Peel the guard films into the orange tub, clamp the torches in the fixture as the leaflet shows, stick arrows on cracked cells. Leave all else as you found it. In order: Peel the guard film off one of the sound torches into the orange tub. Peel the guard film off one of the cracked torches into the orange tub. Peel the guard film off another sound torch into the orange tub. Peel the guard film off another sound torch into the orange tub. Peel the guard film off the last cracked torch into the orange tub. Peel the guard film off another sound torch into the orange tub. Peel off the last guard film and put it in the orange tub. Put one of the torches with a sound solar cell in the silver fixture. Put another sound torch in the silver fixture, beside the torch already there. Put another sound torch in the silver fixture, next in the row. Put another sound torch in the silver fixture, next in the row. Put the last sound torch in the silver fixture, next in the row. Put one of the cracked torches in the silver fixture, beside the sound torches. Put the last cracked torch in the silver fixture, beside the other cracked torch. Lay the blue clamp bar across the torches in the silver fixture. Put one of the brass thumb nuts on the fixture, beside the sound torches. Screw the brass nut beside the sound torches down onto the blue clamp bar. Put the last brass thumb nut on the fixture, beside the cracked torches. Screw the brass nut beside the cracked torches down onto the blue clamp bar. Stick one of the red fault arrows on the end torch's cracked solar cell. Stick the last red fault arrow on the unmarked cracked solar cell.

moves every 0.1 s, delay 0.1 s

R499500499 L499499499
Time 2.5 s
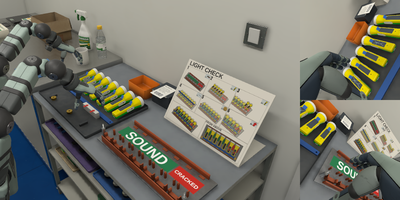C532 R442646474500600500590500543080t513490603i518589604m503590605r489590602e388621412 L403644562500600501410500457081t513510603i518411604m503411605r489410602e343622509

L499500499
Re504497497 Le504496496
Re507492493 Le506492491
Re509489490 Le508488488
Re510487490 Le510487487
Re510485489 Le511485487
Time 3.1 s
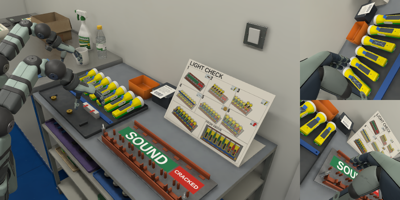C532 R442646474500600500590500543080t513490603i518589604m503590605r489590602e390618409 L403644562500600500410500457081t513510603i518411604m503411605r489410602e345618506

Re511484489 Le511484487
Re511485490 Le511485488
Re511486492 Le510486490
Re509487494 Le509487492
Re507489495 L499499499e507489494
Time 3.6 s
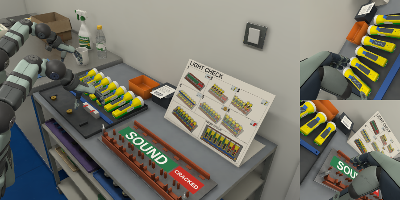C532 R442646474500600500590500543080t513490603i518589604m503590605r489590602e395610404 L403644562500600500410500457081t513510603i518411604m503411605r489410602e350610500

R499499499 Le505493496
hold
L499499500
hold
hold
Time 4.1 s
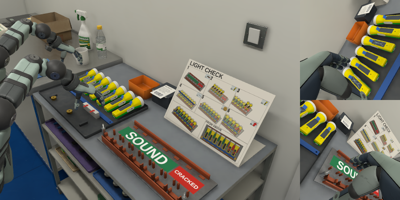C532 R442646474500600500590500543080t513490603i518589604m503590605r489590602e397607402 L403644562500600500410500457081t513510603i518411604m503411605r489410602e352607498

hold
R499498499 L499498499
R499495500e502495500 L499494499e502495500
R499489500e502489500 L499489499e502489499
R499483499e502483500 L499483499e501483499
R499479499e500480500 L499479499e500480501
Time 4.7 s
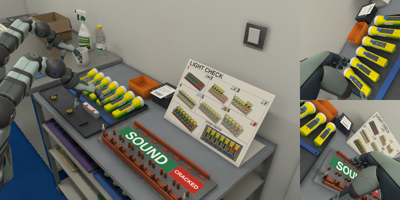C532 R442644474500600500590500543080t513490603i518589604m503590605r489590602e397604402 L403641562500600500410500457081t513510603i518411604m503411605r489410602e352605498

R499474499e499478502 L499474500e499478502
R499473500e498478502 L499473500e499478503
R499475500e500478502 L499475500e499478502
R499477500e500478501 L499476499e500478501
R499477499e501478501 L499477499e500478500
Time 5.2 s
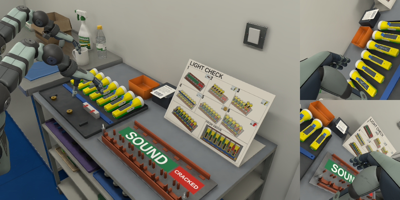C532 R442632474500600500590500543080t513490603i518589604m503590605r489590602e396593403 L403629562500600500410500457081t513510603i518411604m503411605r489410602e351593499

R499477499e500478501 L499477499e501478500
R499477499e501478500 L499477499e501478501
R499477499e501478501 L499477500e501478501
R499478499e501478501 L499477500e501478501
R499478500e501478501 L499478499e501478500
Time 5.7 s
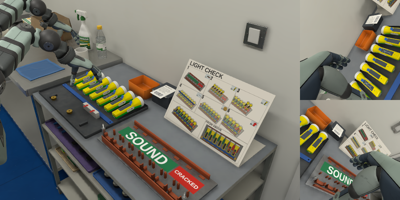C532 R442620474500600500590500543080t513490603i518589604m503590605r489590602e396581403 L403617562500600500410500457081t513510603i518411604m503411605r489410602e351581499

R499478500e501478500 L499478499e501478500
R499477499e501478501 L499477499e501478500
R499477499e501478501 L499477499e501478501
R499478499e501478500 L499478499e501479500
R499478499e501479501 L499478499e501479501
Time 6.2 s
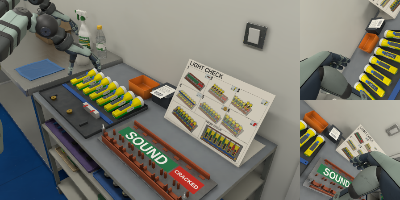C532 R442608474500600500590500543080t513490603i518589604m503590605r489590602e396569403 L403605562500600500410500457081t513510603i518411604m503411605r489410602e351570499

R499478499e501479501 L499478500e501479501
R499480500e502479500 L499480500e502479500
R499485500e504481499 L499485499e504481498
R499491499e503488499 L499491499e503488498
hold
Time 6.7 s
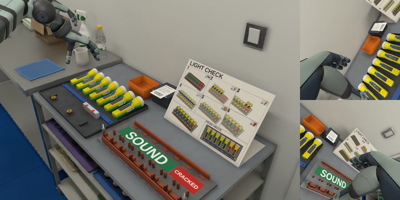C532 R442598474500600500590500543080t513490603i518589604m503590605r489590602e397558403 L403595562500600500410500457081t513510603i518411604m503411605r489410602e352559498

hold
hold
hold
hold
Le492496501
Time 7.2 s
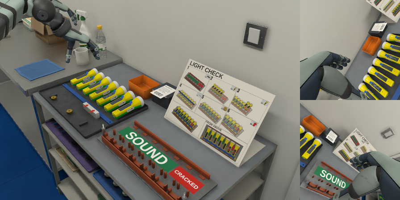C532 R442597474500600500590500543080t513490603i518589604m503590605r489590602e397557402 L403595562500600500410500457081t513510603i518411604m503411605r489410602e352557498

Le485494501
Le483493501
Le486494501
hold
hold
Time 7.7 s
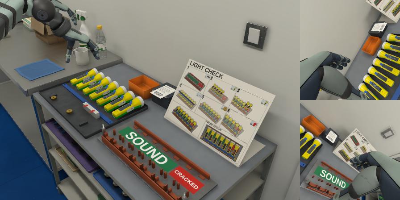C532 R442597474500600500590500543080t513490603i518589604m503590605r489590602e397557402 L403594562500600500410500457081t513510603i518411604m503411605r489410602e345555498

R500499499
L500499499
hold
B500501501
B503505510
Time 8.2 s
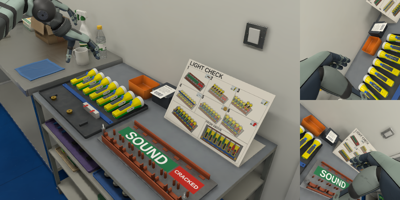C532 R442597474500600500590500543080t513490603i518589604m503590605r489590602e397557402 L404594562500600500410500457081t513510603i518411604m503411605r489410602e345554498

B506512525
B510521541
B513528555
B516533565
B517536570
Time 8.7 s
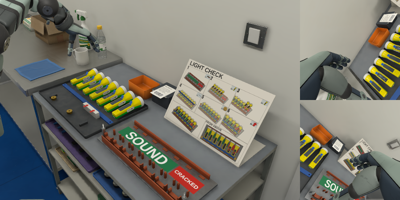C532 R439597494500600500585500553080t513490603i518589604m503590605r489590602e401557419 L391594578500600501415500448081t513510603i518411604m503411605r489410602e339554509

B517537570
B515534566
B513529558
B511523546
B508516531
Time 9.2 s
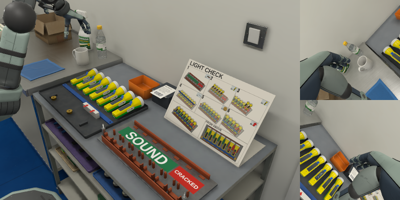C532 R421597540500600500570500572080t513490603i518589604m503590605r489590602e404557456 L355595610500600500430500429081t513510603i518411604m503411605r489410602e322554529

B503507514
hold
hold
hold
hold
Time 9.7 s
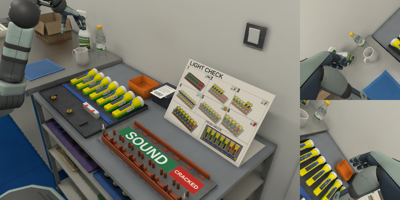C532 R416597548500600500566500575080t513490603i518589604m503590605r489590602e404557465 L346594614500600500434500425081t513510603i518411604m503411605r489410602e318554532

hold
hold
hold
hold
hold
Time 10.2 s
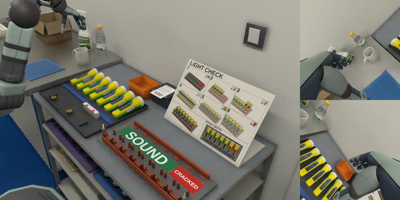C532 R416597549500600500566500575080t513490603i518589604m503590605r489590602e404557465 L346594615500600500434500425081t513510603i518411604m503411605r489410602e318554533

hold
hold
Ri499500500m500490501r500495501
Ri497500500m500463490r500472498
Ri496500500m501450470r501448478
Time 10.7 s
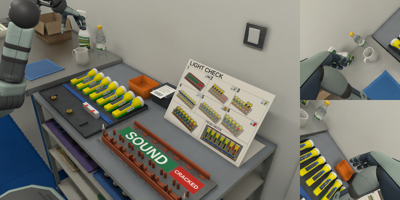C532 R416597549500600500566500575080t513490603i518589604m503588605r489589602e404557465 L346594615500600500434500425081t513510603i518411604m503411605r489410602e318554533

Ri496500500m502460461r502452460
Rm502481469r501471457
Rm501495485r501492475
Rm500498494
Rm500499496r500500495
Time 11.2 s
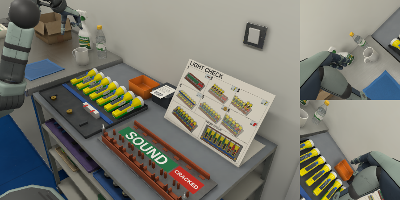C532 R416597549500600500566500575060t513489603i513588604m505537567r491534560e404557465 L346594615500600500434500425081t513510603i518411604m503411605r489410602e318554533

Rm500500497 Lt503499501i500498499
Lt526483502i501492496m500494499r500498499
Rr500500499 Lt547457492i503479488m500485496r499490496
Lt547433476i504472481m500470488r498483493
Lt520423461i504475480m500471486r496473483
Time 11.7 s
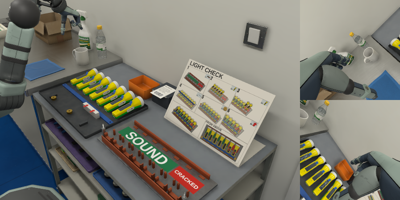C532 R416597549500600500566500575060t513489603i513588604m505537563r491534555e404557465 L346594615500600500434500425079t536497605i518405602m503405604r489407601e318554533

Lt494439465i502487488m500476485
Lt483464478m500488490
Lt487484489m500497497r499498498
Lt494500501i496511509m500517511r500507506
Lt494514509i492539520m500558516r502535517
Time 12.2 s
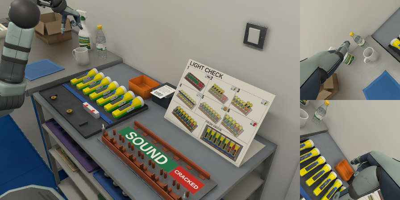C532 R416597549500600500566500575060t513489603i513588604m505537563r491534556e404557465 L346594615500600500434500425025t552416564i522384587m503373587r485381585e318554533

Lt487528511i493564519m501584489r504572503
Lt476537505i497563508m502572466r506576469
Lt475534496i500539499r505551457
Lt481522495r503517466
Lt491512496i500505499m500502493
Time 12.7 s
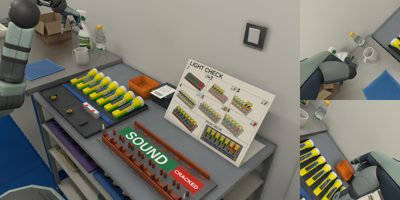C532 R416597549500600500566500575060t513489603i513588604m505537563r491534556e404557465 L346594615500600500434500425000t529449573i514455606m505462572r491465570e318554533

Lm500500495r500500495
R499504503t500503501i500497501 L502504498500502499500t498502498
R498513512501501501500t500506501i500493501 L507514497501507498500
R497522522502502502500t500509501i500490501 L513526497501511497500t498501499
R496530531503502503500t500511501i500489500 L518535497501515496500t498501499
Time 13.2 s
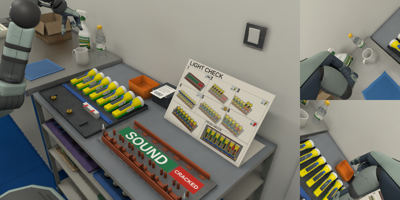C532 R416599551500600500566500575056t513492604i513585605m505537563r491534556e404558467 L347597614501600501431501428000t519462569i514459605m505463563r492466556e318555533

R496535535503502503500t500511500 L520539496501518495500
R495537536504503503500t500511500i500494499 L520540496502518494500
R494536536504503503500t500511500i500493500 L520540495502518494500
R494535536504502503500t500511500i500490500 L520540494502518494500
R495536536504502503500t500510500i500489500 L521540495501518495500
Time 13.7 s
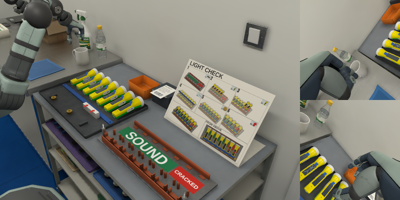C532 R414617570494600506570500572033t513508605i513571605m505537563r491534556e407564483 L358617613510599502413509452000t518463568i514459605m505463562r492466556e322557540

R495536536504503503500t500509500i500489500 L521540496501518495500
R496536536503503503500t500508500i500489500 L521540496502518494500
R496536535503502503500t500509500i500494500 L520540495502518494500
R495536535504502503500t500504500i500495500 L520540495502518495500e501521538
R495535535504503503500t500505500i500497500 L521540495502518495500
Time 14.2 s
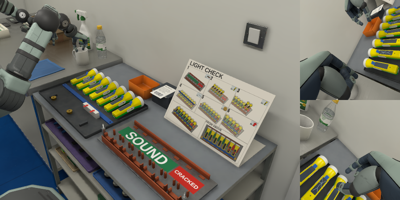C532 R412636590489599511573500569013t513521605i513555606m505537563r491534556e406575501 L370638611520598499403519484000t518463568i514459605m505463562r492466556e325565557

R495536535504503503500t500502499i500495499 L521540495501518494500e501530539
R495537534504502503500t500509497i501490497m500500498r500500498 L521541495501518495500e500534539
R496539531504502503500t500502500i499500500m500500499r501500500 L520543496502517495500
R497542524503502502500i500503501r500500501 L517547496502514496500
R498541515502501502500m500500501r500500501 L512547496501510497500
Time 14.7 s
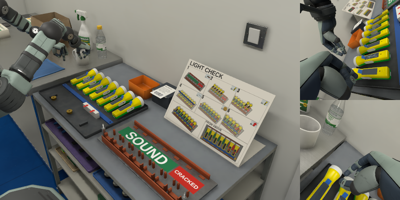C532 R409656609485597518576500565001t513529603i514548604m505537561r492534554e401592517 L381660609528596494405528516000t518463568i514459605m505463562r492466556e326580576

R499535506i500502500 L506540497
R500524500t500499500 L501527497
R499510498 L499512497
hold
R500499498
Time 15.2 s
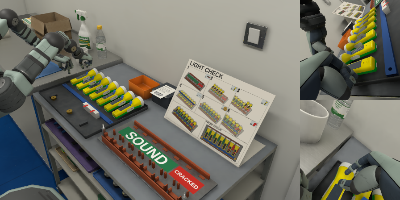C532 R409672613483597519576500564006t513526605i513552605m505537562r492534556e400602522 L385678609530595492408531524000t518463568i514459605m505463562r492466556e329594584

hold
hold
hold
R500499497 L500498497
R500498496
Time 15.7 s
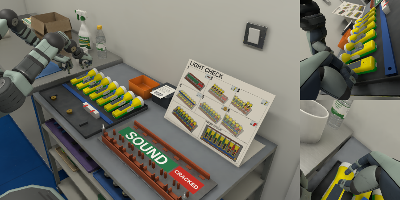C532 R409672613483597519576500565006t513526605i513552605m505537562r492534556e400603522 L384678609530595492408531524000t518463568i514459605m505463562r492466556e329594584

hold
hold
hold
R502505497 L510501490
R505511496 L519504481
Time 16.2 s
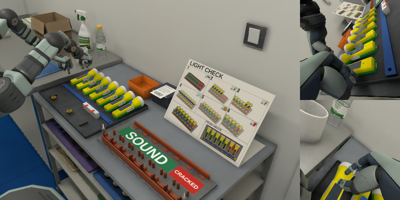C532 R409672613483597520576500564006t513526605i513552605m505537562r492534556e400602522 L385678608530595492408531524000t518463568i514459605m505463562r492466556e329594584

R506514495501499500500 L523508478
R505514496 L520511481
R502512497 L511513488
R499509499 L503512495
R498504499 L499508498
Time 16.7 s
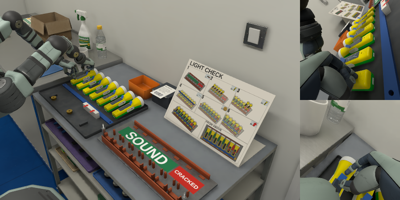C532 R411679612483597520576500565006t513526605i513552605m505537562r492534556e403605522 L394683600530595492408531524000t518463568i515460604m505463562r492466556e336596580

R500501499
hold
L500508499500501501500
R501500499 Li500501500
hold
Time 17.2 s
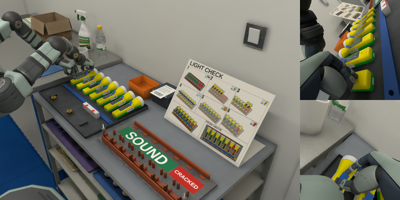C532 R411680612483597520576500565006t513526605i513552605m505537562r492534556e403606522 L394683600531595492409532525000t518463568i515460604m505463562r492466556e336596581

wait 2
Rt500504500i500498500
Rt500505500i500496500 Li500499500
Rt500505500
Rt499505500i500496500
Rt500505500i500500501
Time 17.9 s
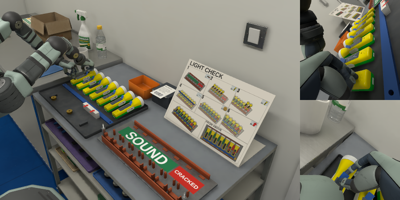C532 R411680612483597520576500565001t513530605i513550605m505537562r492534556e403606522 L394683600531595492409532525000t517463568i515461604m505463562r492466556e336597581

R500500499t500505500i500501500
Ri500498500
Rt500505498i501492498m500500499r500500499
Rt501509496i502487496m500500497r500500497
R500500499t501513494i503484493
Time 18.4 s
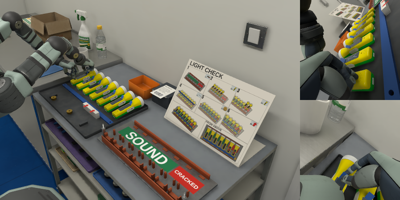C532 R411680612483597520576500565000t513536605i513549606m505537562r492534555e403606522 L394683600531595492409532525000t517463568i515461604m505463562r492466556e336597581

R500501498i502486494m500500497 Li499498501
Rm500500497r500500498
R500501499r500500498 Li499497501
Rm500500497r500500498
Rr500500498
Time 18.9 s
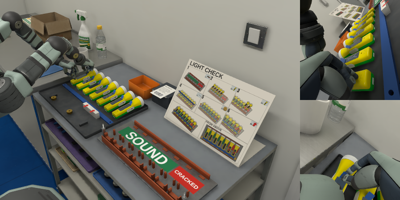C532 R411680612483597520576500565000t513538603i514546605m505537558r492534552e403606522 L394683600531595492409532525000t517463568i515460604m505463562r492466556e336597581

hold
R499498498t501510496m500500498r500500498
R497493496 Li500497501
R496490495
R495489495m500500498r500501498e503494497
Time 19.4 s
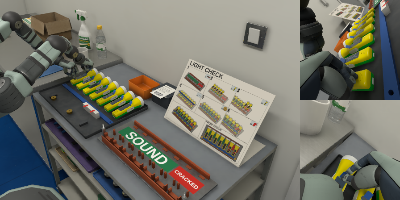C532 R410678611483597520576500565000t513538603i514546605m505537555r492534549e403605522 L394683600531595492409532525000t517463568i515460604m505463562r492466556e336597581

R495489495 Li499497501
R497489495
R496490494
R495491494t501512495i502489496m500501499r500501500
R494489493
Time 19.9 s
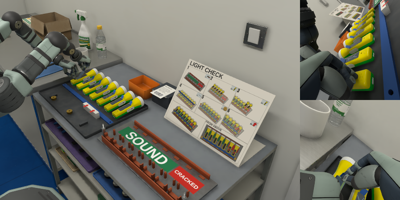C532 R407673608483597520576500565000t513537604i514545605m505537553r492535547e404601520 L394683600531595492409532525000t518463568i514460605m505463562r492466556e336596581

R495482494
R503478492500500498500 L500501497
R517477490501500496500 L502489495
R533481488503500493500 L508482489500499501500
R546487485505500490500 L512485481i500501500
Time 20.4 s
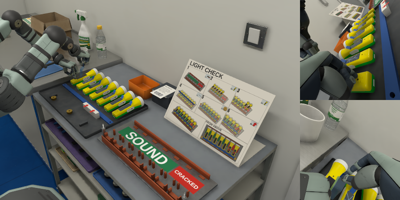C532 R410664605487597521576496565000t513537604i514545605m505538552r492536547e406594516 L394680599530595492408531525000t518463568i514458605m505463562r492466556e336595580

R552493483505500489500 L511493481501499500500i500502499
R555496484505500489500 L506498490
R555497486505500488500
R554497487505500488500e523505483 L499500500i500501500
R553496486505500488500 Li500502500
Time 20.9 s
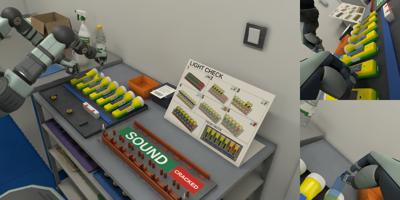C532 R439661598507595529573475564000t513537603i514545605m505538552r492536547e417590506 L398678594530595493408531524000t518463568i514460604m505463562r492466556e339590575

R554496484505500489500
R554496484505500489500 Li500499500
R554497485506500488500 Li500499500
R553497486505500488500
R554497486505500489500t503512495 Li500501500
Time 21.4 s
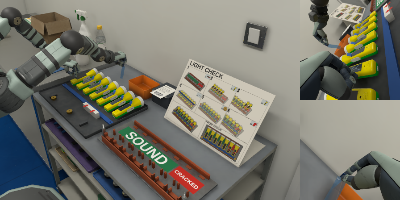C532 R468659590527589537565455561000t513537603i514545605m505538552r492536547e427592497 L398678594530595493408531524000t518463568i515460604m505463562r492466556e339590575

R552499487505500489500 Li500502500
R550505486505501489500 Li500501500
R539516489504500491500 Li500499500
R523529493503500495500
R509535497502500498500
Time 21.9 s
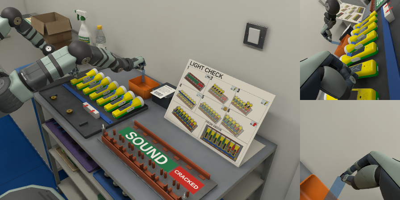C532 R493663584542580543556440557000t513537604i514545605m505538552r492536547e434600493 L398678594530595493408531524000t518463568i515461604m505463562r492466556e338590575

R501533499
R498524500 Li500499500
R498511499
Li500499500
Li500499500
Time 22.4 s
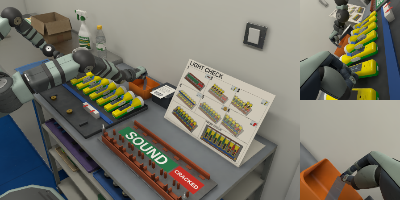C532 R495675584543579544555439556000t513537604i514545605m505538552r492536547e435611496 L398678594530595493408531524000t517463568i515462604m505463562r492466556e339590575

hold
Li500499500
R499499500
R498499500 L499500500i500499500
R497499500
hold
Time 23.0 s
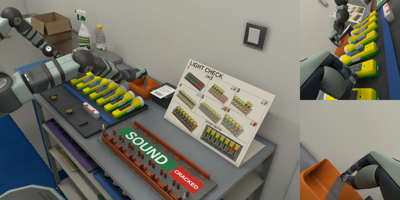C532 R494675584543579544555439556000t513537604i514545605m505538552r492536547e435611496 L398678594530595493408531524000t517463568i515463603m505463562r492466556e339590575

Li500499500
hold
Rt502509497i501492497
Rt501503499i501497499
Rt500499500i500501500
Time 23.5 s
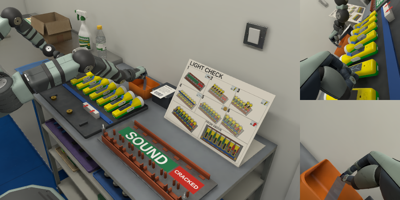C532 R494675584543579544555439556000t513537604i514545605m505538552r492536547e435611496 L398678594530595493408531524000t517464568i515463603m505463562r492466556e338590575

hold
Rt500499500i500501500
hold
Rt500497500i499503500
Rt500493500i499506500m500499502r500499502
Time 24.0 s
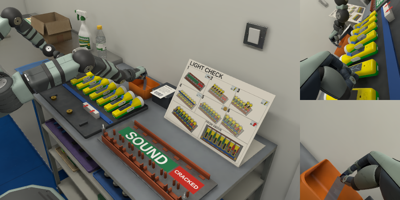C532 R494675584543579544555439556000t513535604i514547605m505538552r492536547e435611496 L398678594530595493408531524000t517464568i515463603m505463562r492466556e338590575

Rt500493500i499506500m500500504r500499504
Rt500494500m500499504r500498505
Rm500499506r500499505
Rm500500504r500499504
R498498498r500500503
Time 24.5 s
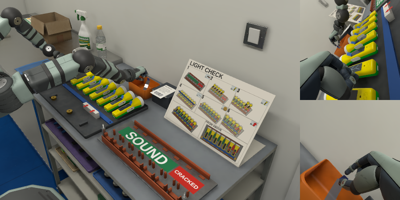C532 R494675584543579544555439556005t513527604i513553605m506537558r492534553e435611496 L398678594530595493408531524000t517464568i515463603m505463562r492466556e338590575

R490494491498500503500m500500502
R480489484496500507500m500500502
R468485482495500512500e502470480
R458486485494500515500m500500502e500472482
R452491497494499514500
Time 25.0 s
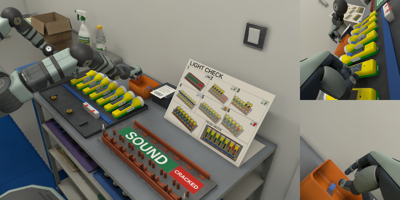C532 R484671578532586540563449559005t513527604i513553605m506537561r492534555e436602491 L398678594530595493408531524000t517464568i515463603m505463562r492466556e338590575

R451497509494499513500
R451500516494500512500
R451501519494500512500
R451500519495500511500
R451500519495500511500
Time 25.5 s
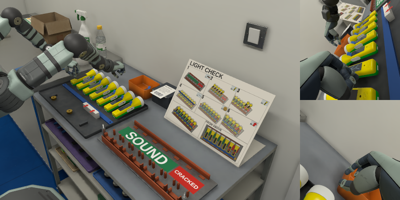C532 R458671584511594531571471564005t513527604i513553605m506537562r492534555e431594494 L398678594530595493408531524000t517464568i515463603m505463562r492466556e339590575

R451501519495500511500
R452502519495500512500 L499499499499499500500
R453502519495500511500
R454501518495500511500 L500499499500500500500
R461500515496500509500
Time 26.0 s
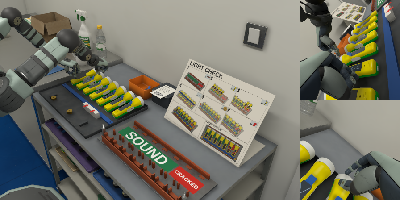C532 R433672595491597523575491565005t513527604i513553605m506537562r492534555e421594505 L398678594530595492408531523000t517464568i515463603m505463562r492466556e338590575

R471500511497500507500
R484500505
hold
hold
hold
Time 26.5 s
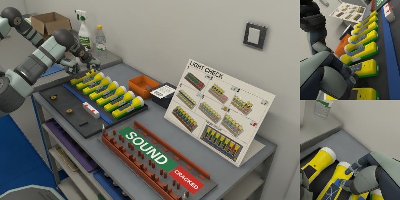C532 R422672599483597519576500565005t513527604i513553605m506537562r492534555e415595511 L398678594530595492408531523000t517464568i515463603m505463562r492466556e339590575

hold
hold
R501500498
hold
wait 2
R499505499 L507501491
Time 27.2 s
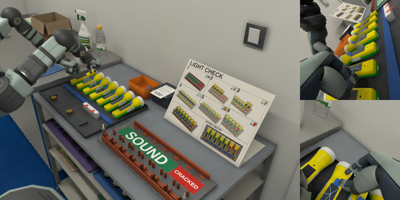C532 R423672599483597519576500565005t513527604i513553605m506537562r492534555e415595511 L398678594530595492408531523000t517464568i515463603m505463562r492466556e338590575

R499511498 L515503484
R499514498 L519507480
R499513498 L517511482
R499511499e504512502 L510512488
R499508499e503510502 L503511496
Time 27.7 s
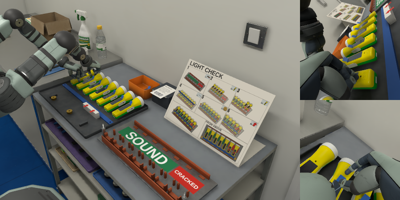C532 R422678599483597519576500565005t513527604i513553605m506537562r492534555e415598512 L405681587530595492408531523000t517464568i515463603m505463562r492466556e343592571

R499504499
L499505499
Li499498501
hold
Li499497501
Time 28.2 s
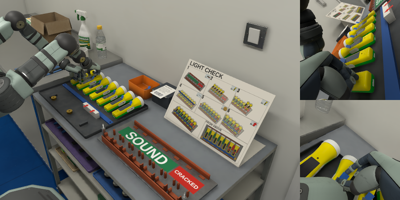C532 R422680598483597519576500565005t513527604i513553605m506537562r492534555e416600512 L406683586531595492408532523000t517464568i515464603m505463562r492466556e344593572

Li499496501
R500500500
Li498493502
R501500500 Li498492503
Li498491503
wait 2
R500500499t500502500i500497500
Rt500503500i501496500
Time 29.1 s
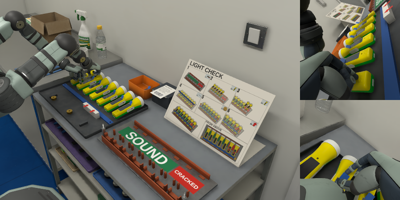C532 R422680599483597519576500565005t513527604i513553605m506537562r492534555e416600512 L406683586531595492408532523000t517463568i515462604m505463562r492466556e344593572

Ri501495500 Li498492502
Rt500503500i501495500
Rt500503501i500499500 Li498491503
Ri500501500
Rt500504500 Li498491502
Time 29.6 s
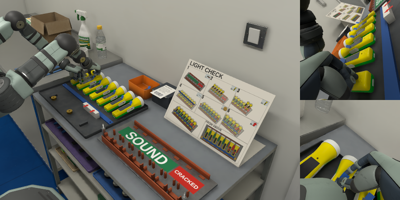C532 R422680599484597519576500565000t513531605i514549606m506537562r492534555e416600512 L406683586531595492408532523000t517463568i515461604m505463562r492466556e344593572

Rt500505500 Li498492502
Rt500503499i500495499 Li498490503
Rt500507497i501490497m500500498r500500499 Li497488503
Rt501511495i502485495m500500497r500500497 Li498493502
R500501499t501512495i503486494 Li499494501
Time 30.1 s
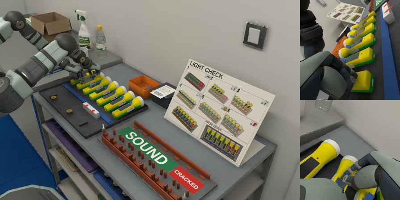C532 R422680599484597519576500565000t513536604i514547605m506537561r492534555e416600512 L406683586531595492408532523000t518463568i514456606m505463562r492466556e344593572

R499502499i502488495m500500497
Rm500500497r500500498 Li499497501
Rr500500498 Li499498501
Rm500500497r500500498
hold
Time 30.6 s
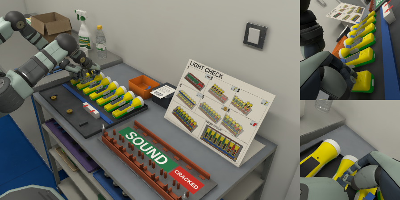C532 R422680598483597520576500565000t513538603i514546605m506537557r492534551e416600512 L406683586531595492408532523000t518463568i514456606m505463562r492466556e344594572

Rm500500498r500500498 Li500499500
R500501499m500500498 Li499500500
hold
R499498498m500500498r500501498 Li500501500
R497493496
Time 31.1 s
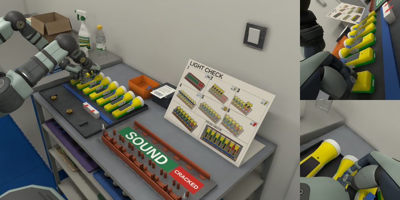C532 R422680598483597519576500565000t514538603i514546605m506537554r492534549e416600512 L406683586531595492408532523000t518463568i514457605m505463562r492466556e344594572

R496490495
R495489495 Li500502499
R496489495m500501499r500501500 Li500503499
R496489495
R495490495 Li500501500
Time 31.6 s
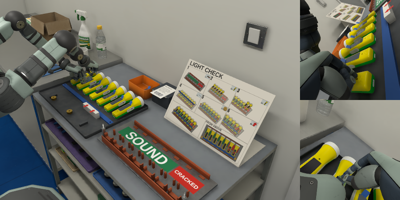C532 R420675596483597519576500565000t513537603i514545604m506538553r492535547e416596511 L406683586531595492408532523000t518463568i514457605m505463562r492466556e344593572

R494490495 Li500502499
R494488494 Li500503499
R494483493 Li500504499
R501479493501500499500 L499499498
R514477493502500495500 L500488496i501504498
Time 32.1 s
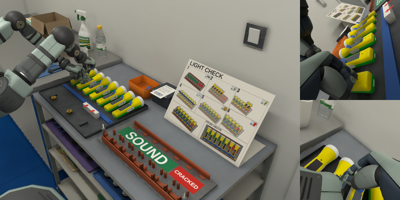C532 R417668594483597520576500565000t513537603i514545604m506538552r492536547e416591508 L406683586531595492408532523000t518463568i514458605m505463562r492466556e344593572

R531480492503500492500 L504482491i500503499
R544486491505500489500 L508487483500501500500i500499500
R553493491506500487500 L508495483i500499500
R555496492506500487500 L505499491
R555496493506500487500
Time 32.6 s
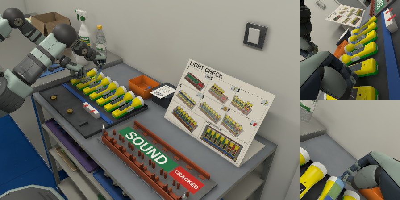C532 R438661590501596527574481565000t513537603i514545604m506538552r492536547e420587500 L409678581530595492408531524000t517463568i515463604m505463562r492466556e345589567

R554496493506500486500 L499500499i499497501
R553496493506500486500e517512489 L499499499
R553496492506501486500 Li499496501
R555496492506501487500 Li500499500
R554496492506500487500 Li500499500
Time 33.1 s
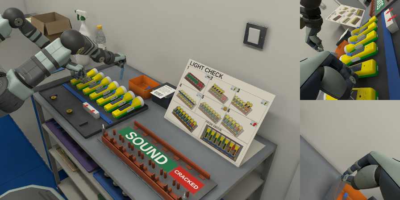C532 R467659586524590536567458561000t513537603i514545604m506538552r492536547e428590494 L409678580530595492408531524000t517463568i515461604m505463562r492466556e345589566

R552499493506500487500
R549505493506500487500 Li500499500
R538516494505500490500 Li499498501
R522529496503500494500
R509535499502500497500 Li499497501
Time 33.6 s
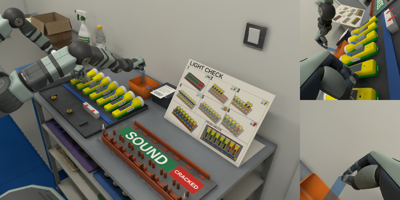C532 R493663583542580543556440557000t513537603i514545604m506538552r492536547e434600492 L409678581530595492408531524000t517463568i515462604m505463562r492466556e345589566

R502533500 Li500499500
R499523499 Li500499500
R498510499
hold
R498499499 Li500499500
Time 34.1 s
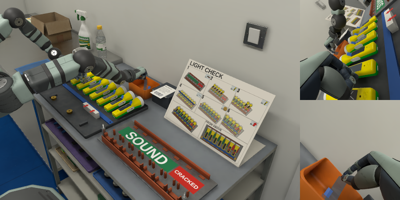C532 R494675583543579544555438556000t513537603i514545604m506538552r492536547e436610496 L409678581530595492408531524000t517463568i515462604m505463562r492466556e345589566

hold
Rt501505498i501495498
Rt501500500i500499500 Li500499500
Rt500499500i500501500
hold
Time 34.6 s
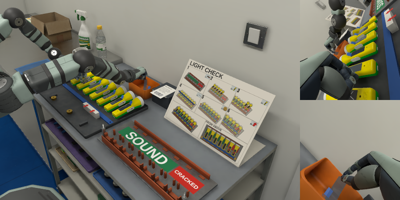C532 R494675583543579544555438556000t513536604i514546605m506538552r492536547e436611496 L409678581530595492408531524000t517463568i515463604m505463562r492466556e345589566

Rt500499500i500501500 Li500499500
Ri500501500
Rt500496500i499505500
Ri499504500
Rt500495500m500500502r500499502
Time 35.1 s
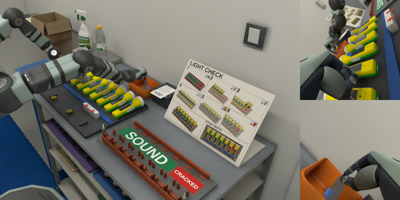C532 R494675583543579544555438556000t513534604i513549605m506538552r492536547e436610496 L409678581530595492408531524000t517464568i515463603m505463562r492466556e345589566

Rt500495500i500502500m500500503r500499504
R494496496499500502500t500495501m500499507r500498505
R486492488497500505500m500499504r500499505
R476487483496500509500i500501501m499499506r500499504
R466486481495500513500t500499500m499499503r500500503
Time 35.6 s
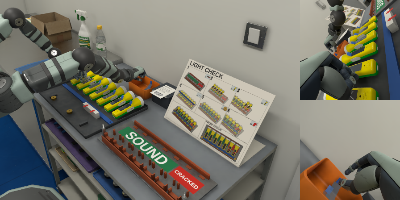C532 R491674580539582542558443558005t513527604i513552605m506537558r492534553e436607494 L410678581530595492408531524000t517464568i515463603m505463562r492466556e345589566

R457488486494500515500m500499503e499475484
R453493496493500515500m500500502
R452498504493500515500
R451501510493500515500
R451501512493500514500
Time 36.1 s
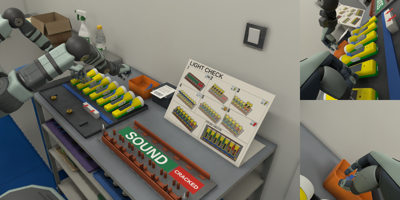C532 R467671577515593533571466562005t513526604i513553606m505536562r492534555e434594488 L409678580530595492408531524000t517464568i515463603m505463562r492466556e345589566

R451501512493500514500
R451501511494500514500
R452501511494500514500
R457501510495500512500
R466501508496500510500
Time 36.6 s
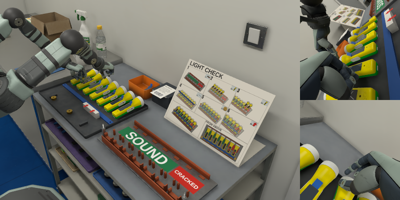C532 R442672583491597523576492564006t513526604i513553606m505536562r492534555e427591496 L409678581530595492408531524000t517464568i515463603m505463562r492466556e345589566

R478501505497500507500
R490500502
hold
hold
R499505498500499500500 L507501492
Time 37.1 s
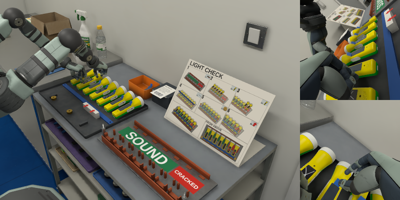C532 R434672586483597520577500564006t513526604i513553606m505536562r492534555e424591499 L409678581530595492408531524000t517464568i515463603m505463562r492466556e345589566

R499511498 L515504484e505504497
R499515498500499500500 L519508480e506506498
R499514499 L517510483e505509501
R499511499 L510511489e503510504
R499509499 L503510496e501510507
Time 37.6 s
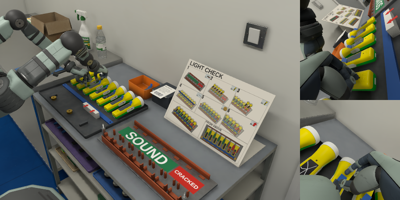C532 R434678585483597519576500565006t513526604i513553606m505536562r492534555e425594500 L417682573530595492408531524000t517464568i515463603m505463562r492466556e347590565

L499506499e500507506
R499501500
Li499498501
hold
Rt500501500i500497500
Rt500504500i500494500 Li499496501
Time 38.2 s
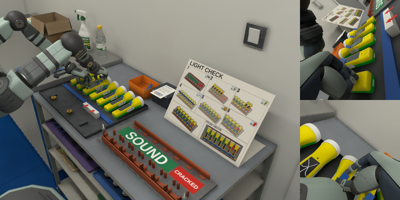C532 R433680585483597519576500565005t513526604i513553606m505536562r492534555e426595501 L417683573531595492408532524000t517464568i515463604m505463562r492466556e347592566

Li499495501
Rt500504500i501493500
Rt500504500i500498499 Li498493502
R499500499t500504500i500499499 Li498492502
Rt500504500i500499499
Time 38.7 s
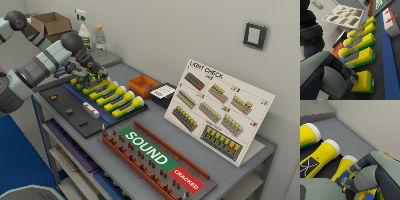C532 R434680585483597519576500565000t513531604i513549607m505536562r492534555e426595501 L417683573530595492408532524000t517463568i515463604m505463562r492466556e347592567

R499501499t500504500i500499499
R499502498t500501499i501492498 Li499494502
R498502498t500505498i502487496m500500499r500500499 Li498493502
Rt501510496i503482494m500500497r500500497
Rt501513495i503481493 Li498492502
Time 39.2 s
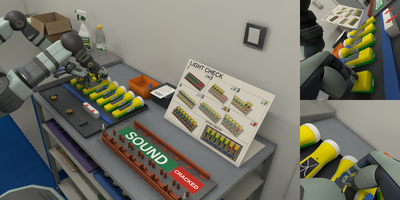C532 R434680585483597520576500565000t513534604i513546606m505536562r492534555e426595501 L417683573530595492408532524000t517463568i515462604m505463562r492466556e347592567

Rm500500497
Rm500500497r500500498
Rt500512495i501484493r500500498 Li498492502
R496498497m500500497r500500498
R494494495 Li498491502
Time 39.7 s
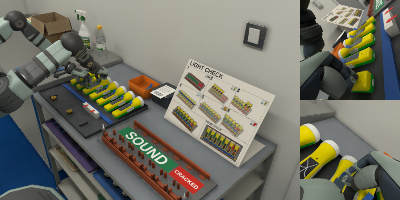C532 R434680585483597520576500565000t514535604i516543606m505537557r492534551e426595501 L417683573530595492408532524000t517463568i515461604m505463562r492466556e347592567

R493491495m500500498r500500498
R494490495t501512495i501485494m500500498
R494489495 Li498491502
R495489495i501486494m500501498r500501499 Li498490502
R494488495
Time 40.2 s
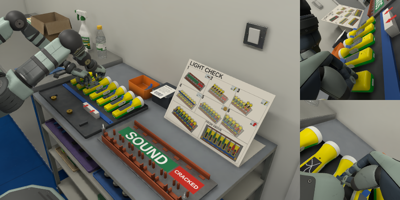C532 R431676583483597519576500565000t513534604i515542605m505537554r492534549e425592499 L417683573530595492408532524000t517463568i515460604m505463562r492466556e347592567

R494489494i501489495r500501499 Li498490502
R493486493e500493494
R496482494500500499500 L500503500
R508478496501500496500t504515494i501491496r500501499 L501494498
R523477497503500492500i501492496 L503484495501500500500
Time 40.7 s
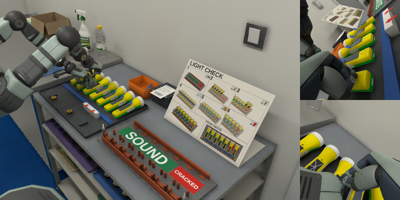C532 R428668580483597520576500565000t512533604i515540604m505538553r492535548e425587495 L417683573530595492408532524000t517463568i514458605m505463562r492466556e347592567

R539482499505500488500 L507484487501501500500i500499500e498489493
R548489500506500486500t505516493i498491495 L509490481i501504499e498494497
R554494501507500485500t507513495i502489496 L506496486i501505499
R554496502507500484500
R554496503507501484500
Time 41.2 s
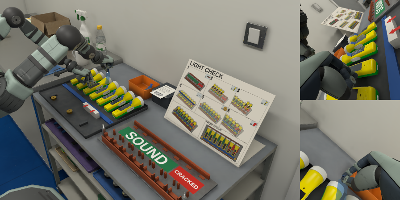C532 R449661580503596528573479565000t511535603i514542605m505538553r492536547e427585490 L421678567530595492408531525000t517463568i514459605m505463562r492466556e346587564

R553495503507501484500t505513495i499487494
R554495502507500484500t505513495i498487494
R553496502508500484500
R551502502507500484500t507511495
R545509502506500486500
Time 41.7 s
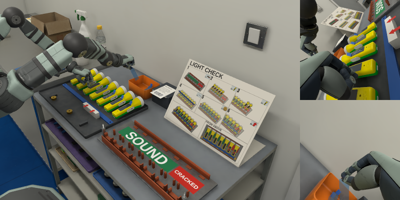C532 R479659582530587539564451560000t511537603i516541605m505538553r492536547e432593489 L421678567530595492408531525000t517463568i515459605m505463562r492466556e346587563

R530522501505500490500t510511495i501488495 L499500500
R515532500503500495500
R504535500
R499529500i502490496
R498517499
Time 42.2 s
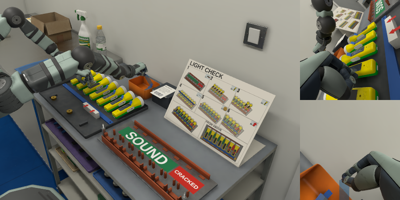C532 R494671583543579544555439557000t510535603i514540605m505538553r492536547e436607494 L421678567530595492408531525000t517463568i515459605m505463562r492466556e346587563

hold
hold
Ri501489495
hold
hold
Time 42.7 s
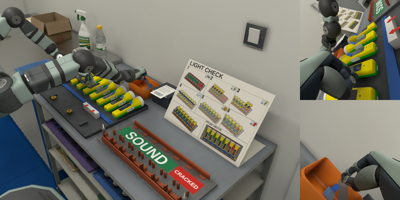C532 R494675582543579544555439556000t511535603i515541605m505538553r492536547e436610495 L421678567530595492408531525000t517463568i515459605m505463562r492466556e346587563

R498498500i501492497
hold
hold
hold
hold
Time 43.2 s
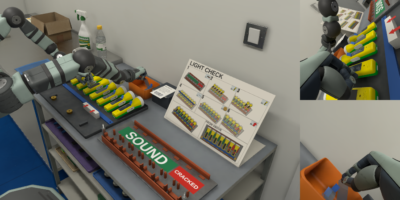C532 R494675583543579544555439556000t511534603i514541605m505538553r492536547e436610495 L421678567530595492408531525000t517463568i515459605m505463562r492466556e346587563

Rt505507498i501495498
Rt500499500i500500501
hold
Ri500501500
Rt501499500i500501500
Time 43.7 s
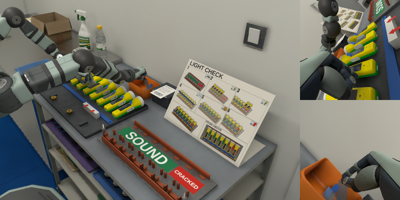C532 R494675583543579544555439556000t510533604i514542605m505538553r492536547e436610495 L421678567530595492408531525000t517463568i515459605m505463562r492466556e346587563

Rt501499500
Rt501495500i499505501
Rt502489500i498512500m500499504r500499504
Rm500500504
Rt502494501i499507500m500499504r500500505
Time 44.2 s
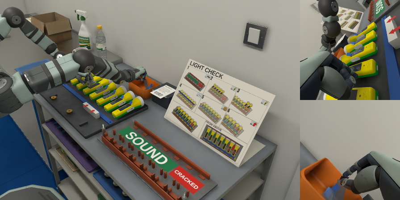C532 R494675583543579544555439556001t511528604i514546606m505537554r492536547e436610495 L421678567530595492408531525000t517463568i515459605m505463562r492466556e346587563

Rt501499501i500502500m500498504r500499505
Rt501502501m500498504
Rt500503500m500499503r500499503
Rt500503500
R493496495499500502500m500501501
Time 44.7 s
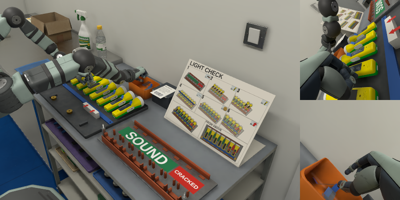C532 R494675583543579544555439556008t513524605i513553605m505535560r492534554e436610495 L421678567530595492408531525000t517463568i515459605m505463562r492466556e346587563

R484491487498500506500m500501501
R473487480496500510500m500501501e504473479
R463486477494500514500m500501501e503471477
R458489481492500517500m500501501e499473481
R455495489492500518500
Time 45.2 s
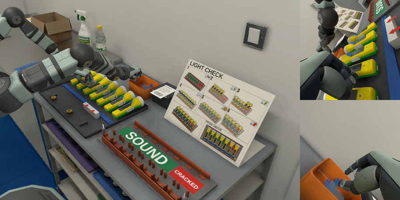C532 R484671576532586540563449559006t513526605i513553605m505536561r492534555e437599487 L421678567530595492408531525000t517463568i515459605m505463562r492466556e346587564

R455499495492500517500
R455501498492500517500
R454501499492500518500
R455502499492500518500
R459502498493500515500
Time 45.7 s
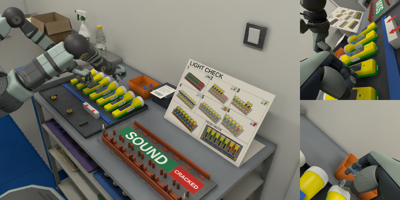C532 R460671572502596528574480564007t513526605i513553605m505537562r492534555e434590485 L421678567530595492408531525000t517463568i515459605m505463562r492466556e346587564

R467502498494500512500
R478501499496500508500
R490499500
R497499500500500501500
hold
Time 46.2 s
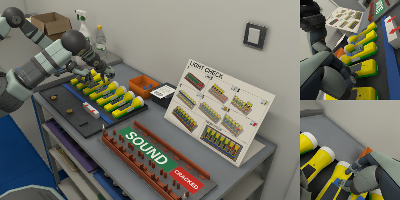C532 R445672572484597520576500565007t513526605i513553605m505537562r492534555e431588487 L421678567530595492408531525000t517463568i515459605m505463562r492466556e346587564

hold
hold
R499505499 L506501492
R498511499500499500500 L513503485e506507498
R499515499 L517507482e505511502
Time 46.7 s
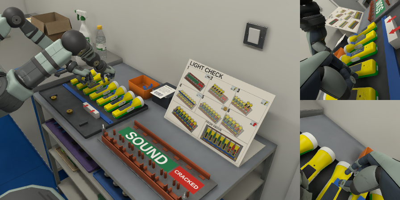C532 R445673572484597520576500564007t513526605i513553605m505537562r492534555e432589487 L422678566530595492408531525000t517463568i515459605m505463562r492466556e347587563

R499515499 L515510485500500499500e504514506
R499512500 L508512490e503514508
R498508500 L502510496e502512508
R498504500 L499505499e500507506
hold
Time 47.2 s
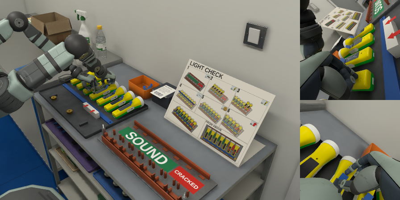C532 R445680572483597520576500565007t513526605i513553605m505537562r492534555e433593489 L428683560531595492409532525000t517463568i515460604m505463562r492466556e349592565

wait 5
R500500500
hold
hold
Li499499500
hold
Rt500504500i500497500 Li499500500
R499500499t500505500i500496500 L498505500i500501500
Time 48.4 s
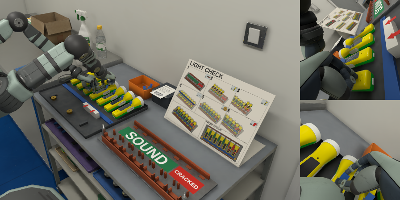C532 R445680572484597520576500565006t513526605i513553605m505537562r492534555e433593489 L428683560531595492409532525000t517463568i514460604m505463562r492466556e348593566

Rt500505500i500496500
Rt500505500i500495500 Li499499500
Rt500505500i501495500
Rt500505500i500500499
Ri500498499 Li499498501
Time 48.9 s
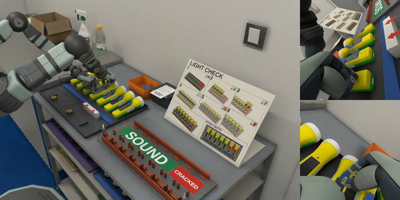C532 R445680572483597520576500565000t513532605i513548606m505537562r492534555e433593489 L428683560531595492409532525000t517463568i515461604m505463562r492466556e348593566

Rt500504498i501494498
Rt501508496i502488496m500500497r500500498
R499500500t502512494i503485494
R499501499t501511495i502487495r500500498
Rm500500497r500500498
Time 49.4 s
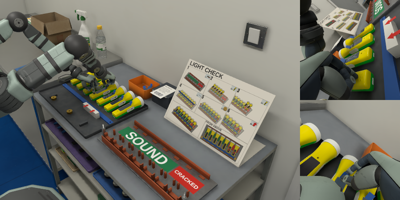C532 R445680572483597520576500565000t513536603i514545605m505537560r492534554e433593489 L428683560531595492409532525000t517463568i514460605m505463562r492466556e348593566

R499501500r500500498
Rm500500497r500500498
Rm500500497r500500498 Li499498500
hold
R498498499m500500498r500500498 Li500499500
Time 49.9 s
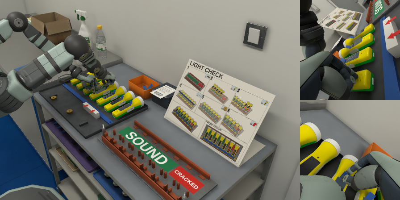C532 R445681572483597520576500565000t513537603i514545605m506537556r492534551e433593489 L428683560531595492409532525000t517463568i514460605m505463562r492466556e348593566

R497494497m500500498r500500498 Li499499501
R495490496 Li499498501
R495488495 Li499499500
R495489495i502488495m500501499r500501499 Li499500500
R495489496
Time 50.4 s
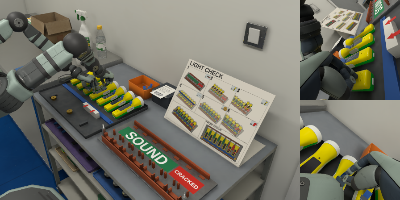C532 R443677570483597519576500565000t513536603i514544605m506537554r492534549e433591487 L428683560531595492409532525000t517463568i514459605m505463562r492466556e348593566

R495490496 Li499500500
R494491495 Li499500500
R493490494r500501499 Li500500499
R493488494
R497482496500500499500 L498500500
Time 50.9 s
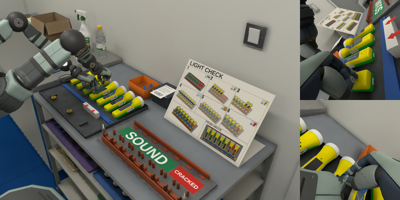C532 R440672568483597520576500565000t513536603i514544604m506538553r492535548e432587484 L428683560531595492409532525000t517463568i514460604m505463562r492466556e348593566

R503475498501500497500 L498491499
R516474503503500493500e499494492 L501485495501503499500i500502500
R532482508505500488500 L506485488503507496500
R543492512507500484500 L508492485504508495500
R548496514507500483500 L508497487503507496500i500502500
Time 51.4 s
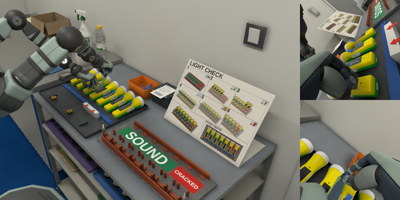C532 R447662569493597524575490565000t513536603i514544604m506538553r492536547e431583480 L429678558533594492411533530000t517463568i515460604m505463562r492466556e348590564

R548495515507500483500 L505500491501505497500i500501500
R547494515508500483500 Li500499500
R546494514508500482500
R546495514508501482500t503511496
R544499514508501483500
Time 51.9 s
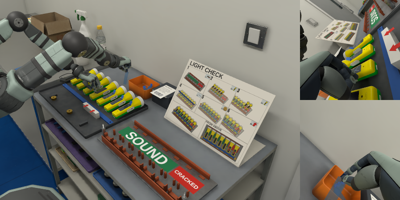C532 R474659576522591535567459562000t512536603i514544604m506538553r492536547e433589484 L432678554536593492414536537000t517463568i515462604m505463562r492466556e349592563

R541507513507500485500 L499499500i500499500
R532518509505500489500
R517529505503500493500 Li500499500
R505533502 Li500499500
R500531500501500499500
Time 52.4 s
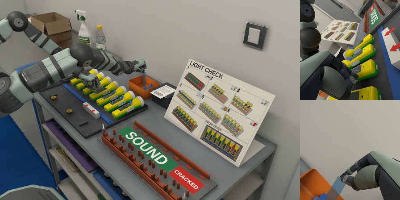C532 R493666582542580543556440557000t513536604i514544604m506538553r492536547e436603492 L432678554536593492414536537000t517463568i515463604m505463562r492466556e349592563

R498522500 Li500499500
hold
hold
Li500499500
R499499499
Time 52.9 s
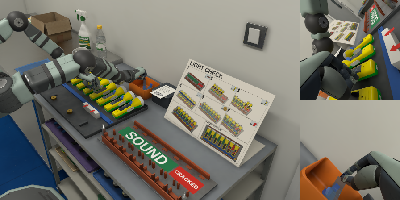C532 R494675582543579544555439556000t513536604i514544604m506538553r492536547e436610495 L432678554536593492414536537000t517463568i515463603m505463562r492466556e349592563

hold
hold
L498499500
hold
L498499500501500500500
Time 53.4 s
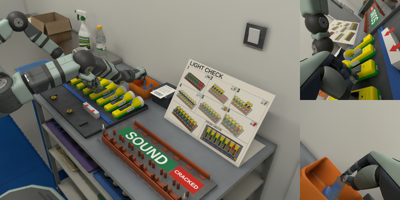C532 R494675582543579544555439556000t513536604i514544604m506538553r492536547e436610495 L432678554536593492414536537000t517463568i515463603m505463562r492466556e349592563

hold
hold
Rt502508497i501492497
Rt501503499i501497499
Rt500499500i500501500
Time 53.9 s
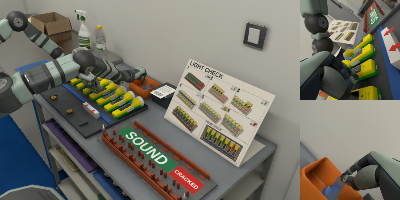C532 R494675582543579544556439556000t513536604i514544604m506538553r492536547e436610495 L432678554536593493414536537000t517464568i515463603m505463562r492466556e349591563

hold
Rt500499500i500501500
Rt500499500
Rt500497500i499503500
Rt500494500i499506500m500499502r500499502
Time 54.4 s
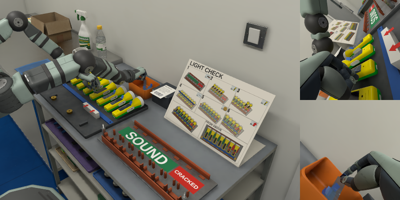C532 R494675582543579544556439556000t513533604i514545605m506538553r492536547e436610495 L432678554536593493414536537000t517464568i515463603m505463562r492466556e349591563

Rt500494500i499506500m500499503r500498505
Rm500499506r500498506
R497498498i500503501m500500503r500499505
R489494491498500504500t500498501m500500502r500500504
R479489483496500508500m500500502
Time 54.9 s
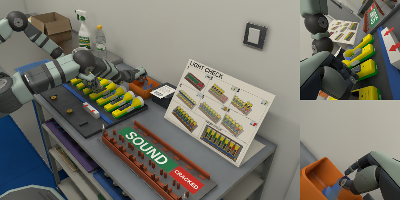C532 R494675582543579544556439556004t513527604i513552605m506537558r492534553e436610494 L432678554536593493414536537000t517464568i515463603m505463562r492466556e349591563

R470485476495500512500m500501503r500500502e505471475
R465486473494500516500m500500502
R465491475493500517500m500500502
R467497479492500517500 L499500500
R468501482492500518500
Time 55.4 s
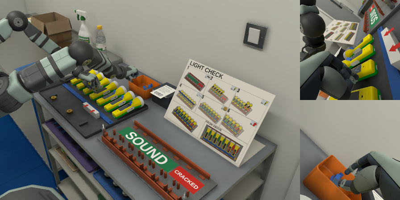C532 R479670571523590537567458561007t512526605i513553606m506537560r492534555e438595482 L432678554536593493414536537000t517464568i515463603m505463562r492466556e350591563

R469502483492500518500m499500501
R468501483492500517500
R470501483492500517500
R474501486494500514500
R480501489495500511500
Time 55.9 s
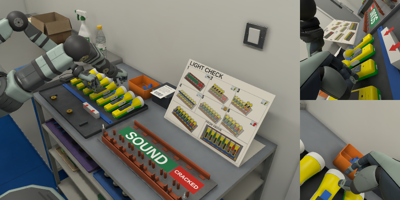C532 R462672561493597524576489564006t512526605i513553606m505537562r492534555e437589475 L432678554536593493414536537000t517464568i515463603m505463562r492466556e350591563

R489501494497500506500
hold
hold
R498505500 L507501492e503508502
R498511499500499500500 L515504485e505513502
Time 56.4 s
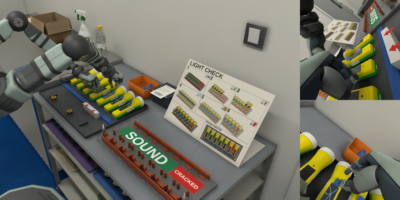C532 R456672559484597520577500564006t512526605i513553606m505537562r492534555e437588474 L432678554536593493414536537000t517464568i515463603m505463562r492466556e350591563

R498515499 L519508483e508518502
R499514499500499500500 L517510484e509520502
R499512500 L510511490e508518502
R499509500 L503510496
R498504500 L499506499
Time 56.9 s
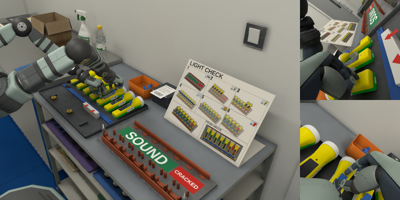C532 R456679558483597520576500565006t512526605i513553606m505537562r492534555e438592475 L440683547536593493414536537000t517464568i515463603m505463562r492466556e353599564

hold
Li499498501
hold
Rt500504500i500498500 Li499497501
Rt500507500i500494500 Li499496501
Li499495501
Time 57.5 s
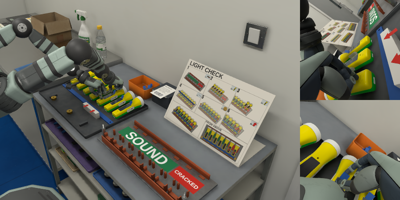C532 R456680558483597520576500565006t513526605i513552606m505537562r492534555e438592476 L440683546537593493415537537000t517463568i515463603m505463562r492466556e353599564

Rt500507500i500494500
R499500500t500505499i500497499
Rt500505498i501493498
R499501499t501508496i502489495m501500498r500500498
R499501499t502512495i503485494m501500497 Li499494502
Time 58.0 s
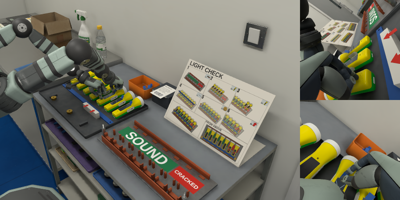C532 R456680559483597520576500565000t513535604i513548606m505537562r492534555e438593476 L440683546537593493415537537000t517464568i515463603m505463562r492466556e353599564

R499501499t501511495r500500497
Ri502488495m500500497 Li498493502
Rm500500497r500500498 Li498492502
Rr500500498 Li498492502
R499500499m500500497r500500498 Li498492502
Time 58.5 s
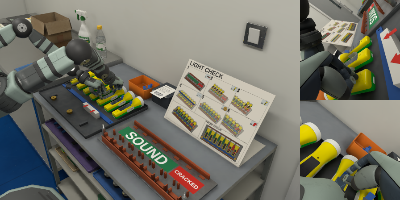C532 R456681558483597520576500565000t513537603i514545605m506537557r492534552e438593476 L440683546537593493415537537000t517463568i515461604m505463562r492466556e353599564

R497496498 Li498491502
R495491496m500500498r500500498 Li498492502
R494489496m500500498r500500498
R494489496 L499505501i498491502
R495489496 Li498490502
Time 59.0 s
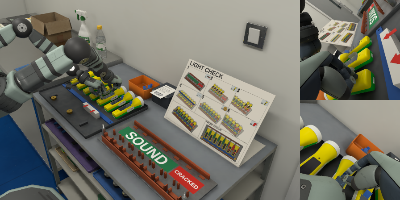C532 R454678557483597520576500565000t513537603i514545605m506537554r492534549e438591474 L440683546537593493415537537000t517463568i514460604m505463562r492466556e353599564

R495489496t502510496m500501499r500501499
R495488497 Li498492502
R494488496 L498505500500500501500
R493489494 L498505500
R494487494t502512495i501491496r500501499 L499503501i499496500
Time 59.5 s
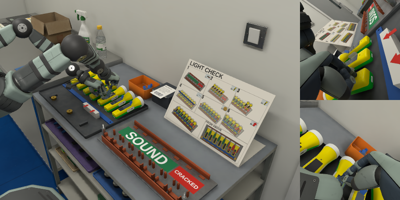C532 R452672555483597520576500565000t513536603i514544604m506538553r492535548e437587471 L440683546536593492415537537000t517463568i513454606m505463562r492466556e353600564

R499479498500500498500e497492492 L499495501i500500499
R505473503502500495500 L500487499501501500500
R518478513504500490500 L502485492501504497500i500501499
R528487521506500486500 L504488486502507495500i500502499e500502501
R535493526507500483500 L504494486502508495500i500502499e501508504
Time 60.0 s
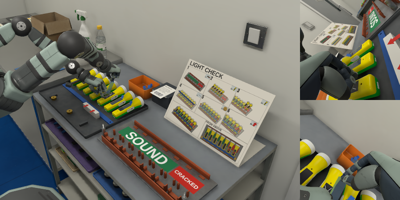C532 R457662557493597524575490565000t512536603i514544604m506538553r492536547e435583468 L441679544538592492417538541000t517463568i514458605m505463562r492466556e353597563

R537495527507501483500 L503498490502506496500e501509505
R537495526507501483500 L501499494501504497500i500499500
R536495526508500483500 Li500499500
R536495526508500482500 Li500499500
R536496525508501483500 Li500499500
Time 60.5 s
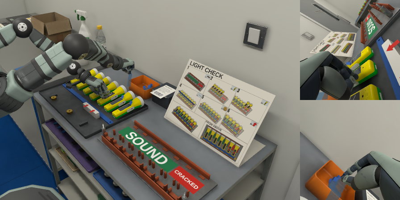C532 R478659572522591535568460562000t512536603i514544604m506538553r492536547e435588478 L443678541542590491423541548000t517463568i515462604m505463562r492466556e353599564

R533503524507501484500 Li499497501
R530512522506500485500
R519524515504500490500
R509532507503500495500 Li500499500
R501533501 Li500499500
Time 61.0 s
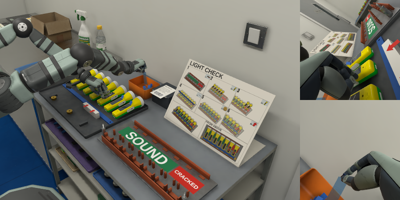C532 R493666582542580543556440557000t512536603i514544604m506538553r492536547e436602491 L443678541542590491422541548000t517463568i515461604m505463562r492466556e353599564

R499527499
R498516499t504512495 Li500499501
Li500499500
hold
Li500498501
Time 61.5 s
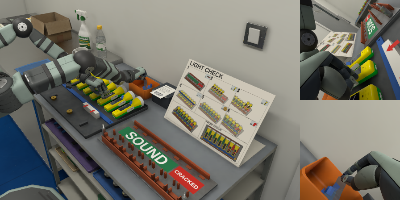C532 R494676582543579544555438556000t513536603i514544604m506538553r492536547e436610494 L443678541542590491422541548000t517463568i515462604m505463562r492466556e353599564

hold
hold
hold
R498498500
hold
hold
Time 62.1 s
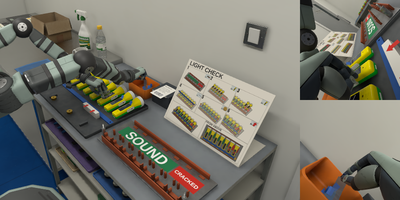C532 R494675582543579544555438556000t513536603i514544604m506538553r492536547e436610494 L443678541542590491422541548000t517463568i515459605m505463562r492466556e353599564

hold
Rt502506498i501495499
Rt500499500i500499500
Ri500501500
Rt500499500
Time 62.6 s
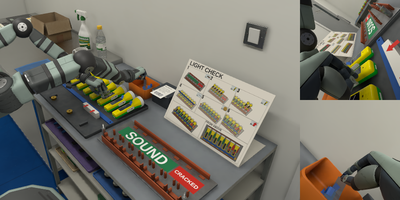C532 R494675582543579544555438556000t513536603i514545605m506538553r492536547e436610494 L443678541542590491422541548000t517463568i515459605m505463562r492466556e353599564

Ri500501500
Rt501499500i500501500
Rt500496500i499505500
hold
Rt500496500m500500502r500499502
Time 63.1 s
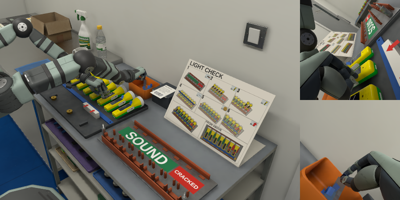C532 R494675582543579544555438556000t513533604i514546605m506538553r492536547e436610494 L443678541542590491422541548000t517463568i515459605m505463562r492466556e353599564

Rt500496500m500499503r500499504
R494496495499500502500t500496501i500502501m500499506r500499504
R484491486497500506500m500499504r500499505
R476486477495500510500r500499504 L499499499
R471486470494500514500t500499500i500501500m500500502r500499504e505471469
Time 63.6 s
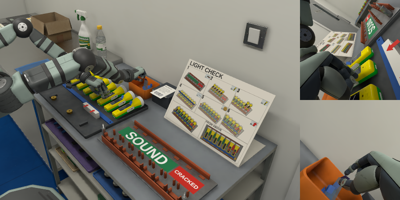C532 R491674580540581542558442557005t513527604i513552605m506537558r492535551e437606492 L443678541542590491422541548000t517463568i515459605m505463562r492466556e353599564

R471489466493500517500
R475494465493500518500
R480498466492500518500m499500502
R482501467492500517500
R483502467492500517500
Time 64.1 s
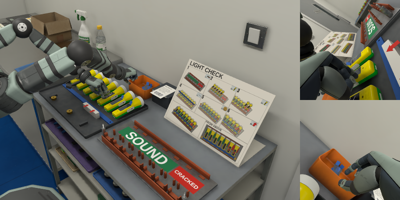C532 R477671563514593533571467562006t513526604i513553606m506537560r492534555e439593475 L443678540542590491423541548000t517463568i515459605m505463562r492466556e353600564

R483502466492500518500m500500502
R485501469493500516500
R487501476495500513500
R491500485496500508500
R496500493
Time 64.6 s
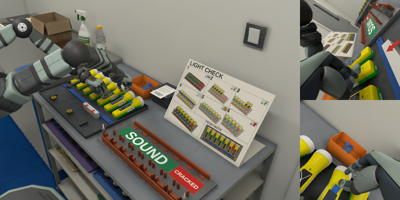C532 R468672547486597522576496564006t513526604i513553606m505537562r492534555e439589462 L443678540542590491423541548000t517463568i515459605m505463562r492466556e353600564

hold
R499499500
hold
R498502500 L503500495
R498508500500499500500 L511502488
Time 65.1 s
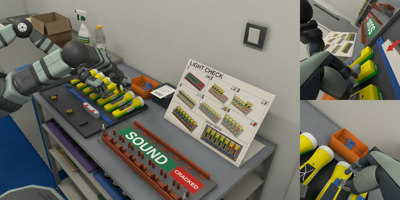C532 R468672545484597520577500564006t513526604i513553606m505537563r492534555e439589461 L443678541542590491422541548000t517463568i515459605m505463562r492466556e353600564

R499513500 L518506483e511518493
R500515499500499500500 L520510483e511524495
R499513500 L514512487e508524499
R498511500e505510502 L506512493e504520501
R497506500 L500508498e502513502
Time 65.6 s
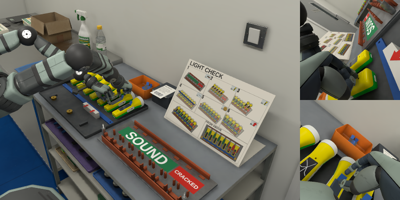C532 R468679545483597519576500565006t513526604i513553606m505537563r492534555e441592463 L452683533542590491422541548000t517463568i515459605m505463562r492466556e357608562

L498506500e501508501
Li500502499e501506500
Li500503499
L498506501
Li500503499
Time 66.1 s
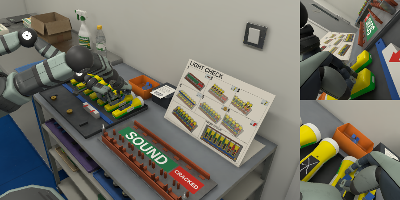C532 R467680545483597519576500565006t513526604i513553605m505537563r492534555e442594463 L452683532543590490423542548000t517463568i514457605m505463562r492466556e358610562

Li500504499
R500500501 Li500505498
hold
hold
L498506501501500502500
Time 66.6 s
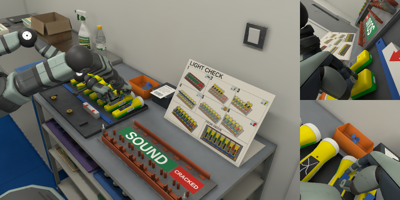C532 R467680545483597519576500565006t513526604i513553605m505537563r492534555e442594463 L452683533543590490423542548000t517463568i515461604m505463562r492466556e357610562

hold
Rt500501500i500498500
Rt500504500i500495500
Ri500495500
Rt500504500i501494500 Li500501500
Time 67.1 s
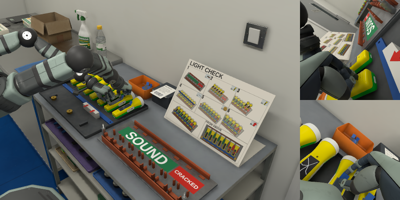C532 R467680545483597519576500565003t513528604i513550606m505537563r492534555e442594463 L452683533542590491423541548000t517463568i515462604m505463562r492466556e358610562

Rt500504500i501494500
Rt500504500i500499499
Rt500504500i500500499 Li500501500
Rt500504500 Li500500499
Ri500499500 Li499500500
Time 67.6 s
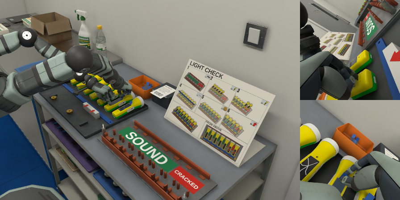C532 R467680545483597519576500565000t513534604i513548606m505537563r492534555e442594463 L452683533542590491423541548000t517463568i515461604m505463562r492466556e358610562

R499500500t500503499i501494499m500500499
R499501500t501507496i502488496m500500497r500500498 Li500502499
Rt501512495i503484494 Li500501500
R499501500t501511495i502486494m500500497r500500497
Rm500500497 Li500502499
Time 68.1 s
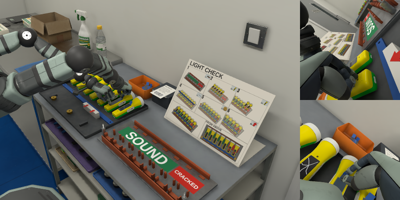C532 R467681545483597519576500565000t513536603i515545605m505537560r492534554e442594463 L452683533542590491423541548000t517463568i515460604m505463562r492466556e358610562

Rr500500498 Li500501500
Rm500500497r500500498
R499500499r500500498
R497496498
R495491497m500500498r500500498
R494489496
R494489496
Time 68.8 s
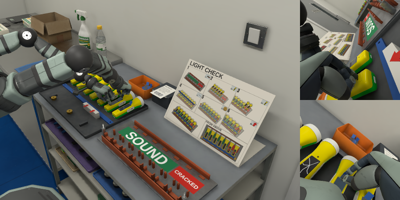C532 R467679544483597519576500565000t513537603i514545605m505537556r492534550e441593462 L452683533542590491423541548000t517463568i515460604m505463562r492466556e358610562

R495489496m500500498r500501498 Li499500500
R495488496
R495488497t502513495i502490496m500501498 Li500501500
R494487497
R494484495r499501499
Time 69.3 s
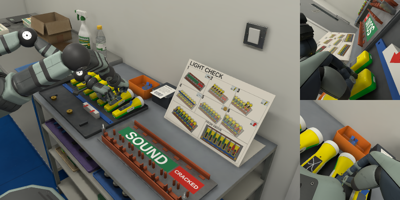C532 R464675542483597519576500565000t512535604i514543604m505537553r492535547e440590459 L452682532542590490423541548000t517463568i514459605m505463562r492466556e358610562

R494482495 L498505501
R497478499501500498500 L498494499i500503499
R502475506502500495500 L500485495501501500500
R512481519504500490500 L504484487501503498500e500497498
R520489531505500486500 L505490482501504497500i500499500e502506499
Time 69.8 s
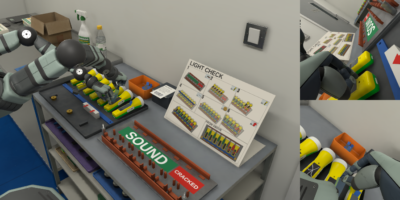C532 R463664542486597521576496565000t512536603i515544605m505538553r491536547e437585455 L453680532542591491423540549000t517463568i515461604m505463562r492466556e357608561

R524494538506500484500t504512495r500501500 L503496488
R526495539507501483500 L501499496500501499500
R526495538508501483500 Li500500501
R526495537508500483500 L498499499
R525495537508500483500
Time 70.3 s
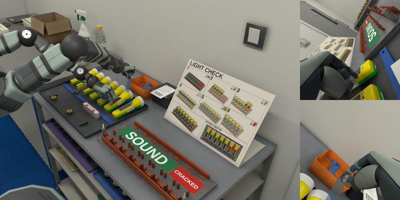C532 R477660561513594531571469563000t512536604i515544605m505538553r491536547e437587470 L455678527544589490426542552000t517463568i515460605m505463562r492466556e358609561

R525496537508500483500
R525503536507501483500 Li500499500
R522512532506501485500
R513524521505500490500
R506532509503500495500
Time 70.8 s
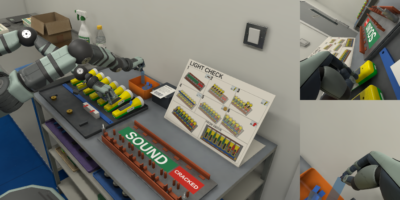C532 R492661580539582542558443557000t512536603i515544605m505538553r491537547e436598488 L454678527544589490426542552000t517463568i515462604m505463562r492466556e358609561

R501533502t505512495 Li500499500
R499528500e502526507
R498517499 Li500499500
Li500499500
hold
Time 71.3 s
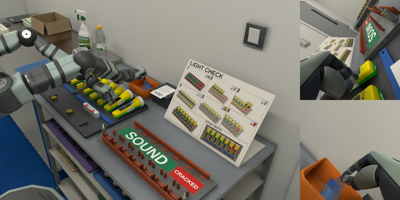C532 R494675582543579544556439556000t513536604i515544605m505538553r491537547e437611494 L454678527544589490426542552000t517463568i515463604m505463562r492466556e358609561

Li500499500
hold
Li500499500
hold
hold
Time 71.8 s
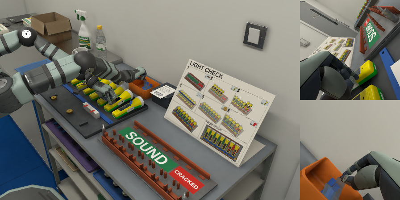C532 R494675582543579544556439556000t513536604i515544605m505538553r491537547e437611494 L454678527544589490426542552000t517463568i515463603m505463562r492466556e358609561

hold
Rt502506498i500495498
Rt499500500i500499500
Rt500499500i500501500
hold
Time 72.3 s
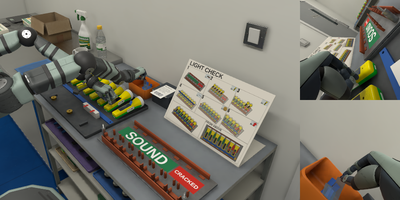C532 R494675582543579544556439556000t513535604i514544605m505538553r491537547e437611494 L454678527544589490426542552000t517463568i515463603m505463562r492466556e358609561

Rt501499500i500501500
Ri500501500
Rt501495500i500505500
Rt500493500i499507500m500501503r500499504
Ri499506500m500499506
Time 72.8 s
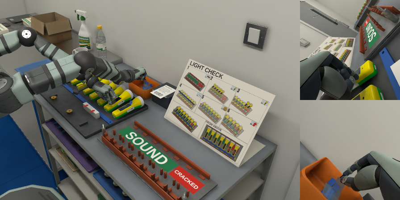C532 R494675582543579544556439556000t513533604i514546605m505538553r491537547e437611494 L454678527544589490426542552000t517463568i515463603m505463562r492466556e358609561

Rm500498507r501497506
Ri499501500m500499504r501498505
Rm500500502
R493496494499500502500m500500502r500500503
R484491486497500506500m500500502
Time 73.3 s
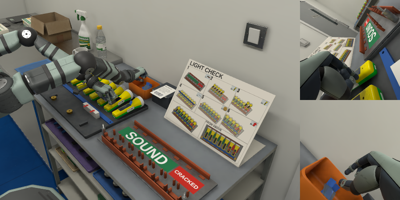C532 R494675582543579544556439556005t513527604i513552605m505537559r492534554e437611494 L454678527544589490426542552000t517463568i515463603m505463562r492466556e358609561

R478486475496500510500t500499500
R474485466494500514500m500500502
R478489458493500517500
R486494454492500518500
R493499451492500517500
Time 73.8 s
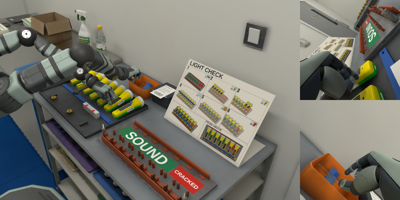C532 R483671568526589537566455560006t513526604i513552605m505537562r492534555e439597480 L454678527544589490426542552000t517464568i515463603m505463562r492466556e358609561

R496501451492500517500
R497501451492500518500
R497501451493500518500
R497501455494500515500e502501465
R497501464494500512500e501503474
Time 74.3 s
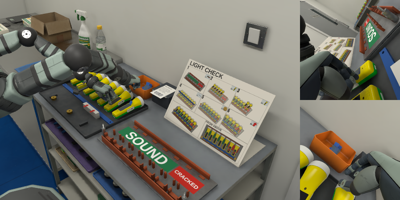C532 R480672543496597525576487564006t513526604i513552605m505537562r492534555e440591458 L454678527544589490426542552000t517464568i515463603m505463562r492466556e358609561

R498501477496500509500e500502486
R499500490 L498499501
hold
R498498500
hold
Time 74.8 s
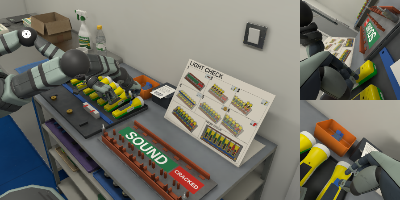C532 R479672532483596520577500564006t513526604i513552605m505537562r492534555e440591450 L454678527544589490426542552000t517464568i515463603m505463562r492466556e358609561

hold
hold
hold
hold
R499505500500499500500 L509500492e506513495
R498512500 L519503484e510525490
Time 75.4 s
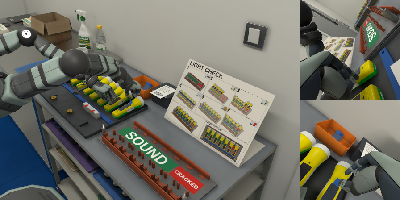C532 R479672532483596520577500564006t513526604i513552605m505537562r492534555e440591450 L455678527544589490426542552000t517464568i515463603m505463562r492466556e358609561

R499515499500499500500 L523508480e514534485
R499515499500499499500 L522511482e513536482
R499512500 L513512489
R498508500 L504511496
R498503500 L499506500i500499500
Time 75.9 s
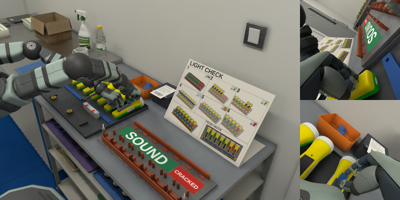C532 R479680531483597520576500565006t513526604i513552605m505537562r492534555e442595451 L465683519544589490426542552000t517464568i515463603m505463562r492466556e363623554

R498501500
L498506501i499499500
hold
Li499499501
Li499498501
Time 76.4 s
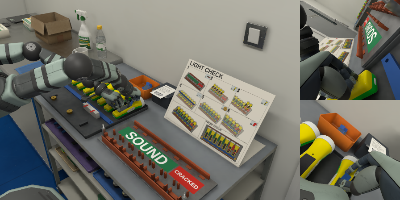C532 R478681531484597520576499565006t513526604i513552605m505537562r492534555e442595452 L465683518544589490426543552000t517464568i515462604m505463562r492466556e363624554

Li499497501
Li499498500
Ri500501500
R500497500 L498499502
R500492500 L497490503
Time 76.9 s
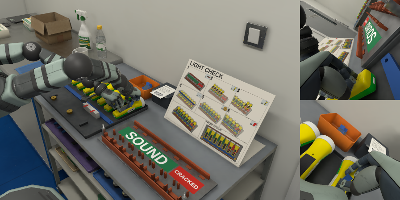C532 R478680531484597520576500565006t513526604i513552605m505537562r492534555e442595452 L465683518544589490426543552000t517463568i514459605m505463562r492466556e363624554

R499487500 L490485508i499497501
R498484500 L478486514500499499500i499498501
R497483500 L471491517i500499500
R497486500 L474496516500499500500i500501500
R499491500 L483499510
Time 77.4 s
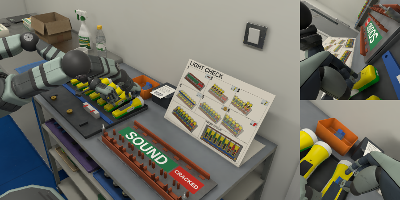C532 R479674532484597520576499565006t513526604i513553605m505537562r492534555e441592450 L457678525545589491425543551000t517463568i514459605m505463562r492466556e358615562

Li500501500
L498499500i500501500
R498499499 L499499500
hold
hold
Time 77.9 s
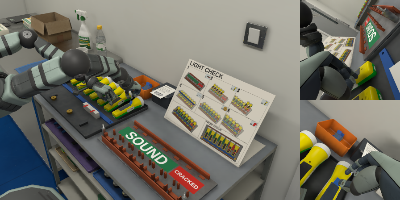C532 R479673532483597520576500565006t513526604i513553605m505537562r492534555e441591450 L454678526544589491425542551000t517463568i514460605m505463562r492466556e356613565

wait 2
L499500500
R499499500
hold
L498499500
hold
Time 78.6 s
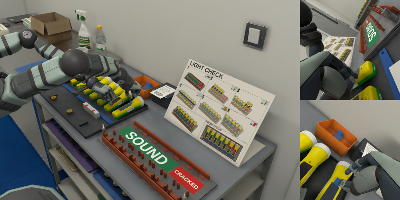C532 R479673532483597520576500565006t513526604i513553605m505537562r492534555e440591450 L454678527544589491425542551000t517463568i514460605m505463562r492466556e356613565

R498500500 L500499499
R498505500 L509500494
R499511500500499501500 L518503487
R500514499 L523507483
R500514499500500500500 L523510484
R498511500 L514512490
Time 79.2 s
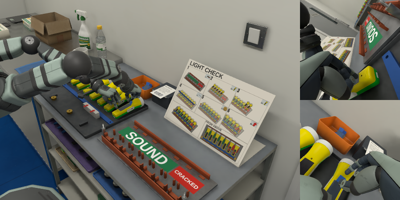C532 R479677532482596520575500566006t513526604i513553605m505537562r492534555e442593451 L462681521544589491425542551000t517463568i514460605m505463562r492466556e361618559

R497507500 L504511496
R497503500 L498507500
hold
hold
Li501504499
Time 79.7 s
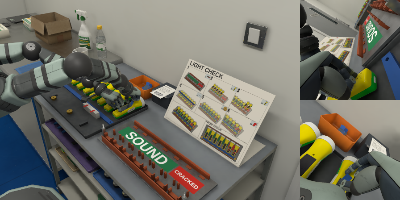C532 R478680532483597520575500566006t513526604i513553605m505537562r492534555e442595452 L465683519545589490425543551000t517463568i514457605m505463562r492466556e363623554

hold
Li501505498
R499497501 L497500502
R499492501 L497491503i501506498
R499487500 L490486507i501507497e493487513
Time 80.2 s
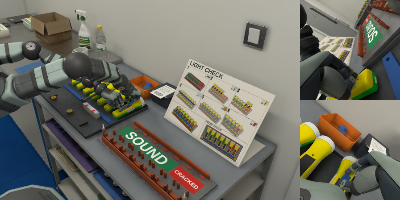C532 R479680532483597520575500566006t513526604i513553605m505537562r492534555e442595452 L465683520544589491425542551000t517463568i515460604m505463562r492466556e363623554

R498484499 L477486513i500502499
R498484500 L471490517i499498501
R498486500 L474495516i500498501
R499491500 L483498510i500499501
L492500504500500500500i500499501
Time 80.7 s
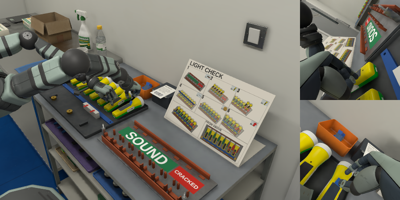C532 R479673532483597520575500566006t513526604i513553605m505537562r492534555e441591451 L455678526544589491425542551000t517463568i515462604m505463562r492466556e357614564

R500498499 L498500500
hold
hold
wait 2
R498499501
hold
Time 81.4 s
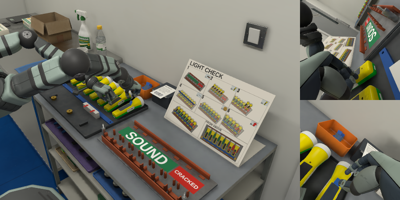C532 R479672532483597520575500566006t513526604i513553605m505537562r492534555e440591450 L454678527544589491425542551000t517463568i515461604m505463562r492466556e356613566

hold
hold
R498505499 L509501493
R498511499 L519504486
R499515499 L524508481
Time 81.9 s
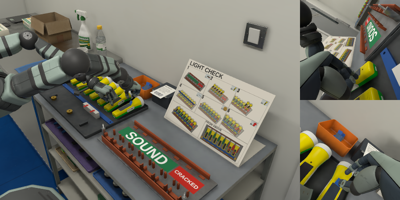C532 R478674532483597520575500566006t513526604i513553605m505537562r492534555e441591451 L457679525544589491425543551000t517463568i515461604m505463562r492466556e357614564

R500514499 L523511483
R499511500 L514512489
R498508500 L504511496
R497504500 L498508501
Li499498501
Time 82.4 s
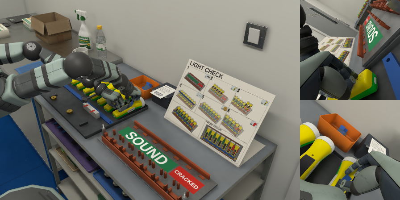C532 R478680532483597520575500566006t513526604i513553605m505537562r492534555e442594452 L465683519545589491425543551000t517463568i515460605m505463562r492466556e363623554

L499507501
R501500500 L499507501
Li500502499
Li500502499
Li501504499
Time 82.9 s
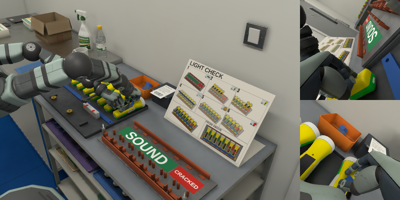C532 R479680532483597520575500566006t513526604i513552605m505537562r492534555e442595453 L465683519545589490426543551000t517463568i514457605m505463562r492466556e363624553

R499499501i499501501 L498505503i501507498
R499495501e500501499 L497496503i501505499
R500490500e499499497 L495488505
R499486500e498496497 L484485511i500502499
R498483500i500499500 L472487516i500499500
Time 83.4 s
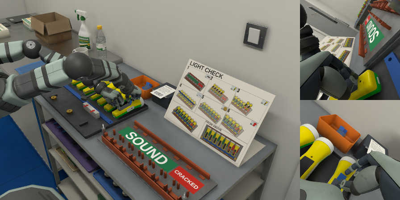C532 R479678532483597520575500566006t513526604i513553606m505537562r492534555e442595452 L465681520544589491425542551000t517463568i515462604m505463562r492466556e363621555

R497483500 L470492517
R498488500 L477497514i499496501e488492519
R499494499 L488500507i499497501e493500511
R500498499
Li500499501
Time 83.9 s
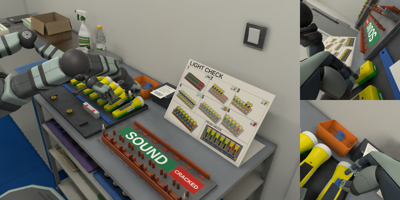C532 R479673532483597520575500566006t513526604i513552606m505537562r492534555e441592450 L454678527544589491425543551000t517463568i515461604m505463562r492466556e356613566

hold
R498499500 L500499499i500499500
R498505500 L509500494
R499511500 L519503487
R500514499 L524507482i500501500
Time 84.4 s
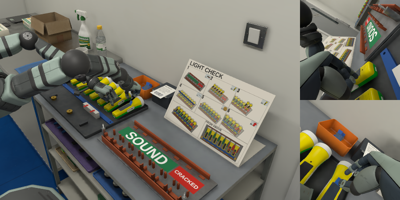C532 R479674532483597520575500566006t513526604i513552606m505537562r492534555e441592450 L457679525544589491425542551000t517463568i515460604m505463562r492466556e357614564

R500514499 L524510482i500502500
R499511500 L514511488i500501500
R498508501 L504511495i500499500
L499507500
R498501500
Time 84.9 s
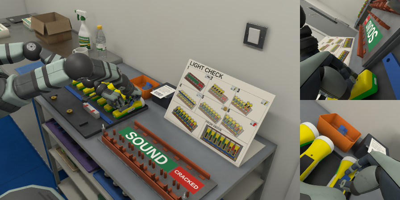C532 R479680532483597520575500566006t513526604i513552606m505537562r492534555e442595452 L466683519545589491425543551000t517463568i514459605m505463562r492466556e363623553

Li500499500
hold
hold
hold
Li499498501
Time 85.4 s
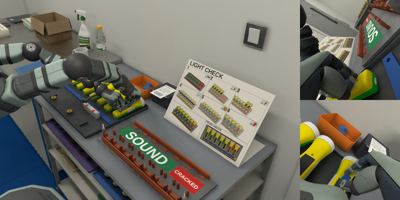C532 R479680532483597520575500566006t513526604i513552606m505537562r492534555e442595452 L466683519545589491425543551000t517463568i515460604m505463562r492466556e363624553

R500500501i500501499
hold
hold
R499500500i500502500 Li500501500
hold
Rt500502501i500500501
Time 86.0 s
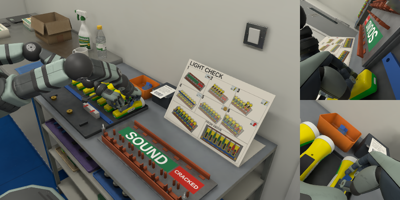C532 R479681532483597520575500566006t513526604i513552605m505537562r492534555e443596452 L466683519545589491425543551000t517463568i514458605m505463562r492466556e363624553

Rt500503501i500498501 Li500502499
Rt500504501
Rt500506500i500496500
Rt500506500i501495500
Rt500506499i501495500 Li500503499
R499500500i500497500
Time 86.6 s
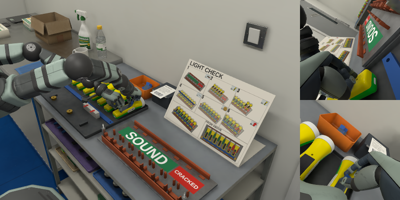C532 R479681532483597520575500566000t513532605i513549605m505537562r492534555e443596452 L466683519545589491425543551000t517463568i514458605m505463562r492466556e363624553

Rt500504498i500496498m500500499
Rt501508497i501491496m500500497r500500498 Li501504499
R499501500t501513495i502486494
R499501500t501512495i502488495m500500497r500500497
R499501500m500500497 Li500505498
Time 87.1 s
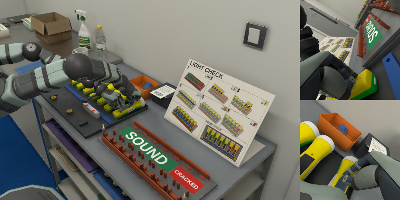C532 R479681532483597520575500566000t513536604i514546605m505537560r492534554e443596452 L466683519545589491425543551000t517463568i514458605m505463562r492466556e363624553

Rr500500498
Rm500500497r500500498
Rr500500498 Li501505498
hold
Rm500500498r500500498
hold
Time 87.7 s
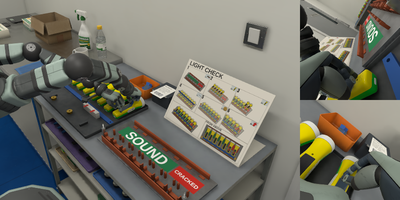C532 R479681532483597520575500566000t513537603i514545605m505537556r492534550e443596452 L466683519545589491425543551000t517463568i514459605m505463562r492466556e363624553

R498498499
R496493497i502488495m500500498r500501498
R495490496
R495489496 Li501505498
R494489496
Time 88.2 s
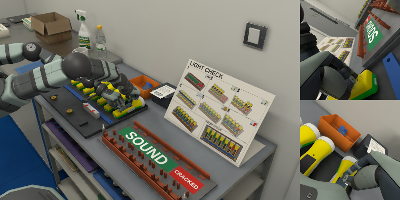C532 R478678531483597520575500566000t513537603i514545604m506537553r492535548e442594451 L466683519545589491425543551000t517463568i514459605m505463562r492466556e363624553

R494489496i502490496m500501499r500501499
R494490496
R494491495
R493490495499500500500 L497506501
R493487494
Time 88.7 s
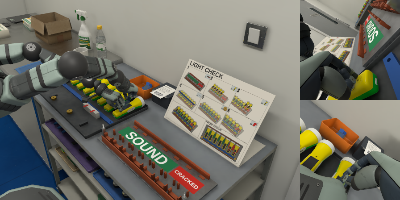C532 R475673528483597520575500566000t513537603i514545604m506538552r492536547e440592447 L466683519545589491425543551000t517463568i515460604m505463562r492466556e363624553

R495481499500500498500 L497498501i500505498
R497475505501500496500 L497483502
R502475520503500492500 L494466504
R508483535505500488500 L485453508500499500500i500501500
R513491547507500485500 L473458515499499501500i500498501e481461526
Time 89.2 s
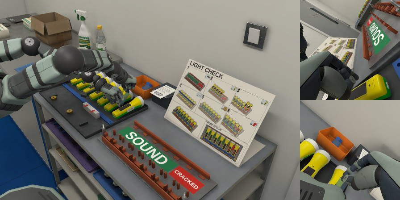C532 R475663533491597522575492566000t513537603i514544604m506538552r492536547e437587446 L465674520544589491425542551000t517463568i515464603m505463562r492466556e362618555

R515494551507500483500 L461472523499499501500i499497501e472467535
R515495551508501483500 L453486528499499502500i500497501e467474538
R515495550508501483500 L449490528499499502500i500499500
R515495549508500482500 L449492527499499502500
R516495549508500482500e499521545 L449493528499499502500i500499501
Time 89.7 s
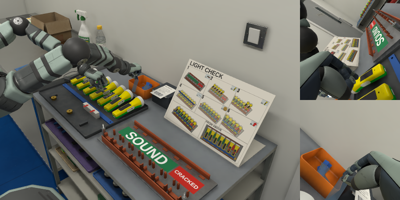C532 R485660559519592534569463562000t513537603i514544604m506538552r492536547e438588467 L443663533543590491423541548000t517463568i515462604m505463562r492466556e347600572

R515499548508501483500e498527545 L449493529498499502500i499496501
R514507545507501485500 L450493529498499502500i500499500
R510518535505500488500 L450493529499499502500i499498501
R506529519503500492500 L450493529499499502500
R502533506502500496500 L449492528499499502500e448495516
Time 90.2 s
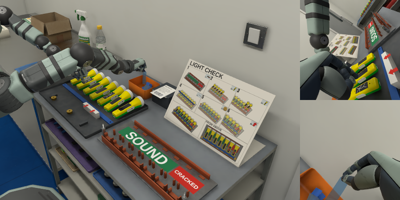C532 R493664582542580542556440557000t513537603i514544604m506538552r492536547e437601489 L417659548540591490420540545000t517463568i515460604m505463562r492466556e324591586

R500531500 L450492528499499503500e446498514
R499522499 L450493528499498503500
R500511499 L450493529499498502500
L450493529499499502500
R499499499 L450493529499499502500
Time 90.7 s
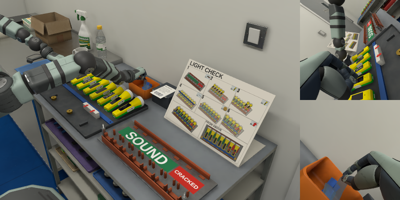C532 R494676582543579543555439557000t513537603i514544604m506538552r492536547e437611494 L391655563537592489418538542000t517463568i514459605m505463562r492466556e294589592

Rt502511496 L451493529499499503500
L451493529499499503500
L451493529499499502500
L450492529499498502500e449526485
L450492529499498503500e456535486
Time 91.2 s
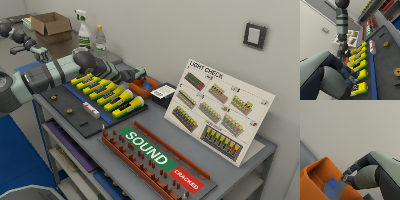C532 R494676582543579543555439557000t513537604i514545604m506538552r492536547e437611494 L365652579535593488416537539000t518463568i514459605m505463562r492466556e264595587

L451493529499499503500e462543488
L462494523499499502500e477536492
L480496512e491518497
hold
L500500499
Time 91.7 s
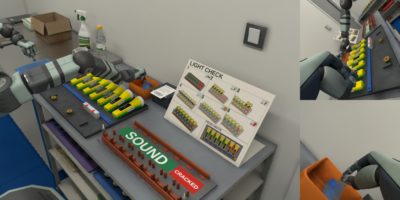C532 R493675583544579543555439557000t513537604i514545604m506538552r492536547e437611494 L347649590533593487414536537000t518463568i514459605m505463562r492466556e246614582

hold
hold
Rt503511495
R500498498 L499499498
L500499498
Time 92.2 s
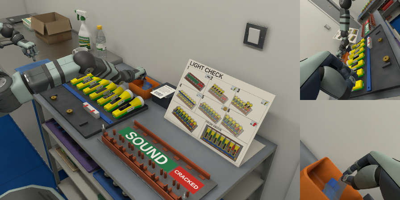C532 R494676582544579543555439557000t513537603i514545604m506538552r492536547e437611494 L347649590533594487414535537000t518463568i514459605m505463562r492466556e246614582

hold
hold
hold
L488498505500500501500
L479496511
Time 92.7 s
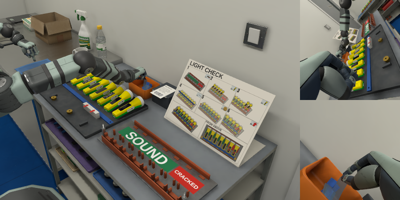C532 R494675582543579543555439557000t513537603i515545604m506538552r492536547e437611494 L347649590532594487414535537000t518463568i514459605m505463562r492466556e246614582

L483496509
L493498502500500501500
hold
hold
L500499498500500500500
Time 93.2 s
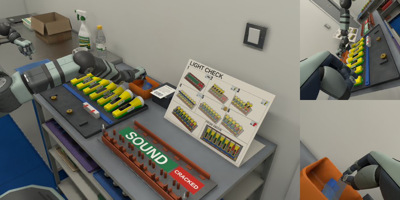C532 R494675582543579543555439557000t513537603i515545604m506538552r492536547e437611494 L341648593531594487413534537000t518463568i514459605m505463562r492466556e244617581

hold
Rt501506498i500495498
Rt501500500i500499500
Rt500499500i500501500
hold
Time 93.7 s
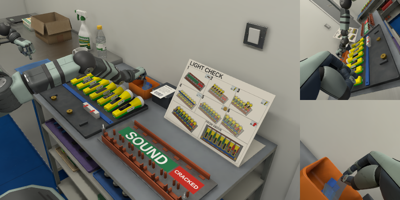C532 R494675582544579543555439557000t513535604i514545605m506538552r492536547e437611494 L341648593531594487413534537000t518463568i514459605m505463562r492466556e244618581

Rt500500499i500501500
Rt500499500i500501500
Rt500495500i499505500m500500501
Rt500488500i499510500m500500502r500499504
Rt500486501i499513501m500499503r500498506
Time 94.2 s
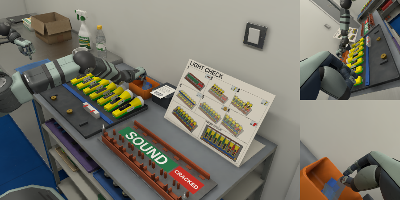C532 R494675582544579543555439557000t513532604i514548605m506538553r492536547e437611494 L341648593531594487413534537000t518463568i514459605m505463562r492466556e244617581

Rt500485501i499514501m500499505r500498507
Rt499486501i499513501m500498507
Ri500509500m500499506r500500503
Rm500500504
Rt500497500
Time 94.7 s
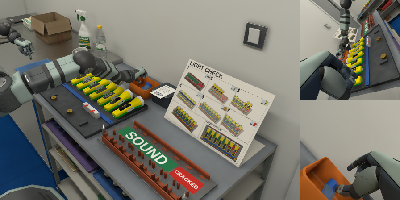C532 R494675582543579543555439557026t512513605i513567606m506536561r492534554e437611494 L341648593531594487413534537000t518463568i514459605m505463562r492466556e244617581

Rm500500501r500500501
hold
R495495496500498500500
R488489490498495500500
R479481484496492499500
R472476479494489498500
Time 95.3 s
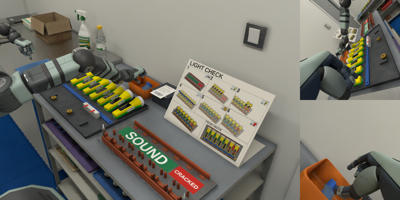C532 R491674581542579544553439559028t512511605i513568606m506536562r492534555e437608492 L342648593531594487413534537000t518463568i514459605m505463562r492466556e244617581

R472476480494488498500
R477480483495489499500
R485488489497493500500
R493495495
Re502502497
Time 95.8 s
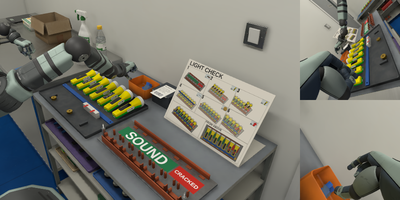C532 R479663573536582544540444572028t512511605i513568606m506536562r492534555e436592482 L341648593531594487413534537000t518463568i514459605m505463562r492466556e244617581

hold
hold
hold
Rt500499500i500501500m500500501
Rt500495501i501506501m499501510
Rt500487501i503513501m498511529
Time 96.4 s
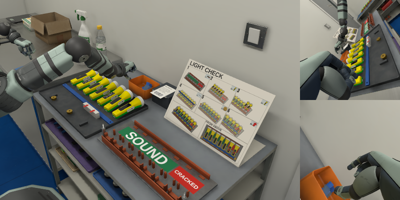C532 R479663573536582544540444573028t512511605i513568606m506536562r492534555e437593481 L341648593531594487413534537000t518463568i514459605m505463562r492466556e244617581

Rt500482499i505518499m499537540
Rt500483498i505513499m500549533
R500499498i504509498m501539516
Rm502522502
Rm501511499
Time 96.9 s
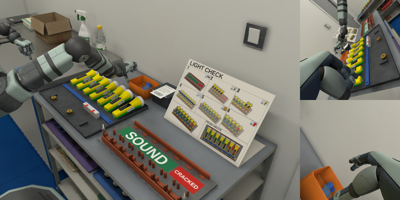C532 R479663573536582544540444573079t512491604i519587605m504579606r492534555e437592481 L342648593531594487413534537000t518463568i514459605m505463562r492466556e244617581

hold
R495500501499498500500t500504501i500496501m500495500
R487500506497494499500t500508501i500492501m500489500
R478500511495489498500t500511501i500490500m500488500
R471500514493486497500t500512501i501490500m500489500
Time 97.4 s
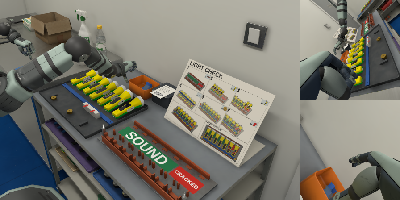C532 R476664574535583543537445575078t512493604i519585605m505583605r492534555e436592481 L342648593531594487413534537000t518463568i514459605m505463562r492466556e244617581

R467500516493485497500t500511500i501490500
R465500517493484497500t500505500i500495500m500495500
R466501517492484496500t500505500i500495500m500495500
R466500517492484496500t500501500i499500500m500499500
R466500516493484497500t501506500i500498500m500498500r500500499
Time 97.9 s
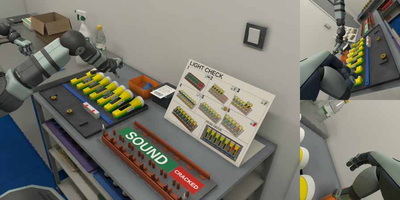C532 R459664583528587541511455589053t512506605i520572605m505572605r492534555e431589488 L341648593531594487413534537000t518463568i514459605m505463562r492466556e244617581

R466500516493484497500t501500500m500499500r499500500
R466501517492484497500t501500500i501500500m500499500r500500501
R465500517492484497500t500505500i500497500m500496500r500500499
R465500517493484497500t500501500i500499500m500499500r501500500
R466500517493484497500t500504500i500498500m500498500
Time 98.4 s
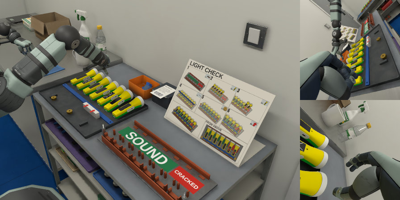C532 R441665593522591535482468593049t513509605i520571605m505569605r492534556e423587497 L341648593531594487413534537000t518463568i514459605m505463562r492466556e244617581

R466501516492484497500t500499500m500501500r500500501
R466501516492484497500
R466501517492484497500
R466500517493484497500
R466503517493484497500
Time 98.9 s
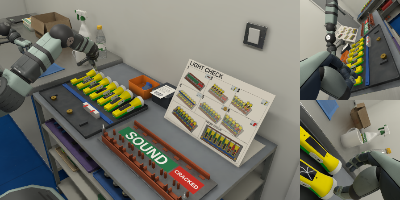C532 R423666602518594528454483587046t513510605i520569605m505568605r492534556e415590508 L341648593531594487413534537000t518463568i514459605m505463562r492466556e245617581

R467508516493485497500
R473515512494488498500
R485522507497493499500
R495520501
R499510499
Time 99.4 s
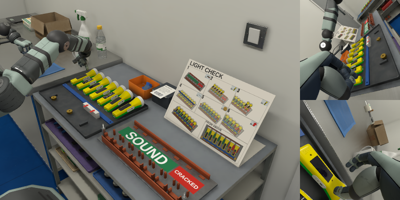C532 R409672610517596521435495576046t513510605i520569605m505569605r492534556e407600518 L341648593531594487413534537000t518463568i514459605m505463562r492466556e245617581

hold
R500499498500500500500
hold
hold
R500507499
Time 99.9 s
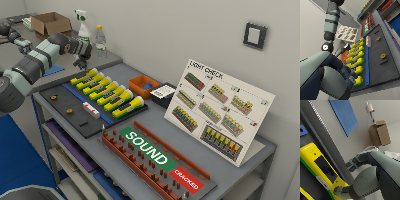C532 R408675610517596521434495575046t513510605i520569605m505569605r492534556e407602519 L341648593531594487413534537000t518463568i514459605m505463562r492466556e245617581

R500515500500500499500
R500520500
R500519499500499499500
R499518499
R500516499
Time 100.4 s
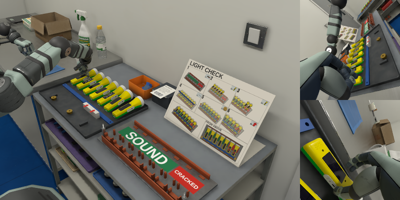C532 R409682611517596520434496575046t513510605i520569605m505569605r492534556e407607520 L341648593531594487413534537000t518463568i514459605m505463562r492466556e245617581

R500510498
hold
hold
hold
hold
hold
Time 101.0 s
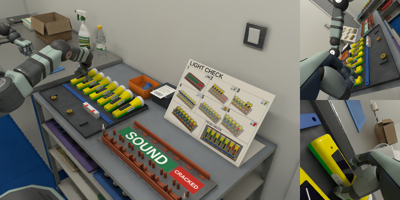C532 R408687611518596521434496575046t513510605i520569605m505569605r492534556e407610521 L341648593531594487413534537000t518463568i514459605m505463562r492466556e245617581

R501500498
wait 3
Rt500503500i500496500m500497500
Rt500505500i500495500m500495500
Ri500495500
Rt500505500i500495500m500495500
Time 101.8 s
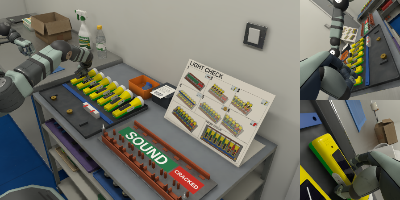C532 R409687611518596521434496575040t513513605i520565605m505565605r492534556e407610521 L341648593531594487413534537000t518463568i514459605m505463562r492466556e245617581

Rt500504500i500495500m500495500
Rt500504500i500495500m500495500
Rt500501500i500499500m500499500
R500499498t500509498i499496499m500497499r500500499
Rt501517496i499493498m500493498r500500497
Rt501522494i499490498m500490497
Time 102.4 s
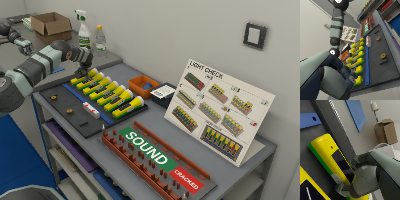C532 R409687611518596521434496575033t513516605i520562606m505562605r492534556e407610521 L341648593531594487413534537000t518463568i514459605m505463562r492466556e245617581

R500493498i499490498
R500482498t502521494i499488497m499489496r500500498
R500467498r500500498
R500454497r500500498
R505451488
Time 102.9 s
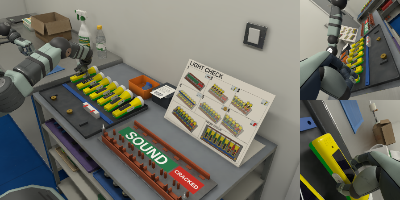C532 R409681611518596521434496575030t513518604i520561605m505561605r492534552e407605520 L342648593531594487413534537000t518463568i514459605m505463562r492466556e245617581

R511459474500499500500r500500498e511464478
R518472461499498501500
R522486452
R524496448499498501500r500501498
R524499448499498502500
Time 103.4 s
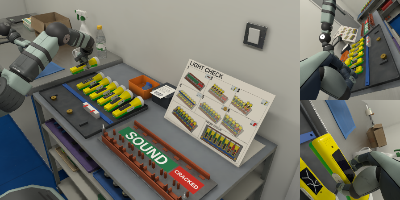C532 R415663596517596521433496574030t513518604i520561605m505561605r492534550e412587507 L342648593531594487413534537000t518463568i514459605m505463562r492466556e245617581

R524499448499498502500
R525499448498498501500
R525499448498498501500t501521494r500501499
R525499448499498501500
R524499448499497501500
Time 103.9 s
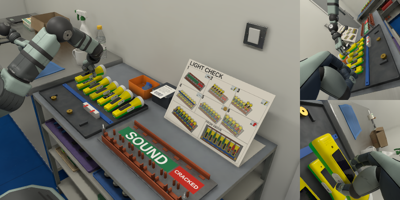C532 R428663570514597519430496571030t513518604i520561605m505561605r492535548e421577490 L341648593531594487413534537000t518463568i514459605m505463562r492466556e244617581

R524498448499497501500
R524498448499498502500
R524499448499498502500
R525499447498498501500e509499467
R525499448498498501500
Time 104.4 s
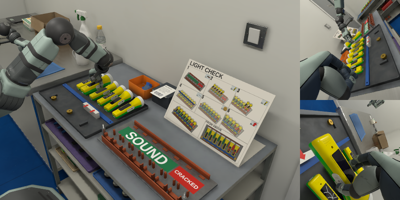C532 R440663542510598519427495568030t513518604i520561605m505561605r492536547e426574472 L341648593531594487413534537000t518463568i514459605m505463562r492466556e245618581

R524499448499498501500
R524499448499498501500
R521499453499498501500
R517499462
R511499476499499501500
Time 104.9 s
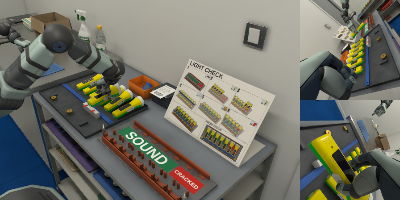C532 R452663516508598517425495566030t513518604i520561605m505561605r492536547e429574456 L342648593531594487413534537000t518463568i514459605m505463562r492466556e245617581

R505499489
hold
hold
hold
hold
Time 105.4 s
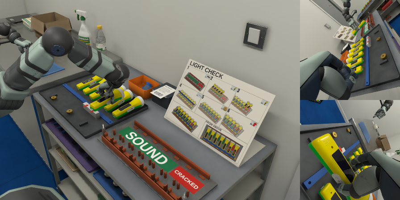C532 R455663510507598516424494565030t513518604i520561605m505561605r492536547e429575453 L342648593531594487413534537000t518463568i514459605m505463562r492466556e245617581

hold
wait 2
B500497495
B501488481
R500500499 B502478464
B502471453
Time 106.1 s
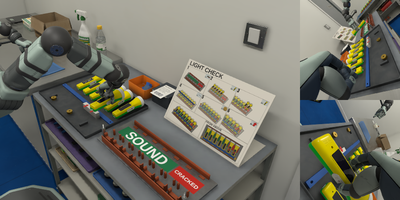C532 R456662507508598516426495567030t513518604i520561605m505561605r492536547e430575450 L344649592531594486414535538000t518463568i514459605m505463562r492466556e248617581

B502471454
B502479466
B501491484
hold
hold
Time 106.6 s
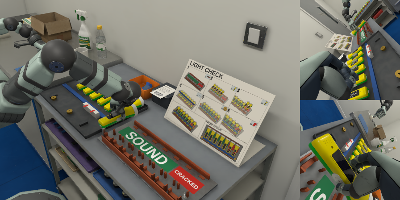C532 R470664479509598516435493576030t513518604i520561605m505561605r492536547e435575429 L371648579528594483420533550000t518463568i514459605m505463562r492466556e272617583

hold
R503501496500500500500
hold
hold
hold
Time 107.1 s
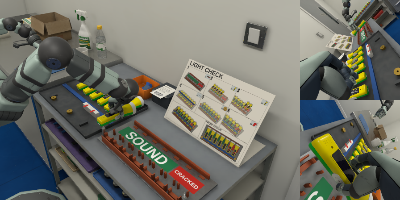C532 R469663481509598515435495576030t513518604i520561605m505561605r492536547e434574430 L369648580529594482420534549000t518463568i514459605m505463562r492466556e271617583

hold
hold
R501500500
R507503503
R513507506
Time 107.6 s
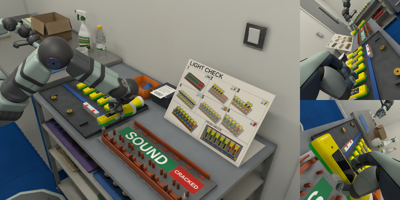C532 R469663482510598515435495576030t513518604i520561605m505561605r492536547e435575430 L369648580529594482420534549000t518463568i514459605m505463562r492466556e271617583

R511516506
R506524504
R502524501
R500520499
R499511499
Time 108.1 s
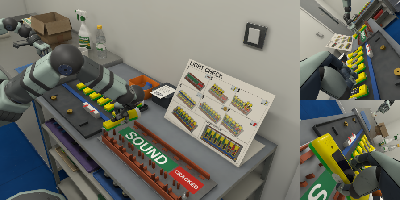C532 R474672484509599515435495576030t513518604i520561605m505561605r492536547e441582433 L369648581529594482420534549000t518463568i514459605m505463562r492466556e271617583

hold
hold
hold
R498505501499499499500
R497510503
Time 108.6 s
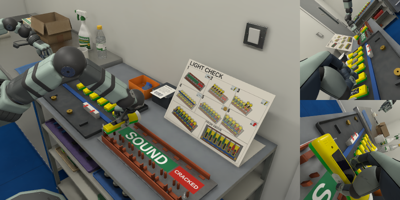C532 R473675484510598515435495576030t513518604i520561605m505561605r492536547e442583434 L369648580529594482420534549000t518463568i514459605m505463562r492466556e271617583

R497512503499499499500
R498510501
R499510499
R499509499
R499509499
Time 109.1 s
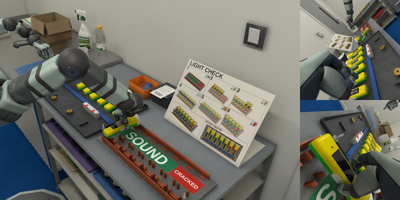C532 R473681485511599513434497575030t513518604i520561605m505561605r492536547e444585437 L369648580529594482420534549000t518463568i514459605m505463562r492466556e271617583

R499508499
R500505499
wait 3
Rt501511498i499494499m500495499
R499500499t500499500i500499500m500499500
Ri500501500m500501500
hold
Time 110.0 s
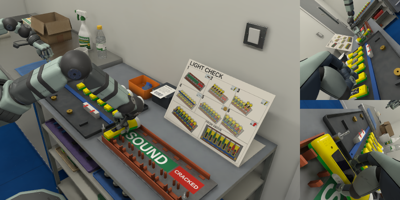C532 R473684485511598514434497575033t512516604i520561605m505561605r492536547e445587438 L369648580529594482420534549000t518463568i514459605m505463562r492466556e271617583

R500500499t500501500i500501500m500501500
Rt500499500i500501500m500501500
Rt500498500i500503500m500503500
Rt500497500i500503500m500503500
Ri500502500m500502500r500500501
Rt500499500r500499504
R499493500r500498505
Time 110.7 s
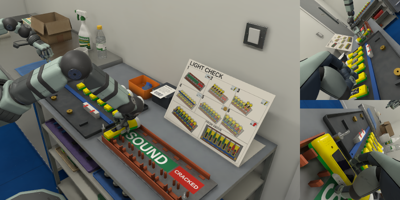C532 R473684485511599513434497575040t512513604i520565605m505565605r492536547e445588438 L369648580529594482420534549000t518463568i514459605m505463562r492466556e271617583

R499483499t500501500r500498506
R499471500
R498461501r500500503
R493464512
R486477529501500499500
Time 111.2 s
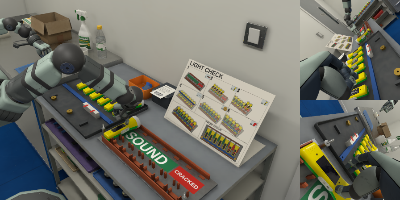C532 R472671486511598514434497575039t512513604i520565605m505565605r492534554e441581436 L369648580529594482420534549000t518463568i514459605m505463562r492466556e271617583

R480489544r500500501
R478496550
R477499551501500499500
R476499550502500499500
R476499549
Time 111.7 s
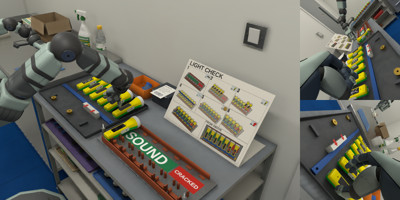C532 R462667510513598515434497575039t512514604i520565605m505565605r492534555e437577446 L369649581529594482420534549000t518463568i514459605m505463562r492466556e271617583

R477499550502500499500e498505528
R478499550
R478499550502501499500
R477499550
R477499549502500499500
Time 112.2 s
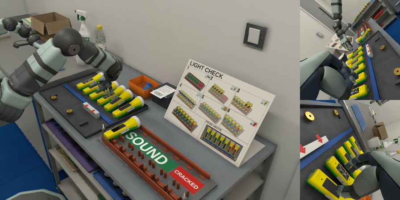C532 R451667537514598517434496575039t512514604i520565605m505565605r492534555e435578462 L369648581529594482420534549000t518463568i514459605m505463562r492466556e271617583

R477499549
R478499549502500499500
R478499549
R478499549502500499500
R478501549
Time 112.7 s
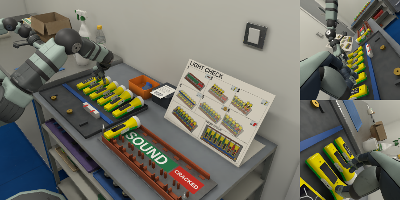C532 R439666564515597519434496575039t512514604i520565605m505565605r492534555e430585479 L369648581529594482420534549000t518463568i514459605m505463562r492466556e271617583

R478506548502500499500
R483514538
R490522521
R496520507
R499510499
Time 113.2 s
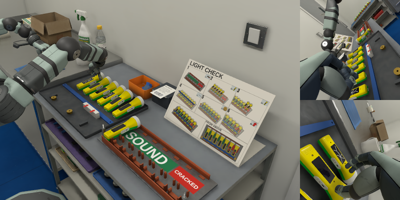C532 R431673584516597520434495575039t512514604i520565605m505565605r492534555e424598494 L369648581529594482420534549000t518463568i514459605m505463562r492466556e271617583

hold
R500499498
hold
R500504499t500496500i500504500m500504500
R500511500501500499500
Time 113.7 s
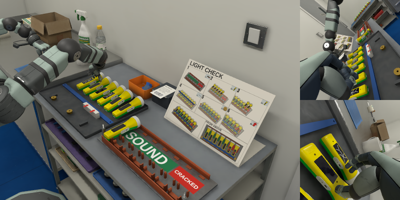C532 R431675584516596521434495575039t512514604i520565605m505565605r492534555e424599495 L369648581529594482420534549000t518463568i514459605m505463562r492466556e271617583

R500517500
R500519500500499499500
R500519500
R500518499
R500513498
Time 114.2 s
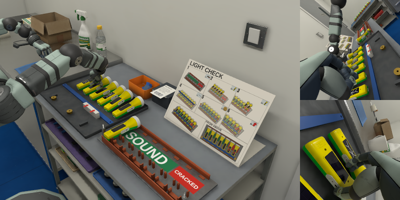C532 R431684585517596521433496574046t512510604i520569605m505569605r492534555e424605497 L369648581529594482420534549000t518463568i514459605m505463562r492466556e271617583

hold
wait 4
R500499498
hold
hold
Rt500504500i500496500m500497500
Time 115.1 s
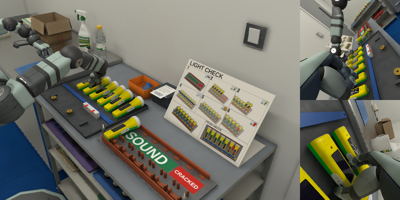C532 R431687584517596521433496574046t512510604i520569605m505569605r492534555e424607498 L369648581529594482420534549000t518463568i514459605m505463562r492466556e271617583

Rt500506500i500495500m500495500
Ri500495500
Rt500505500i500495500m500495500
Rt500504500i500495500m500495500
Rt500504500i500495500m500495500
Rt500499500i500501500m500495500
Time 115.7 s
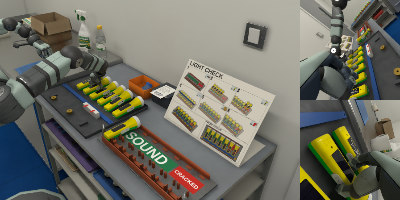C532 R431687584517596521433496574034t512516605i520562605m505563605r492534555e424607498 L369648581529594482420534549000t518463568i514459605m505463562r492466556e271617583

Rt501507499i499497500m500497499r500500499
Rt501516497i499493499m500494498r500500498
Rt502524494i499489498m500492497
R500493498t502522494m500491497r500500497
R500483498t502523493i499488497m500489496
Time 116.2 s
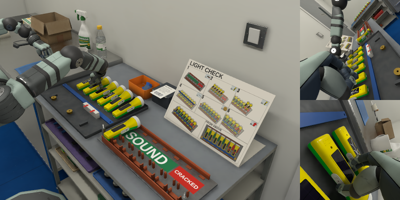C532 R431687584517596521433496574031t512517605i520561605m505561605r492534554e424607498 L369648581529594482420534549000t518463568i514459605m505463562r492466556e271617583

R500468498t502522494r500500498
R500455497r500500498
R504451489r500500498
R511458475
R518472461r500500498e512470470
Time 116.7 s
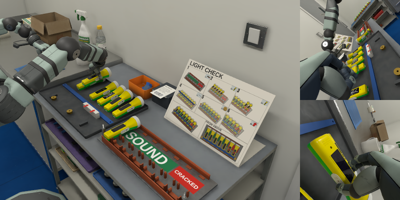C532 R432670583517596521433496574030t512517605i520561605m505561605r492534551e423596494 L369648581529594482420534549000t518463568i514459605m505463562r492466556e271617583

R522486453499500501500e516477467
R524496449
R524499448499500501500r500501499
R524499448499500501500
R524498449499500502500
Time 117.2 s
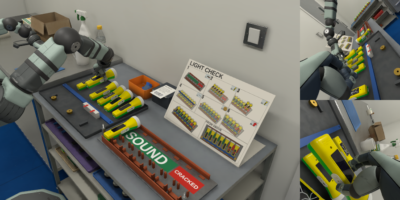C532 R443663559516597520434496575030t512517605i520560605m505561605r492534549e430582477 L369648581529594482420534549000t518463568i514459605m505463562r492466556e271617583

R524498449
R524499448499500501500r500501499
R524499448499500501500
R524499448498500501500
R524499448499500501500
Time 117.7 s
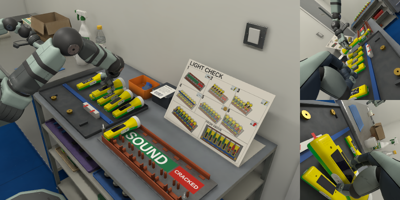C532 R456663533514597519434495575030t512517605i520560605m505561605r492535547e435578459 L369648581529594482420534549000t518463568i514459605m505463562r492466556e271618583

R524499449499500501500
R525499449499500501500
R525498449499500501500
R524498448499500501500
R524499448499500501500
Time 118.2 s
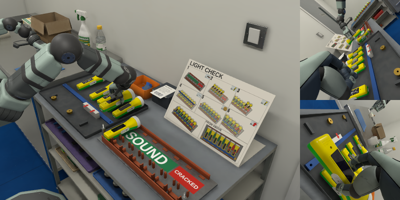C532 R468663506512598518434495575030t512517605i520560605m505561605r492536547e438577443 L369648581529594482420534549000t518463568i514459605m505463562r492466556e271618583

R524499449499500501500
R524499449499500501500
R521505454499500501500
R518517462499500501500
R512526474
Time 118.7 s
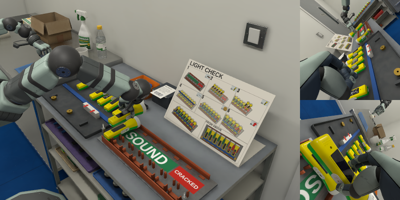C532 R480663480510598516434494575030t512517605i520560605m505561605r492536547e440582429 L369648580529594482420534549000t518463568i514459605m505463562r492466556e271617583

R505529487
R500522497
R499510500
hold
hold
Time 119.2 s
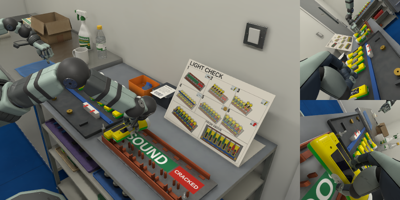C532 R484675473510598516434495575030t512517605i520560605m505561605r492536547e445589428 L369648580529594482420534549000t518463568i514459605m505463562r492466556e271617583

hold
hold
R499499500
R498499501
hold
R499499500
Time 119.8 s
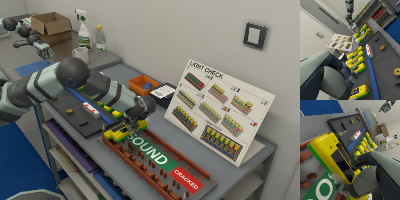C532 R483675473510598516434495575030t512517605i520560605m505561605r492536547e445589428 L369648580529594482420534549000t518463568i514459605m505463562r492466556e271617583

hold
hold
R499505499499501500500
R499510499
R499511499499501500500
R499510499
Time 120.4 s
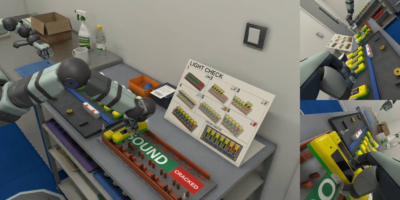C532 R483678473510598514435495576030t512517605i520560605m505561605r492536547e445590429 L369648580529594482420534549000t518463568i514459605m505463562r492466556e271617583

R499509499
R499509500
R499509500e504508499
R499509499e503507498
hold
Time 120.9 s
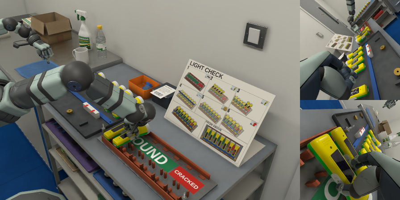C532 R483683473510599514435496576030t512517605i520560605m505561605r492536547e447593430 L369648580529594482420534549000t518463568i514459605m505463562r492466556e271618583

R499501499
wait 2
Rt502517496i499492498m499492498
Rt501506499i500497499m500497499
Rt500499500i500501500m500501500
hold
Rt500499500i500501500m500501500
Ri500501500m500501500
Rt500497500i500503500m500503500
Ri500503500m500503500
Ri500502500m500502500
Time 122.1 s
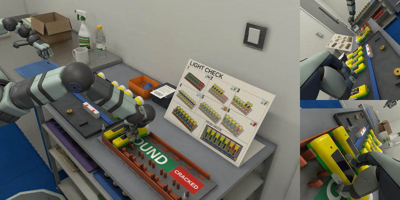C532 R483684473510599514435496576036t512515605i520563605m505563605r492536547e447594430 L369648580529594482420534549000t518463568i514459605m505463562r492466556e271617583

Rr500499504
R499497500t501500500r500498505
R499488500r500498506
R499477499t500501500r500499505
R499466500t500501500
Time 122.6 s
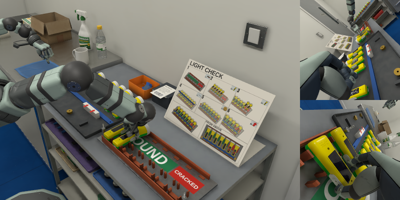C532 R483681473510599514435496576040t513513605i520565605m505565605r492534553e447592429 L369648580529594482420534549000t518463568i514459605m505463562r492466556e271617583

R497461504
R490470520
R482483537
R478493548501500499500
R478497551
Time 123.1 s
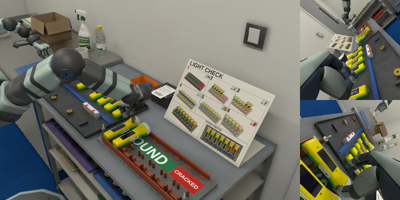C532 R479667484510598514435496576039t513513605i520565605m505565605r492534555e441583431 L369648580529594482420534549000t518463568i514459605m505463562r492466556e271617583

R477499550501500499500
R477499549502499499500
R477499549
R477500550502500499500
R477500550
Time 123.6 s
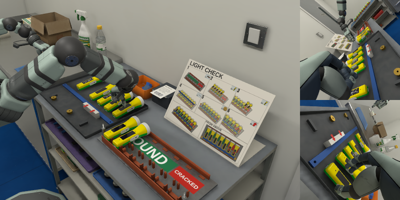C532 R468667511512598516434495575039t513513605i520565605m505565605r492534555e440580446 L369648580529594482420534549000t518463568i514459605m505463562r492466556e271617583

R477499549502500499500
R478499549
R478499549502500498500
R477499549e495508530
R477499549
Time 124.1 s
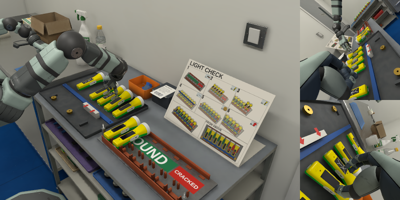C532 R456667538514597519434495575039t513513605i520565605m505565605r492534555e437581462 L369648581529594482420534549000t518463568i514459605m505463562r492466556e271618583

R478499549502500499500
R478500549
R479504548502500499500
R480510543
R487518528501500499500
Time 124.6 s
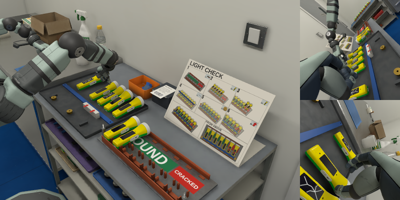C532 R445668565515597520434495575039t513513605i520565605m505565605r492534555e432588479 L369648581529594482420534549000t518463568i514459605m505463562r492466556e271617583

R494522513501500499500
R498516503
hold
hold
hold
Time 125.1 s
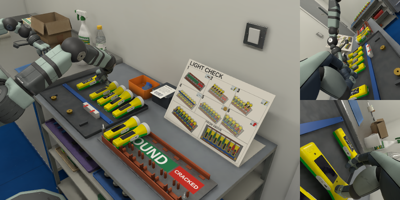C532 R443675571516596521434495575039t513513605i520565605m505565605r492534555e431595486 L369648581529594482420534549000t518463568i514459605m505463562r492466556e271617583

hold
hold
R501499498
R501499497
hold
hold
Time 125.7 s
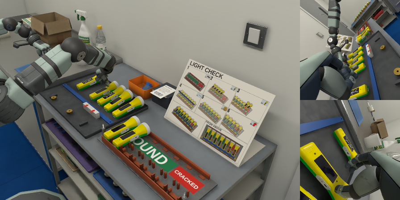C532 R443675570516596521434495575039t513513605i520565605m505565605r492534555e431595486 L369648581529594482420534549000t518463568i514459605m505463562r492466556e271617583

hold
R500507499t500497500i499504500m500503500
R499515500500500499500t500496500m500504500
R499520500
R500519500500500499500i500501500
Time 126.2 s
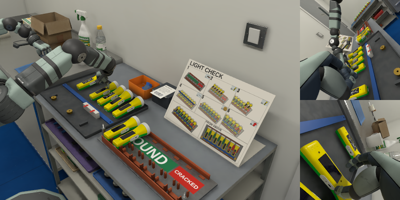C532 R443679571517596521434495575044t513511605i520568605m505568605r492534555e431597487 L369648581529594482420534549000t518463568i514459605m505463562r492466556e271617583

R500518499
R500516498
R500510498
hold
R499499499
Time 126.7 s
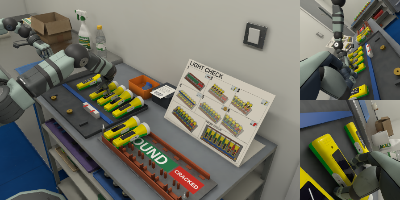C532 R443687571517596521434496575046t513510605i520569605m505569605r492534555e432602489 L369648581529594482420534549000t518463568i514459605m505463562r492466556e271617583

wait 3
Rt500504500i500497500m500497500
Rt500505500i500495500m500495500
Rt500505500
Rt500505500i500495500m500495500
Rt500504500i500495500m500495500
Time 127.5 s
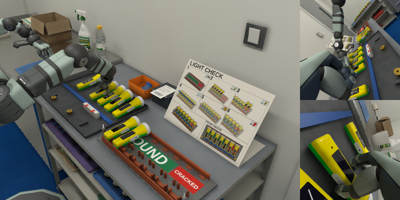C532 R443687571517596521434496575038t513514605i520564605m505565605r492534555e432602489 L369648581529594482420534549000t518463568i514459605m505463562r492466556e271617583

Rt500504500i500495500m500495500
Rt500499500i501500500m500498500
Rt500508498i500497499m500497499
Rt501517496i499493498m500494498r500500498
Rt502523494i499490498m500491497
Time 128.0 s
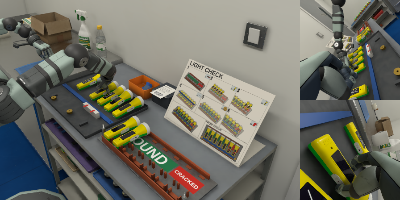C532 R443687571517596521434496575033t513516604i520562605m505561605r492534555e432602489 L369648581529594482420534549000t518463568i514459605m505463562r492466556e271617583

R500493499i499490498r500500497
R500483499i499489498m499489497
R500469498r500500498
R500456497r500500498
R504452489
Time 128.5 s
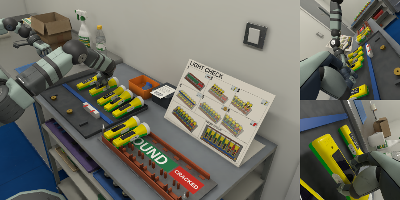C532 R443678571517596521434496575031t513518604i520561605m505561605r492534552e431598488 L369648581529594482420534549000t518463568i514459605m505463562r492466556e271617583

R510458476t502521494r500500498
R517471462
R522486454499500501500r500500498
R524496449e515490466
R524499448499500502500
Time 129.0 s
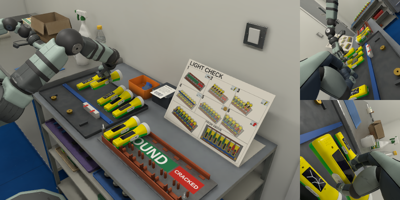C532 R450663554517597520434496575030t513518604i520561605m505561605r492534549e432584475 L369648580529594482420534549000t518463568i514459605m505463562r492466556e271617583

R524499448r500501499
R524499449499499501500
R524498449
R524498449499500501500
R524499449t501521494r500501499
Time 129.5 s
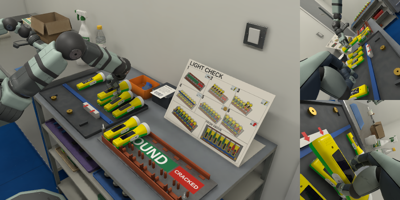C532 R463663528515597519434495575030t513518604i520561605m505561605r492535548e438580457 L369648581529594482420534549000t518463568i514459605m505463562r492466556e271618583

R524499449499500501500
R523499449499500502500
R524499449
R524499449499500501500
R524499449498500501500
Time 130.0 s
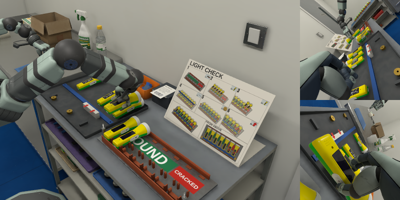C532 R475663501512598518434494575030t513518604i520561605m505561605r492536547e440580441 L369648581529594482420534549000t518463568i514459605m505463562r492466556e271617583

R523499450
R523498450499500501500
R524499449
R524499449499500501500
R521506454
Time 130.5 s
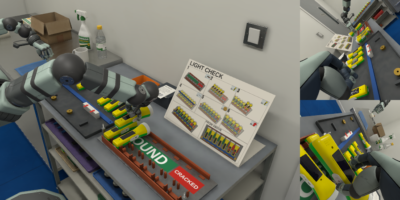C532 R488663474511598516434494575030t513518604i520561605m505561605r492536547e443586427 L369648580529594482420534549000t518463568i514459605m505463562r492466556e271617583

R517517463499500501500
R511525475
R505528488
R500522497
hold
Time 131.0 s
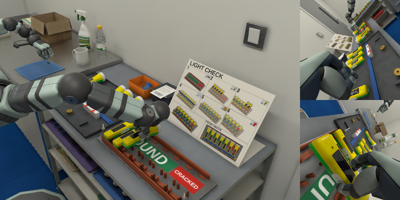C532 R494674460509598515434494575030t513518604i520561605m505561605r492536547e447597421 L369648580529594482420534549000t518463568i514459605m505463562r492466556e271617583

R498501501
hold
hold
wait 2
R498498501
hold
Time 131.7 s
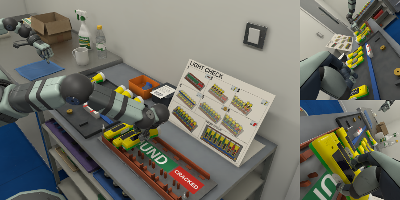C532 R494675460509598515434495575030t513518604i520561605m505561605r492536547e448598421 L369648580529594482420534549000t518463568i514459605m505463562r492466556e271617583

hold
hold
R499505499500499499500
R498510498
R498512498
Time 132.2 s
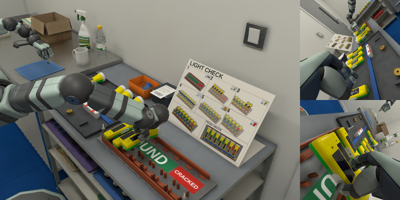C532 R494676461510598515434495575030t513518604i520561605m505561605r492536547e448598422 L369648580529594482420534549000t518463568i514459605m505463562r492466556e271617583

R498510499500499500500
R499509499
R499509499
R499509500
R499508500
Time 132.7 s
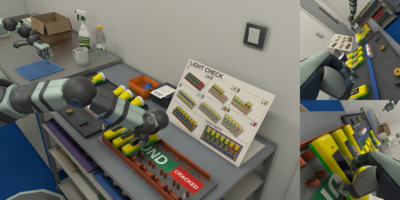C532 R494682460510598515433495574030t513518604i520561605m505561605r492536547e449602423 L369648580529594482420534549000t518463568i514459605m505463562r492466556e271617583

R499505500
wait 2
Rt500511498i499494499m500494498
Rt501500500i500500501m500499500
Rt500499500i500501500m500501500
R499500499
Rt500500499i500501499m500501500
Rt500499500i500501500m500501500
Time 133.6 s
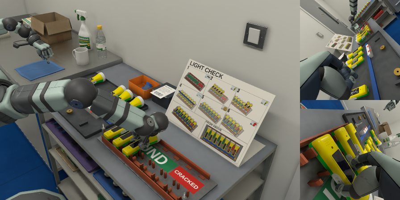C532 R494684460510598515433495574034t513516604i520563605m505562605r492536547e450603423 L369648580529594482420534549000t518463568i514459605m505463562r492466556e271617583

Rt500497500i500503500m500503500
Ri500503500m500503500
R499493499i500502500m500502500r500500501
R499482499r500499504
R498469501t500501500i500499500
R497459503t500501500r500499505
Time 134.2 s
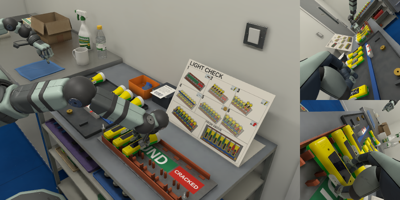C532 R494680460510598515433495574040t513513604i520566605m505566606r492535549e449601423 L369648580529594482420534549000t518463568i514459605m505463562r492466556e271617583

R493463515r500499505
R487477534501501499500
R481491549r500500503e495481521
R479497555501500499500
R479499555501500499500
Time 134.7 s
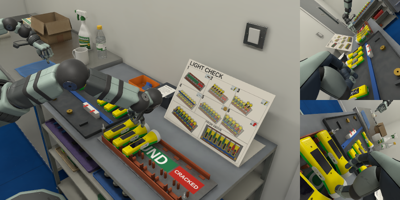C532 R488667476511598516434495575039t513514604i520565605m505566606r492534555e445590427 L369648580529594482420534549000t518463568i514459605m505463562r492466556e271617583

R480499554502500499500
R479499553502500499500
R479499553502500499500
R480499554502501498500
R480499554
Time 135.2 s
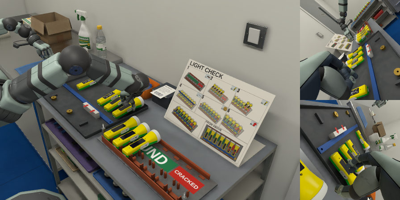C532 R478667505513597518434495575039t513514604i520565605m505566606r492534555e444585442 L369648580529594482420534549000t518463568i514459605m505463562r492466556e271617583

R479499553501500499500
R480499553502500499500
R480501553
R481505551502501498500
R484513541
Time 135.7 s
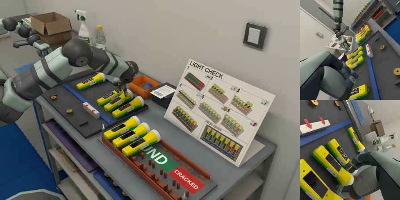C532 R468667534515597520434495575039t513514604i520565605m505566606r492534555e442586459 L369648581529594482420534549000t518463568i514459605m505463562r492466556e271618583

R490522524
R496522509
hold
R500502498
hold
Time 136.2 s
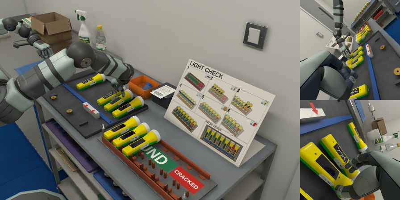C532 R465675544516596521434495575039t513514604i520565605m505566606r492534555e441592469 L369648581529594482420534549000t518463568i514459605m505463562r492466556e271618583

hold
hold
hold
R501500497
hold
hold
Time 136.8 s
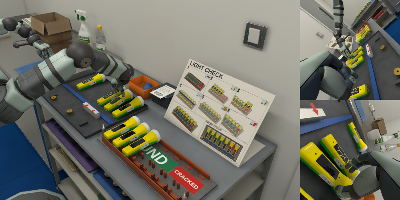C532 R465675544517596521434495575039t513514604i520565605m505566606r492534555e441592468 L369648581529594482420534549000t518463568i514459605m505463562r492466556e271618583

hold
R499503500500497500500t500496500i500504500m500503500
R497507502500494500500
R497510503500493499500
R496510503500493499500
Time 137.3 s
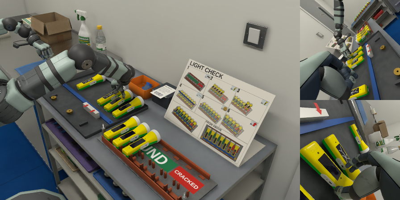C532 R464677544515596522430495572044t513511604i520568605m505568606r492534555e442594469 L369648581529594482420534549000t518463568i514459605m505463562r492466556e271618583

R497513503501494499500
R497516502501495500500
R498518500
R499516499
R500510499
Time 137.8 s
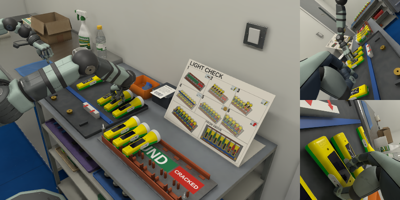C532 R463686546514596523425495566046t513510604i520569605m505568606r492534555e443601473 L369648581529594482420534549000t518463568i514459605m505463562r492466556e271618583

hold
hold
hold
hold
Rt500503500i500498500m500498500
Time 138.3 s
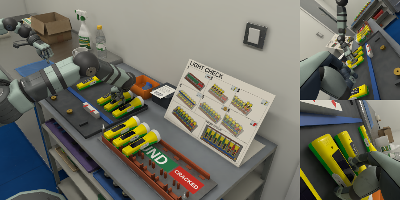C532 R463687546514596523425495566046t513510604i520569605m505568606r492534555e444603474 L369648581529594482420534549000t518463568i514459605m505463562r492466556e271618583

Rt500506500i500495500m500495500
Rm500495500
Rt500505500i500495500m500495500
Rt500504500i500495500m500495500
Ri500495500m500495500
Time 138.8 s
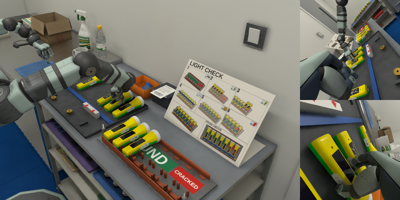C532 R463687546515596523425495566035t513516604i520563605m505563606r492534555e444603474 L369648581529594482420534549000t518463568i514459605m505463562r492466556e271618583

Rt500499500i500497500m500499500
Rt500507499i499497499m500496498r500500499
R500500498t501516496i499494498m500493497r500500497
Rt502523494i499491498m500490496
R500498498m500491497
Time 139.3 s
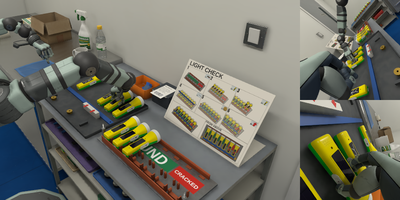C532 R463687546515596523425495566031t513517604i520561605m505561605r492534554e444603474 L369648581529594482420534549000t518463568i514459605m505463562r492466556e271618583

R499489499i499490498m500489497r500500498
R499477499i499489498r500500498
R500463498r500500498
R501454495r500500498
R506454484499500500500e498475480
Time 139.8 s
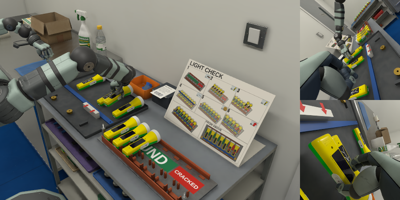C532 R464676546515596523425495566031t513517604i520560605m505560605r492534551e442598472 L369648581529594482420534549000t518463568i514459605m505463562r492466556e271618583

R511462471499501501500r500500498
R517477459
R520491452499502501500
R521498449499502501500r500501499
R521499449499502501500
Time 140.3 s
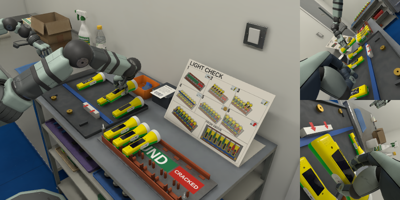C532 R471663528514597522426495568031t513517604i520560605m505560605r492534549e442587458 L369648580529594482420534549000t518463568i514459605m505463562r492466556e271617583

R521499449499502501500
R521498450499502501500
R521499449499502501500r499501499
R521499449499502501500
R521499450499501501500
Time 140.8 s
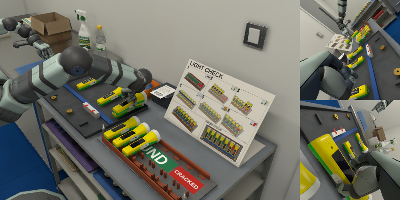C532 R482663501513597520429495570031t513517604i520560605m505560605r491536548e444586442 L369648580529594482420534549000t518463568i514459605m505463562r492466556e271617583

R521498450499502502500
R521499450
R521499449499502501500
R521499450498502501500
R521498450498502501500
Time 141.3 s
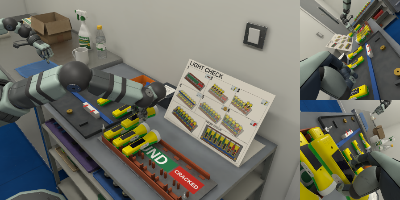C532 R493663475511598518431494573031t513517604i520560605m505560605r491536547e446592428 L369648580529594482420534549000t518463568i514459605m505463562r492466556e271617583

R520499450499502501500
R519501452499502501500
R516511460
R512522470499501500500
R507528483
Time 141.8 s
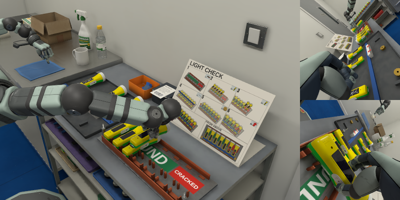C532 R503666451509598516434494575031t513517604i520560605m505560605r491536547e448604417 L369648580529594482420534549000t518463568i514459605m505463562r492466556e271617583

R502526494
R499515500500500500500
hold
R498499500
hold
hold
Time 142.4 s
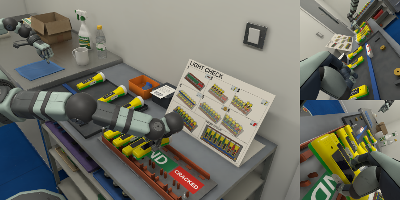C532 R504675448509598516434494575031t513517604i520560605m505560605r491536547e450612417 L369648580529594482420534549000t518463568i514459605m505463562r492466556e271617583

hold
R498499501
R497498501
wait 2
R499499500
hold
R499501500
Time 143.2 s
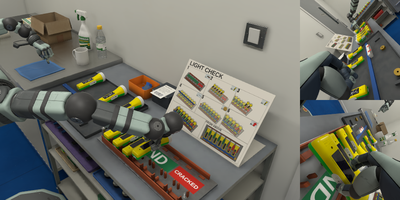C532 R504675448509598516434494575031t513517604i520560605m505560605r491536547e450611417 L369648580529594482420534549000t518463568i514459605m505463562r492466556e271617583

R498507500500500499500
R498511500
R498511500499500499500
R499509500
R498509500
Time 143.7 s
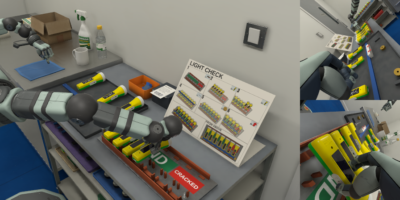C532 R504679448510598515434496575031t513517604i520560605m505560605r491536547e450613418 L369648580529594482420534549000t518463568i514459605m505463562r492466556e271617583

R498509499
R498509499
R499506500
R499503500
hold
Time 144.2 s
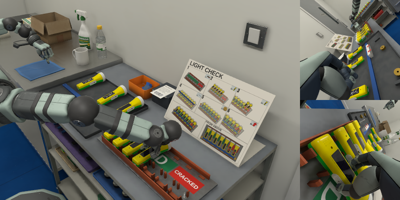C532 R504684448510598515434496575030t513517604i520560605m505560605r491536547e451615418 L369648580529594482420534549000t518463568i514459605m505463562r492466556e271617583

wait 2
Rt501512498i500494499m500494499
Rt500501500i500499500m500499500
Rt500499500i500501500m500501500
hold
Rt500499500i500501500m500501500
Ri500501500m500501500
Rt500497500i500503500m500503500
hold
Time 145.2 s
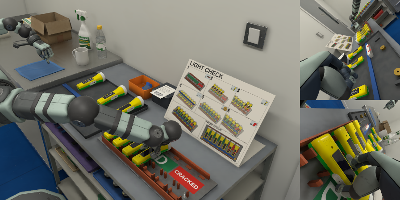C532 R504684448510598515434496575035t513515604i520563605m505563606r491536547e451616418 L369648580529594482420534549000t518463568i514459605m505463562r492466556e271617583

Rt500499500r500499501
Rr500499504
R499494500
R499483500r501499505
R498470500r501499504
R497460502r501499504
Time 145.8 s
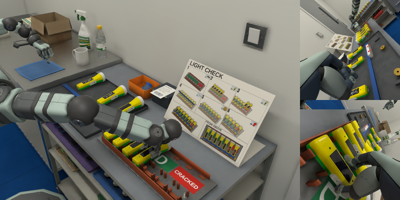C532 R504681448510598515434496575039t513513604i520565605m505565606r491535551e451614418 L369648580529594482420534549000t518463568i514459605m505463562r492466556e271617583

R494462512501500499500
R487475532r500500502
R482489547
R480496554501500499500
R480498554e496477524
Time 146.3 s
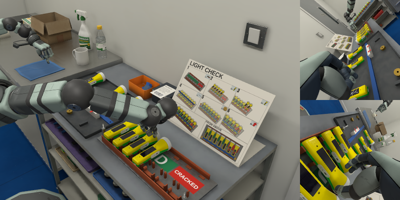C532 R500667460511598516434496575039t513513604i520565605m505565606r492534555e448601421 L369648580529594482420534549000t518463568i514459605m505463562r492466556e271617583

R480498553502500499500
R480499553502500499500
R480499553
R480500553501500499500
R480499553502500498500
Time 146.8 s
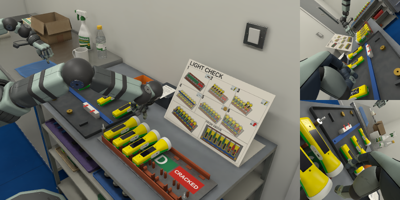C532 R490667489513598518434495575039t513513604i520565605m505565606r492534556e447591435 L369648580529594482420534549000t518463568i514459605m505463562r492466556e271617583

R480499553
R480499553502500499500
R481501553
R481505551502500499500
R484512542
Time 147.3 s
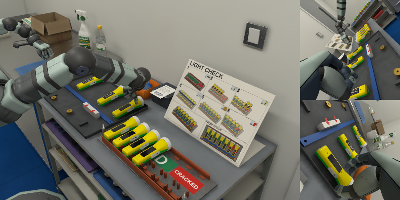C532 R481667518515597520434495575039t513513604i520565605m505565606r492534556e445590451 L369648580529594482420534549000t518463568i514459605m505463562r492466556e271618583

R490521525
R496522510
R499513501
hold
hold
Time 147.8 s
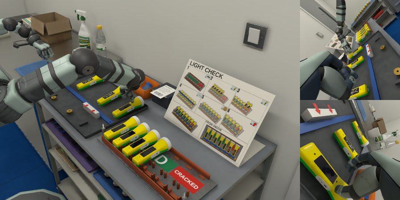C532 R477675531516597521434495575039t513513604i520565605m505565606r492534556e446595460 L369648581529594482420534549000t518463568i514459605m505463562r492466556e271618583

hold
hold
hold
R501500498
R501500497
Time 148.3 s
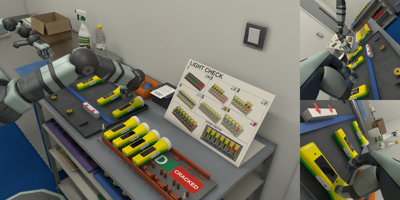C532 R477675530516596521434495575039t513513604i520565605m505565606r492534556e446595460 L369648581529594482420534549000t518463568i514459605m505463562r492466556e271618583

hold
hold
hold
R499507500500500499500t500497500i500503500m500503500
R499514501i500504500m500504500
R499519501500500499500t500497500
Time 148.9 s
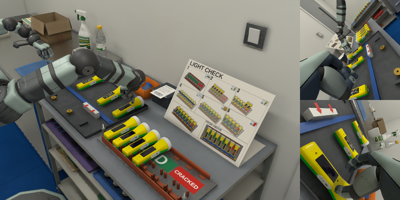C532 R477676530517596521434495575040t513513604i520565605m505566606r492534556e446596460 L369648581529594482420534549000t518463568i514459605m505463562r492466556e271618583

R500519500
R500519499
R499516499
R499510499
hold
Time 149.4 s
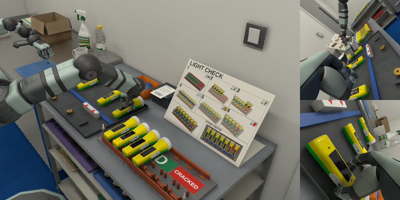C532 R477686531517596521434496575046t512510604i520569605m505569606r492534556e448601463 L369648581529594482420534549000t518463568i514459605m505463562r492466556e271618583

hold
hold
Rt500504500i500496500m500496500
Rt500506500i500495500m500495500
Rm500495500
Rt500505500i500495500m500494500
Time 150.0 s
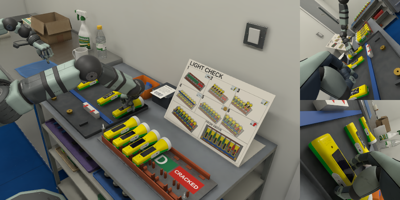C532 R477687531517596521434496575041t513513604i520566606m505566606r492534556e448602463 L369648581529594482420534549000t518463568i514459605m505463562r492466556e271618583

Rt500504500i500494500m500494500
Ri500494500m500494500
Ri499498500m500498499
Rt501512498i499496499m500495498r500500498
Rt502520495i499492498m499492497
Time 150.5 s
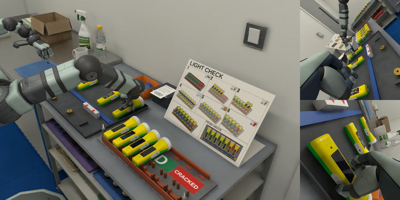C532 R477687531517596521434496575033t512515605i520561606m506561606r492534556e448602463 L369648581529594482420534549000t518463568i514459605m505463562r492466556e271618583

Rt502522494i499490498m499490497r500500497
R499494499t502523494i499489497m499488496
R499484499t502522494i499488497r500500498
R499470499r500500498
R499457498r500500498
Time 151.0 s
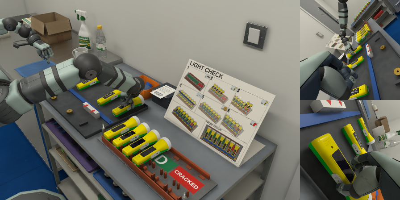C532 R477683531517596521434496575030t513517604i520561605m505561605r492534552e447600462 L369648581529594482420534549000t518463568i514459605m505463562r492466556e271618583

R501453490500501500500
R504457477r500500498
R507469463499502501500
R509485452499503501500
R509495447500503501500r500501498e500491465
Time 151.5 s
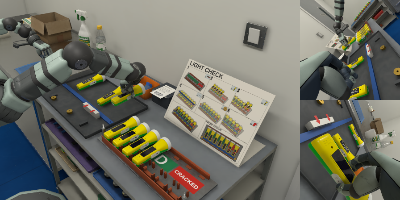C532 R479663520517596520436496576030t513517604i520560605m505560605r492534549e443587453 L369648581529594482420534549000t518463568i514459605m505463562r492466556e271618583

R509499446500502501500e500495465
R510499446499503501500
R509499447499503501500
R509498447499503501500t501522494r499501499
R509499446499503502500
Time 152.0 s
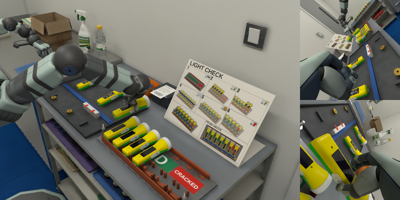C532 R483663492517597518440495580030t513517604i520560605m505560605r492535548e442582436 L369648580529594482420534549000t518463568i514459605m505463562r492466556e271618583

R510498447
R510499447499502501500
R509499447499503501500
R509499447499503501500
R509498446499503501500
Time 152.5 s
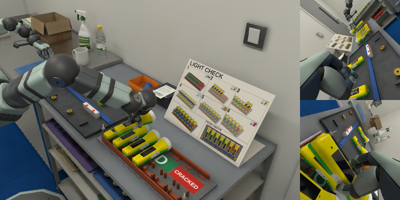C532 R488663464515597517444495583030t512517604i520560605m505560605r491536547e439584421 L369648580529594482420534549000t518463568i514459605m505463562r492466556e271617583

R509498446499503501500
R509499447499503501500
R509499447499503501500
R509499447499503501500
R509499447499503501500
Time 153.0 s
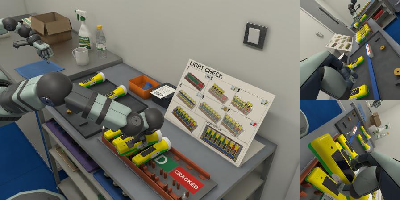C532 R493663436514598515449494586030t512517604i520560605m505560605r491536547e437590407 L369648580529594482420534549000t518463568i514459605m505463562r492466556e271617583

R507499453499502501500
R506499462499502501500
R503499476
R500499489
R499498498
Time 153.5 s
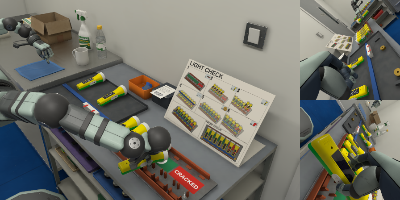C532 R497663416512598514452494587030t512517604i520560605m505560605r491536547e437601398 L369648580529594482420534549000t518463568i514459605m505463562r492466556e271617583

hold
hold
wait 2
R498498501
R498498502
hold
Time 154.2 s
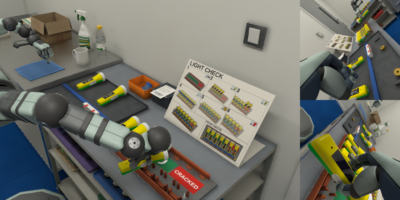C532 R497663417513598513451495587030t512517604i520560605m505560605r491536547e437601398 L369648580529594482420534549000t518463568i514459605m505463562r492466556e271617583

hold
hold
B499497505
B497488519
B495476537
B494467552
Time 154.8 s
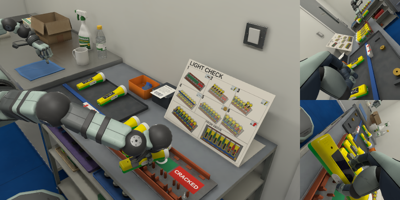C532 R498662419512598513450495586030t512517604i520560605m505560605r491536547e439601399 L367649580529594483419534547000t518463568i514459605m505463562r492466556e269617580

B493463557
B493466552
B495475539
Rm500489497 B497487521
hold
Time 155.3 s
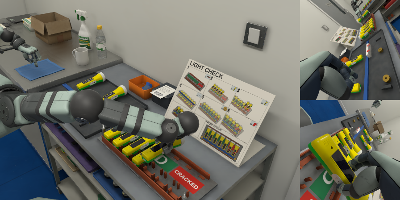C532 R514663434509598516435494576030t512517604i520560605m505560605r491536547e459601404 L357648568532594489412534532000t518463568i514459605m505463562r492466556e260617553

hold
hold
hold
hold
hold
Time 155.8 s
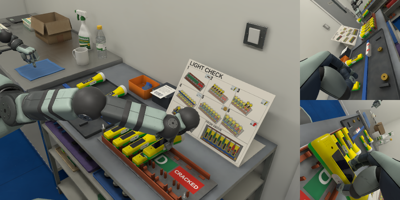C532 R514663436510598515434495575030t512517604i520560605m505561606r491536547e460601405 L355648569532594489411534531000t518463568i514459605m505463562r492466556e259617551

hold
hold
R498510501
R498522502
R498529501
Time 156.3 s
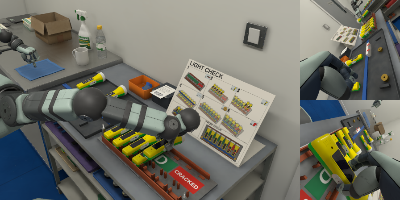C532 R514664436510598515434495575030t512517604i520560605m505561606r491536547e460601405 L355648569532594489411534531000t518463568i514459605m505463562r492466556e259617551

R499526500
R499516500
Rt503523493
hold
hold
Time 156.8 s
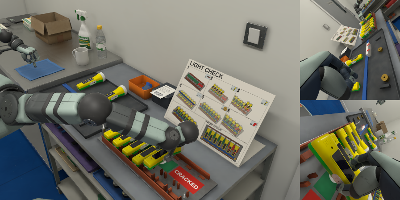C532 R514675436510598515434495575030t512517604i520560605m505561606r491536547e462606406 L356648569532594489411534531000t518463568i514459605m505463562r492466556e259617551

hold
R498505500500500499500
R498510500501500498500
R498512500501500498500
R498510500
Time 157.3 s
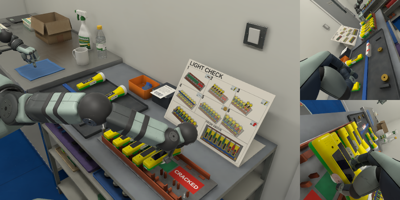C532 R514677436511598516434495575030t513518604i520560605m505561606r491536547e462606407 L355648569532594489411534531000t518463568i514459605m505463562r492466556e259617551

R499509500
R499509499
R499509499
R498508500
R499505500
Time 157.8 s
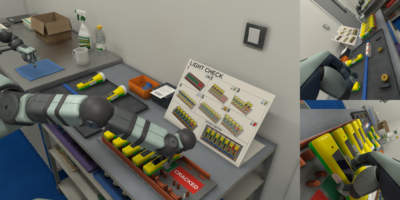C532 R514683436512598516434495575030t513518604i520560605m505561606r491536547e463609407 L355648569532594489411534531000t518463568i514459605m505463562r492466556e259617551

R499501500
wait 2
Rt501517496i498492498m500492497
Rt500506499i499497499m500497499
Rt500499500i500501500m500501500
hold
Rt500499500i501501500m500501500
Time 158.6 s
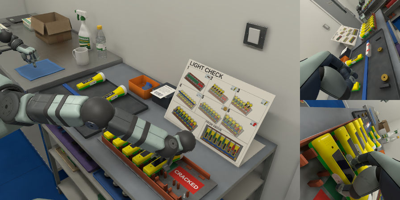C532 R514684436512598516434496575033t512516604i520562605m505562606r491536547e464609407 L355648569532594489411534531000t518463568i514459605m505463562r492466556e259617551

Rm500501500
Rt500497500i500503500m500503500
Rt500496500i500504500m500504500
Rt500497500i500503500m500503500
Rt500499500i500501500m500501500r500499504
R499497500t500501500r501498505
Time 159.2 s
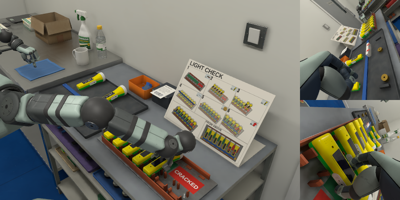C532 R514684436512598516434496575041t512512604i521566605m506566606r491536547e464609407 L355648569532594489411534531000t518463568i514459605m505463562r492466556e259617551

R499488499i499499500r501498506
R498477499m500499499r500499505
R498466501
R495461504r500500502
R487469519r500500501
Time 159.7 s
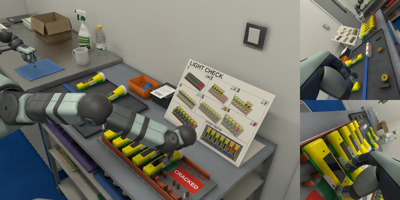C532 R514676436512598516434495575039t512513604i520565605m506565605r491534554e462605406 L355648569532594489411534531000t518463568i514459605m505463562r492466556e259617551

R477482535
R472492544500500499500
R471497547
R470499547
R470499546501500500500e492478524
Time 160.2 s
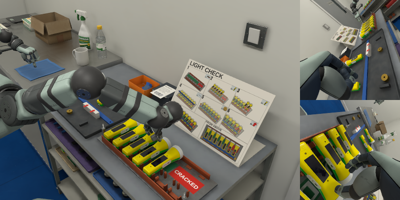C532 R504667454513598516434497575039t512513604i520565605m506565605r491534555e458588416 L355648569532594489411534531000t518463568i514459605m505463562r492466556e259617551

R470499546
R471499546
R471499547501500500500
R471499547
R470499546
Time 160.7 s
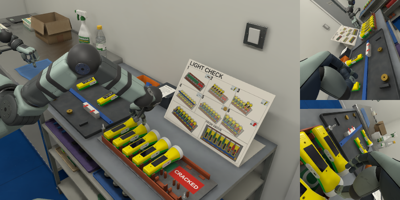C532 R489667479513598517434496575039t512513604i520565605m506565605r491534555e454578429 L355648569532594489411534531000t518463568i514459605m505463562r492466556e259617551

R470500546
R471499546501500499500
R472499546
R471499546
R471500545
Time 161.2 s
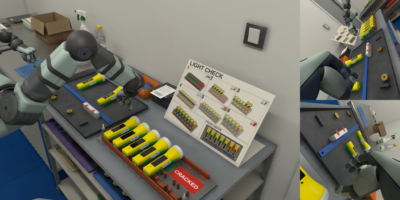C532 R474667504514597518434496575039t512513604i520565605m506565605r491534555e450574444 L355648569532594489411534531000t518463568i514459605m505463562r492466556e259617551

R471499546501500500500
R471499546
R471499546
R472499545501500499500
R472500545
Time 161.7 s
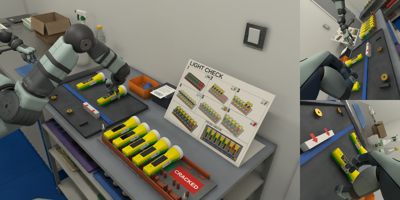C532 R459667529514597518434496575039t512513604i520565605m506565605r491534555e445574460 L355648569532594489411534531000t518463568i514459605m505463562r492466556e259617551

R471500546
R472499546501500500500
R472499545
R472499545502500499500
R472499545
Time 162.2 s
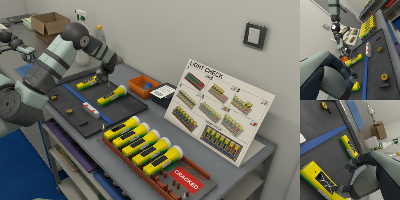C532 R445667555515597519434496575039t512513604i520565605m506565605r491534555e437579476 L355648569532594489411534531000t518463568i514459605m505463562r492466556e259617551

R472499545
R472500545
R471499546
R472500546501500499500
R473504544
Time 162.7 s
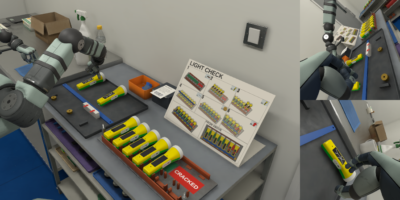C532 R430667580516597520434496575039t512513604i520565605m506565605r491534555e428589491 L355648569532594489411534531000t518463568i514459605m505463562r492466556e259617551

R475510540
R483518526
R491522512502500500500
R498515502
hold
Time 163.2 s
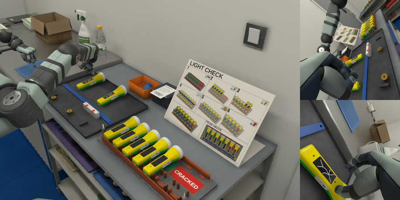C532 R419674597516597520434496575039t512513604i520565605m506565605r491534555e421608502 L355649569532594488411534531000t518463568i514459605m505463562r492466556e259617551

hold
hold
hold
hold
R501499497
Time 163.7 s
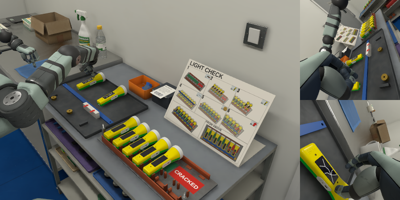C532 R419675597517596521434495575039t512513604i520565605m506565605r491534555e421608503 L355648569532594489411534531000t518463568i514459605m505463562r492466556e259617551

R502499497
hold
hold
hold
R500507498t500497500i500504500m500504500
R500515499500500499500
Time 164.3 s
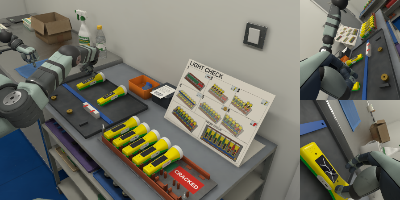C532 R420675597517596521434495575039t512513604i520565605m506565605r491534555e421608502 L355648569532594489411534531000t518463568i514459605m505463562r492466556e259617551

R500519500t500497500
R500518500500500499500
R500518499
R499516498
R500510498
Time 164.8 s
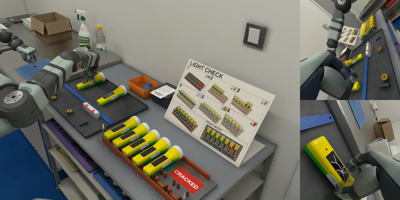C532 R420685598518596520434496575046t512510604i520569605m506569605r491534555e420615504 L355648569532594489411534531000t518463568i514459605m505463562r492466556e259617551

hold
hold
hold
Rt500504500i500497500m500497500
Rt500506500i500495500m500495500
hold
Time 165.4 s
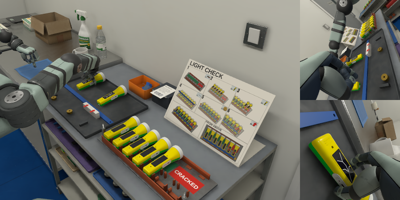C532 R420687598518596521434496575043t512512604i520568605m506568605r491534555e420618504 L355648569532594489411534531000t518463568i514459605m505463562r492466556e259617551

Rt500505500i500495500m500496500
Rt500504500i500495500m500496500
Rt500504500i500495500m500496500
Rt500499500i501500500m500496500
Rt501505499i500498500m500499500
Rt501514497i499494499m500496499r500500498
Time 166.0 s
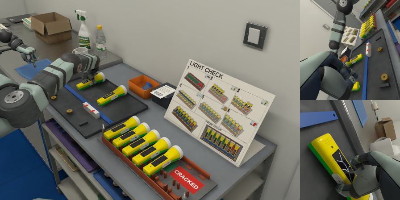C532 R420687598518596521434496575033t512516605i520562606m506562605r491534555e420618504 L355648569532594489411534531000t518463568i514459605m505463562r492466556e259617551

Rt502522495i499490498m499492498
R500493498t502521495i499489498m499491497r500500497
R499483498t502521494i499488497m499489496
R500468498r500500498
R500455497t502521494m500489497r500500498
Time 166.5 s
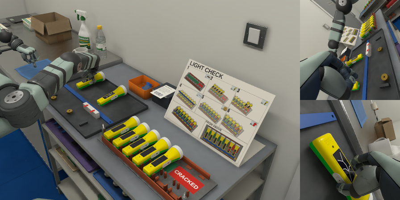C532 R420685598518596520434496575031t513518604i520562605m505562605r491534552e420615504 L355648569532594488411534531000t518463568i514459605m505463562r492466556e259617551

R505452490r500500498
R513458476
R522471464r500501498e518457476
R527485456499500501500
R528496452
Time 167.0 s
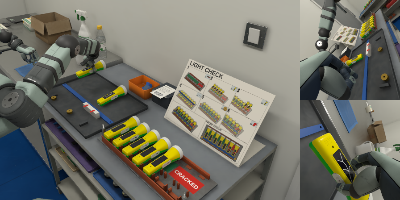C532 R425664590518596521434496575030t513518604i520561605m505561605r491534550e424595496 L355648569532594488411534531000t518463568i514459605m505463562r492466556e259618551

R529499451r500501498
R529499451499500501500
R529498452
R529499452
R530499452
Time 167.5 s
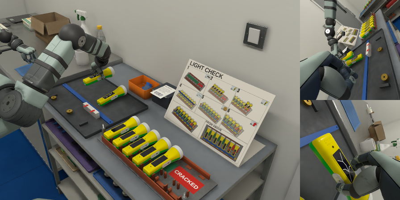C532 R440663565517597520434496575030t513518604i520561605m505561605r491535547e434581481 L355648569532594488411534531000t518463568i514459605m505463562r492466556e259618551

R530499452499500501500
R529498452
R529498452
R529499451499500501500
R529499451
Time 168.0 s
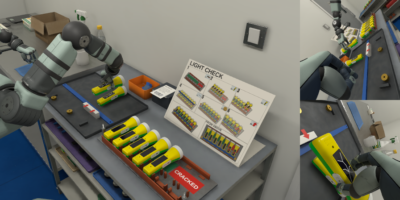C532 R455663540516597519434496575030t513518604i520561605m505561605r491536547e442574465 L355648569532594489411534531000t518463568i514459605m505463562r492466556e259618551

R529499452
R529499452
R530499452499500501500
R529499452e512503469
R529499452
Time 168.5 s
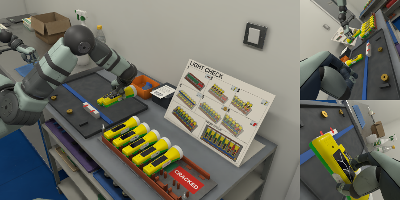C532 R470663515514597518434495575030t513518604i520561605m505561605r491536547e448573449 L355648569532594489411534531000t518463568i514459605m505463562r492466556e259618551

R529499452
R529499452499500500500
R529499453
R529499453499500501500
R529499452
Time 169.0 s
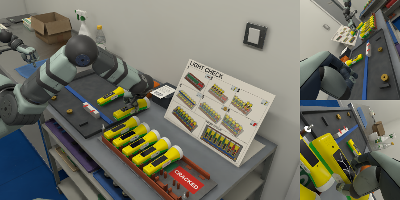C532 R485663490513598517434496575030t513518604i520561605m505561605r491536547e452575433 L355648569532594489411534531000t518463568i514459605m505463562r492466556e259617551

R529499452
R529499452
R529498452499499501500
R528499452
R528499453
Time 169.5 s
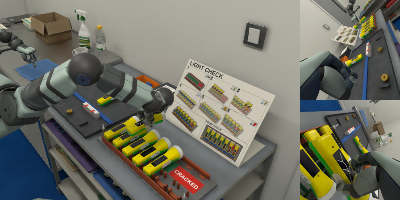C532 R500663465512598517434495575030t513518604i520561605m505561605r491536547e457584420 L355648569532594489411534531000t518463568i514459605m505463562r492466556e259617551

R528499453
R529499453499500500500
R529499453
R529500454
R524504460499500501500
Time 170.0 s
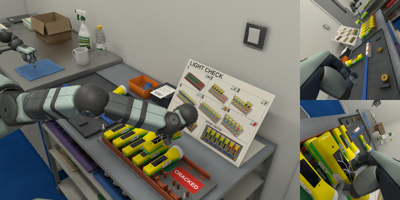C532 R516663440511598516434495575030t513518604i520561605m505561605r491536547e461602407 L355648569532594489411534531000t518463568i514459605m505463562r492466556e259617551

R517511470
R512517479
R507522488
R503526495
R501519499
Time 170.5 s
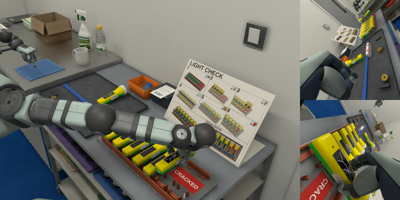C532 R525670424509598515434495575030t513518604i520561605m505561605r491536547e466618410 L356648569532594489411534531000t518463568i514459605m505463562r492466556e259617551

R500508500
hold
hold
hold
R498499500
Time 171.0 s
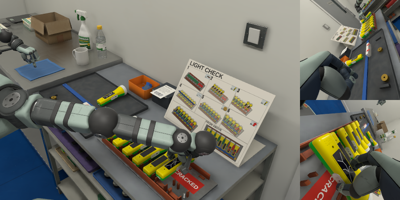C532 R525675424510598515434495575030t513518604i520561605m505561605r491536547e467621412 L355648569532594489411534531000t518463568i514459605m505463562r492466556e259617551

R498500500
R497505499501501499500
R496510499
R497511499501501499500
R498510500
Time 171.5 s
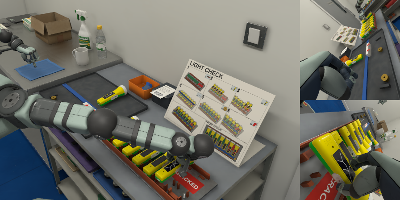C532 R524678424511598515434495575030t513518604i520561605m505561605r491536547e466621410 L355648569532594489411534531000t518463568i514459605m505463562r492466556e259617551

R499509500
R498509500
R498508500
R499507500
R499504499
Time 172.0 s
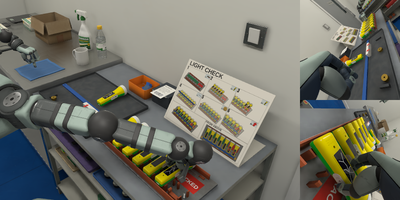C532 R524684424511598516435495576030t513518604i520561605m505561605r491536547e466623410 L355648569532594489411534531000t518463568i514459605m505463562r492466556e259617551

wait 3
Rt501514497i499493499m500493498
Rt500503500i500498500m500498500
Rt500499500i500501500m500501500
hold
Rt500499500i500501500m500501500
Ri500501500m500501500
Rt500497500i500503500m500503500
Ri500503500m500503500
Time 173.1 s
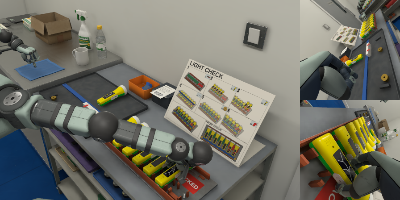C532 R524684424511598516435495576035t512515605i520563605m506563605r491536547e466624410 L355648569532594489411534531000t518463568i514459605m505463562r492466556e259617551

Ri500502500m500502500r500500501
Ri500500499r500499504
R499495500i500499500m500499500r500498505
R499485500t500501500r500498505
R499473500r500499505
R497462501e496476494
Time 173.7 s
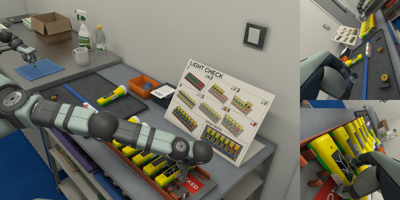C532 R525682424511598516435495576039t512513605i520565605m506565605r491534552e466623410 L356648569532594489411534531000t518463568i514459605m505463562r492466556e259617551

R494460506e494472491
R487472518500500499500e492473490
R481486529
R476494537
R472497543501499500500
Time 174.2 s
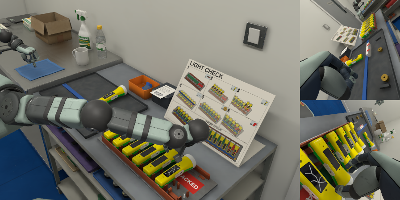C532 R521668431512598516434496575038t512514605i520565605m506565605r491533555e463609406 L355648569532594489411534531000t518463568i514459605m505463562r492466556e259617551

R469498546
R468498548501500500500
R468499548
R469499548501500500500
R469499548
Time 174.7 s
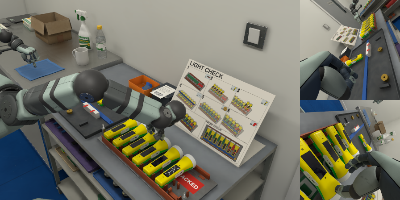C532 R506667456512598516434496575038t512514605i520565605m506565605r491533555e459590416 L355648569532594489411534531000t518463568i514459605m505463562r492466556e259617551

R469499548501499499500
R469500548e492483526
R470499548e492486524
R470499548501500500500e493489526
R470499547
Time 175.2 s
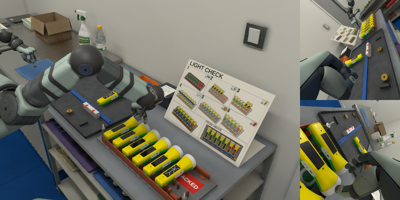C532 R490667481513598517434496575038t512514605i520565605m506565605r491533555e455579431 L355648569532594489411534531000t518463568i514459605m505463562r492466556e259617551

R470499547501499500500
R470499548501499499500
R470499548
R470499547
R470499547501500500500
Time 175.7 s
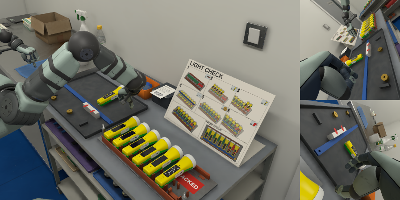C532 R475667507514597518433496574038t512514605i520565605m506565605r491533555e451575446 L355648569532594489411534531000t518463568i514459605m505463562r492466556e259617551

R470500547
R470499547502500499500
R470499547
R471499547501499499500
R471499547
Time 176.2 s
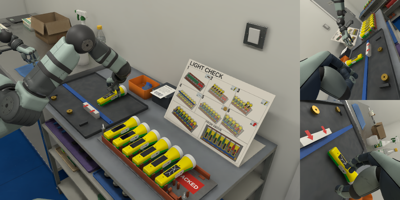C532 R460667533515597520433495574038t512514605i520565605m506565605r491533555e445576462 L355648569532594489411534531000t518463568i514459605m505463562r492466556e259617551

R471499547
R470499547501500500500
R470499547
R471499546501500499500
R474500542
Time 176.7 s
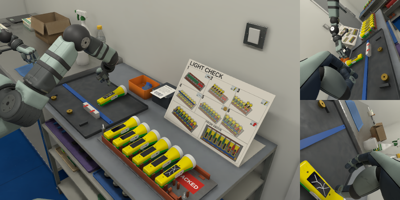C532 R444666559515597520432495573038t512514605i520565605m506565605r491533555e437581479 L355648569532594489411534531000t518463568i514459605m505463562r492466556e259618551

R479499534
R486499521501499500500
R494499508
R499499500501500500500
hold
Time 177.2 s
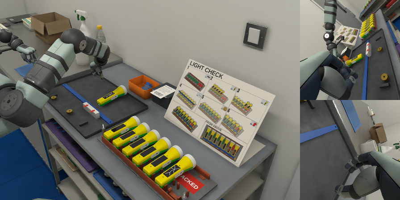C532 R435666575516597521432495573038t512514605i520565605m506565605r491533555e432588488 L355648569532594489411534531000t518463568i514459605m505463562r492466556e259617551

hold
B500496499
B498484496
B496468493
R504499495 B494457491
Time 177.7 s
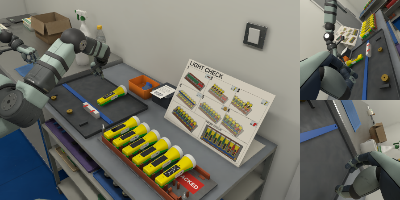C532 R437666573516596521432496573038t512514605i520565605m506565605r491533555e434587486 L356649568533594488412535532000t518463568i514459605m505463562r492466556e261617550

B494456491
B496464492
B498480496
hold
hold
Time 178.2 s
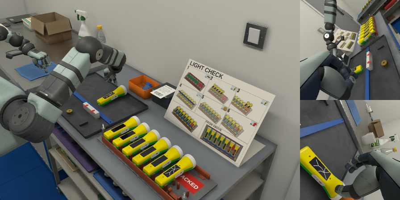C532 R456666555516596521434494575038t512514605i520564605m506565605r491533555e448588470 L375648552531594488412533534000t518463568i514459605m505463562r492466556e277618538

hold
hold
hold
hold
hold
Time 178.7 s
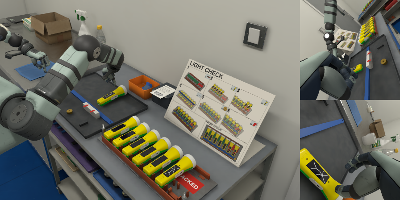C532 R454666557516596521434495575038t512514605i520565605m506565605r491533555e447587470 L373648554532594488412534534000t518463568i514459605m505463562r492466556e277617539

hold
R499508499t500498500i500502500m500502500
R500517499t500496500i500504500m500504500
R500521499i500504500
R499519499
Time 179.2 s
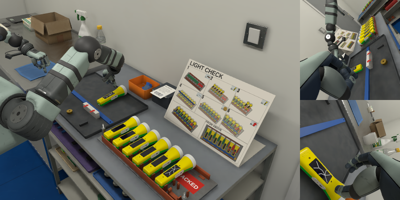C532 R454670557516596521434495575041t512513605i520566605m506566605r491533555e448589471 L373648554532594488412534534000t518463568i514459605m505463562r492466556e277618538

R499511499
hold
hold
hold
R501507500500498499500
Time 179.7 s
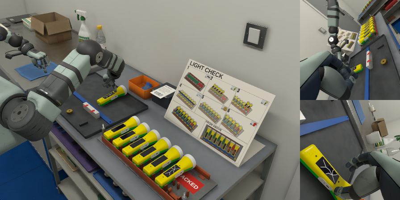C532 R453675557516596521434495575046t512510605i520568605m506569605r491533555e448592473 L373648554532594488412534534000t518463568i514459605m505463562r492466556e277618538

R501514503500496499500
R501519503500496499500
R501519502
R500518500501499500500 L500499498
R499516499
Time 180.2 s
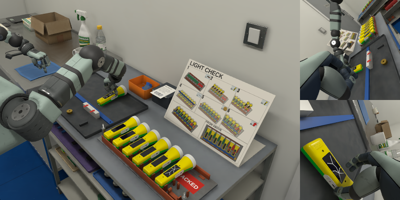C532 R454682559517596521431496572046t512510605i520568605m506569605r491533555e449599476 L374648554532594488412534534000t518463568i514459605m505463562r492466556e277617538

R500510499
R500503499
hold
hold
hold
Rt501502500i500498500m500498500
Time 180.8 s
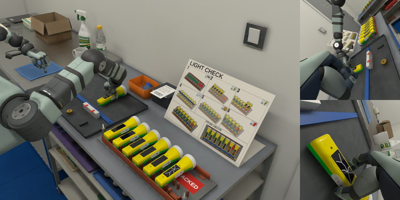C532 R454687559517596522430496572046t512510605i520568605m506569605r491533555e450602477 L374648554532594488412534534000t518463568i514459605m505463562r492466556e277617538

Rt501506500i500495500m500495500
Rm500495500
Rt500505500i500495500m500495500
Rt500504500i500495500m500495500
Rt500499500i500495500m500495500
Ri500495500m500495500
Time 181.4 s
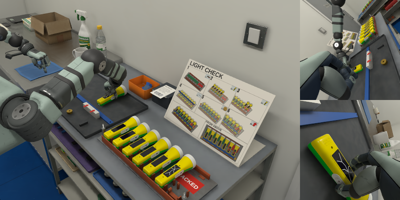C532 R454687559517596522430496572034t513515605i520562605m506562606r491533555e450602477 L374648554532594488412534534000t518463568i514459605m505463562r492466556e277617538

Rt500505499i500498499m500498499
Rt501516497i499496499m500496498r500501498
Rt502524494i499493498m499493497r500500497
R500497498t502523494i499491498m499491497
R500488498i499489498m499489497r500500498
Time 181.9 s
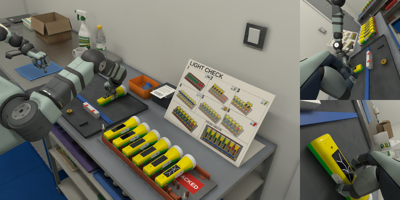C532 R454687559517596522430496572031t513517604i520561605m505561605r491534553e450602477 L374648554532594488412534534000t518463568i514459605m505463562r492466556e277617538

R500476499r500500498
R500462498r500500498
R502453495t501521494r500500498
R509454483
R516464470499500500500i499489497r500501498
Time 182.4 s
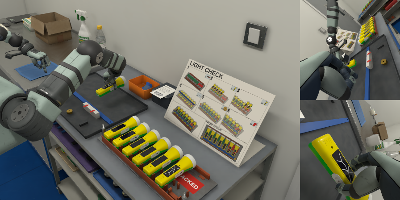C532 R454670558517596522430495572031t513517604i520560605m505560605r491534550e448593473 L373648554532594488412534534000t518463568i514459605m505463562r492466556e277617538

R523479459
R526491453499500501500
R528498451r500501498
R528499451499501501500
R527499451
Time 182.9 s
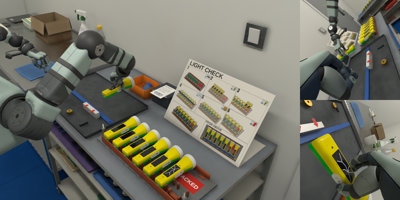C532 R467663536516596521431496572030t513517604i520560605m505560605r491535548e453580459 L374648554532594488412534534000t518463568i514459605m505463562r492466556e277617538

R527499450
R527499450499500501500e516495468
R527498451
R528499451499501501500
R528499451
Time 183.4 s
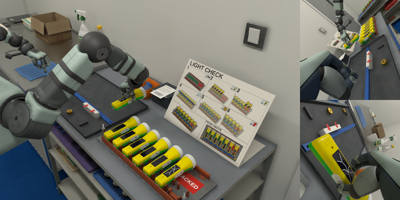C532 R481663510515597520431496573030t513517604i520560605m505560605r491535547e460575442 L374648553532594488412534534000t518463568i514459605m505463562r492466556e277618538

R527499451
R527498451500500501500
R527499450499501501500
R527499451499501501500
R527499451
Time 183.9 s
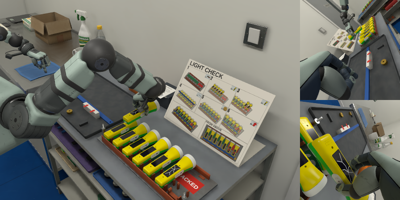C532 R495663484514597519432495574030t513517604i520560605m505560605r491535547e465575427 L374648553532594488412534534000t518463568i514459605m505463562r492466556e277617538

R527499451499500501500
R527499451
R527498452499501501500
R527498451
R527499451
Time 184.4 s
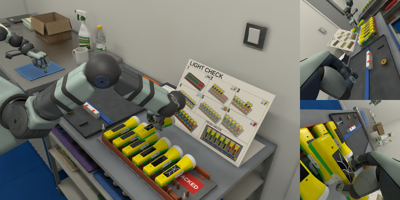C532 R509662459512598518433495574030t513517604i520560605m505560605r491535547e469580412 L374648553532594488412534534000t518463568i514459605m505463562r492466556e277617538

R527499451499500501500
R527499451
R527499452
R526499452499501500500
R526499452
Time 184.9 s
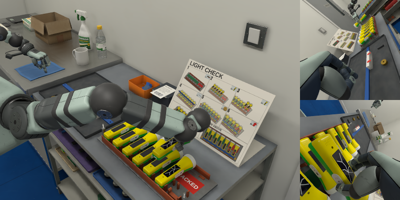C532 R524662433510598517433494574030t513517604i520560605m505560605r491535547e474592396 L374648553532594488412534534000t518463568i514459605m505463562r492466556e277617538

R526501454
R522511461499500501500
R516522470
R509527483
R503526494t500522494m500489496r500501500
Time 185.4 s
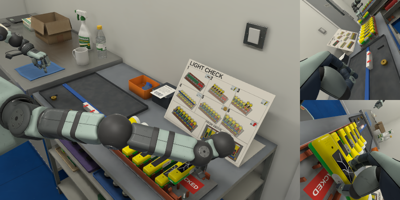C532 R535669412509598516434494575030t513517604i520560605m505560605r491535547e478611389 L374648553532594488412534534000t518463568i514459605m505463562r492466556e277617539

R499516500500501499500
R498505500
hold
hold
hold
hold
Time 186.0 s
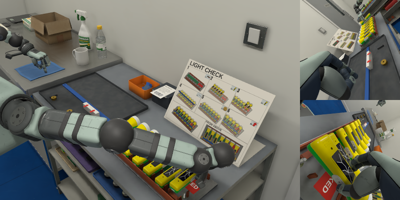C532 R535675412510598515435495576030t511517604i520560605m505560605r491536547e479615390 L374648553532594488412534534000t518463568i514459605m505463562r492466556e277617539

R498499501t502521494
R497498502
R497498502
hold
hold
R499500500t503522494
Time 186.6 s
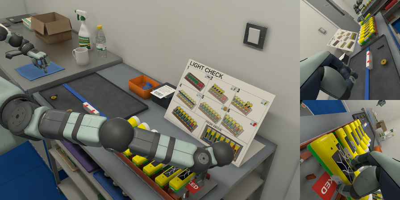C532 R535675413510598515435495575030t511517604i520560605m505560605r491536547e478615390 L374648553532594488412534534000t518463568i514459605m505463562r492466556e277617539

R499505499501501501500
R498510497502502501500
R498511497502502501500
R499510499
R499510500
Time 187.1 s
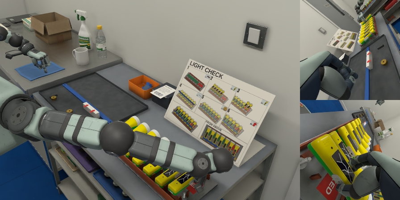C532 R535679412509598517436492577030t512517604i520560605m505560605r491536547e479617389 L374648553532594488412534534000t518463568i514459605m505463562r492466556e277617539

R498510500
R498509500
R499508500
R499505499
hold
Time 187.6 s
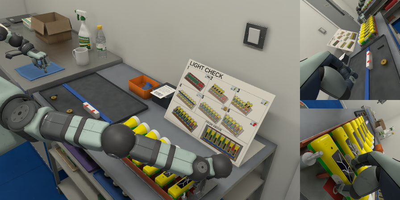C532 R535684412509598517436492577030t512517604i520560605m505560605r491536547e479620390 L374648553532594488412534534000t518463568i514459605m505463562r492466556e277617539

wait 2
Rt502517496i499492498m500492497
Rt501506499i500497499m500497499
Rt500499500i500501500m500501500
hold
Rt500499500i500501500
Rt500499500m500501500
Rt500497500i500503500m500503500
Rt500497500m500503500
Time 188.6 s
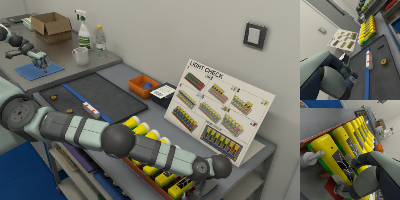C532 R535684412509598517436492577035t512514604i520562605m505562605r491536547e479620390 L374648553532594488412534534000t518463568i514459605m505463562r492466556e277617539

R499497500
R499489500t501500500r500499504
R498480500
R498472500r500499504
R498468499t500501500r500499504
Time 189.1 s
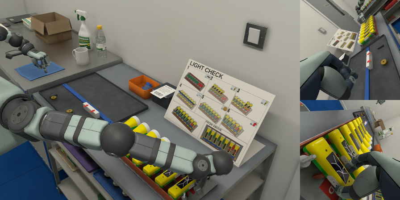C532 R535679412509598517436492577040t513512604i520564605m505565605r491535550e479618390 L374648553532594488412534534000t518463568i514459605m505463562r492466556e277617539

R499469499r500499504
R498474499r500499504
R498485500
R498494500
hold
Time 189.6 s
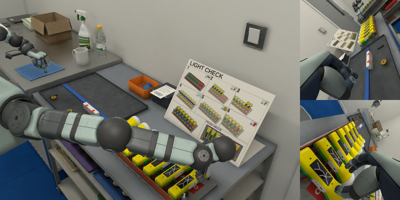C532 R535667412509598517436492577039t513513604i520564605m505565605r491534555e478613388 L374648553532594488412534534000t518463568i514459605m505463562r492466556e277617539

R499499500
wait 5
R498500499
hold
hold
hold
Ri499502500m500499500
Rt500495501i498508501m499491496
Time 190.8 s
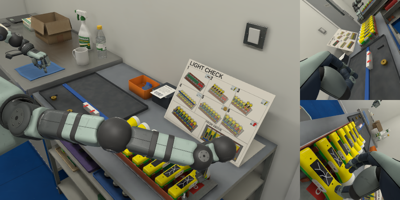C532 R535668412509598517436492577039t513513604i520564605m505565605r491534555e478613388 L374648553532594488412534534000t518463568i514459605m505463562r492466556e277617539

Rt500486501i496516501m499479483
Rt500480500i494520500m499473466
Rt500481498i495517498m500482466
Ri498510498m501491476
Ri498504499
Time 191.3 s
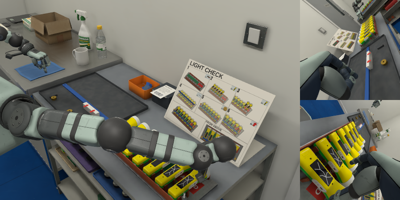C532 R535668412509598517436492577056t512493604i514587605m504538571r491534555e478613388 L374648553532594488412534534000t518463568i514459605m505463562r492466556e277617539

Rm501499495
Rm500500496
Lt500500502i500498501
Lt499502515i498486503
Lt498516532i498469503
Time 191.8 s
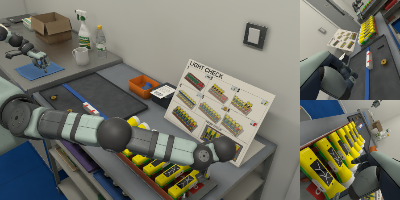C532 R535668412509598517436492577060t512490603i513589604m505536563r491534555e478613388 L374648553532594488412534534000t517463569i514458605m505463562r492466556e277617539

Lt496535534i498462500
Lt496544522i500466497
Lt498533508i501477496
Lt499520499
Li500493498
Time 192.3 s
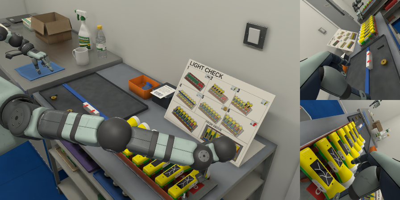C532 R535668412509598517436492577060t512490603i513589604m505536562r491534555e478613388 L374648553532594488412534534054t513505605i513415605m505463562r492466556e277617539

hold
hold
R491499512499504500500t500508501i500497501e496485497 L501501502500497501500t500493501i500503501
R482499526499508500500t500511501i500494501 L503503505499494501500t500490498i500507502
R473498537500511501500t500514501i500491501 L505506508498491502500t500487493i500510499
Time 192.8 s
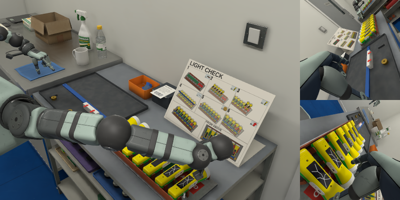C532 R533668415509598516439493579056t513493604i513587604m505536562r491534555e477611388 L375649554531594488411533532057t513507604i513412604m505463562r492466556e277617539

R467498543500513502500t500513500i500490500 L506507510498489503500t500488488i500511494e504496503
R466498546500514503500t500512500i500490500 L508508511498488503500t500489488i500510489e504497504
R466499547500514502500t500512500i500489500 L509508511498488503500t500489492i500509487e506496505
R466500547500514502500t500507500i500489500e485460531 L509507511498488503500i500509492
R466501546500514502500t500505500i500489500 L509507511498488503500t500497499i501509496
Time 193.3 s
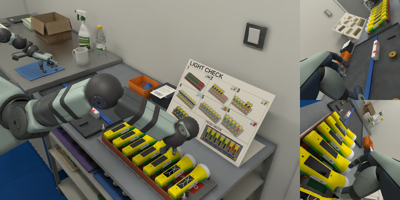C532 R517668438510599513460492591029t512512604i513571605m505536562r491534555e471587399 L379653559528596490405529512029t513488591i513430593m505463562r492466556e279615540

R466501546500513502500i500495500 L509507510498487503500t500497500i500503499
R467500546499513502500i500496500 L509508510498487503500i500504500
R467500546499513502500i500498500 L509508511498487503500t500497499i500503499r500500499
R467500546499514502500t501509499i501489499m500500498r500500499 L509508511498488503500t500501500i500501500
R467501546500514502500t500501500i500499500m500501500r500499500 L510507510498488503500t500501500i500501500
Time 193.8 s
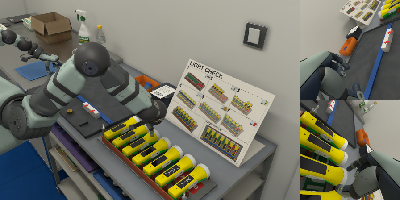C532 R500668463509599509483492598022t512515604i513563605m505536562r491534555e463572414 L384657566524597492403523489021t513484590i514438591m505463562r492466556e283610543

R468501546500513502500t500507499i500493499m500500499r500500499 L510507510498487503500t501496499i501506498m500500499r500500499
R468500546499513502500t499497500i499505500m500500501r500500501 L510507511498487503500t501500500i500501500m501500500r500501500
R468500546499514502500t500497500 L510507511498488503500t500498500i500502500m501500500e518484506
R467500546500514502500 L509507511498488503500t500501500i499497501m500500501r500500501
R468500546500513502500 L509507511498487503500
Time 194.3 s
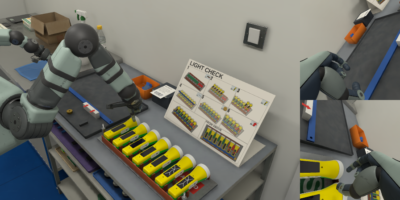C532 R484668488507600506509494599019t512517604i513561605m505536562r491534556e454566431 L390661572520598493407516466019t514483590i514440591m506463562r492467555e291603546

R468500545500513502500 L509507510498487503500t500501500
R468501545499514502500 L510507510498487503500
R468501546499514502500 L510507510498488503500
R468500546500514502500 L510507511498488503500
R468501545500514502500e465508533 L510508510498488504500
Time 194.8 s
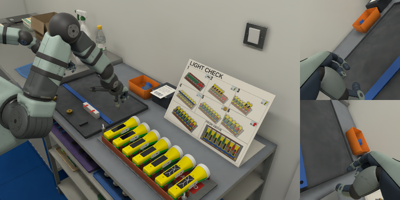C532 R467669513505600503533495594021t513516604i512562605m505536562r491534556e437564452 L395666578516598493417509445021t514484590i514438591m505463563r492466556e302597549

R468503545499514502500e478511527 L510508510498487504500
R469506545499513501500e492516524 L511508510498487503500
R470508545500513501500e500521525 L510510509498488503500
R470512544500512501500e503528528 L508518508498490503500
R471515542500511501500e503534530 L506526506499492502500
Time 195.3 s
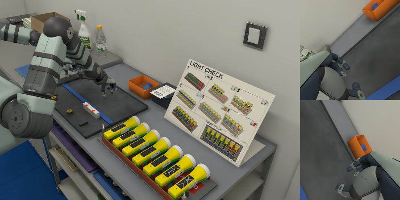C532 R450672538502600501554498584021t513516604i512562605m505536562r491534556e427571467 L400671584512599491431502428021t514484590i514438591m505463563r492466556e315594552

R475515535500510501500e503534527 L503525503
R481511525500508501500e502529521 L501518500500498500500
R490506512e501518512 L500509498
hold
hold
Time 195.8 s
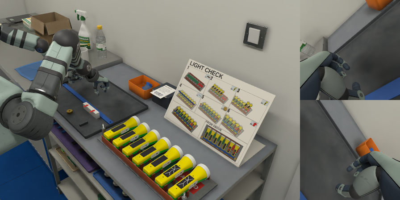C532 R441678552501600500565500576021t513516604i512562605m505536562r491534556e428585478 L401681586511599491435500424021t514484590i514438591m505463563r492466556e321598554

hold
hold
hold
R501499499
R502499498 L501499499
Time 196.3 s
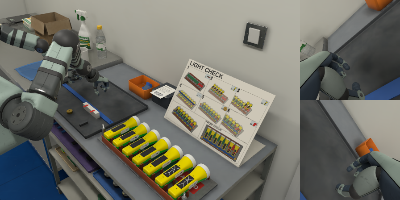C532 R441678552501600500565499576021t513516604i512562605m505536562r491534556e428585478 L401681585511599491435500424021t514484590i514438591m505463563r492466556e321598554

hold
hold
hold
hold
B497507495
B491519488
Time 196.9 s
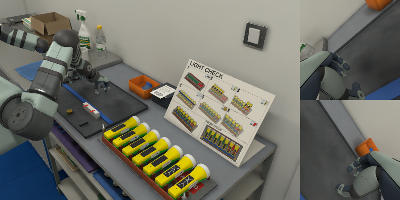C532 R441678552501600500565499576021t513516604i512562605m505536562r491534556e428585478 L402681586511599491435500424021t514484590i514438591m505463563r492466556e321598554

B485534479
B481544473
B478552468
B477554467
B478553467
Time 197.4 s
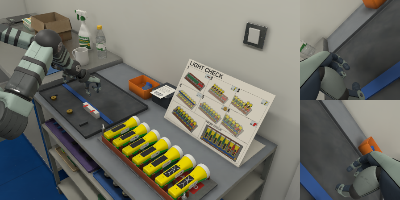C532 R429677550501600500571499570021t513516604i512562605m505536562r491534556e412585478 L393681588510599490429500430021t514484590i514438591m505463563r492466556e311598562

B480546471
B484537477
B490524485
B496510493
hold
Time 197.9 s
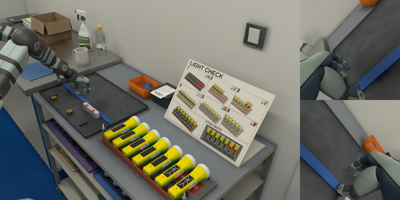C532 R418677551501600500577499564021t513516604i512562605m505536562r491534556e394585480 L385681591510599489423500436021t514484590i514438591m505463563r492466556e302598573

hold
hold
L496499500500500500500
hold
hold
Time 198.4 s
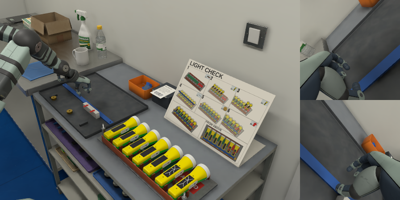C532 R419678550501600500577499564021t513516604i512562605m505536562r491534556e393585480 L385681590509599489423500436021t514484590i514438591m505463563r492466556e301598574

hold
hold
R500507499500499500500e507508502 L500512497
R499514501501498500500e513515503 L500524497500499500500
R500518501501498500500e516519503 L500528498
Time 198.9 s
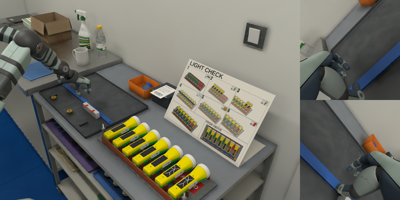C532 R419680550501600500576499564021t513516604i512562605m505536562r491534556e394586480 L385684590509599489423500436021t514484590i514438591m505463563r492466556e302599574

R502517500e515519503 L501523498
R500515499500499500500 L500515498
R499512498 L499509498
R499509499 L499506498
R500507499 L499506498
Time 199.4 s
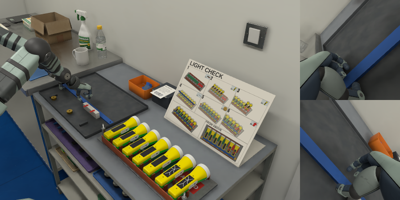C532 R419688551501600500575499566021t513516604i512562605m505536562r491534556e400593482 L386693590509599489423500436021t514484590i514438591m505463563r492466556e305604575

R501505499
L499506499500500501500t500500501
Li500500501
Lt500500502
Lt500499501i500501501
Lt500496501i500504501
L499506498
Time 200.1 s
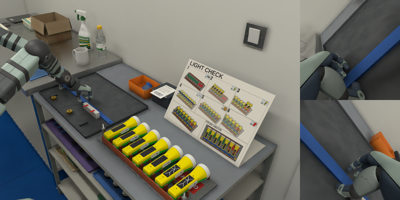C532 R419690551501600501575499566021t513516604i512562605m505536562r491534556e400595482 L386693590510599490424501436020t514484590i514438591m505463563r492466556e305605575

hold
Li501505501
Lt501496501
Lt500501501i500505501
Li500505500
hold
Li500505500
hold
Li500504501
Li500504501
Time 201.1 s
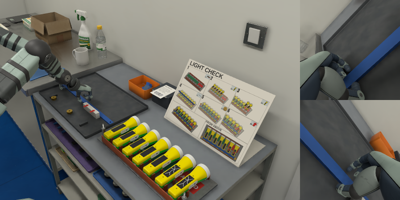C532 R419690551501600501575499566021t513516604i512562605m505536562r491534556e400595482 L386693590510599490424501435017t513484590i515445591m505463563r492466556e306605575

Li500505501
hold
Li500505500
Li501505500
Li501505500
Li500505500
Li500505500
Li500503500
Lt501497500i501503499m500500499r500500499
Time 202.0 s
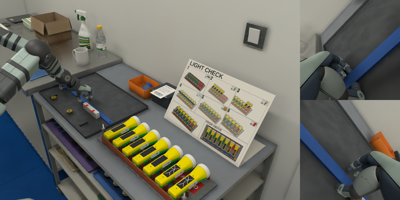C532 R419690551501600501575499566021t513516604i512562605m505536562r491534556e400595482 L386693590510599490424501436014t513484590i515451592m505463563r492466556e306604575

Lt501493499i501505497m500500497r500500497
Lt501491499i502508496
L499505498i501508496m500500497
L499502499t500493498i501510495m500500497r500500498
L500498499t500494498r500500498
L500495500
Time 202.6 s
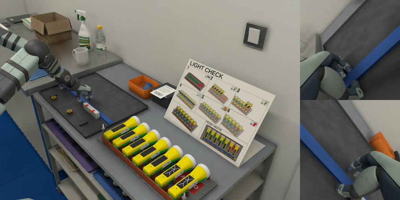C532 R419690550501600501575499566021t513516604i512562605m505536562r491534556e400595482 L386693590509599489423500436010t513479591i515449592m505463559r492466553e305604575

R499499499 L500492499m500500497r500500498
L499492498t501498498i502509496r500500498
Lt500497497i502510495r500500498
Lt500498497i502509495m500500498r500499498
Lt499500498i501507496m500500498r500499498
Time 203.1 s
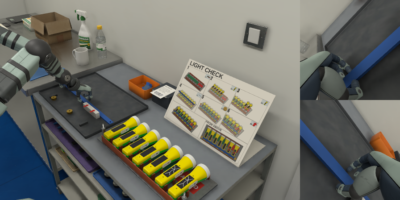C532 R419690551501600500575499566021t513516604i512562605m505536562r491534556e400595482 L386691590509599489423500436010t514479591i515449593m505463555r492466550e304603575

Rt500501500i500499500 L501499499m500499498
Rt500505500i500496500 Li501507497m500499499r500499499
Lt500499499
hold
Rt500503500i500496500
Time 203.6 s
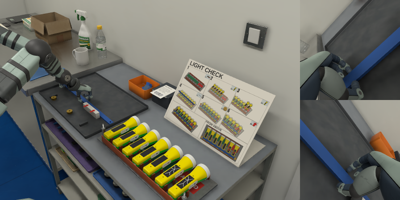C532 R419690551501600500575499566016t513519604i513560605m505536562r491534556e400595482 L386691590509599489424500436012t513481591i515450592m505462553r492464548e305603575

Rt500503500
Rt500498500i500496500
Ri500496500
Ri500496500
Ri500496500
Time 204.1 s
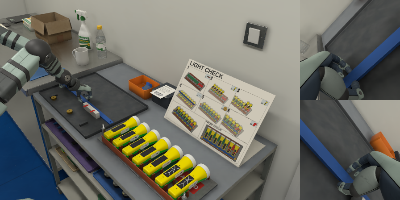C532 R419690551501600500575499566014t513520604i513555605m505536562r491534556e400595482 L386691590509599489423500436012t514481591i515450592m505462553r492464547e305603575

Ri500496500
Ri500496500
Rt500504500i500497499r500500499
Rt501511498i502491497m500500498r500500498
Rt502517496i503485494m500500497
Rt502518495i503484493r500500497
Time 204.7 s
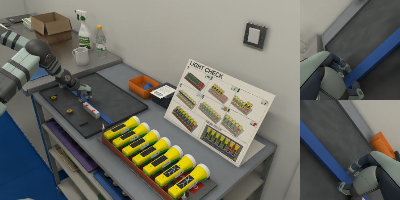C532 R419690551501600500575499566010t513521604i513551605m505537561r491534555e400595482 L386691590509599489423500436012t514481591i515450592m505462553r492464547e305603575

Rt501518495i502483493m500500497
Rm500500497r500500498
Rr500500498
Ri503484494m500500497r500500498
hold
Rm500500498r500500498
Rm500500498r500501498
Lt500499499i501503499
Lt500500501i500501500
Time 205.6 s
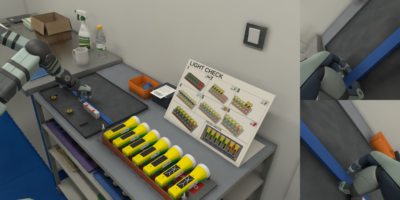C532 R419690551501600500575499566009t513522604i513551605m505537554r491534549e400595482 L386691590509599489423500436012t514481591i515450592m505462553r492464547e305603575

Rm500501499r500501498 Lt500501500i500499500
hold
Lt500502499i500499499
Li500499500
Lt499506500i499494500
Lt499506500i499490499m500501504r500501504
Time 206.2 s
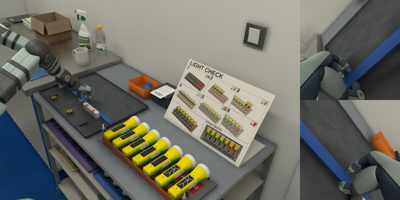C532 R419690551501600500575499566010t513522604i513551605m505538553r491536547e400595482 L386691590509599489423500436015t514483591i515448592m505462553r492464547e305603575

Li499490499m500500505r500502505
Lt500501500m500500505r500502506
L499493499t500498500m500500505r500501504
L499482499t501497500m500501504r500500503
R501495499 L500474498t501497500m500501503
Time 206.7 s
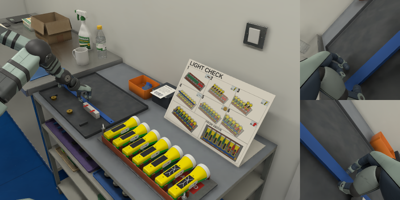C532 R419690551501600500575499566010t512522604i513551605m505538553r491536547e400595482 L386689590509599489423500436025t513487591i514438591m505463560r492466554e304602575

R502489500 L501470498t501497500m500500502
R503481501 L500468499m500500501
R503473500 L500467499500501500500
R504464496 L500466498501503499500
R506456489 L501463497501506498500e489490496
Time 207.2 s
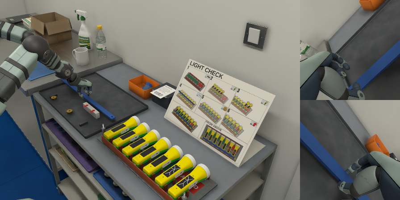C532 R420681551501600501575499566010t512522604i513551605m505538553r491536547e399591480 L386673590509599489423500436021t514484591i514438591m505463562r492466555e301594572

R511457478t503518495r500501500 L501465496502510497500e487494497
R518465467499500500500 L502472496502514496500e487498499
R525478458 L503481495503517496500e488503501
R529490453 L504486496503518495500e490505502
R530497451 L503489496502518494500
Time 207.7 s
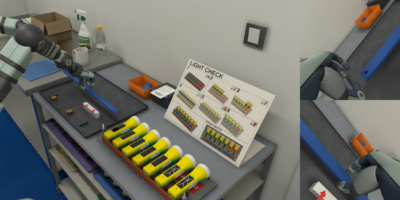C532 R429664536501600500575499566010t513522604i513551605m505538553r491537547e403577465 L387659588513599491411508456021t514484591i514438591m505463562r492466555e293591571

R531499450 L502489496502518494500
R530499449 L502489495503518495500
R530499449 L502489495503517495500
R531499449 L503489495502517494500
R531500450e517504454 L503490495502518494500
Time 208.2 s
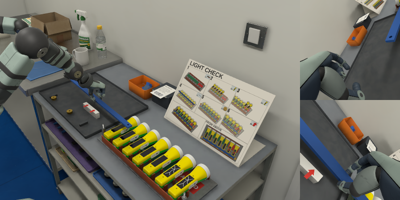C532 R445664510501600500575500566010t513522604i513551605m505538553r491537547e414572443 L389654587520598490403518487021t514484591i514438591m505463562r492466555e289594572

R530499451499500499500e514507453 L503489496503518495500
R531499450e510508453 L502489496503518495500
R530499450 L502489495502518495500
R530499450 L502489495502518494500
R531499450 L503489495502518494500
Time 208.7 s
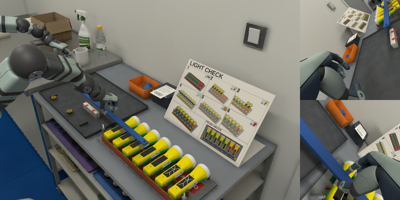C532 R461665484501600499575500566010t513522604i513551605m505538553r491537547e420575417 L390648585525596487406527520021t514484591i514438591m505463562r492466555e290595572

R531499450 L503489496503518495500
R530498450 L502490497503516495500
R530498450 L502492497502513496500
R530498451500501499500 L500495498501509498500
R530499451e497516474 L499498498500504499500
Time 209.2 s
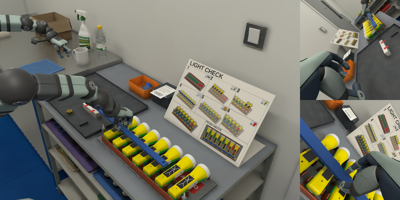C532 R477665458501600499575500566010t513522604i513551605m505538553r491537547e419582395 L392644583529594483418533547021t514484591i514438591m505463562r492466555e295596573

R528499453 L499499499
R525500458
R519503468
R510510481
R504511492499500499500
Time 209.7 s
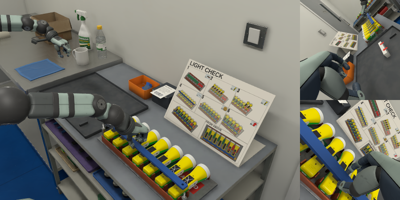C532 R490667437501600499576500566010t514522604i513551605m505538553r491537547e417589385 L392643583529594483419534548021t514484591i514438591m505463562r492466555e296596573

hold
hold
R498498500
hold
hold
hold
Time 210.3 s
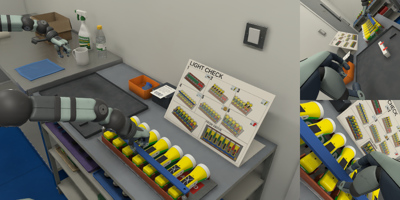C532 R491669436502600498575500566010t514522604i513551605m505538553r491537547e418590385 L392643583529594483419534548021t514484591i514438591m505463562r492466555e296596573

R497498500 L498499500
R497498501
Rt501517495
R498499500 L498500500
hold
hold
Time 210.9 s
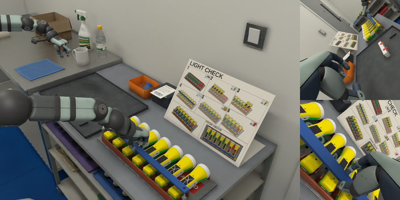C532 R490669436502600498576500566010t513522604i513551605m505538553r491537547e418590385 L392643583529594483419534548021t514484591i514438591m505463562r492466555e295596573

R498500500501499500500
hold
R498501499500498500500
R498501500
R498502500
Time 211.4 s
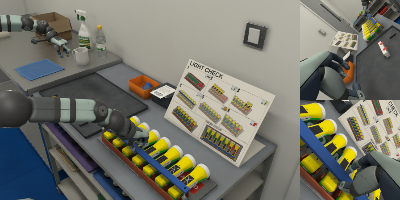C532 R490670436502600499574499567010t513522604i513551605m505538553r491537547e418591384 L392644583529594483419534548021t514484591i514438591m505463562r492466555e295596573

R499501500
R499502500
R499502500
hold
hold
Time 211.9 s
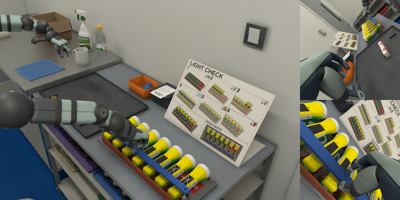C532 R490672437502600498574500567010t513522604i513551605m505538553r491537547e419591385 L392644583529594483419534548021t514484591i514438591m505463562r492466555e295596573

R498499499
hold
hold
R499498500
R499497500500501500500
R498498500
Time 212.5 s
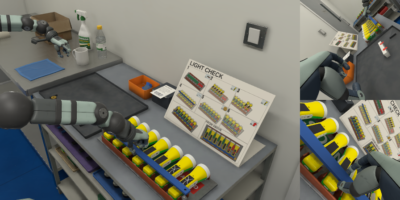C532 R490672436502600499574499567010t513522604i513551605m505538553r491537547e419591384 L392643583529594483419534548021t514484591i514438591m505463562r492466555e295596573

R498499500
hold
R499499500
R499499500
hold
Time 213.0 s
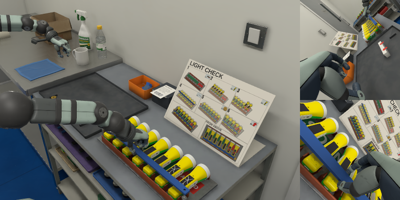C532 R490672437502600498575500567010t513522604i513551605m505538553r491537547e419591385 L392644583529594483419534548021t514484591i514438591m505463562r492466555e295596573

hold
R498500500
R498501500
R498501501
R499501501
R499501500
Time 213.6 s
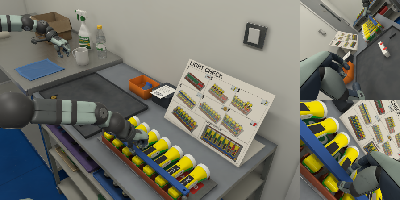C532 R490672437502600499575500567010t513522604i513551605m505538553r491537547e419592385 L392644583529594483419534548021t514484591i514438591m505463562r492466555e295596573

R499502499
R498502499
R498502499
R498503499
R499504499
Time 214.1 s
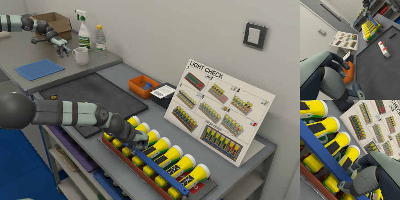C532 R490673437502600499575499567010t513522604i513551605m505538553r491537547e419592385 L392643583529594483419534548021t514484591i514438591m505463562r492466555e295596573

R499504499
hold
hold
R498500499
R498497499
R499497499
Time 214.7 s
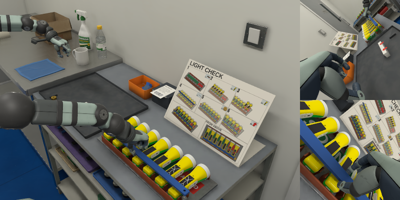C532 R490673437502600498575499567010t513522604i513551605m505538553r491537547e419592385 L392644583529594483419534548021t514484591i514438591m505463562r492466555e296596573

hold
hold
hold
R498495500
R498492500
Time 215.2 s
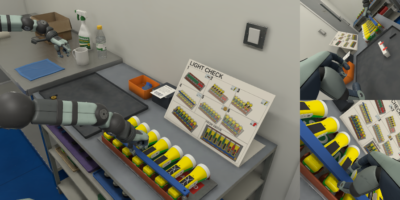C532 R490673437502600498575500567010t513522604i513551605m505538553r491537547e419592385 L392643583529594483419534548021t514484591i514438591m505463562r492466555e295596573

R499493500
R499496500
hold
hold
R499498499
R499497498500501500500
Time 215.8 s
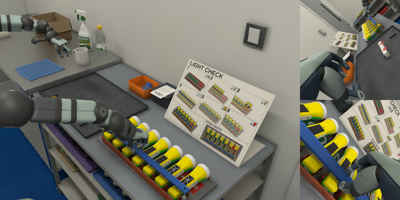C532 R490671437502600498575500567010t513522604i513551605m505538553r491537547e419591385 L392644583529594483419534548021t514484591i514438591m505463562r492466555e295596573

R499498498
R499500499
hold
R499499500500500499500
hold
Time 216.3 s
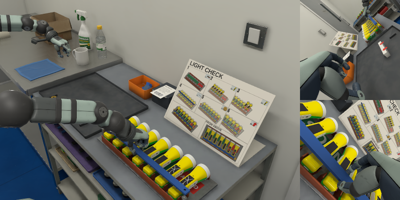C532 R490671436502600498575500566010t513522604i513551605m505538553r491537547e419591385 L392644583529594483419534548021t514484591i514438591m505463562r492466555e295596573

hold
R498498500
R498498501
R498499501
R498500501
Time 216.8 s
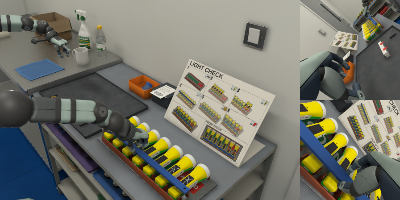C532 R490671437503600498575499566010t513522604i513551605m505538553r491537547e418591385 L392643583529594483419534548021t514484591i514438591m505463562r492466555e295596573

hold
hold
hold
R499500499
R499501498
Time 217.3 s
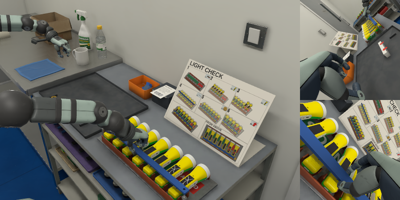C532 R490671437503600498575499566010t513522604i513551605m505538553r491537547e419591385 L392644583529594483419534548021t514484591i514438591m505463562r492466555e295596573

R499502498
R499501499
R499501499
R499501499
R499502499
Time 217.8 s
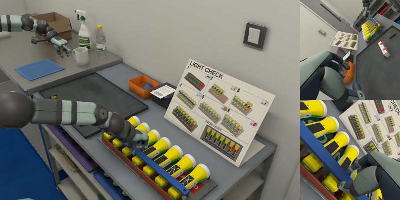C532 R490673437503600498575499566010t513522604i513551605m505538553r491537547e419592385 L392644583529594483419534548021t514484591i514438591m505463562r492466555e295596573

R499503500
R499503500
R498503500
hold
Rt501518494i502484494
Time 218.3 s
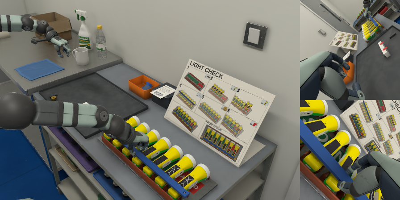C532 R490675437502600498575499566010t513522604i513551605m505538553r491537547e419592385 L392644583529594483419534548021t514484591i514438591m505463562r492466555e295596573

hold
hold
R499502500
R499505500e504507500
R499507500
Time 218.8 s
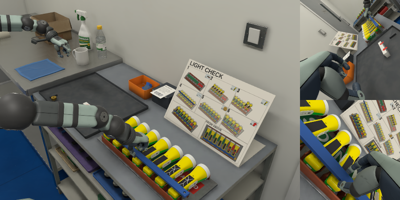C532 R490676437502600498575499566009t513523604i513552605m505538553r491537547e420593385 L392643583529594483419534548021t514484591i514438591m505463562r492466555e295596573

R499506499
R499503500
hold
hold
Rt501513497i502487496 L488500495
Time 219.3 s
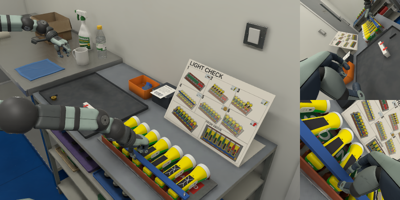C532 R490678437503600498575499566009t512523604i513551605m505538553r491537547e421595385 L392643583529594483419534548021t514484591i514438591m505463562r492466555e295596573

Rt501504499i501496499 L477502488
R498494499t500501500i500501500 L465503483
R498488499t500500499i500501500 L459504480
R498483500t500499500i500501500 L456504478500501500500e455510494
R498482500 L455505477
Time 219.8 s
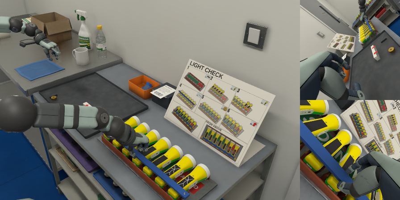C532 R490675437503600499575499566012t512521604i513553606m505538553r491537547e420594384 L377645575529594483419534548021t514484591i514438591m505463562r492466555e281596571

R499483499t500497500i500503500 L456505478
R499487499t500494500i500508500m500501503r500499504 L459505478e460533492
R499493499t500495500i499509500m500499506 L466504481e468538494
Rt500498501m500500505r500499504 L474503487e480532495
Ri500503500m500500505r500499504 L486501493500501501500e491516498
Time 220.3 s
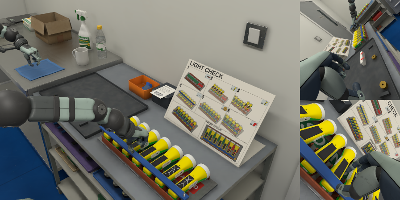C532 R490669437503600498575499566021t512516604i513561606m505537557r491536550e418590385 L357648565530594483420534549021t514484591i514438591m505463562r492466555e259611567

Rt500501500m500499504r500499504
hold
Rm500499502r500499502 L499499500
hold
hold
Rt500497501i500504501m500500504
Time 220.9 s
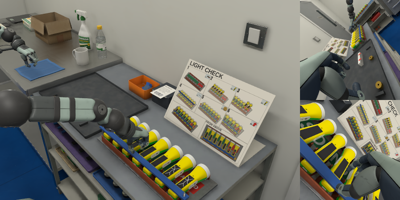C532 R490669437503600498575499566020t512517604i513562606m505536562r491534555e418590385 L355648564529594482420534549021t514484591i514438591m505463562r492466555e256615567

Rt500489502i502513502m499504519
Rt500480501i504519501m498523537
Rt500477499i506521498m499544539
Rt500483497i506515497m500546525
Rm502535508
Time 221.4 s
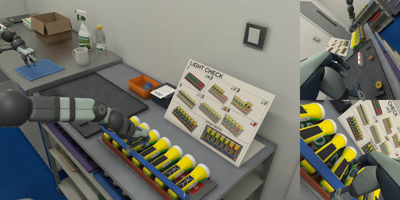C532 R490669437503600498575499566064t512496605i517583606m503563603r491534555e418590385 L355648564529594482420534549021t514484591i514438591m505463562r492466555e257615567

Rm502518500
hold
hold
hold
hold
R494488505500499500500t500506502i500498501m500498500
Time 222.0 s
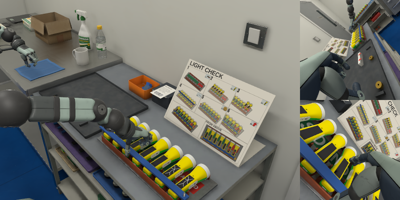C532 R490669437503600498575499566080t512490603i520589604m506590605r491534555e418590385 L355648564529594482420534549021t514484591i514438591m505463562r492466555e257615567

R487480512500498500500t500510501i500495501m500495500
R475483524500497500500t500513501i500492501m500491500e492480509
R465494535500495501500t500512500i500490500m500489500
R460499541500494501500t500510500i500490500m500489500
R459501542500494501500t500510500i500489500m500489500
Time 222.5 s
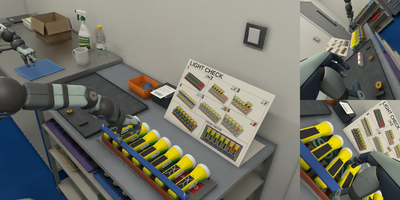C532 R479664449502600498571500570063t512504605i520579606m506580605r491534555e415584388 L355648564529594482420534549021t514484591i514438591m505463562r492466555e257615567

R459501541500494500500t500506500i500489500m500489500
R459500540501494500500t500504500i500501500m500499500
R459500540501494501500t501509499i499500500m500499500
R459500541500494501500t501500500i500498500m500498500e504490528
R459500541500495501500t500501500i500496500m500495500
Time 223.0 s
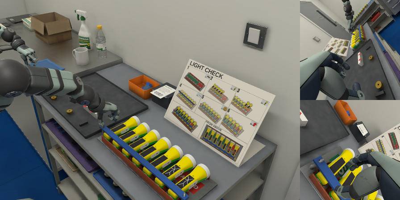C532 R458664471502600499563500577045t513514604i520572606m506572605r491534555e415577397 L355648564529594482420534549021t514484591i514438591m505463562r492466555e257615567

R459501541500495500500i500496500m500495500
R459501540501494500500t500501500i500499500m500499500
R459500540501494501500t500509499i500496499m500497499r500500499
R460500540501494501500t500501500i500498500m500498500r500500501
R460500540500494501500t500503500i500497500m500497500r500500501
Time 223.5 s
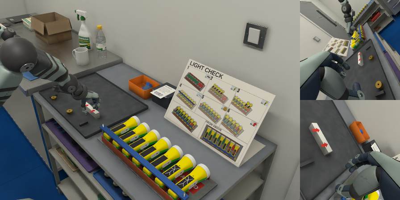C532 R437664493501600499555500583036t513517604i520566605m506566605r491534555e415570417 L355648564529594482420534549021t514484591i514438591m505463562r492466555e257615567

R460501540500494500500t500496500i500499500m500499500r500500501
R460500540500494500500
R460500540501494501500t500497500m500501500
R460500540501494501500i500501500e486501541
R460501540501494501500e484503540
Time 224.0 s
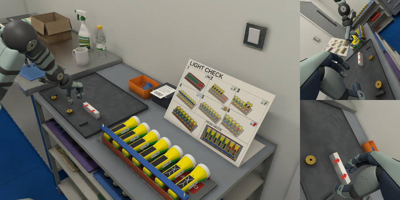C532 R416664515501600499546500589037t513514604i520564605m506565605r491534556e408567441 L355648564529594482420534549021t514484591i514438591m505463562r492466555e256615567

R460501540500495500500e480505540
R461504540500495500500e478508540
R461508539501495500500e478512540
R462513538501496500500e478516540
R462518537501497500500
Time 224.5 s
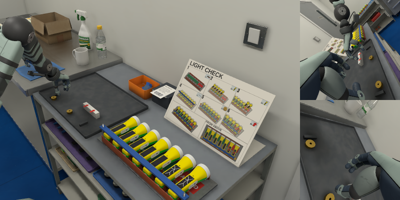C532 R395667537500600500538500593038t513514604i520565605m506565605r491534556e397570462 L355648564529594482420534549021t514484591i514438591m505463562r492466555e256615567

R462520537501497501500e483527539
R464520536e492534536
R470516530500498500500e498535529
R477512522e500531522
R487506512501499500500e500519512
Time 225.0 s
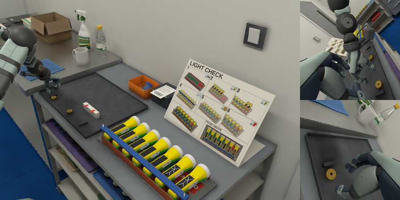C532 R378677556500600499534501594038t513514604i520565605m506565605r491534556e390584481 L355649564529594482420534549021t514484591i514438591m505463562r492466555e257615567

Re500508505
hold
R500499498
hold
hold
R501500498
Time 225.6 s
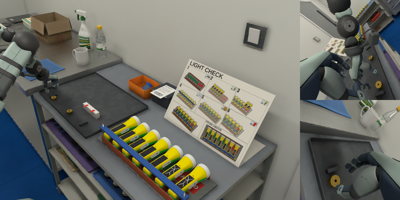C532 R376678558500600500533500594038t513514604i520565605m506565605r491534556e390589483 L355648564529594482420534549021t514484591i514438591m505463562r492466555e257615567

hold
hold
R500499498
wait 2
R500504499500504500500e500508505
R501510499500509500500t500506500i500498500m500497500r500500499e501516509
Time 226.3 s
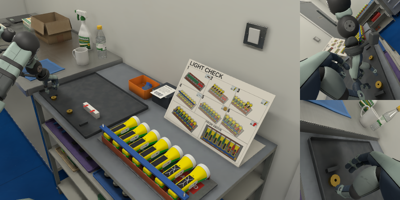C532 R376678558500600500533500594038t513514604i520565605m506565605r491534556e391589483 L355648564529594482420534549021t514484591i514438591m505463562r492466555e257615567

R500516498500510500500t500501500i500499500m500499500r500500499e502523511
R500518499500508500500t500503500i500498500m500498500e503524510
R500517499500505500500t500499500r500500501e503522508
R500514498r500500501e503517506
R500508498e502510503
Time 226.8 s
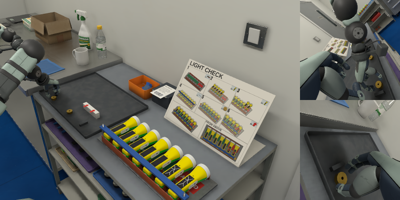C532 R376686558499600500546501589034t513517604i520563605m505563605r492534555e392598487 L355648564529594482420534549021t514484591i514438591m505463562r492466555e257615567

hold
hold
hold
Rt500503500i500497500m500497500
Rt500505500i500495500m500495500
Rm500495500
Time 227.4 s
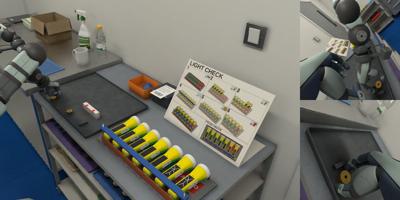C532 R376688558500600500546500589032t513517604i520562605m505562605r491534556e393601488 L355648564529594482420534549021t514484591i514438591m505463562r492466555e257615567

Rt500504500i500495500m500495500
Rt500504500i500495500m500495500
Rt500504500i500495500m500495500
Rt500499500i500497500m500500499
Rt500506498i500498499m500497498r500500499
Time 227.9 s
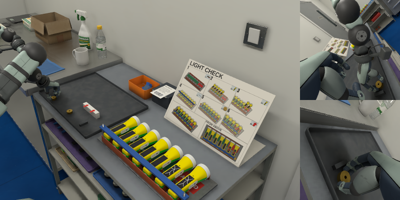C532 R376688558500600500546500589022t513521605i520555606m506556606r491534556e393600488 L355648564529594482420534549021t514484591i514438591m505463562r492466555e257615567

Rt501513496i499495498m499494497r500500497
Rt501516496i499495498m499493498
R499494498i499494498
R500484498m500493498r500500498
R505474494501499500500r500500498
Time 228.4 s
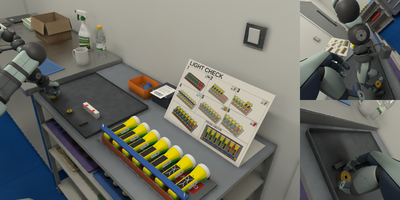C532 R376687557500600500546501589020t513523604i520555605m505556605r492534553e393600488 L355648564529594482420534549021t514484591i514438591m505463562r492466555e257615567

R513469486501497500500m500492497r500500498
R521467477500494500500
R528466471500492500500t501514496i499493498r500500498
R531469467500492500500t501515495
R532474465500492500500t501516495m500492497r500501498e535484456
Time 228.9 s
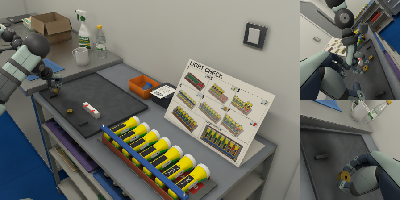C532 R386671548500600501538500593020t513523604i520555605m505556605r492534550e403588476 L355648564529594482420534549021t514484591i514438591m505463562r492466555e257615567

R534482463500492500500r500501498e535492454
R537489462500493500500e534497452
R537495461500493500500e531502451
R537498461500493500500r500501499e528506450
R538499460500494500500e524509448
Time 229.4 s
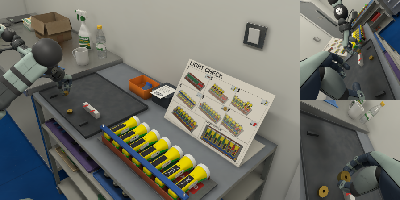C532 R404664528500600501525499597019t513523604i520555605m505556605r492535548e421583451 L355648564529594482420534549021t514484591i514438591m505463562r492466555e256615567

R538499460500494500500e521512447
R538499461500494500500e516514447
R537499461500493500500e511515448
R537499460499493500500e507516450
R537499460499494500500e503516454
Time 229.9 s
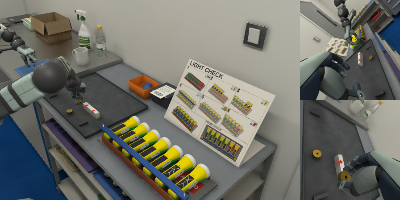C532 R424665508500600501513500599019t513523604i520555605m505556605r491536547e430589422 L355648564529594482420534549021t514484591i514438591m505463562r492466555e256615567

R538499461500494499500e500517456
R538499461500494499500e498518460
R538499461500494500500
R537499461500494500500
R531503468500494500500
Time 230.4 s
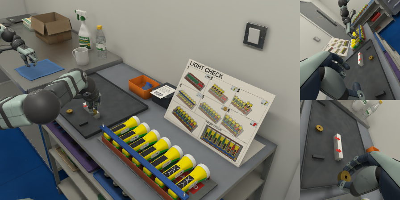C532 R444665487500600500503500600019t513523604i520555605m505556605r491536547e430599399 L355648564529594482420534549021t514484591i514438591m505463562r492466555e256615567

R520512478
R510514489
R503508496499499499500
hold
R499499499500500500500
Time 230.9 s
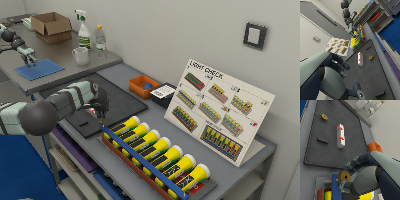C532 R451669479500600500497500600019t513523604i520555605m505556605r491536547e429603393 L355648564529594482420534549021t514484591i514438591m505463562r492466555e256615567

R499499499t500515495
R500500500
R500503502
R501504502
R500504501
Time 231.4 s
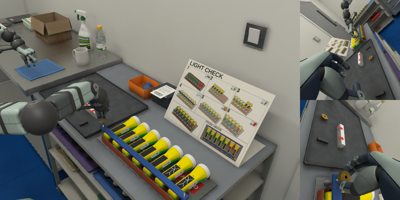C532 R452670480500600500498500600019t512523604i520555605m505556605r491536547e429603394 L355648564529594482420534549021t514484591i514438591m505463562r492466555e256615567

R500503500
R499503499
R499504499
R499505499
R499504499
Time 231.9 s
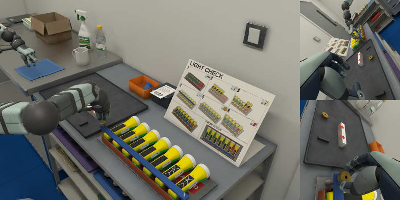C532 R452672480500600500498500600019t512523604i520555605m505556605r491536547e430604394 L355648564529594482420534549021t514484591i514438591m505463562r492466555e256615567

R499502499
R499500499
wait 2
Rt500508498i500496499m500496498
Rt500501500i500500501m500499500
Rt500499500i500501500m500501500
hold
Rt500499500i500501499m500501500
Rt500499500i500502500m500501500
Rt500495500i500505500m500505500
Rt501495500i500506500m500506500r500499504
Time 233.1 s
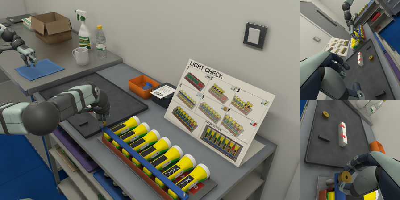C532 R452673480500600500498500600024t512521604i520557605m505558605r491536547e430604394 L355648564529594482420534549021t514484591i514438591m505463562r492466555e256615567

Rm500504500r500498505
Rr500498506
R495501500r500499505
R486503500
R483504496
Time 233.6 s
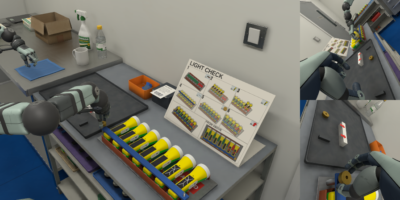C532 R451674480500600500498500600034t513516604i520562605m505563605r492534553e430604394 L355648564529594482420534549021t514484591i514438591m505463562r492466555e256615567

R487502490
R500500488
R516499492
R526500497
R531501500m499496499
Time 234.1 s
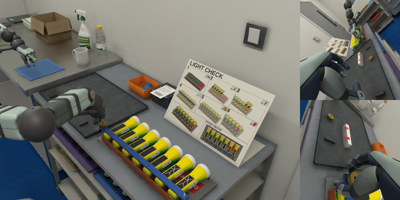C532 R449675477500600500497500600036t513516604i520563605m506567606r492534555e429606391 L355648564529594482420534549021t514484591i514438591m505463562r492466555e256615567

R525501506m499493499
R511500517i498495500
R493499521m500499500
R481499513
R475499503m500501500
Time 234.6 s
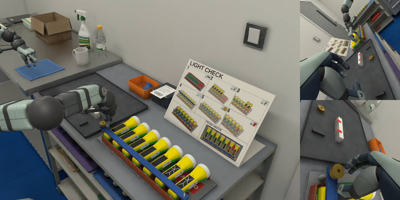C532 R457675483500600500498500600034t513516604i520563605m505562605r492534555e432603399 L355648564529594482420534549021t514484591i514438591m505463562r492466555e257615567

R473499499
R475499492t508505501i501500500
R485498481t507508500e493511476
R500500477t502503500
R517500486t500501500
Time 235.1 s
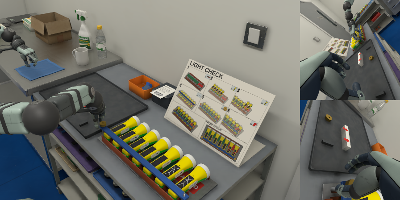C532 R446675480500600500498500600035t513515605i520562605m505563605r492534555e430605393 L355648564529594482420534549021t514484591i514438591m505463562r492466555e256615567

R527500495
R532500499t499499500
R524501506i499499500m499493499
R510500517i498494500m500497500
R493499521m500499500
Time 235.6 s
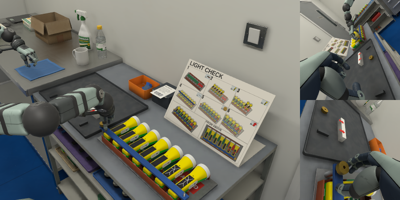C532 R457675478500600500498500600035t513516604i521565605m505563605r492534555e430605395 L355648564529594482420534549021t514484591i514438591m505463562r492466555e256615567

R481499513i500499500
R475499503m500501500
R473499499t503502500i500501500
R476499492t508506500
R485499481t507509500
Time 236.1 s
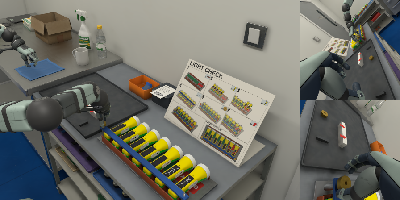C532 R450675483500600500498500600040t508509604i520562605m505563605r492534555e431603397 L355648564529594482420534549021t514484591i514438591m505463562r492466555e257615567

R501500477t502503500
R517500486t499500500
R527500495
R532500499
R524500506m499493499
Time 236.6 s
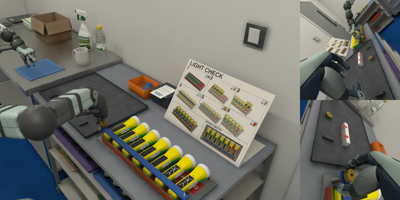C532 R452675477500600500497500600037t513516604i520564606m506568606r492534555e429605392 L354648564529594482420534549021t514484591i514438591m505463562r492466555e256615567

R510501517i499494499
R493499521m500499500
R481499513i500499500e502500504
R475499504m500501500e500505495
R473499499e498503492
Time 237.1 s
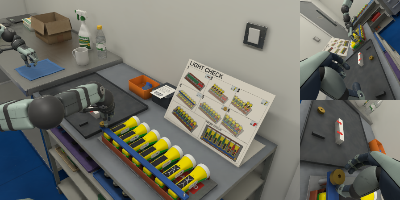C532 R455675484500600500498500600035t510514604i520562605m505562605r492534555e432603399 L355648564529594482420534549021t514484591i514438591m505463562r492466555e257615567

R476499492t508506501
R485499481t508508500
R500499478t503504500
R516500486t500501500
R527500495t498499500
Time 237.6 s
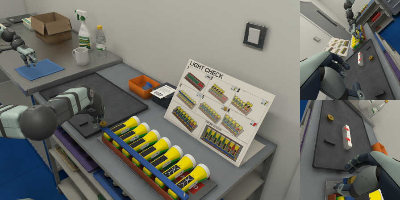C532 R447675478500600500498500600033t514517604i520562605m505563605r492534555e429606391 L354648564529594482420534549021t514484591i514438591m505463562r492466555e256615567

R532500499
R524501506m499494499
R510501517
R499499520m500499500
R496498513
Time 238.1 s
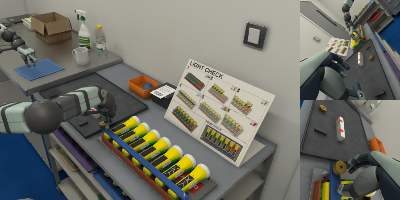C532 R458675480500600500498500600034t512516604i520563605m505563605r492534555e431604397 L355648564529594482420534549021t514484591i514438591m505463562r492466555e257615567

hold
R499500499
hold
hold
R490499499
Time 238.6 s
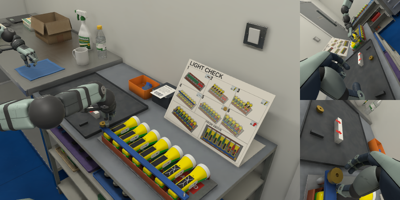C532 R457675484500600500498500600034t512516604i520563605m505562605r492534555e432603400 L355648564529594482420534549021t514484591i514438591m505463562r492466555e256615567

R479499500
R474499499
R473499497t506503500
R480499487t509507500
R492499478t505506500
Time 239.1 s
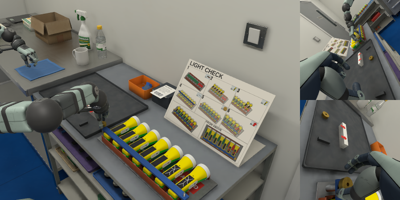C532 R449675483500600500498500600039t510511604i520563605m505562605r492534555e431604396 L355648564529594482420534549021t514484591i514438591m505463562r492466555e256615567

R509500481t501502500
R522500491t499500500
R529500498
R530500501
R518501511m499495499
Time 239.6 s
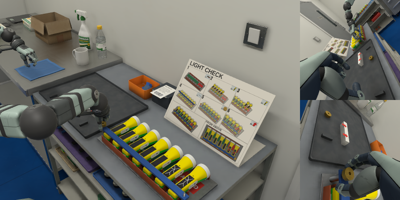C532 R453675477500600500497500600037t513516604i521566606m506566606r492534555e430605393 L354648564529594482420534549021t514484591i514438591m505463562r492466555e256615567

R502500521i499495499m500499499e508497521
R487499518i500499500
R478499507m500501500
R474499500
R473499497
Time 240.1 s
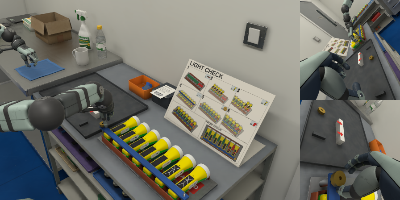C532 R454675484500600500498500600036t508513604i520563605m505562605r492534555e432604398 L355648564529594482420534549021t514484591i514438591m505463562r492466555e257615567

R480498487t508507500
R492499477t504506500
R509500481t501502500
R522500491t499500500
R529500498
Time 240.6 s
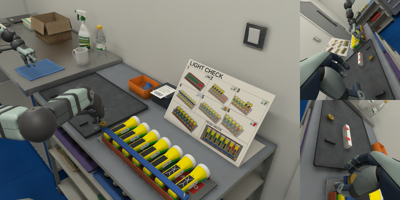C532 R448675477500600500498500600034t514517604i520563605m505564605r492534555e429607390 L354648564529594482420534549021t514484591i514438591m505463562r492466555e256615567

R530501501m499494499
R518501511
R502500521i498494499
R487498518i499499499
R478499508m500501500
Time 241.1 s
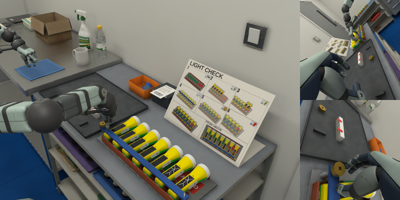C532 R458675482500600500498500600034t513516604i520563605m505562605r492534555e432604398 L355648564529594482420534549021t514484591i514438591m505463562r492466555e257615567

R474499500i500501500
R473499496
R479499487t509507500
R492499478t505506500
R509500481t501502500
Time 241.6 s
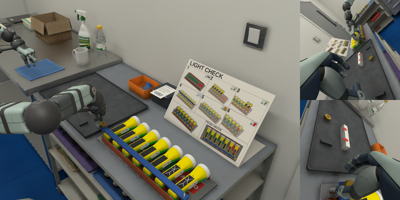C532 R447675482500600500498500600036t512515604i520563605m505563605r492534555e430604394 L355648564529594482420534549021t514484591i514438591m505463562r492466555e256615567

R523500491t499500500
R529500498m500499500
R529500501e506500513
R518500511i499496500m499495499
R502500521i499495500m500499500
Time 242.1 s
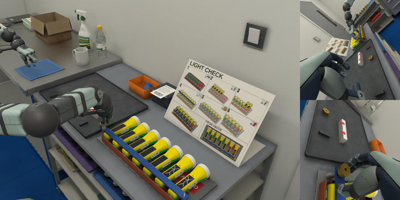C532 R456675478500600500497500600036t513516604i521567605m505564605r492534555e430606394 L354648564529594482420534549021t514484591i514438591m505463562r492466555e256615567

R486499518i500499500
R477499508
R474499500
R473499496
R480499487t509507501
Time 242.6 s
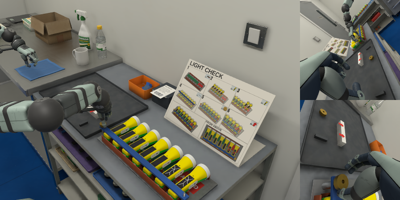C532 R451675483500600500498500600040t506510604i520563605m505563605r492534555e431604397 L355648564529594482420534549021t514484591i514438591m505463562r492466555e257615567

R492499478t505506500
R509500481t501502500
R523500490t499500500
R530500498
R530501501
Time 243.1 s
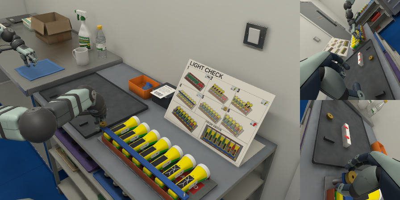C532 R450675477500600500497500600036t514517604i520563605m507568606r492534555e429607391 L354648564529594482420534549021t514484591i514438591m505463562r492466555e256615567

R518501511m499495499
R503500521i499495500m500499500
R496499518
Ri500499500
hold
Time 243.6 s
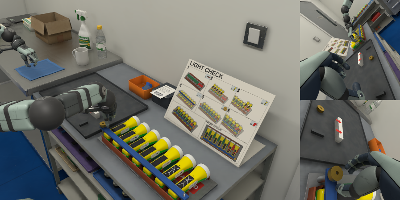C532 R458675483500600500498500600034t513516605i520562605m505562605r492534555e432604400 L355648564529594482420534549021t514484591i514438591m505463562r492466555e257615567

Ri500501500
R498499499
R490499500
R480499500
R474499499
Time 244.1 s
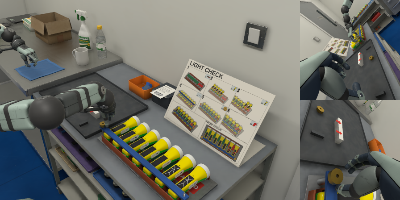C532 R456675484500600500498500600034t512516605i520563605m506563605r492534555e432604399 L355648564529594482420534549021t514484591i514438591m505463562r492466555e256615567

R473499496
R479499487t509507500
R491499478t505506500
R509500481t501502500
R523500491t499500500
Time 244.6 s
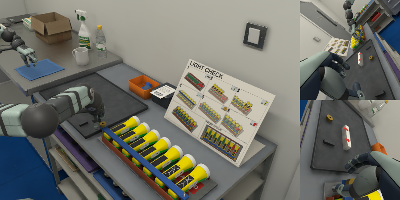C532 R446675479500600500498500600034t514516604i520563605m506563605r492534555e429606391 L354648564529594482420534549021t514484591i514438591m505463562r492466555e256615567

R530500498500500500500
R530501501e506500513
R518501511i499496500m499495499
R501500521i499495500m499499500
R486498518
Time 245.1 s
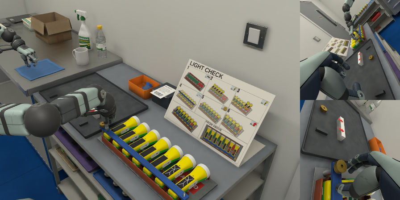C532 R458675479500600500498500600035t513516604i520564606m506563605r492534555e431606396 L355648564529594482420534549021t514484591i514438591m505463562r492466555e256615567

R477499508
R474499500i500501500
R473499496i500501500
R480498487t509507501
R492499478t505506500
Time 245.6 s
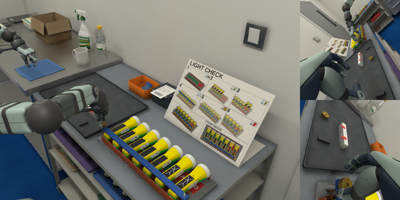C532 R449675483500600500498500600038t510512605i520563606m505563606r492534555e431605396 L355648564529594483420534549021t514484591i514438591m505463562r492466555e257615567

R509500481t501502500
R523500490t499500500
R530500498
R530501502t499499500
R518501511m500495499
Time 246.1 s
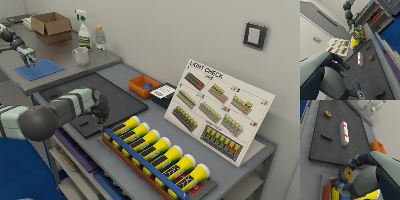C532 R453674477500600501497499600037t513516605i521567606m505566606r492534555e430606392 L354648564529594482420534549021t514484591i514438591m505463562r492466555e256615567

R502500521i499495499m500499499
R486499518
R477499508i500499500
R474498500
R473499496t506503500i500501500
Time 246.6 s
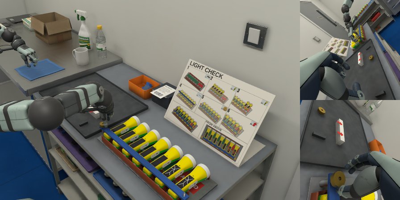C532 R454675484500600500498500600036t507513604i520562605m505563605r492534555e432604398 L355648564529594482420534549021t514484591i514438591m505463562r492466555e257615567

R480499487t509507500
R492499478t505506500
R509499481t501502500
R523500490t499500500e502505501
R530500498
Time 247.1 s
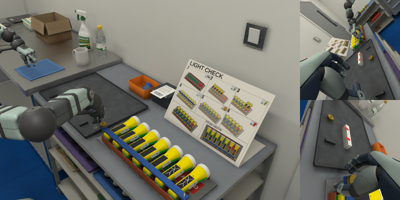C532 R448675477500600501498499600034t514517605i520563605m505563605r492534555e429607390 L354648564529594482420534549021t514484591i514438591m505463562r492466555e256615567

R530501501
R518501511i499496500m500495500
R501500521i499495500m500499500
R486499518i500499500
R477499508
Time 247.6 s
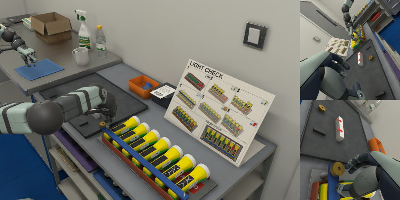C532 R458675481500600500498500600034t513516605i520563605m505562605r492534555e432605398 L355648564529594482420534549021t514484591i514438591m505463562r492466555e257615567

R474498501
R474499498
R482499493t508508500
R495499489
R510499490t501502500
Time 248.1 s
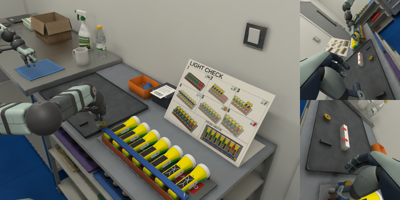C532 R447675482500600500498500600036t512514605i520563605m505563605r492534555e431605395 L355648564529594482420534549021t514484591i514438591m505463562r492466555e256615567

R518500495
R514500499t499499500
hold
hold
hold
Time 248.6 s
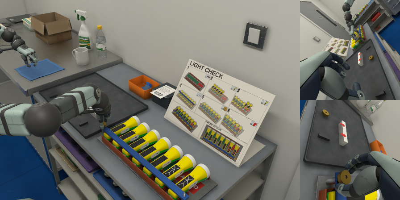C532 R452675480500600500498500600034t513516604i520563605m505563605r492534555e431606395 L355648564529594482420534549021t514484591i514438591m505463562r492466555e256615567

hold
hold
Rt500503500i500497500m500497500
Rt500505500i500495500m500496500
Rm500496500
Rt500504500i500495500m500496500
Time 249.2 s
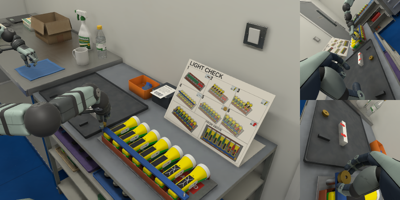C532 R452675480500600500498500600028t513519604i520560605m505560605r492534555e431606395 L355648564529594482420534549021t514484591i514438591m505463562r492466555e256615567

Rt500504500i500495500m500496500
Rt500499500i500495500m500496500
Ri500497500m500496500
Rt500505499m500499499
Rt501517496i499493498m500495498r500500499
Rt502527491i498488495m500490495r500500497
R500499499500505500500t503528490i498486495m500488495
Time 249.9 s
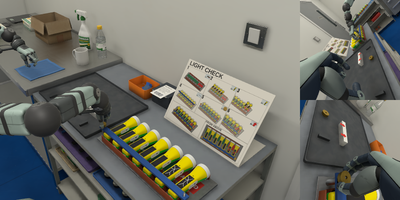C532 R452675480500600500498500600022t513521604i520555606m505555605r492534555e431606395 L355648564529594482420534549021t514484591i514438591m505463562r492466555e256615567

R500499499500513500500t503527490i498485495m500487495
R499499499500519500500r500500498
R499499499501521500500r500500498
R500499499500522500500t506527490r500500498
R500499500500522500500
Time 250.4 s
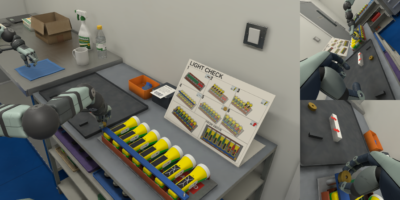C532 R452675480500600500521500598019t509523604i521553605m506555605r492534551e430606392 L355648564529594482420534549021t514484591i514438591m505463562r492466555e256615567

R500499500500522500500t508527490r500501498
R500499499500521500500
R500500499500521500500t509525491i497488496m498488495r500501498
R499500499500522500500t509527489i497486495m498487494r500501498e503492513
R499500499500522500500t510527489
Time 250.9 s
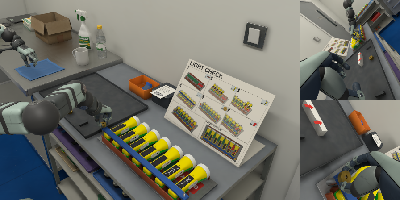C532 R452675480500600500557500582019t509523604i521553605m506555605r492535549e430603395 L355648564529594482420534549021t514484591i514438591m505463562r492466555e256615567

R500500500500522500500r500501499
R500499500500519500500
R499500500500513500500
R499500499500509500500
R500499499500497500500t512527489m500488495
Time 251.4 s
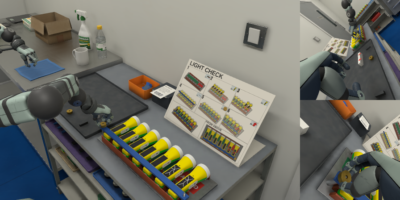C532 R452675480500600500581499559018t509523604i521553605m504554604r491536547e431598404 L355648564529594482420534549021t514484591i514438591m505463562r492466555e257615567

hold
hold
hold
hold
Rt507516495i497492497m500493497
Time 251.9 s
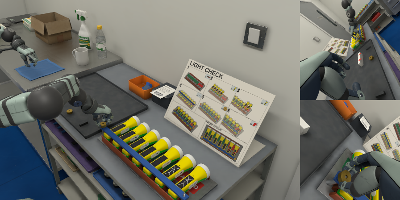C532 R452675480500600500579500561018t510523604i521553605m504554604r491536547e431598403 L355648564529594482420534549021t514484591i514438591m505463562r492466555e256615567

Rt501502500i500499500m500499500
Rt500499500i500501500m500501500
hold
R499500499t501500500i500501500m500501500
Rt501500500i500501500m500501500
Rt501497500i500505500m500504500
Rt503493500i499509500m500508500r500499504
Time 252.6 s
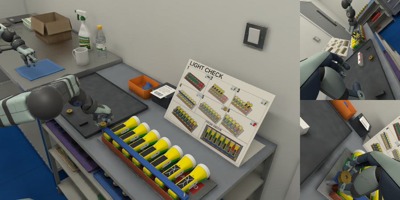C532 R452675480500600500579499561023t509520604i521555606m504556605r491536547e431598403 L355648564529594482420534549021t514484591i514438591m505463562r492466555e256615567

Rt504491500i499509500m501509501
Rt503495500m501506500r500500505
Rr500499505
Rt500501500
R499494499r500499503
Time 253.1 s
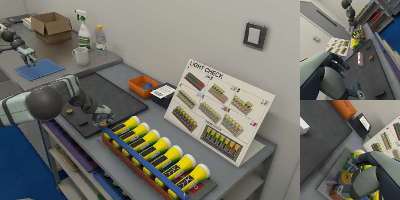C532 R452675480500600500579500561039t513513604i521565606m505565605r492535553e431598403 L355648564529594482420534549021t514484591i514438591m505463562r492466555e256615567

R499483499
R495475504500498500500
R487477515500494500500
R478484528500490500500
R471492538500487500500
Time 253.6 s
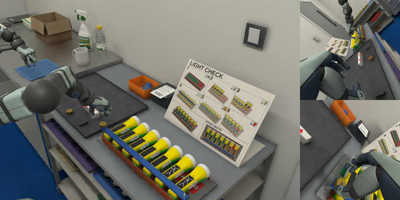C532 R449666485500600501576499565039t512514604i520565606m505565605r492534555e430594404 L355648564529594482420534549021t514484591i514438591m505463562r492466555e256615567

R467498542500485500500e502491538
R466500543500484500500
R466500543500484500500
R467500543500484500500
R466500542500484501500
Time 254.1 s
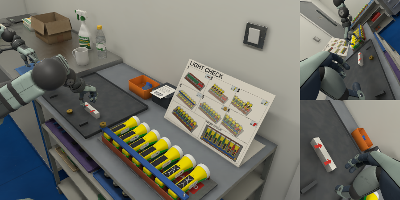C532 R432665507501600500555500584039t512514604i520565606m505565605r492534555e430588424 L355648564529594482420534549021t514484591i514438591m505463562r492466555e256615567

R467499542500484501500e495501539
R467499542501484500500e494504539
R467500542501484500500
R467500542501484500500
R467500542500484500500
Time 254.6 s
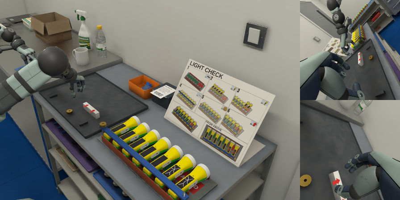C532 R415665531500600500529500596039t512514604i520565606m505565605r492534555e426588445 L355648564529594482420534549021t514484591i514438591m505463562r492466555e256615567

R467503542500485500500
R468509541501487500500
R469517539501490500500e483520540
R471523537501492500500
R474525533501494500500
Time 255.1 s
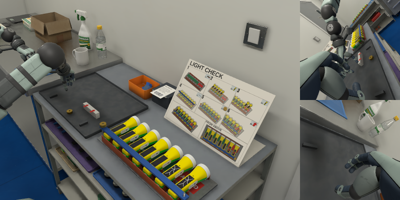C532 R398671553500600499506501600039t512514604i520565606m505565605r492534555e417592466 L355648564529594482420534549021t514484591i514438591m505463562r492466555e256615567

R479521526501496500500
R486514516500497500500
R494506506
hold
hold
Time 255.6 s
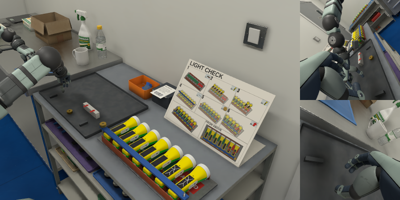C532 R391679564500600499499501600039t512514604i520565606m505565605r492534555e409601478 L355648564529594482420534549021t514484591i514438591m505463562r492466555e256615567

hold
hold
hold
B497493500
B493480500
B488466500
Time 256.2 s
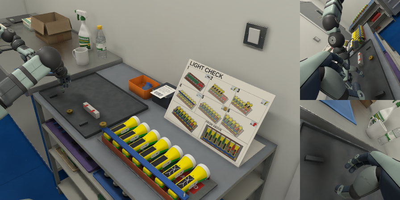C532 R391679563500600499499501600039t512514604i520565606m505565605r492534555e410601477 L355649564529594482420534549021t514484591i514438591m505463562r492466555e257615566

R502497494 B483454500
B480447500
B480446500
B482450500
R498501502500500500500 B485458500
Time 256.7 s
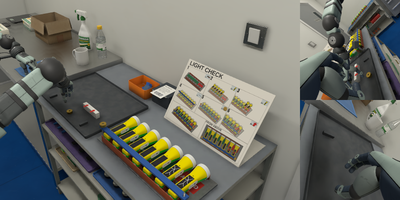C532 R401678536500600500499500600039t512514604i520565606m505565605r492534555e419600454 L365648536529594483420533549021t514484591i514438591m505463562r492466555e265615543

B490471500
B495486500
hold
hold
hold
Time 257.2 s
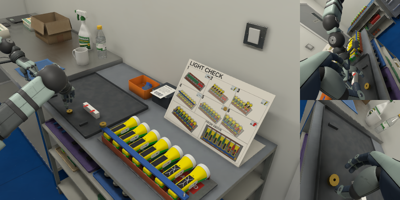C532 R405679526500600500499500600039t512514604i520565606m505565605r492534555e423601441 L369648527529594482420534549021t514484591i514438591m505463562r492466555e270615529

hold
hold
hold
hold
hold
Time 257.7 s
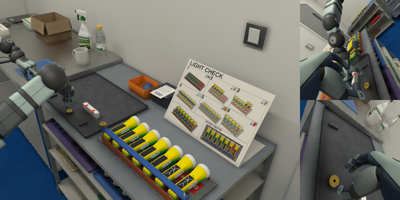C532 R405678526500600500500500600039t512514604i520565606m505565605r492534555e423601441 L369648527529594483420534549021t514484591i514438591m505463562r492466555e270615530

hold
hold
R501511497
R501522496
R501526497
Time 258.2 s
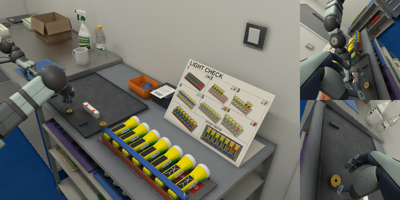C532 R405682526500600500499500600039t512514604i520565606m505565605r492534555e424601441 L368648527529594482420534549021t514484591i514438591m505463562r492466555e270615530

R500520498
R500511499
hold
hold
R499499498
Rt500502500i499498500m500499500
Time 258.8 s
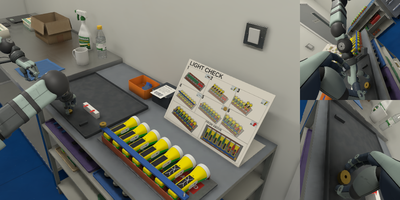C532 R405689526500600500499500600039t512514604i520565606m505565605r492534555e424607443 L368648527529594482420534549021t514484591i514438591m505463562r492466555e270615530

Rt500505500i499494500m500496500
hold
Rt500505500i500494500m500496500
Rt500504500i500494500m500496500
Rt500504500i500494500m500496500
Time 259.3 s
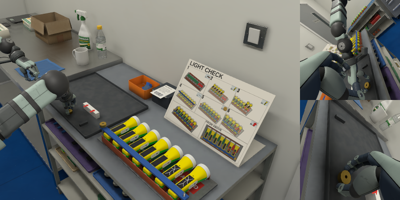C532 R405689526500600500499500600029t513518604i520559606m505561605r492534555e424607443 L368648527529594482420534549021t514484591i514438591m505463562r492466555e270615530

Rt500504500i500494500m500496501
Rt500502500i500499499m500496500
Rt500499500i500499499m500495500
Rm500494500
Rt501507498i500494499m500498499
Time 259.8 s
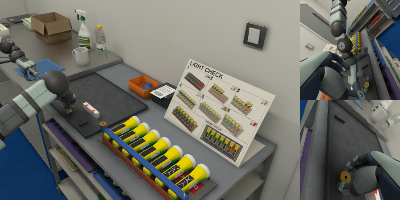C532 R405689526500600500499500600023t512520605i520556605m505556605r492534555e424607443 L368648527529594482420534549021t514484591i514438591m505463562r492466555e270615530

Rt501514497i499492499m500497498r500500497
R500498498t501511498i499495499m500499498
R500489498t501511498i499495499m500497499
R502478497500501500500t501512497i499493498m500496499r500500498
R509470490500504500500t501513497i499492498r500500498
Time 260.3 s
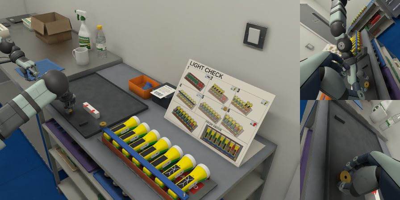C532 R405688526500600500499500600021t512521604i520555606m505555605r492534552e424605442 L368648527529594482420534549021t514484591i514438591m505463562r492466555e270615530

R518466480500509500500i499491498m500494498r500500498
R525465472500512500500t502514497r500500498e516477473
R529467467500514500500r500500498
R532472464500513500500t502515496i498491497r500501498
R534477463500512500500i498490497r500501498
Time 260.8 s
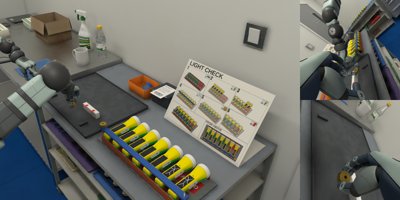C532 R414671515500600500516500599020t512522605i521554606m506555605r492534550e430594431 L368648527529594482420534549021t514484591i514438591m505463562r492466555e270615530

R536486461500510500500t503517495i498489496m499493497
R537493460500508500500t503518495r500501499
R539498458500506500500r500501499
R538499458500506500500e517504458
R538499459499506500500e515506458
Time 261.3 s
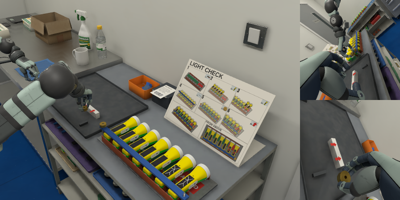C532 R433665495500600501532499595020t512522605i520554606m505554605r492536547e439588410 L368648527529594482420534549021t514484591i514438591m505463562r492466555e270615530

R538499459499506500500e512507459
R538499459500506500500
R537499459500506500500
R537499459500506500500
R538499459500506500500
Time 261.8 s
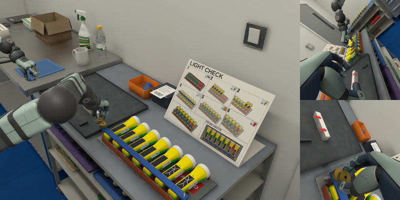C532 R453665474500600500542500591020t512522605i520554606m505554605r492536547e445591387 L368648527529594482420534549021t514484591i514438591m505463562r492466555e270615530

R538499459500506499500
R538499459500506499500
R538499459500506500500e499516468
R538499458500506500500
R538499458500506500500
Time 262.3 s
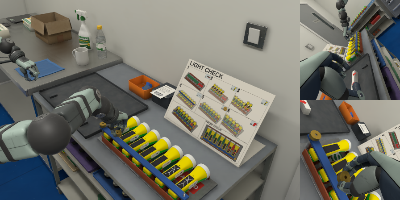C532 R473665452500600500552500585020t512522605i520554606m505554605r492536547e445597367 L368648527529594482420534549021t514484591i514438591m505463562r492466555e270615530

R538499459500506500500
R537499460500506500500
R537499460499506499500
R537499459499506499500i498488496m500495498
R537499459500506500500
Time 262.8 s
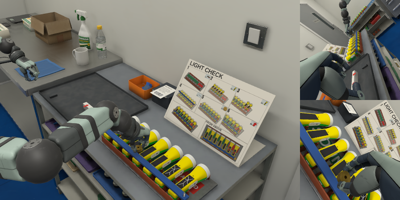C532 R493665431500600500561500579020t512522605i520554606m505554605r492536547e442603354 L369648527529594482420534549021t514484591i514438591m505463562r492466555e270615530

R538498459500507500500
R538499459500507499500
R537499460500506499500
R536499460500506500500
R537499460500506500500
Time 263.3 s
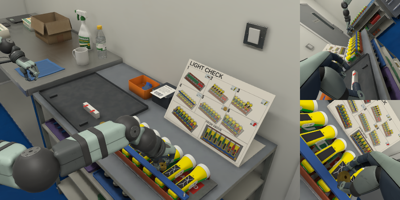C532 R513665409500600500570500572020t512522605i521554606m505554605r492536547e441606352 L369648527529594482420534549021t514484591i514438591m505463562r492466555e270615530

R535501462500506500500
R526508472
R515513483499502499500
R505511492
R500503497500501499500
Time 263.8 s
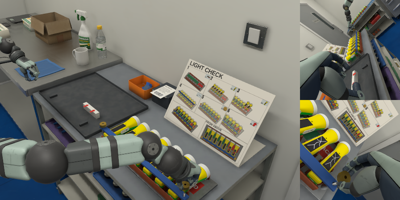C532 R528668393499600500575500566020t512522605i521554606m505554605r492536547e445607358 L369648527529594482420534549021t514484591i514438591m505463562r492466555e270615530

R498499500t504518495m500495499
hold
R499499500
hold
R498500499501500501500
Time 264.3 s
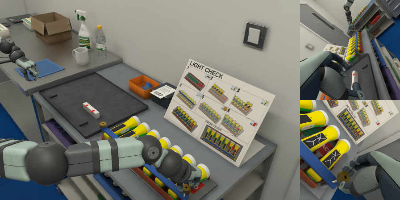C532 R528669392500600500575500566020t513522605i521554606m505554605r492536547e445608358 L369648527529594482420534549021t514484591i514438591m505463562r492466555e270615530

R496501498502500502500
R495502498503500501500
R497502498
R498502499
R499503500
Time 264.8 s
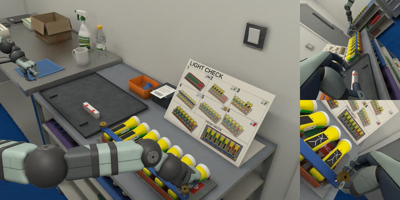C532 R527671392499600503575499566020t513522605i521554606m505554605r492536547e445609357 L369648527529594482420534549021t514484591i514438591m505463562r492466555e270615530

R499503500500500501500
R499502500
R499503500
R498504500
R498504500
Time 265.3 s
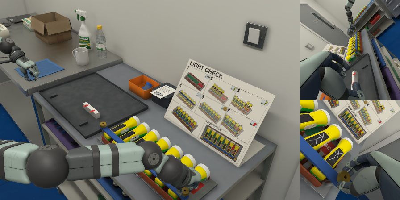C532 R528673392498600503575500566020t513521605i521554606m505554605r492536547e445609357 L369648527529594482420534549021t514484591i514438591m505463562r492466555e270615530

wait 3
Rt501509498i499494498m500498499
Rt501500500i500500501m500500501
Rt500499500i500501500m500501500
Ri500501500
Rt500499500i500501499m500501499
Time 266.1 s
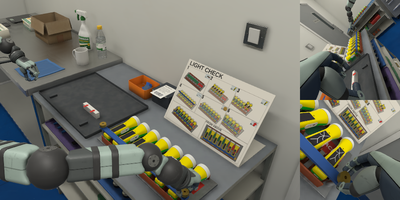C532 R527674392498600503575500566023t512520605i521555606m505555606r492536547e445610357 L369648527529594482420534549021t514484591i514438591m505463562r492466555e270615530

Ri500501500m500502500
Rt501496500i500505500m500506500
Rt501494500i500508500m500508500r500499504
Rt500495500m500506500
Rt500499500i499504500r500499504
R499499499r500499504
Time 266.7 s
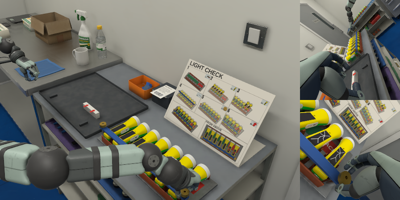C532 R527674392498600503575500566035t513514605i521562606m505563605r492535550e445610357 L369648527529594482420534549021t514484591i514438591m505463562r492466555e270615530

Rr500499504
R495500503499500499500r500499504
R489503510498500498500e497503492
R484503510497500498500e495504488
R483501502
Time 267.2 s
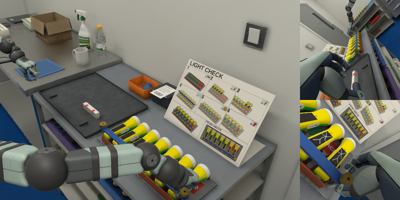C532 R526675394499600502575500566035t513515605i520563606m505563605r492534555e444610355 L369648527529594482420534549021t514484591i514438591m505463562r492466555e270615530

R491499493
R504499483
R515500478m500499500
R519501475
R520501484m499493499
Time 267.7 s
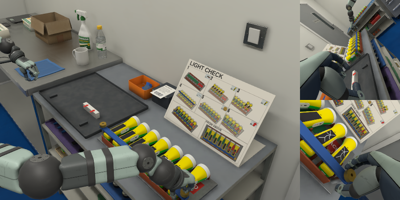C532 R525675390500600500575500566038t513515605i520564606m506568606r492534556e443611353 L368648527529594482420534549021t514484591i514438591m505463562r492466555e270615530

R520500502i499494499m500498499
R512499518
R497499523i500499500
R486499521m500501500
R482498519
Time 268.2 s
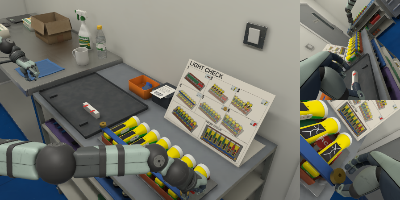C532 R532675391500600500576501566035t511514605i520562605m505562605r492534556e447611362 L369648527529594482420534549021t514484591i514438591m505463562r492466555e270615530

R479497513t506505500
R476497499t506507500
R483499485t502503500
R499500478t500501500
R513500476
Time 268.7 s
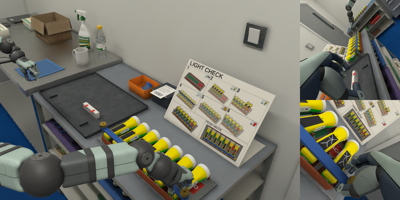C532 R522675394500600500575500566034t514516605i520563606m505563605r492534556e443611351 L368648527529594482420534549021t514484591i514438591m505463562r492466555e270615530

R519501474
R520501484m499494499
R520501502t499499500i499495499
R512499519m500499500
R497499523
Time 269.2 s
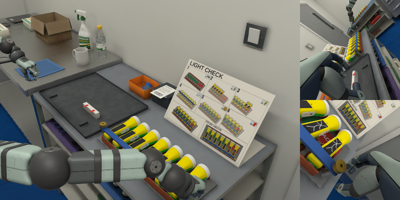C532 R531675387500600500575500566034t513516605i520563606m505563605r492534556e447611360 L369648527529594483420534549021t514484591i514438591m505463562r492466555e270615530

R486498521
R482498519
R479497513t506504500
R476497499t506507499e488505473
R483499485
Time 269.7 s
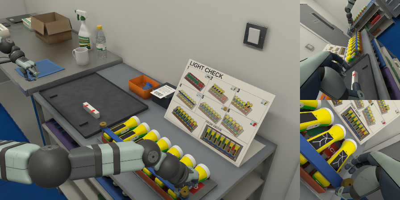C532 R526675396500600500575500566037t511513605i520562605m505562605r492534556e445610357 L369648527529594483420534549021t514484591i514438591m505463562r492466555e270615530

R499500477t500501500
R513500476
R519501475
R520501484m499494499
R520501502
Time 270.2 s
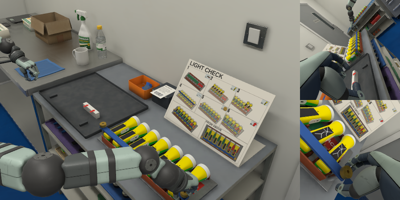C532 R527675388500600500575500566037t513516604i521567605m505564605r492534556e444612354 L368648527529594482420534549021t514484591i514438591m505463562r492466555e270615530

R512500518
R497499523m500501500
R486498521m500501500
R482497520
R479497513t506504500
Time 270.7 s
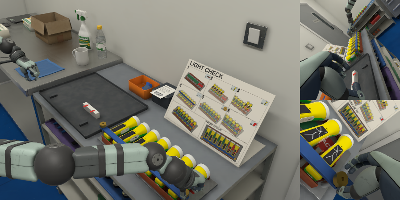C532 R530676393500600499576501565037t507513604i520563605m505563605r492534556e447611360 L369648527529594482420534549021t514484591i514438591m505463562r492466555e270615530

R476497499t507507500
R482499485t503503500
R499499478t500501500
R513500476t499499500
R519501475m499496499
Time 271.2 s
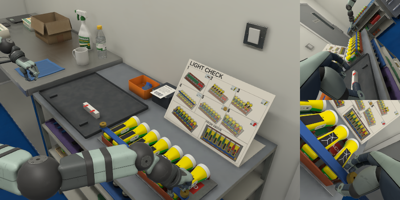C532 R523675392500600500575500566035t514517605i520563605m506566606r492534556e443611351 L368648527529594482420534549021t514484591i514438591m505463562r492466555e270615530

R520501484m499493499
R520501502m500497500
R516500514i499497500m500499500
Rm500501500
R501499504
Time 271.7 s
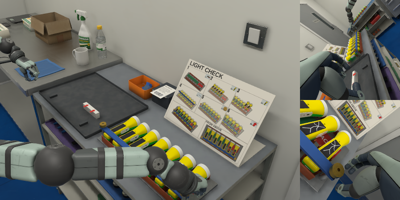C532 R533675388500600500575500566034t513516605i520563605m505562605r492534556e448612363 L369648527529594483420534549021t514484591i514438591m505463562r492466555e270615530

hold
Ri500501500
hold
hold
R498498501
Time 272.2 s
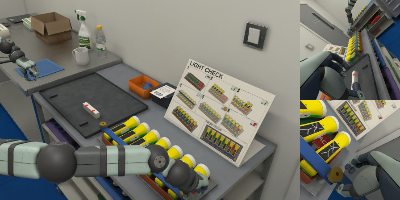C532 R533675389500600500576500566034t513516605i520563605m505563605r492534556e448612364 L369648527529594483420534549021t514484591i514438591m505463562r492466555e270615530

hold
hold
hold
hold
R492499507
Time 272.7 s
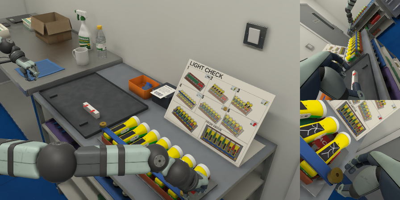C532 R533675390500600500576500566035t513516605i520563605m505563605r492534556e448612363 L369648527529594482420534549021t514484591i514438591m505463562r492466555e270615530

R486499515
R482498519
R480498519t504503500
R478497507t506506500
R478498491e488506473
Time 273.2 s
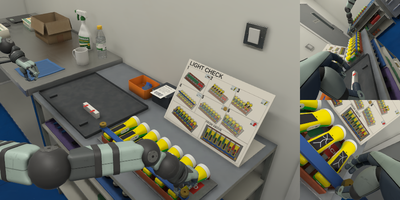C532 R526675397500600500575500566036t512514605i520563605m505563605r492534556e446610358 L369648527529594483420534549021t514484591i514438591m505463562r492466555e270615530

R490499480t501501500
R507500476
R518500476t499500500m500499500
R520501478m499494499
R520501493i499496500m500494499
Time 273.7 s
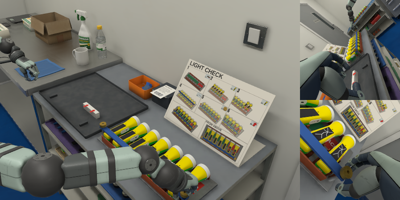C532 R527675388500600500575500566037t513516604i521568606m505565605r492534556e444612353 L368648527529594482420534549021t514484591i514438591m505463562r492466555e270615530

R517500511i499494500m500498500
R505499522i500498500m500500501
R492499523m500501500
R484497520m500501500
R480497518t505502500i500501500
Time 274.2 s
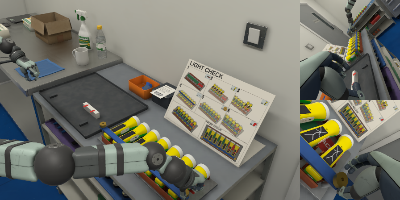C532 R530676393500600499576501565037t506512604i520562605m505562605r492534556e447611361 L369648527529594482420534549021t514484591i514438591m505463562r492466555e270615530

R477497506t508506500
R477499491t505505500
R490500480t501502500
R507500477t499500500
R517500476
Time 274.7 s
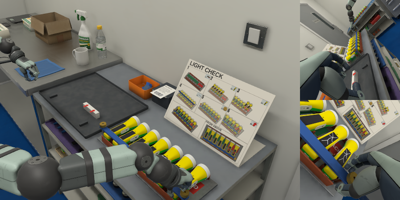C532 R522675392500600500575500566035t514517604i520563605m506566606r492534556e442612351 L368648527529594482420534549021t514484591i514438591m505463562r492466555e270615530

R520501478m499494499
R520501492m499494499
R517500511i499494499m500498499
R505499522i500498500m499500500
R492499523m500501500
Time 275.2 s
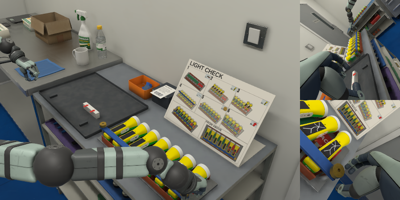C532 R532675389500600500575500566033t513516604i520563605m505562605r492534556e447612361 L369648527529594483420534549021t514484591i514438591m505463562r492466555e270615530

R484498520
R480497518t505502500e494502485
R477497506t508506500e491503478
R477499491t505506500e487505472
R490499481t501502500
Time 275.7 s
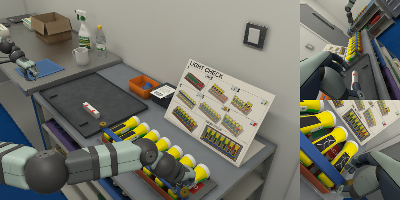C532 R524675396500600500575500566035t513515604i520562606m505563605r492534556e445611355 L369648527529594482420534549021t514484591i514438591m505463562r492466555e270615530

R507499477t499500500
R518500476
R520501477
R520501492m499495499
R517500511i498495499m500499500
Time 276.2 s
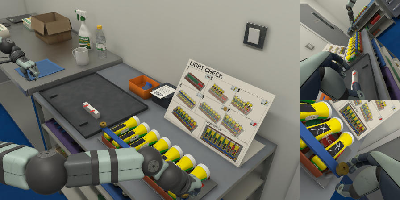C532 R529675386500600500575500566035t513516604i521565606m505563605r492534556e445612355 L369648527529594482420534549021t514484591i514438591m505463562r492466555e270615530

R505499522
R491499523
R483498520i500501500
R480497518
R478497506t507506500
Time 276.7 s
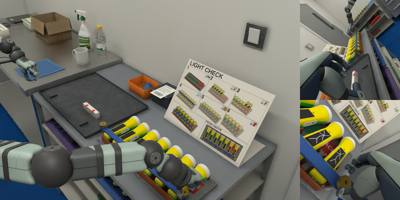C532 R528675395500600500576500565039t508511604i519562605m505563605r492534556e446611359 L369648527529594483420534549021t514484591i514438591m505463562r492466555e270615530

R477499491t504505500
R490500480t501502500
R507500476t499500500
R518500476
R520501477
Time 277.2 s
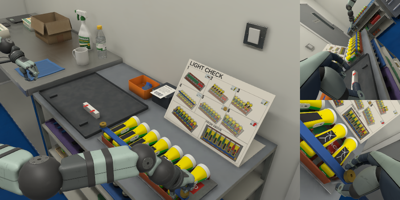C532 R524675390500600500575500566037t513516604i520564605m507568606r492534556e443612352 L368648527529594482420534549021t514484591i514438591m505463562r492466555e270615530

R520501492m499494499
R518500510i499494500m500499500
R511499515i500498500
hold
hold
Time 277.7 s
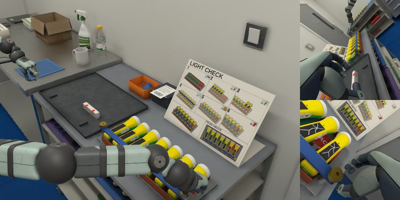C532 R533675390500600500575500566034t513516604i520562605m506562605r492534556e448612363 L369648527529594482420534549021t514484591i514438591m505463562r492466555e270615530

hold
R499499499
hold
R496499504
R490499512
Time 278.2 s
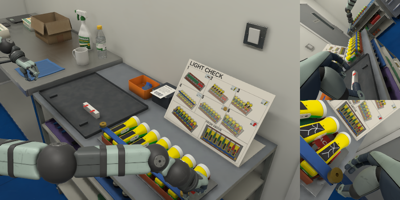C532 R533675390500600500576500566034t513516604i520562605m506563605r492534556e448612363 L369648527529594482420534549021t514484591i514438591m505463562r492466555e270615530

R485499517
R482498520
R479497514t507504501
R475497500t507507500e488504473
R482499485t503503500e489508475
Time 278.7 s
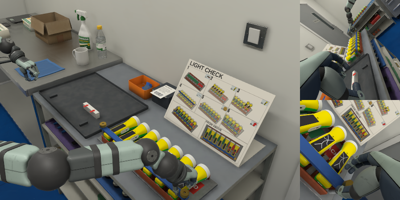C532 R525675397500600500575500566035t512514605i520562605m506563605r492534556e445611357 L369648527529594482420534549021t514484591i514438591m505463562r492466555e270615530

R499499478t500501500
R514499476
R520501475
R520501484m498494499
R520501502
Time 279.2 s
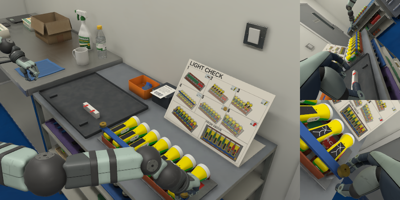C532 R528675387500600500575500566036t513516605i521567606m506564606r492534556e444612354 L369648528529594482420534549021t514484591i514438591m505463562r492466555e270615530

R512500518m500499500
R497499524
R486498521
R482497520
R479497513t507504500
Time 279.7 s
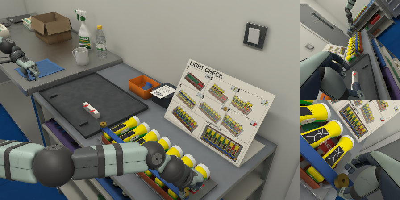C532 R529676394500600499576501565039t507511604i520562605m505562605r492534556e447612360 L369648527529594482420534549021t514484591i514438591m505463562r492466555e270615530

R476497500t507507500
R482499485t502503500
R499499478t500501500
R513500476t499499500
R520501475t499499500
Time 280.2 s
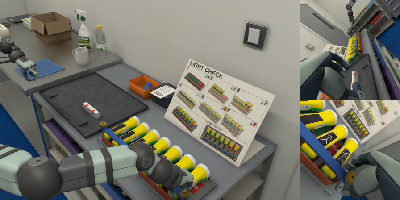C532 R523675391500600500575500566036t514517605i520562605m507567606r492534556e443612351 L368648527529594482420534549021t514484591i514438591m505463562r492466555e270615530

R520501484m498494498
R520501502
R512500518m499500500
R498499523m500501501
R486498521
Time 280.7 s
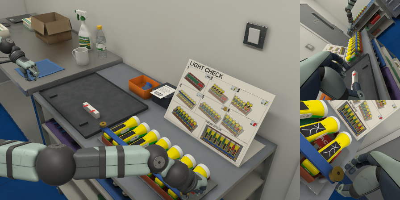C532 R532675390500600500575501566034t513516605i520563605m505562605r492534556e448612362 L369648527529594483420534549021t514484591i514438591m505463562r492466555e270615530

R481497520
R478497513t507504500
R476497499t506507500e489506474
R483499485t502503500
R499499478t500501500
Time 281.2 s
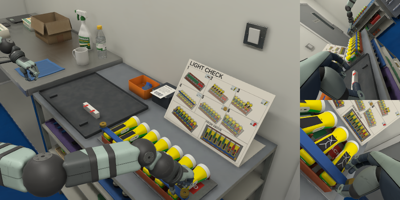C532 R522675395500600500575500566034t513516605i520562605m505563606r492534556e444612354 L369648527529594482420534549021t514484591i514438591m505463562r492466555e270615530

R513500477
R519501475m500497499
R520501484m499493498
R520501502m500497499
R512500518m500499500
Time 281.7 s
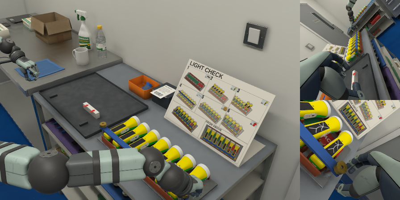C532 R530675386500600500575500566034t513516605i520564605m505562605r492534556e445613356 L369648527529594482420534549021t514484591i514438591m505463562r492466555e270615530

R498499523m500501500
R487498521
R482497520t502501500
R482497515t507504500
R484497505t509507500
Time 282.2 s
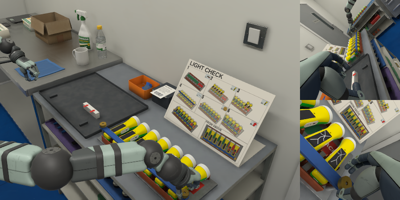C532 R527675396500600500575500566039t509511605i520562605m505563605r492534556e446612359 L369648526529594483420534549021t514484591i514438591m505463562r492466555e270615530

R492499491t504504500
R504499483t500501500
R508499485
R505499492t498499500
Rt499499500
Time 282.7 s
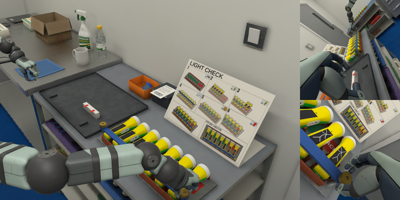C532 R527675392500600500575500566033t513517604i520562605m505563605r492534556e445612356 L369648527529594483420534549021t514484591i514438591m505463562r492466555e270615530

hold
hold
Rt500503500i500497500m500497500
Rt500505500i500495500m500496500
Rm500496500
Rt500504500i500495500m500496500
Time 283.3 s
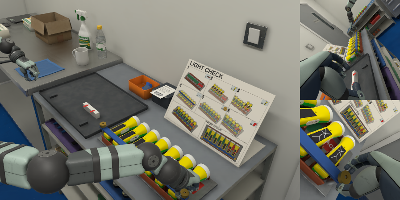C532 R527675391500600500575500566030t513518604i520560605m505561605r492534556e445612356 L369648527529594482420534549021t514484591i514438591m505463562r492466555e270615530

Rt500499500i500495500m500496500
Ri500495500m500496500
Ri500499500m500495500
Ri500501500m500495500
Rt500505499i500497499m500498499
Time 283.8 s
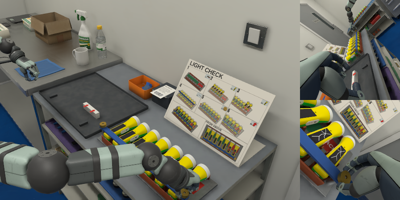C532 R527675392500600500575500566024t513518604i520555606m505555605r492534556e445612356 L369648527529594482420534549021t514484591i514438591m505463562r492466555e270615530

Rt501516496i499491497m500494497r500500498
Rt502524493i498487496m500490495
Rt502521494i498489497r500500497
R499499500500505499500t501518494m499491496
R499499500501513499500t501518495r500500498
R499499499501519500500r500500498
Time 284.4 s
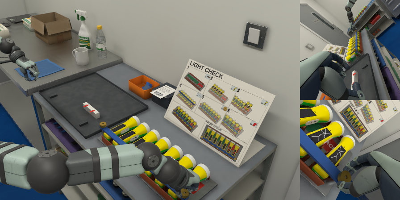C532 R527675392500600500577500564019t513522604i520553605m506554605r492534553e445612355 L369648527529594482420534549021t514484591i514438591m505463562r492466555e270615530

R499499499500521500500r500500498
R500499499500522500500t504519494m500490496r500500498
R499499499500522500500t505522492i498489496m500489495r500500498
R499499499500522500500t506525491i498488496m500487495r500500498
R499500499500522500500t506526490i498487495m499487494r500501498
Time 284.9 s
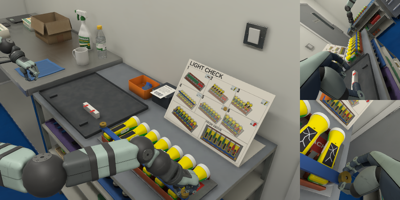C532 R527675392500600500595500532019t510522604i520552605m505555605r492534550e444612354 L369648527529594482420534549021t514484591i514438591m505463562r492466555e270615530

R499499499500519500500m499486494
R499499498500513500500t507525490r500501499
R499500498500509500500
R499500498500507500500t509525491r500501499
R499499498500507501500
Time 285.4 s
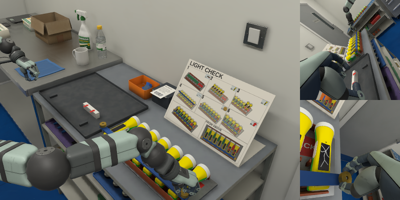C532 R527675392501600500600499503018t509523604i520551605m505555605r492535548e445610357 L369648527529594482420534549021t514484591i514438591m505463562r492466555e270615530

R499499498500508501500
R499500498500508500500
R499500498500507500500t510526490e503503506
R498500498500507500500
R499499499500498500500
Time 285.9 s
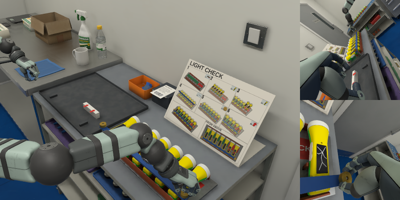C532 R527675392501600501600499491018t509523604i520551605m505555605r492536547e446610359 L369648527529594482420534549021t514484591i514438591m505463562r492466555e270615530

hold
R499499499500498500500
hold
hold
Rt506517495i498493498m500491497
Rt501504499i500498499m500498499
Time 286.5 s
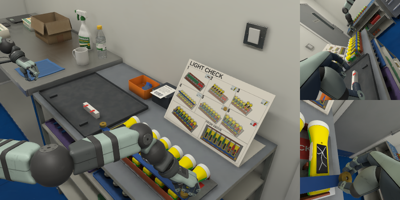C532 R527675392501600500600499492018t511522604i520551605m505555605r492536547e446611359 L369648527529594482420534549021t514484591i514438591m505463562r492466555e270615530

Rt500499500i500501500m500501500
hold
Rt501500500i500501500m500501500
Rt501500500i500501500
Rt501497500i500504500m500503500
Rt501493500i500510500m500507500r500499503
Rt501493500i499512500m500507500r500498505
Rt501496500i500508500r500498505
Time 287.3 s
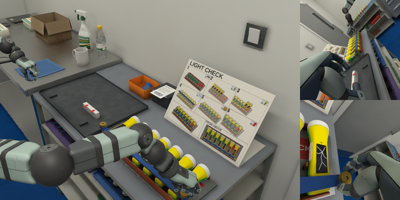C532 R527675392501600500600499492027t511518604i520557605m505560605r492535548e446610359 L369648527529594482420534549021t514484591i514438591m505463562r492466555e270615530

Ri500503500r500499505
Rr500500504
R499496499500499500500
R499487499500497500500
R498480499500494500500
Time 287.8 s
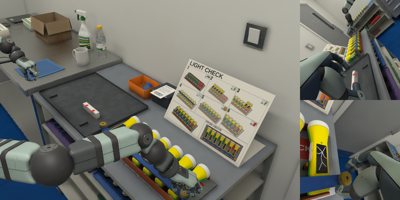C532 R527675392501600500600500492038t512514604i520564605m505565605r492534555e446610359 L369648527529594482420534549021t514484591i514438591m505463562r492466555e270615530

R498480499500489499500
R499485499500486499500
R500490499500487500500
R499493500500490500500
R499496500
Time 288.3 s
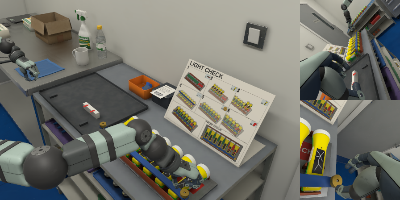C532 R527667392501600500599499511038t512514604i520564605m505565605r492534555e444609356 L368648527529594482420534549021t514484591i514438591m505463562r492466555e270615530

hold
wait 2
Rt500499501i499502501m500498499
Rt500493502i498509502m499487493
Rt500484501i496518501m499478480
Rt500479499i494520499m500475466
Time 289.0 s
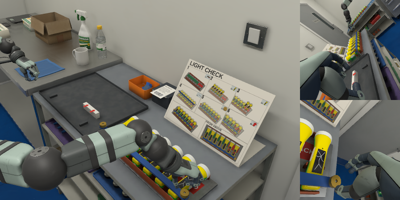C532 R527666392501600501599499515039t512512605i520567606m505561604r492534555e444609355 L369648527529594482420534549021t514484591i514438591m505463562r492466555e270615530

Rt501482498i495516497m501484465
Ri496508497m501494477
Rt500495499
Rm500500497
hold
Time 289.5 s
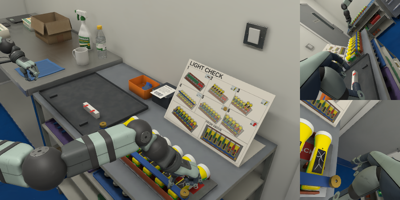C532 R527666392501600501599499515060t513490603i513589604m505537564r492534555e444609355 L369648527529594482420534549021t514484591i514438591m505463562r492466555e270615530

hold
hold
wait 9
R490499510501495499500t500506502i500492502
R480499522502491497500t500510501i500489502
R471499532503487495500t500513501i500487501
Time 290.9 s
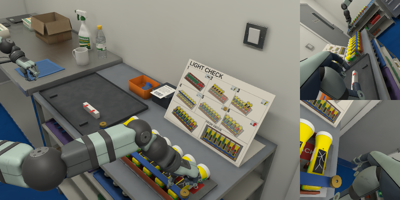C532 R526666393501600501598499518060t512490603i513588604m505537563r492534555e444609354 L369648527529594482420534549021t514484591i514438591m505463562r492466555e270615530

R466499538504485494500t500512500i500488500
R463500541504484494500t500510500i500489500
R463501541504484495500t500510500i500489500
R464501541504486495500t500511500i500489500
R464500541505489494500t500510500i500488500
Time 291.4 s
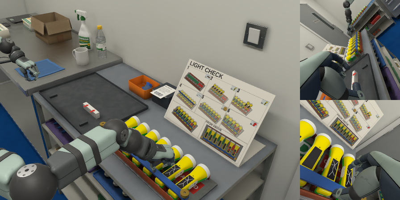C532 R510666414510599509590487542033t512508605i513569605m505537563r492534555e440613346 L369648527529594482420534549021t514484591i514438591m505463562r492466555e270615530

R464500541505492494500t500509500i500488500
R464500541505494495500t500509500i500495500
R464500542505495495500t500509500i500495500
R464500542505495495500t500503499i500495499m500500499
R463500541505495495500t501510497i502486496m500500498r500500499
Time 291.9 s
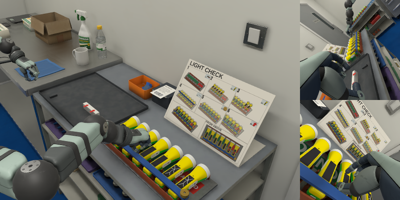C532 R492666436519597518581474553012t512521605i513556605m505537563r492534555e442611349 L369648527529594482420534549021t514484591i514438591m505463562r492466555e270615530

R464500540505495495500t500501500i500499500m500500499r500500501
R464500540505495495500t500504499i500498499r500500501
R464499541505495495500t501510497i501493497m500500498r500500498
R464500541505495495500t500499501i499503501m500500501r500500499e510490544
R464500541505495495500t500502500i500499500m500500501e509494549
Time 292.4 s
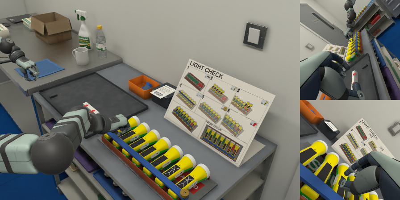C532 R474666459526592528573462557001t513528603i514548603m505537561r492534555e447605365 L369648527529594482420534549021t514484591i514438591m505463562r492466555e270615530

R464500541505495494500t499494502i498508503r500500501e506494551
R464500540505495494500i499505501r500500501e502495555
R465500540504495495500e498497557
R465500540504496495500e494500557
R465500541505496495500e491505558
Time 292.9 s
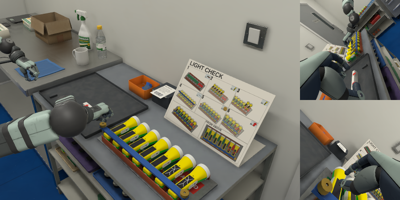C532 R456666481532587538563451560006t512526604i513552605m505537562r492534555e449601392 L368648527529594482420534549021t514484591i514438591m505463562r492466555e270615530

R464501541505496494500e488513557
R465503540505498494500e485524559
R466505539504501494500e479535559
R468507536504503495500e476545555
R470507532504504495500e478562542
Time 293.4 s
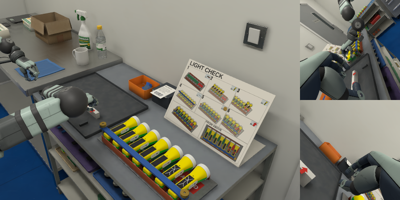C532 R438667504539580546555440558006t512526604i513553605m505537562r492534555e442611423 L368648527529594482420534549021t514484591i514438591m505463562r492466555e270615530

R472509531504505495500e479570527
R471512533503506495500e472555524
R471511533503507495500e467528528
R473508528503506495500e469508526
R481505520503504496500e477498520
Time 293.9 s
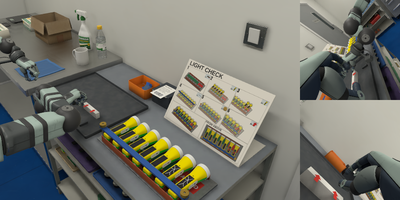C532 R423673522549574546555433550006t512526604i513553605m505537562r492534555e428639441 L369648527529594482420534549021t514484591i514438591m505463562r492466555e270615530

R492502509e488496511
R499499501501500499500
hold
hold
hold
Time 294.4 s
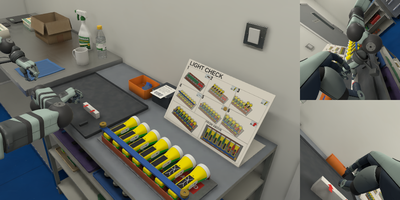C532 R419674528554571546554429546006t512526604i513553605m505537562r492534555e422639446 L368648527529594482420534549021t514484591i514438591m505463562r492466555e270615530

hold
R500500497
hold
hold
hold
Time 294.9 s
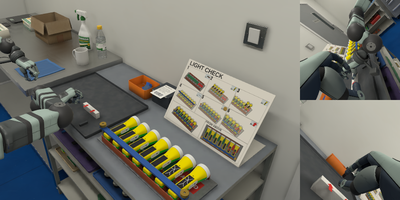C532 R419675528554571546554429546006t512526604i513553605m505537562r492534555e422639445 L368648527529594482420534549021t514484591i514438591m505463562r492466555e270615530

R500508498
R501517498
R502521498
R503521498
R504515500
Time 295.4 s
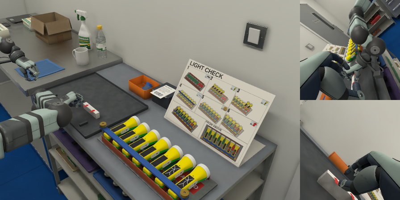C532 R419681528554571546554429546006t512526604i513553605m505537562r492534555e421639446 L368648527529594482420534549021t514484591i514438591m505463562r492466555e270615530

R505507503
R505501504
R506499503
R504498501
hold
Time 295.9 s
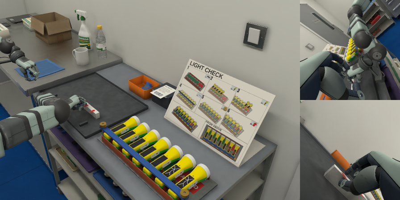C532 R422685530554571546554429546006t512526604i513553605m505537562r492534555e420636448 L368648527529594482420534549021t514484591i514438591m505463562r492466555e270615530

R500499499
hold
Rt500501500i500499500
Rt500505500i500496500
hold
Ri500496500
Rt500499500i500496500
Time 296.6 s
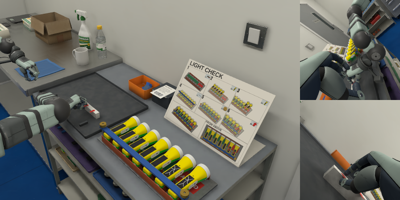C532 R423685530554571546554429546001t512529604i513550605m505537562r492534555e420635448 L368648527529594482420534549021t514484591i514438591m505463562r492466555e270615530

Ri500496500
Ri500495500
Ri500495500
Rt500502500i500498500
Rt501506499i501496498m500500498r500500499
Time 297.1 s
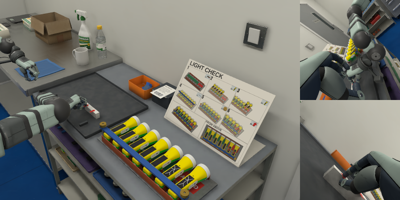C532 R423685530554571546554429546001t512528604i514545606m505537562r492534555e420635448 L368648527529594482420534549021t514484591i514438591m505463562r492466555e270615530

R499498498i501497498m500500497r500500498
R499493498t501507499i501496499
R498486497499500500500m500500497r500500498
R497476497498500502500r500500498
R497470497497500504500t500506499i500496499
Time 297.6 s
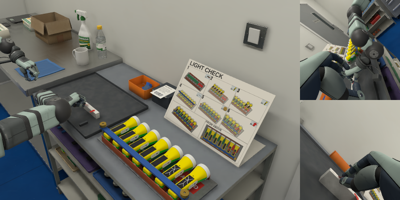C532 R422681529553571546554430547000t513532604i515542605m505537559r492534553e421635447 L368648527529594482420534549021t514484591i514438591m505463562r492466555e270615530

R498470497497500504500m500500499r500501498
R499475497497500504500
R499485498
hold
hold
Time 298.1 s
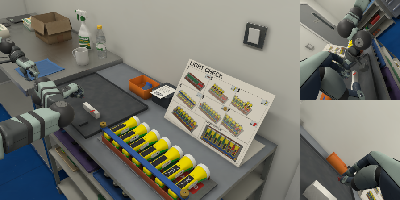C532 R421670529549577542558436550000t512533605i514542605m505537557r492535551e423637445 L368648527529594482420534549021t514484591i514438591m505463562r492466555e270615530

hold
R500499498500500500500t500502499i500498499
Rt500492501i499510502m500499509
Rt500480502i501524503m499506529r500499502
Rt499464501i503537501m499529545r500499503
Rt501466499i504536498m500549539r500499504
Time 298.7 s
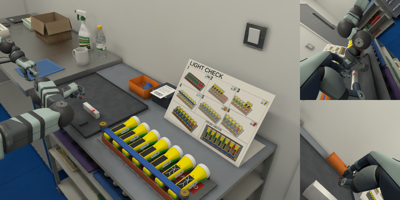C532 R421670529549577542558436550012t512522606i514557608m504537575r492534552e423637445 L368648527529594482420534549021t514484591i514438591m505463562r492466555e270615530

Ri505524497m501544521r500500503
Rt501486497i504513497
Rm501514499
R499499498
hold
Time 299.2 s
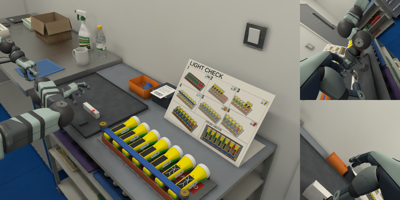C532 R421670529549577542558436550080t513491604i520588605m505587606r492534555e423637445 L368648527529594482420534549021t514484591i514438591m505463562r492466555e270615530

hold
hold
R509494489t500507501i500497501m500496500e512506488
R519488478499500500500t500511501i500493501m500493500e524514476
R528484468499500501500t500513501i500490501m500490500e530518466
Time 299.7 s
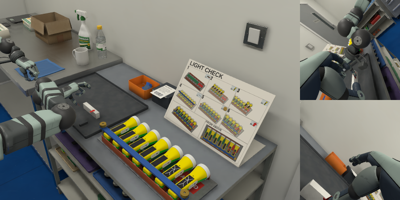C532 R423668526549577542558436550080t513493604i520587605m506588605r492534555e425639443 L368648528529594482420534549021t514484591i514438591m505463562r492466555e270615530

R533481463t500512500i500489500m500489500e529517461
R535480461500500501500t499512500i500490500m500489500e527516458
R535481461499500501500t499512500i500490500m500488500e522516457
R535485460499500501500t500512500i500489500m500488500e519513458
R536490459499500501500t500512500i500490500m500488500e518506458
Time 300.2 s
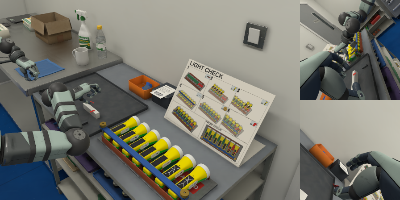C532 R441660507547579540559438551047t512511605i520571606m506571605r492534555e439649422 L368648527529594482420534549021t514484591i514438591m505463562r492466555e270615530

R537496459499500501500t500511500i500490500m500489500e521489454
R537499459499500501500t500510500i500489500m500489500e526466446
R537501459499500501500t500503500i500489500m500489500e524453437
R536501459499500502500t500503500i500494500m500495500e515456433
R536501458499500502500t500499500m500499500
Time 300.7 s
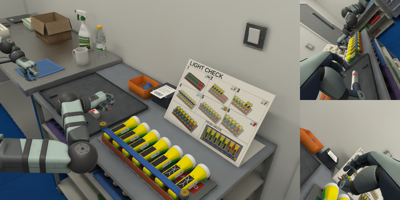C532 R460659486546580539561440553018t513524605i520555606m506555605r492534555e451640395 L368648527529594482420534549021t514484591i514438591m505463562r492466555e270616530

R537501459t500505499i500497499m500499499r500500499
R537502459499500501500t500501500i500498500m500498500r500500501
R537501459499500501500t500502500m500499500r500500501
R537501460499500501500t500503499i500498499m500498499r500500499e486497456
R538501460499500501500t500501500i500499500m500499500r500499500e485499461
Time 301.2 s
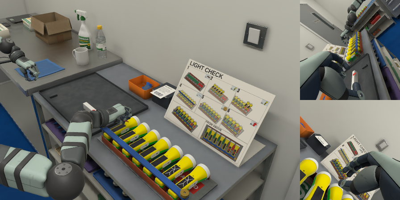C532 R479660465544582537562443554014t512526605i520552606m506553605r492534556e449629364 L368648527529594482420534549021t514484591i514438591m505463562r492466555e270615530

R537502459499500502500r500499500e484499466
R537502459r500500501
R537502459499500501500i500501500
R537502460499500501500
R537501460499500501500
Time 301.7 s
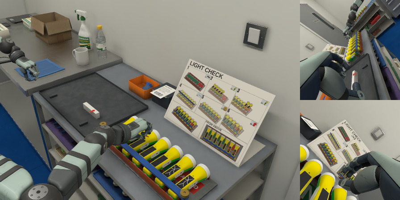C532 R499661443541584535564446555012t512527604i520551606m506552605r492534556e441628346 L368648527529594482420534549021t514484591i514438591m505463562r492466555e270615530

R537501460499500501500
R537502459499500501500
R537502460499500501500
R537502460499500501500
R536503461499500501500
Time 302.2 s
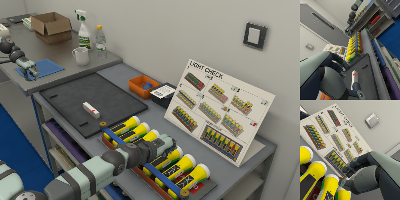C532 R519662422539586534565448556012t512527604i520552605m506552605r492534556e437626340 L369648527529594482420534549021t514484591i514438591m505463562r492466555e270615530

R531506465499500501500
R524510473
R514513484
R505513493
R500508498
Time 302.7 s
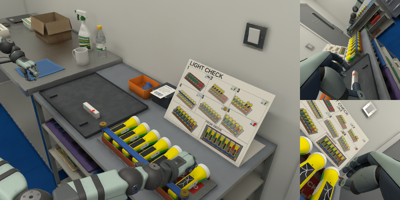C532 R531668408538587533565450557012t512527604i520552605m506552605r492534556e438627342 L369648527529594482420534549021t514484591i514438591m505463562r492466555e270615530

hold
hold
R499499500
hold
hold
hold
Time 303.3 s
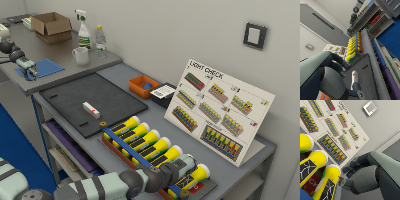C532 R531669408538586533565450557012t512527604i520552605m506552605r492534556e438627342 L369648527529594482420534549021t514484591i514438591m505463562r492466555e270615530

hold
Rt500501500
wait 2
Rt500501500
Rt500501500
Rt500501500
Rt500501500
Rt500502500
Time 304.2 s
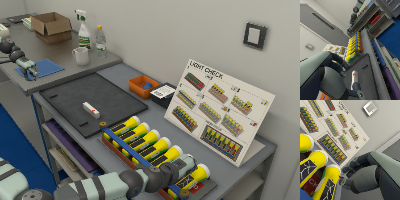C532 R531669408538586533565450557011t513529604i520552605m506552605r492534556e438627342 L369648527529594482420534549021t514484591i514438591m505463562r492466555e270615530

hold
Rt500502500
Rt500502500
Rt500502500
Rt500503500
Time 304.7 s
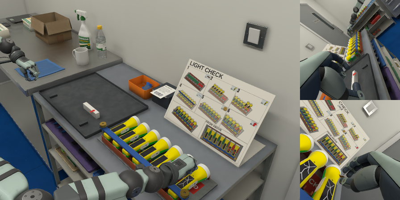C532 R531669408538586533565450557008t513531604i520552605m506552605r492534556e438627342 L369648527529594482420534549021t514484591i514438591m505463562r492466555e270615530

hold
R499499500t500503500
R499498501
Rt500501500
Rt500499500
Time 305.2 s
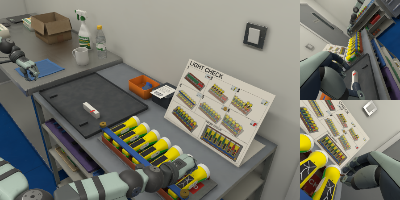C532 R531669408538586533565450557005t513535604i520552605m506552605r492534556e438627342 L369648527529594482420534549021t514484591i514438591m505463562r492466555e270615530

hold
Rt500499500
hold
R498502498500500501500t500501500
R497507496501500502500
R496511494502500502500
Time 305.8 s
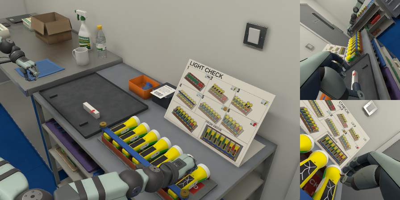C532 R531670408537587533566450557005t513534605i520552605m506552605r492534556e438627342 L369648527529594482420534549021t514484591i514438591m505463562r492466555e270615530

R495512493503500502500
R496510495t500499500
R497508497501500501500
R497506498499500502500
R497505498497499504500t500500499
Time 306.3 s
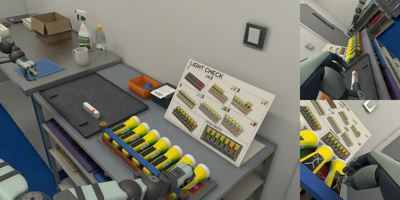C532 R530675405535587536567451555006t513534605i520552605m506552605r492534556e437628341 L369648527529594482420534549021t514484591i514438591m505463562r492466555e270615530

R498503498493499507500
R499501499491499510500t500501500
R499501500489499512500e512498518
R500501500488499513500t500501500
R500501501488499513500
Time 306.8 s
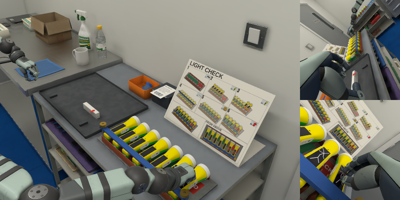C532 R529678405519595523573470562005t513534604i520552605m506552605r492534556e441627346 L369648527529594482420534549021t514484591i514438591m505463562r492466555e270615530

R500502501488500512500t499500500
R500503501489500512500i500499500
R500503500489499512500
R500502500492499509500
hold
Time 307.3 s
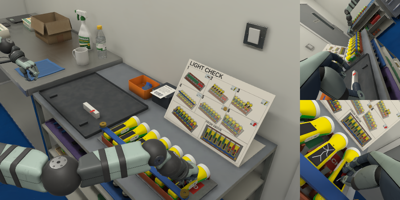C532 R528678405497600505575499566005t513534604i520552605m506552605r492534556e449622363 L368648527529594483420534549021t514484591i514438591m505463562r492466555e270615530

hold
R499501498499500500500
hold
hold
hold
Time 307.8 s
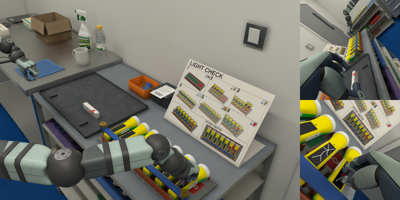C532 R528678405495600503575502566005t512534604i520551605m506551605r492534556e450621368 L368648527529594482420534549021t514484591i514438591m505463562r492466555e270615530

Rt501499500
hold
hold
hold
Rt501499500
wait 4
R498498500496500499500
R498494500491501498500
R498491501487501496500t500499500
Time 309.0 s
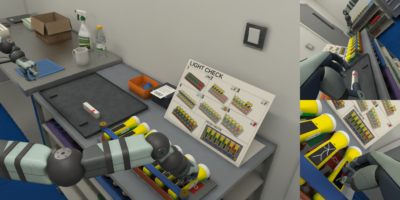C532 R528678405496600499575504566007t514532604i520552605m506552605r492534556e450620368 L369648527529594482420534549021t514484591i514438591m505463562r492466555e270615530

R498489502485501495500
R498491502486500495500
R498493501489500496500t500499500
R499496500493500498500
Rt500499500
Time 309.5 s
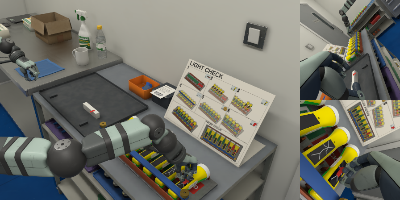C532 R528673405503597476576513563008t514531604i520552605m506552605r492534556e451616370 L369648527529594482420534549021t514484591i514438591m505463562r492466555e270615530

Rt500499500
hold
R499500500t498491500
R501507501
R504513501
R503513500e503511508
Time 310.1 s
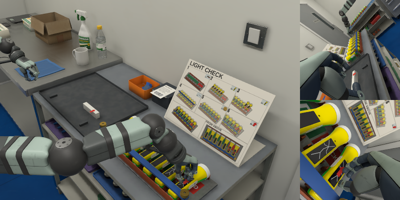C532 R529675405503597475576514563015t512524604i520552605m506552605r492534556e451616372 L368648527529594482420534549021t514484591i514438591m505463562r492466555e270615530

R501508500t500499500e502507505
R499507498e501505502
R498508498
R498511497
R498512497
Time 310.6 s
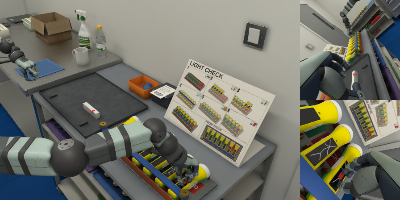C532 R530678406504597476577513563015t512522604i519548604m506552605r492534556e452619373 L368648527529594482420534549021t514484591i514438591m505463562r492466555e270615530

R498512496
R497511496499500502500
R497511495
hold
hold
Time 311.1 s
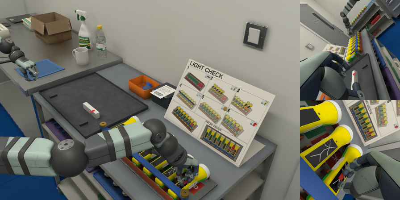C532 R530678406504597477577512563014t512522604i519546603m505551605r492534556e452619373 L368648527529594482420534549021t514484591i514438591m505463562r492466555e270615530

R498502495
R498493495
R499485496
R499480498
R497485499
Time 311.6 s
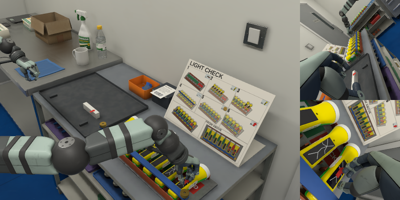C532 R530674405502597476577514563017t512522604i520551605m506552605r492534556e452617374 L369648527529594482420534549021t514484591i514438591m505463562r492466555e270615530

hold
hold
hold
hold
R499499500
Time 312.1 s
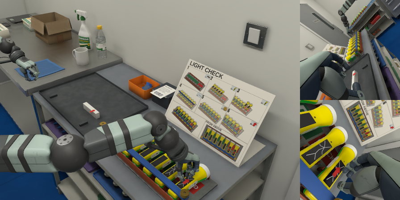C532 R530672405503597475576514563017t512522604i520551605m506552605r492534556e451616374 L369648527529594482420534549021t514484591i514438591m505463562r492466555e270615530

Rt500499500i500502500
Rt500493501i500511502m499494495
Rt501484502i498521503m499485480
Rt501474500i495529500m499485467
Rt501474498i494527496m501492468
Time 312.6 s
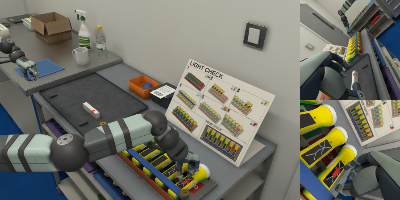C532 R530672405503597475576514563029t512512606i519566608m504541593r492534556e451615374 L369648527529594482420534549021t514484591i514438591m505463562r492466555e270615530

Rm501499477
Ri497509497m501500488
Rt500496499i498506498m500500494
hold
hold
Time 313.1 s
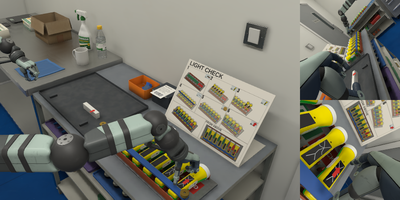C532 R530672405503597475576514563058t513490603i513586605m505536563r492534556e451615374 L369648527529594482420534549021t514484591i514438591m505463562r492466555e270615530

R489497509502497499500t500503501i500495501
R478494520504493497500t500507501i500490501
R469491529507489496500t500510501i500489501
R463490534508487495500t500511500i500490500
R461491538509486495500t500511500i500491500
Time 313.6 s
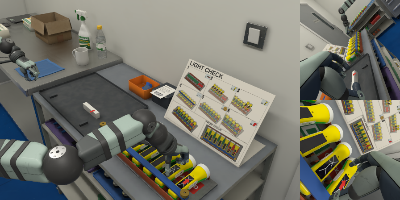C532 R521669414509598483569506572047t513497605i513578605m505537562r492534556e449617366 L369648527529594482420534549021t514484591i514438591m505463562r492466555e270615530

R461493539509488496500t500511500i500490500e495510484
R461495538509491497500t500511500i500489500e496508489
R462497538509494496500t500512500i500489500e497506492
R461498538510497496500t500510500i500488500e499506496
R461499538510499497500t500509500i500489500
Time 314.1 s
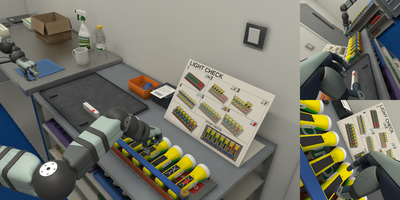C532 R502667436520598500556488582023t513514605i513562605m505537562r492534556e446620357 L369648527529594482420534549021t514484591i514438591m505463562r492466555e270615530

R461500538510499497500t500509500i500494500
R462500539509498497500t500501500
R462500538509499497500t500508498i501489497m500500499r500500499
R462500538509499496500t499500500i500498500m500500501
R462500538510499496500t500504500m500500501
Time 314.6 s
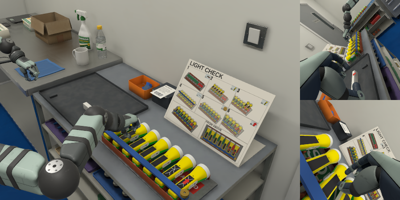C532 R482667457526595517553471580008t513523604i513550605m505536562r492534555e448622360 L369648527529594482420534549021t514484591i514438591m505463562r492466555e270615530

R461500538510499497500t501506499i501496499m500500499e507509525
R462500538509499497500t500500501i500502500m500500499r500500501e508510530
R462500538509499496500t500501500i500501500e508510533
R462499538510499496500i499505501m500500501e507510534
R462500538510499496500e504512537
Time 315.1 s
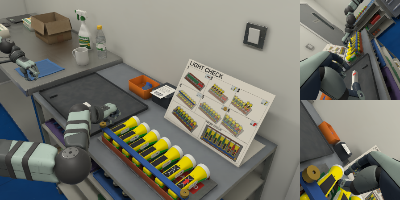C532 R463667478532589533549455574006t513525604i513551605m505536562r492534556e452625374 L369648527529594482420534549021t514484591i514438591m505463562r492466555e270615530

R462502538509501496500e503514543
R462504538509503496500e499513548
R462508538509506496500e495507556
R463512537509509496500
R464513537508511495500
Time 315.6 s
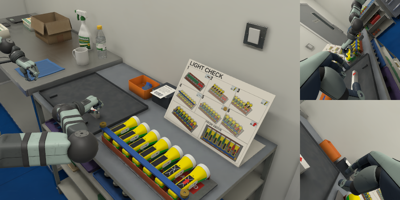C532 R444669500540580545549440563006t513526604i513553605m505537563r492534556e452631397 L368648527529594482420534549021t514484591i514438591m505463562r492466555e270615530

R465513536508511495500
R469511530507510496500
R477508521506508497500
R487504510
hold
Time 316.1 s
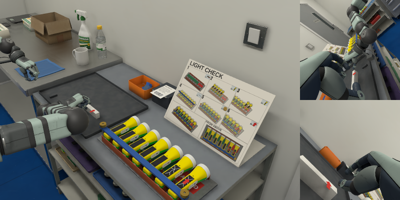C532 R429675516554571546554430546006t513526604i513553605m505537563r492534556e440633429 L368648528529594482420534549021t514484591i514438591m505463562r492466555e270615530

R500499499
hold
R500501499
R501508499
R502516499
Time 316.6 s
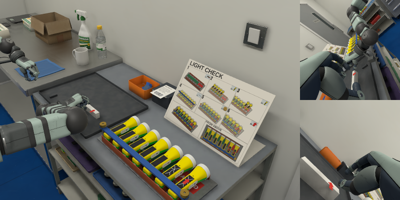C532 R429676516554571546554429546006t513526604i513553605m505537563r492534556e438633430 L368648527529594482420534549021t514484591i514438591m505463562r492466555e270615530

R502521499
R502521500
R503515501
R505508503
R506502504
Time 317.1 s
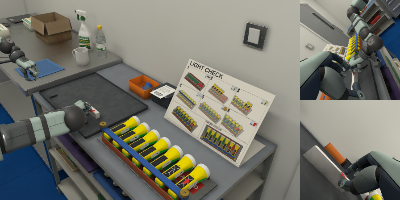C532 R430685517554571546554429546006t513526604i513553605m505537563r492534556e436634433 L368648527529594482420534549021t514484591i514438591m505463562r492466555e270615530

R506499503
R504498501
R502499500
hold
hold
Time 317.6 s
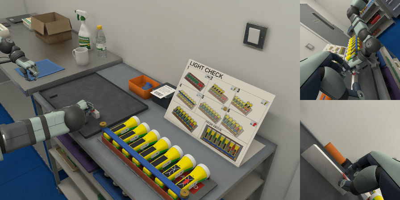C532 R433685519554571546554429546006t513526604i513553605m505537563r492534556e436634434 L368648527529594482420534549021t514484591i514438591m505463562r492466555e270615530

hold
hold
R500499498
hold
R501499498
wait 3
Rt500503500i500497500
Rt499504500i500496500
Ri500495500
Rt500504500i501495500
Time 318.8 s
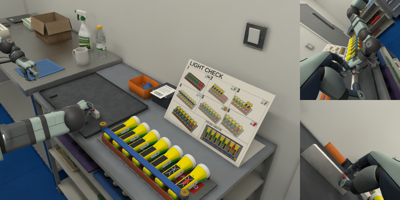C532 R433685518554571546554429546003t513528604i513551605m505537563r492534556e436634433 L368648527529594482420534549021t514484591i514438591m505463562r492466555e270615530

Rt500504500i500495500
Rt500504500
Rt500501500i500497499
Rt501503499i501495498m500500498r500500498
R499496498m500500497
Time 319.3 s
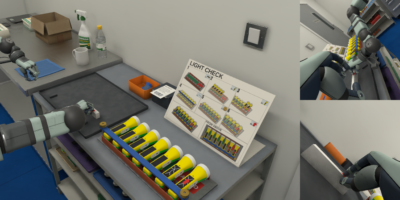C532 R433685518554571546554429546000t512531605i513548606m505537563r492534556e436634433 L368648527529594482420534549021t514484591i514438591m505463562r492466555e270615530

R498490498t501505498i501493498r500500497
R497481497499500501500t500505499m500500497
R497472497498500503500i501496499r500500498
R497469497497500504500m500500498r500501498
R498472497497500504500
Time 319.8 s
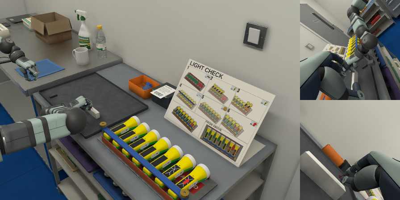C532 R432678518552573545555431547000t513533604i514544605m505537559r492534553e438634430 L368648527529594482420534549021t514484591i514438591m505463562r492466555e270615530

R499480498497500503500
R500490498
hold
hold
R500499499
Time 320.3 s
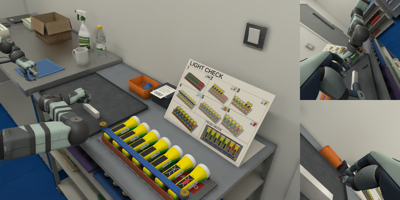C532 R431670517549577541558436550000t513534604i514544605m505537558r492535551e440640426 L368648527529594482420534549021t514484591i514438591m505463562r492466555e270615530

Rt500501499i500499500
Rt500492502i499511503m500499510
Rt500476503i500525503m499506529r500499501
Rt499465501i503538500m499530544r500499503
Rt500465499i504534497m500548538r500499504
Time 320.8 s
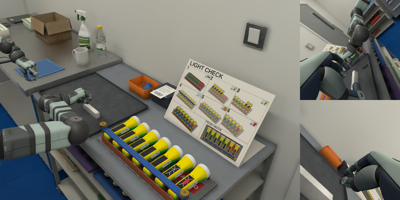C532 R431670517549577541558436550005t513527606i514554608m505535568r492535551e440640426 L368648527529594482420534549021t514484591i514438591m505463562r492466555e270615530

Rt500474496i505523496m501543520
Ri504512497
Rm501514499
hold
Rm500506500
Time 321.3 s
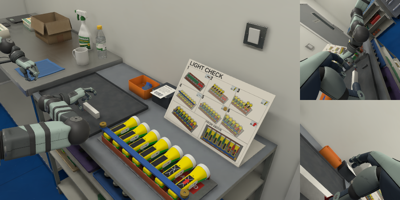C532 R431670517549577542558436550080t512490603i520589604m505584605r492534555e440640426 L368648527529594482420534549021t514484591i514438591m505463562r492466555e270615530

hold
hold
R509493489t500508501i500497501m500495500
R519486478500500501500t500512501i500493501m500491500
R529480469t500514501i500490501m500489500
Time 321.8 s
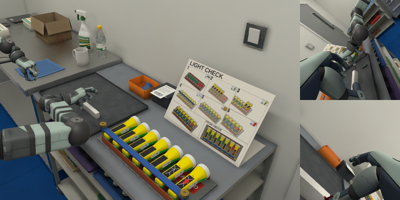C532 R433668515549577541558436550080t513493604i520588605m505587605r492534555e441640424 L368648528529594482420534549021t514484591i514438591m505463562r492466555e270615530

R533477464499500502500t500512500i500489500m500489500
R536478461t500511500i500490500m500489500
R537483460499500501500t500512500i500490500m500488500
R537489459499500501500t500512500i500489500m500488500
R538496459499500502500t500512500i500489500m500488500
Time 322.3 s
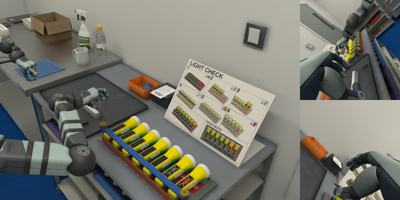C532 R451659496547579540560439551047t513511604i520571606m505570605r492534555e448648400 L368648527529594482420534549021t514484591i514438591m505463562r492466555e270615530

R539499459499500501500t500511500i500489500m500488500
R540501458499501501500t500509500i500489500m500489500
R539501457499500501500t500505500i500489500m500495500e493504459
R539502457499500501500t500503500i500494500m500495500e501479455
R539501458499500501500t500503500i500495500m500496500e505461452
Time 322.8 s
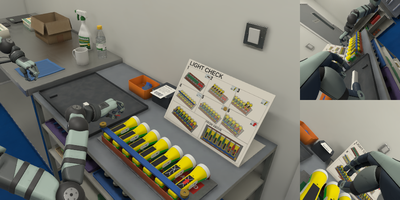C532 R471660474544581538561442553018t513524605i520555606m505555605r492534555e443660376 L368648527529594482420534549021t514484591i514438591m505463562r492466555e270615530

R539502459499500502500t500503499i500498499m500497499r500500499e502456453
R538502459499500502500t500501500i500499500m500499500r500500501e497457457
R538503459499500502500t500501500e493462463
R538503459499500502500r500500501e491466468
R538502458498500501500m500499500
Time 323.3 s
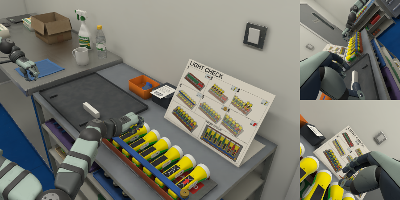C532 R491661452541584536563445555013t513527604i520552606m505553605r492534556e443639352 L368648527529594482420534549021t514484591i514438591m505463562r492466555e270615530

R538502458498500501500
R538504459
R538503459499500502500
R537504460
R533507464499500501500
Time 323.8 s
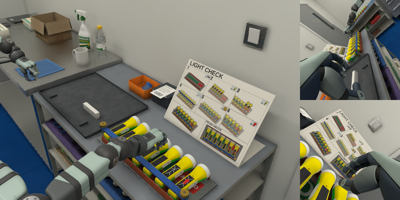C532 R511663430539586534565448556012t513527604i520552606m505552605r492534556e438630342 L369648527529594482420534549021t514484591i514438591m505463562r492466555e270615530

R527510471499500501500
R516513482
R506513493
R500509499
hold
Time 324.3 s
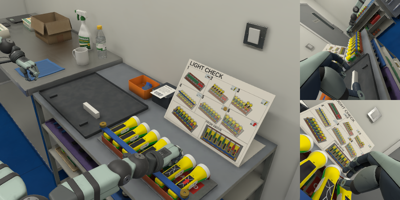C532 R521669420538586533565450556012t513527604i520552606m505552605r492534556e437630341 L369648527529594482420534549021t514484591i514438591m505463562r492466555e270615530

hold
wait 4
R499499501
hold
hold
hold
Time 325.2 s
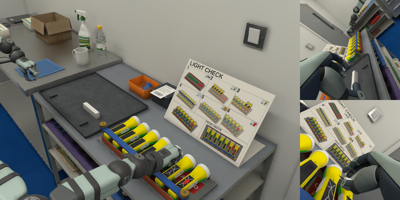C532 R521670420538586533566450556012t513527604i520552606m505552605r492534556e437631341 L369648527529594482420534549021t514484591i514438591m505463562r492466555e270615530

Rt500502500
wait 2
Rt500502500
Rt500502500
Rt500502500
Rt500503500
hold
Rt500503499
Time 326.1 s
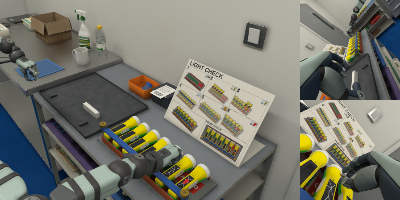C532 R521670420538586533566450556008t513531604i520552606m505552605r492534556e437631341 L369648527529594482420534549021t514484591i514438591m505463562r492466555e270615530

Rt501504499
hold
hold
hold
Rt500501500
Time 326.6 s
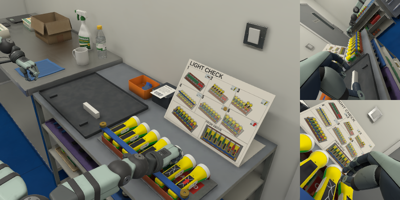C532 R521670420538586533566450556004t514535604i520552606m505552605r492534556e437631341 L369648527529594482420534549021t514484591i514438591m505463562r492466555e270615530

R498501498
R496506495501500501500
R495510493502499502500
R495510493503499503500
R496510494
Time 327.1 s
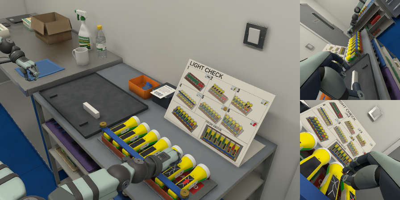C532 R520673419536587535566450556003t514536604i520552606m505552605r492534556e436630340 L369648527529594482420534549021t514484591i514438591m505463562r492466555e270615530

R497508497501500501500
R498506499499500501500
R497505499497500504500
R498504498493499507500
R499501499491499510500
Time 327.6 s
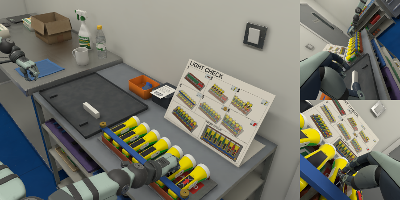C532 R518677417531589533569455557003t514536604i520552606m505552605r492534556e436631340 L369648527529594482420534549021t514484591i514438591m505463562r492466555e270615530

R499500500489499512500
R500501500488499513500e514505522
R500501500488499512500
R500503500488499513500
R500503500489499513500t499502499
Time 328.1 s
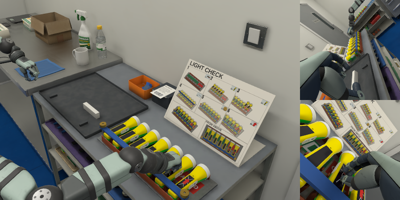C532 R518677417511598516574481564006t514534604i520553606m505552605r492534556e442632349 L368648527529594482420534549021t514484591i514438591m505463562r492466555e270615530

R500504500489499512500
R499505500491500509500t499504499
R498505499494500505500i500498499
hold
hold
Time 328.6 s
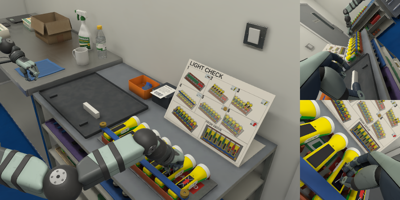C532 R518677417496600504575500566009t513532605i520554606m505552605r492534556e449629362 L368648527529594482420534549021t514484591i514438591m505463562r492466555e270615530

hold
Rt501499500i500499500
Rt502499500
hold
Rt501499500i500499500m500501500
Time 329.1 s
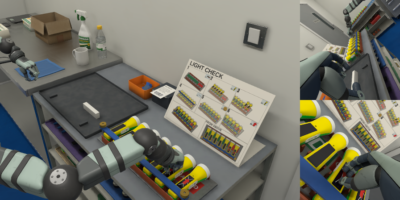C532 R518677417496600504575501566011t514529605i520555606m505552605r492534556e449629362 L368648527529594482420534549021t514484591i514438591m505463562r492466555e270615530

Rt500499500
Rt500499500i500501500m500501500
hold
Rm500499500
hold
Ri500499500
Rm500501500
hold
Ri500501500m500501500
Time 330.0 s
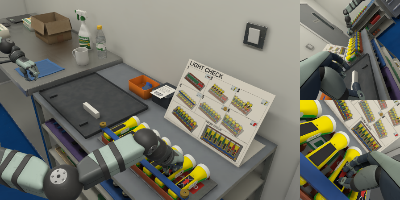C532 R518678417495600503575502566011t514529605i520554606m505552605r492534556e449629362 L368648527529594482420534549021t514484591i514438591m505463562r492466555e270615530

R499498499499500499500t500499500i500501500
R499494499497500499500i500501500m500499500
R500494500497500499500i500499500
Rt499499499i500499500
hold
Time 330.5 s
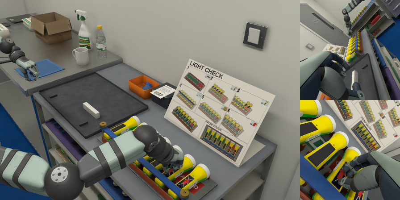C532 R518676417496600500575503566012t514528605i520554606m505552605r492534556e449628363 L369648527529594482420534549021t514484591i514438591m505463562r492466555e270615530

R499499499499500500500t497493499
R499499499496500500500t498494500
R499498500492500499500
R498498500489501499500
R498498500488501499500
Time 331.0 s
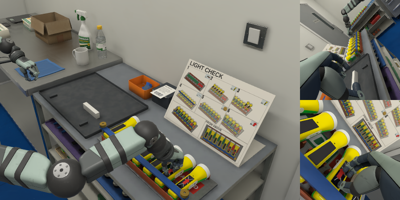C532 R518676416496600492575508566018t512523604i520554606m505552605r492534556e450627365 L369648527529594482420534549021t514484591i514438591m505463562r492466555e270615530

R499498500489500499500
R499498500489500499500
R498500500491500499500
R498502500493501499500
R499503499
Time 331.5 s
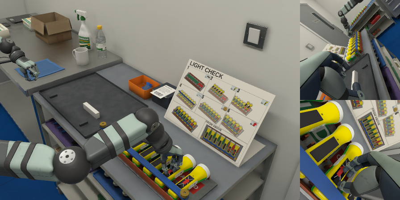C532 R518676416498596473576519562018t512522605i520554606m505552605r492534556e452624373 L369648527529594482420534549021t514484591i514438591m505463562r492466555e270615530

R499504499
R499506499
R499508499i500501500
R499510499
R498511498
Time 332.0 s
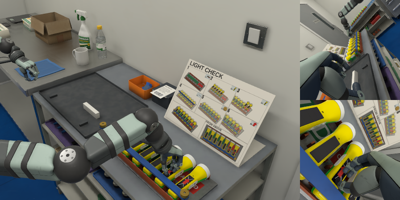C532 R518677417499596472577519562017t512522605i519551604m505552605r492534556e452625374 L368648527529594482420534549021t514484591i514438591m505463562r492466555e270615530

R498510497498499501500
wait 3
R497509496
hold
R497506496t501499500i501508502m500505501
R497495496t501496500i501514502m500509501e500491502
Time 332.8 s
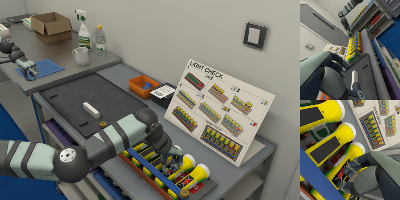C532 R518677417499596472576519562016t512522605i519550604m505552605r492534556e452625374 L368648527529594482420534549021t514484591i514438591m505463562r492466555e270615530

R497481497t501493500i501518502m500511501e499481502
R495467498500499500500t500494500i501517501m500507500e499476501
R488461499502497500500i500504500e496477493
R474466499504494501500i500497500e492482478
R462475499507490501500e489486465
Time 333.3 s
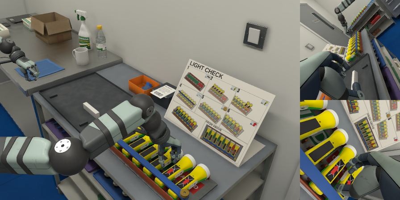C532 R515665416499596473574519564037t513516605i520568606m505563605r492534556e451616372 L369648527529594482420534549021t514484591i514438591m505463562r492466555e270616530

R454485498508488502500e485493458
R451489498509487502500e483499458
R449491500509486502500e482500462
R449492501509486502500
R449492501509486502500
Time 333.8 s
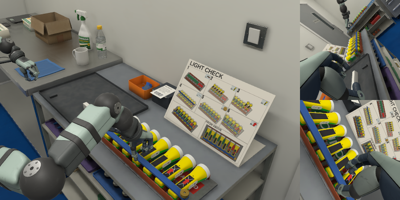C532 R490658417502599487557509581035t513515605i520564606m505563605r492534556e443613352 L369648527529594482420534549021t514484591i514438591m505463562r492466555e270615530

R453492499508487502500
R462493499507490502500
R473494500505493502500
R486497500503496501500
hold
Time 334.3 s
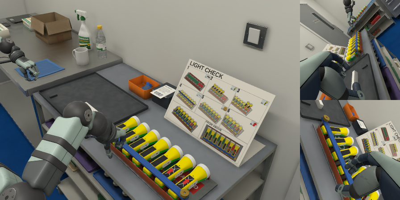C532 R471654418500600499542500591035t513515605i520564606m505563605r492534556e435618339 L368648527529594482420534549021t514484591i514438591m505463562r492466555e270615530

hold
hold
hold
hold
hold
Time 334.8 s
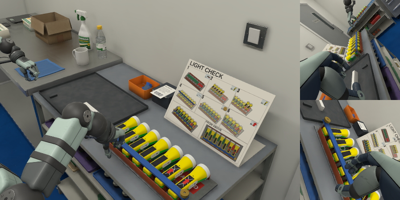C532 R471654418500600500541500591035t513515605i520564606m505563605r492534556e435619339 L369648527529594482420534549021t514484591i514438591m505463562r492466555e270615530

hold
hold
hold
hold
hold
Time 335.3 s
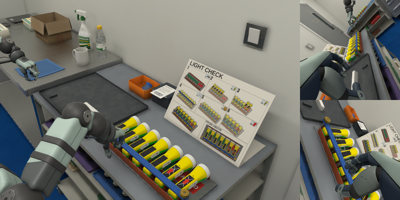C532 R471654418500600500541500591035t513515605i520564606m505563605r492534556e435619339 L369648527529594482420534549021t514484591i514438591m505463562r492466555e270615530

done
